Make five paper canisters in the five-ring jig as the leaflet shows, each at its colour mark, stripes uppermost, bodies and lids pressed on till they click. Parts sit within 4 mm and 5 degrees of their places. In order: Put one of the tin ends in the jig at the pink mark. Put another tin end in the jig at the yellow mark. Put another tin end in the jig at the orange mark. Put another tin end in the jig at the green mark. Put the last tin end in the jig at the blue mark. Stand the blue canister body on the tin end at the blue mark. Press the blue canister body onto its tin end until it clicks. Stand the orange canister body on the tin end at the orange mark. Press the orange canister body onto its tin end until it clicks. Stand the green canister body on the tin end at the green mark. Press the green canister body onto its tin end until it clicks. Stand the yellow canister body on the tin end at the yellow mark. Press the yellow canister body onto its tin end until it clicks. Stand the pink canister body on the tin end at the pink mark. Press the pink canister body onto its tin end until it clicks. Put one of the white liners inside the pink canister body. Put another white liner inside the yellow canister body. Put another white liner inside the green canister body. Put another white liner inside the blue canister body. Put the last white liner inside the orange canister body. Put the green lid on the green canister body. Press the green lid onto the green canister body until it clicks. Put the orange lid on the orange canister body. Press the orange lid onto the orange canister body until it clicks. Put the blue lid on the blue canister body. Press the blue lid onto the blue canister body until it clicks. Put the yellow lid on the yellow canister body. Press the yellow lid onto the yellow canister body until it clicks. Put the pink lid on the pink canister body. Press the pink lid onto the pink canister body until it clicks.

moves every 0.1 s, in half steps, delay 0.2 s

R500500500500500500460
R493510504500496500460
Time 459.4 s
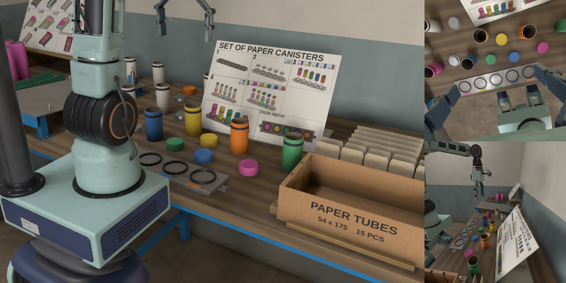C527 R482565538500600501586500450138e454491453

R482524511500492500460
R468544524500486500460
R453562532500480500460
R443574540500474500500
R440576541500474500500
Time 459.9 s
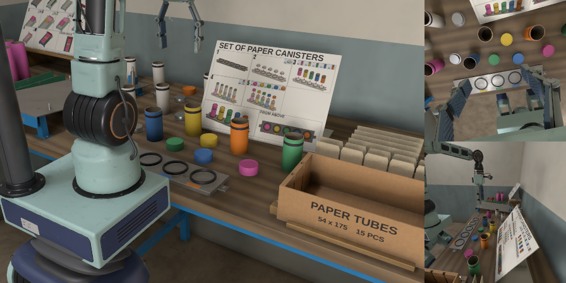C527 R477572541500600500590500457092e454492455

R440578543500472500500
R440578541500474500500
R438580542502474501500
R440578543502472501500
R438580542502472501500
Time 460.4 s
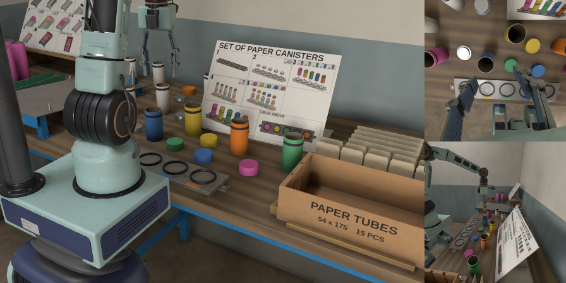C527 R460594552500600499598500480074e456495467

R442578541502474501500
R443580540500474500500
R448580537500476500500
R454584530502480501500
R466582525502484501500
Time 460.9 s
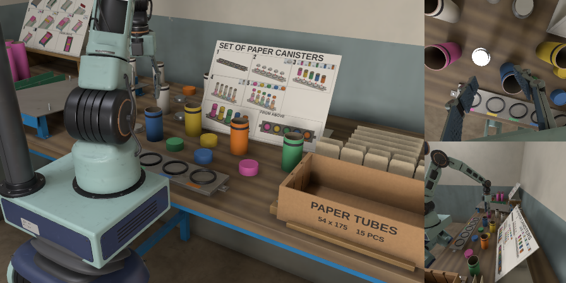C527 R444616563501600499600499506074e456503484

R477572516502490501500
R489556509
R498532501502498501500
R500514500
hold
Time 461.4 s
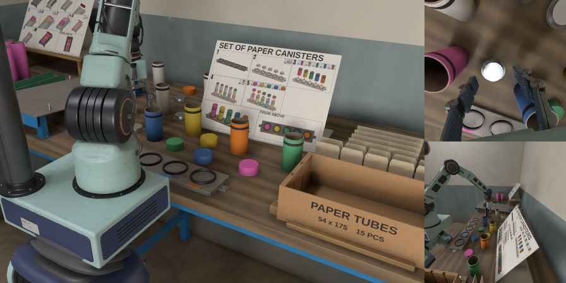C527 R437634568500600500599500516074e454513498

hold
R496512499
R492528498
R494536500
R498532499
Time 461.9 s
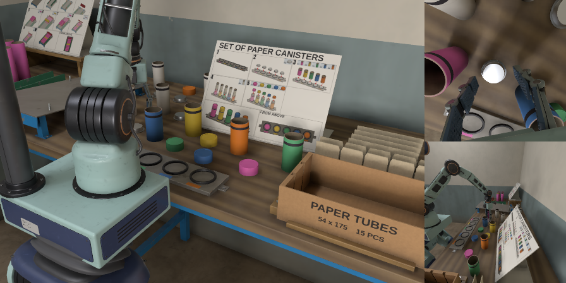C527 R436637568500600500599500516074e454514499

R502518501
hold
hold
hold
R500496500
R499492498
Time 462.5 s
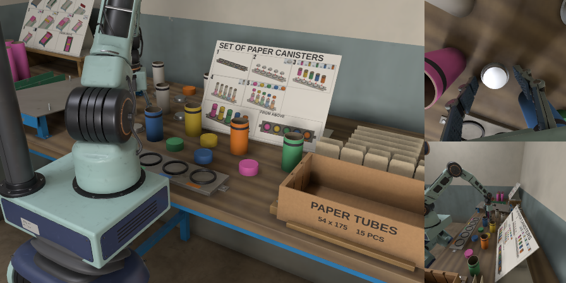C527 R436643568500600500599500517074e454517501

hold
hold
hold
R502500501500500500468
hold
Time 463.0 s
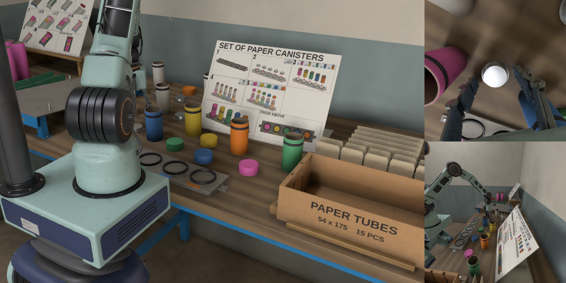C527 R436642568500600500599500516074e454516501

R500500500
hold
hold
hold
R500498500
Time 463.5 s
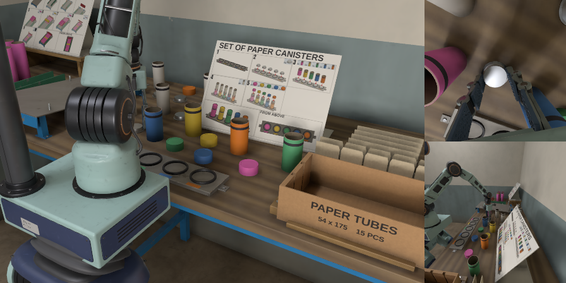C527 R436642568500600500599500516045e454516501

R500484500500500500496
R500468500
R500462500
R500468500
R500480500
hold
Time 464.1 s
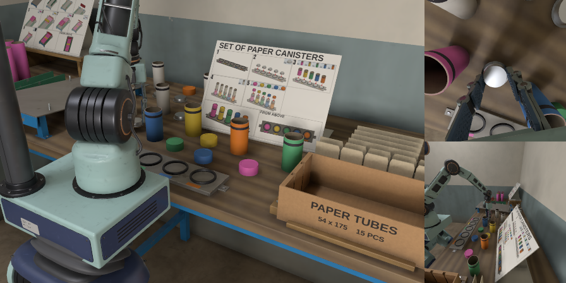C527 R436635568500600500599500516045e454514498

hold
hold
R496482491
R490466478
R475462449
R462472422498500501500
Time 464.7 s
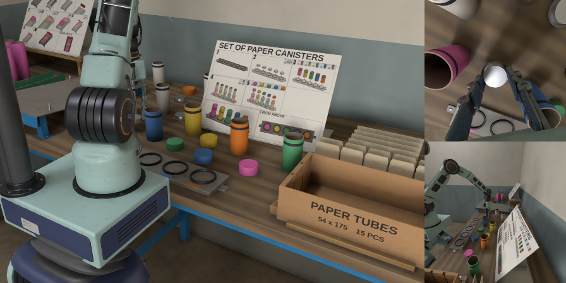C527 R436632567500600500599500516045e454512496

R456480408
R459488413
R472508440
R485524466
R493522488
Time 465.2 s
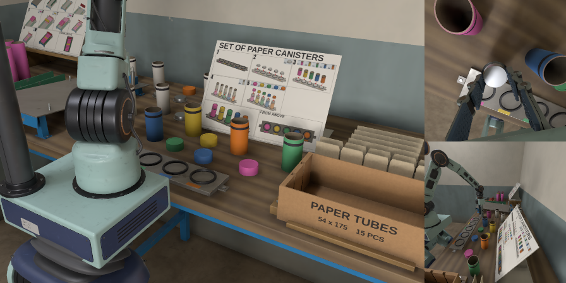C527 R426625548500600500599500516045e450501481

hold
hold
hold
R490500485
R478502469
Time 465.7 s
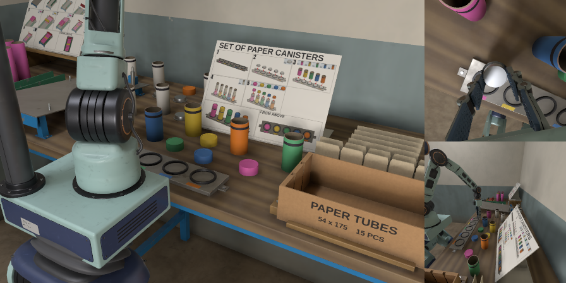C527 R424629543500600499599501517045e449501481

R469512462
R471524462
R481532474
R491534487
R497528497
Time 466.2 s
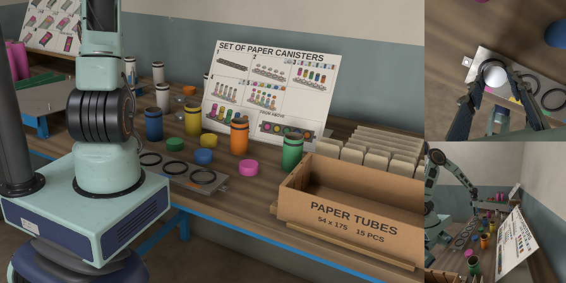C527 R418632535500600500599500517045e446500479

R500520500
R500514500
R500514500
R500508500
R500506500
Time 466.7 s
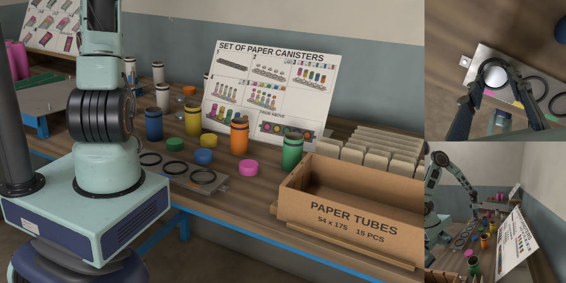C527 R417638534500600499599501517045e445502483

hold
hold
R500506500500500500517
hold
hold
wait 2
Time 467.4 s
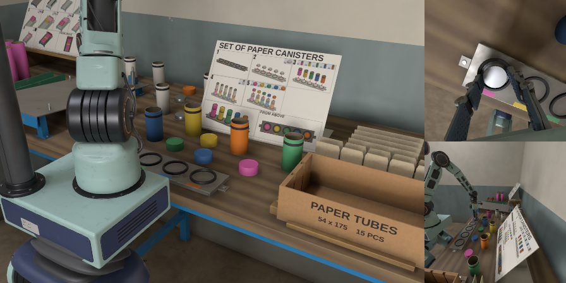C527 R417639534500600500599501517056e445502483

hold
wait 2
R500482500500500500512
R501460502
R509436511
R521424521
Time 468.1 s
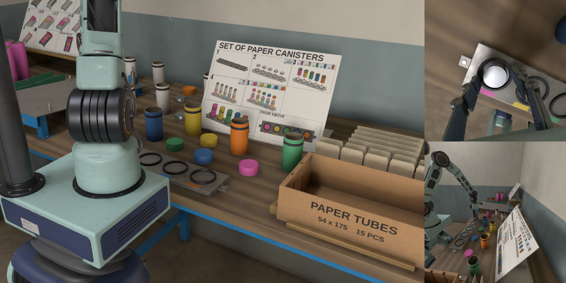C527 R417638534499600499599501517063e445502482

R535424537
R547430553
R558442565
R561454568
R565464571
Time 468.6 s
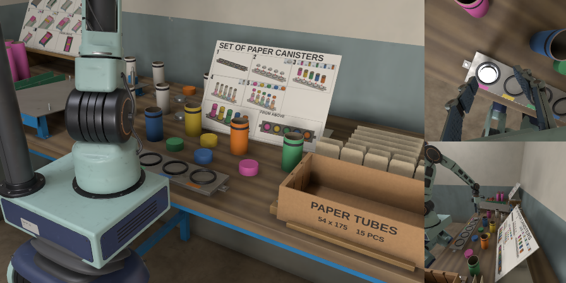C527 R424619542499600500599501517074e449498474

R568472574
R570484575
R569496577
R567508576
R569518577502500499500
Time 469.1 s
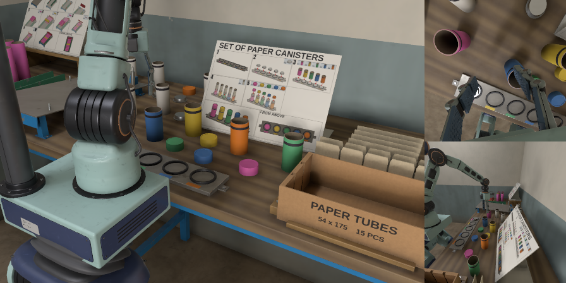C527 R442609562499600499599501517074e455502483

R568528574
R565538571
R559548567
R555554562
R548560551
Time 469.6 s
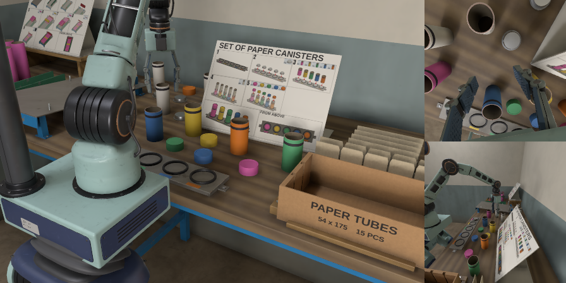C527 R461615582500600499599500516074e463516499

R536564542
R521556527
R509542513
R503522503
hold
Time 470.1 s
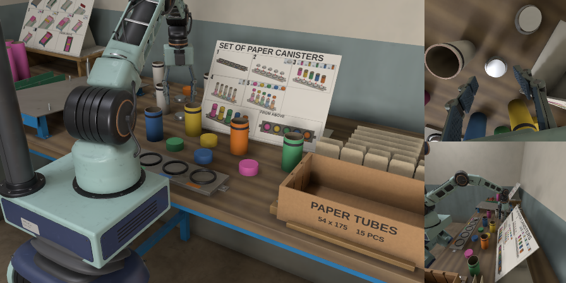C527 R472631594500600499599500516074e468532511

hold
hold
hold
R499516498
R498532493
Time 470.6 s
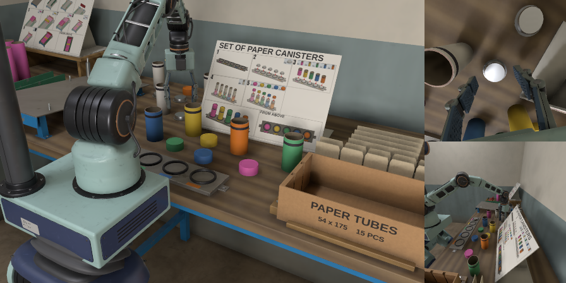C527 R473634594500600500599500516074e468533512

R499538496
R501532498
R500518500
hold
R500500500
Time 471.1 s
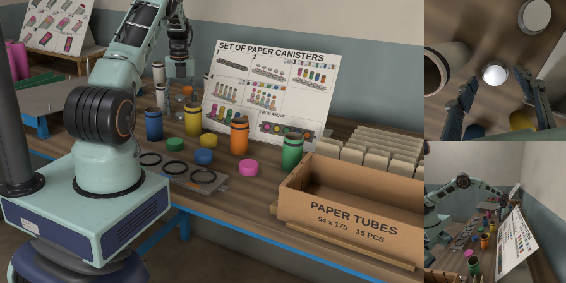C527 R472641594500600500599500516074e468535513

hold
R500500500500500500467
hold
hold
hold
hold
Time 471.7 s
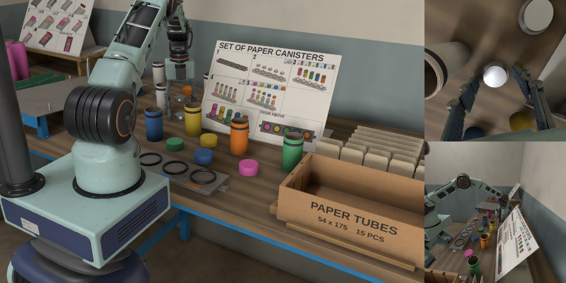C527 R472642594500600500599500516065e468535513

hold
R500498500
R500484500
R500470500
R500462500
R500466500
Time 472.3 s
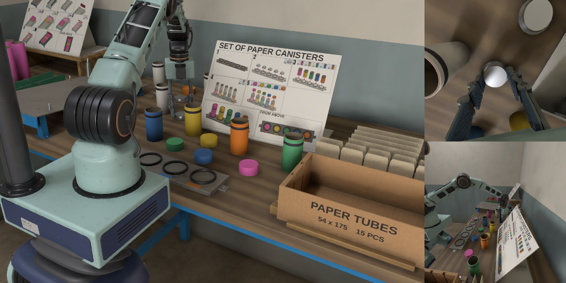C527 R472640594500600500599500516045e468535512

R500480500
hold
hold
R498500499
hold
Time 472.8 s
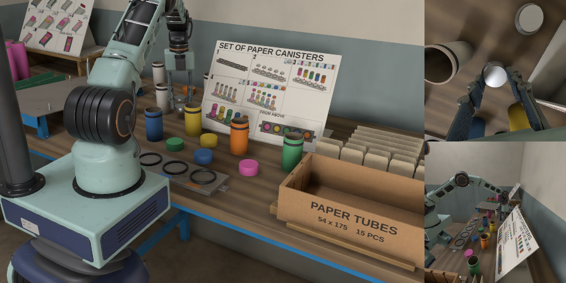C527 R472634594500600500599500516045e468532511

hold
R501482498
R499460496
R492434483e502464473
R485424466
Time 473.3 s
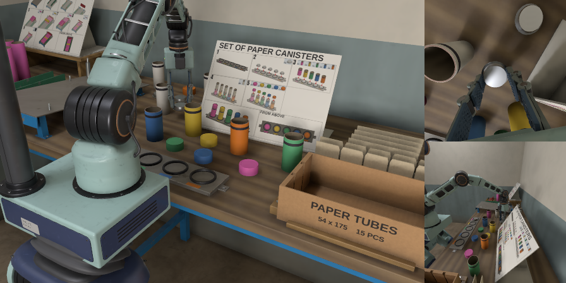C527 R472631593500600500599500516045e468531511

R475426443
R464442425
R458460415
R456474408
R457480406
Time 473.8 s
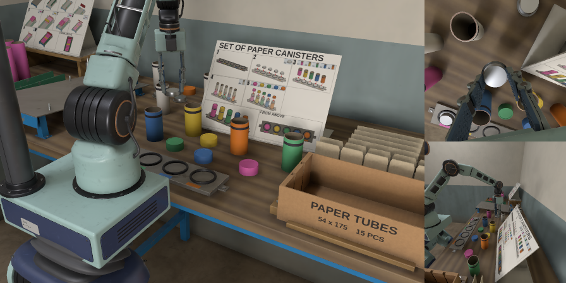C527 R466613580500600501599499516045e466516498

R457480406
R454482407
R455484406
R454488407
R457500410
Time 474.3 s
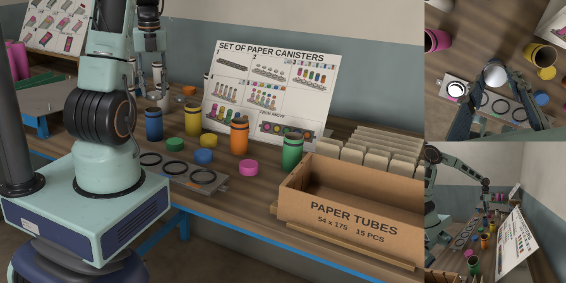C527 R454608555500600501599499517045e459500477

R464528425
R470558439
R482576461
R490580478
R496566491
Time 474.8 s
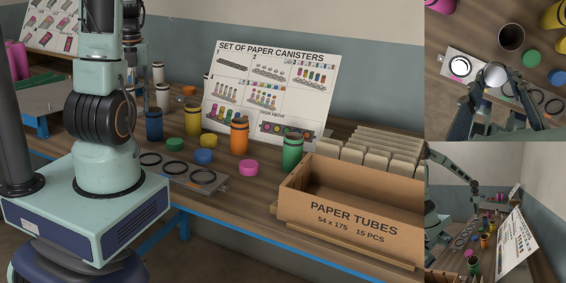C527 R444615534500600500599500517045e452493462

R499546498
R501522498
hold
hold
hold
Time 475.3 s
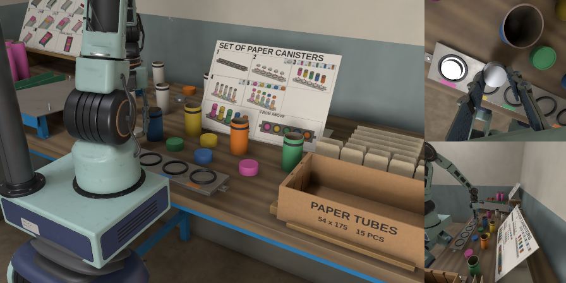C527 R443628532500600500599500517045e454496470

R499500502
hold
R494500492
R486502477
R477508464
R471518458
R477526466
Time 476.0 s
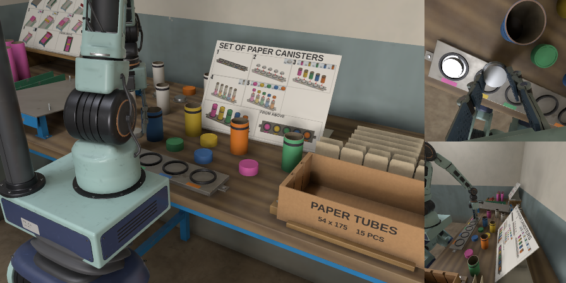C527 R442628530500600500599500517045e453496468

R487534480
R496532493
R498524499
R500516500
R500514500
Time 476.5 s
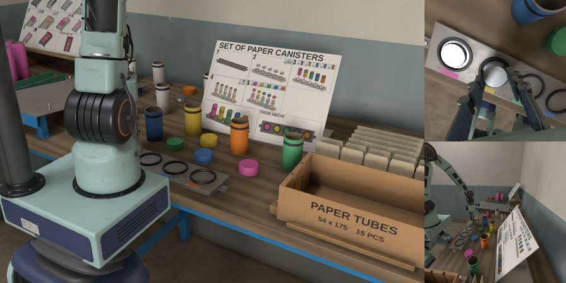C527 R437635523500600500599500517045e452496470

R500512500
hold
hold
R502504501500502500517
hold
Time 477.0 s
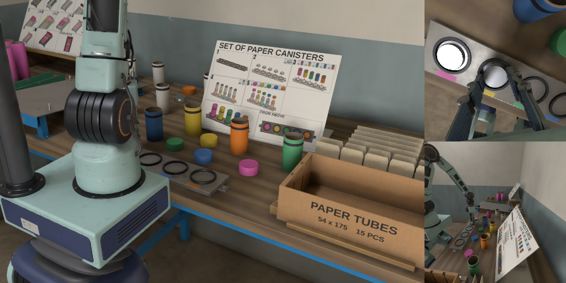C527 R437638523500600500599500517045e452497473

hold
hold
hold
hold
hold
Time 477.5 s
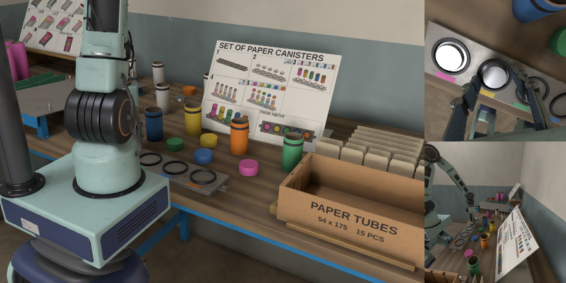C527 R437639523500600500599500516062e452497473

hold
R500478500500500500512
R501454502
R514430510502504501500
R530418519502512501500
R553424532504520501500
R572440546506526500500
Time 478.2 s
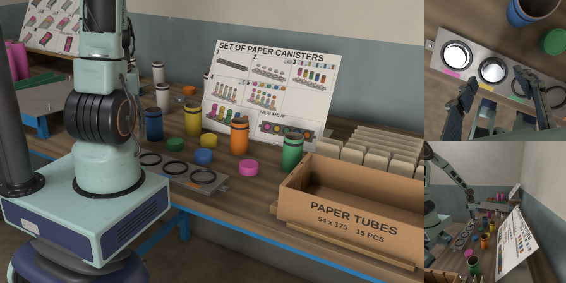C527 R439627525500600501599500514074e451494465

R586454554506530500500
R591462558506534500500
R590468555507534498500
R591466558507534498500
R591466558507532498500
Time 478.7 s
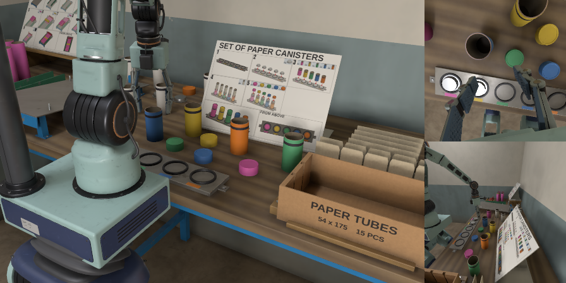C527 R460613538500600507599501487074e454493459

R592468556507532496500
R588474555507532496500
R583480551507530496500
R562498539505522497500
R537514523503514497500
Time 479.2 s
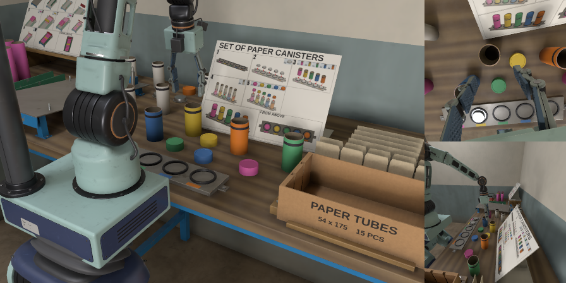C527 R484605553505599512591501458074e460496467

R516514511
hold
hold
hold
R500500500
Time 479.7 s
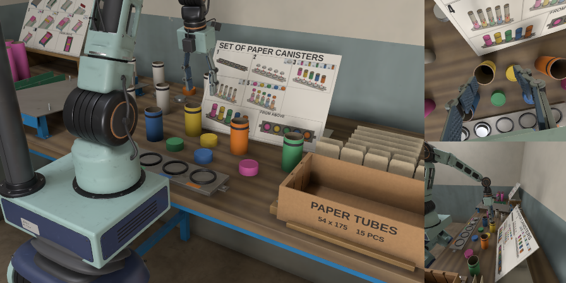C527 R492606557507599513586500450074e463498472

B500502500
B499507500
B499512499
B499516499
B498520499
B498524499
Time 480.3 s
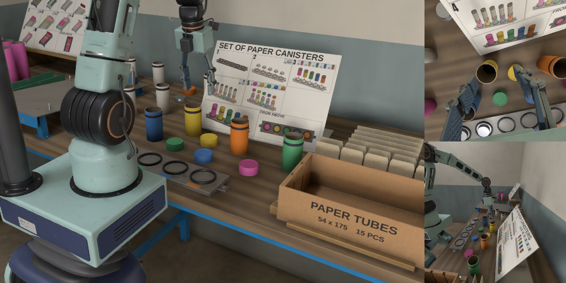C527 R489606558508599513587500450074e461498473

B497528499
B497531499
B497533499
B497535498
B497536498
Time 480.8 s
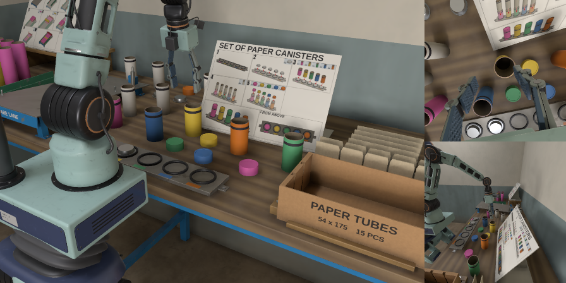C527 R478606564508599513586500450074e449498479

B497537498
B497538499
B496537499
B496536498
B497535498
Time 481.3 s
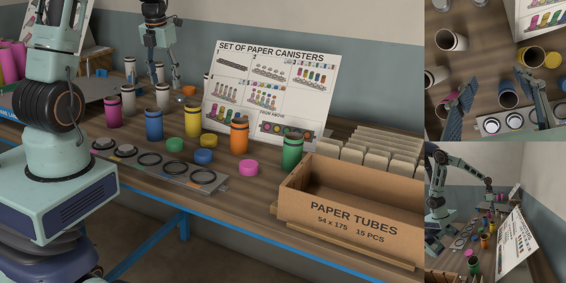C527 R461606572508599513586500449074e431498487

B498532499
B498529499
B497526499
B498523499
B498518499
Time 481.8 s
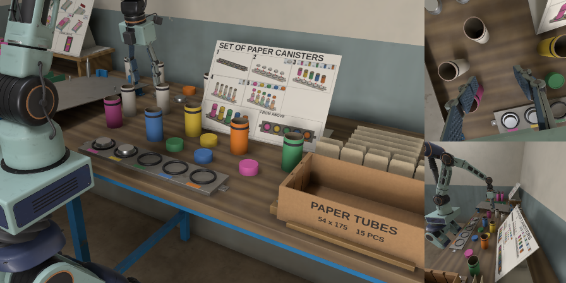C527 R445606580508599513586500449074e415498495

B499514499
B499509500
B500505500
hold
hold
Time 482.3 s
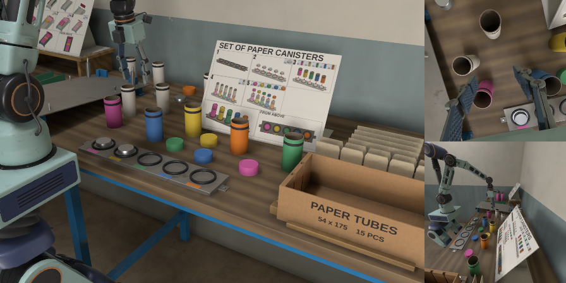C527 R437606584508599513586500448074e407498499

hold
hold
R502500501
R516496509501506498500
R536492521502512499500
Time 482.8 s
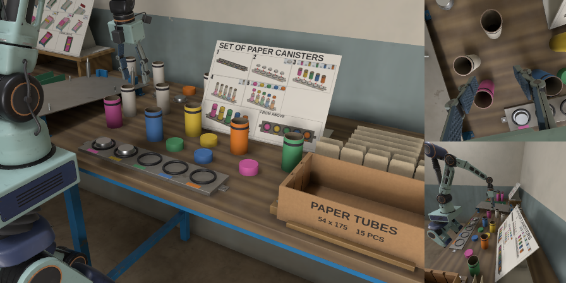C527 R437606584508599513586500448074e407498499

R556492537504520499500
R576492547505528497500
R586496554506532495500
R590502555506532493500
R591514554504532493500
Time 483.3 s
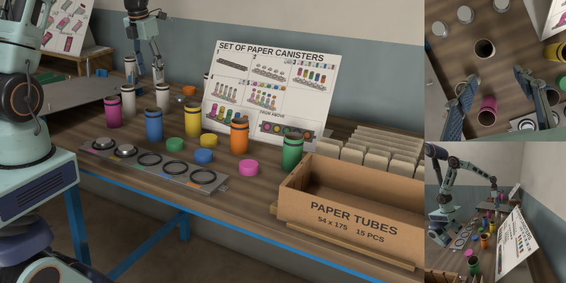C527 R451604593512598514575500434074e411502505

R588526555506532493500
R582540553506530493500
R580550548504528493500
R573562544504526493500
R567570542504524493500
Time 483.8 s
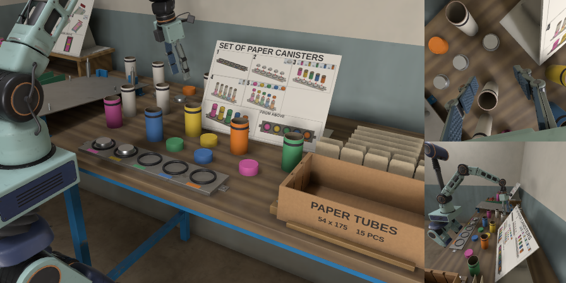C527 R474611607520597513553500415074e419516521

R560570536504520493500
R551568532504518495500
R538556521503512497500
R521544514503506497500
R508522507
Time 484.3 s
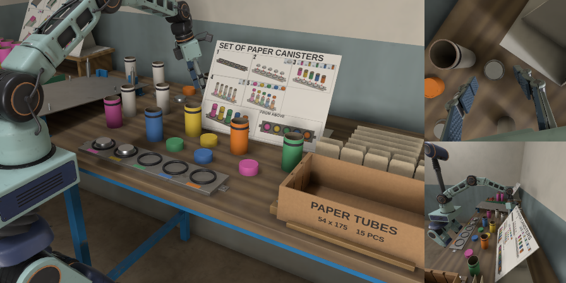C527 R490629617527596510535500406074e427537536

hold
R500500500500500500500
R500500500
hold
R500502500
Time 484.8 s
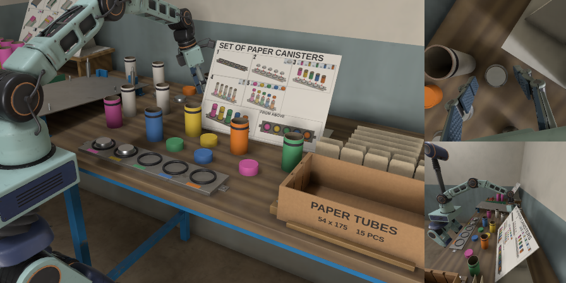C527 R492633618528595510534500406074e428543538

R500516500
R501532502
R501538502
R499532502
R500518500
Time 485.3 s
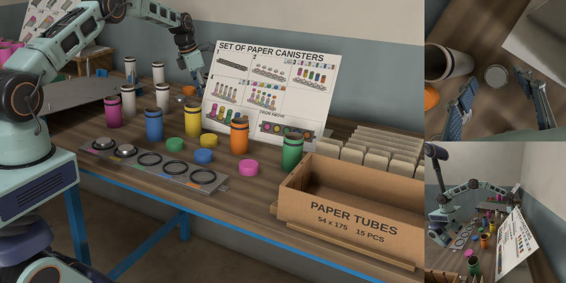C527 R492638618528596510534500406074e429544539

R500508500
hold
hold
R500498500500500500467
hold
hold
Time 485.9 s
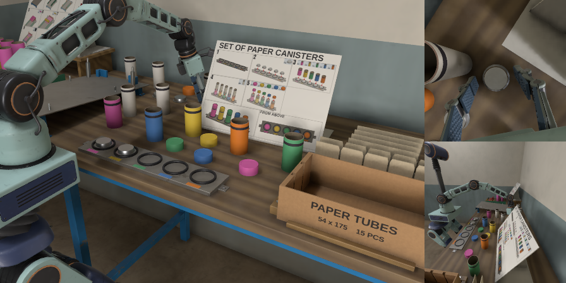C527 R492641618528596510534500406074e429546539

hold
hold
hold
R500498500
R500484500
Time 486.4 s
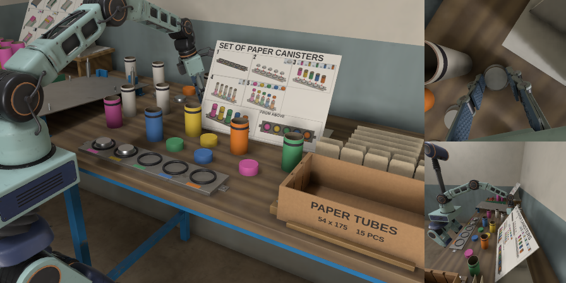C527 R492641618528596510534500406045e429546539

R500468500
R500462500
R500468500
R500480500
hold
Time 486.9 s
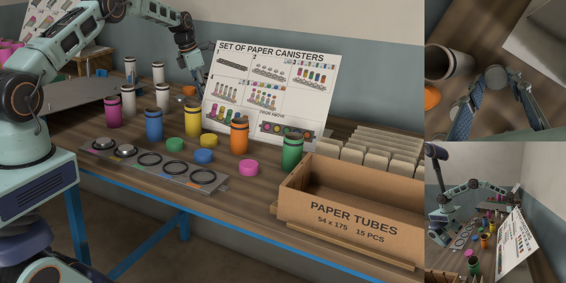C527 R492635618528596510534500406045e429544538

hold
hold
R497482495
R491462487
R479446465500498500500
R469444443500496500500
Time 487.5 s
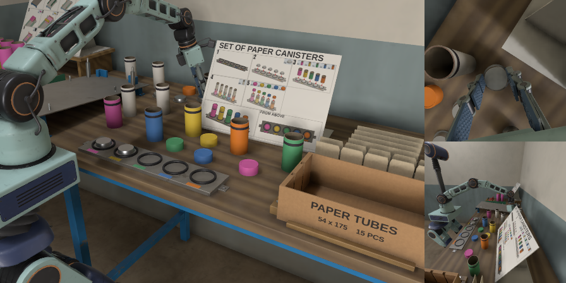C527 R492632618528596510534500406045e428542538

R457448425500494500500
R452460415498492501500
R449470410498492501500
R450478408498494501500
R451482404498494501500
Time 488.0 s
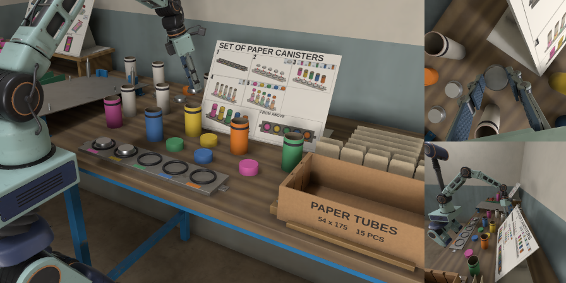C527 R483618602528595512538501407045e420519524

R455484404498492501500
R463486400498492501500
R470490397498492501500
R478496396497492503500
R485500394498492501500
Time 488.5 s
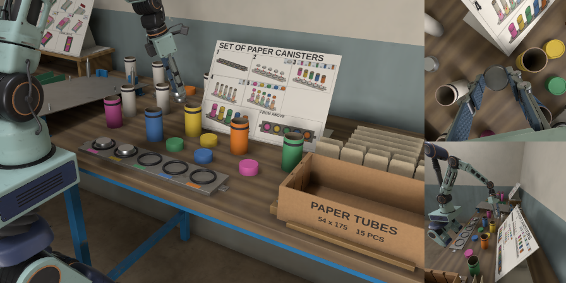C527 R471613577528595514545500410045e410501503

R497504395498492501500
R509508396498492501500
R521514400499492502500
R531518401500492500500
R542522406500492500500
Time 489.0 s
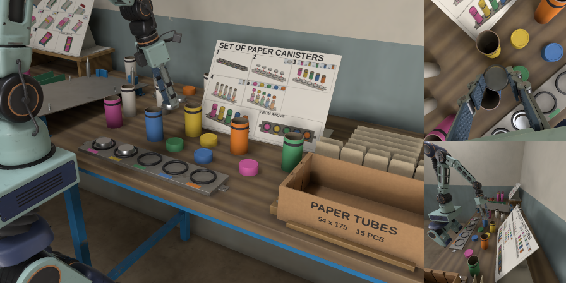C527 R468613549526595515552500414045e404493484

R549526412498494501500
R554528416498494499500
R558530417498492499500
R558530417500492500500
R557532421500492500500
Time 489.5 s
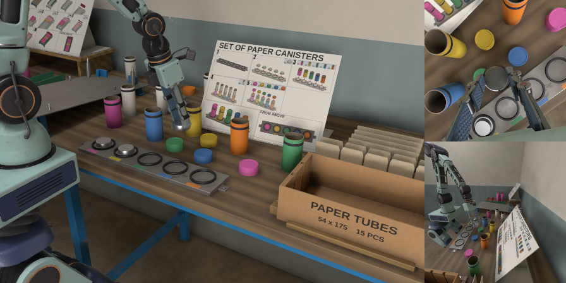C527 R480619523524596517557500418045e407492478

R550536427499492498500
R546538434499494498500
R533536451e549516481
R519530470500498500500
R508518488
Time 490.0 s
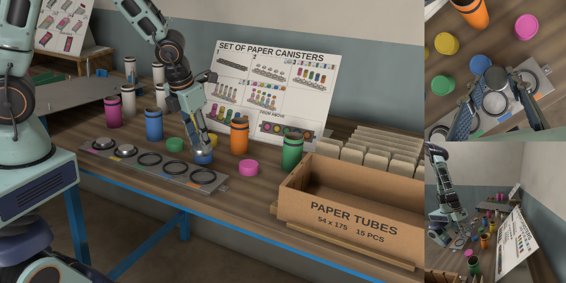C527 R494629503523596519562500422045e421496475

R502506499
hold
hold
R498500485
R497500468
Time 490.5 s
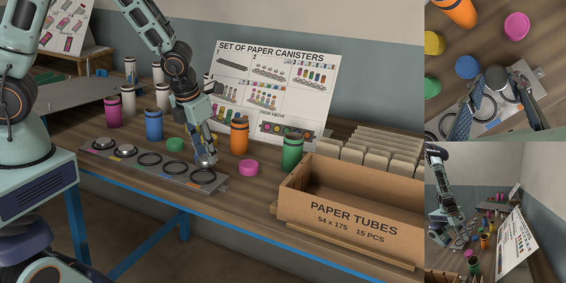C527 R497633499523596519563500423045e426498473

R496500455
R496504451
R496510463
R497514480
R498516493
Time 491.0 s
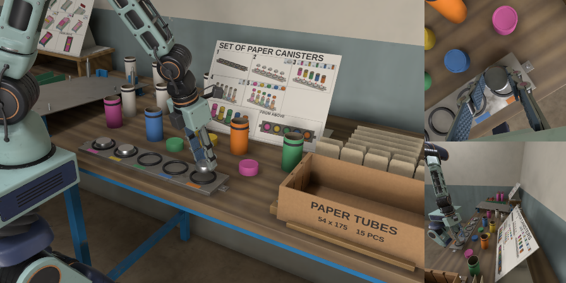C527 R496633490523596519563500422045e426497469

R501514498
R500514500
R500512500
R502508501
R502508501
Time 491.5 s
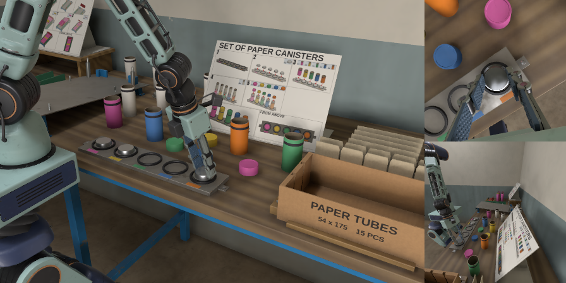C527 R496637487523596519563500422045e428498467

hold
hold
R502508501500500500517
hold
hold
hold
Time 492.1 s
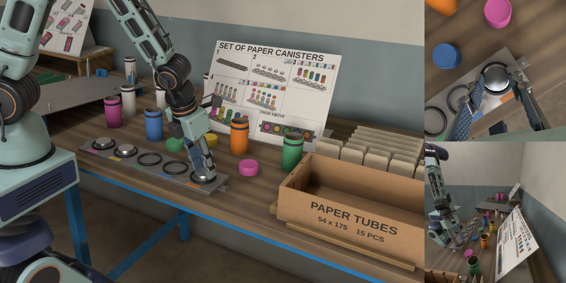C527 R496638487523596519563500422050e429499467

hold
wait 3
R499480502500500500512
R498458508500498500500
R493448538500496500500
R487452571500494500500
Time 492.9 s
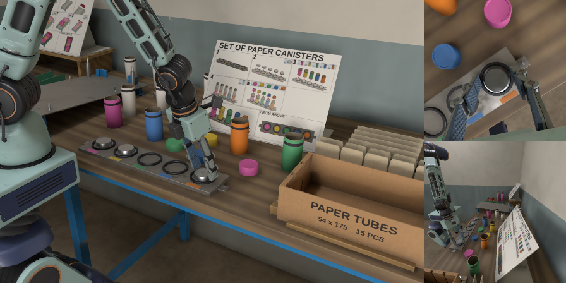C527 R496637487523596519563500422063e428498467

R483456593498490499500
R482460599500490500500
R483464601500490500500
R480468603500490500500
R482468605500488500500
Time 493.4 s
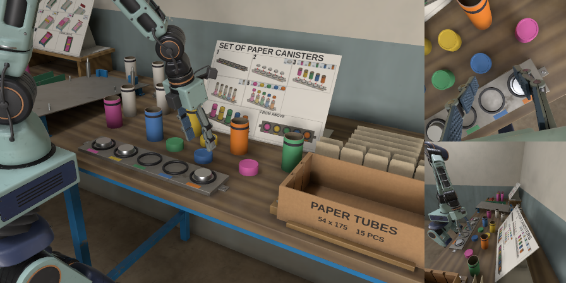C527 R493624506522596520568500427074e417494474

R482470603502488501500
R482474605502490501500
R482476605500490500500
R479478606500488500500
R481480607502488501500
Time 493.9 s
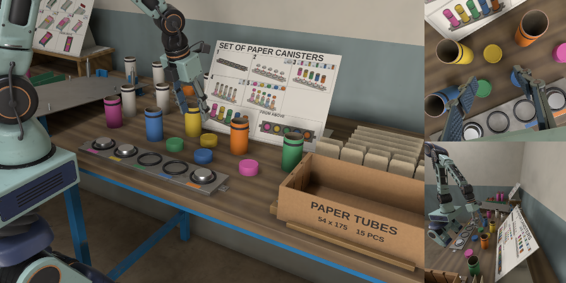C527 R488615534520596522575500434074e415495481

R482482605502490501500
R481486607502490499500
R481490609501488498500
R481492607500488500500
R481496609502490501500
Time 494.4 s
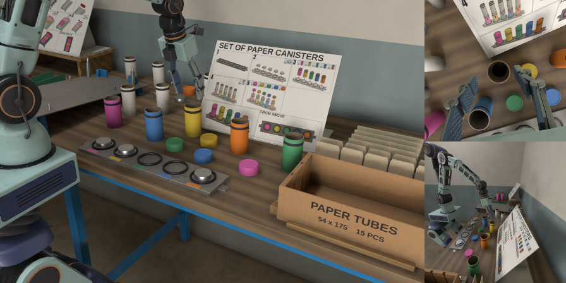C527 R482610563517596524581500442074e417498492

R481500609502490501500
R481504607502488499500
R481508607502488499500
R481512609502490501500
R481514607500490500500
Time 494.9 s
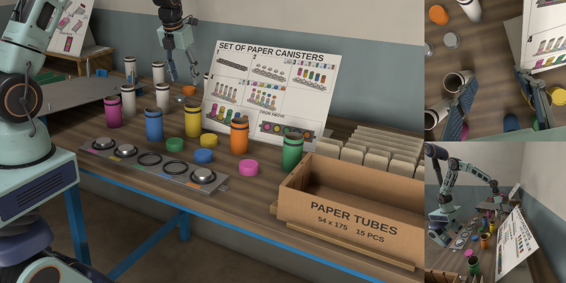C527 R477610593515596525587500451074e422507508

R481518607501488498500
R482524605502488499500
R483534599502490499500
R486546590502492499500
R487560573502494499500
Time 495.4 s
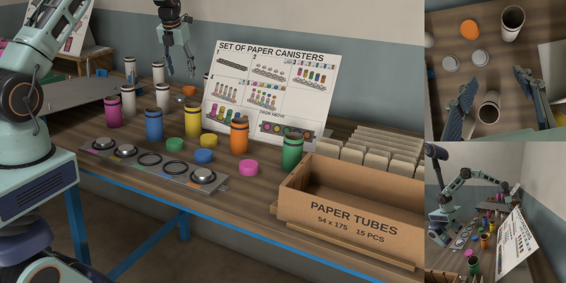C527 R471614622512596526592499460074e425524527

R492570556502494501500
R497562532
R500548515
R501522502
R500506500502500499500
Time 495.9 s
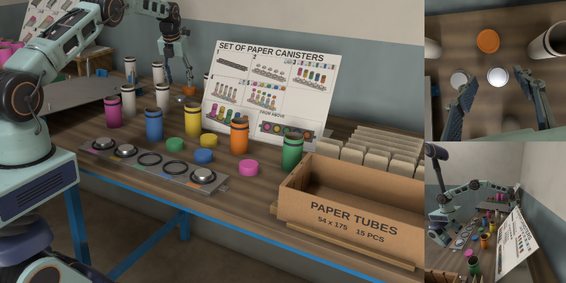C527 R468630639510596526594500465074e427547541

hold
hold
hold
hold
R502514492
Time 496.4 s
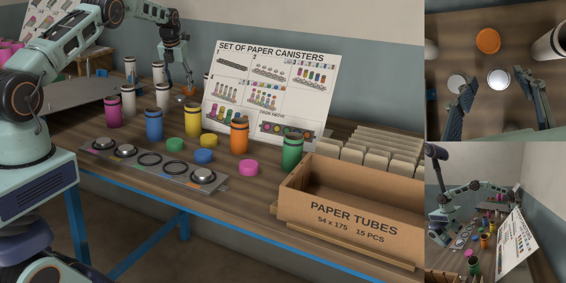C527 R468633639511596528594500465074e427547541

R502530486
R503538490
R501534496
R501522498
hold
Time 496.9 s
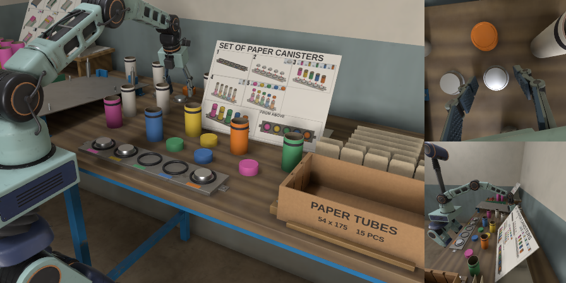C527 R468639638511596528594500465074e428547540

hold
R500500500
R500500500500500500468
hold
hold
hold
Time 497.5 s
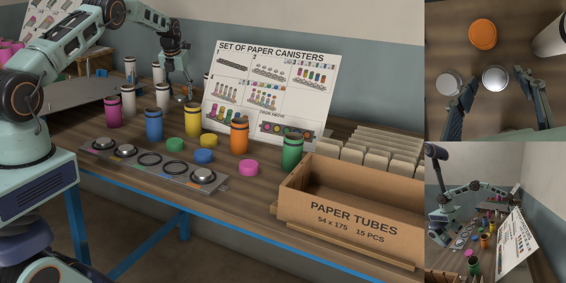C527 R469641637511596528594500465072e428548541

hold
hold
R500498500
R500484500500500500496
R500468500
R500462500
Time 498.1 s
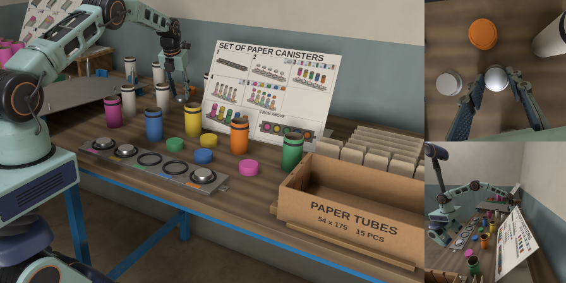C527 R469641637511596528594500465045e428548541

R500466500
R500482500
hold
hold
R501482496
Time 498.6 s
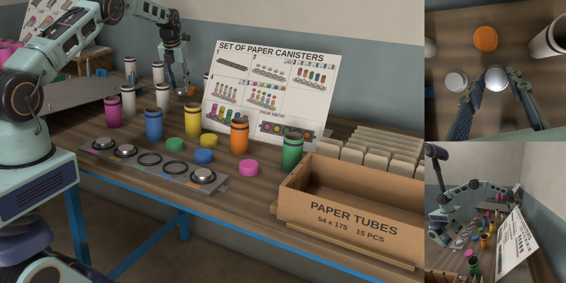C527 R469633637511595528594500465045e427544539

R503460488500498500500
R510442465500494500500
R517440442499490502500
R522440425499486502500
R525448414499486502500
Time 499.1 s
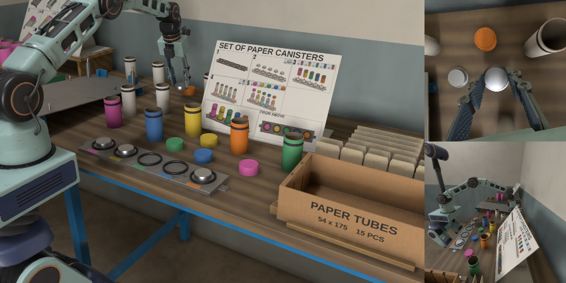C527 R470626634511595528594499467045e427538536

R527458408498484501500
R526462405498484501500
R524468405499484502500
R522470402499484502500
R519476399498482501500
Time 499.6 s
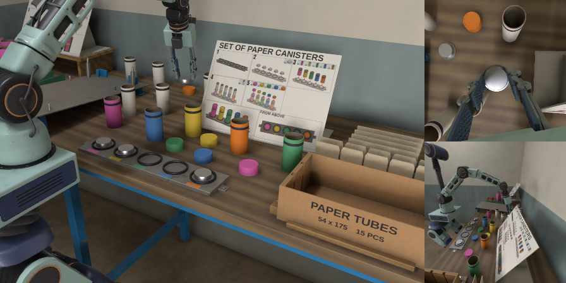C527 R476612611506595529598500480045e431519517

R517480401498482499500
R511486399498482499500
R506488395499482502500
R499494396499482502500
R493500394498482501500
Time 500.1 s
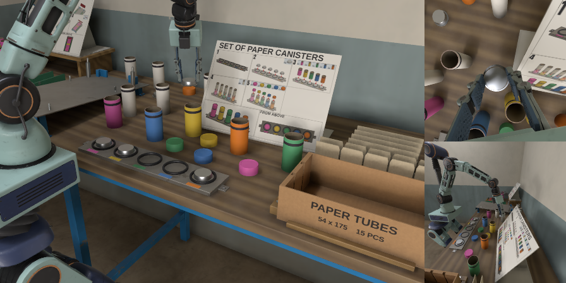C527 R481606584502595530600499496045e431506497

R487508396498482501500
R482514399498482501500
R477518402499482502500
R472522402499482502500
R474528405499484502500
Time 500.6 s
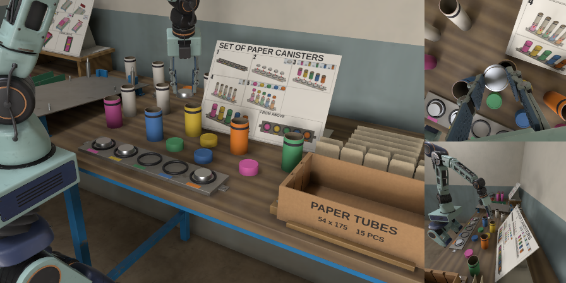C527 R479607556497595530599500513045e425498481

R474534409498484501500
R477544416498486499500
R478554425498488499500
R482564441498490499500
R488570457499492502500
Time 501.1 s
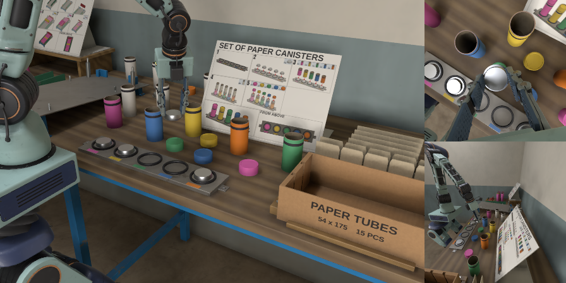C527 R472615530492595529596500528045e419495472

R493562475
R497546489498498499500
R499522498
hold
R500500500
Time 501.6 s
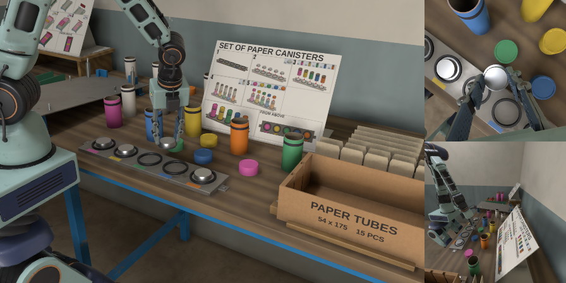C527 R469631520490595528594500533045e427498470

hold
R498500499
R486500490
R471500477
R456502464
R451504461
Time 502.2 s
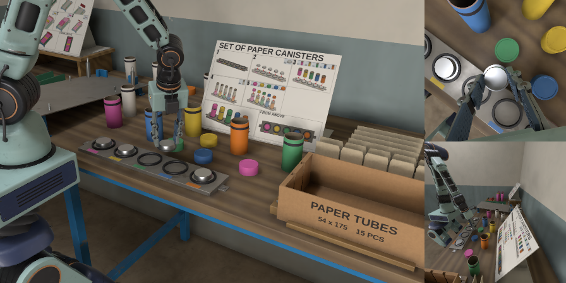C527 R468632519490596527594500534045e426498470

R461510470
R474518482
R488520490
R497516497
R500514500
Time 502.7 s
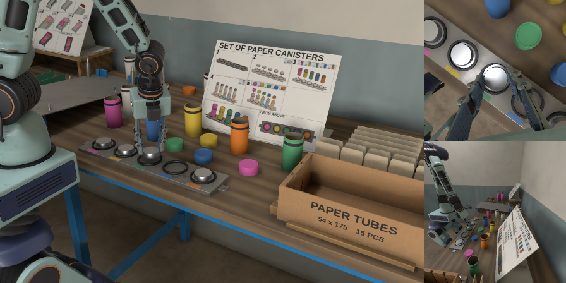C527 R458635511490596528594500533045e420495468

R500514500
R500510500
hold
hold
R500506500500500500517
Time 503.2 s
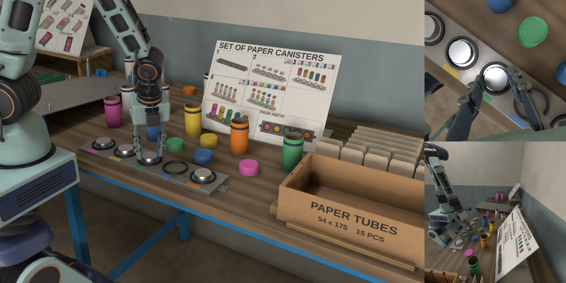C527 R457638511490596528594500534045e423496468

hold
hold
hold
hold
hold
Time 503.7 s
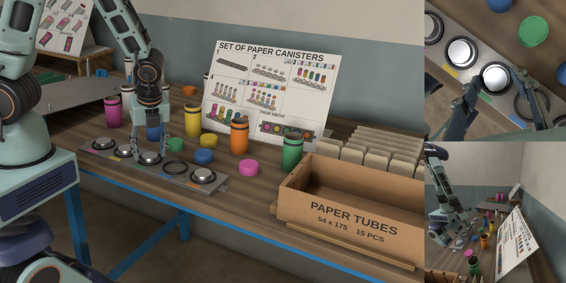C527 R457638511490596528594500534062e424496467

R499480502500500500512
R501456504
R498434522500502500500
R497422545500506500500
R494426569500508500500
R493438588499508502500
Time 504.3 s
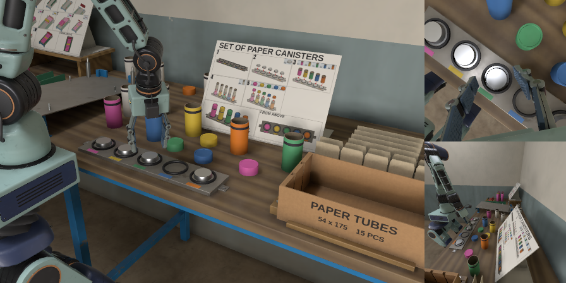C527 R457630513491596528594500533074e415493468

R494452600501510502500
R493462604502512501500
R492468606502512501500
R492472606500512500500
R491474608500512500500
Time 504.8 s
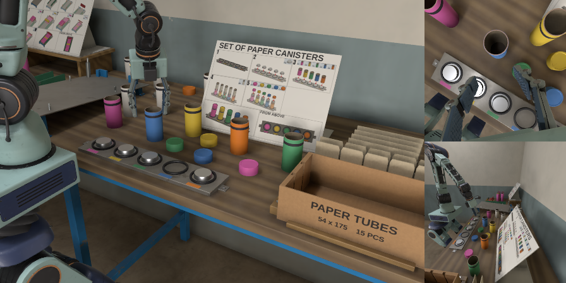C527 R455614536493596528597500524074e407492472

R491476610502512499500
R493480610502512499500
R493484610502512501500
R492490612502512501500
R492494612502512499500
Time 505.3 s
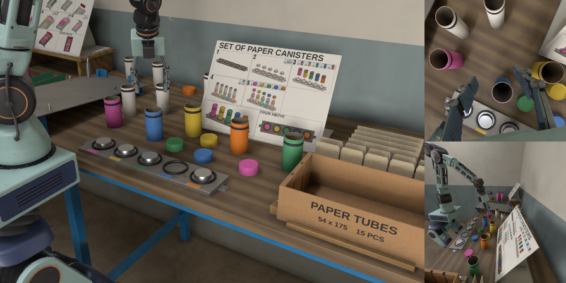C527 R453607566496596528599500513074e415495482

R492498612502514499500
R492500612502514499500
R493506610502512499500
R491512610502512499500
R491518608502512501500
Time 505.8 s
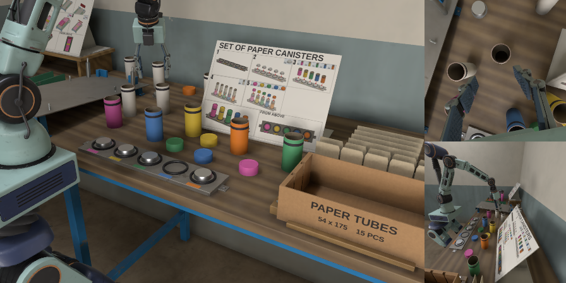C527 R451606596499596529600500501074e422503500

R493520608502512499500
R493524610502512499500
R492530606502512499500
R492542598502510499500
R493552588502508499500
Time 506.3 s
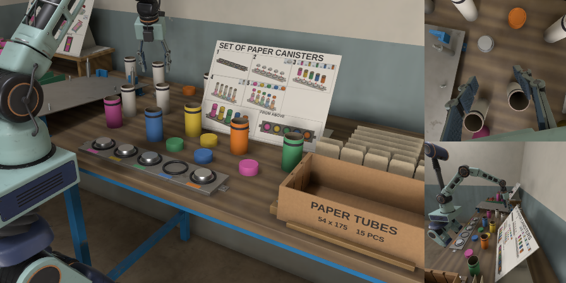C527 R448611626502596529600500490074e423520523

R495566574502508499500
R498572556502506499500
R501564532
R502550513
R501526504502500501500
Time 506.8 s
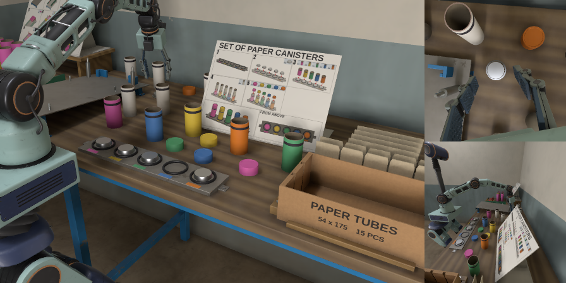C527 R446626647505596528598500482074e421545543

hold
hold
hold
hold
R500516500
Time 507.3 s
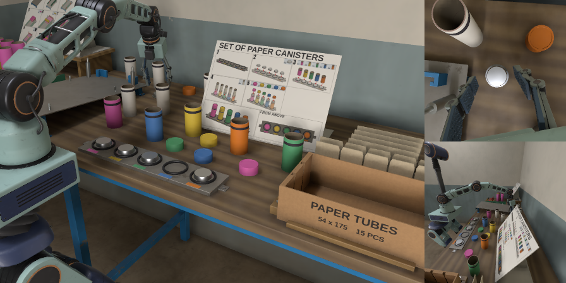C527 R446633649505596529598500482074e421550545

R502534501
R502542501
R499536502
R500520500
hold
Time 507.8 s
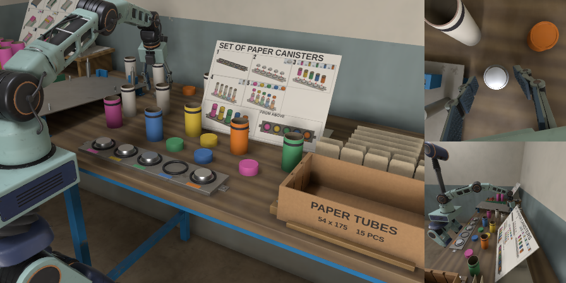C527 R446639649505596529598500482074e421552545

hold
hold
R499500502500500500468
hold
R498500499
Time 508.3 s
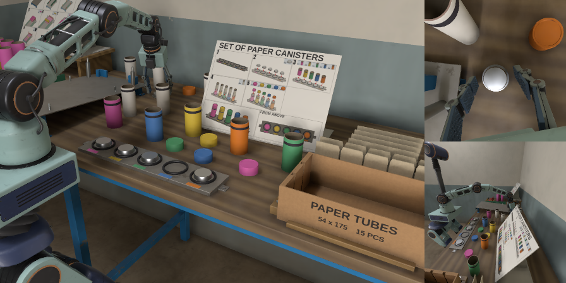C527 R446641649505596529598500482074e421553546

hold
hold
hold
R500498500
R500484500500500500496
R500468500
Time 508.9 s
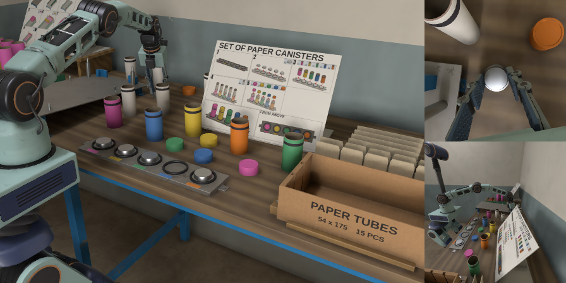C527 R446641649505596529598500482045e421553546

R500462500
R500466500
R500480500
hold
hold
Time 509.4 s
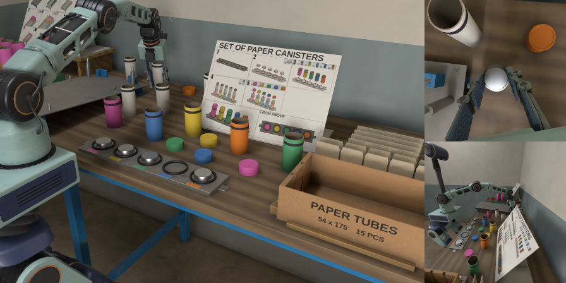C527 R446634649505595529598500482045e421551545

R500480500
R501458496
R502430486500502500500
R506416473
R510412451500504500500
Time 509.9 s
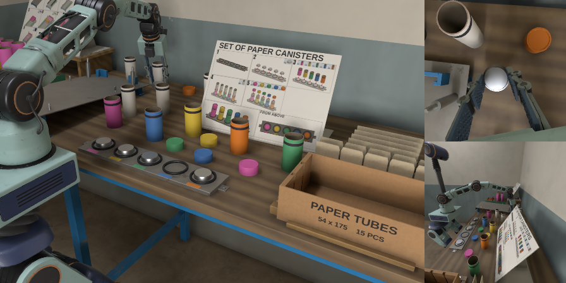C527 R446629649505595529598500482045e421548544

R511424432500506500500
R516438417500506500500
R519454408498506501500e508414421
R521470400498508501500e507424421
R520480395498508501500
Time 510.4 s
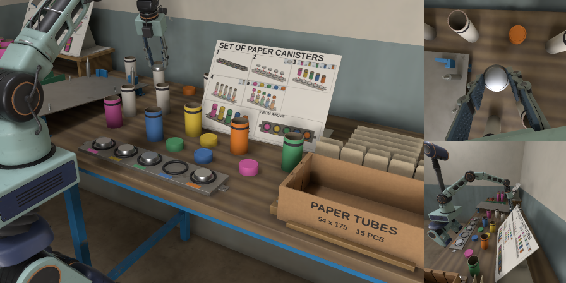C527 R449608635507595530598500478045e421525530

R519486393498508501500
R521490394498508501500
R520496395498508501500
R520498395498506499500
R521500394498506499500
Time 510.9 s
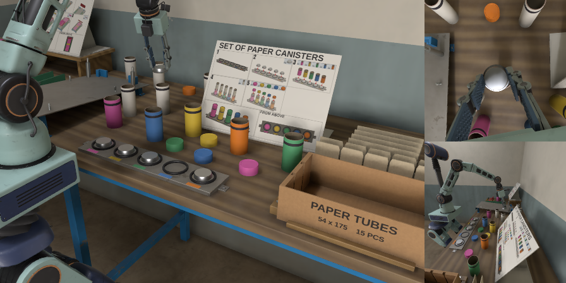C527 R455602607509595530596500471045e420506508

R520502395498508501500
R520508395498508501500
R520512397498508499500
R520516395498508499500
R520518397498508501500
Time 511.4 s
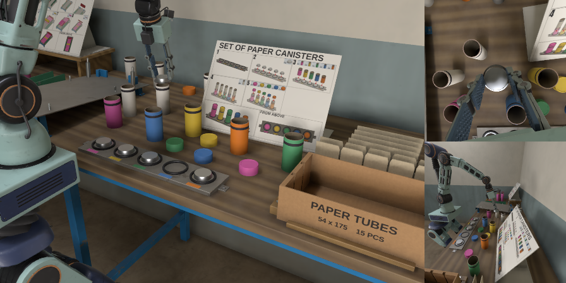C527 R460602579510595529594500465045e413496490

R520522397499508502500
R519526399499508502500
R519530399498508499500
R520534402498508499500
R518536403498506499500
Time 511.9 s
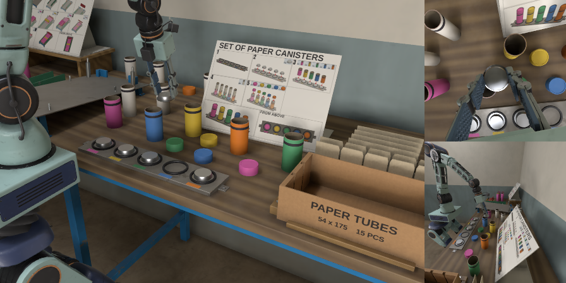C527 R466608551512595528591501458045e406492477

R517538405498506499500
R518542409500506500500
R516546415500506500500
R514554425498506501500
R512560439498506499500
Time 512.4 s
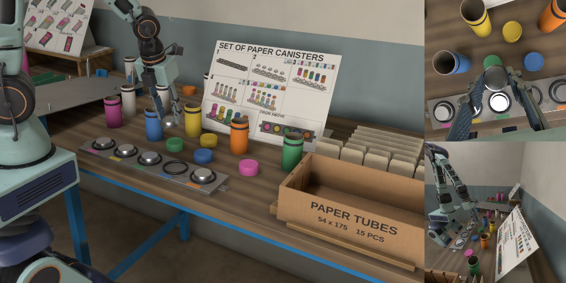C527 R471618524514595527588500452045e405491472

R509556463
R504544480
R502522494
hold
R498500499
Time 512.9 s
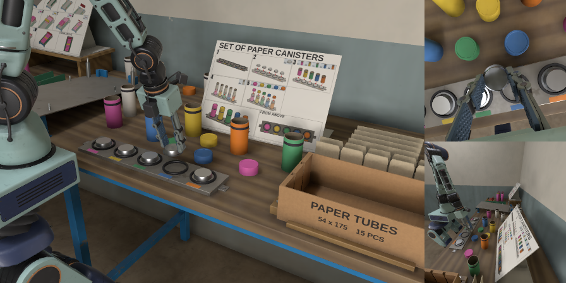C527 R474632510515595526586500449045e415494472

hold
R501500498
R504500487
R508500471
R511500455
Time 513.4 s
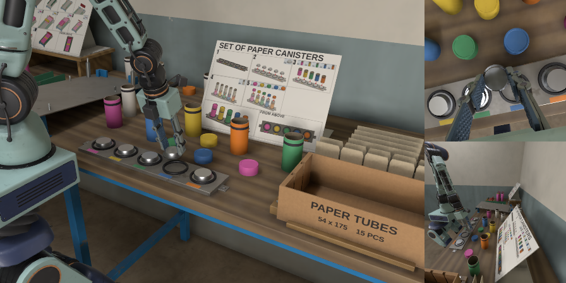C527 R474633510515595526586500449045e416494472

R513502450
R509510463
R506516481
R502516494
R501514498
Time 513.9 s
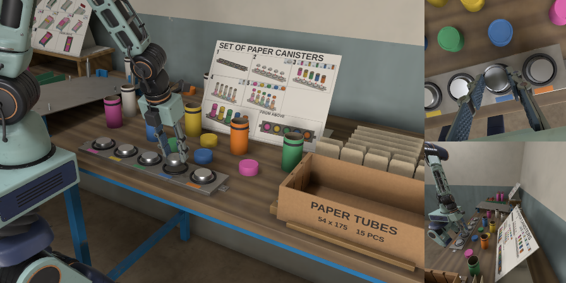C527 R476634500515595526586500449045e417494468

R500514500
R500512500
hold
R499506502
hold
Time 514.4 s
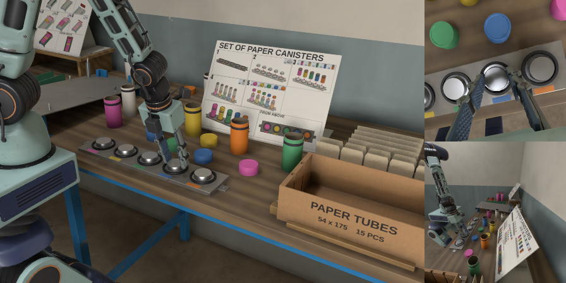C527 R476637499515595526586500449045e421495468

hold
R502504501500500500517
hold
hold
R500500500
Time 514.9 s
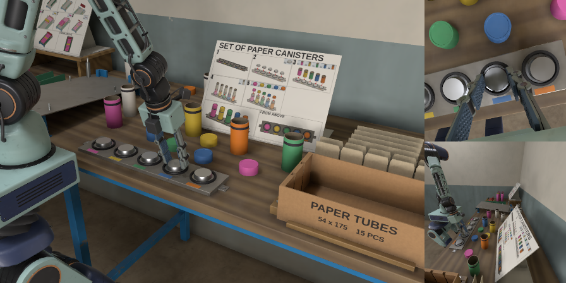C527 R476638499515595526586500449045e421496468

hold
hold
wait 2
R500496500e502498494
R500486500e502486494
R500470500e501470498
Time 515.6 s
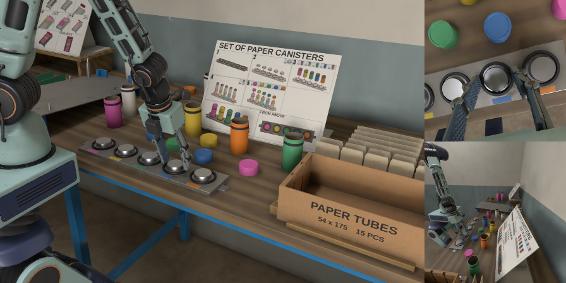C527 R476638499515595526586500449062e422496468

R500456500e498458501
R500448500e491454502
R502450501e493456502
R500454500e496458501
R500458500e500460500
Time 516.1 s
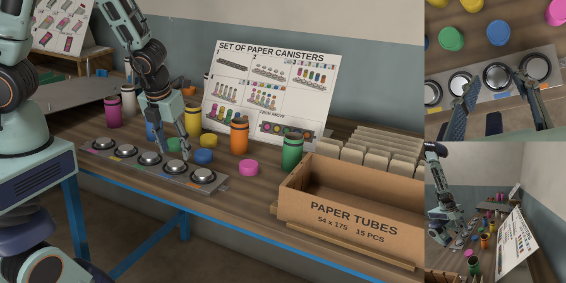C527 R476629499515595526586500449062e421487467

R500460500e502460501
R500460500e502460501
R499462502e502460499
R499462502e504460499
R500468500e513462500
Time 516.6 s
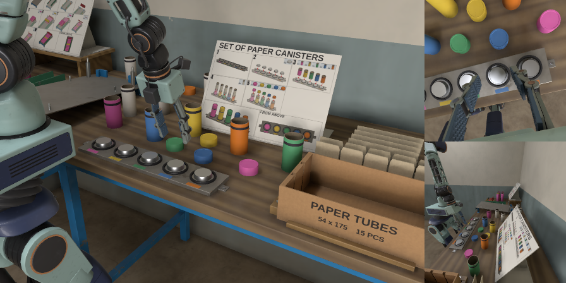C527 R477617499515595526586500449062e420476467

R500482500e513476498
hold
hold
hold
hold
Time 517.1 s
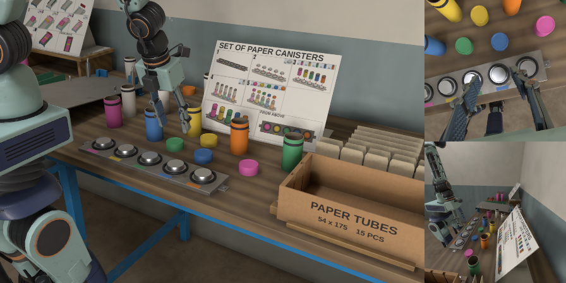C527 R477611499515595526586500449062e422468467

R499500502500500500514
R494500515498500501500
R486502533494500505500
R477502558492500506500
R468502574490500507500
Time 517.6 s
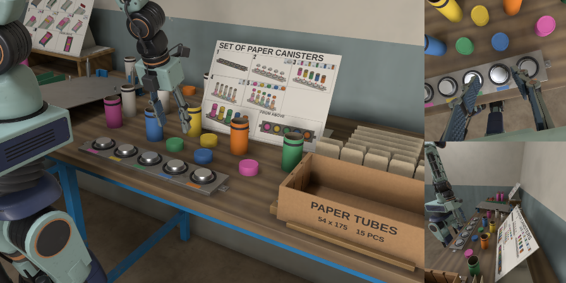C527 R476611500515596525586500449070e422468468

R463502583488500507500
R465502586488500507500
R464502587488502507500
R465502586488502507500
R465502584490500507500
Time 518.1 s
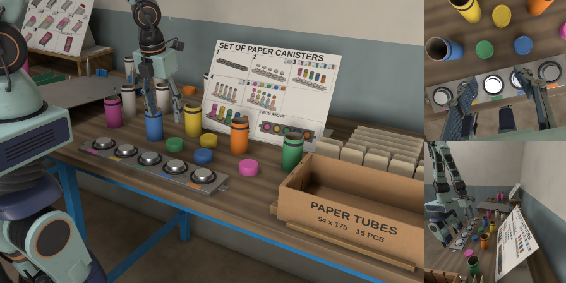C527 R468612520509598516586500449076e419469483

R466502582490500507500
R466502580490500507500
R468500574490500507500
R476500560
R484502541497500503500e493514531
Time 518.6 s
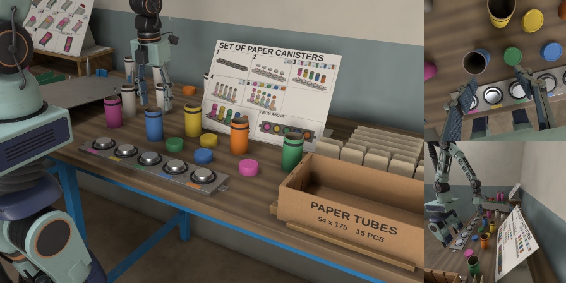C527 R458612542503600504586500449076e417474500

R490500520
hold
R500500500500500500500
R500500500
hold
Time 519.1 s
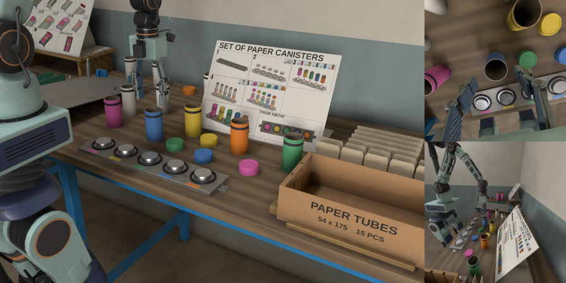C527 R454612552500600500586500449076e415477507

R502502501
R504516501
R506532502
R503544503
R502550501
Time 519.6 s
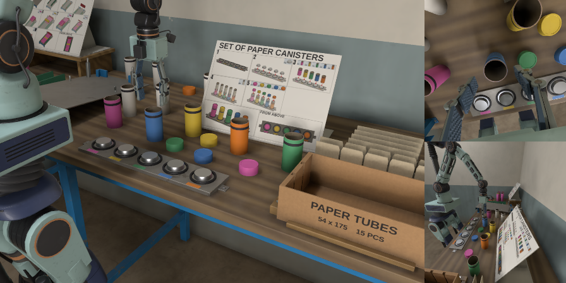C527 R455614552500600500586500449076e416478508

R500546500
R500536500
R500520500
hold
hold
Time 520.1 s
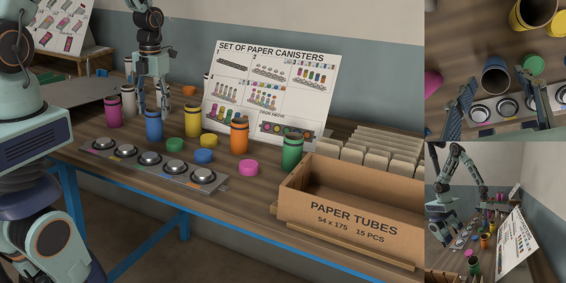C527 R455626552500600500586500449076e421483514

hold
R500500500500500500474
hold
hold
hold
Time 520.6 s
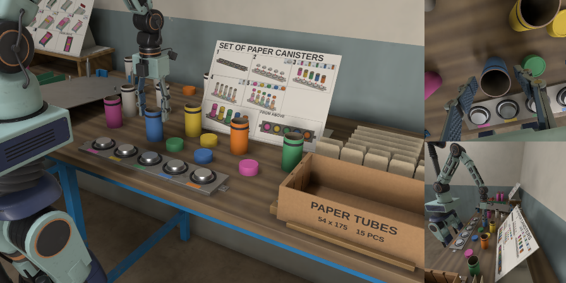C527 R455626552500600500586500449072e421484514

hold
hold
R500490500
R500476500500500500497
R500466500500500500497
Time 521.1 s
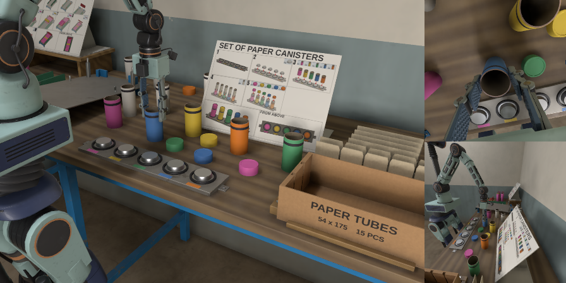C527 R455626552500600500586500449053e421484515

R500464500500500500497
R501472498
R501486498
hold
hold
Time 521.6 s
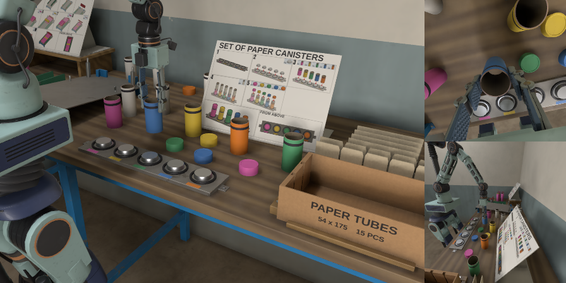C527 R455618552500600500586500449053e418480510

R504486493
R510472480
R522472454
R533480430
R539486418499498502500
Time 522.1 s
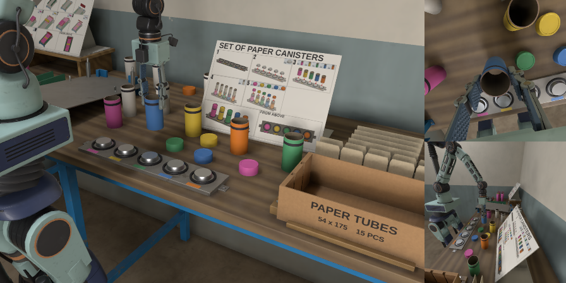C527 R457614549500600500586500449053e417478508

R540490414
R539494416
R539494418
R537494423
R534494427
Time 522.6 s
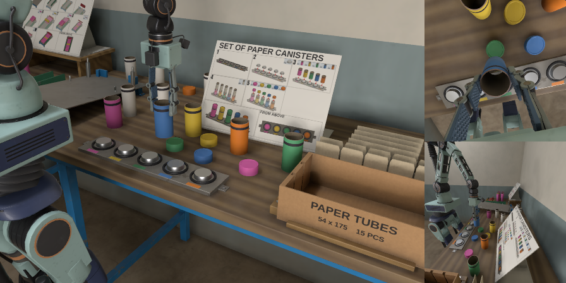C527 R467611527499600500586501449053e421474496

R528496441
R518496459
R509498482
hold
R500500500
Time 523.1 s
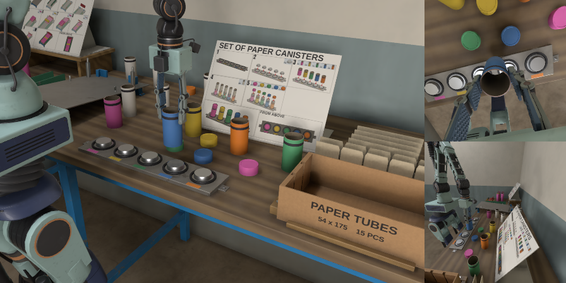C527 R475610511499600500586501449053e423472489

hold
R501500498
R502500486
R505502468
R508508457
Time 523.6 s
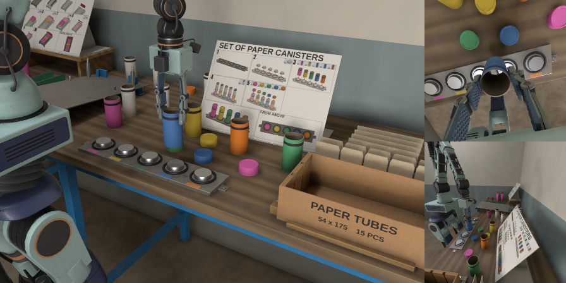C527 R475610510499600500586500449053e423472488

R510516453
R506528464
R504536480
R502530492
R501520498
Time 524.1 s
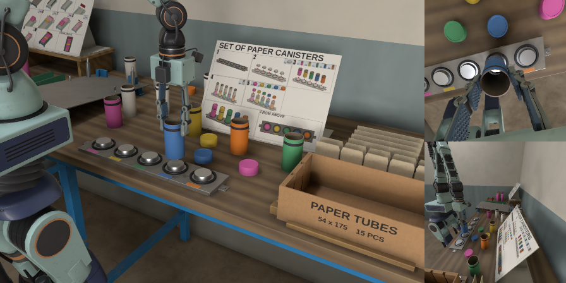C527 R477615500499600500586501449053e426473486

R498514499
R500514500
R500514500
R500514500
hold
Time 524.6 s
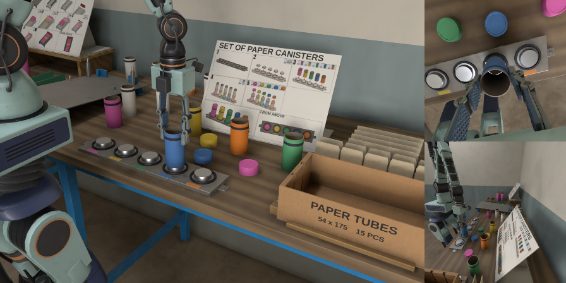C527 R477620500499600499586500449053e431475487

R500502500
hold
hold
R500500500500500500516
hold
hold
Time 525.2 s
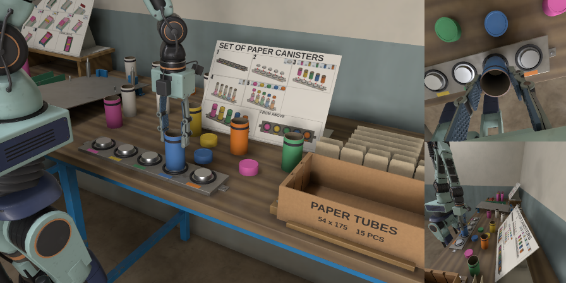C527 R477622500499600500586500449053e432476488

hold
hold
hold
R500490500
R500472500
R500460500
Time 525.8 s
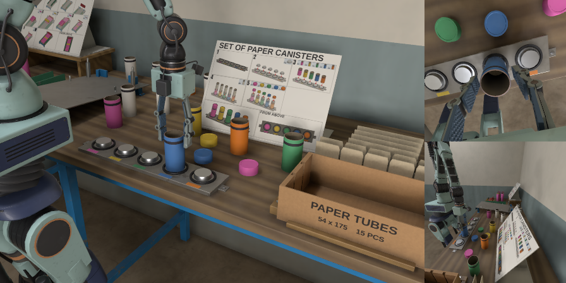C527 R477621500499600500586500449069e432476488

R500458500501500498500
R500468500
hold
hold
hold
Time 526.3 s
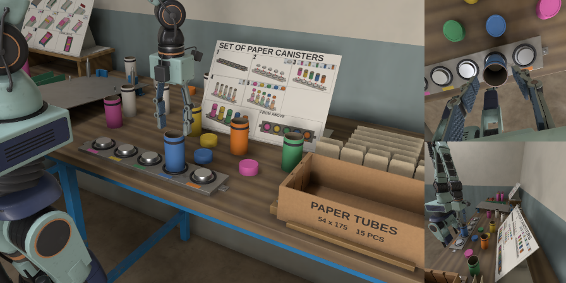C527 R477612500501600500586500449069e425472485

R500500500
R500498500500500500472
hold
hold
hold
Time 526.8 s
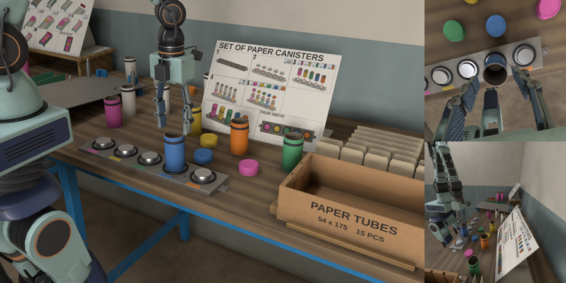C527 R477612500500600500586500449064e425472485

hold
hold
R501502498
R499506498
R497510497
R499512498
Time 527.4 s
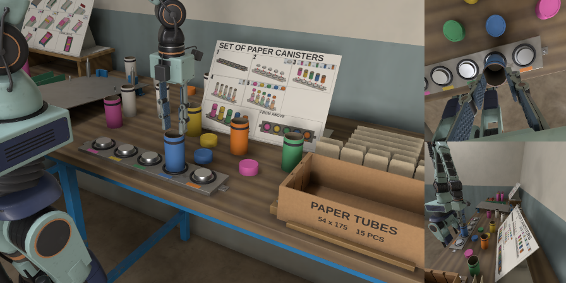C527 R477612499500600500586500449041e425472485

R501510498
R500510500
R498510499
R498514499
R500518500
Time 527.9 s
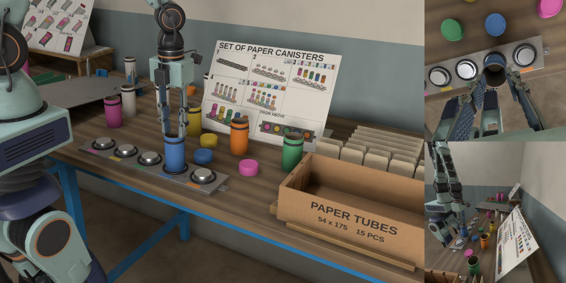C527 R477614499501600500586500449041e427473485

R500522500
R498524499
R498524499
hold
hold
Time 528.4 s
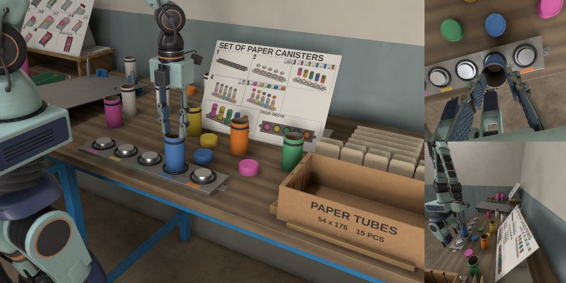C527 R477615499501600500586500449042e427473485

R498516499498500501503
R498506499
R498498499
R498490499498500499497
R498490499
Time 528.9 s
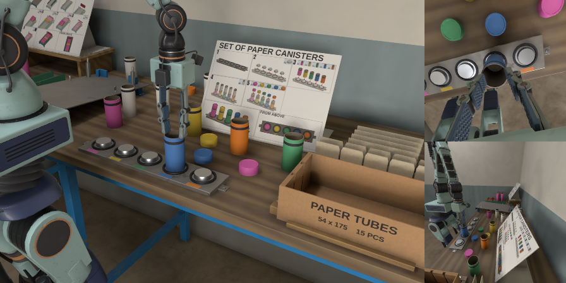C527 R477615499500600500586500449044e427473485

R500494500501500498500
hold
hold
hold
R500502500500500500503
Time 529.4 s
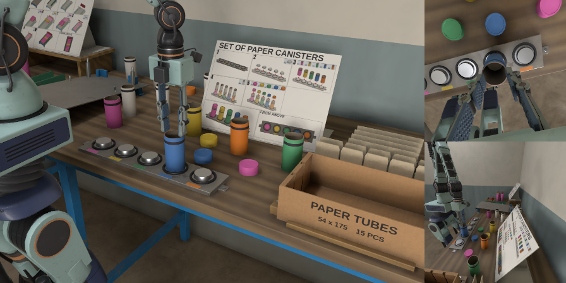C527 R476613499500600500586499449042e426472485

hold
R500500500
hold
R502500501500500500522
hold
R500500500
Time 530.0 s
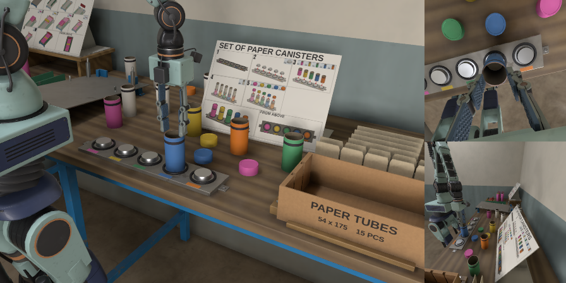C527 R476613499500600500586500449045e426472485

hold
R500502500
R499514502
R501526502
R500530500
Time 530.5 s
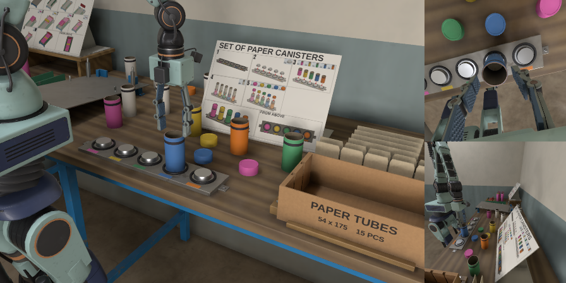C527 R477613499500600500586500449067e426472485

R500528500
R500516500
R500506500
hold
hold
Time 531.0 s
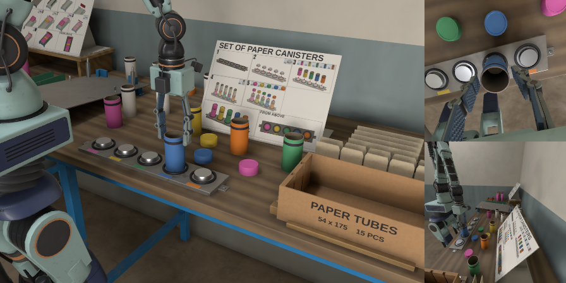C527 R477620499500600499586500449067e431475487

R500500500500500500483
hold
hold
hold
R500498500
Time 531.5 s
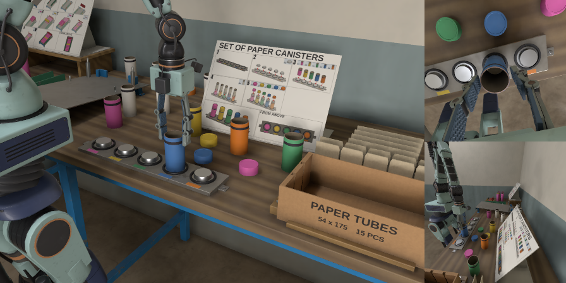C527 R477620499500600500586500449057e431475487

R500488500
R500478500500500500497
R500474500
R500476500
R502484501
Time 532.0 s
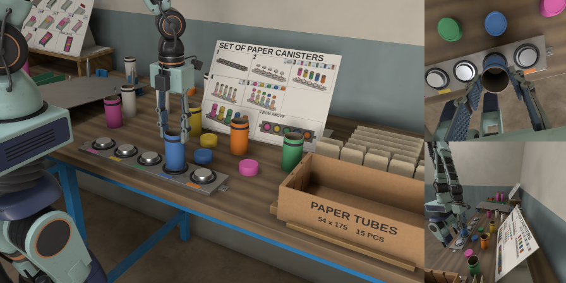C527 R477617499500600500586500449053e429474486

hold
hold
hold
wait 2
R498514499
R498528499
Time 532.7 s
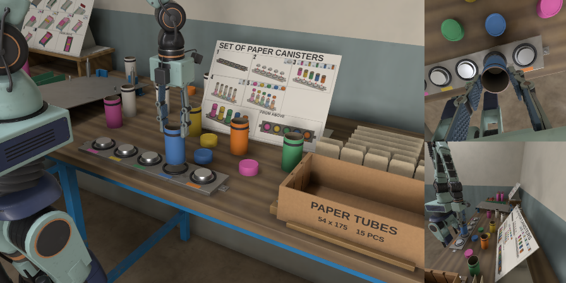C527 R477614499500600500586500449052e426473485

R498530499
R500522500
R498512499
R500504500
hold
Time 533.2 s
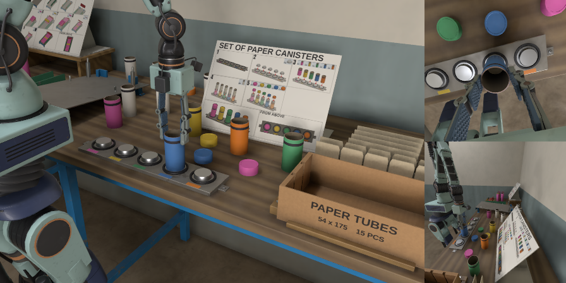C527 R476620499500600499586500449052e431475487

hold
R500502500500500500516
hold
hold
hold
hold
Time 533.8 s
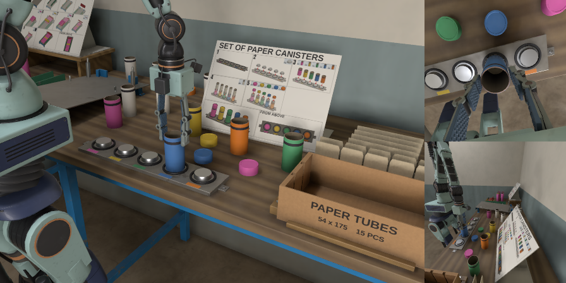C527 R476620499500600500586500449061e431475487

hold
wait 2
R500480500500500500507
R505460504
R526452518500508500500
R550458535500518500500
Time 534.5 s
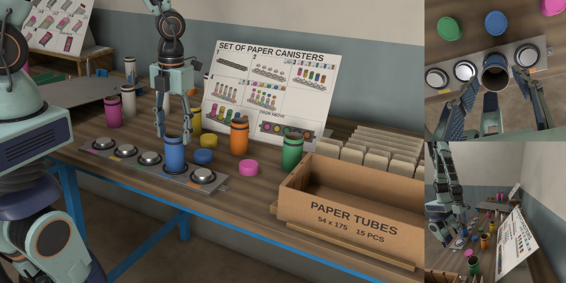C527 R477617499500600500586500449073e430475486

R573478550499524502500
R585496560499526502500
R590504564500528500500
R585506560501528498500
R583506558501528498500
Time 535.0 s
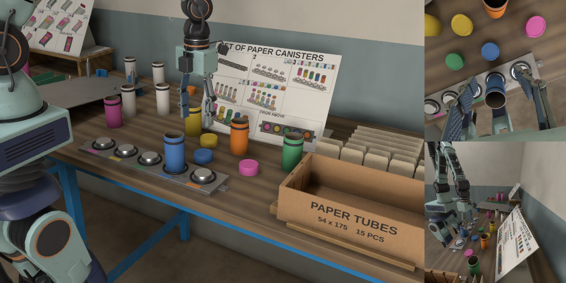C527 R493611511499600499575500434076e432477491

R581506557501526498500
R579504557501524498500
R573504550501524498500
R559504540502520499500
R544504529503514497500
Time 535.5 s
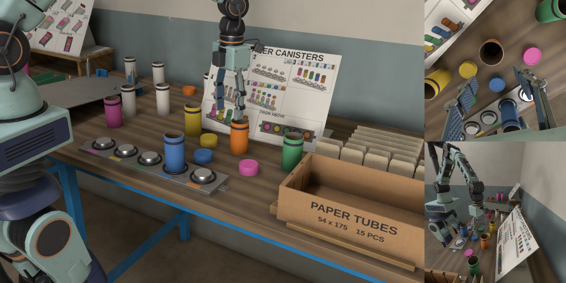C527 R515612527499600499557500418076e445491502

R523500515
hold
hold
R498500499500500500500
hold
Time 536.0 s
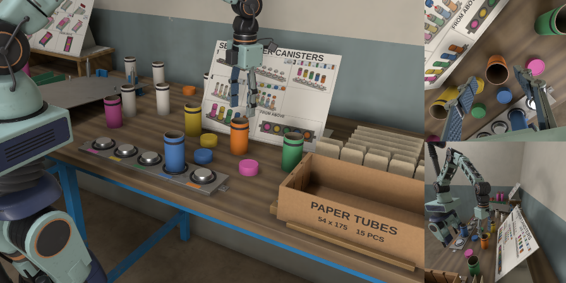C527 R523613532500600500549500413076e450499506

hold
R497516495
R494532492
R494546492
R497550497e511522514
R500548500
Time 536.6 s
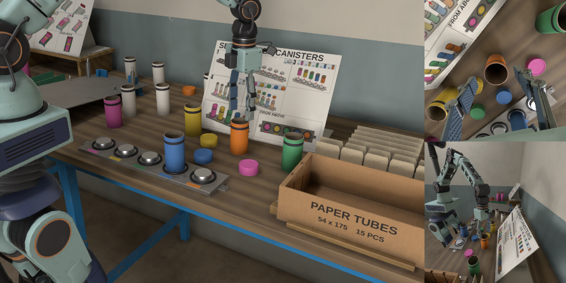C527 R522616531500600500549500413076e451500506

R500538500
R501520498
R500506500
hold
hold
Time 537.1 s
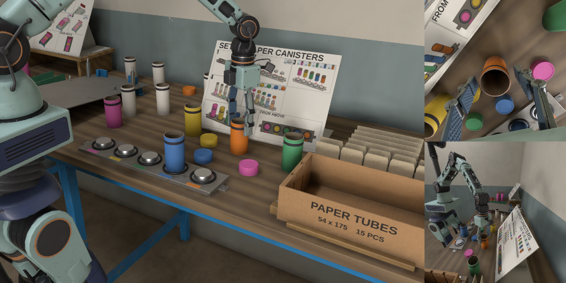C527 R521627530500600500549500413076e453505508

R500500500500500500474
hold
hold
hold
hold
hold
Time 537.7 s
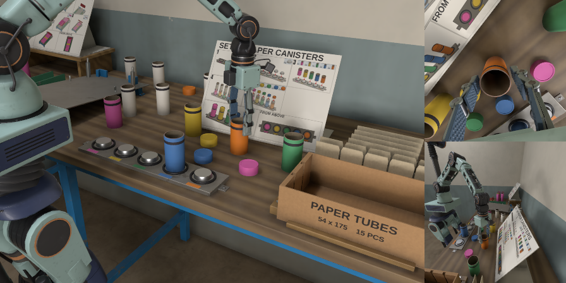C527 R521627531500600500549500413057e453505508

R500496500
R500482500
R500468500
R500462500
R500466500
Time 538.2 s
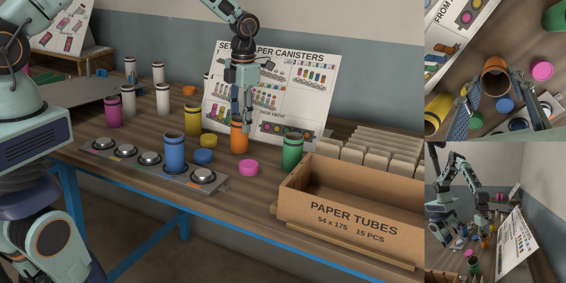C527 R521624531500600500549500413052e453504508

R500480500
hold
hold
hold
R490496485
R477490466
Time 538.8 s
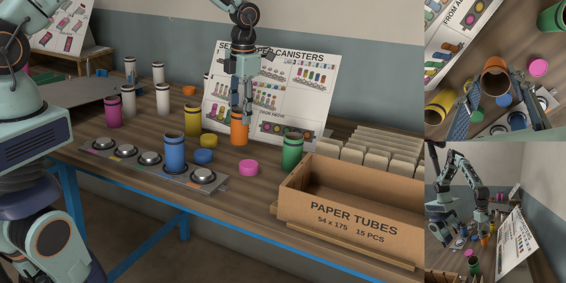C527 R521619530500600500549500413052e451501507

R464484444
R454482430
R448480422
R448478422
R449480425
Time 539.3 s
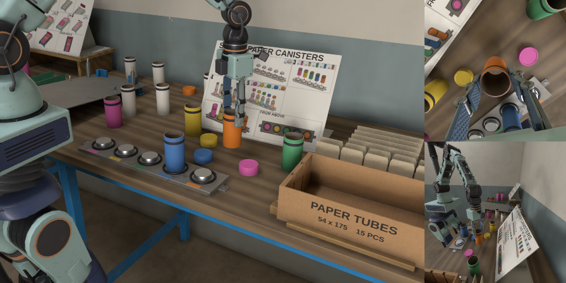C527 R514616520500600500549500413052e446492502

R452482430
R462486445
R474490461
R487496482
hold
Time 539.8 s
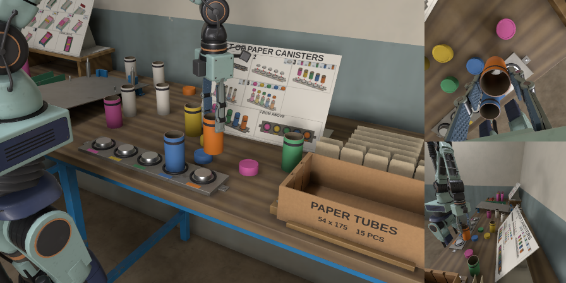C527 R502611501501600500549500413052e437480491

hold
R502500501498500501500
hold
hold
R494500484
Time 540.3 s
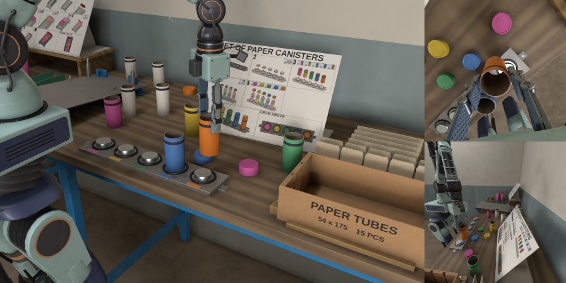C527 R500610498500600500549500413052e436479490

R489502468
R484508456
R482516453
R487528465
R493536481
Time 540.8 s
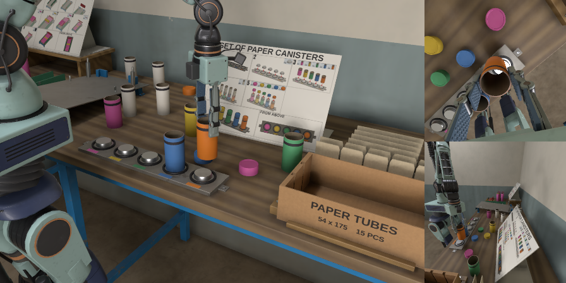C527 R498611492500600499549500413052e436478488

R498532493
R501522498
R500514500
R500514500
R500514500
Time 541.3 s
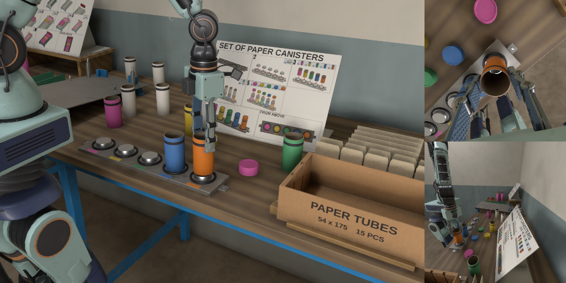C527 R496618487499600499549500413052e440480486

R500514500
hold
R500504500
hold
hold
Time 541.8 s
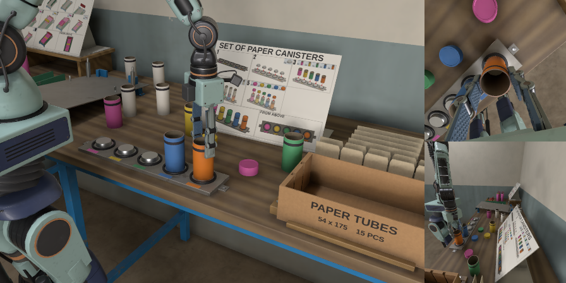C527 R496622487499600499549500413052e442482487

hold
R500498500502500501516
hold
R500500500
hold
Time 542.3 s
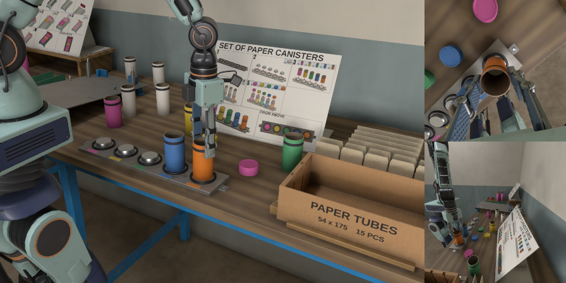C527 R496622487499600500549500413056e442482487

hold
hold
R500490500
R500470500
R499456498501500498500
R499454498
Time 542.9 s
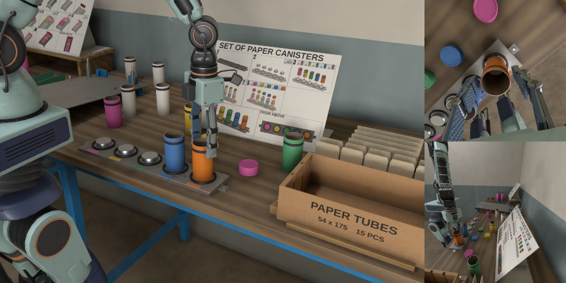C527 R496620487499600500549500413069e442482486

R499468498
R502484501
hold
hold
hold
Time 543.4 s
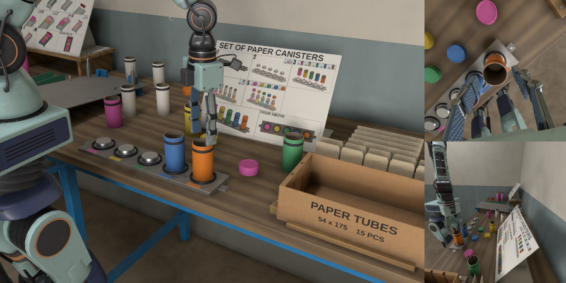C527 R496612487500600500549500413069e436477484

R500502500500500500473
hold
hold
hold
hold
hold
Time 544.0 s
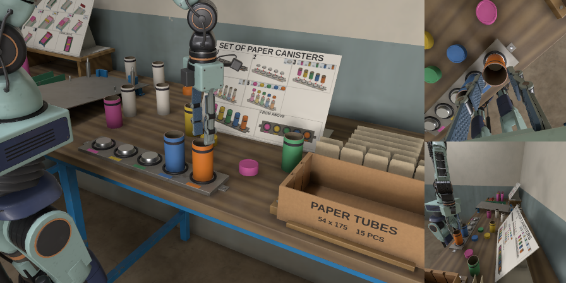C527 R496612487500600500549500413043e436477485

R498502499
R498510499
R498514501
R499512502
R500510500
R500510500
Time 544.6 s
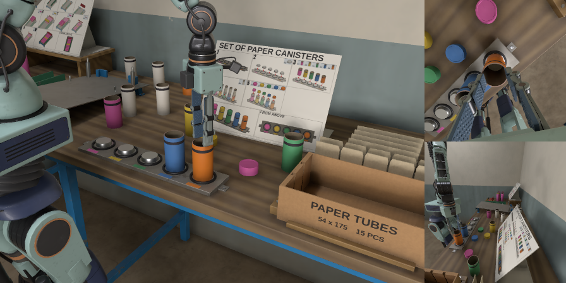C527 R496614487500600500549500413042e437478485

R500514500
R500520500
R500524500
R498528499499500502497
R500530500499500502508
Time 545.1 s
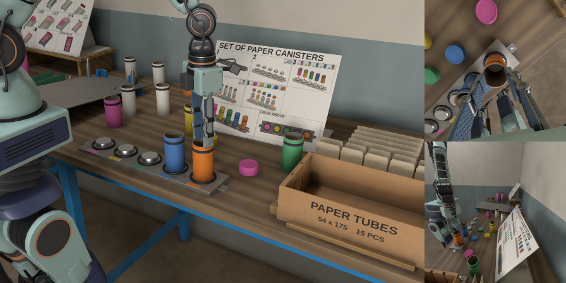C527 R496615487501600500549500413042e437478485

hold
hold
hold
hold
R498520499500500500510
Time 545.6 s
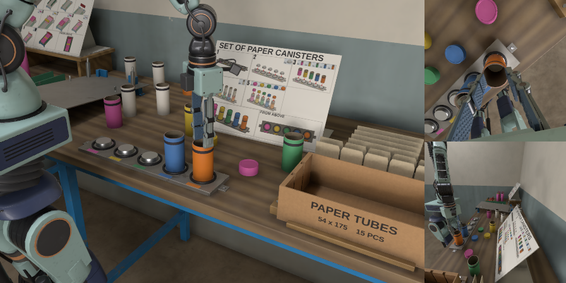C527 R496615487500600500549500413043e438479485

R498510499
R498498499499500502492
R498490499
R500490500500500500494
hold
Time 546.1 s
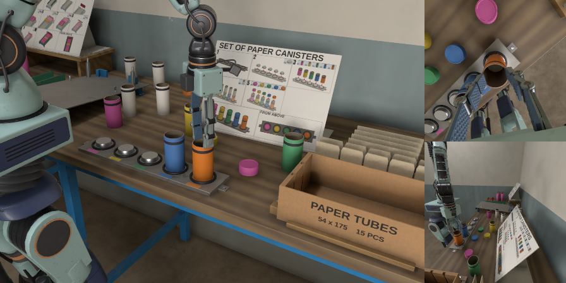C527 R496615487500600500549500413049e437479485

hold
hold
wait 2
R500500500500500500523
hold
hold
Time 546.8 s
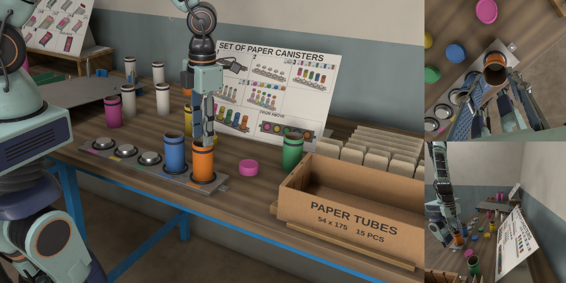C527 R496614487500600500549500413045e437478485

hold
hold
hold
R500508500
R502520501
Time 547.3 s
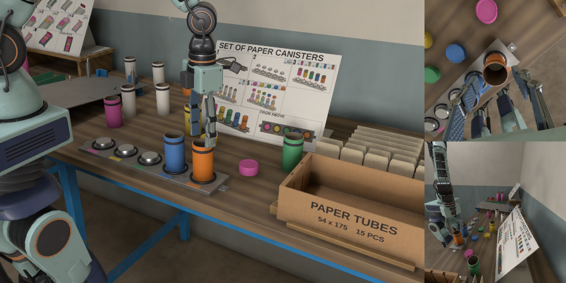C527 R496614487500600500549500413068e437478485

R502528501
R501530498
R501522498
R500510500
hold
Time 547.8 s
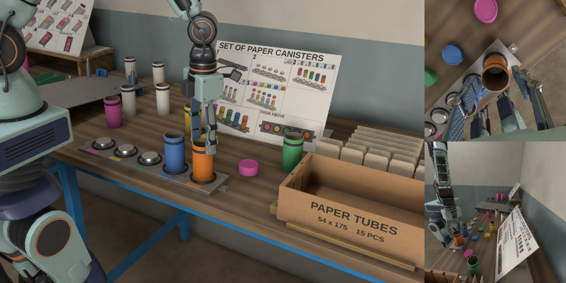C527 R496619487500600500549500413068e440480486

hold
R500500500500500500482
hold
hold
hold
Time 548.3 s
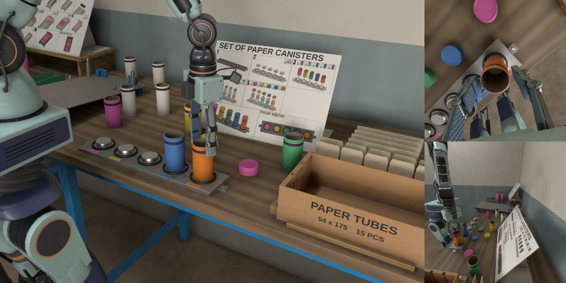C527 R496620487500600500549500413065e441481486

hold
hold
R500494500500500500497
R500484500
R500476500
R500474500
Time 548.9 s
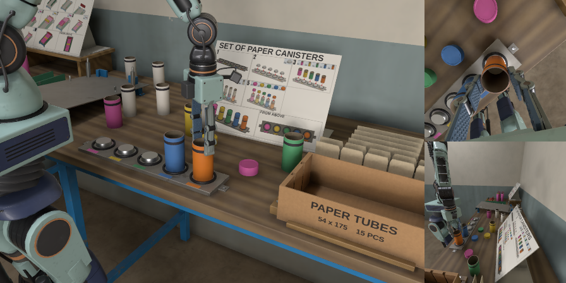C527 R496619487500600500549500413052e440481486

R501478498
hold
hold
hold
hold
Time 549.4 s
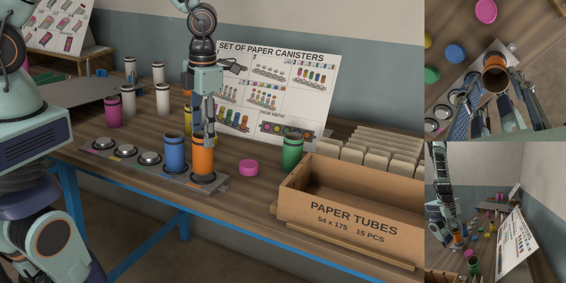C527 R496614487500600500549500413052e437478485

R499508504
R501516504
R499520504
R500520500
R500518500
R500514500
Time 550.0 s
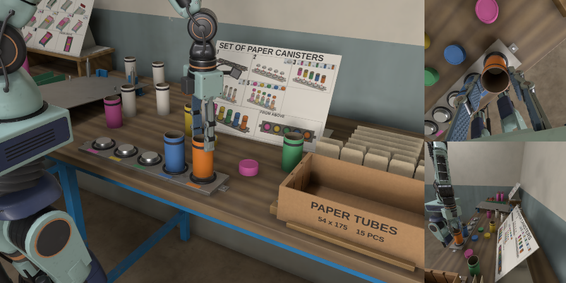C527 R496618487500600500549500413052e439480486

R500508500
hold
hold
R500502500500500500516
hold
hold
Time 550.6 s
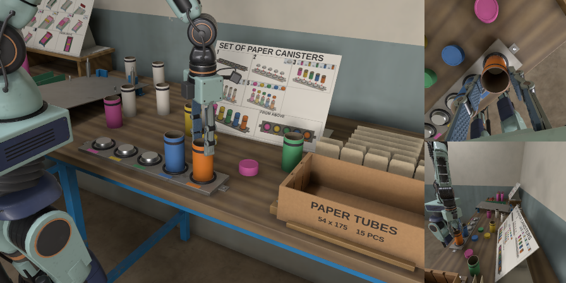C527 R496620487500600500549500413052e441481486

hold
hold
hold
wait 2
R500480500500500500507
R504462501
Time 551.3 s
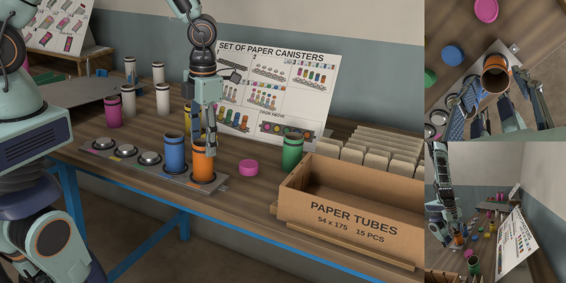C527 R496620487500600500549500413069e441481486

R527454508501506498500
R556456516501514498500
R580474525501520498500
R595492530501524496500
R602502530502524494500e549550531
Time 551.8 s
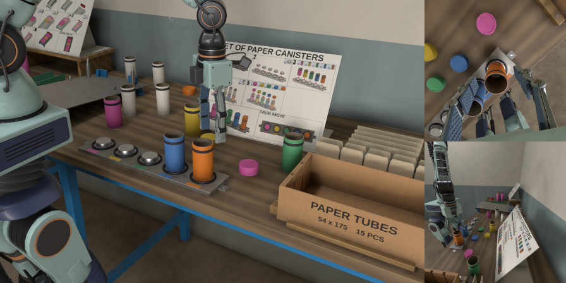C527 R504610490501600501543500410075e438479486

R600504529502524494500
R595504530502522494500
R595504530502522494500
R594504527502522494500
R590504528502522494500
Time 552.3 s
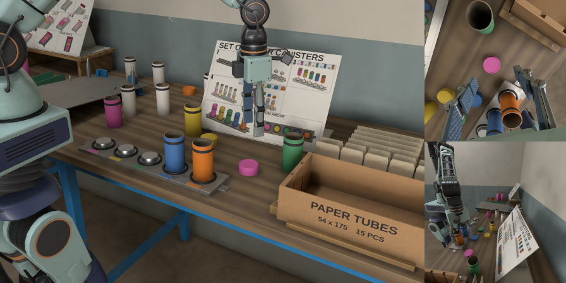C527 R530611498505600501522500403075e451492493

R586504525500522494500
R583502524500520494500
R567502522502514494500
R546502513502510494500
R525500507
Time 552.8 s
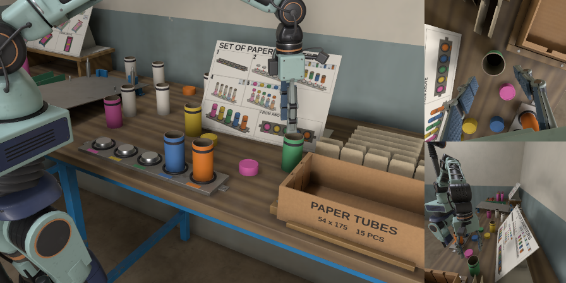C527 R553612505508600500503500400075e464511497

hold
hold
hold
R496514493
R493530488
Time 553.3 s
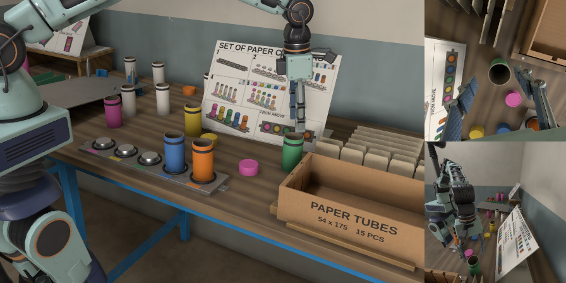C527 R558612507510599500499500400075e467517496

R493546490
R497552497
R500548500
R500538500
R500520500
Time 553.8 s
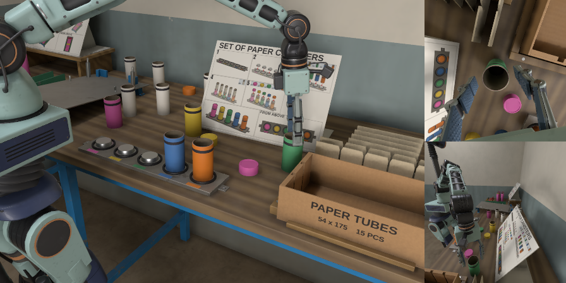C527 R557622505510599500500500400075e468519496

hold
hold
hold
R500500500500502500474
hold
R500500500500500500500
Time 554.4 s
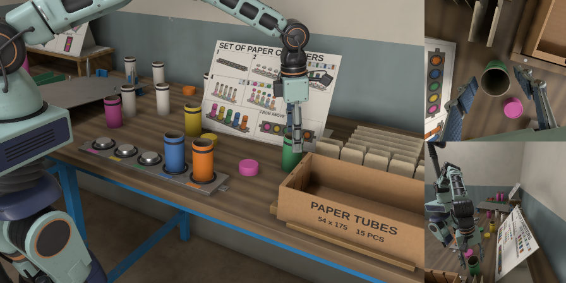C527 R557626505510599500500500400075e469521497

hold
hold
hold
R500498500
R500484500
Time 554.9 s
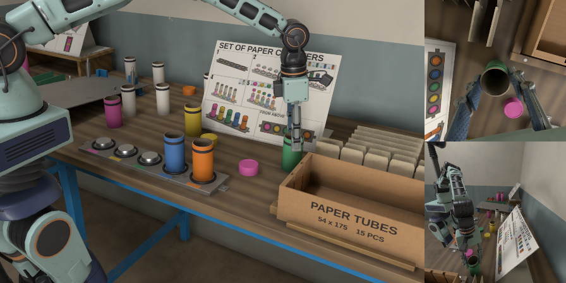C527 R557626505510599500499500400053e469522497

R500468500
R500462500
R498466499
R500480500
hold
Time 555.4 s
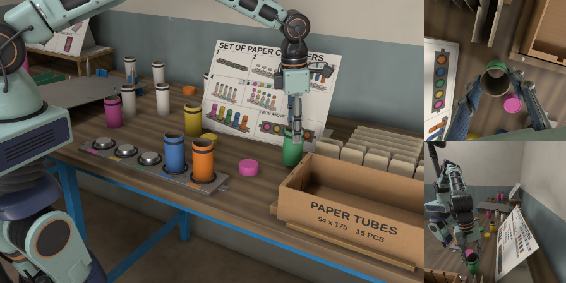C527 R557620505510599500499500400053e468519496

hold
R500500500
R498498501
R491488510
R479478523500502500500
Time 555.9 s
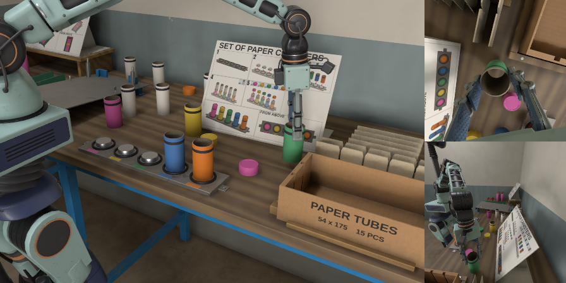C527 R557618505510599500499500400053e467518496

R458474544500506500500
R441480560499508502500
R431486572498508501500
R428492575498510501500
R426494574500510500500
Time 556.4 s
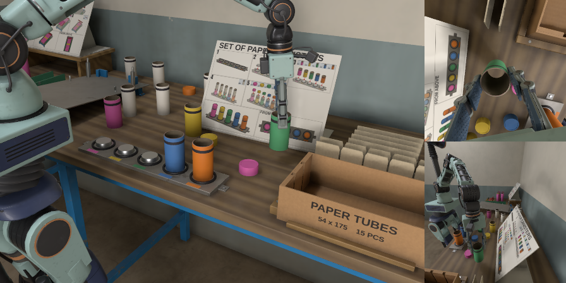C527 R546613515510599500495500400053e460510502

R423496571500510500500e443470544
R416496561499510502500e440468541
R408498550499510502500e439464532
R401496532499510502500e434456518
R396496513499512502500e431452507
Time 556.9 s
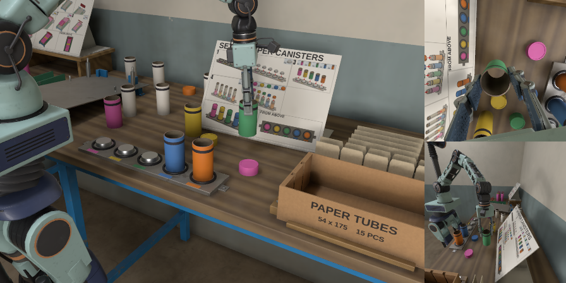C527 R525612534510599498485500401053e445500514

R396496493501512502500e433450495
R399496475499512502500
R404496459499510502500
R409498448499508502500
R412500443499508502500
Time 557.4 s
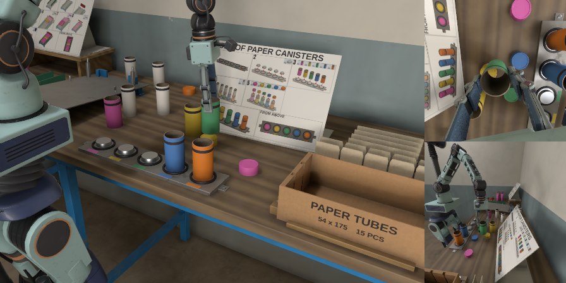C527 R497611533510599498475500403053e426487515

R415502442499510504500
R418506447499510504500
R427512451498508501500
R448518464
R467522478499502502500
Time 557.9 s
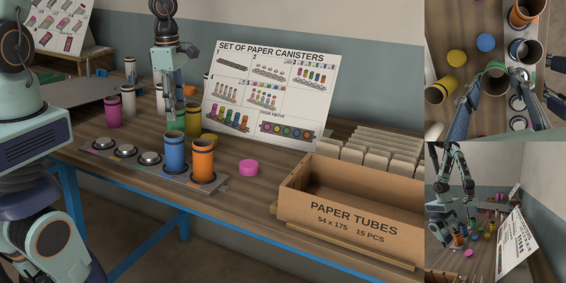C527 R475611519509600497467501406053e414475505

R486516492499502502500
hold
hold
hold
R483500493
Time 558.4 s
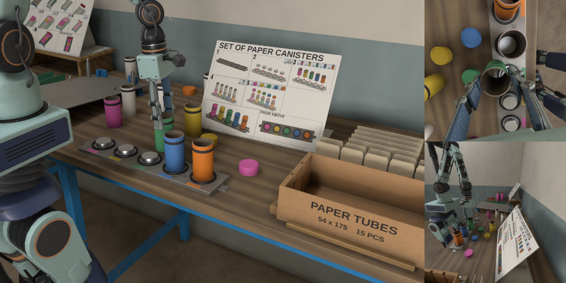C527 R468615515509600496465500406053e412474503

R464502487
R451502484
R451504484
R468512489
R487518494
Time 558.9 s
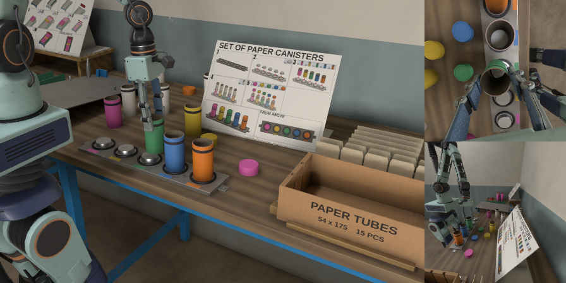C527 R461615512509599497465500406053e408472500

R498518499
R500516500
R502514501
R502514501
R500510500
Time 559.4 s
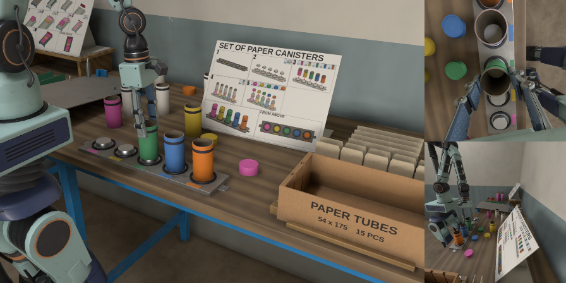C527 R458619511509600496465500406053e409472501

hold
hold
hold
R502500501500500500516
hold
R500500500
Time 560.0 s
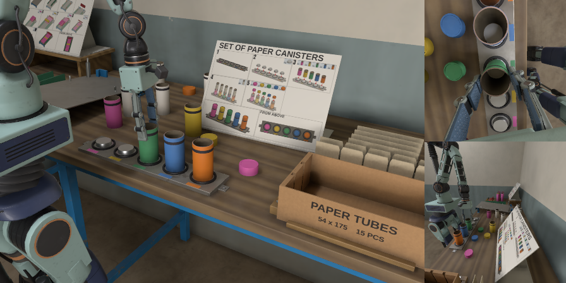C527 R458621511509600496465500406053e411473503

hold
R500496500
R500480500503500505500
R499466502505500510500
R500460500505500512500
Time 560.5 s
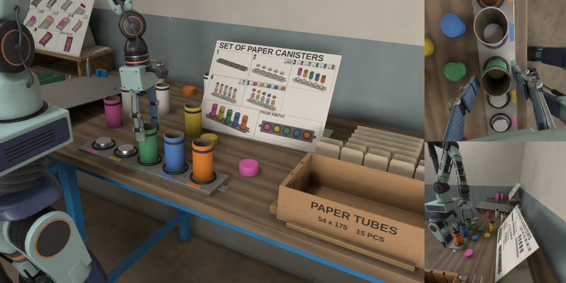C527 R458621511509600496465500406069e411473502

R500464500503500511500
R499478502502500507500
hold
R500500500
hold
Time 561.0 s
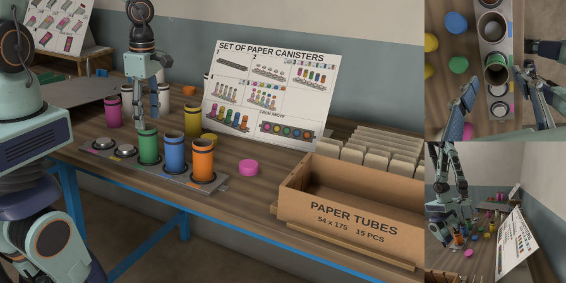C527 R458612511500600500465500406069e409470495

R500500500500500500472
hold
hold
hold
hold
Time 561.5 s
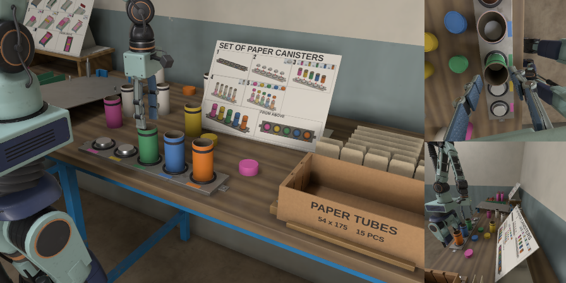C527 R458612511500600500465500406050e409470495

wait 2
R500506500
R498512499
R498512499
R500510500
R500510500
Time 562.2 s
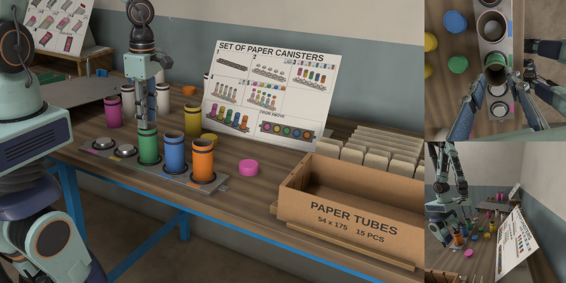C527 R457613511500600500465500406041e410470496

R498512499
R498518499
R498524499
R500524500
hold
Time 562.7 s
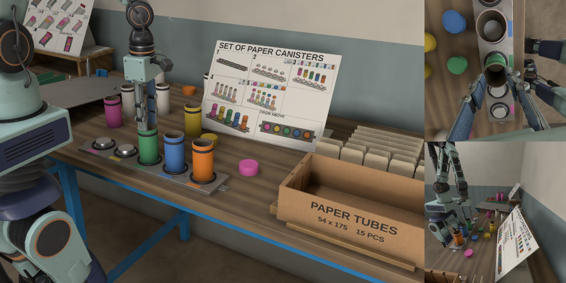C527 R457615511501600500465500406041e411471497

hold
R498514499
R498506499499500502503
R498498499500500500503
R498492499
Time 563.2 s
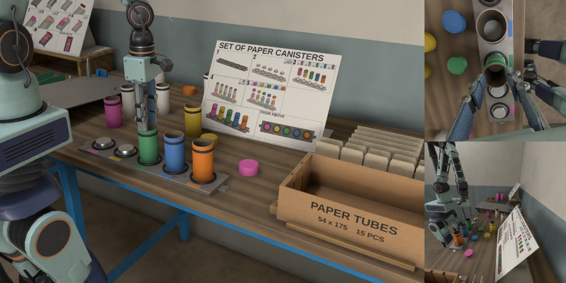C527 R457615511500600500465500406041e411471497

R500492500502500501500
R501496498
hold
hold
hold
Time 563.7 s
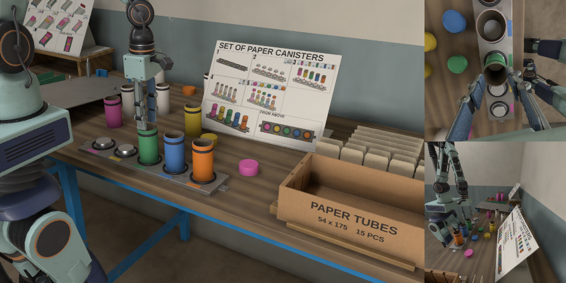C527 R457613511500600500465500406045e410470496

hold
R499500502500500500523
hold
R500500500
hold
hold
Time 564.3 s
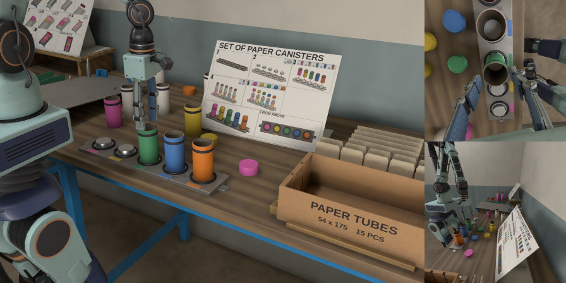C527 R457613511500600500465500406063e410470496

hold
R500508500
R499520502
R499528502
R500530500
R501522498
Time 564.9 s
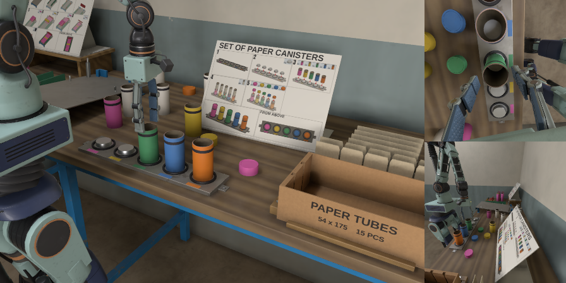C527 R457615511500600500465500406068e411471497

hold
hold
hold
R499500502500500500482
hold
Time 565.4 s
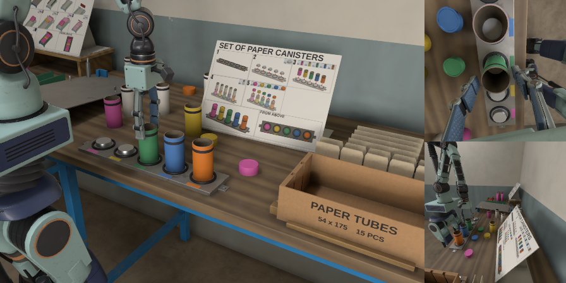C527 R457620511500600500465500406068e415473500

hold
hold
hold
hold
R500494500
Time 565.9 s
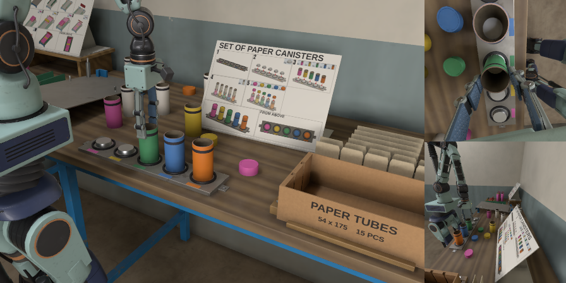C527 R457620511500600500465500406053e415473500

R500484500
R500476500
R501474498
R500480500
R500490500
hold
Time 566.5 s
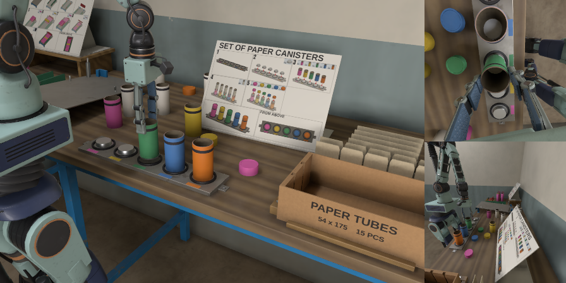C527 R457615511500600500465500406053e411471497

hold
R501514498
R501528498
R500530500
R500522500
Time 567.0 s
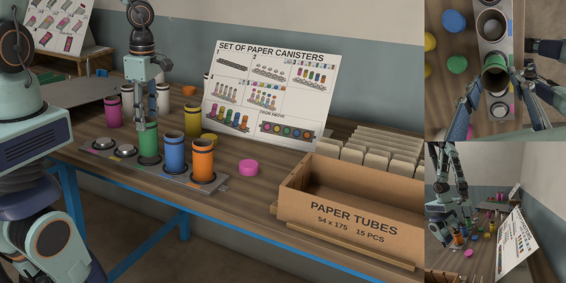C527 R457615511500600500465500406053e411471497

hold
R500504500
R500502500
hold
R500502500500500500516
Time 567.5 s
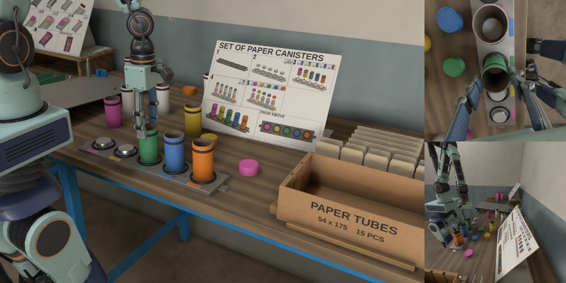C527 R457620511500600500465500406053e415473500

hold
hold
hold
hold
hold
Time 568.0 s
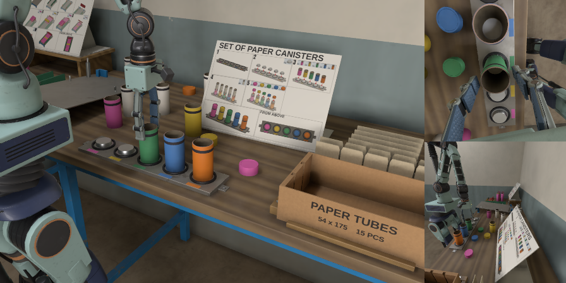C527 R457620511500600500465500406069e415473500

R500482500500500500507
R501464502
R511452520500492500500
R522452540500484500500
R536466563498476499500
R544484577498470499500
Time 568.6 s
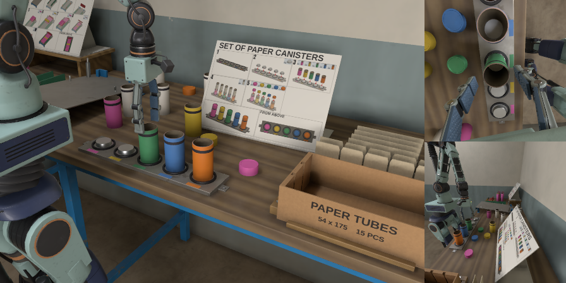C527 R458614512500600500467500406076e411471497

R548494585500468500500
R550496585502466501500
R547498582502468501500
R548498585501468498500
R548498585501466498500
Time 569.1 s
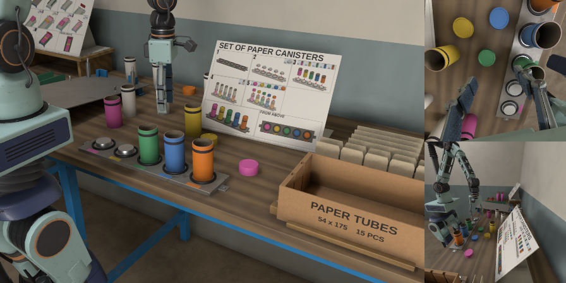C527 R469609532500600499494499400076e414476505

R547498582502468499500e528538541
R544504577502470501500
R538512569502472499500
R530520548502480499500
R517522528502490499500
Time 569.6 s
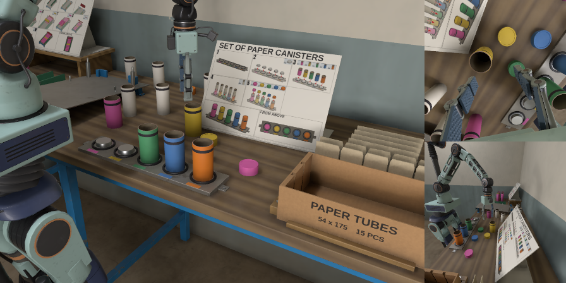C527 R482609555499600499524499403076e422486517

R507516512
hold
R499500498500500500500
hold
R500500500
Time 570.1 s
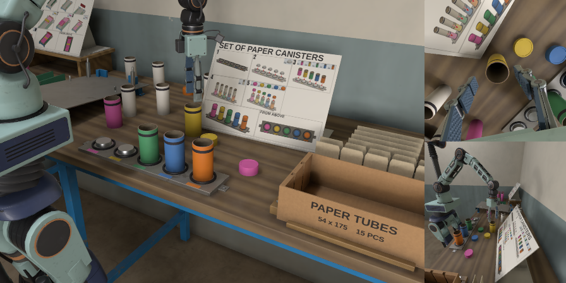C527 R486613562500600500533500406076e426492521

R500502500
R499516496
R498530493
R497544495
R501550498
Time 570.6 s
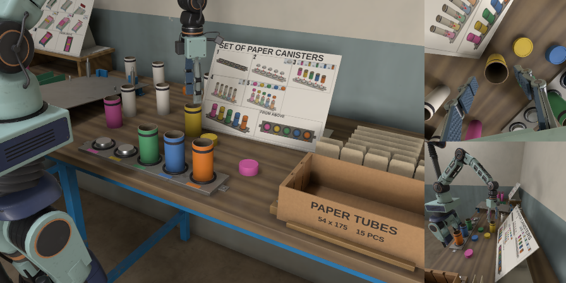C527 R486615562500600500533500406076e427492521

R501546498
R500534500
R498520499
hold
R500500500
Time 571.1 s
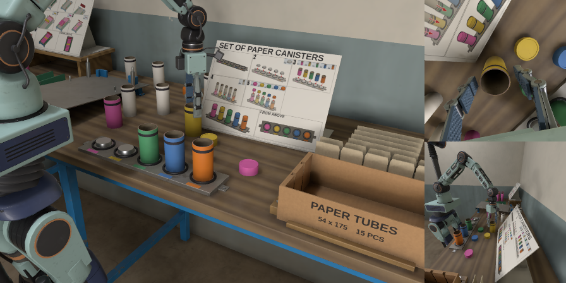C527 R486626561500600500533500406076e430498524

hold
R502500501500500500474
R500500500
hold
hold
hold
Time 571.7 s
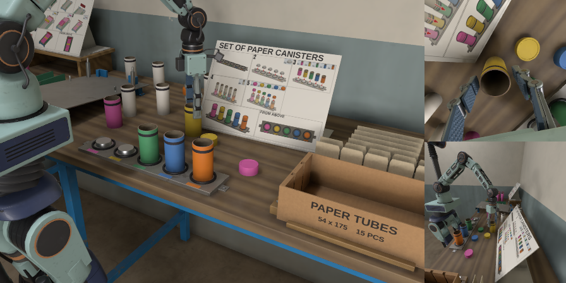C527 R486626561500600500533500406063e430498525

hold
R500496500
R500484500500500500497
R500470500500500500497
R500462500500500500497
R500466500500500500497
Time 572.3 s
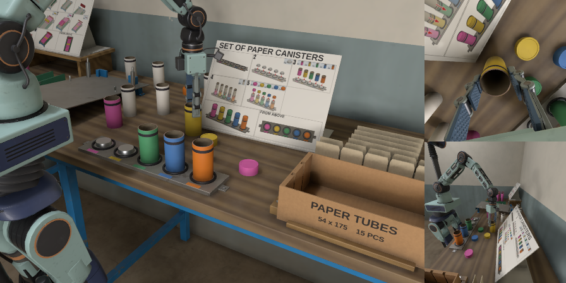C527 R486625561500600500533500406053e430497524

R500480500500500500497
hold
R500500500
R500500500500500500497
R501498498500500500497
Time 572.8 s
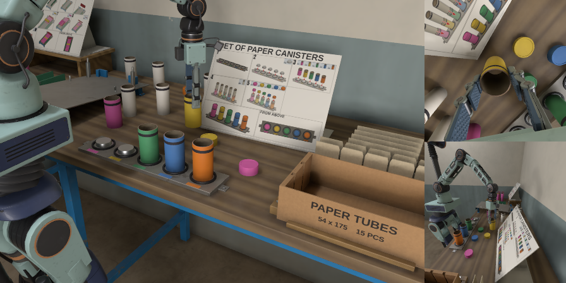C527 R486618561500600500533500406053e428494522

R502486494500500500497
R504474487500500500497
R508466467500500500497
R514468444
R519472428
R521478423499500502500
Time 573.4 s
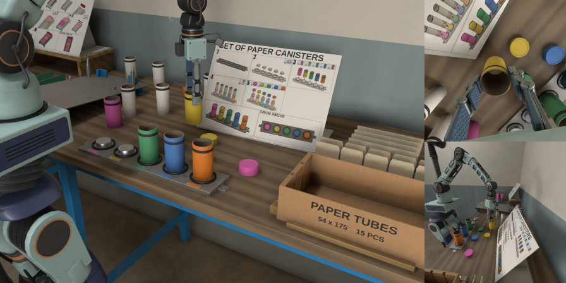C527 R486614558500600500533500406053e427490519

R517482426
R516484432499500502497
R513486448500500500497
R511490464
R505496483498500499497
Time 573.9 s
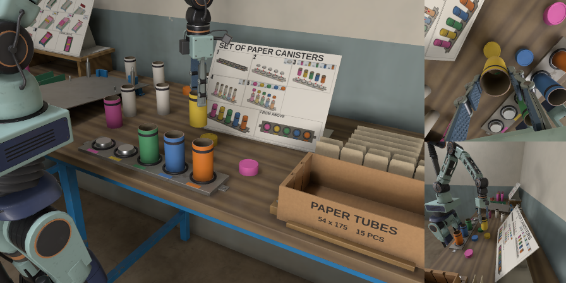C527 R491607538499600500533501406053e428483508

R502500494498500501497
hold
hold
hold
B499503500
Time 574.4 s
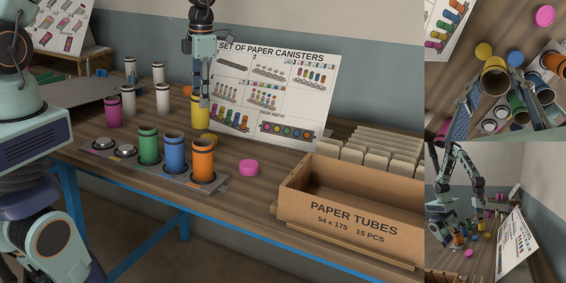C527 R493606533499600499534500406053e429482506

B496508500
B493513500
R498498499501500498500 B491518500
B489524500
B486528499
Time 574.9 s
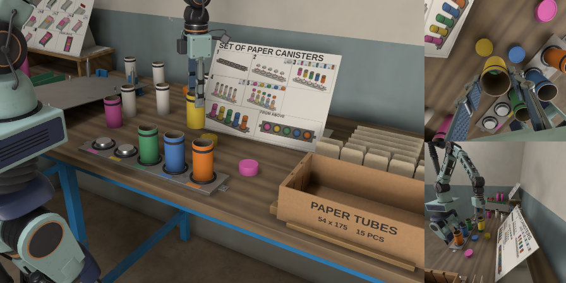C527 R488606534499600500534500406053e426483507

B484531499
B483534500
B483536500
B483536500
R500500500500500500497 B482536500
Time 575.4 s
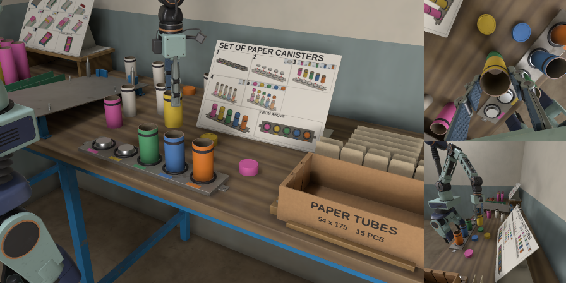C527 R471606535499600500533500406053e408482508

B482535499
B483534499
R500500500500500500497 B485532500
R500500500500500500497 B487528500
R500500500500500500497 B488524500
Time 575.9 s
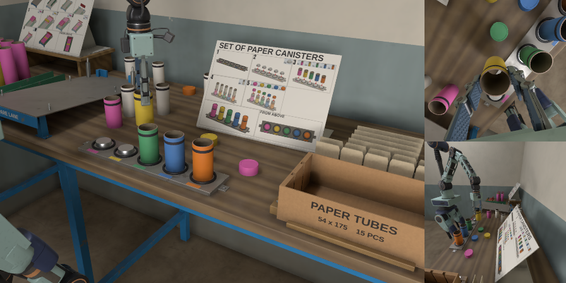C527 R449606537500600500533500406053e387482510

B490519500
B493514500
B496509500
hold
R502500501499500502497
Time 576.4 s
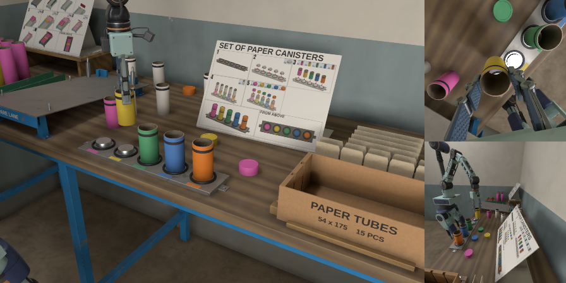C527 R437606538500600500533500406053e373482511

R502500501499500502497
hold
hold
R500500500501500498497
R500500500500500500497
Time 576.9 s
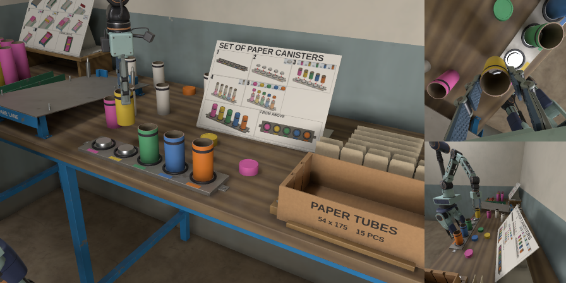C527 R437606539499600500533500406053e373482512

R500500500500500500497
hold
R500500500500500500497
R500502500500500500497
R500518500500500500497
R498534499
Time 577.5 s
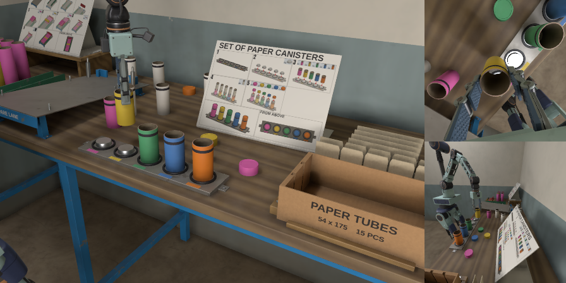C527 R437606539499600500533500406053e373482512

R498540499
R498534499
R500520500500500500497
R500508500500500500497
R500500500500500500497
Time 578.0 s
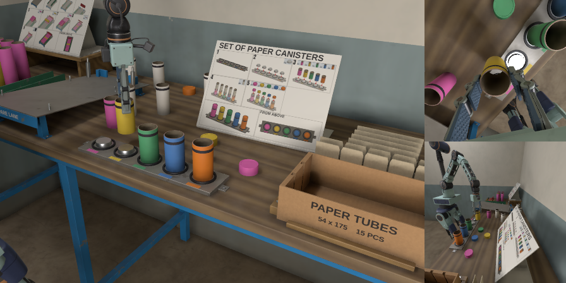C527 R437614539499600500533500406053e376485514

hold
R501500496
R503500484
R505500468
R506500452
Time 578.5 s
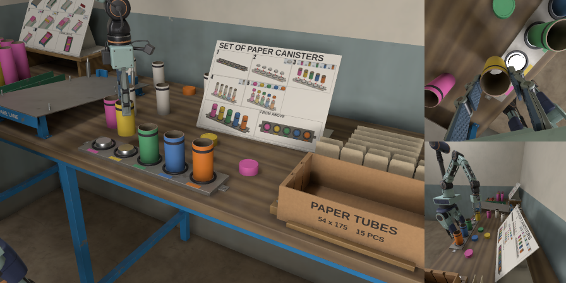C527 R437615538499600499533500406053e376486514

R506502443
R506506445
R506512458
R503516476498500499497
R500516492
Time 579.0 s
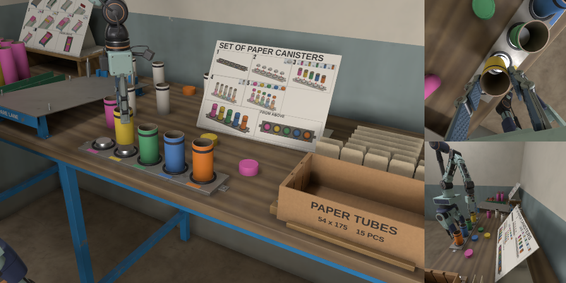C527 R438616525499600500533500406053e378484509

R500514500500500500497
R500514500
R500514500
R500514500
hold
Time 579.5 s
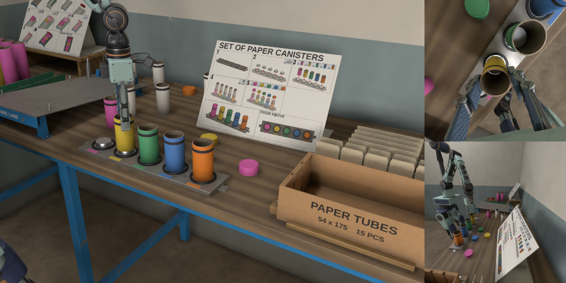C527 R438620523499600499533500406053e380485509

R500504500
R500500500
hold
hold
R500500500500500500516
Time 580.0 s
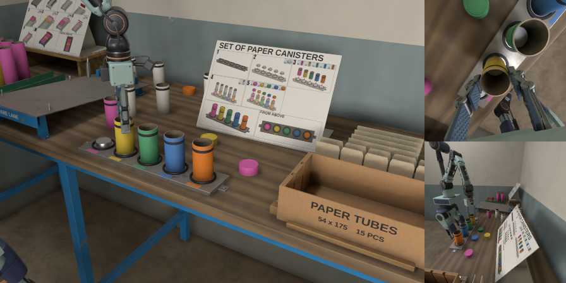C527 R439622523499600500533500406053e381486509

hold
hold
hold
hold
hold
R500490500
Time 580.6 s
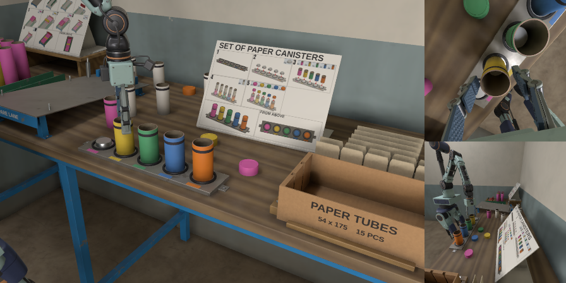C527 R439622523499600500533500406069e381486509

R500472500501500498500
R498458499
R498456499
R500468500
hold
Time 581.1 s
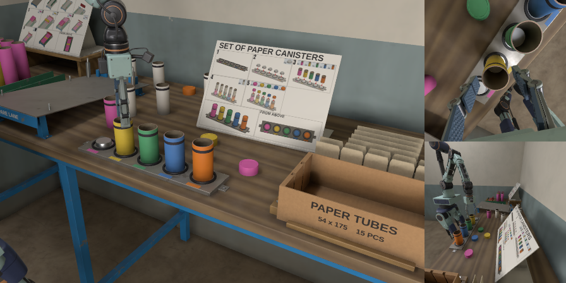C527 R438615523500600500533500406069e378483507

R500498500
hold
hold
R500500500500500500472
hold
hold
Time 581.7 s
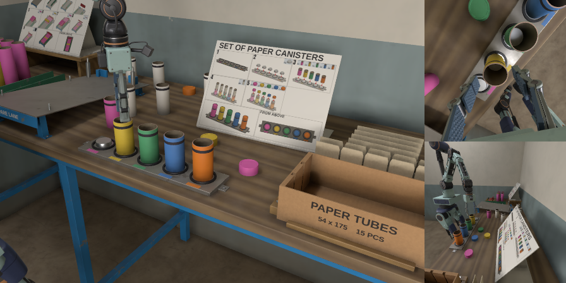C527 R438612523500600500533500406069e376482506

hold
hold
hold
R500502500
R498508499
R496512499
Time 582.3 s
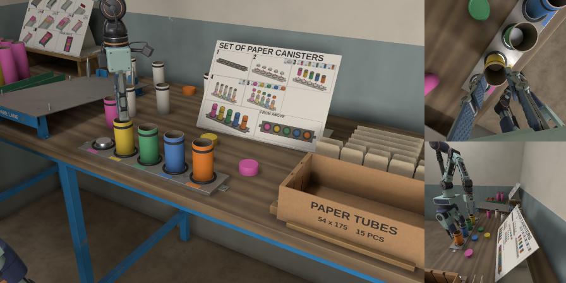C527 R438612523500600500533500406041e376482506

R498512499
R500510500
R500510500
R498514499
R498518499
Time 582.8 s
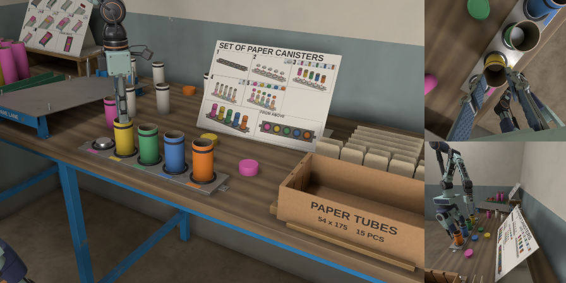C527 R438615523500600500533500406041e377482507

R500524500
R500530500
R499530502
hold
hold
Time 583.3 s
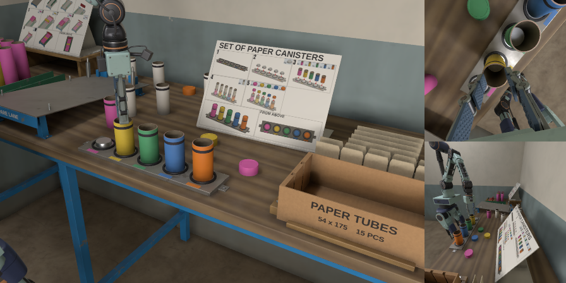C527 R438615523500600500533500406042e378483507

R498520501
R498510499
R498500499500500500503
R498492499
R500490500
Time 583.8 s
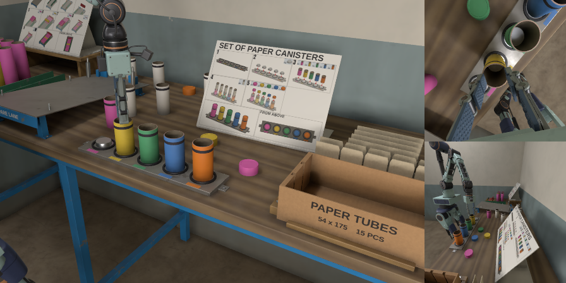C527 R438615523500600500533500406041e377483507

hold
hold
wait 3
R500500500500500500523
hold
hold
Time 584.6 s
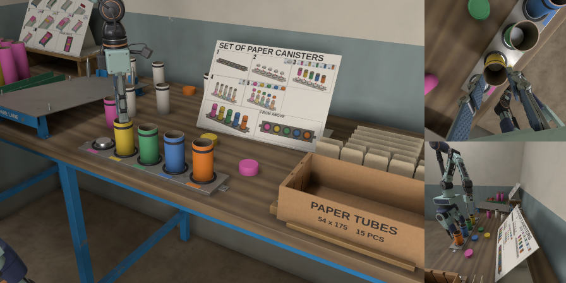C527 R438613523500600500533500406045e376482506

hold
hold
hold
R500508500
R500522500
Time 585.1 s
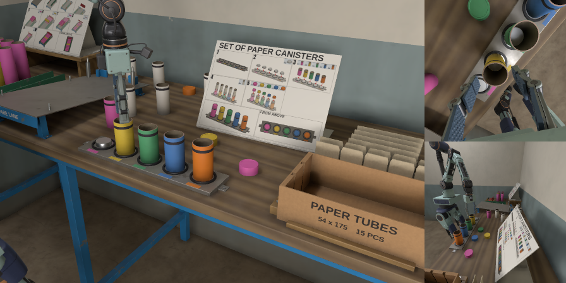C527 R438613523500600500533500406068e376482506

R500530500
R500530500
R500522500
R500512500
hold
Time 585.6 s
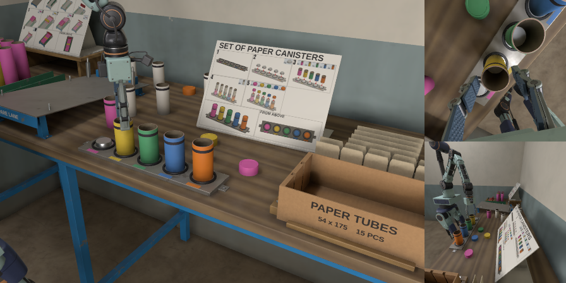C527 R438619523500600500533500406068e379484508

hold
R498500499500500500482
hold
R500500500
hold
R500498500
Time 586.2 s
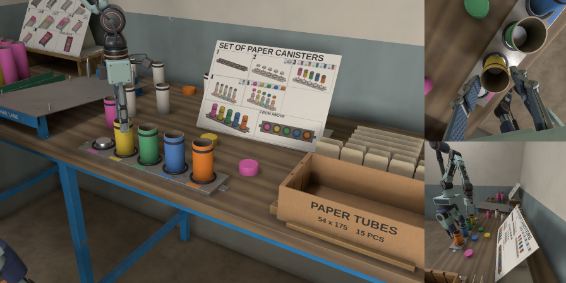C527 R438620523500600500533500406055e380485508

R500488500
R500478500502500501497
R500474500502500501497
R500476500
R500484500498500499497
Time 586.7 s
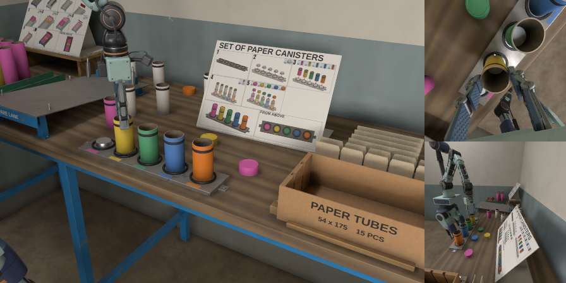C527 R438618523500600500533500406053e379484507

R500494500498500499497
hold
hold
R500500500500500500497
R500500500500500500497
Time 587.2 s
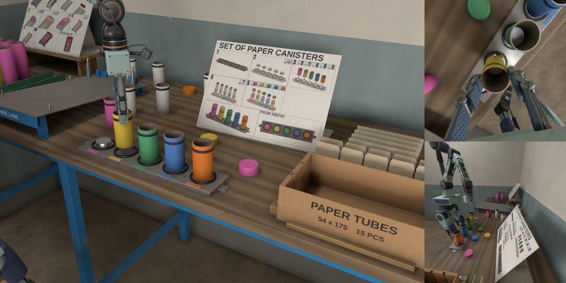C527 R438614523500600500533500406053e377482507

hold
R500500500500500500497
hold
R500502500
R501514498
R499528498
R499530498
R500522500
R499510502
hold
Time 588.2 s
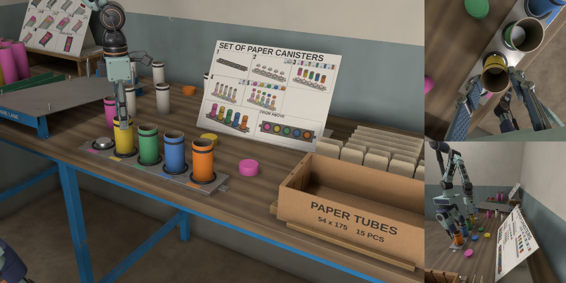C527 R438619522500600500533500406053e379484508

R498502499
hold
R500502500500500500516
hold
hold
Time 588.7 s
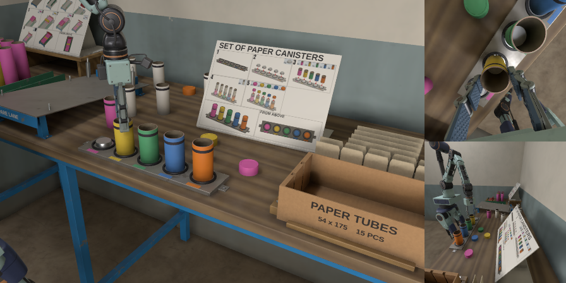C527 R438620522501600500533500406053e380485508

hold
hold
hold
R500482500500500500507
R501462496
R504446480
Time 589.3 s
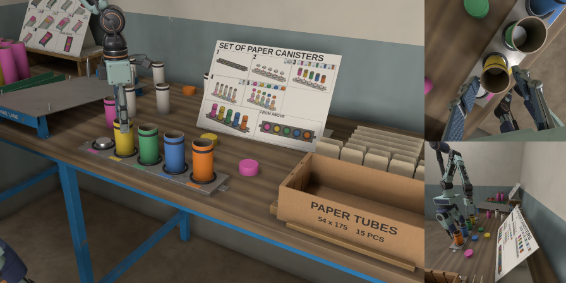C527 R438620522500600500533500406069e380485508

R509444461501500502500
R516458438
R522476425
R517488434
R511492455
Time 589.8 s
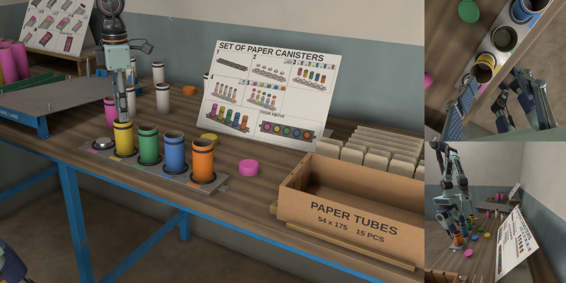C527 R440608512500600501533501406076e376479501

R506496479
hold
hold
R500500500
hold
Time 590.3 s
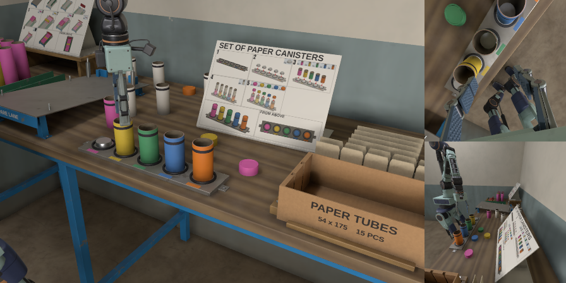C527 R443607504499600501533501406076e377478496

B504505500
B510513500
B517521500
B521526500
B521527500
B518524500
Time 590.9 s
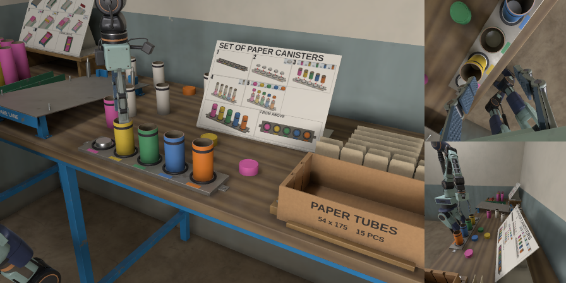C527 R440606510499600501533501406076e375478502

B513517500
B507508500
hold
B500500500
hold
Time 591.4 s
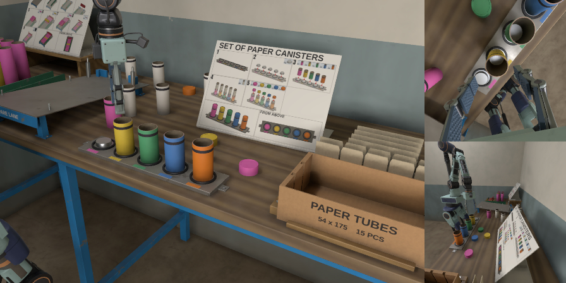C527 R436606523500600500533500406076e370478515

B501502500
B503503500
B504505500
B504505500
B504505500
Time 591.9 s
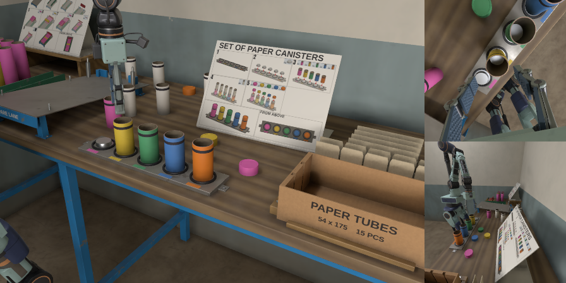C527 R436606524499600500533501406076e370478516

B504506500
B505506500
B505507500
B506507500
B506508500
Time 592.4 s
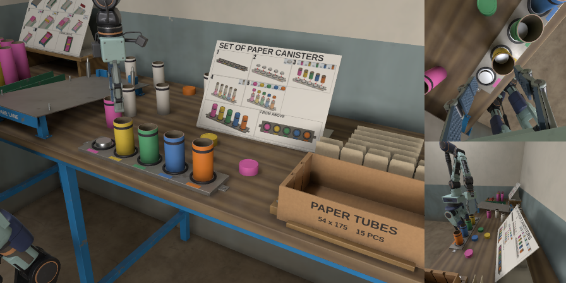C527 R434606527499600500533500406076e369478520

B506508500
B506508500
B506508500
B507508500
B507508500
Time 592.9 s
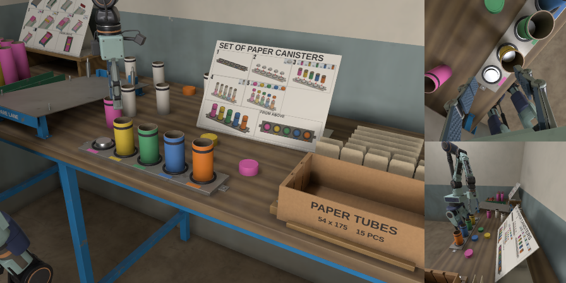C527 R432606532499600500533500406076e367478524

B507509500
B506509500
B506508500
B507508500
B507508500
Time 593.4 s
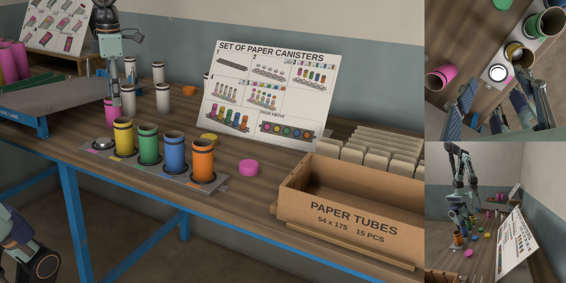C527 R430606538499600500533500406076e365478530

B506508500
B505507500
B505506499
B505506500
B505506500
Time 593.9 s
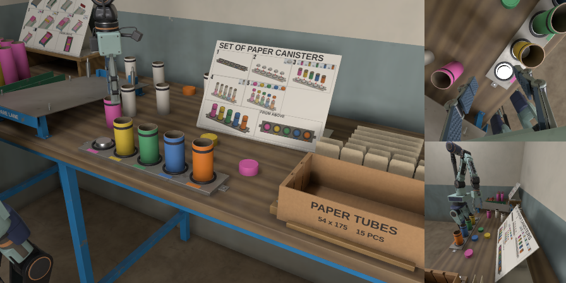C527 R428606543499600500533500406076e363478535

B504505500
B503505500
B503504500
B503503500
B502502500
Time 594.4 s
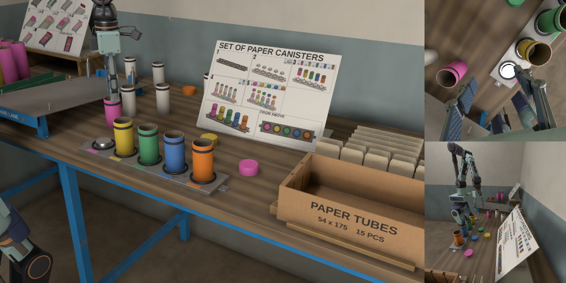C527 R427607546499600500533500406076e362478539

B501502500
hold
hold
hold
hold
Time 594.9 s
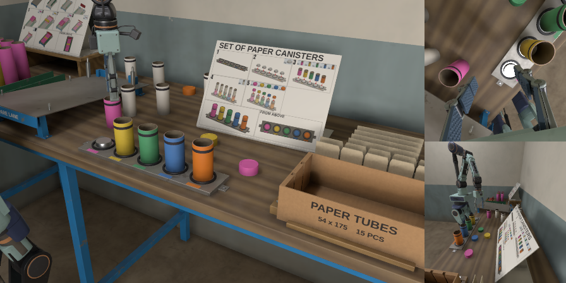C527 R427606548499600500533500406076e361478540

hold
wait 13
R494504519
R488508542
R478514567
R474518582
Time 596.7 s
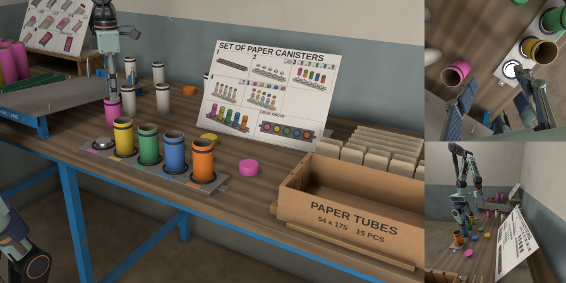C527 R426607550499600500533501406076e361478541

R472520590
R472518588
R477514570
R484510547
R493506523501500498500
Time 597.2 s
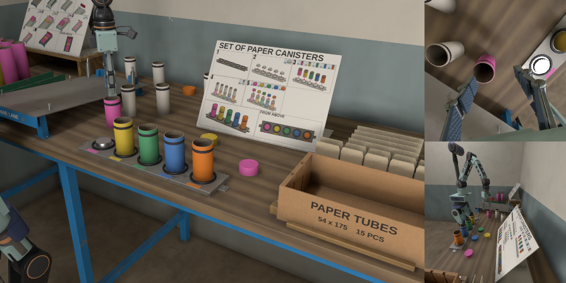C527 R419612572499600500533500406076e359481550

R498502508
hold
hold
R502516501
R501532502
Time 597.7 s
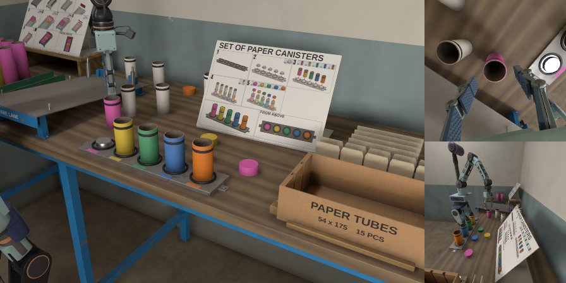C527 R417613577500600500533500406076e357482553

R502546501
R500548500
R500544500
R500534500500500500500
R500520500
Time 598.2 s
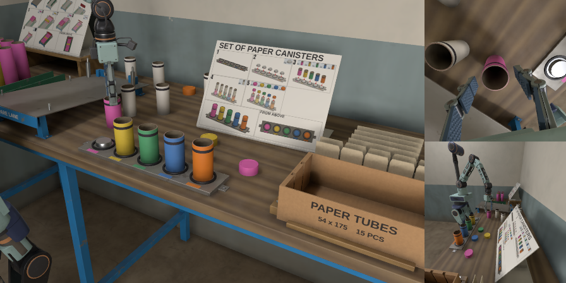C527 R418623577500600500533500406076e362486556

hold
hold
hold
R502498501500500500474
hold
R500500500
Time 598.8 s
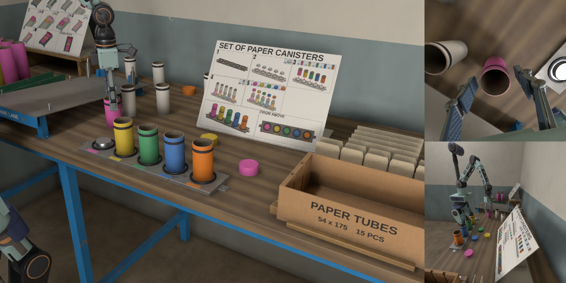C527 R418626577500600500533500406076e364488557

hold
hold
hold
R500498500
R500484500
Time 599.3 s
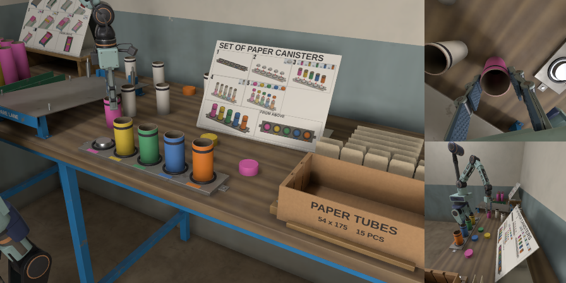C527 R418626577500600500533500406053e364488557

R500470500
R500464500
R500466500
R500480500
R500492500
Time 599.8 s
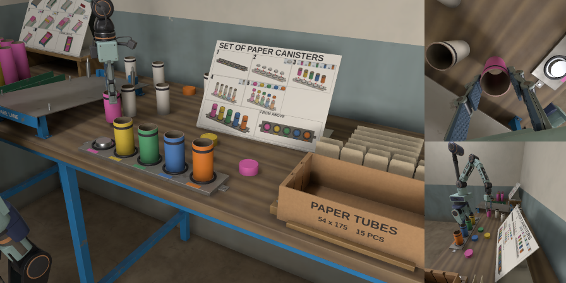C527 R418620577500600500533500406053e362486556

hold
hold
R503496484
R506492466
R510488445
R512484431
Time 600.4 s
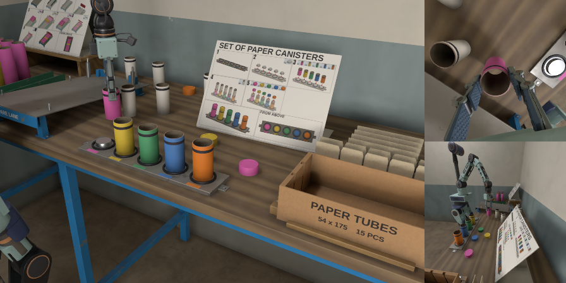C527 R418618576500600500533500406053e360484554

R513482420499500502500
R513480418
R512482422
R511484428
R508488444
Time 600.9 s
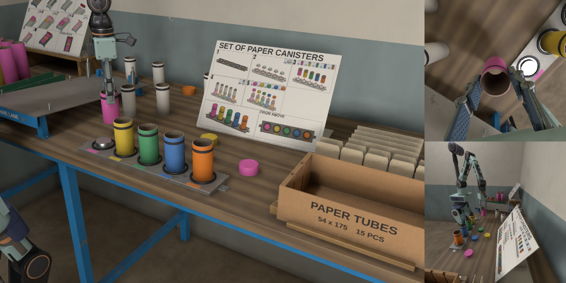C527 R421613557499600500533500406053e361480545

R507490462
R506494481
hold
hold
hold
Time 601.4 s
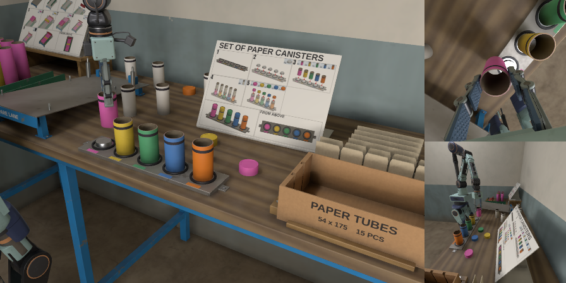C527 R423610544499600500533500406053e362478538

R493500481
R486504463
R482516453
R483530458
R489534474
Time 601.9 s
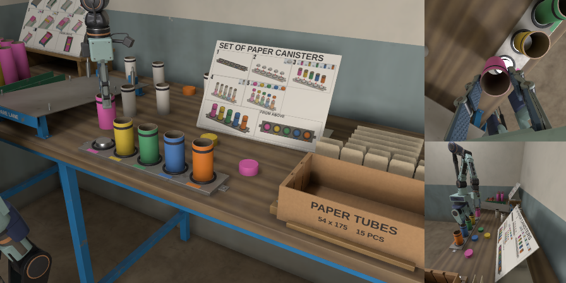C527 R422611540499600500533500406053e361477537

R496532491
R501524498
R500518500
R500516500
R500516500
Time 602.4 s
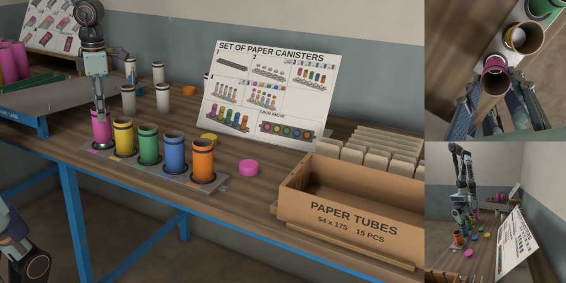C527 R420619534499600500533500406053e365479535

R502510501
hold
hold
R498500499500500500516
hold
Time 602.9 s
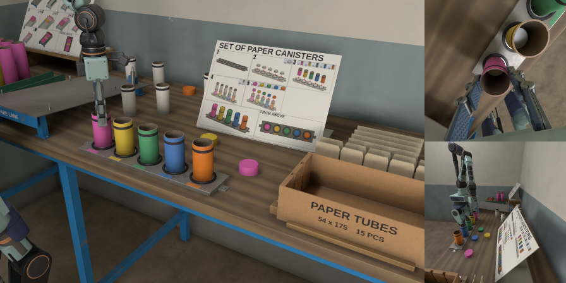C527 R420622534499600500533500406053e368481536

R500500500
hold
R500496500
R500480500
R498464499
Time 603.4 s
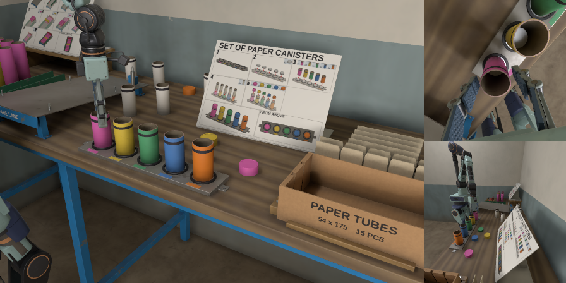C527 R420622534499600500533500406069e367481536

R498458499
R498462499
R500476500501500498500
hold
hold
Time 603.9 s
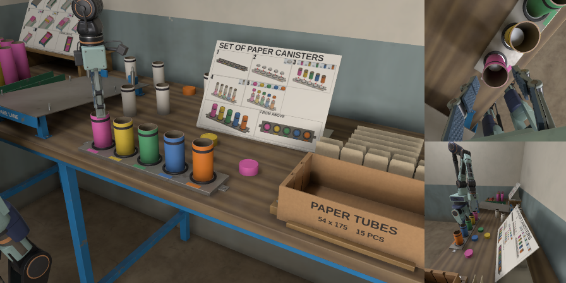C527 R419613534499600500533500406069e362476534

hold
hold
R500500500500500500472
hold
hold
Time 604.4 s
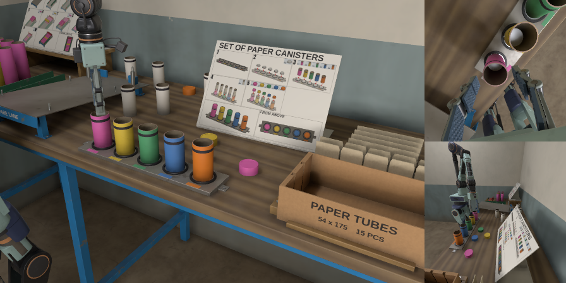C527 R419612534500600500533500406069e361476534

hold
hold
hold
hold
R500506500
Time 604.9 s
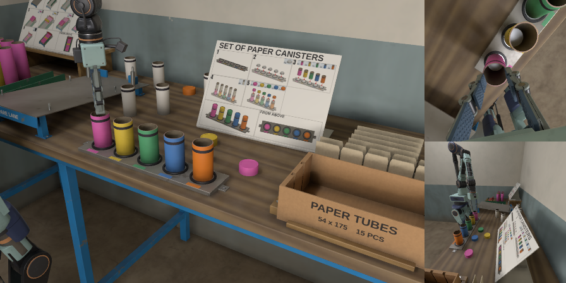C527 R419612534500600500533500406041e361476534

R498512499
R498512499
R500510500
R500510500
R500512500
R500516500
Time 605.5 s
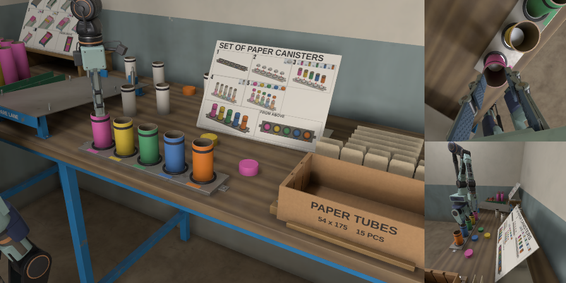C527 R419614534500600500533500406041e362477534

R498520499
R498524501
R498528501
hold
hold
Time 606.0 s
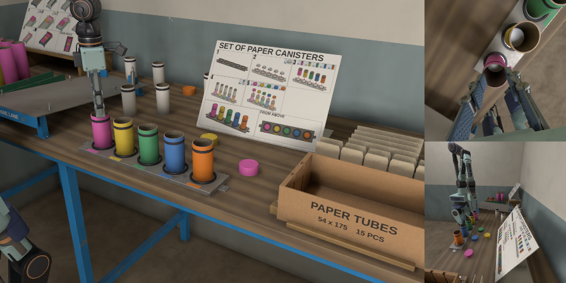C527 R419615534501600500533500406042e363477534

R499518502499500502503
R498510501
R498500501
R498490499498500501497
R500490500
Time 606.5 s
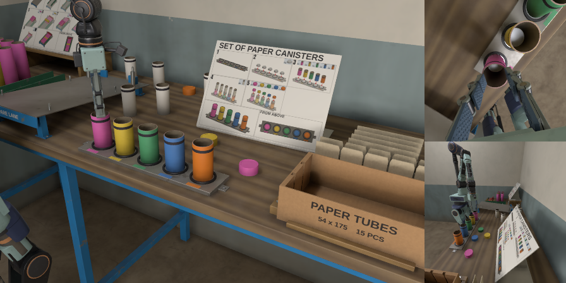C527 R419615534500600500533500406045e362477534

R502494501500500500500
R500500500
hold
hold
hold
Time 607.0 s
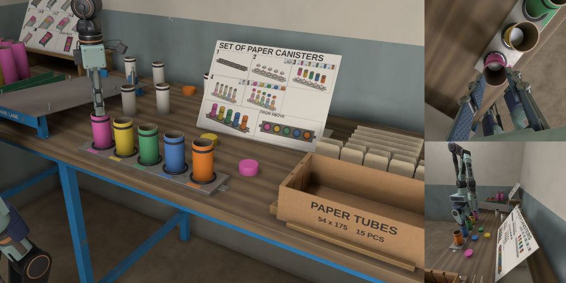C527 R419614534500600499533500406043e361476534

R500500500500500500524
hold
hold
hold
hold
hold
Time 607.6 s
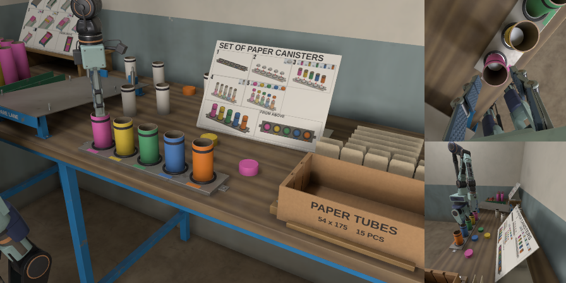C527 R419614534500600499533500406067e361476534

R500508500
R502520501
R502528501
R500530500
R498522499
R500510500
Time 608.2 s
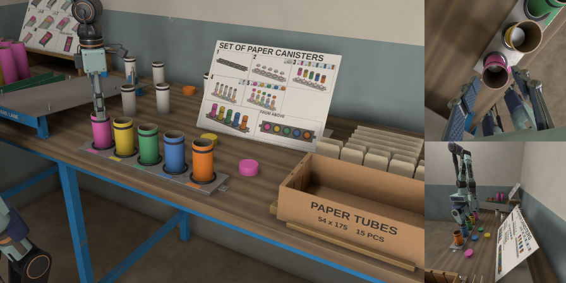C527 R419617534500600499533500406067e364478535

hold
R500500500
hold
R500500500500500500483
hold
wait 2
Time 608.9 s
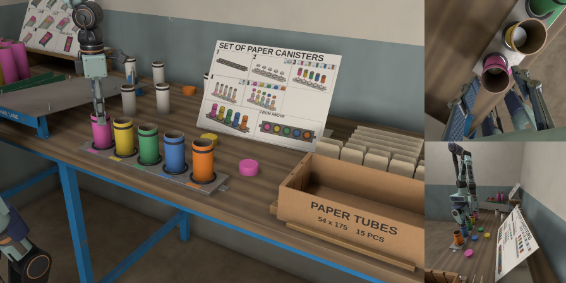C527 R419620534500600500533500406067e366479535

hold
hold
R500494500500500500497
R500482500
R500476500
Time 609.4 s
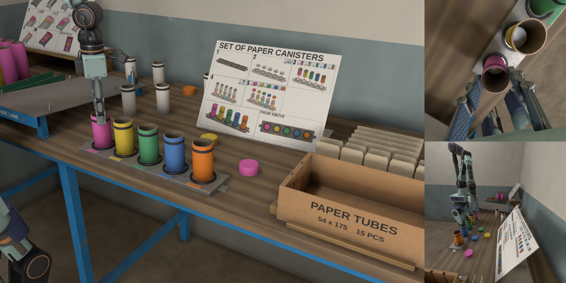C527 R419620534500600499533500406053e366479535

R500474500
R500480500
R500490500
hold
hold
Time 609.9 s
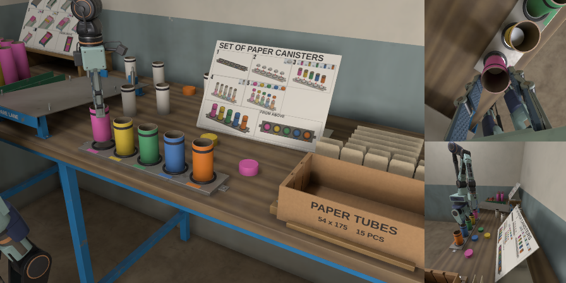C527 R419614534500600500533500406052e362477534

hold
R500514500
R500528500
R500530500
R500522500
R498512499
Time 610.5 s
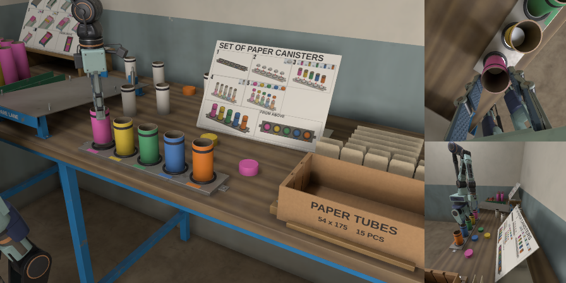C527 R419617534500600499533499406052e364478535

hold
R500502500500500500497
hold
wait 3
R500502500500500500516
hold
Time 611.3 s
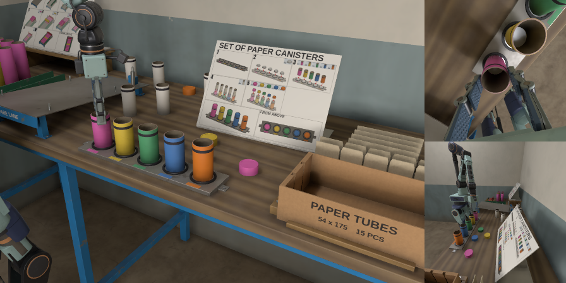C527 R419620534500600499533500406052e366479535

hold
hold
hold
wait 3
R500478500500500500503
R499456504
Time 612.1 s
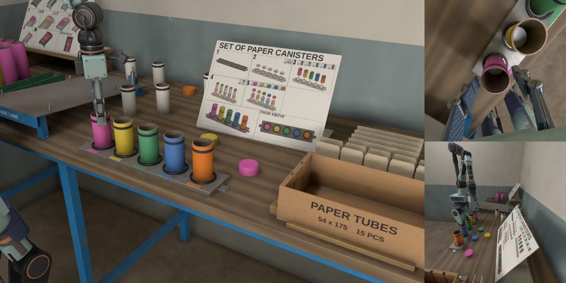C527 R419620534500600499533500406069e366480535

R501440525
R505440554
R509460582
R510488601
R512504608e505520554
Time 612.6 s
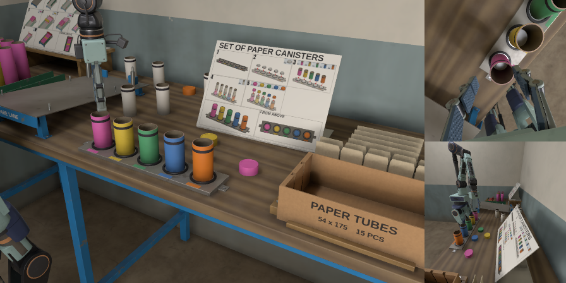C527 R420609540500600500533500406072e358475536

R512508608e507524554
R510508607e508526550
R510508603e507528548
R511506599e507530546
R511506597e508530544
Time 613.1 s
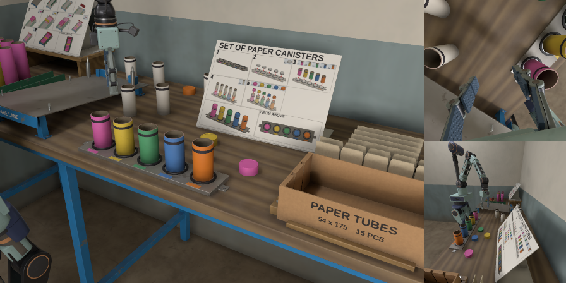C527 R422608568500600499533499406072e359480549

R512506595e508532544
R509506590e507534542
R508506573e505528533
R506504552e504520522
R503502526e501510511
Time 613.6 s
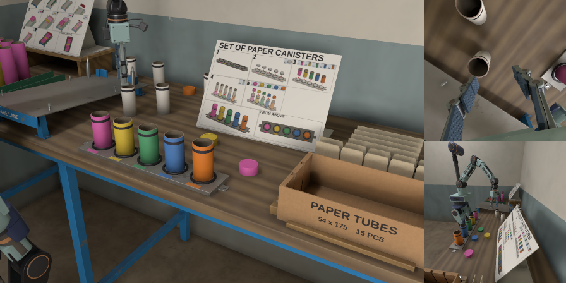C527 R425610594500600499533499406072e361489562

hold
hold
hold
R502512501
R504524501
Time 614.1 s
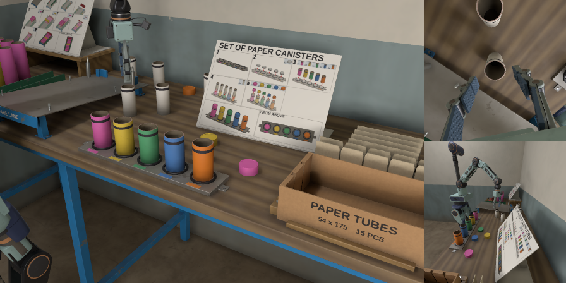C527 R426611601500600500533500406072e361492565

R504534501
R504538501
R502534501
R500526500
R500514500
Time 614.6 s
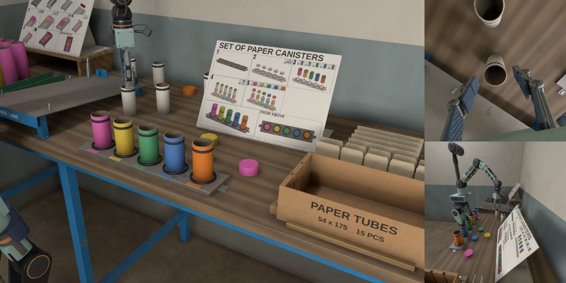C527 R426617601500600500533500406072e364496567

hold
R500500500
hold
R500500500500500500473
hold
hold
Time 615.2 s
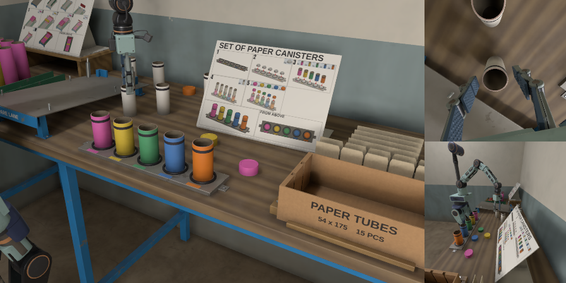C527 R426621601500600500533500406072e365497567

hold
hold
hold
R500496500500500500497
R500484500
R500468500
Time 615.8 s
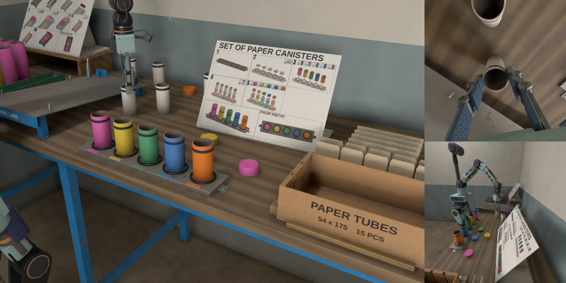C527 R427621601500600500533500406047e365497567

R498462499
R500466500
R500480500
hold
hold
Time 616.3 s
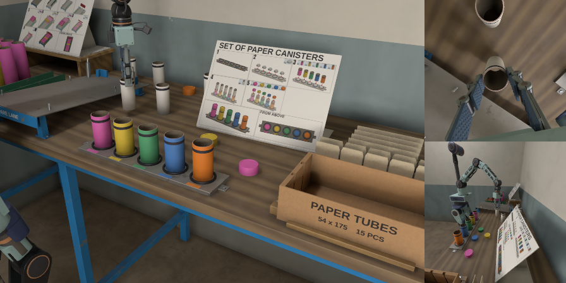C527 R426614601500600500533500406047e363494565

R501484490
R499466475
R498454449
R499450427
R499452410
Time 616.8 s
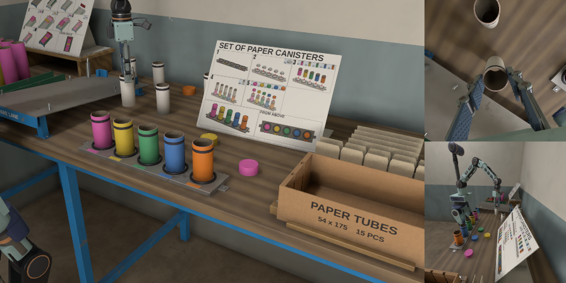C527 R427609599500600500533500406047e361491563

R498456401501500502500
R498458401
R498456399
R498458401
R498460401
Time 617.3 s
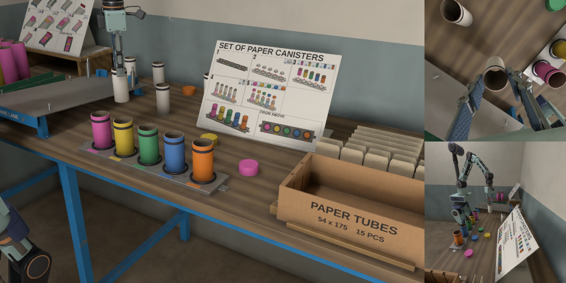C527 R426597575500600501533501406047e357479548

R499464404
R498474414
R498494435
R500510458
R501512482498500501500
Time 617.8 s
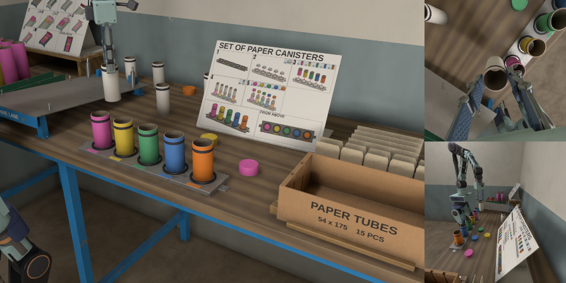C527 R426587549500600501533501406047e351472535

hold
hold
hold
R490500485
R482502470
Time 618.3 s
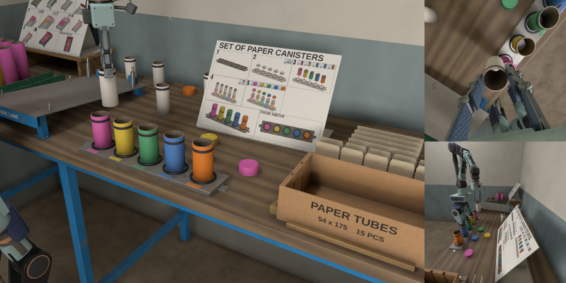C527 R426588544499600500533500406047e352472534

R475502457
R474504455
R482512470
R492518485
R499518498
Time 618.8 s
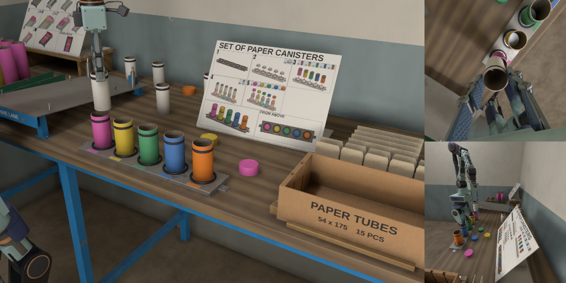C527 R421589536499600500533500406047e348469530

R500516500
R500518500
R500522500
R499532502
R499542502
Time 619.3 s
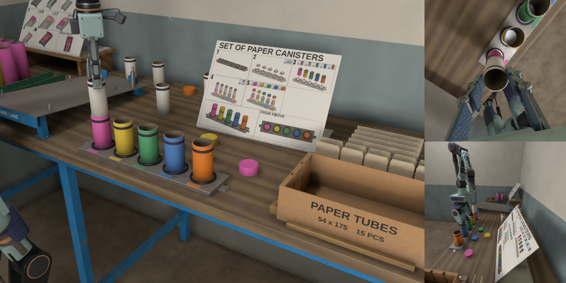C527 R420593534499600500533500406047e350470531

R502552501
R500558500
R500556500
R500548500
R500534500
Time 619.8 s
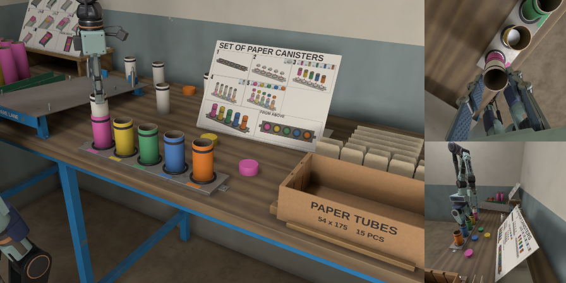C527 R420606534498600500533500406047e357474534

R500522500
R500510500
R500504500
hold
hold
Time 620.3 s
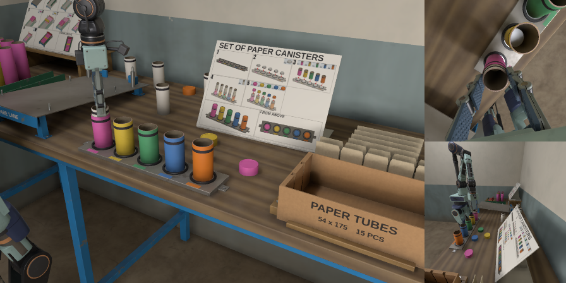C527 R420614534499600500533500406047e363477535

R500502500500500500517
hold
hold
hold
hold
hold
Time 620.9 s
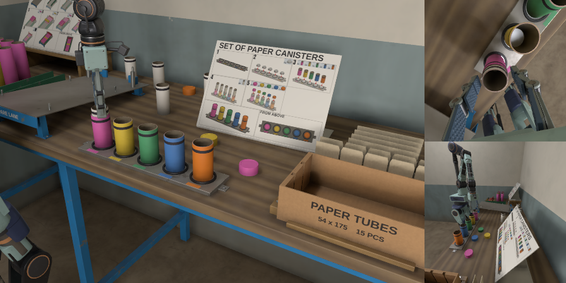C527 R420614534499600500533500406064e363477535

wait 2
R500482500500500500507
R501462502
R511448520
R523446542
R535466566
R542488583
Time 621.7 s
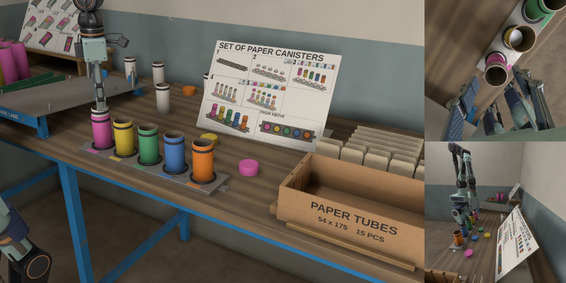C527 R421607536499600500533500406071e359475535

R546504591500500500500
R546510593e528536554
R545512588501500498500
R544512586
R544512584
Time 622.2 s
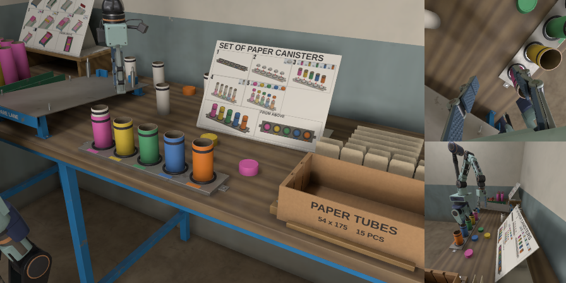C527 R432604557499600499533500406071e363481545

R544512584
R543512581
R541512581
R540510578
R540510578
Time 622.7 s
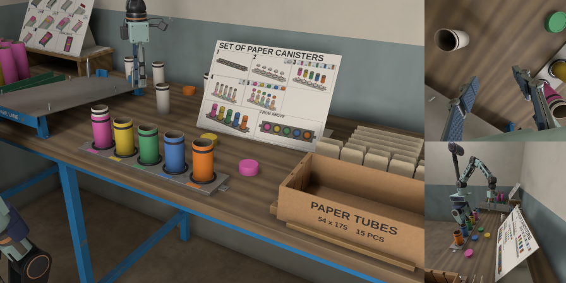C527 R443607580499600499533500406071e371493557

R538510576
R539510572501500496500
R531508557
R521506542
R511502520
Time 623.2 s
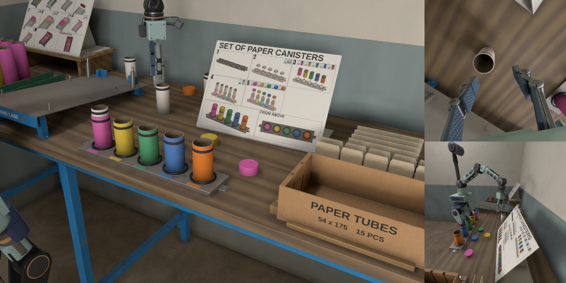C527 R454610601499600499533499406071e379510565

hold
hold
R501512498
R501526498
R499536498
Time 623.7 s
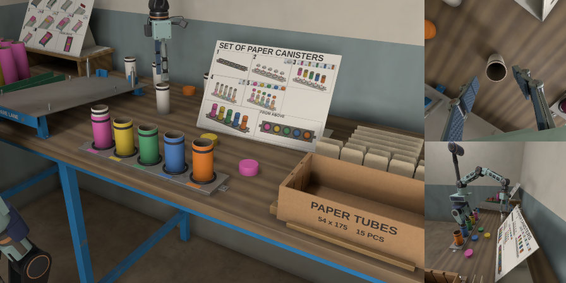C527 R456611606500600500533500406071e381516567

R499538498
R500534500
R500528500
R500514500
R500504500
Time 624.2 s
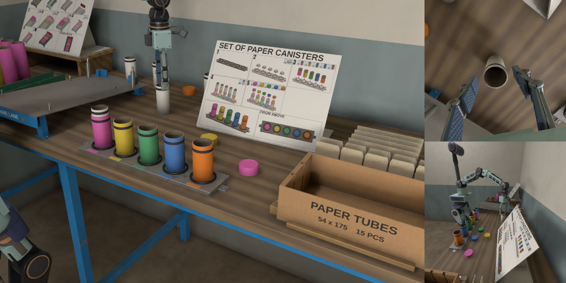C527 R456619606500600500533500406071e382519568

hold
hold
R500500500500500500474
hold
hold
hold
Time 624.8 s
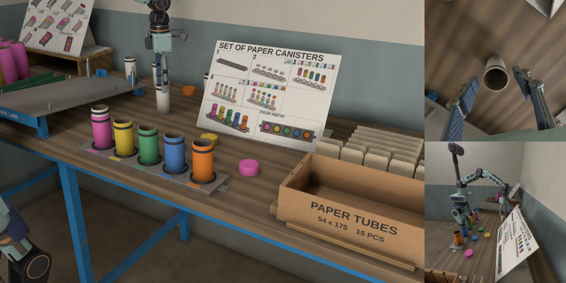C527 R456621606500600500533500406070e383520568

hold
hold
R500498500
R500484500500500500497
R501468498500500500497
R501462498500500500497
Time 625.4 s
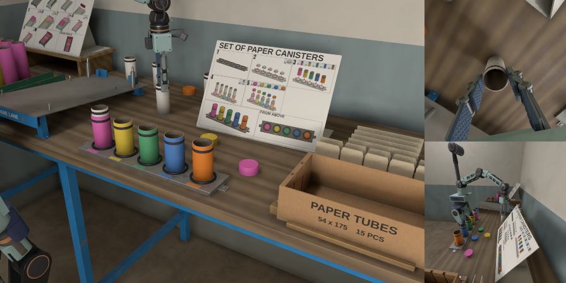C527 R456621606500600500533500406047e383520568

R500466500
R500480500
hold
hold
R497484489
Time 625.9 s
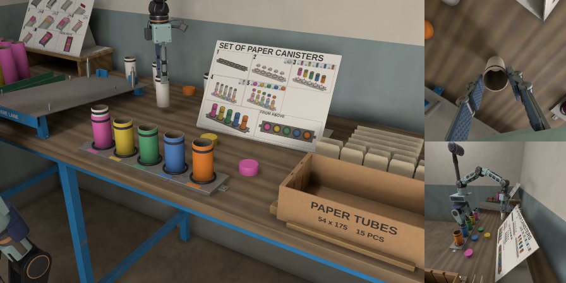C527 R456613606500600500533500406047e382516567

R493466473
R492454443
R486454419
R483456401499500502500
R482460397
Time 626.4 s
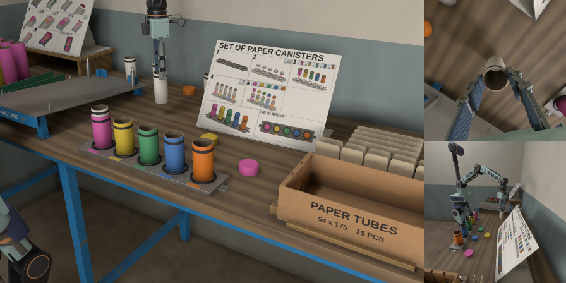C527 R455607600501600500533500406047e379509564

R483464395
R483464393499500502500
R483464395e477454458
R482466397
R482466399
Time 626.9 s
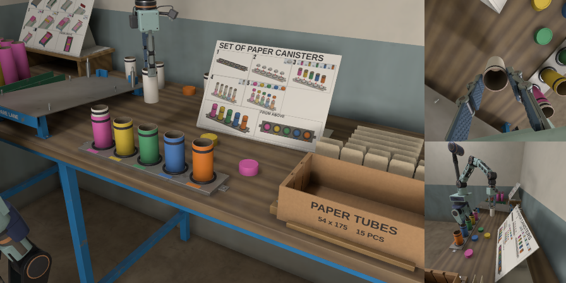C527 R451596572500600500533500406047e373491550

R482466397
R484470397
R484480406
R487496430
R492512456
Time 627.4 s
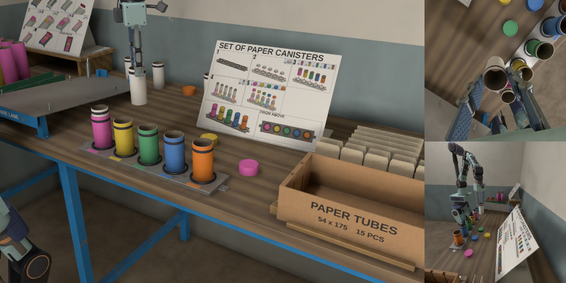C527 R446587544500600500533500406047e366480538

R497512480
hold
R500500500
hold
R499500498
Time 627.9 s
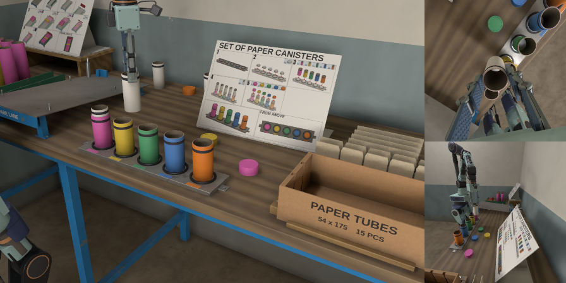C527 R444588533500600500533500406047e365479534

R492500485
R484502470
R476504455
R475504451
R482512468
R494518486
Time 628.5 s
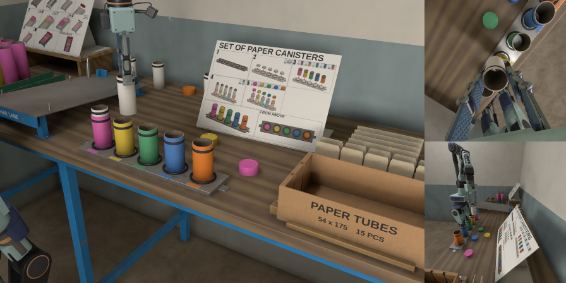C527 R441588527500600500533500406047e364477532

R499520498
R500516500
R500516500
R500522500
R500532500
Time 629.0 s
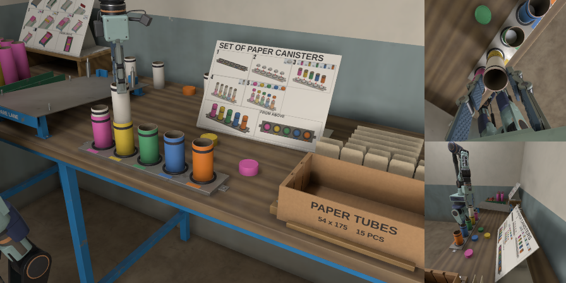C527 R439592522499600500533500406047e364477530

R500542500
R500552500
R500558500
R500556500
R501548498
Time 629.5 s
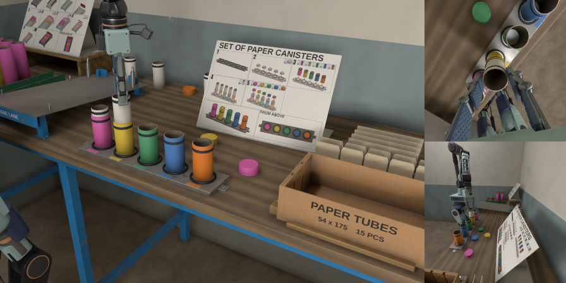C527 R439602522499600500533500406047e369480531

R500536500
R500522500
R498512499
hold
hold
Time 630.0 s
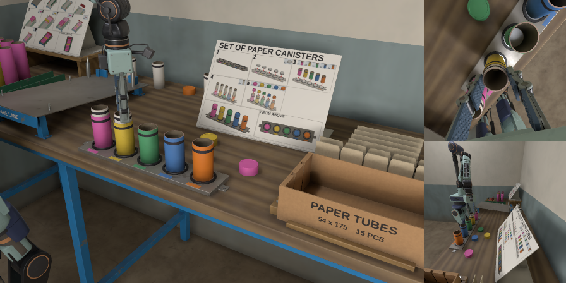C527 R439614522499600500533500406047e374485532

R500502500499500502516
hold
R500500500500500500500
hold
hold
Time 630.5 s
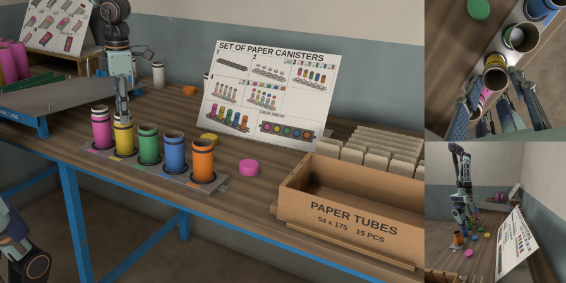C527 R439615522499600500533500406060e375485532

hold
R501480498500500500508
R499460504
R494448534501496496500
R489452568502492494500
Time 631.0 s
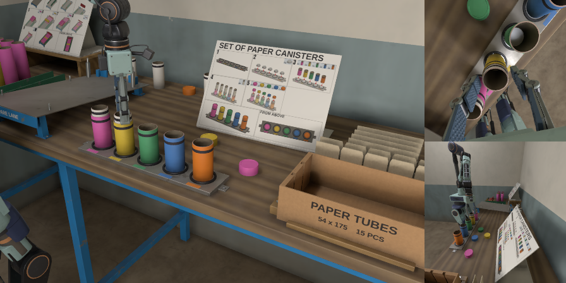C527 R439613522499600500533500406063e374484532

R484462591502490494500
R483474599504488495500
R482480605504488493500
R482482605505488491500
R482484605504486493500
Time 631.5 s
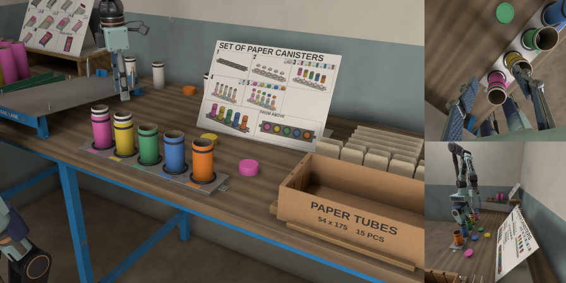C527 R436602540504600502540500408071e363478536

R482486605504486493500
R482490603504488493500
R482492605506488493500
R482494605506488493500
R482496603507488492500
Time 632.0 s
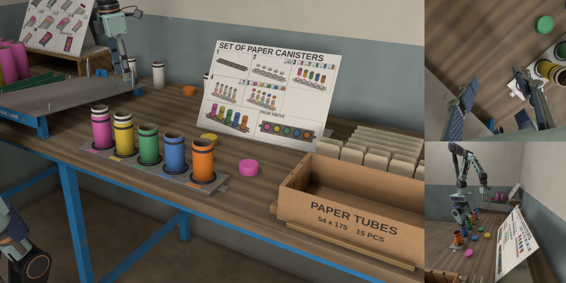C527 R431597569511599506551499414071e355476543

R483498601507488492500
R483500601506488493500
R483502599506488493500
R483504599506488493500
R484504597506488493500e490520541
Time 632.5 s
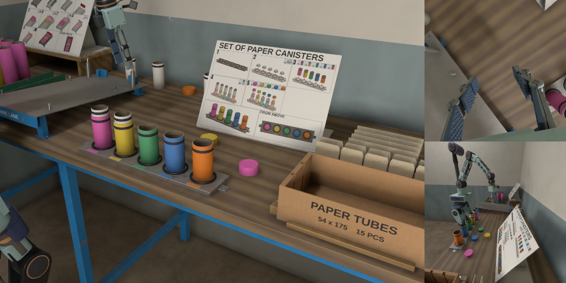C527 R426597597516598512560500420071e352478551

R484508597506488493500
R483508599506490493500
R485508596506490493500
R483510595508488494500
R483512595508488494500
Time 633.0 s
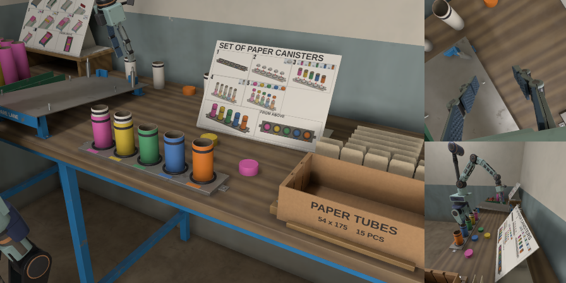C527 R421598624521596519568500427071e350483562

R485512594506490493500
R485512596506490493500
R484514591508488494500
R483514593508488494500
R486514592507490496500
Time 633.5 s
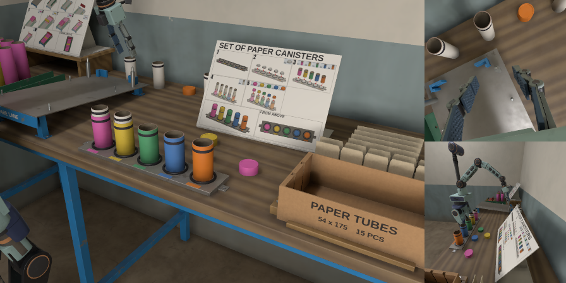C527 R417601650523594526575500434071e349492573

R484516591507490496500
R484518589508488494500
R485518587508488494500
R485518587507490496500
R486516583507492496500
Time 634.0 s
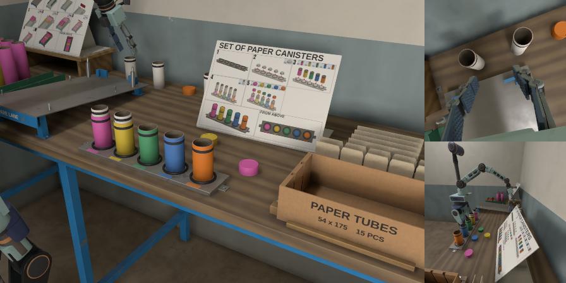C527 R412606674524591534582500442071e350505584

R489514568507492496500
R492510548505494497500
R497504524
R500502508502498499500
hold
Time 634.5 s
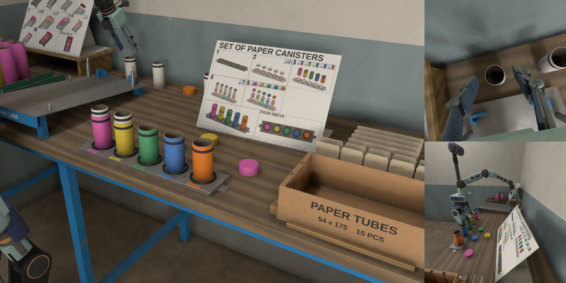C527 R409610694524588540586500449071e351521592

hold
R504510501
R505522504
R505534504
R503538503
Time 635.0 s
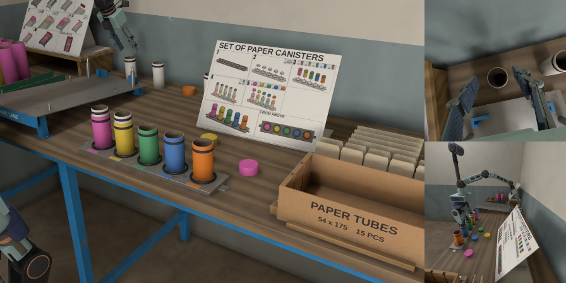C527 R409611695524588541586500449071e351523593

R502534501
R500526500
R500514500
hold
hold
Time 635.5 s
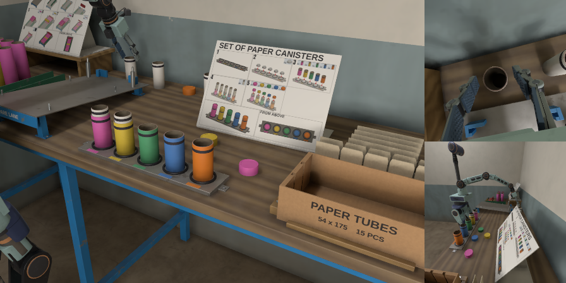C527 R409619696524588541586500449071e352528594

hold
R500500500500500500473
hold
hold
hold
hold
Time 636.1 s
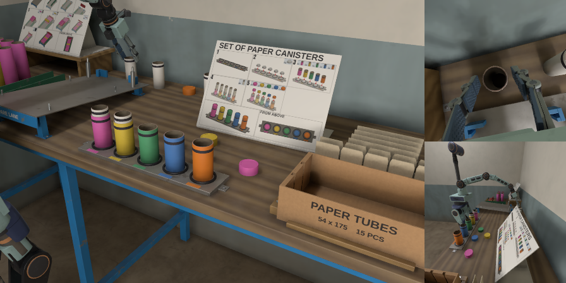C527 R409620696524588541586500449060e352528594

hold
R500492500
R500476500
R500464500
R498462499
R498474499
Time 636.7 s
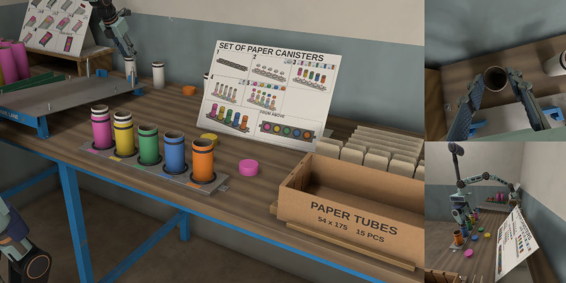C527 R409618696524588541586500449047e352527594

R500486500
hold
hold
hold
R501482498
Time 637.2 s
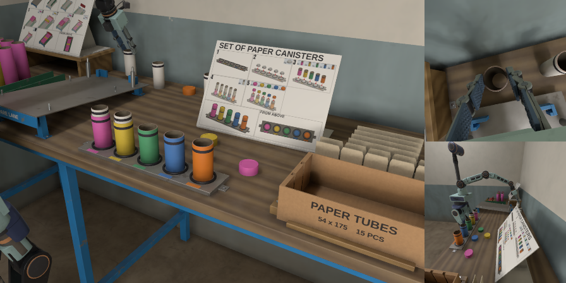C527 R409612696524588541586500449047e352524593

R501458496
R502430486
R506414473
R509410455
R512418439499498502500
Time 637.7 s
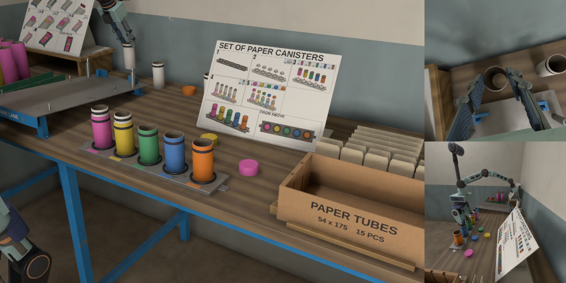C527 R410601694524588542586500449047e351519591

R512432424
R514444410500498500500
R516460403498496499500
R517468399
R519476399499498502500
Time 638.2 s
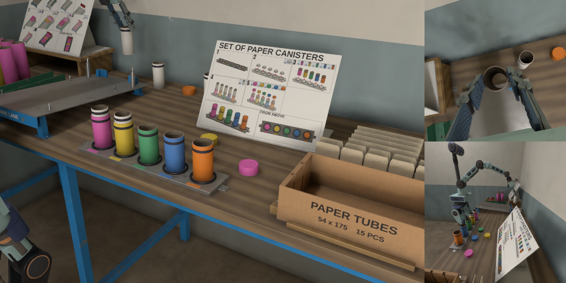C527 R413582674524587542587500451047e350496577

R517478399499498502500
R518478395498496501500
R518478397
R520482397498498501500
R519484399499496502500
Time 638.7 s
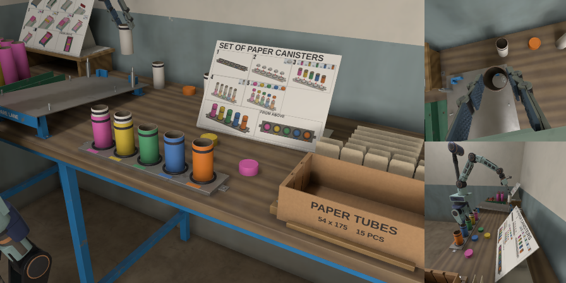C527 R418575646522588543588500453047e350480557

R518486395
R519486393
R518488397498496501500
R518490397
R520492397
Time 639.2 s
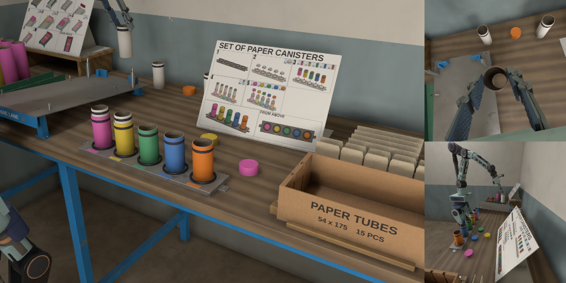C527 R423571618521588543589500455047e347471539

R520494397500498500500
R518498397500496500500
R518498395
R520500395498498501500
R520504395499496502500
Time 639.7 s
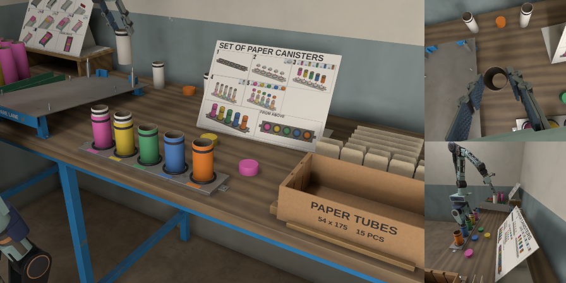C527 R428569589520588544591500458047e344467526

R520508397500496500500
R518510395
R518512395498498499500
R520514397498496499500
R520516397
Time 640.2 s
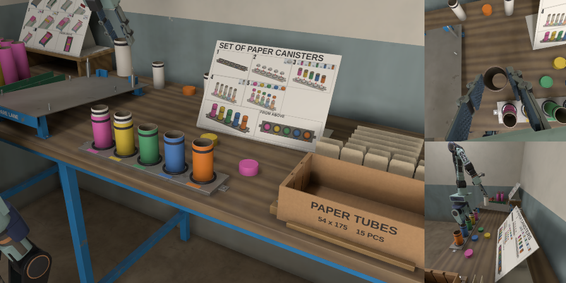C527 R434571561519588544592500460047e343466519

R520516397499498502500
R519516399500498500500
R518518401500498500500
R517522405498498499500
R516526415498498499500
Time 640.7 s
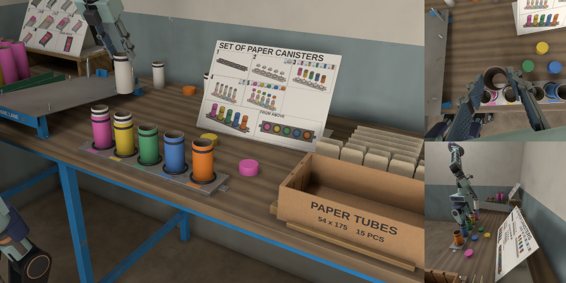C527 R439575533517588544593500463047e350469514

R511528441
R507528462
R503518484
hold
hold
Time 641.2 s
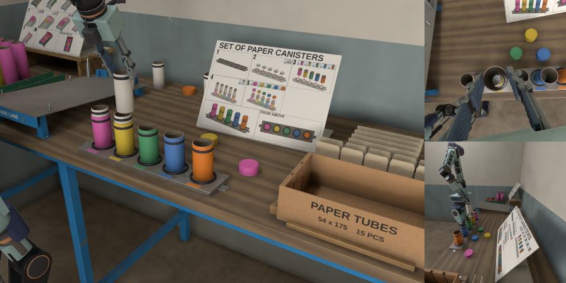C527 R442582515516588544593500464047e359473508

hold
hold
R516500494
R535500487500498500500
R552502480
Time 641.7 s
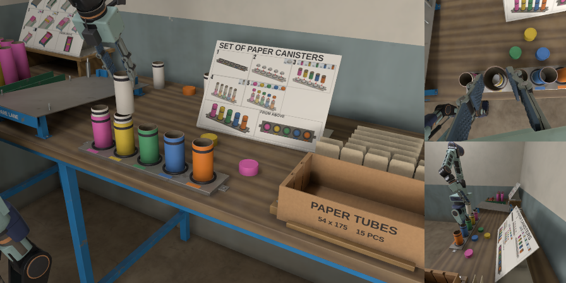C527 R442582515517588544593500464047e359473508

R559506478
R552518480
R540530485
R523532492
R509528496e518512503
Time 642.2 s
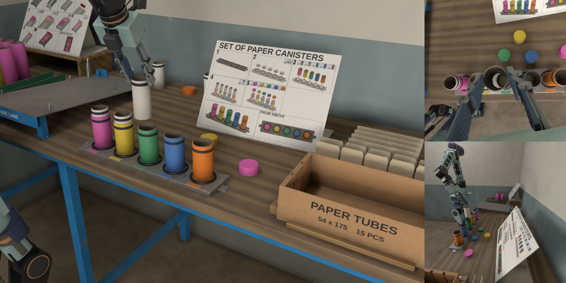C527 R456585510516588544594501465047e370480505

R502522501
R499518502
R500516500
R499520498
R500532500
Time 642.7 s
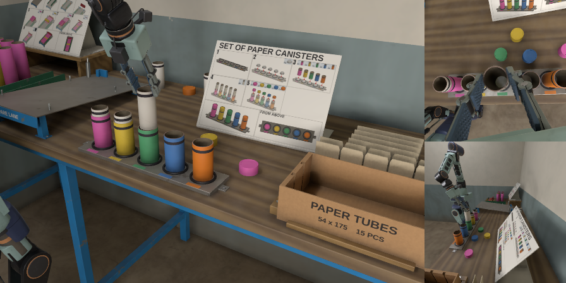C527 R458592510516588544594500465047e375484505

R500542500
R500552500
R500558500
R500558500
R500552500
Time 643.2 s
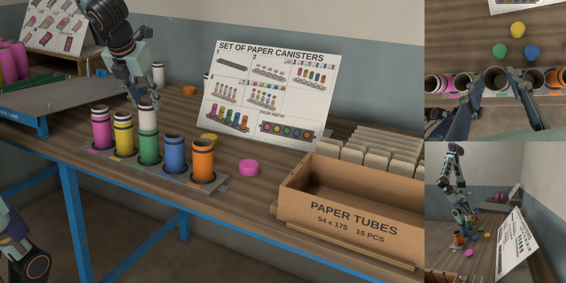C527 R457603510516588544594500465047e379487503

R500538500
R500524500
R500510500
hold
hold
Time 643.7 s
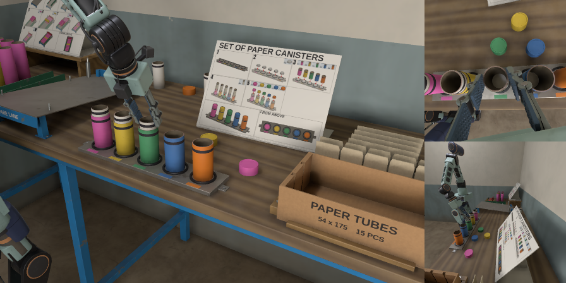C527 R457613510516588544594500465047e384492501

R500500500500500500517
hold
hold
hold
hold
hold
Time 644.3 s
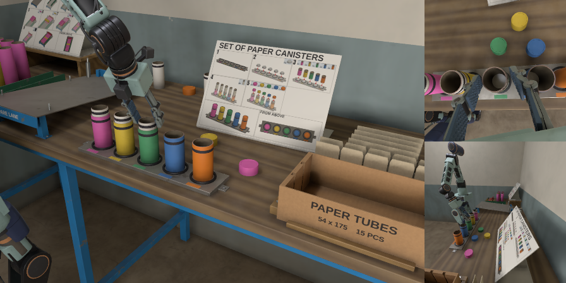C527 R457613510516588544594500465064e384493501

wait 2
R500480500500500500507
R500460506
R498456537500502500500
R493466573
R490482597500502500500
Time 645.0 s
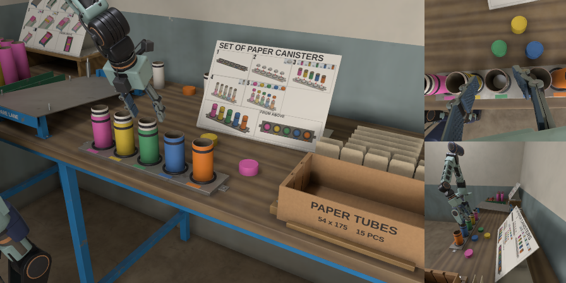C527 R457608511517588544594500465071e382490502

R490494605500504500500
R489502607500504500500
R490504612500502500500
R489504609500502500500
R489504607500504500500
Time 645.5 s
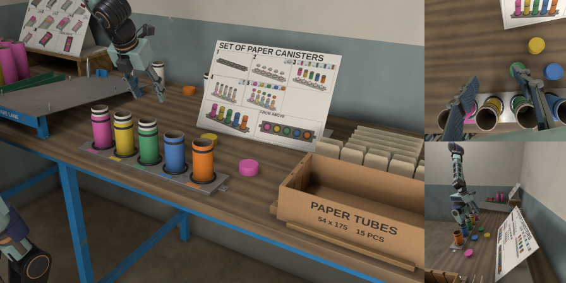C527 R455605538518588544593500462071e377484513

R489504607
R489504607500502500500e493502552
R491504604500502500500e493504552
R491502604500504500500e494506550
R491502604e494508550
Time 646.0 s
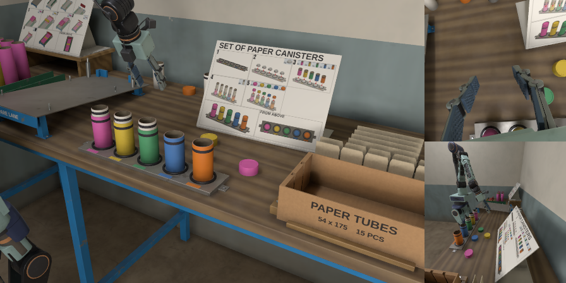C527 R452606567519588543591500460071e375484526

R491504602502502501500e494512550
R491504602502502499500
R492504600501504498500
R490504599
R490504599500502500500
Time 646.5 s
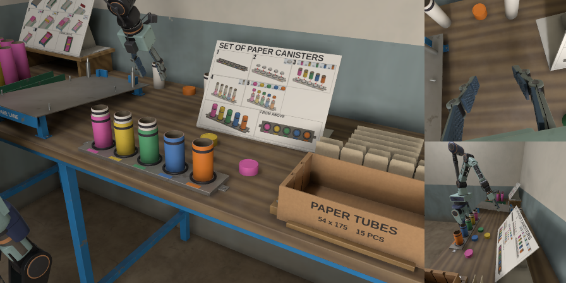C527 R450607595520588543590500457071e373486540

R492504598500504500500
R493502596
R490504597502502499500
R491504595502504499500
R491502595
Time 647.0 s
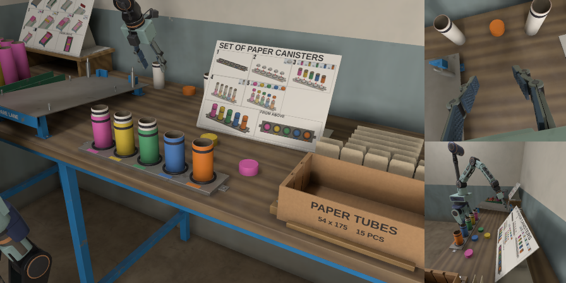C527 R447608622521588542589500455071e370493556

R491502595500502500500
R491504593500502500500
R493504594501504498500e481550559
R494502592e481552557
R492502591501502498500
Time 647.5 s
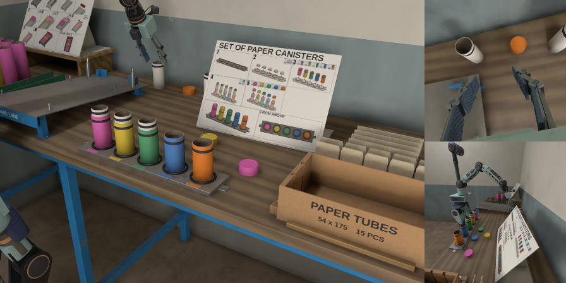C527 R445609648522588542588500452071e367503571

R493504590
R491504587502504501500
R494502569
R498500549
R500500527
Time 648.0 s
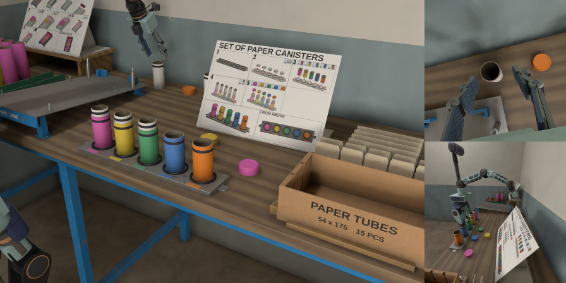C527 R442610672523588541587501450071e364520585

R499500510501500498500
hold
hold
R503512497
R504524495
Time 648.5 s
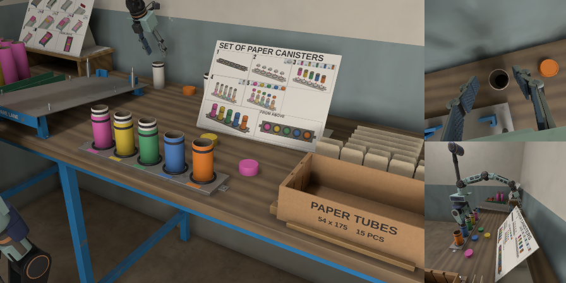C527 R442610677524588541586500450071e365527587

R503536497
R502540499
R500536500
R500526500
hold
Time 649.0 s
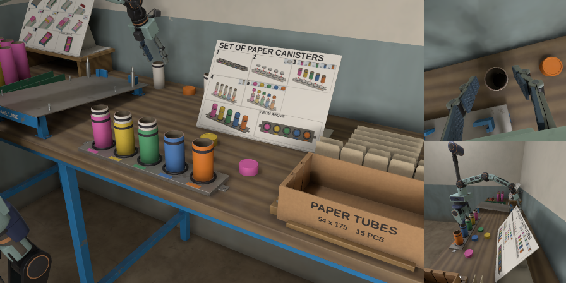C527 R443618676524588541586500450071e366530588

hold
R501500498
hold
R500500500500500500474
hold
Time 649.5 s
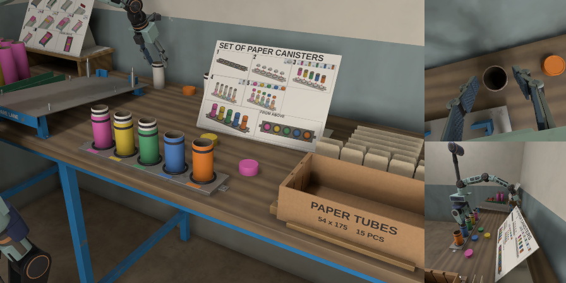C527 R442620676524588541586500450071e366532588

hold
hold
hold
hold
R500498500
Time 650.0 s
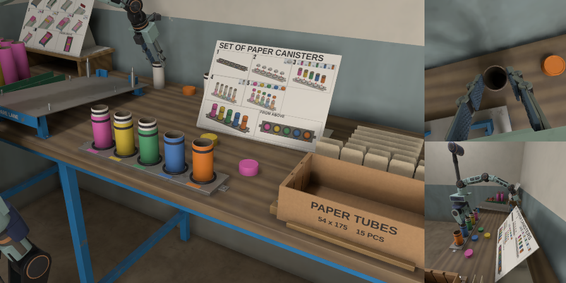C527 R442620676524588541586500450047e366532588

R500484500500500500497
R500468500500500500497
R500460500
R500466500
R500480500
R500494500
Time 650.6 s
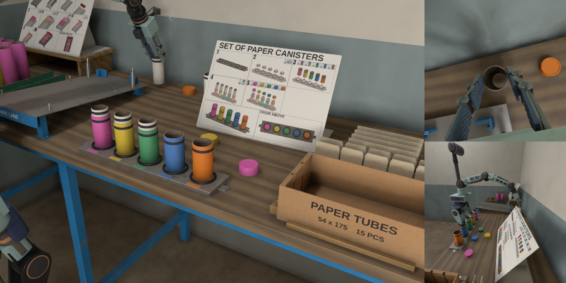C527 R443614676524588541586500450047e365529587

hold
hold
R501480498
R500458492
R502436471
R504430449
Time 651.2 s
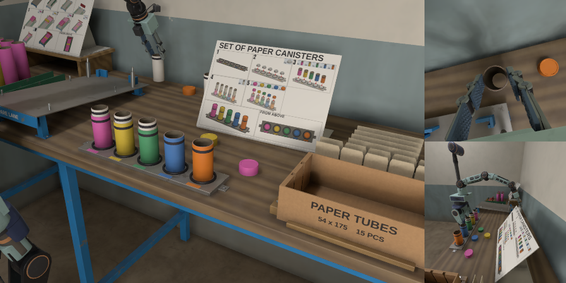C527 R443611676524588541586500450047e365527587

R507436427e483416464
R510450409e486416456
R511468399e492422450
R512480395499500502500e497432447
R510488395
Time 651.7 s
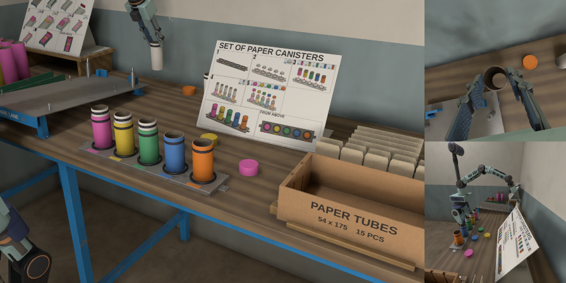C527 R444595661524588542586500450047e361507579

R512488393
R513488391
R512490393
R512490395
R512490395
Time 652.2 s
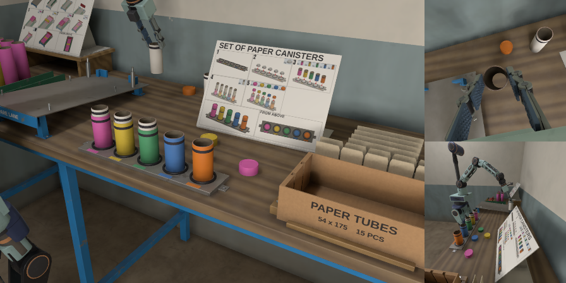C527 R448590632524588542586500450047e362490563

R512490393
R512490395
R512490395
R512490393
R513490391
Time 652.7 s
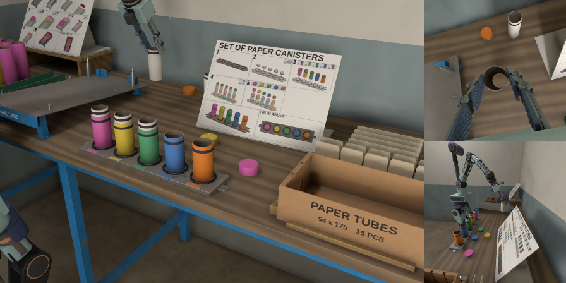C527 R451587603524588541586500450047e362481547

R512490393
R511490397e499490466
R512490395
R512490395
R512490393
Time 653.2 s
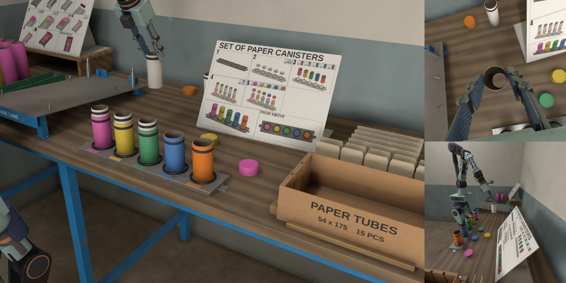C527 R454585574524588541586500450047e363477535

R512490393
R512488393
R512490393
R514490396
R514492396
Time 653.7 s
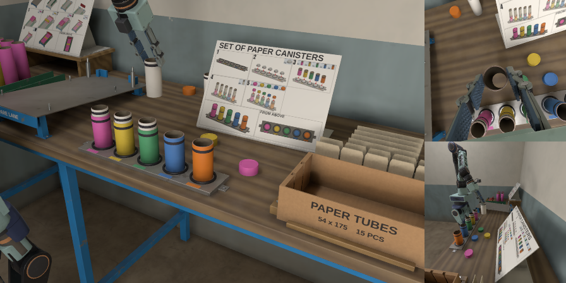C527 R457582545524588541586500450047e364476524

R513494398
R512500401
R512504410
R507514433
R506518458498502499500
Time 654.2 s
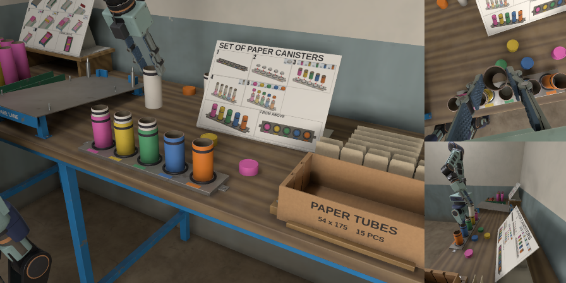C527 R461580517523588541586500450047e370479515

R503514484
R501504496
hold
hold
R515500492
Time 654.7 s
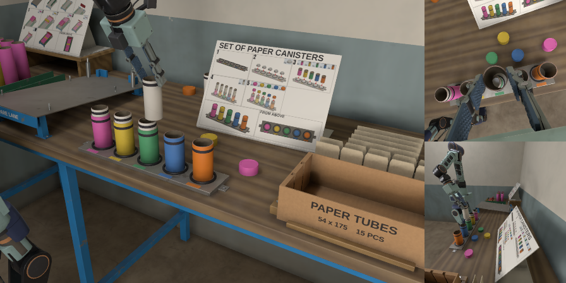C527 R462583507524588540586500449047e373482511

R533500480
R546502470
R554506466
R548516470
R538530478
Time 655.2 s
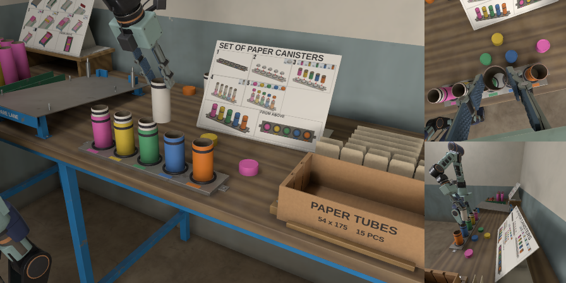C527 R470583502523589540586500449047e378486509

R520532487
R507528496
R502520501e508508507
R500518500
R500518500
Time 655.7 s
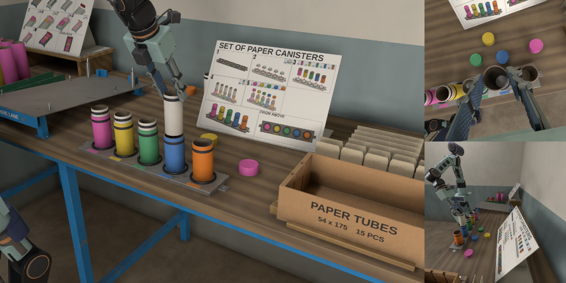C527 R476590498523588540586500449047e386494505

R500520500
R500530500
R500542500
R501554498
R500558500
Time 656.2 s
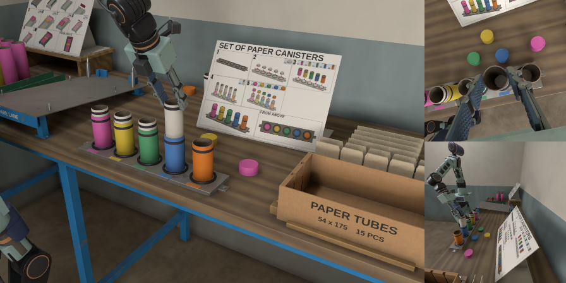C527 R476597498524589540586500449047e388496505

R500558500
R502550501
R500538500
R500524500
R501510498
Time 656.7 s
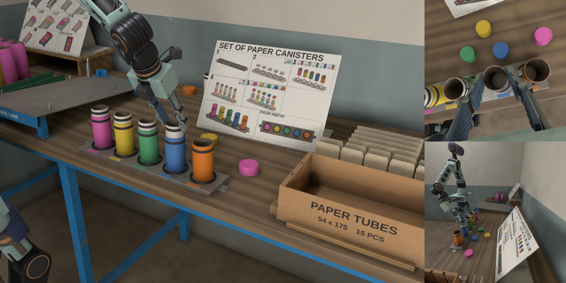C527 R476612498523588540586500449047e392503503

R500502500
hold
hold
R500502500500500500516
hold
hold
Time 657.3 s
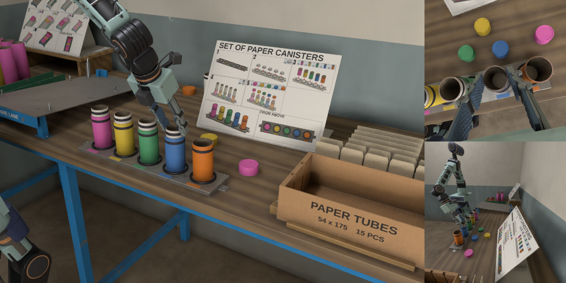C527 R476614498524588540586500449048e393504503

hold
hold
hold
R500480500500500500508
R499460504
R490446526
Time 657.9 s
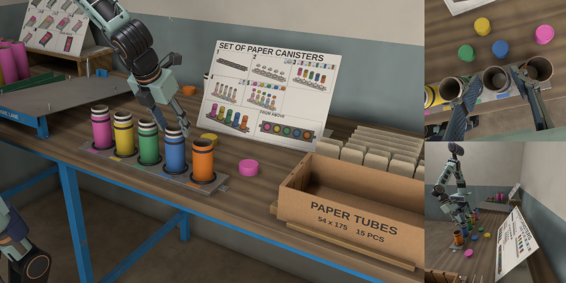C527 R476614498524588540586500449063e393504503

R481448551502502499500
R473462578502506499500
R466482594502506499500
R464498602502506499500e465462550
R464504602504506499500
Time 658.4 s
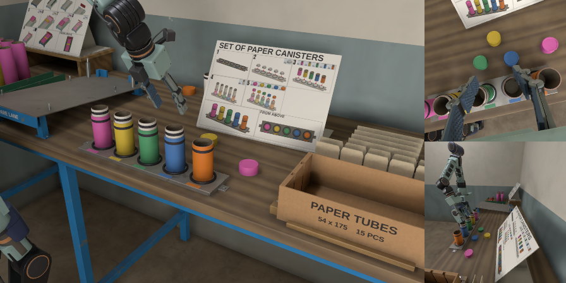C527 R472602510526588541585500447071e386494509

R468506601504506499500
R475506601505506497500
R480508603503506497500
R487508600502508499500
R496508601504508499500
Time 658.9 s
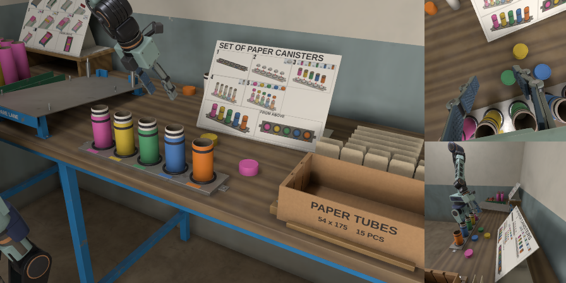C527 R464603538531585542581500441071e377485520

R502508601505506497500
R508508600503506497500
R513506600503506497500
R518506597505506497500
R523506592505508497500
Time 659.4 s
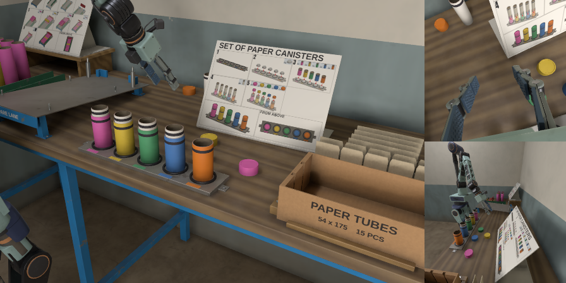C527 R464605565535584542577500436071e375485530

R527506591503508497500e507526554
R531506592503506497500e508530559
R534506589503506497500
R538506584503508497500
R539506582503506497500
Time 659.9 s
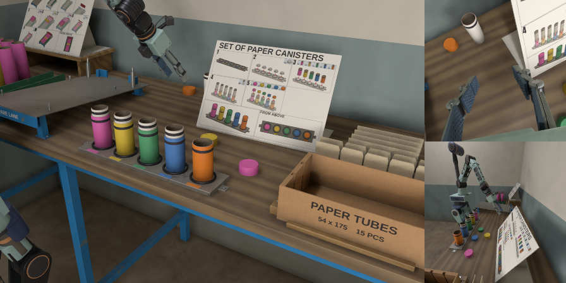C527 R471607591540581542573500431071e377491543

R540506583503506497500
R545506582504506495500
R547504580504506495500
R549504575503508497500
R551504575503508497500
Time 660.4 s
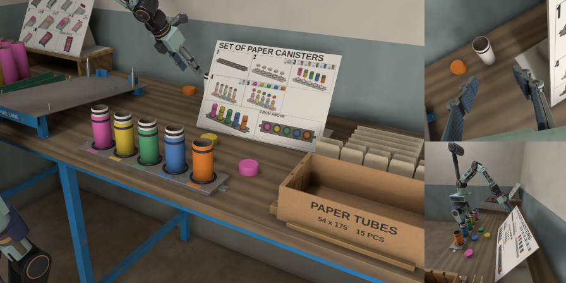C527 R481609613544579542569500427071e380504559

R550506573502506494500
R549504568502506494500
R541504554503504497500
R531502538503502497500
R518500516
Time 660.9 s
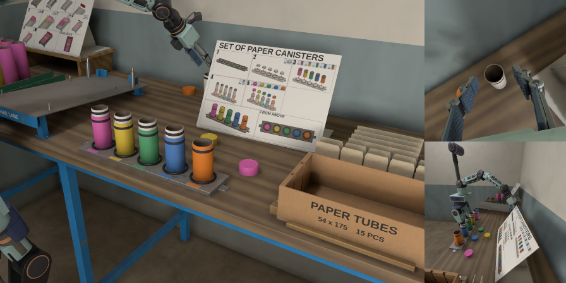C527 R494610633549578540564500423071e383525571

hold
R502500501
hold
hold
R497510497
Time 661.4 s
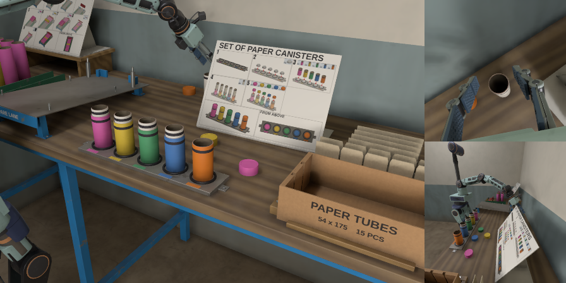C527 R497610637550576541564500423071e385534571

R495522494
R497536495
R499540498
R498538499e502524507
R500526500
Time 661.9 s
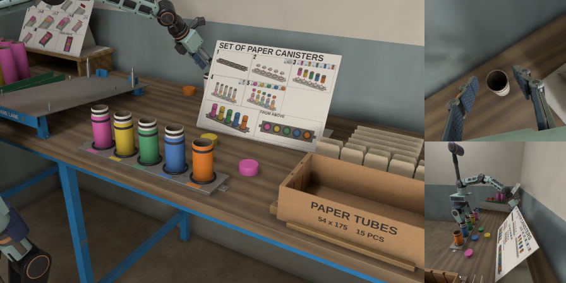C527 R496616636550576541564500423071e385535572

R500514500
hold
hold
hold
R500500500500500500473
hold
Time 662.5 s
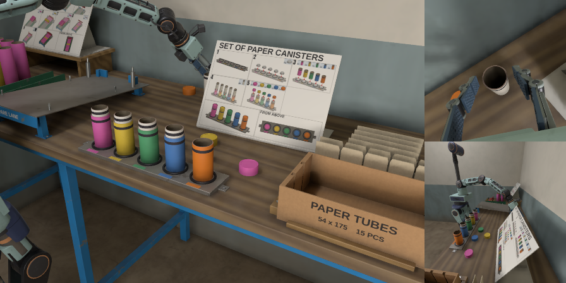C527 R496620636550576541564500423071e386538572

hold
hold
hold
hold
R500492500
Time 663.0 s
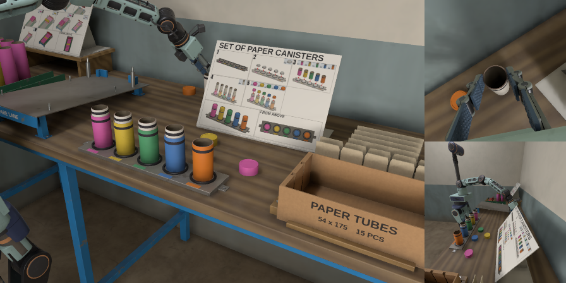C527 R496620636550576541564500423047e386538572

R500476500
R500464500
R500462500
R500474500
R500486500
hold
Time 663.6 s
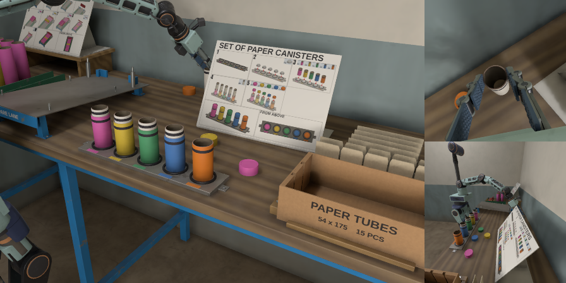C527 R496614636550576541564500423047e385535572

hold
hold
R498480499
R497456497
R494426486
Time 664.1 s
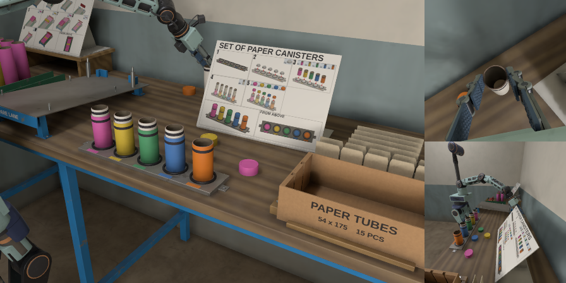C527 R496612636550576541564500423047e385534572

R491410472
R484408456499498502500
R476416441499496502500
R471428423500494500500e469404462
R467442413500494500500
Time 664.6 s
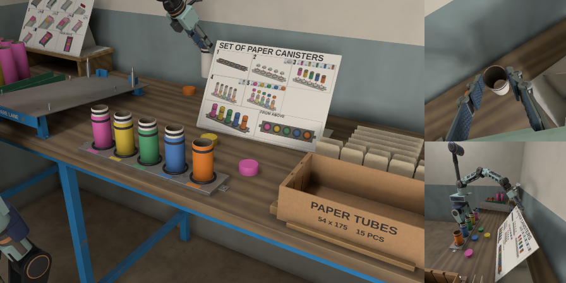C527 R494591629549576542565500424047e380518569

R465456406499494502500
R462464401499492502500
R463472398499492502500
R465474398499492502500
R470478397499492502500e479454442
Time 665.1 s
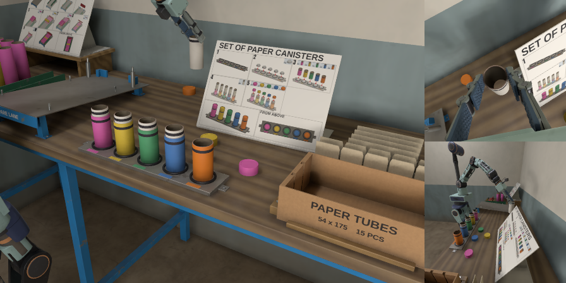C527 R484577604547576545569500428047e372494555

R473478394500492500500e480460446
R475482393500494500500e482468447
R476484391499494502500
R478488391499492502500
R483490393499492502500
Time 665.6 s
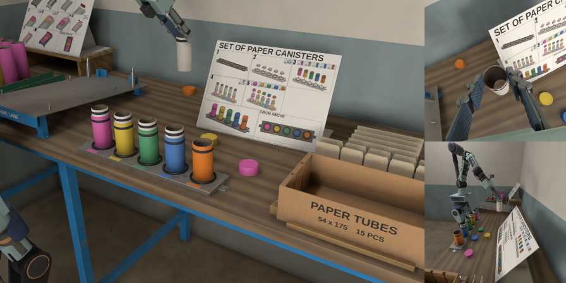C527 R476571576544576548574500432047e366481539

R486494390499492502500
R489496388498492499500
R493502390500492500500
R498504391500494500500
R505510389500494500500
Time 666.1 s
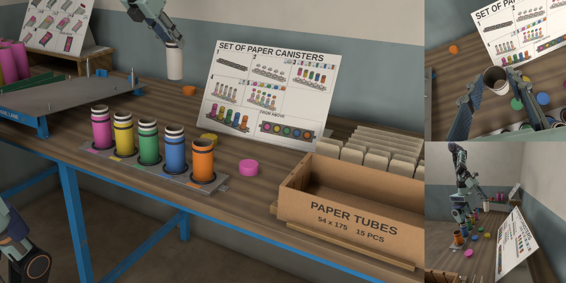C527 R472569546540576551579500438047e365477526

R507514392500492500500
R509516390500492500500
R511516393498494499500
R510518395498494499500
R509522396500494500500
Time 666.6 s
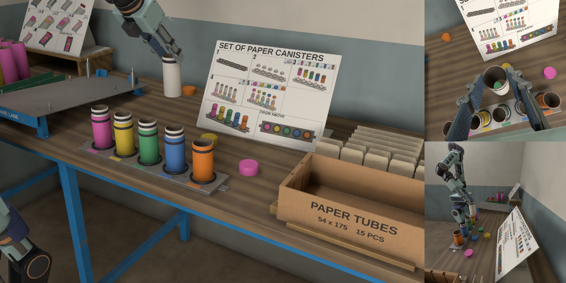C527 R473573516536576554583500444047e374482514

R510526401500494500500e541546452
R509528411500496500500
R506530435500496500500
R505528462
R503518484
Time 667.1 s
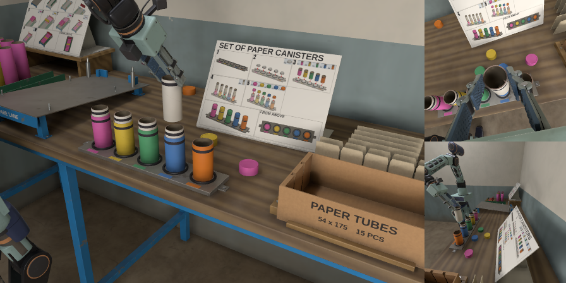C527 R476579490533576555586501448047e384493500

hold
hold
hold
R520500497
R539500495
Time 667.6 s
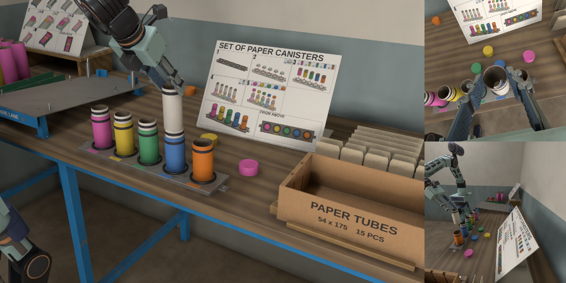C527 R476582487533576556586500449047e387497497

R557502492
R565504492
R562514493
R552526494
R533532495
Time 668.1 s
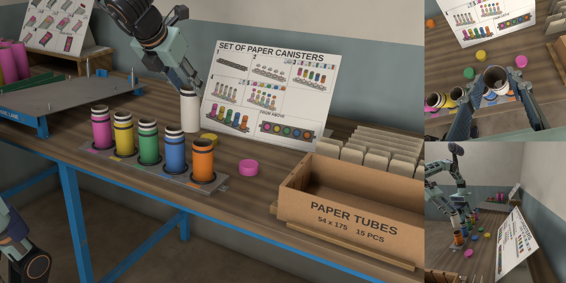C527 R489583485532577556586501449047e393507493

R515534498
R504526499499502498500
R500518500
R500516500
R500520500
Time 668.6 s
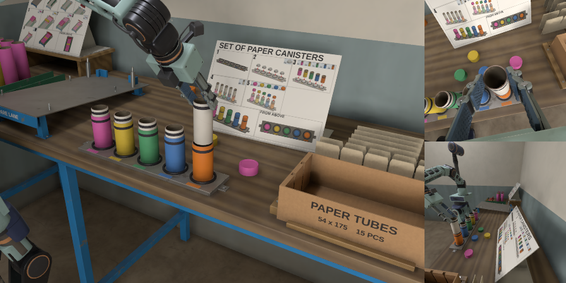C527 R495591485533577555586500449047e397518489

R500530500
R500540500
R501552498
R501560498
R500560500e515532500
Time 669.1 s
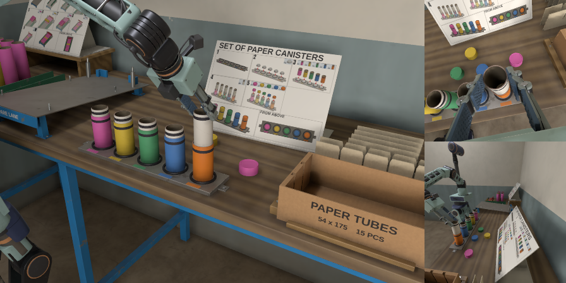C527 R495599485533576555586500449047e398520489

R500554500
R502540501
R500526500
R500510500
hold
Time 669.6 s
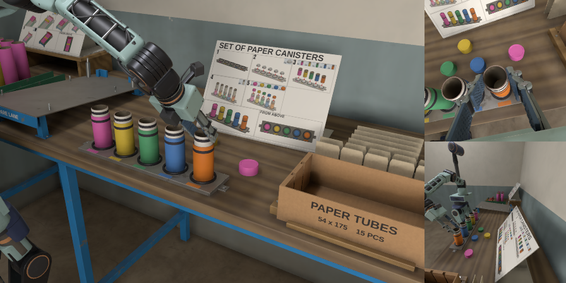C527 R495613485533576555586500449047e401528489

hold
hold
R500500500500500500517
hold
hold
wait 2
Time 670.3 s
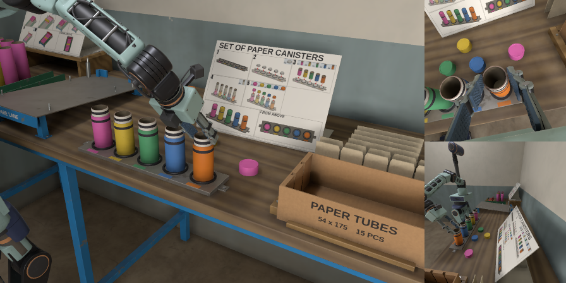C527 R495614485533576555586500449055e401528489

hold
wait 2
R500480500500500500512
R499458504498500501500
R487448530490500505500
R474452559482500511500
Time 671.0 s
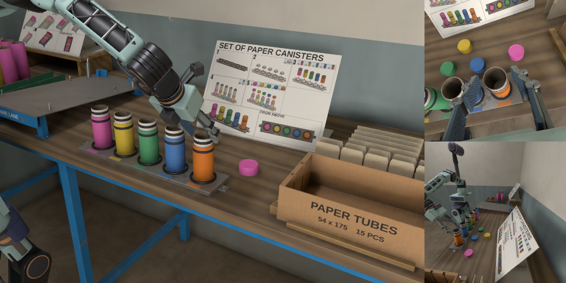C527 R495611485533577555586500448066e401527489

R466468580472500517500
R462490589469500520500
R462518589470498518500
R463538585470498518500e489486609
R464552579472500519500e493506602
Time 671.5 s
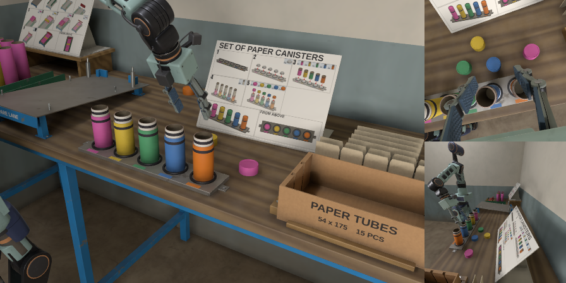C527 R487603503523590538586500448076e397510509

R468560574474500517500e496520591
R470564568475500516500
R473566565477500514500
R474566561480500513500
R476564555480500511500
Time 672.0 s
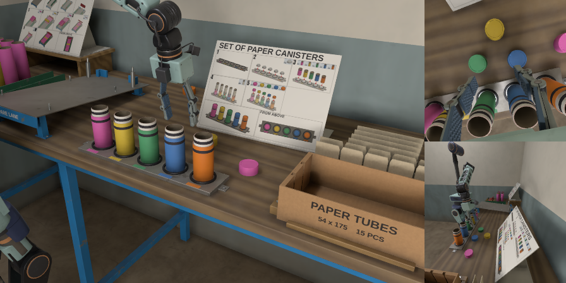C527 R478618523509599514586499449076e395511535

R481552542485500510500
R487538532490500507500
R494520515495500503500
hold
hold
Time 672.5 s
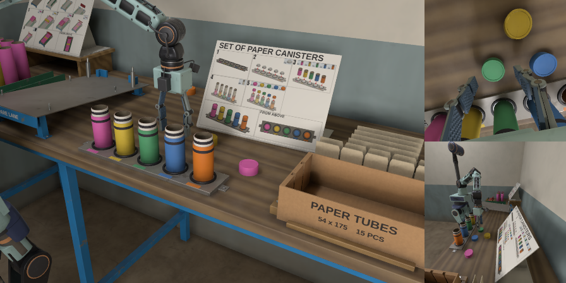C527 R473632535500600500586500449076e395522549

R500500500
R499502502
R498512501
R498524501
R498536499
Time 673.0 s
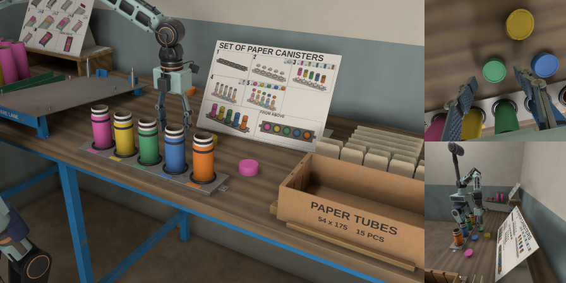C527 R473632535501600500586499449076e395522549

R500540500e509528505
R500536500
R499528502
R500516500
hold
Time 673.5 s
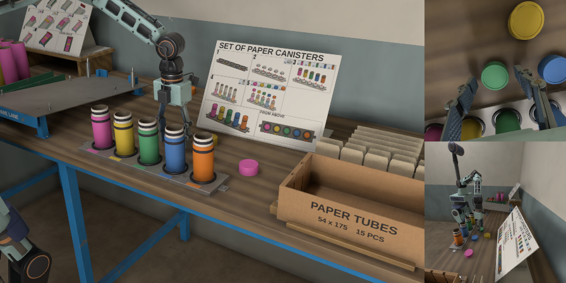C527 R472641535500600500586500449076e397527550

hold
hold
hold
R500500500500500500474
hold
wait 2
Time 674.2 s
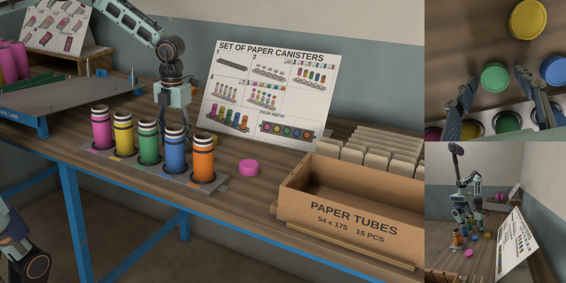C527 R472643535500600500586499449073e397528550

hold
hold
R500496500
R500482500500500500497
R500468500500500500497
R500464500
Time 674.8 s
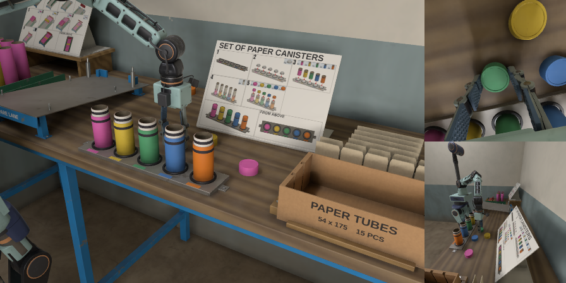C527 R472643535500600500586499449053e397528550

R500468500
R500480500
hold
R500500500
hold
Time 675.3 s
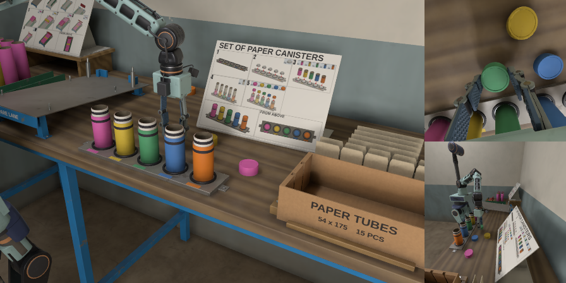C527 R473635535500600500586499449053e396523550

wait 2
R500484500
R500464500
R498442499
R497426497
R496414493e480458498
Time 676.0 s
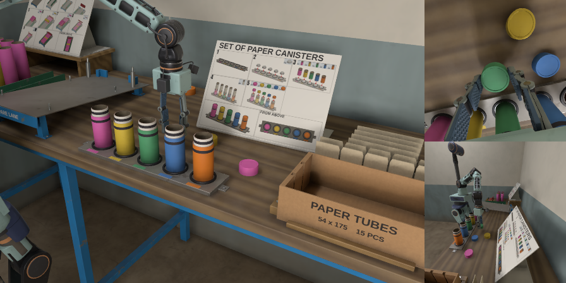C527 R473631535501600500586499449053e395521550

R490410485e478456498
R482422470
R472434454501500502500
R466450444
R467460442
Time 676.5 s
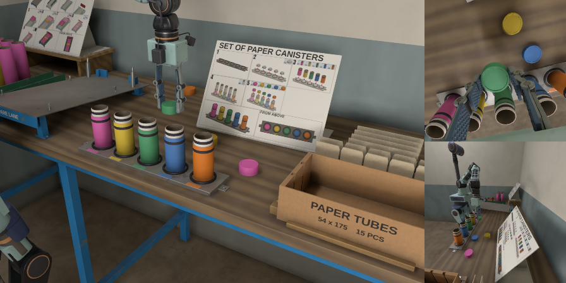C527 R470609532501600499586499449053e389509549

R474474455
R482482470
R492492485
hold
hold
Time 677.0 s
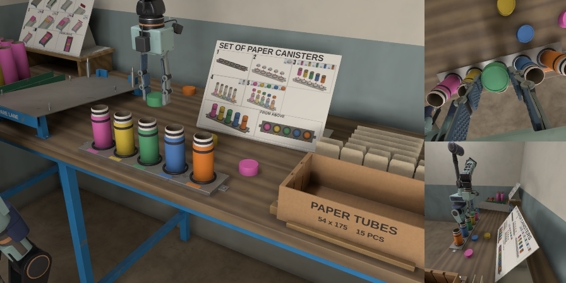C527 R463600519500600500586500449053e384499543

hold
R490502485
R479506471
R475518464e497492495
R478530469e503502497
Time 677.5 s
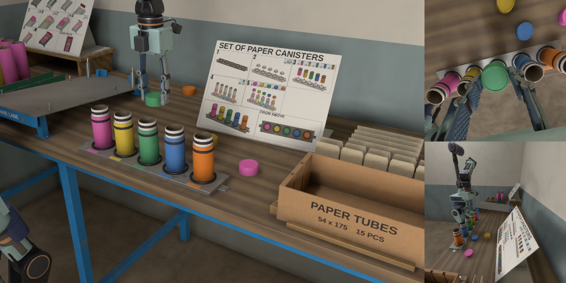C527 R462600517500600500586500449053e384498543

R487536480
R496534493
R500524500
R499518502
R500516500
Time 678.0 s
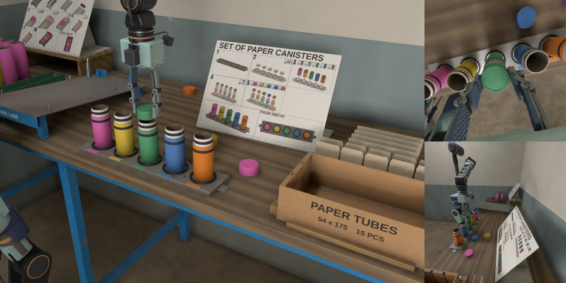C527 R458607510500600500586500449053e385498541

R501518498
R500518500
R500518500500500500506
hold
hold
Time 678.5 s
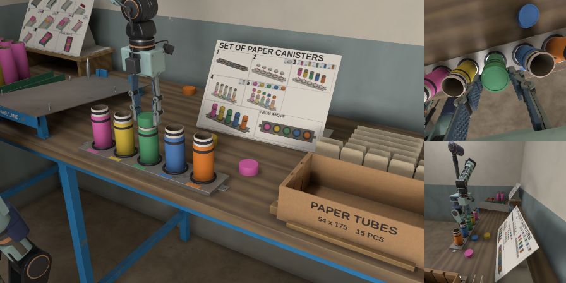C527 R457612511500600500586500449053e386500541

hold
R500500500
hold
hold
R500500500500500500516
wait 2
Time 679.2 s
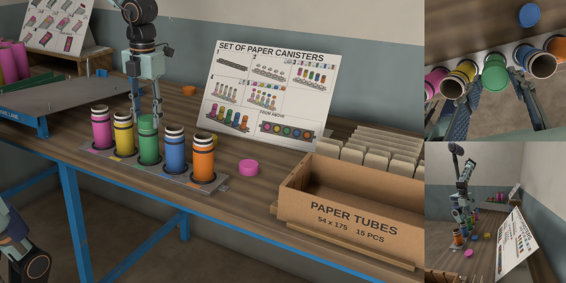C527 R458613510500600500586500449053e387501541

hold
hold
hold
R500492500
R499480502
R499470502
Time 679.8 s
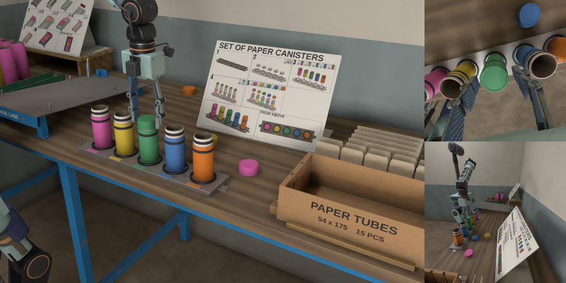C527 R458613510500600500586500449069e387501541

R500470500
R500478500
hold
hold
hold
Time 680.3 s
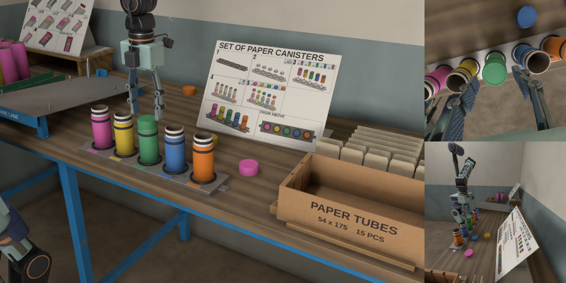C527 R458607511500600500586500449069e384498541

R500500500500500500472
hold
hold
hold
hold
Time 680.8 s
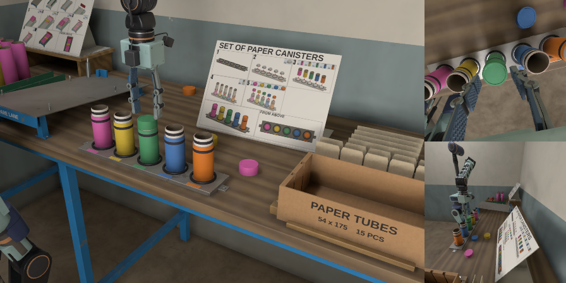C527 R458607511500600500586500449056e384498541

hold
R500504500
R499508502
R499512502
R500512500
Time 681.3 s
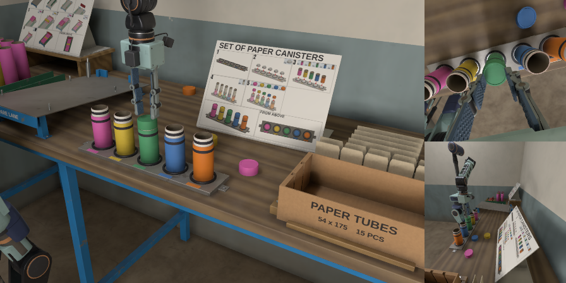C527 R458607511500600500586500449041e384498541

R500510500
R500510500
R500516500
R500522500
R500530500e508514507
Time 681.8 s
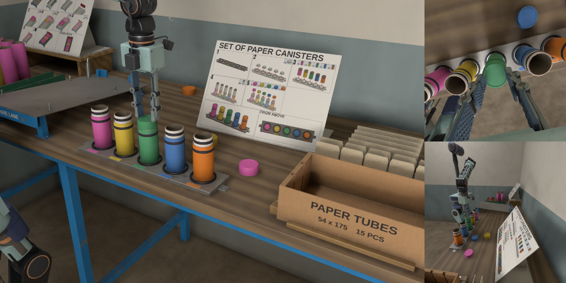C527 R458609511500600500586500449041e385499541

R500536500e510518507
R500538500
hold
hold
R498528499
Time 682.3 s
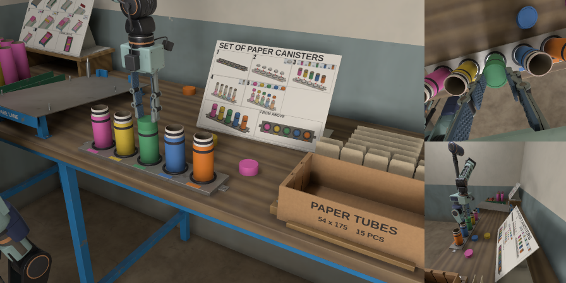C527 R458609511500600500586500449043e386500542

R498516499
R498504501
R498494499500500500503
R498492499500500500503
R500494500
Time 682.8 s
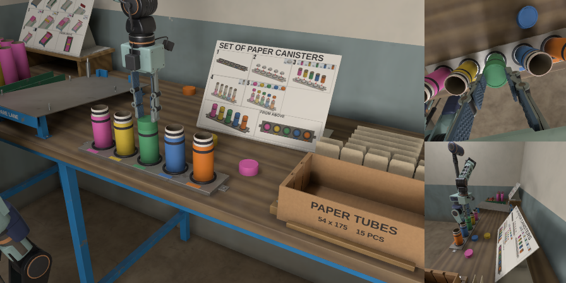C527 R458609511500600500586500449041e385499542

hold
hold
hold
hold
R500500500500500500523
hold
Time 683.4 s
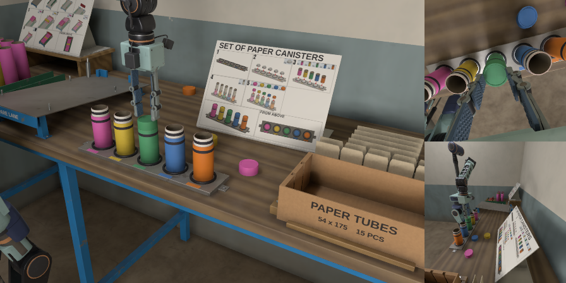C527 R457608511500600500586500449044e385499541

hold
hold
hold
hold
R500508500
R500518500
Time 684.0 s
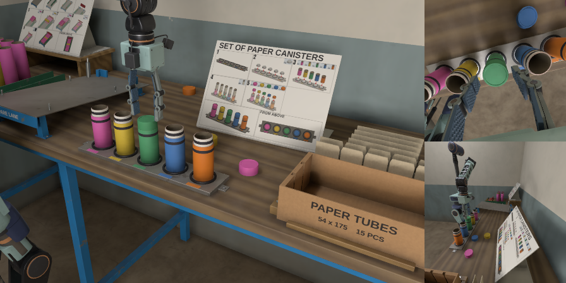C527 R457608511500600500586500449067e385499541

R500524500
R500524500
R501518498
R501510498
R500502500
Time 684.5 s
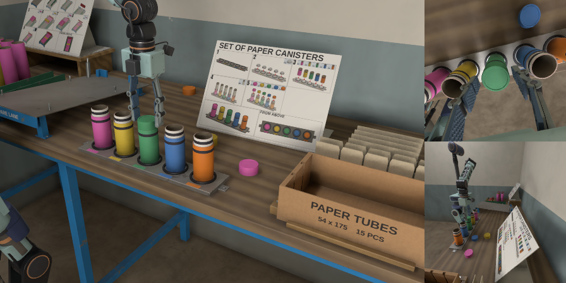C527 R457613511500600500586500449067e386500541

hold
hold
R500500500500500500482
hold
hold
hold
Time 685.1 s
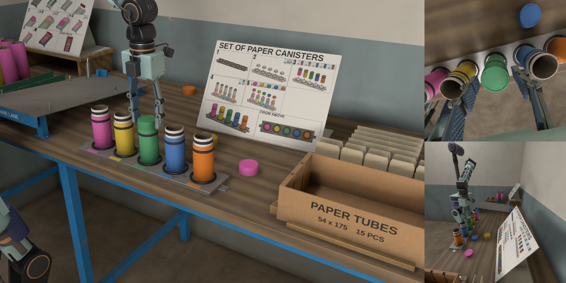C527 R457614511500600500586500449067e387501541

hold
hold
R500494500
R500480500
R500470500
R500468500
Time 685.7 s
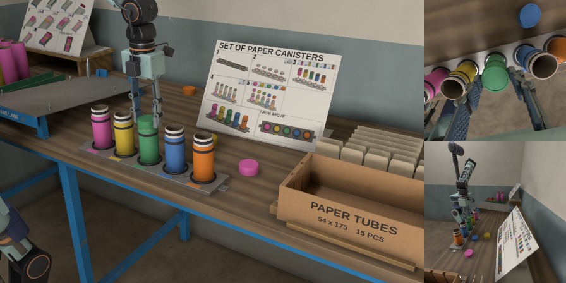C527 R457613511500600500586500449053e386501541

R500476500e492492506
hold
hold
hold
hold
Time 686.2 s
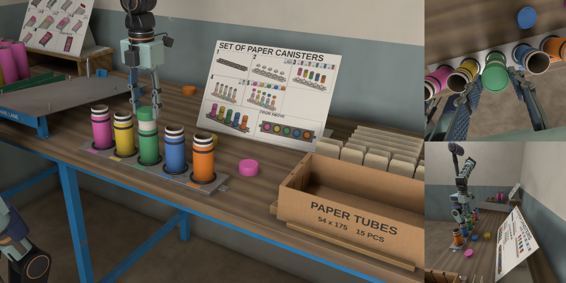C527 R457607511500600500586500449053e384498542

R500510500
R500522500
R500526500
R500524500
R500520500
R500516500
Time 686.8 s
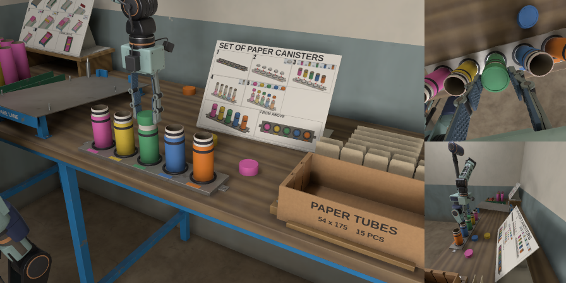C527 R458611511500600500586500449053e386500542

hold
hold
R500504500500500500516
hold
hold
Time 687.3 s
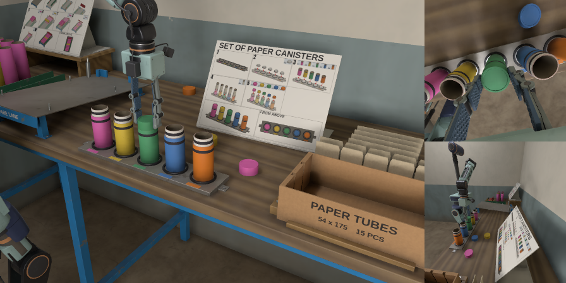C527 R457614511500600500586500449053e387501542

hold
hold
hold
R500480500500500500507
R501460504
R504450528503500497500
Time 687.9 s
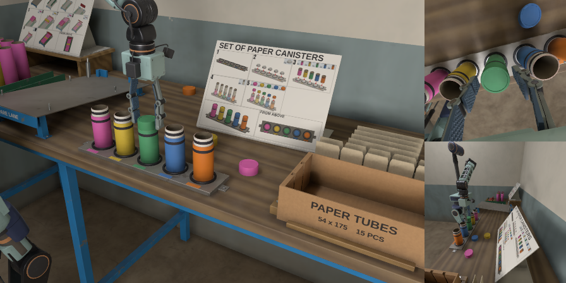C527 R457614511500600500586500449069e387501542

R506456558507502496500
R508476586510502495500e476486524
R511498599510502493500e481496530
R513514604512504493500e485502529
R511518603513504491500e488504526
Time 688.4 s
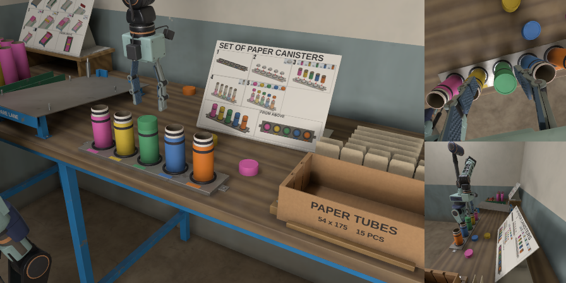C527 R459604522503600505585500448076e381496544

R511522603513504491500e490506526
R511522603512504493500
R513520600512502493500
R511520599513502491500
R511520599513504491500
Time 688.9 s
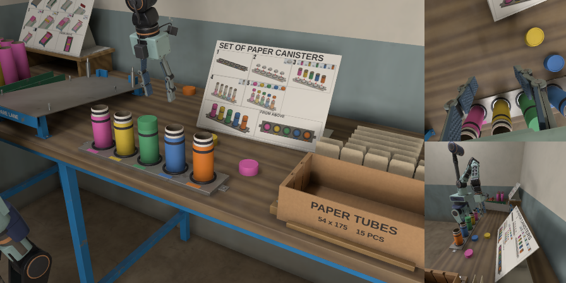C527 R462609550510598515583500445076e378497552

R511520599511504491500
R511520597511502491500e495518530
R511520597511502491500e497522530
R512520593510504493500e498522527
R510520595512504493500e499524525
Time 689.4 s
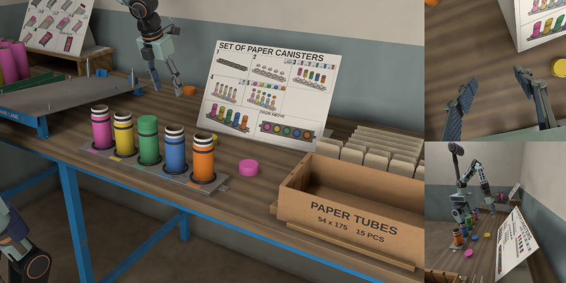C527 R465614577518595525582500443076e377501559

R510518593513502491500
R510518593511502491500
R510518593511502491500
R510520593510504493500
R512518589510504493500
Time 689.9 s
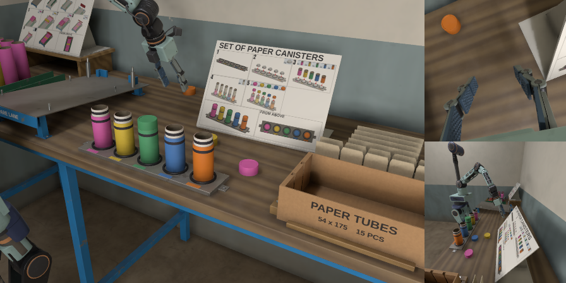C527 R468620603525591534580500441076e377508566

R511518591511502491500
R509518590511502491500e495542530
R510518586509504490500e495544532
R510518588509504490500e498548529
R511518584511502491500e499552525
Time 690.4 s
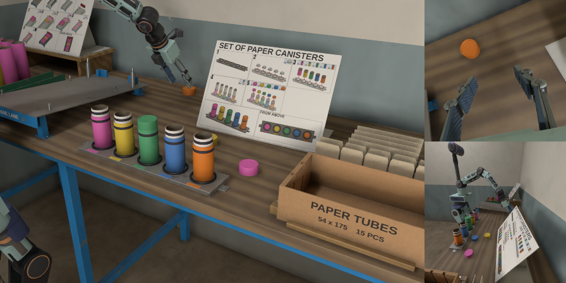C527 R470625627533585542579500438076e377519573

R511518584510502493500e500558523
R512516581509504492500
R508512565508502494500
R505510547506500493500
R506502523
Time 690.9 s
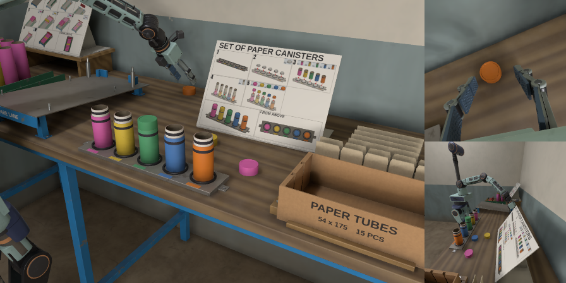C527 R473630651540579547577500436076e376534581

R502500507
hold
hold
hold
R503512497
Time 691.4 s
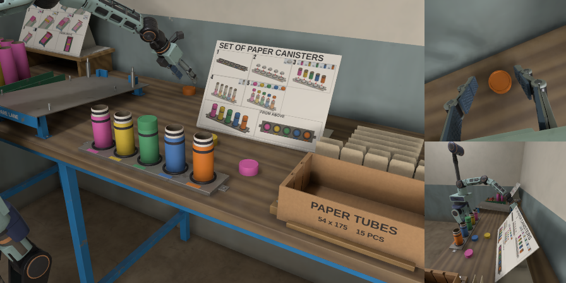C527 R474631657542576549577499436076e376539582

R507526496
R507538496
R504540499
R500536500
R500528500
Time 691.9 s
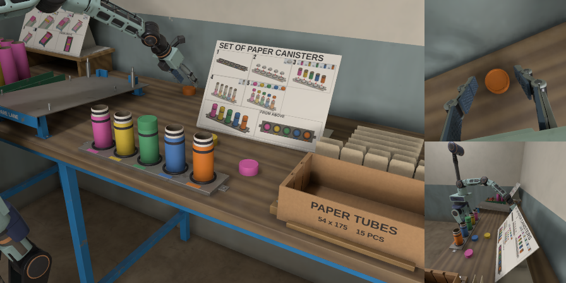C527 R475636656542576549577499436076e378543581

R500516500
hold
hold
R500500500500502500474
hold
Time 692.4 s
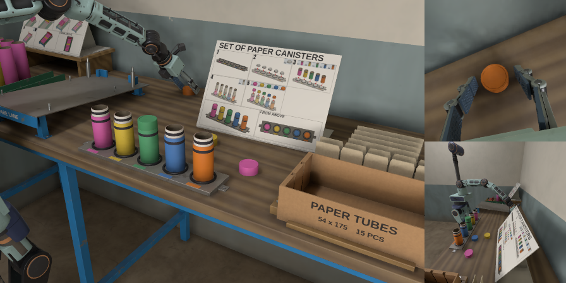C527 R475642656542576549577499436076e379548581

R500500500500500500500
hold
hold
hold
R500498500
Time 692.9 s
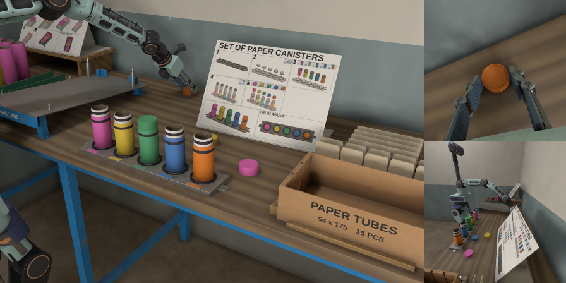C527 R475642656542576549576500435053e379548581

R500484500500500500497
R500468500500500500497
R500462500
R498466499
R498480499
hold
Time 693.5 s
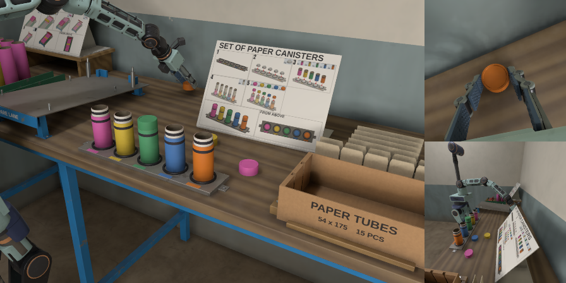C527 R475636656542576549576499435053e378543581

hold
hold
R501482490500498500500
R501464475500496500500
R501452448502494501500e505428474
R496454422501490502500
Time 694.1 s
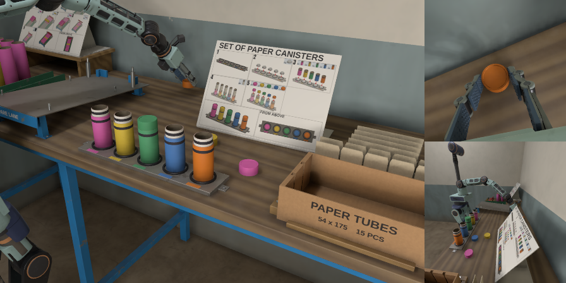C527 R475633656542576549577499436053e378539581

R496454407499488502500
R496456401500486500500
R495460403500486500500
R497462403499486502500
R496464405499486502500
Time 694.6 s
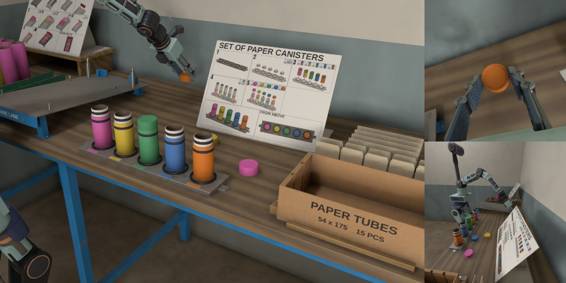C527 R474620635538576553582500443053e381517568

R498464406499488502500e504458451
R499466412499488502500
R497468418499488502500
R499474431500492500500
R499482452500494500500
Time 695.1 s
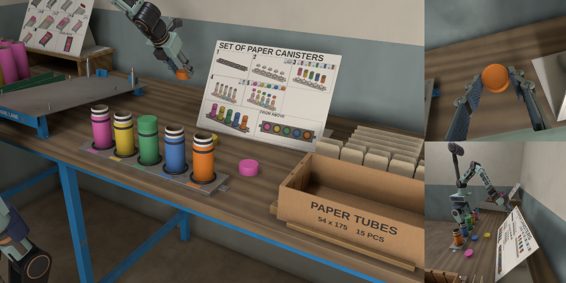C527 R473610610531576557588500453053e383504553

R498492477
hold
hold
hold
B499499500
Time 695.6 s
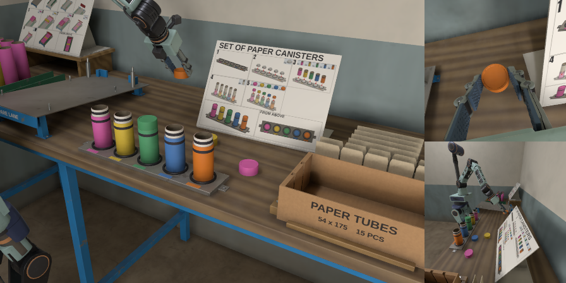C527 R473606599528576559590500457053e384500546

B497495500
B494489500
B490483500
B486478500
R501498498 B483474500
B482471500
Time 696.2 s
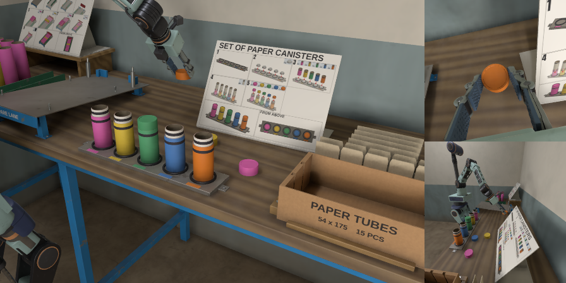C527 R475606595528576559590500457053e386500542

B480468500
B479465500
B478464500
B477464500
B478465500
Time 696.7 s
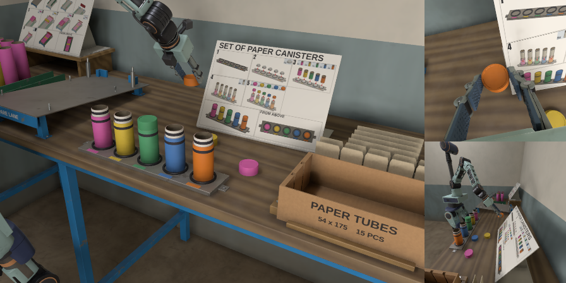C527 R484606578528576559590500457053e394500525

B479466500
B481468499
B483472499
B485477500
B488481500
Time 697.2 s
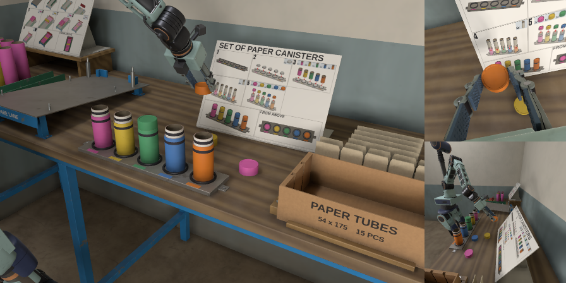C527 R494606558528576559590500457053e404500505

B491486500
B495491500
hold
hold
hold
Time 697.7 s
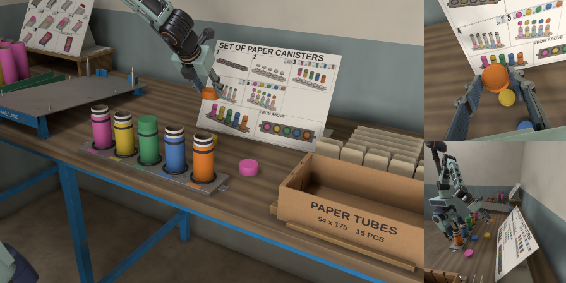C527 R499606547528576559590500457053e409500495

hold
hold
R499498483500498500500
R498496464500496500500
R499492439500492500500
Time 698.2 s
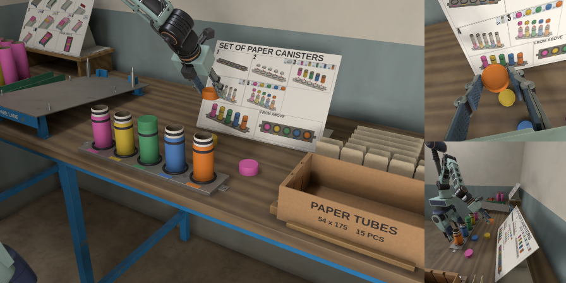C527 R499606548528576559590500457053e409500495

R498488422500488500500
R495488409500488500500
R495488403500488500500
R497488403500486500500
R497488403499486502500
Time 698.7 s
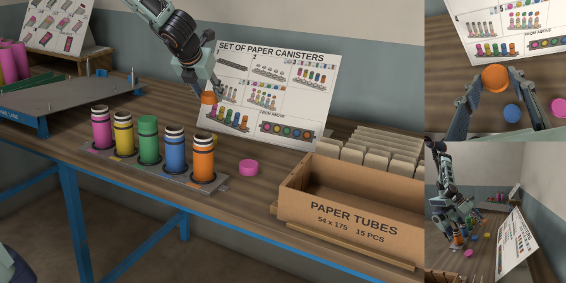C527 R498604530524576560593500464053e411497486

R497490403499486502500
R495490403500488500500e513508462
R497496412500488500500e514512465
R498504422498488499500
R498516441
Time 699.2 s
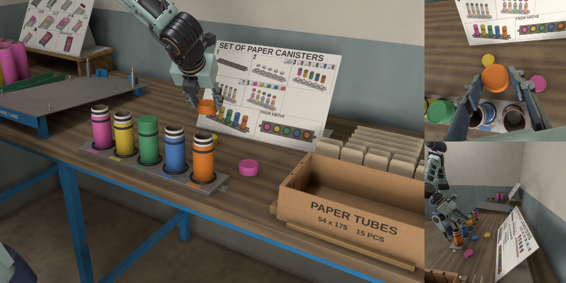C527 R497601504516576563597500476053e414498473

R499522468500496500500
R501514490
hold
hold
hold
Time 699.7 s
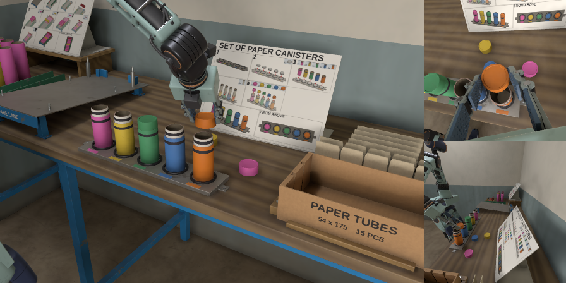C527 R497604491512576563598500482053e418501467

hold
R495502482
R491504466
R491512466
R495520480
R498522493
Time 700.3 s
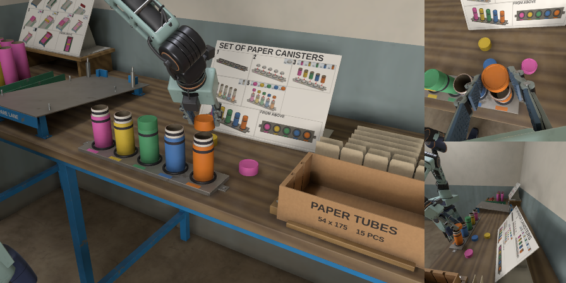C527 R496604487512577563598500482053e417501465

R501516498
R500516500
R500518500
R500520500
R501518498
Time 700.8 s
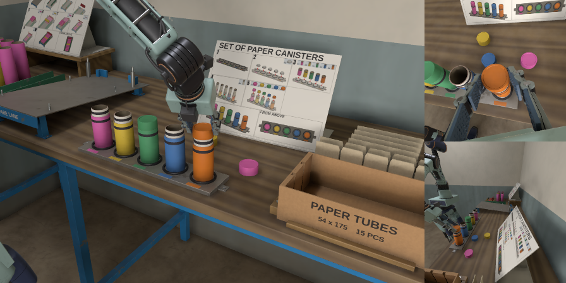C527 R495609485512576563598500482053e419503463

R500510500
hold
hold
R500500500
R500500500500500500516
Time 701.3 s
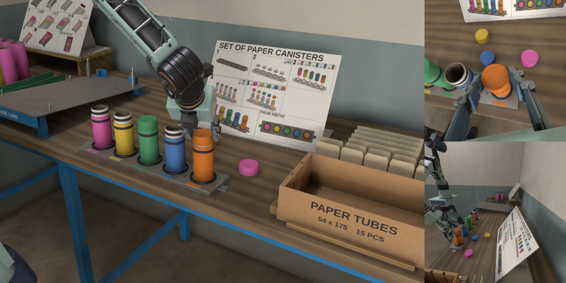C527 R495612485512576563598500482053e420505463

hold
R500500500
hold
R500498500
R500486500498500501500
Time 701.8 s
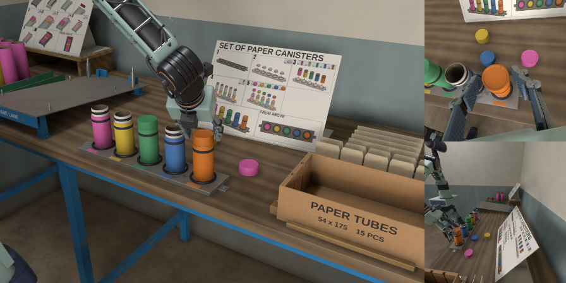C527 R495612485512576563598500482069e420505463

R500474500493500502500
R501474502489500503500
R501484502482500503500
R501492502480500505500
R501494502480500505500
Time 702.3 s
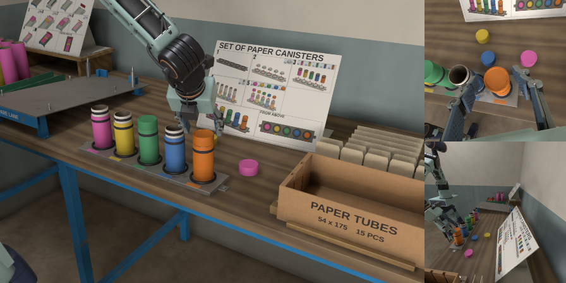C527 R495608485511580560598500482069e418502465

R499496502480500505500
R499498502478500504500e492498543
R501498502478500504500
R501498502480500505500
R502498501480500505500
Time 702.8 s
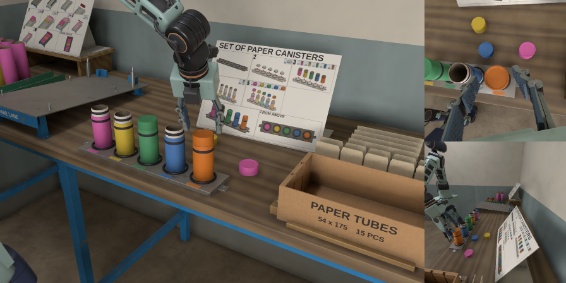C527 R495607485508590543598500482069e416500475

R499498502480500505500
R501498504479500502500
R499500502479500502500
R501500502480500505500
R501498502480500505500
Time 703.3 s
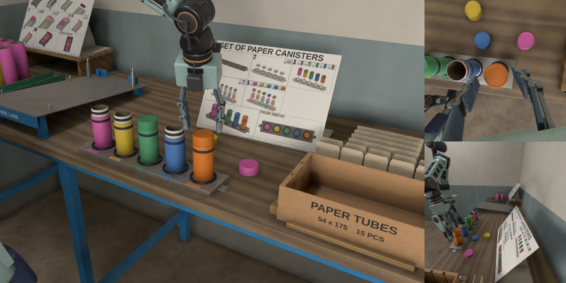C527 R496606486505597525598500482069e414501485

R501500502480500505500
R499498502480500505500
R499500502482500503500
R500500500487500502500
hold
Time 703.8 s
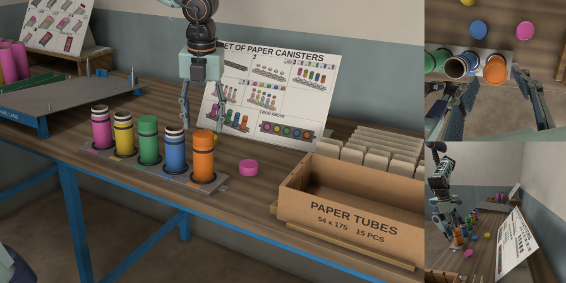C527 R496606487501600507598501482069e414505493

R500500500498500499500
R500500500
hold
R500500500500500500472
R500500500
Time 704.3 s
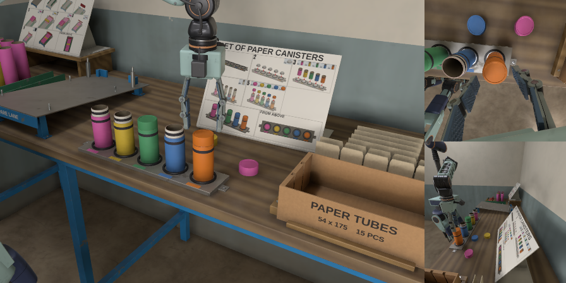C527 R496606487500600500598500482069e413506496

hold
hold
hold
hold
R500502500
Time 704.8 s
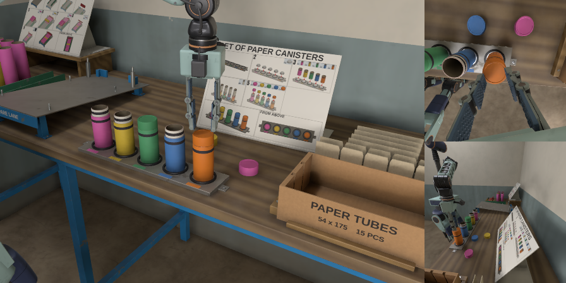C527 R496606487500600500598500482041e413506496

R499510502
R499518502
R499516502
R502512501
R502510501
R500510500
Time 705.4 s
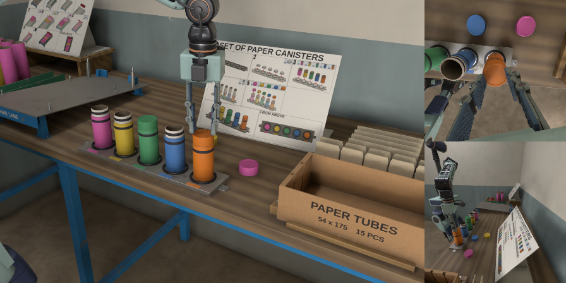C527 R496608487500600500598500482041e414507496

R500516500
R500522500
R500528500499500502500
R500532500
R500538500
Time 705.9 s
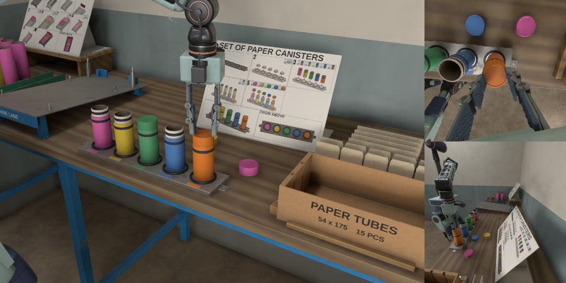C527 R496609487501600500598499482042e414508496

R500542500
hold
R500542500
hold
hold
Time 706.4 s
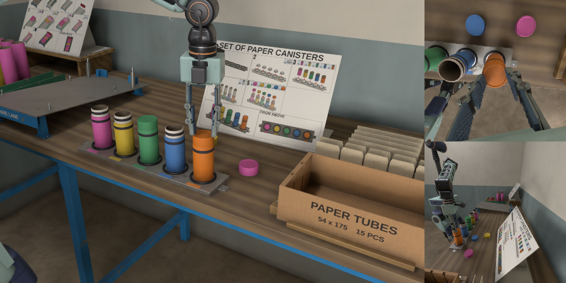C527 R496609487500600500598500482043e415508496

R500530500e502510509
R500518500e500504508
R500504500e496498505
R500494500500500500503
R500492500500500500503
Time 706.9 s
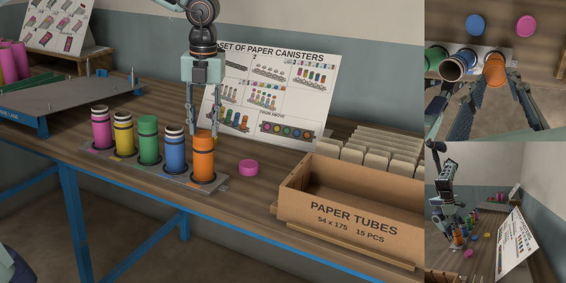C527 R496609487500600500598500482042e415509497

hold
R500498500
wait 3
R500500500500500500523
hold
hold
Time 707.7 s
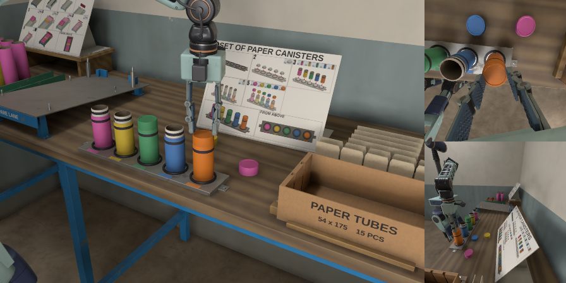C527 R496608487500600500598500482045e414508497

hold
hold
hold
R498506499
R498518499
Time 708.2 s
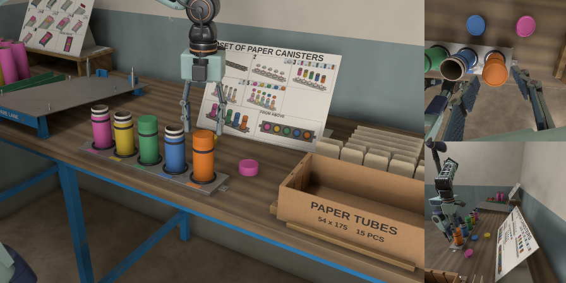C527 R496608487500600500598500482068e414508497

R498526499
R500526500
R500518500
R500508500
hold
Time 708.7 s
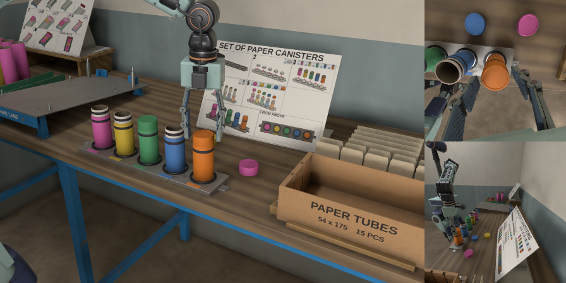C527 R496613487500600500598500482068e415509497

hold
R500500500500500500482
hold
hold
hold
hold
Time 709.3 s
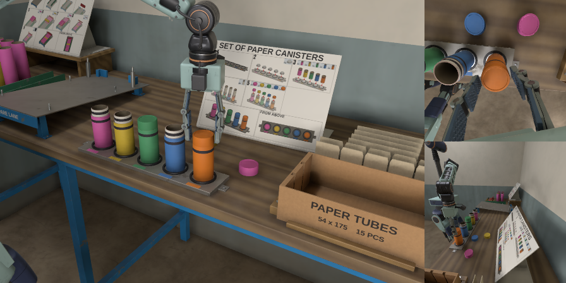C527 R496613487500600500598500482056e415510497

hold
R500494500
R500480500
R500470500
R500468500
R500476500
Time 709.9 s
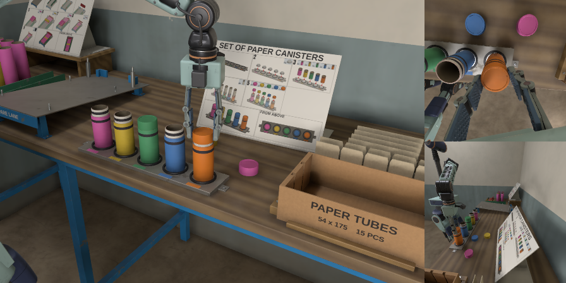C527 R496611487500600500598500482053e415509497

hold
hold
hold
R500500500
R500502500
R500510500
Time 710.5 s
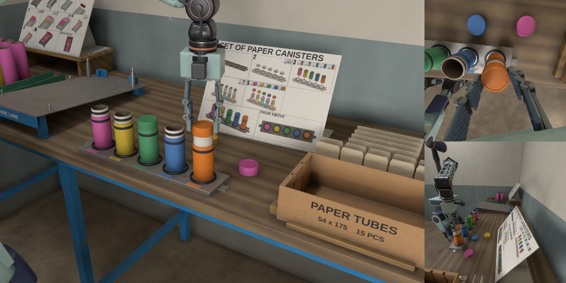C527 R496607487500600500598500482053e414507496

R500520500
R500526500
R501524498
R500518500
R500514500
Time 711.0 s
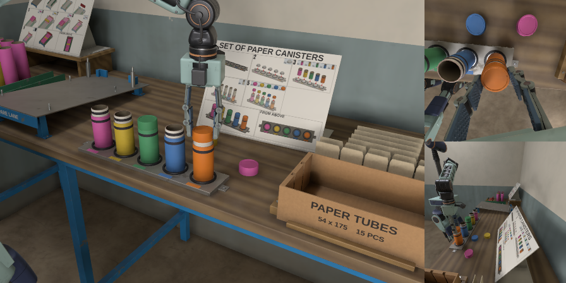C527 R496611487499600500598501482053e414508496

R500510500
R500504500
hold
hold
R500502500500500500516
hold
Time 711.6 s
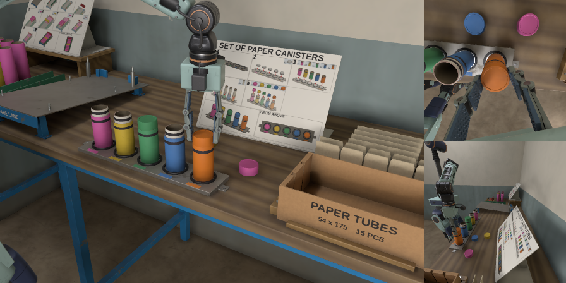C527 R496614487500600500598500482053e415509496

hold
hold
hold
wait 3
R500482500500500500507
R499464504
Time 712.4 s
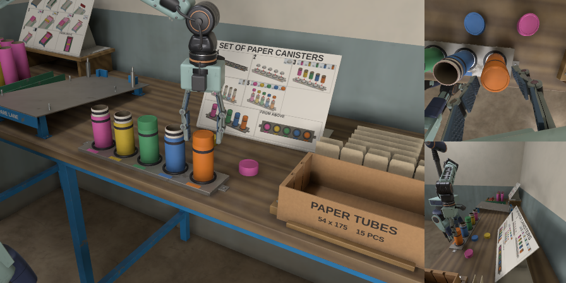C527 R496614487500600500598500482069e415510496

R499446518500506500500e484484512
R499444539500514500500
R498464564500522500500
R498492579500526500500
R498532579500524500500
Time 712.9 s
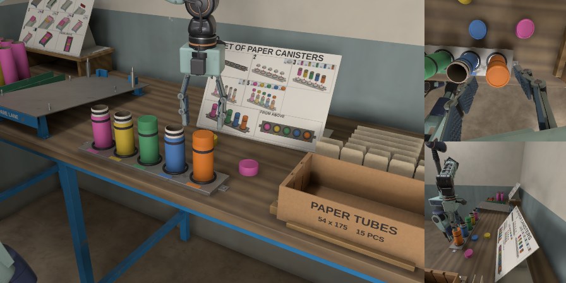C527 R496604491500600500597500477076e412506499

R501562569500522500500
R501580554500518500500
R499582546500514500500
R500582537500512500500
R502576530500510500500e508552521
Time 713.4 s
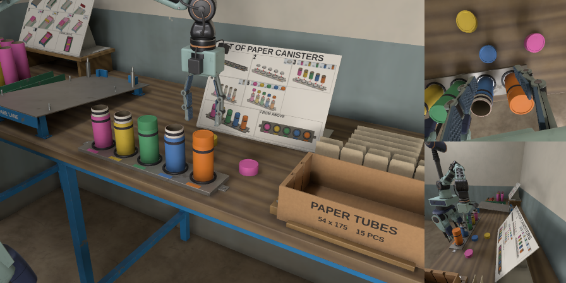C527 R495613510500600500590500457076e412514507

R501560519501508498500
R499540512
R501518504
hold
hold
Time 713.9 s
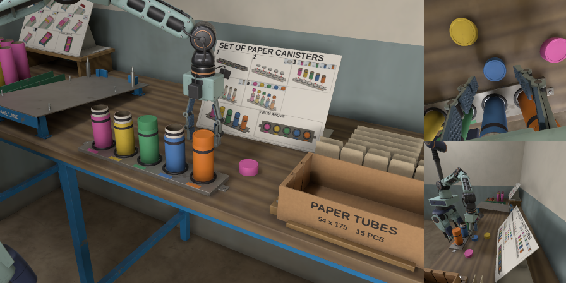C527 R495631517500600500586500449076e414525512

hold
hold
R498512499
R496526499
R498538499
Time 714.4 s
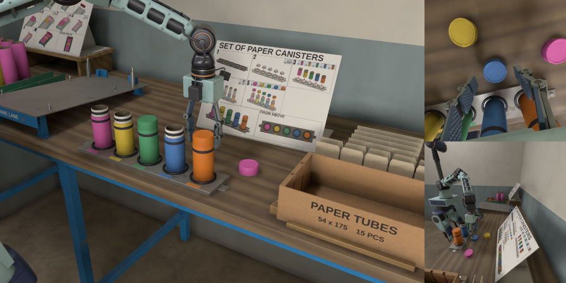C527 R495632517501600500586500449076e414526512

R500542500
R500538500
R501528498
R499516498
hold
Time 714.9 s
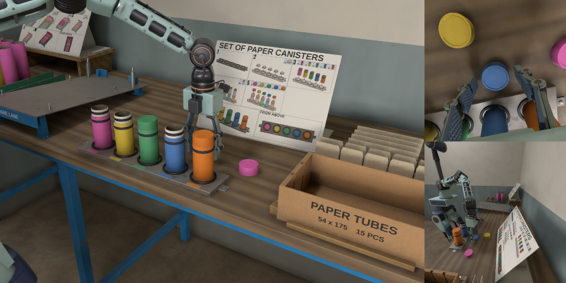C527 R495641517500600500586500449076e416531512

hold
hold
hold
R500500500500500500474
hold
hold
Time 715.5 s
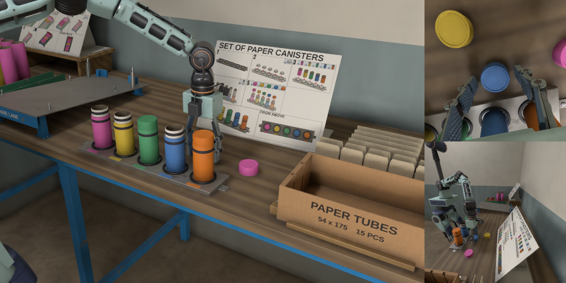C527 R494643517500600500586500449075e416532512

hold
hold
hold
R500492500
R500476500
R500464500
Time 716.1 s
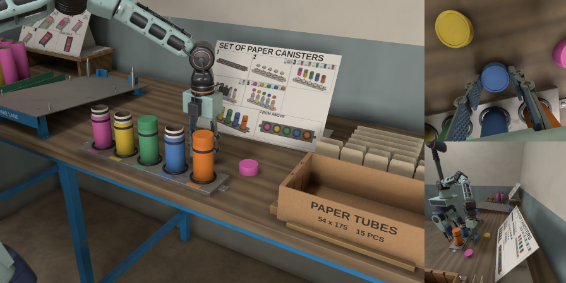C527 R494643517500600500586500449053e416532512

R500462500
R500472500
hold
hold
hold
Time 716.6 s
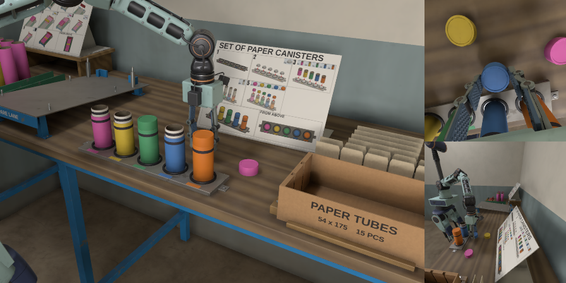C527 R495635517501600500586500449053e415527511

R500482500
R500462500
R498440499
R496424499499500502500e484464499
R495410496e480458498
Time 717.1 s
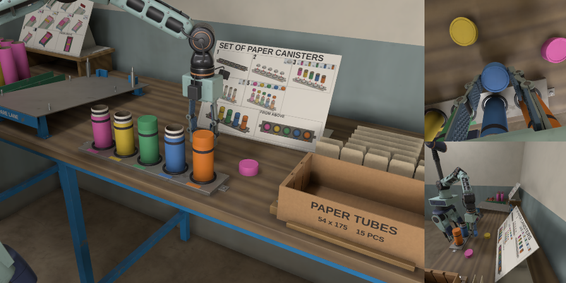C527 R495629517501600500586500449053e414524511

R490408493e474450495
R475412480e469438493
R461422470e460432493
R452434463e457434490
R452450463e459444490
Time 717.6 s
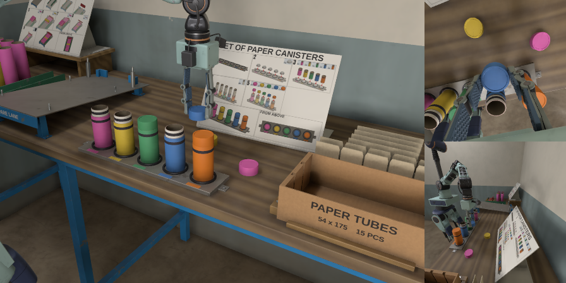C527 R491606514501600500586500449053e408511510

R467480472499500502500
R481510486
R493516494
hold
R500500500
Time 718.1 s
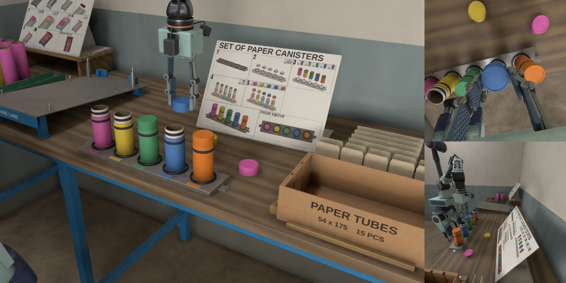C527 R482599507500600500586500449053e399498508

hold
hold
hold
R490500485
R482506470
R477518464
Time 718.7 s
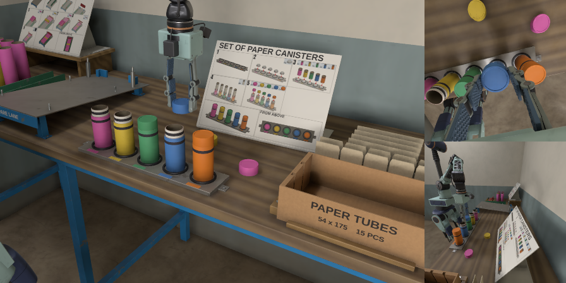C527 R482600507500600500586500449053e399499508

R478532469
R487536482
R495530494
R500522500
R500516500
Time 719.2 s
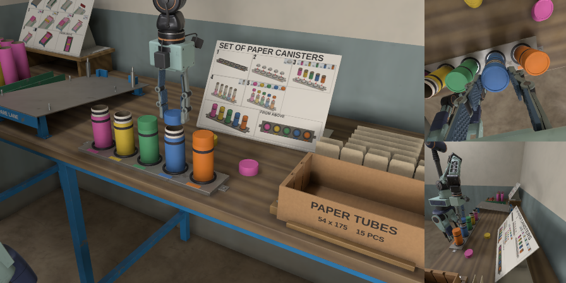C527 R477605499500600500586500449053e398496507

R500516500
R500518500
R500518500
R500516500
R500510500
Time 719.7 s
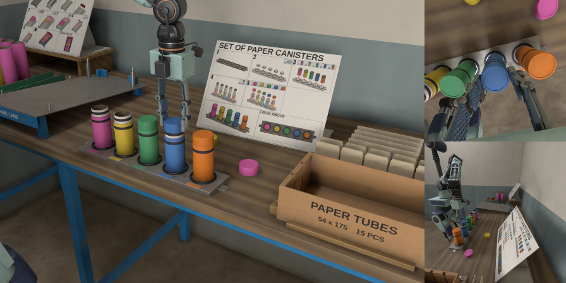C527 R477611499500600500586500449053e400498507

hold
hold
hold
R500500500500500500515
hold
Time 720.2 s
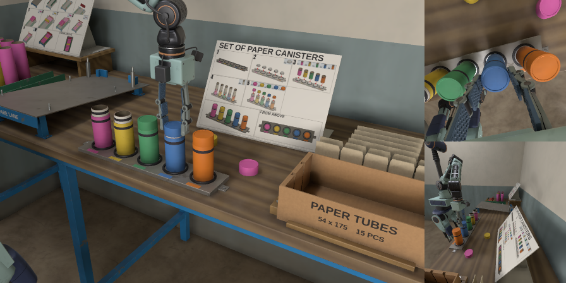C527 R477613499500600500586500449053e401499507

hold
hold
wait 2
R500494500
R500480500e493494504
R500470500
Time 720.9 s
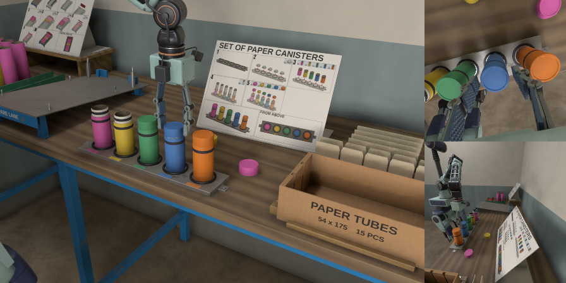C527 R477613499500600500586500449068e401499507

R500470500
R501478498
hold
R500500500500500500500
hold
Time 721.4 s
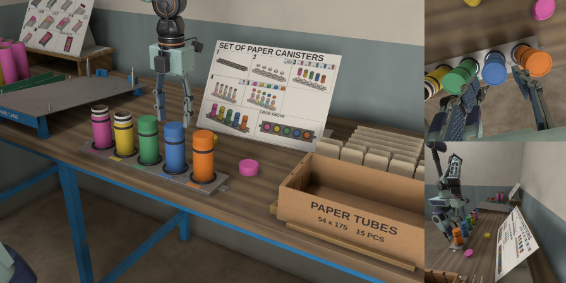C527 R477607499500600500586500449068e399497507

R498500499
R498500499500500500473
hold
hold
hold
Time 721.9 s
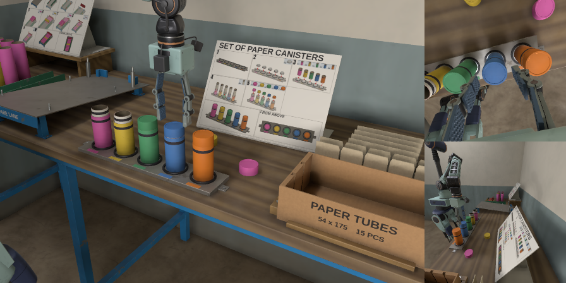C527 R477606499500600500586500449067e398496507

hold
hold
R499502502
R499508502
R499512502
R500512500
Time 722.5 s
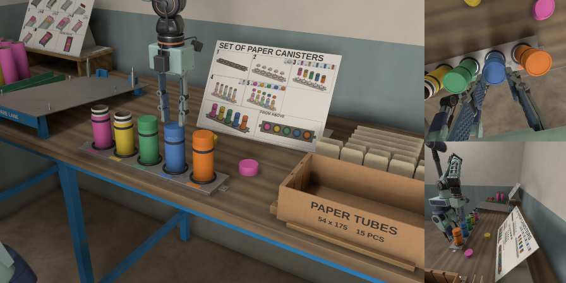C527 R477607499500600500586500449041e398497507

R500510500
R500510500
R500514500
R500522500
R500528500
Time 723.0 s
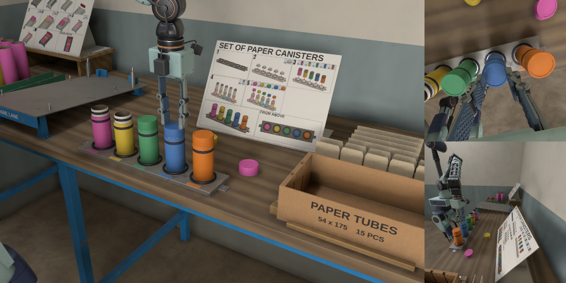C527 R477609499500600500586500449041e399497507

R499534502
R499536502
R499538502
hold
R499536502499500502497
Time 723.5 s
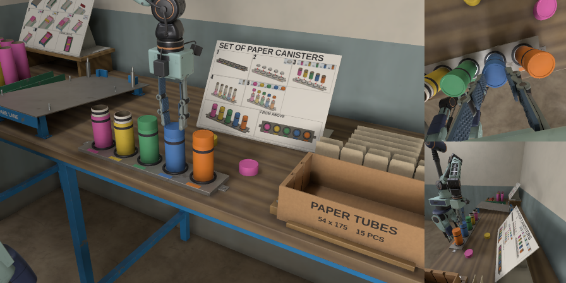C527 R477609499501600500586500449043e400498507

hold
hold
hold
R499526502
R499514502
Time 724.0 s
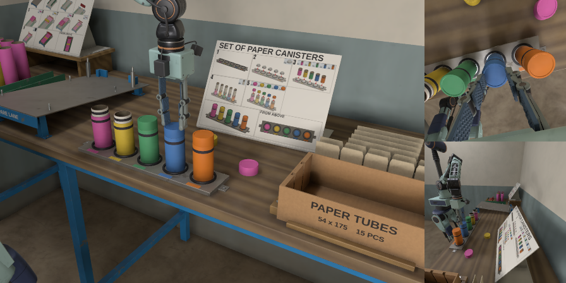C527 R477609499500600500586500449043e400498507

R498502501
R498494501500500500503
R499492502
hold
hold
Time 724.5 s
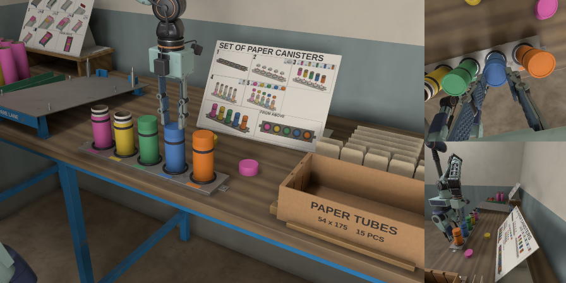C527 R476608499500600500586500449043e399497507

hold
hold
hold
R500500500500500500523
hold
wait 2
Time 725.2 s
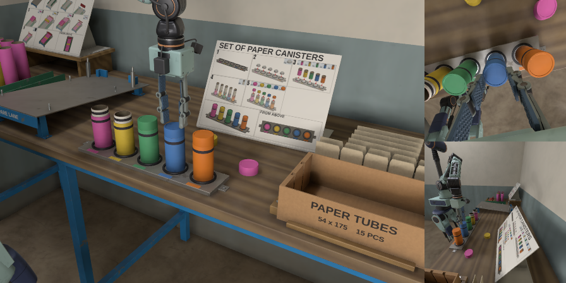C527 R477608499500600500586500449048e399497507

hold
hold
R501506498
R501518498
R501526498e506514508
R502526501
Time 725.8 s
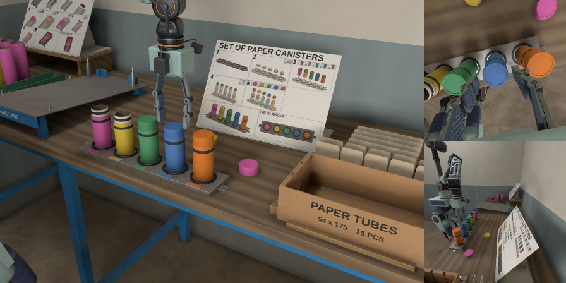C527 R477608499500600500586500449068e399497507

R499518502
R500508500
hold
hold
hold
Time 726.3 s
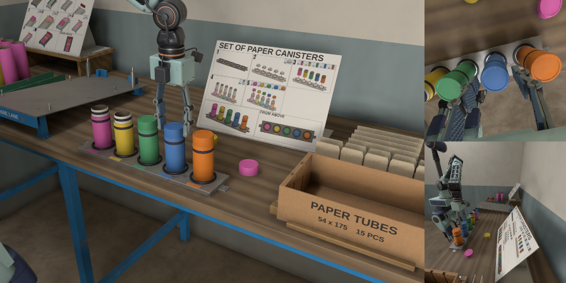C527 R477613499500600500586500449068e401500508

R500500500500500500482
hold
hold
hold
hold
hold
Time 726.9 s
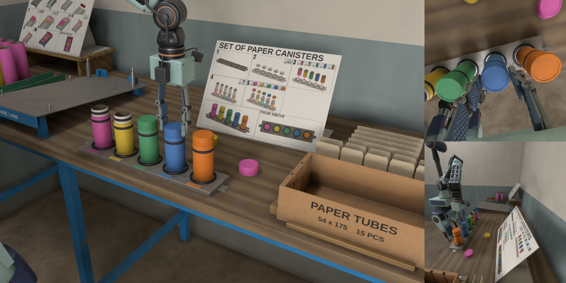C527 R477613499500600500586500449053e401500508

R500492500500500500496
R500480500
R500470500
R500468500
R500476500
hold
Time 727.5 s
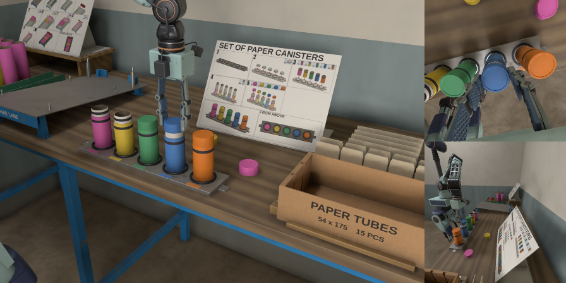C527 R477609499500600500586500449053e400498507

R500498500
hold
hold
R500512500
R500522500
R500528500
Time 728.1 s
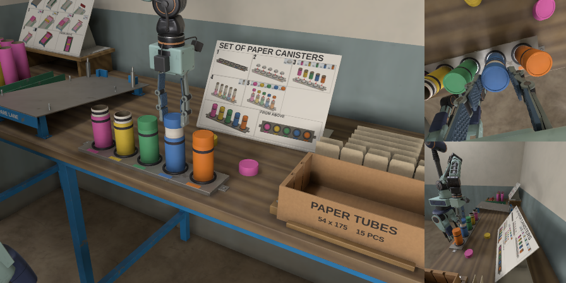C527 R477607499500600500586500449053e399497507

R500524500
R500520500
R500514500
R500508500
hold
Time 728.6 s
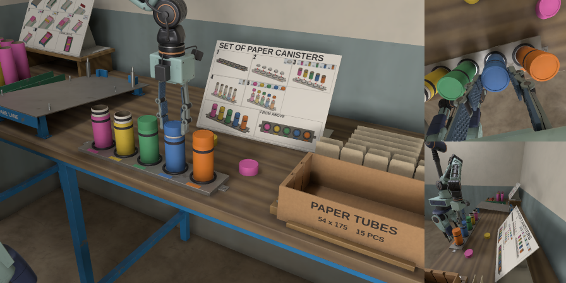C527 R477613499500600500586500449053e401499507

hold
R500504500500500500516
hold
hold
hold
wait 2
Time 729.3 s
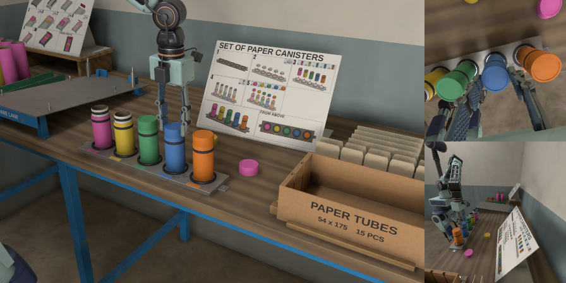C527 R477614499500600500586500449055e401499507

hold
hold
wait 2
R500480500500500500507
R503462505501502498500e487488502
R516464532501508498500
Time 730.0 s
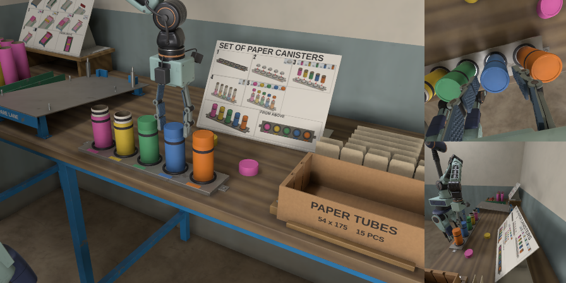C527 R477614499500600500586500449070e401500508

R530482563502514499500
R543508581505518497500
R548526587505520497500
R548534591506522495500
R548536593504522495500e523568530
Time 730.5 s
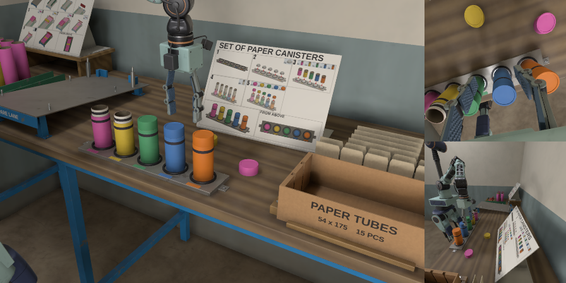C527 R484609513502600503580500440076e401502511

R548536593506520495500e523574528
R547542589506520495500
R540554570504516495500
R530564553504512495500
R518560532504508495500
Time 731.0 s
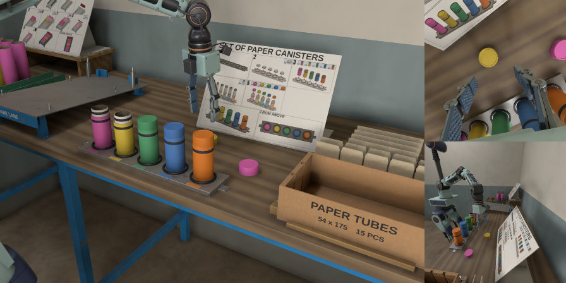C527 R496620537506600505567500426076e408522517

R509546513
R503524503
hold
R500500500
hold
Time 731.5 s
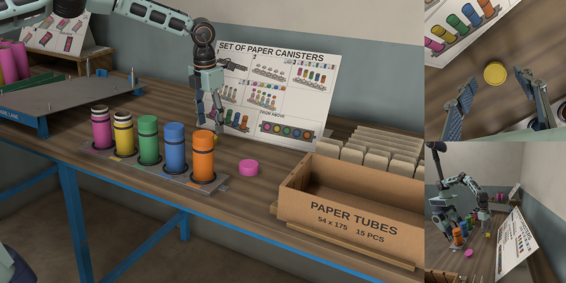C527 R499632543508599506563500423076e412534518

R500502500
R498512499
R496524499
R496536499
R498542499
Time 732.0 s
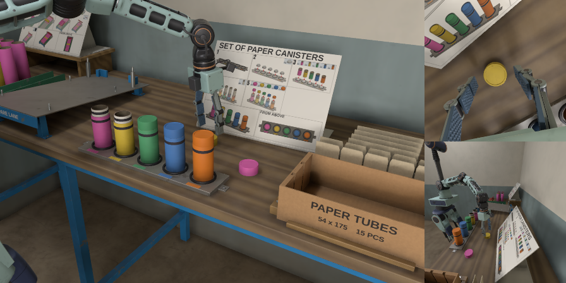C527 R499633543508599506563500423076e412534518

R498538499
R500528500
R500514500
R500504500
hold
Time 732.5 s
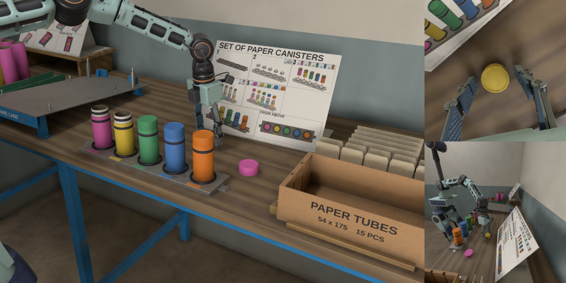C527 R498642543508599506563500423076e413539519

hold
R500500500500500500474
hold
hold
hold
hold
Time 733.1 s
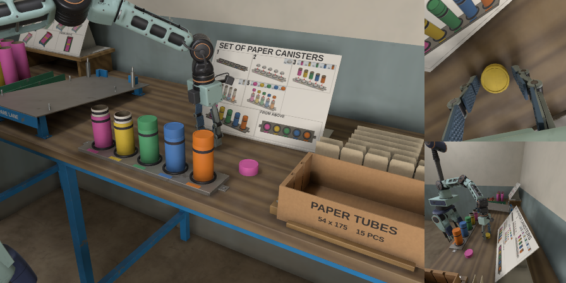C527 R498642543508599506563500423063e413539519

hold
R500498500
R500484500500500500497
R500468500
R500462500
R500468500
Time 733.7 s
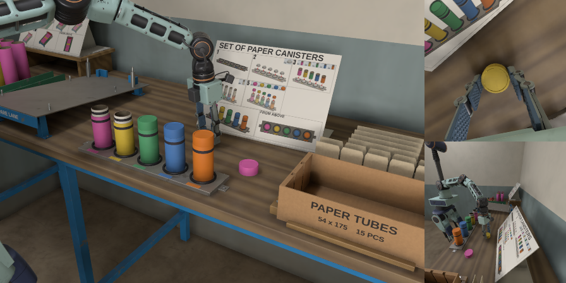C527 R498640543508599506563500423052e413538519

R500480500
hold
hold
hold
R497482497
R489462495e487472509
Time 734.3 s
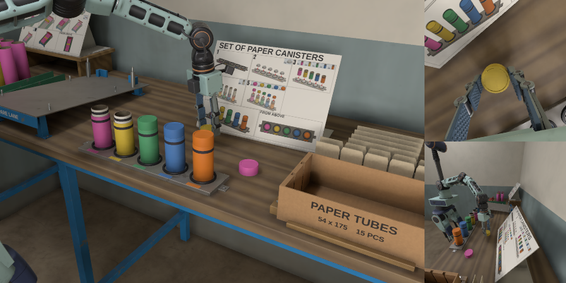C527 R498634543508599506563500423052e412534519

R474442490e469446514
R458430486e461426514
R450422479499500502500e452416507
R443420475e448414501
R439424472499500502500e443418496
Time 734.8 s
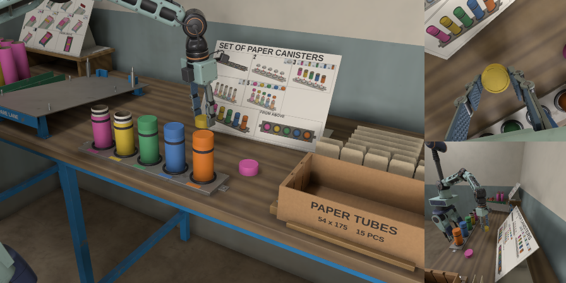C527 R493623541509599507563500423052e406523521

R436426471e440420493
R430436469e437424488
R422448467e434428485
R414468465e433434480
R411484462e437442480
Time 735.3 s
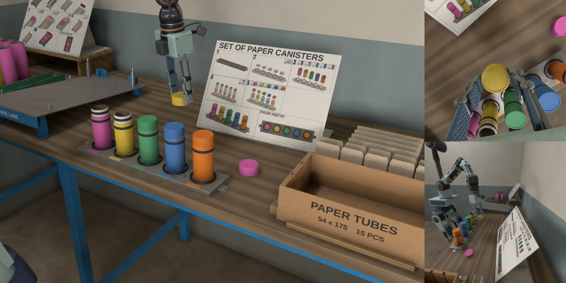C527 R477603533509599507563500423052e389500519

R415504463e445454480
R424520467e459466482
R448528477e479484492
R470528487e496498501
R488518497499500502500e503504503
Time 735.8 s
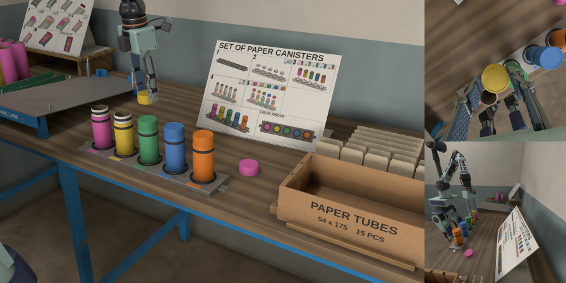C527 R454600524509599507563500423052e373485513

Re503504503
hold
R500500500
R496500499
R482502499
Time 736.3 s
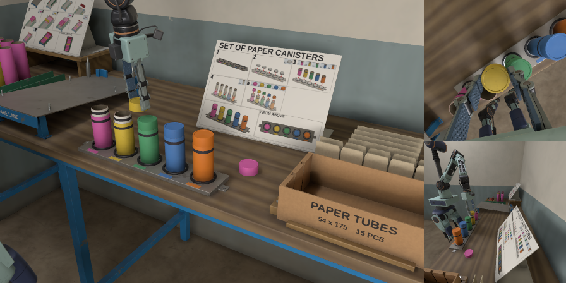C527 R450604522508599506563500423052e372484514

R465502500
R450502500
R446504501
R463512500
R484520499499500502500
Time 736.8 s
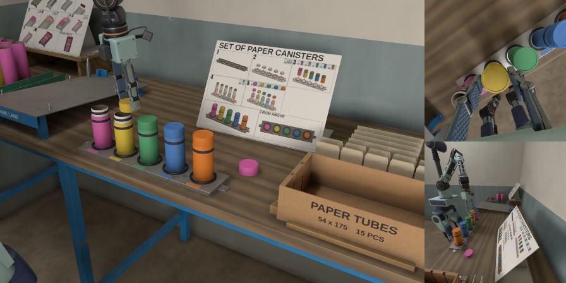C527 R442604522508599507563500423052e368481512

R496520501
R499516502
R500516500
R501518498
R501518498
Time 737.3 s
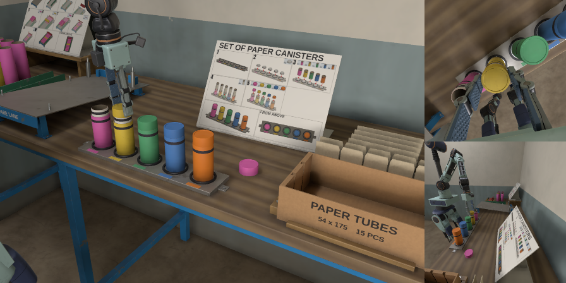C527 R438609522507600506563500423052e367481512

R500516500
R500510500
R500504500
hold
hold
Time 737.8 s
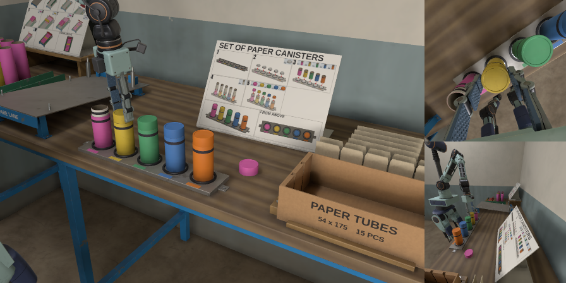C527 R439613522507600506563500423052e369482513

R500502500500500500516
hold
hold
R500500500
hold
hold
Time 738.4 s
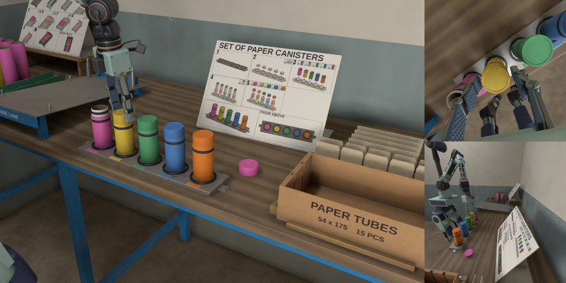C527 R438613522508600506563500423068e369483513

R500492500499500502500
R500480500496500507500
R499472502491500510500e491510516
R499472502490500512500e492512519
R499480502493500508500
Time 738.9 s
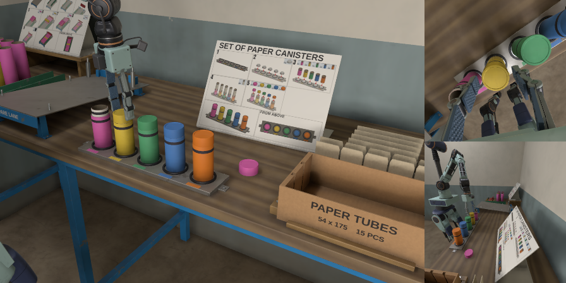C527 R438610522504600504563501423069e369482513

R501490498
hold
hold
hold
R500500500500500500473
hold
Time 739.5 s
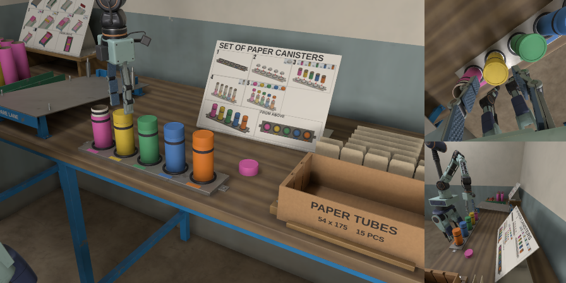C527 R438607522500600500563500423069e368484516

hold
hold
hold
hold
R500504500
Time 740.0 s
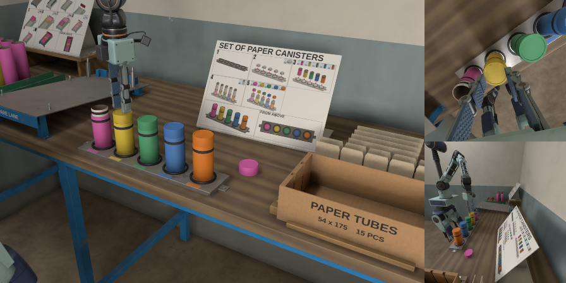C527 R438607522500600500563500423042e368484516

R502508501
R502510501
R502510499
R501510498
R500510500
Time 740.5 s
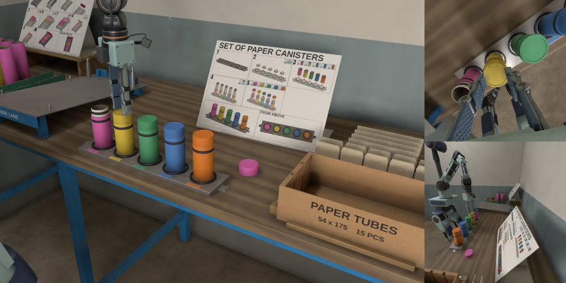C527 R438608522500600500563500423042e368485516

R500514500
R500520500
R500524500499500502497
R500528500499500502508
R500530500
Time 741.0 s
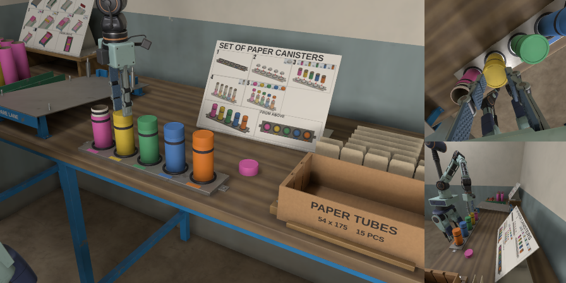C527 R438609522500600501563500423043e369485517

hold
R498530501498500499500
hold
hold
hold
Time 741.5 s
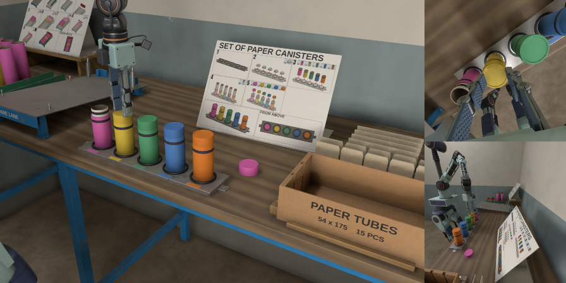C527 R439609522500600501563501423043e370485517

hold
R500520500498500501510
R500510500
R498500499
R498490499500500500490
R498490501
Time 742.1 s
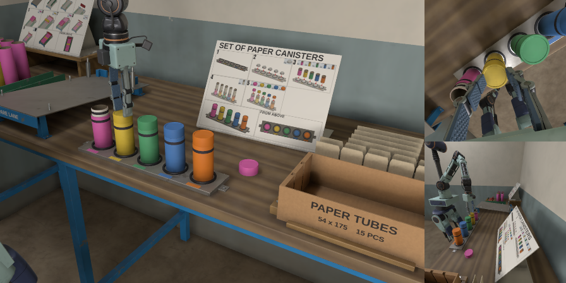C527 R439609522499600500563501423052e370486517

hold
hold
hold
R501500498
hold
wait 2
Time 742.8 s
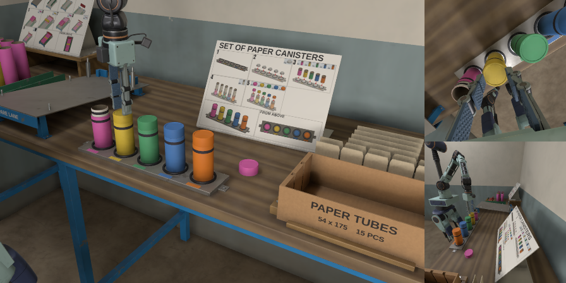C527 R438608522499600500563501423044e369485516

R500500500500500500524
hold
hold
hold
hold
hold
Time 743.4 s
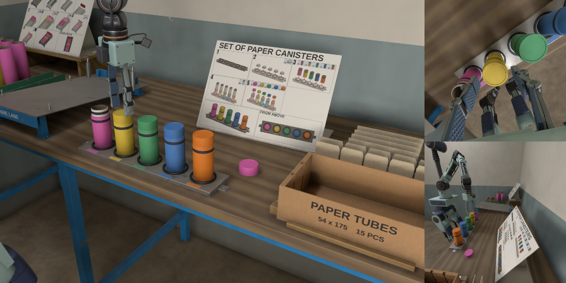C527 R438608522499600500563501423068e369484516

R502506501
R502518501
R502526501
R500526500
R500518500
hold
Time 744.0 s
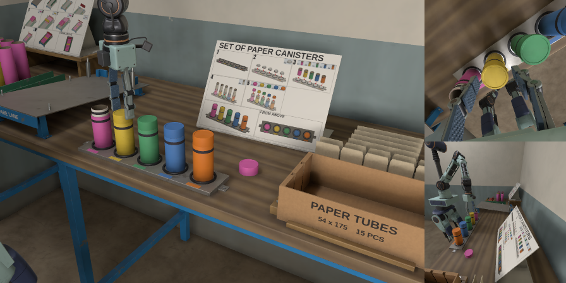C527 R439611522499600500563501423068e370486517

hold
hold
hold
R500500500501500498482
hold
hold
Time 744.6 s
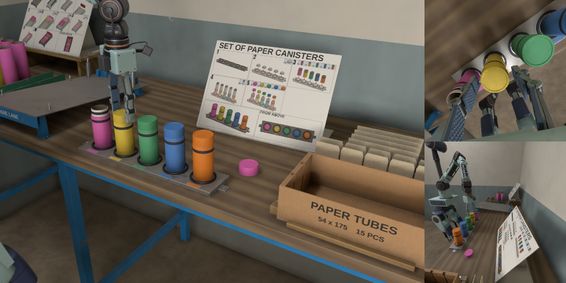C527 R439613522499600500563501423068e371487518

hold
hold
hold
R500498500
R500488500
R500474500e486494498
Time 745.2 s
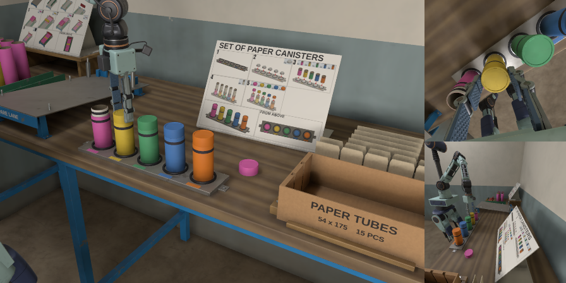C527 R439613522500600500563500423052e371487517

R498468499e484492497
R500470500e487490494
R500482500e495494494
R500496500e501500498
Re502502501
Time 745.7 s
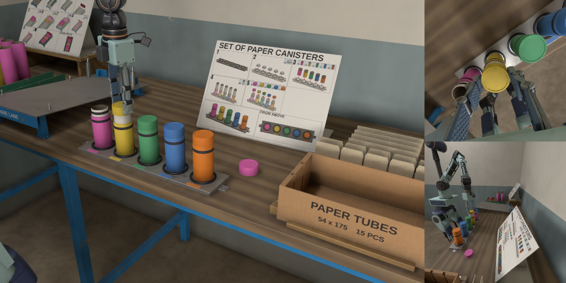C527 R439607522500600501563500423052e368484516

hold
R500502500
R500510500
R500520500
R500526500
R502524501
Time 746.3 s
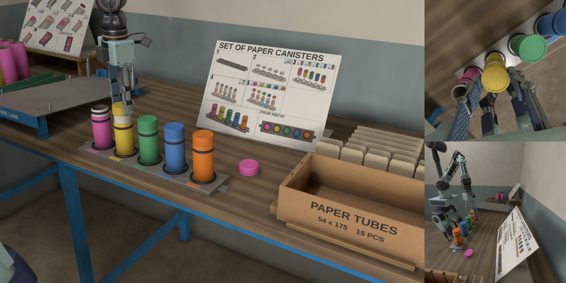C527 R438608522500600500563500423052e368485516

R500518500
R499514502
R500508500
hold
hold
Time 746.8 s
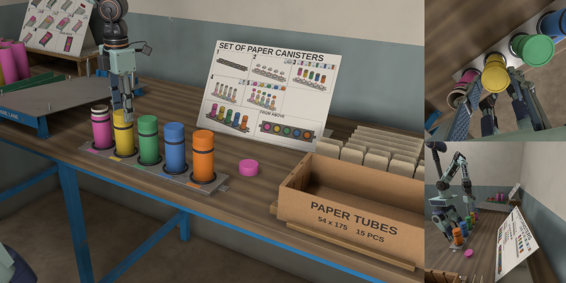C527 R438613522500600500563500423053e371487518

R500502500500500500516
hold
hold
hold
hold
hold
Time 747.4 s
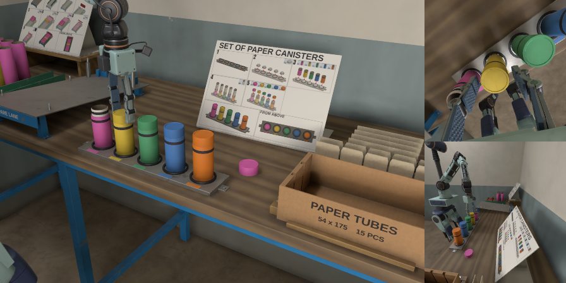C527 R439614522500600501563500423069e371487518

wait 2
R500480500500500500507
R504458499
R525440493501506498500
R551436488501512496500
R580446482504518495500
R596462478506522493500e544518500
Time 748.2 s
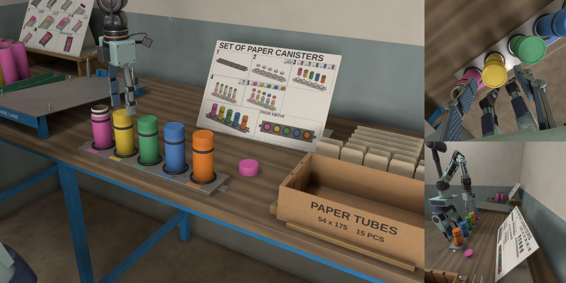C527 R441606522501600501562500422076e369484515

R605476475505524491500
R607486475505524491500
R609496476505524489500
R607506475503524488500
R605516476503524488500e564550502
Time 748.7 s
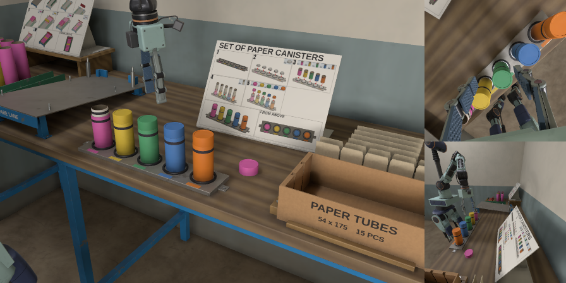C527 R466596516507600504545500411076e381489514

R605526476503524488500e565556500
R603538476503522488500e566562496
R598546477501522488500
R594552479501522488500
R592556479501522488500
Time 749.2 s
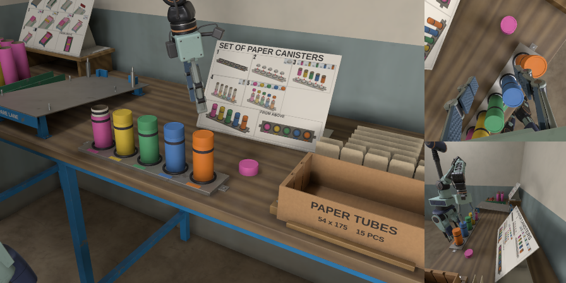C527 R494601509517599504525500403076e399504514

R587562480501520488500
R578566483501516490500
R568572487501514490500
R556574487500512492500
R535564494500508494500
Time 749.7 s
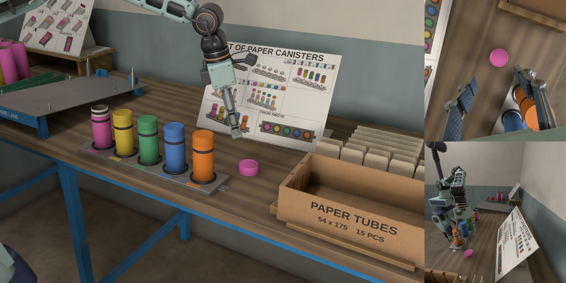C527 R518617503525597501506499400076e416524509

R517548499
R506524502
R502508501
hold
hold
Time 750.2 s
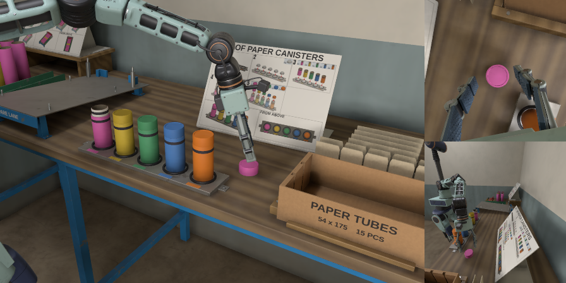C527 R526631501529596499500499400076e422537505

R500512500
R501524498
R501538496e504528501
R502540499
R500536500
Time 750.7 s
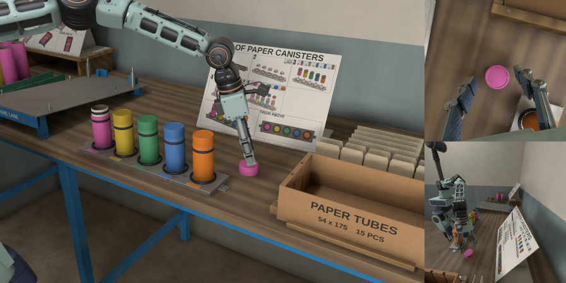C527 R526635501529596499500499400076e422539504

R500526500
R501514498
hold
R500500500
hold
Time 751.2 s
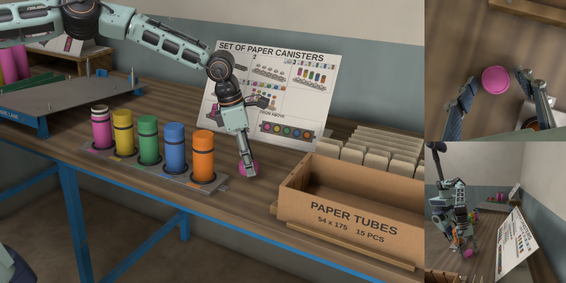C527 R526642501529596499500499400076e423544504

R500500500500500500474
hold
hold
hold
hold
hold
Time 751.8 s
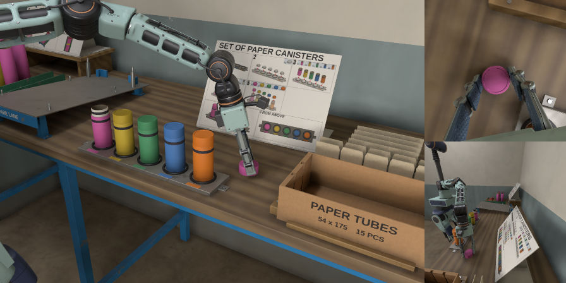C527 R526642501529596499500499400053e423544504

R500496500
R500484500
R500470500
R498464499
R500466500
R500478500
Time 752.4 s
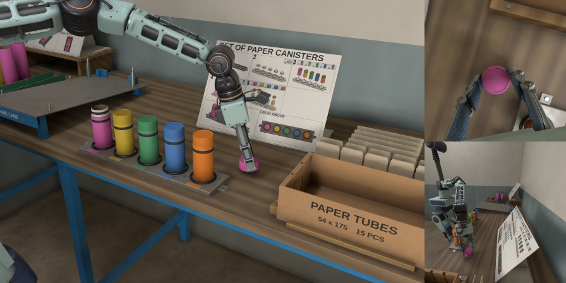C527 R526638501529596499500499400053e423542504

hold
hold
hold
R495480503
R488458505
R468438511
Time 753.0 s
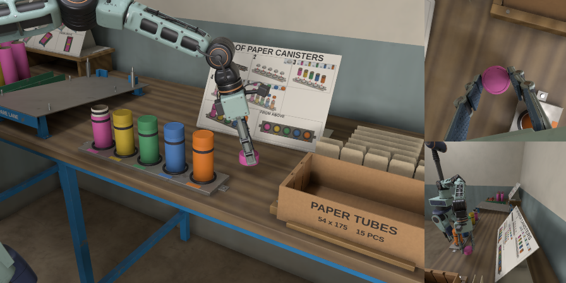C527 R526634501529596499500499400053e422539505

R447428518502498501500
R428426525e437414544
R419432528499496502500e428420546
R412440531499496502500
R410448530499496502500
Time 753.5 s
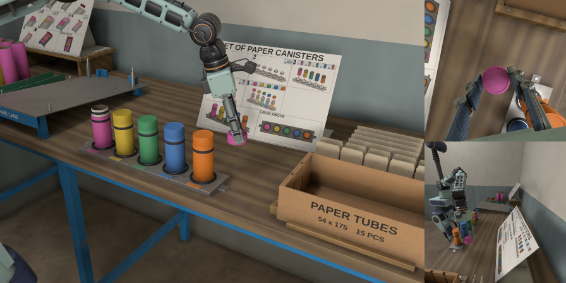C527 R516618504530595501501501400053e412521512

R406454531499496502500
R405460533499496502500
R405468533499496502500e418448518
R405474533499496502500e418454516
R403478534499496504500e418456509
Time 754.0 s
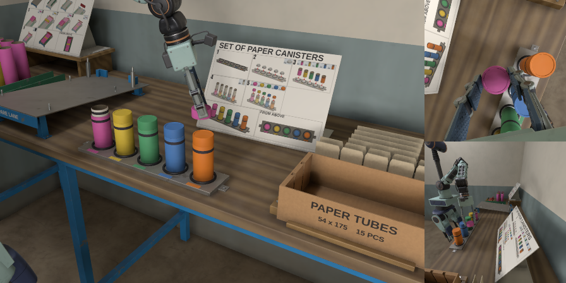C527 R491604513530595502505501400053e391500519

R405482533499496502500e422460502
R408490531499496502500
R408494531499496502500
R409496532499496502500
R408498531499496502500
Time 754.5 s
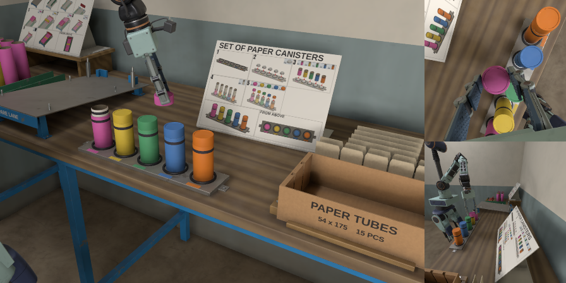C527 R466598522530595504509501400053e368488521

R410500530498496501500e427484493
R412504531499496502500e429488494
R414506531499496502500e434488491
R417506528499496502500e439490488
R436506521499496502500e451494490
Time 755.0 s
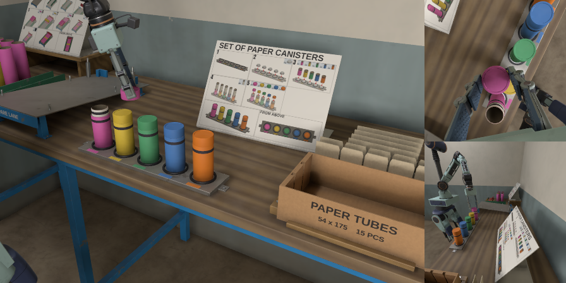C527 R441598530530595504513500401053e348482518

R454506516
R476504510
hold
hold
hold
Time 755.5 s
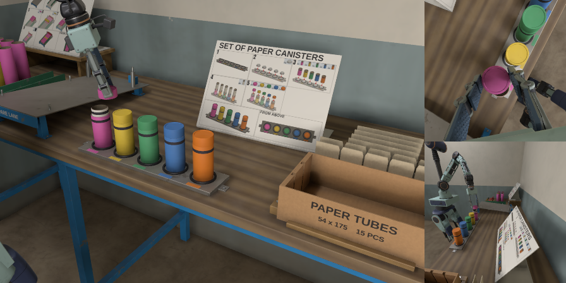C527 R426599535529596505516500401053e336480516

R484504497
R471510494
R469522493
R476534495
R488532499
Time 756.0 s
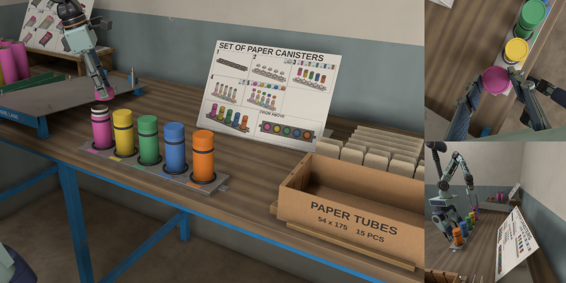C527 R423600535529596505516501401053e335480514

R496524499
R498516499
R500514500
R500514500
R500516500
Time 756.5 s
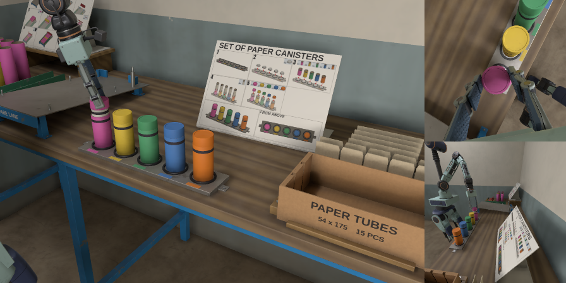C527 R419607534528596505516500401053e337480516

R500518500
R500516500
R500510500
hold
hold
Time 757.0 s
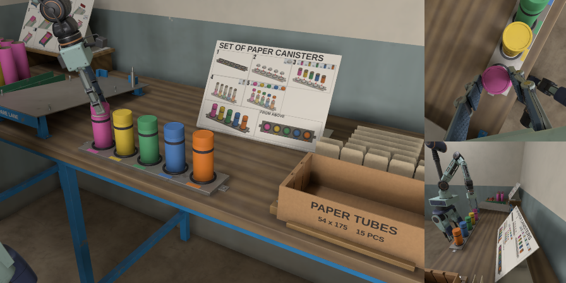C527 R419612534528596505516500401053e339481517

hold
R500500500500500500515
hold
hold
hold
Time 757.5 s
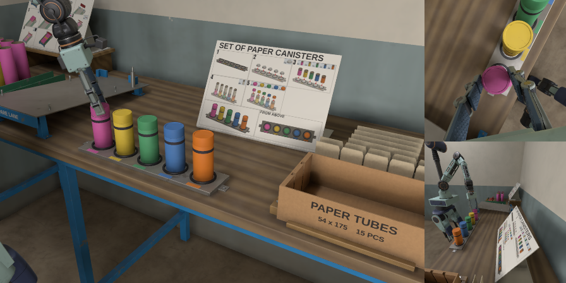C527 R419612534528596505516500401056e340481518

R502498501
R502484501499500502500
R500472500499500504500
R498472501499500512500
R499482502497500518500
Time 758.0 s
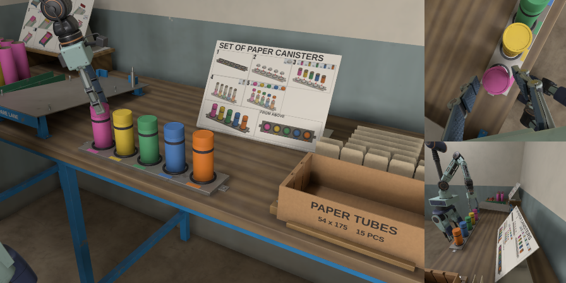C527 R420610534528596505516500401068e339481517

R502488501496500520500
R500492500496498520500
R500494500496498520500
R502496501496500520500
R502498501497500516500
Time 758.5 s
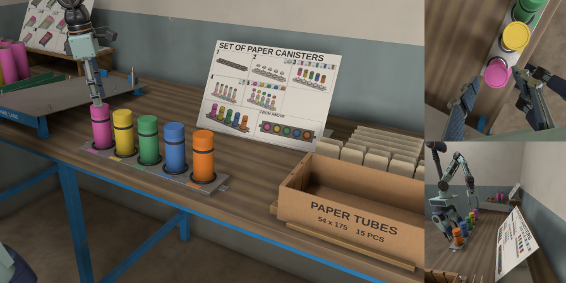C527 R419605534512599502516500401068e343482518

R500498500499500512500
R498500499500500508500
R500500500e502506509
Re496504507
hold
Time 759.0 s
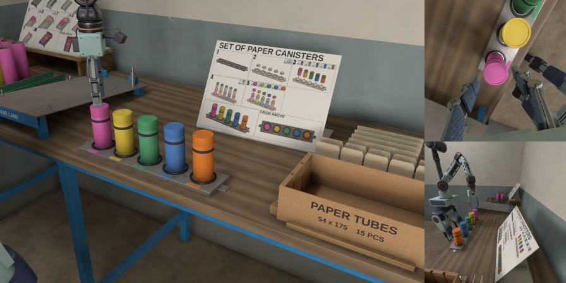C527 R420605534500600500516500401068e349484520

hold
hold
R500500500500500500473
hold
hold
hold
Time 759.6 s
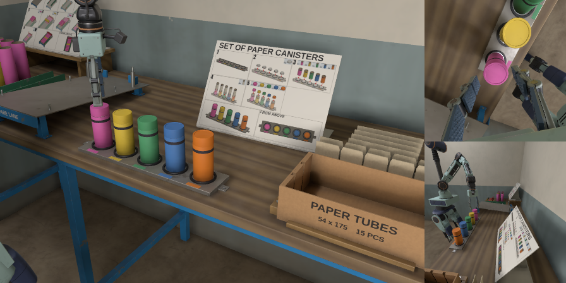C527 R420605534500600500516500401065e349484521

hold
hold
R500506500
R498516499
R496518499
R498514499
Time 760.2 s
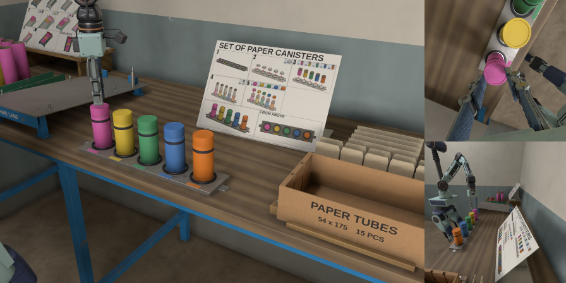C527 R420606534500600500516500401041e349485521

R500510500
R500510500
R500514500
R500518500
R500522500
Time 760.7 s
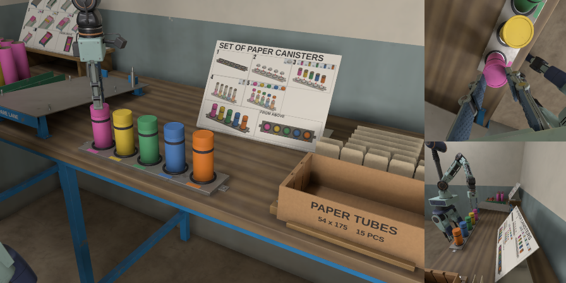C527 R419608534500600500516500401041e350486523

R500526500
R500528500
hold
R500528500498500499497
hold
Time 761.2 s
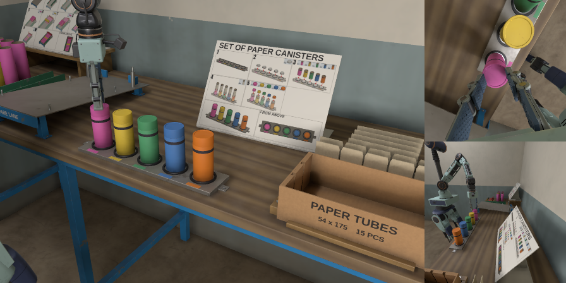C527 R419609534500600501516501401043e351486523

hold
hold
hold
R500518500
R500510500
R500500500499500502503
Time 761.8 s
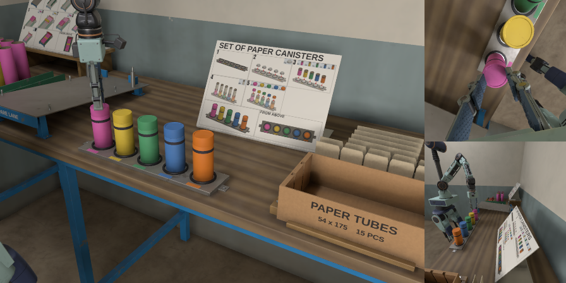C527 R419609534501600500516500401042e350486523

R501494498500500500503
R501492498
hold
hold
hold
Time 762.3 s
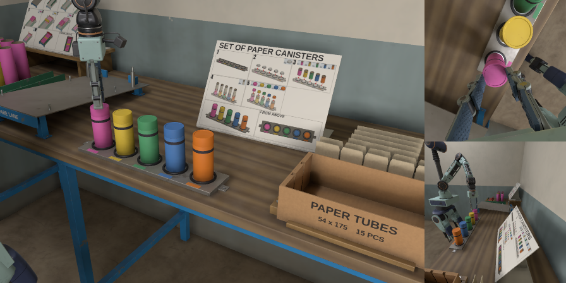C527 R419608534501600500516500401045e349485522

hold
hold
R500502500500500500523
hold
R500500500
hold
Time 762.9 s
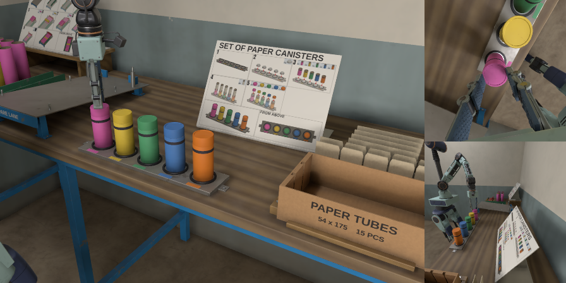C527 R419608534501600500516500401049e349485522

hold
hold
R500506500
R500518500
R500524500
R500524500
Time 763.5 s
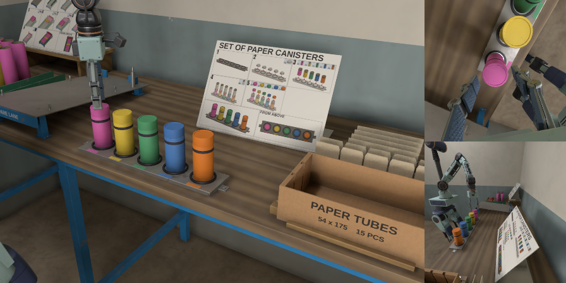C527 R419608534501600500516500401068e350485522

R499518502
R500510500
hold
hold
hold
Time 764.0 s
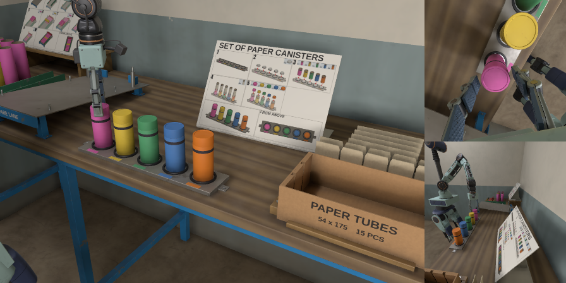C527 R419613534500600500516500401068e352487524

R500500500500500500482
hold
hold
hold
hold
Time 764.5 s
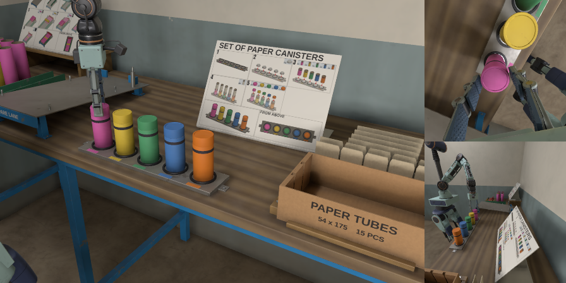C527 R419613534500600500516500401053e352487524

hold
R500492500500500500496
R500480500
R500470500
R500468500e488492492
R499478502
R502490501
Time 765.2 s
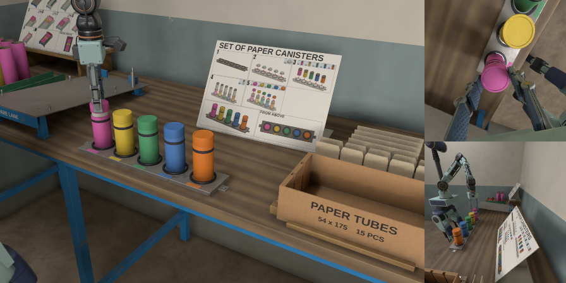C527 R419609534501600500516500401053e350485522

R500498500
hold
hold
hold
R500512500
R500522500
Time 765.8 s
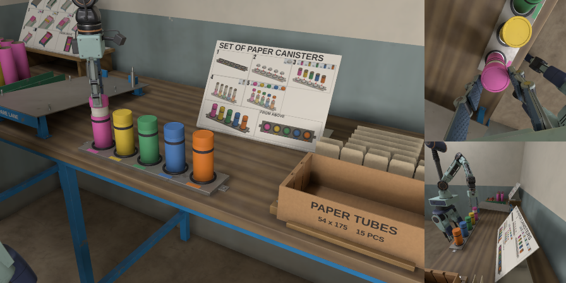C527 R419606534501600500516500401053e349485522

R500526500
R501524498
R501520498
R500516500
hold
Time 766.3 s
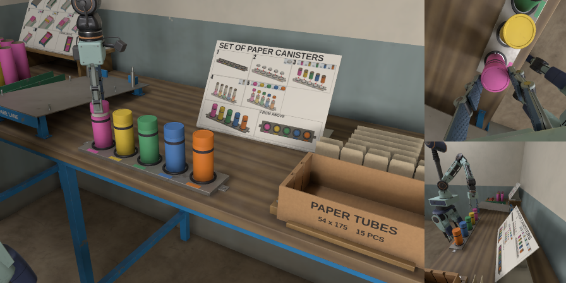C527 R419611534500600500516500401053e351487524

hold
R500504500500500500515
hold
hold
hold
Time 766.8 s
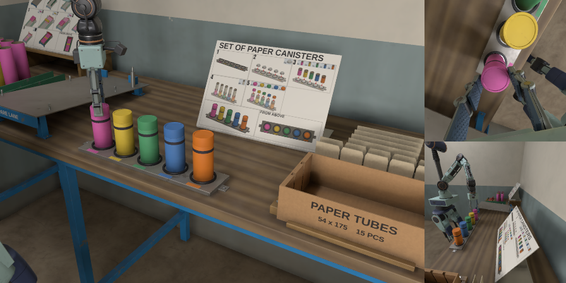C527 R419613534500600500516500401054e352487524

R500498500
hold
hold
hold
R500482500500500500540
R500462500500500500540
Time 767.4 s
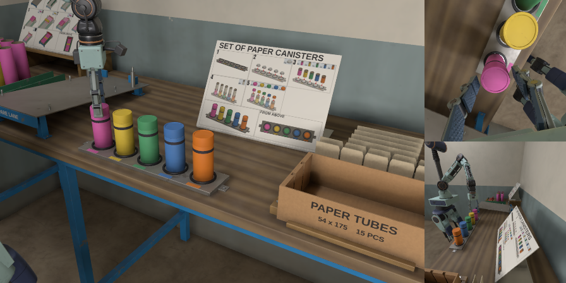C527 R419614534500600500516500401068e352487524

R500438500500500500540
R500422500499500502540e472472467
R500416500499500502540e473472465
R501420498500500500536e477474466
R501436498500500500500
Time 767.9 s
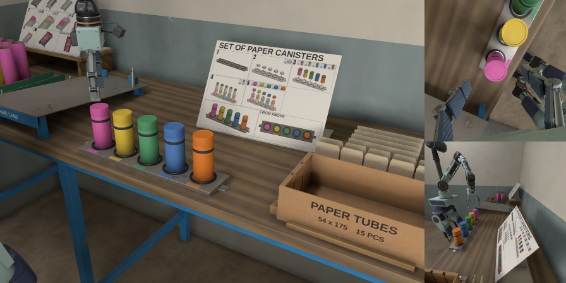C527 R419599534500600500516500401109e347482519

R500456500
R500478500
hold
hold
hold
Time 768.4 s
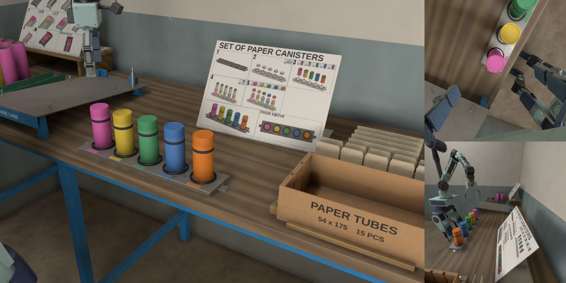C527 R419586534501600500516500401138e343477512

hold
hold
hold
hold
hold
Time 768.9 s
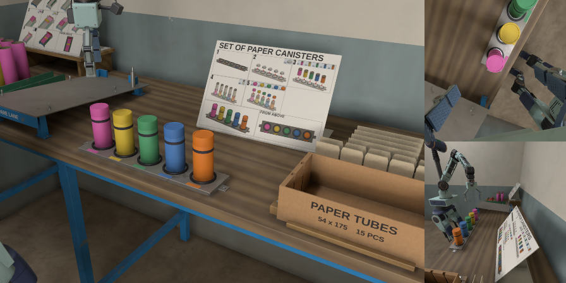C527 R419586534500600500516500401138e343477512

hold
hold
hold
hold
hold
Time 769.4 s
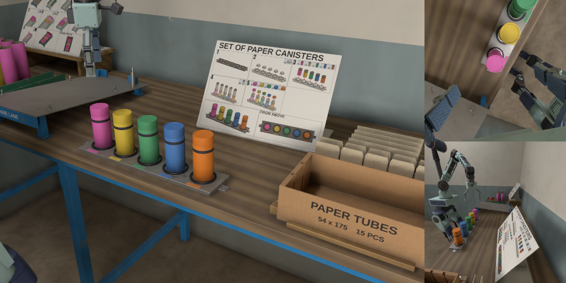C527 R419586534500600500516500401138e343477512

done
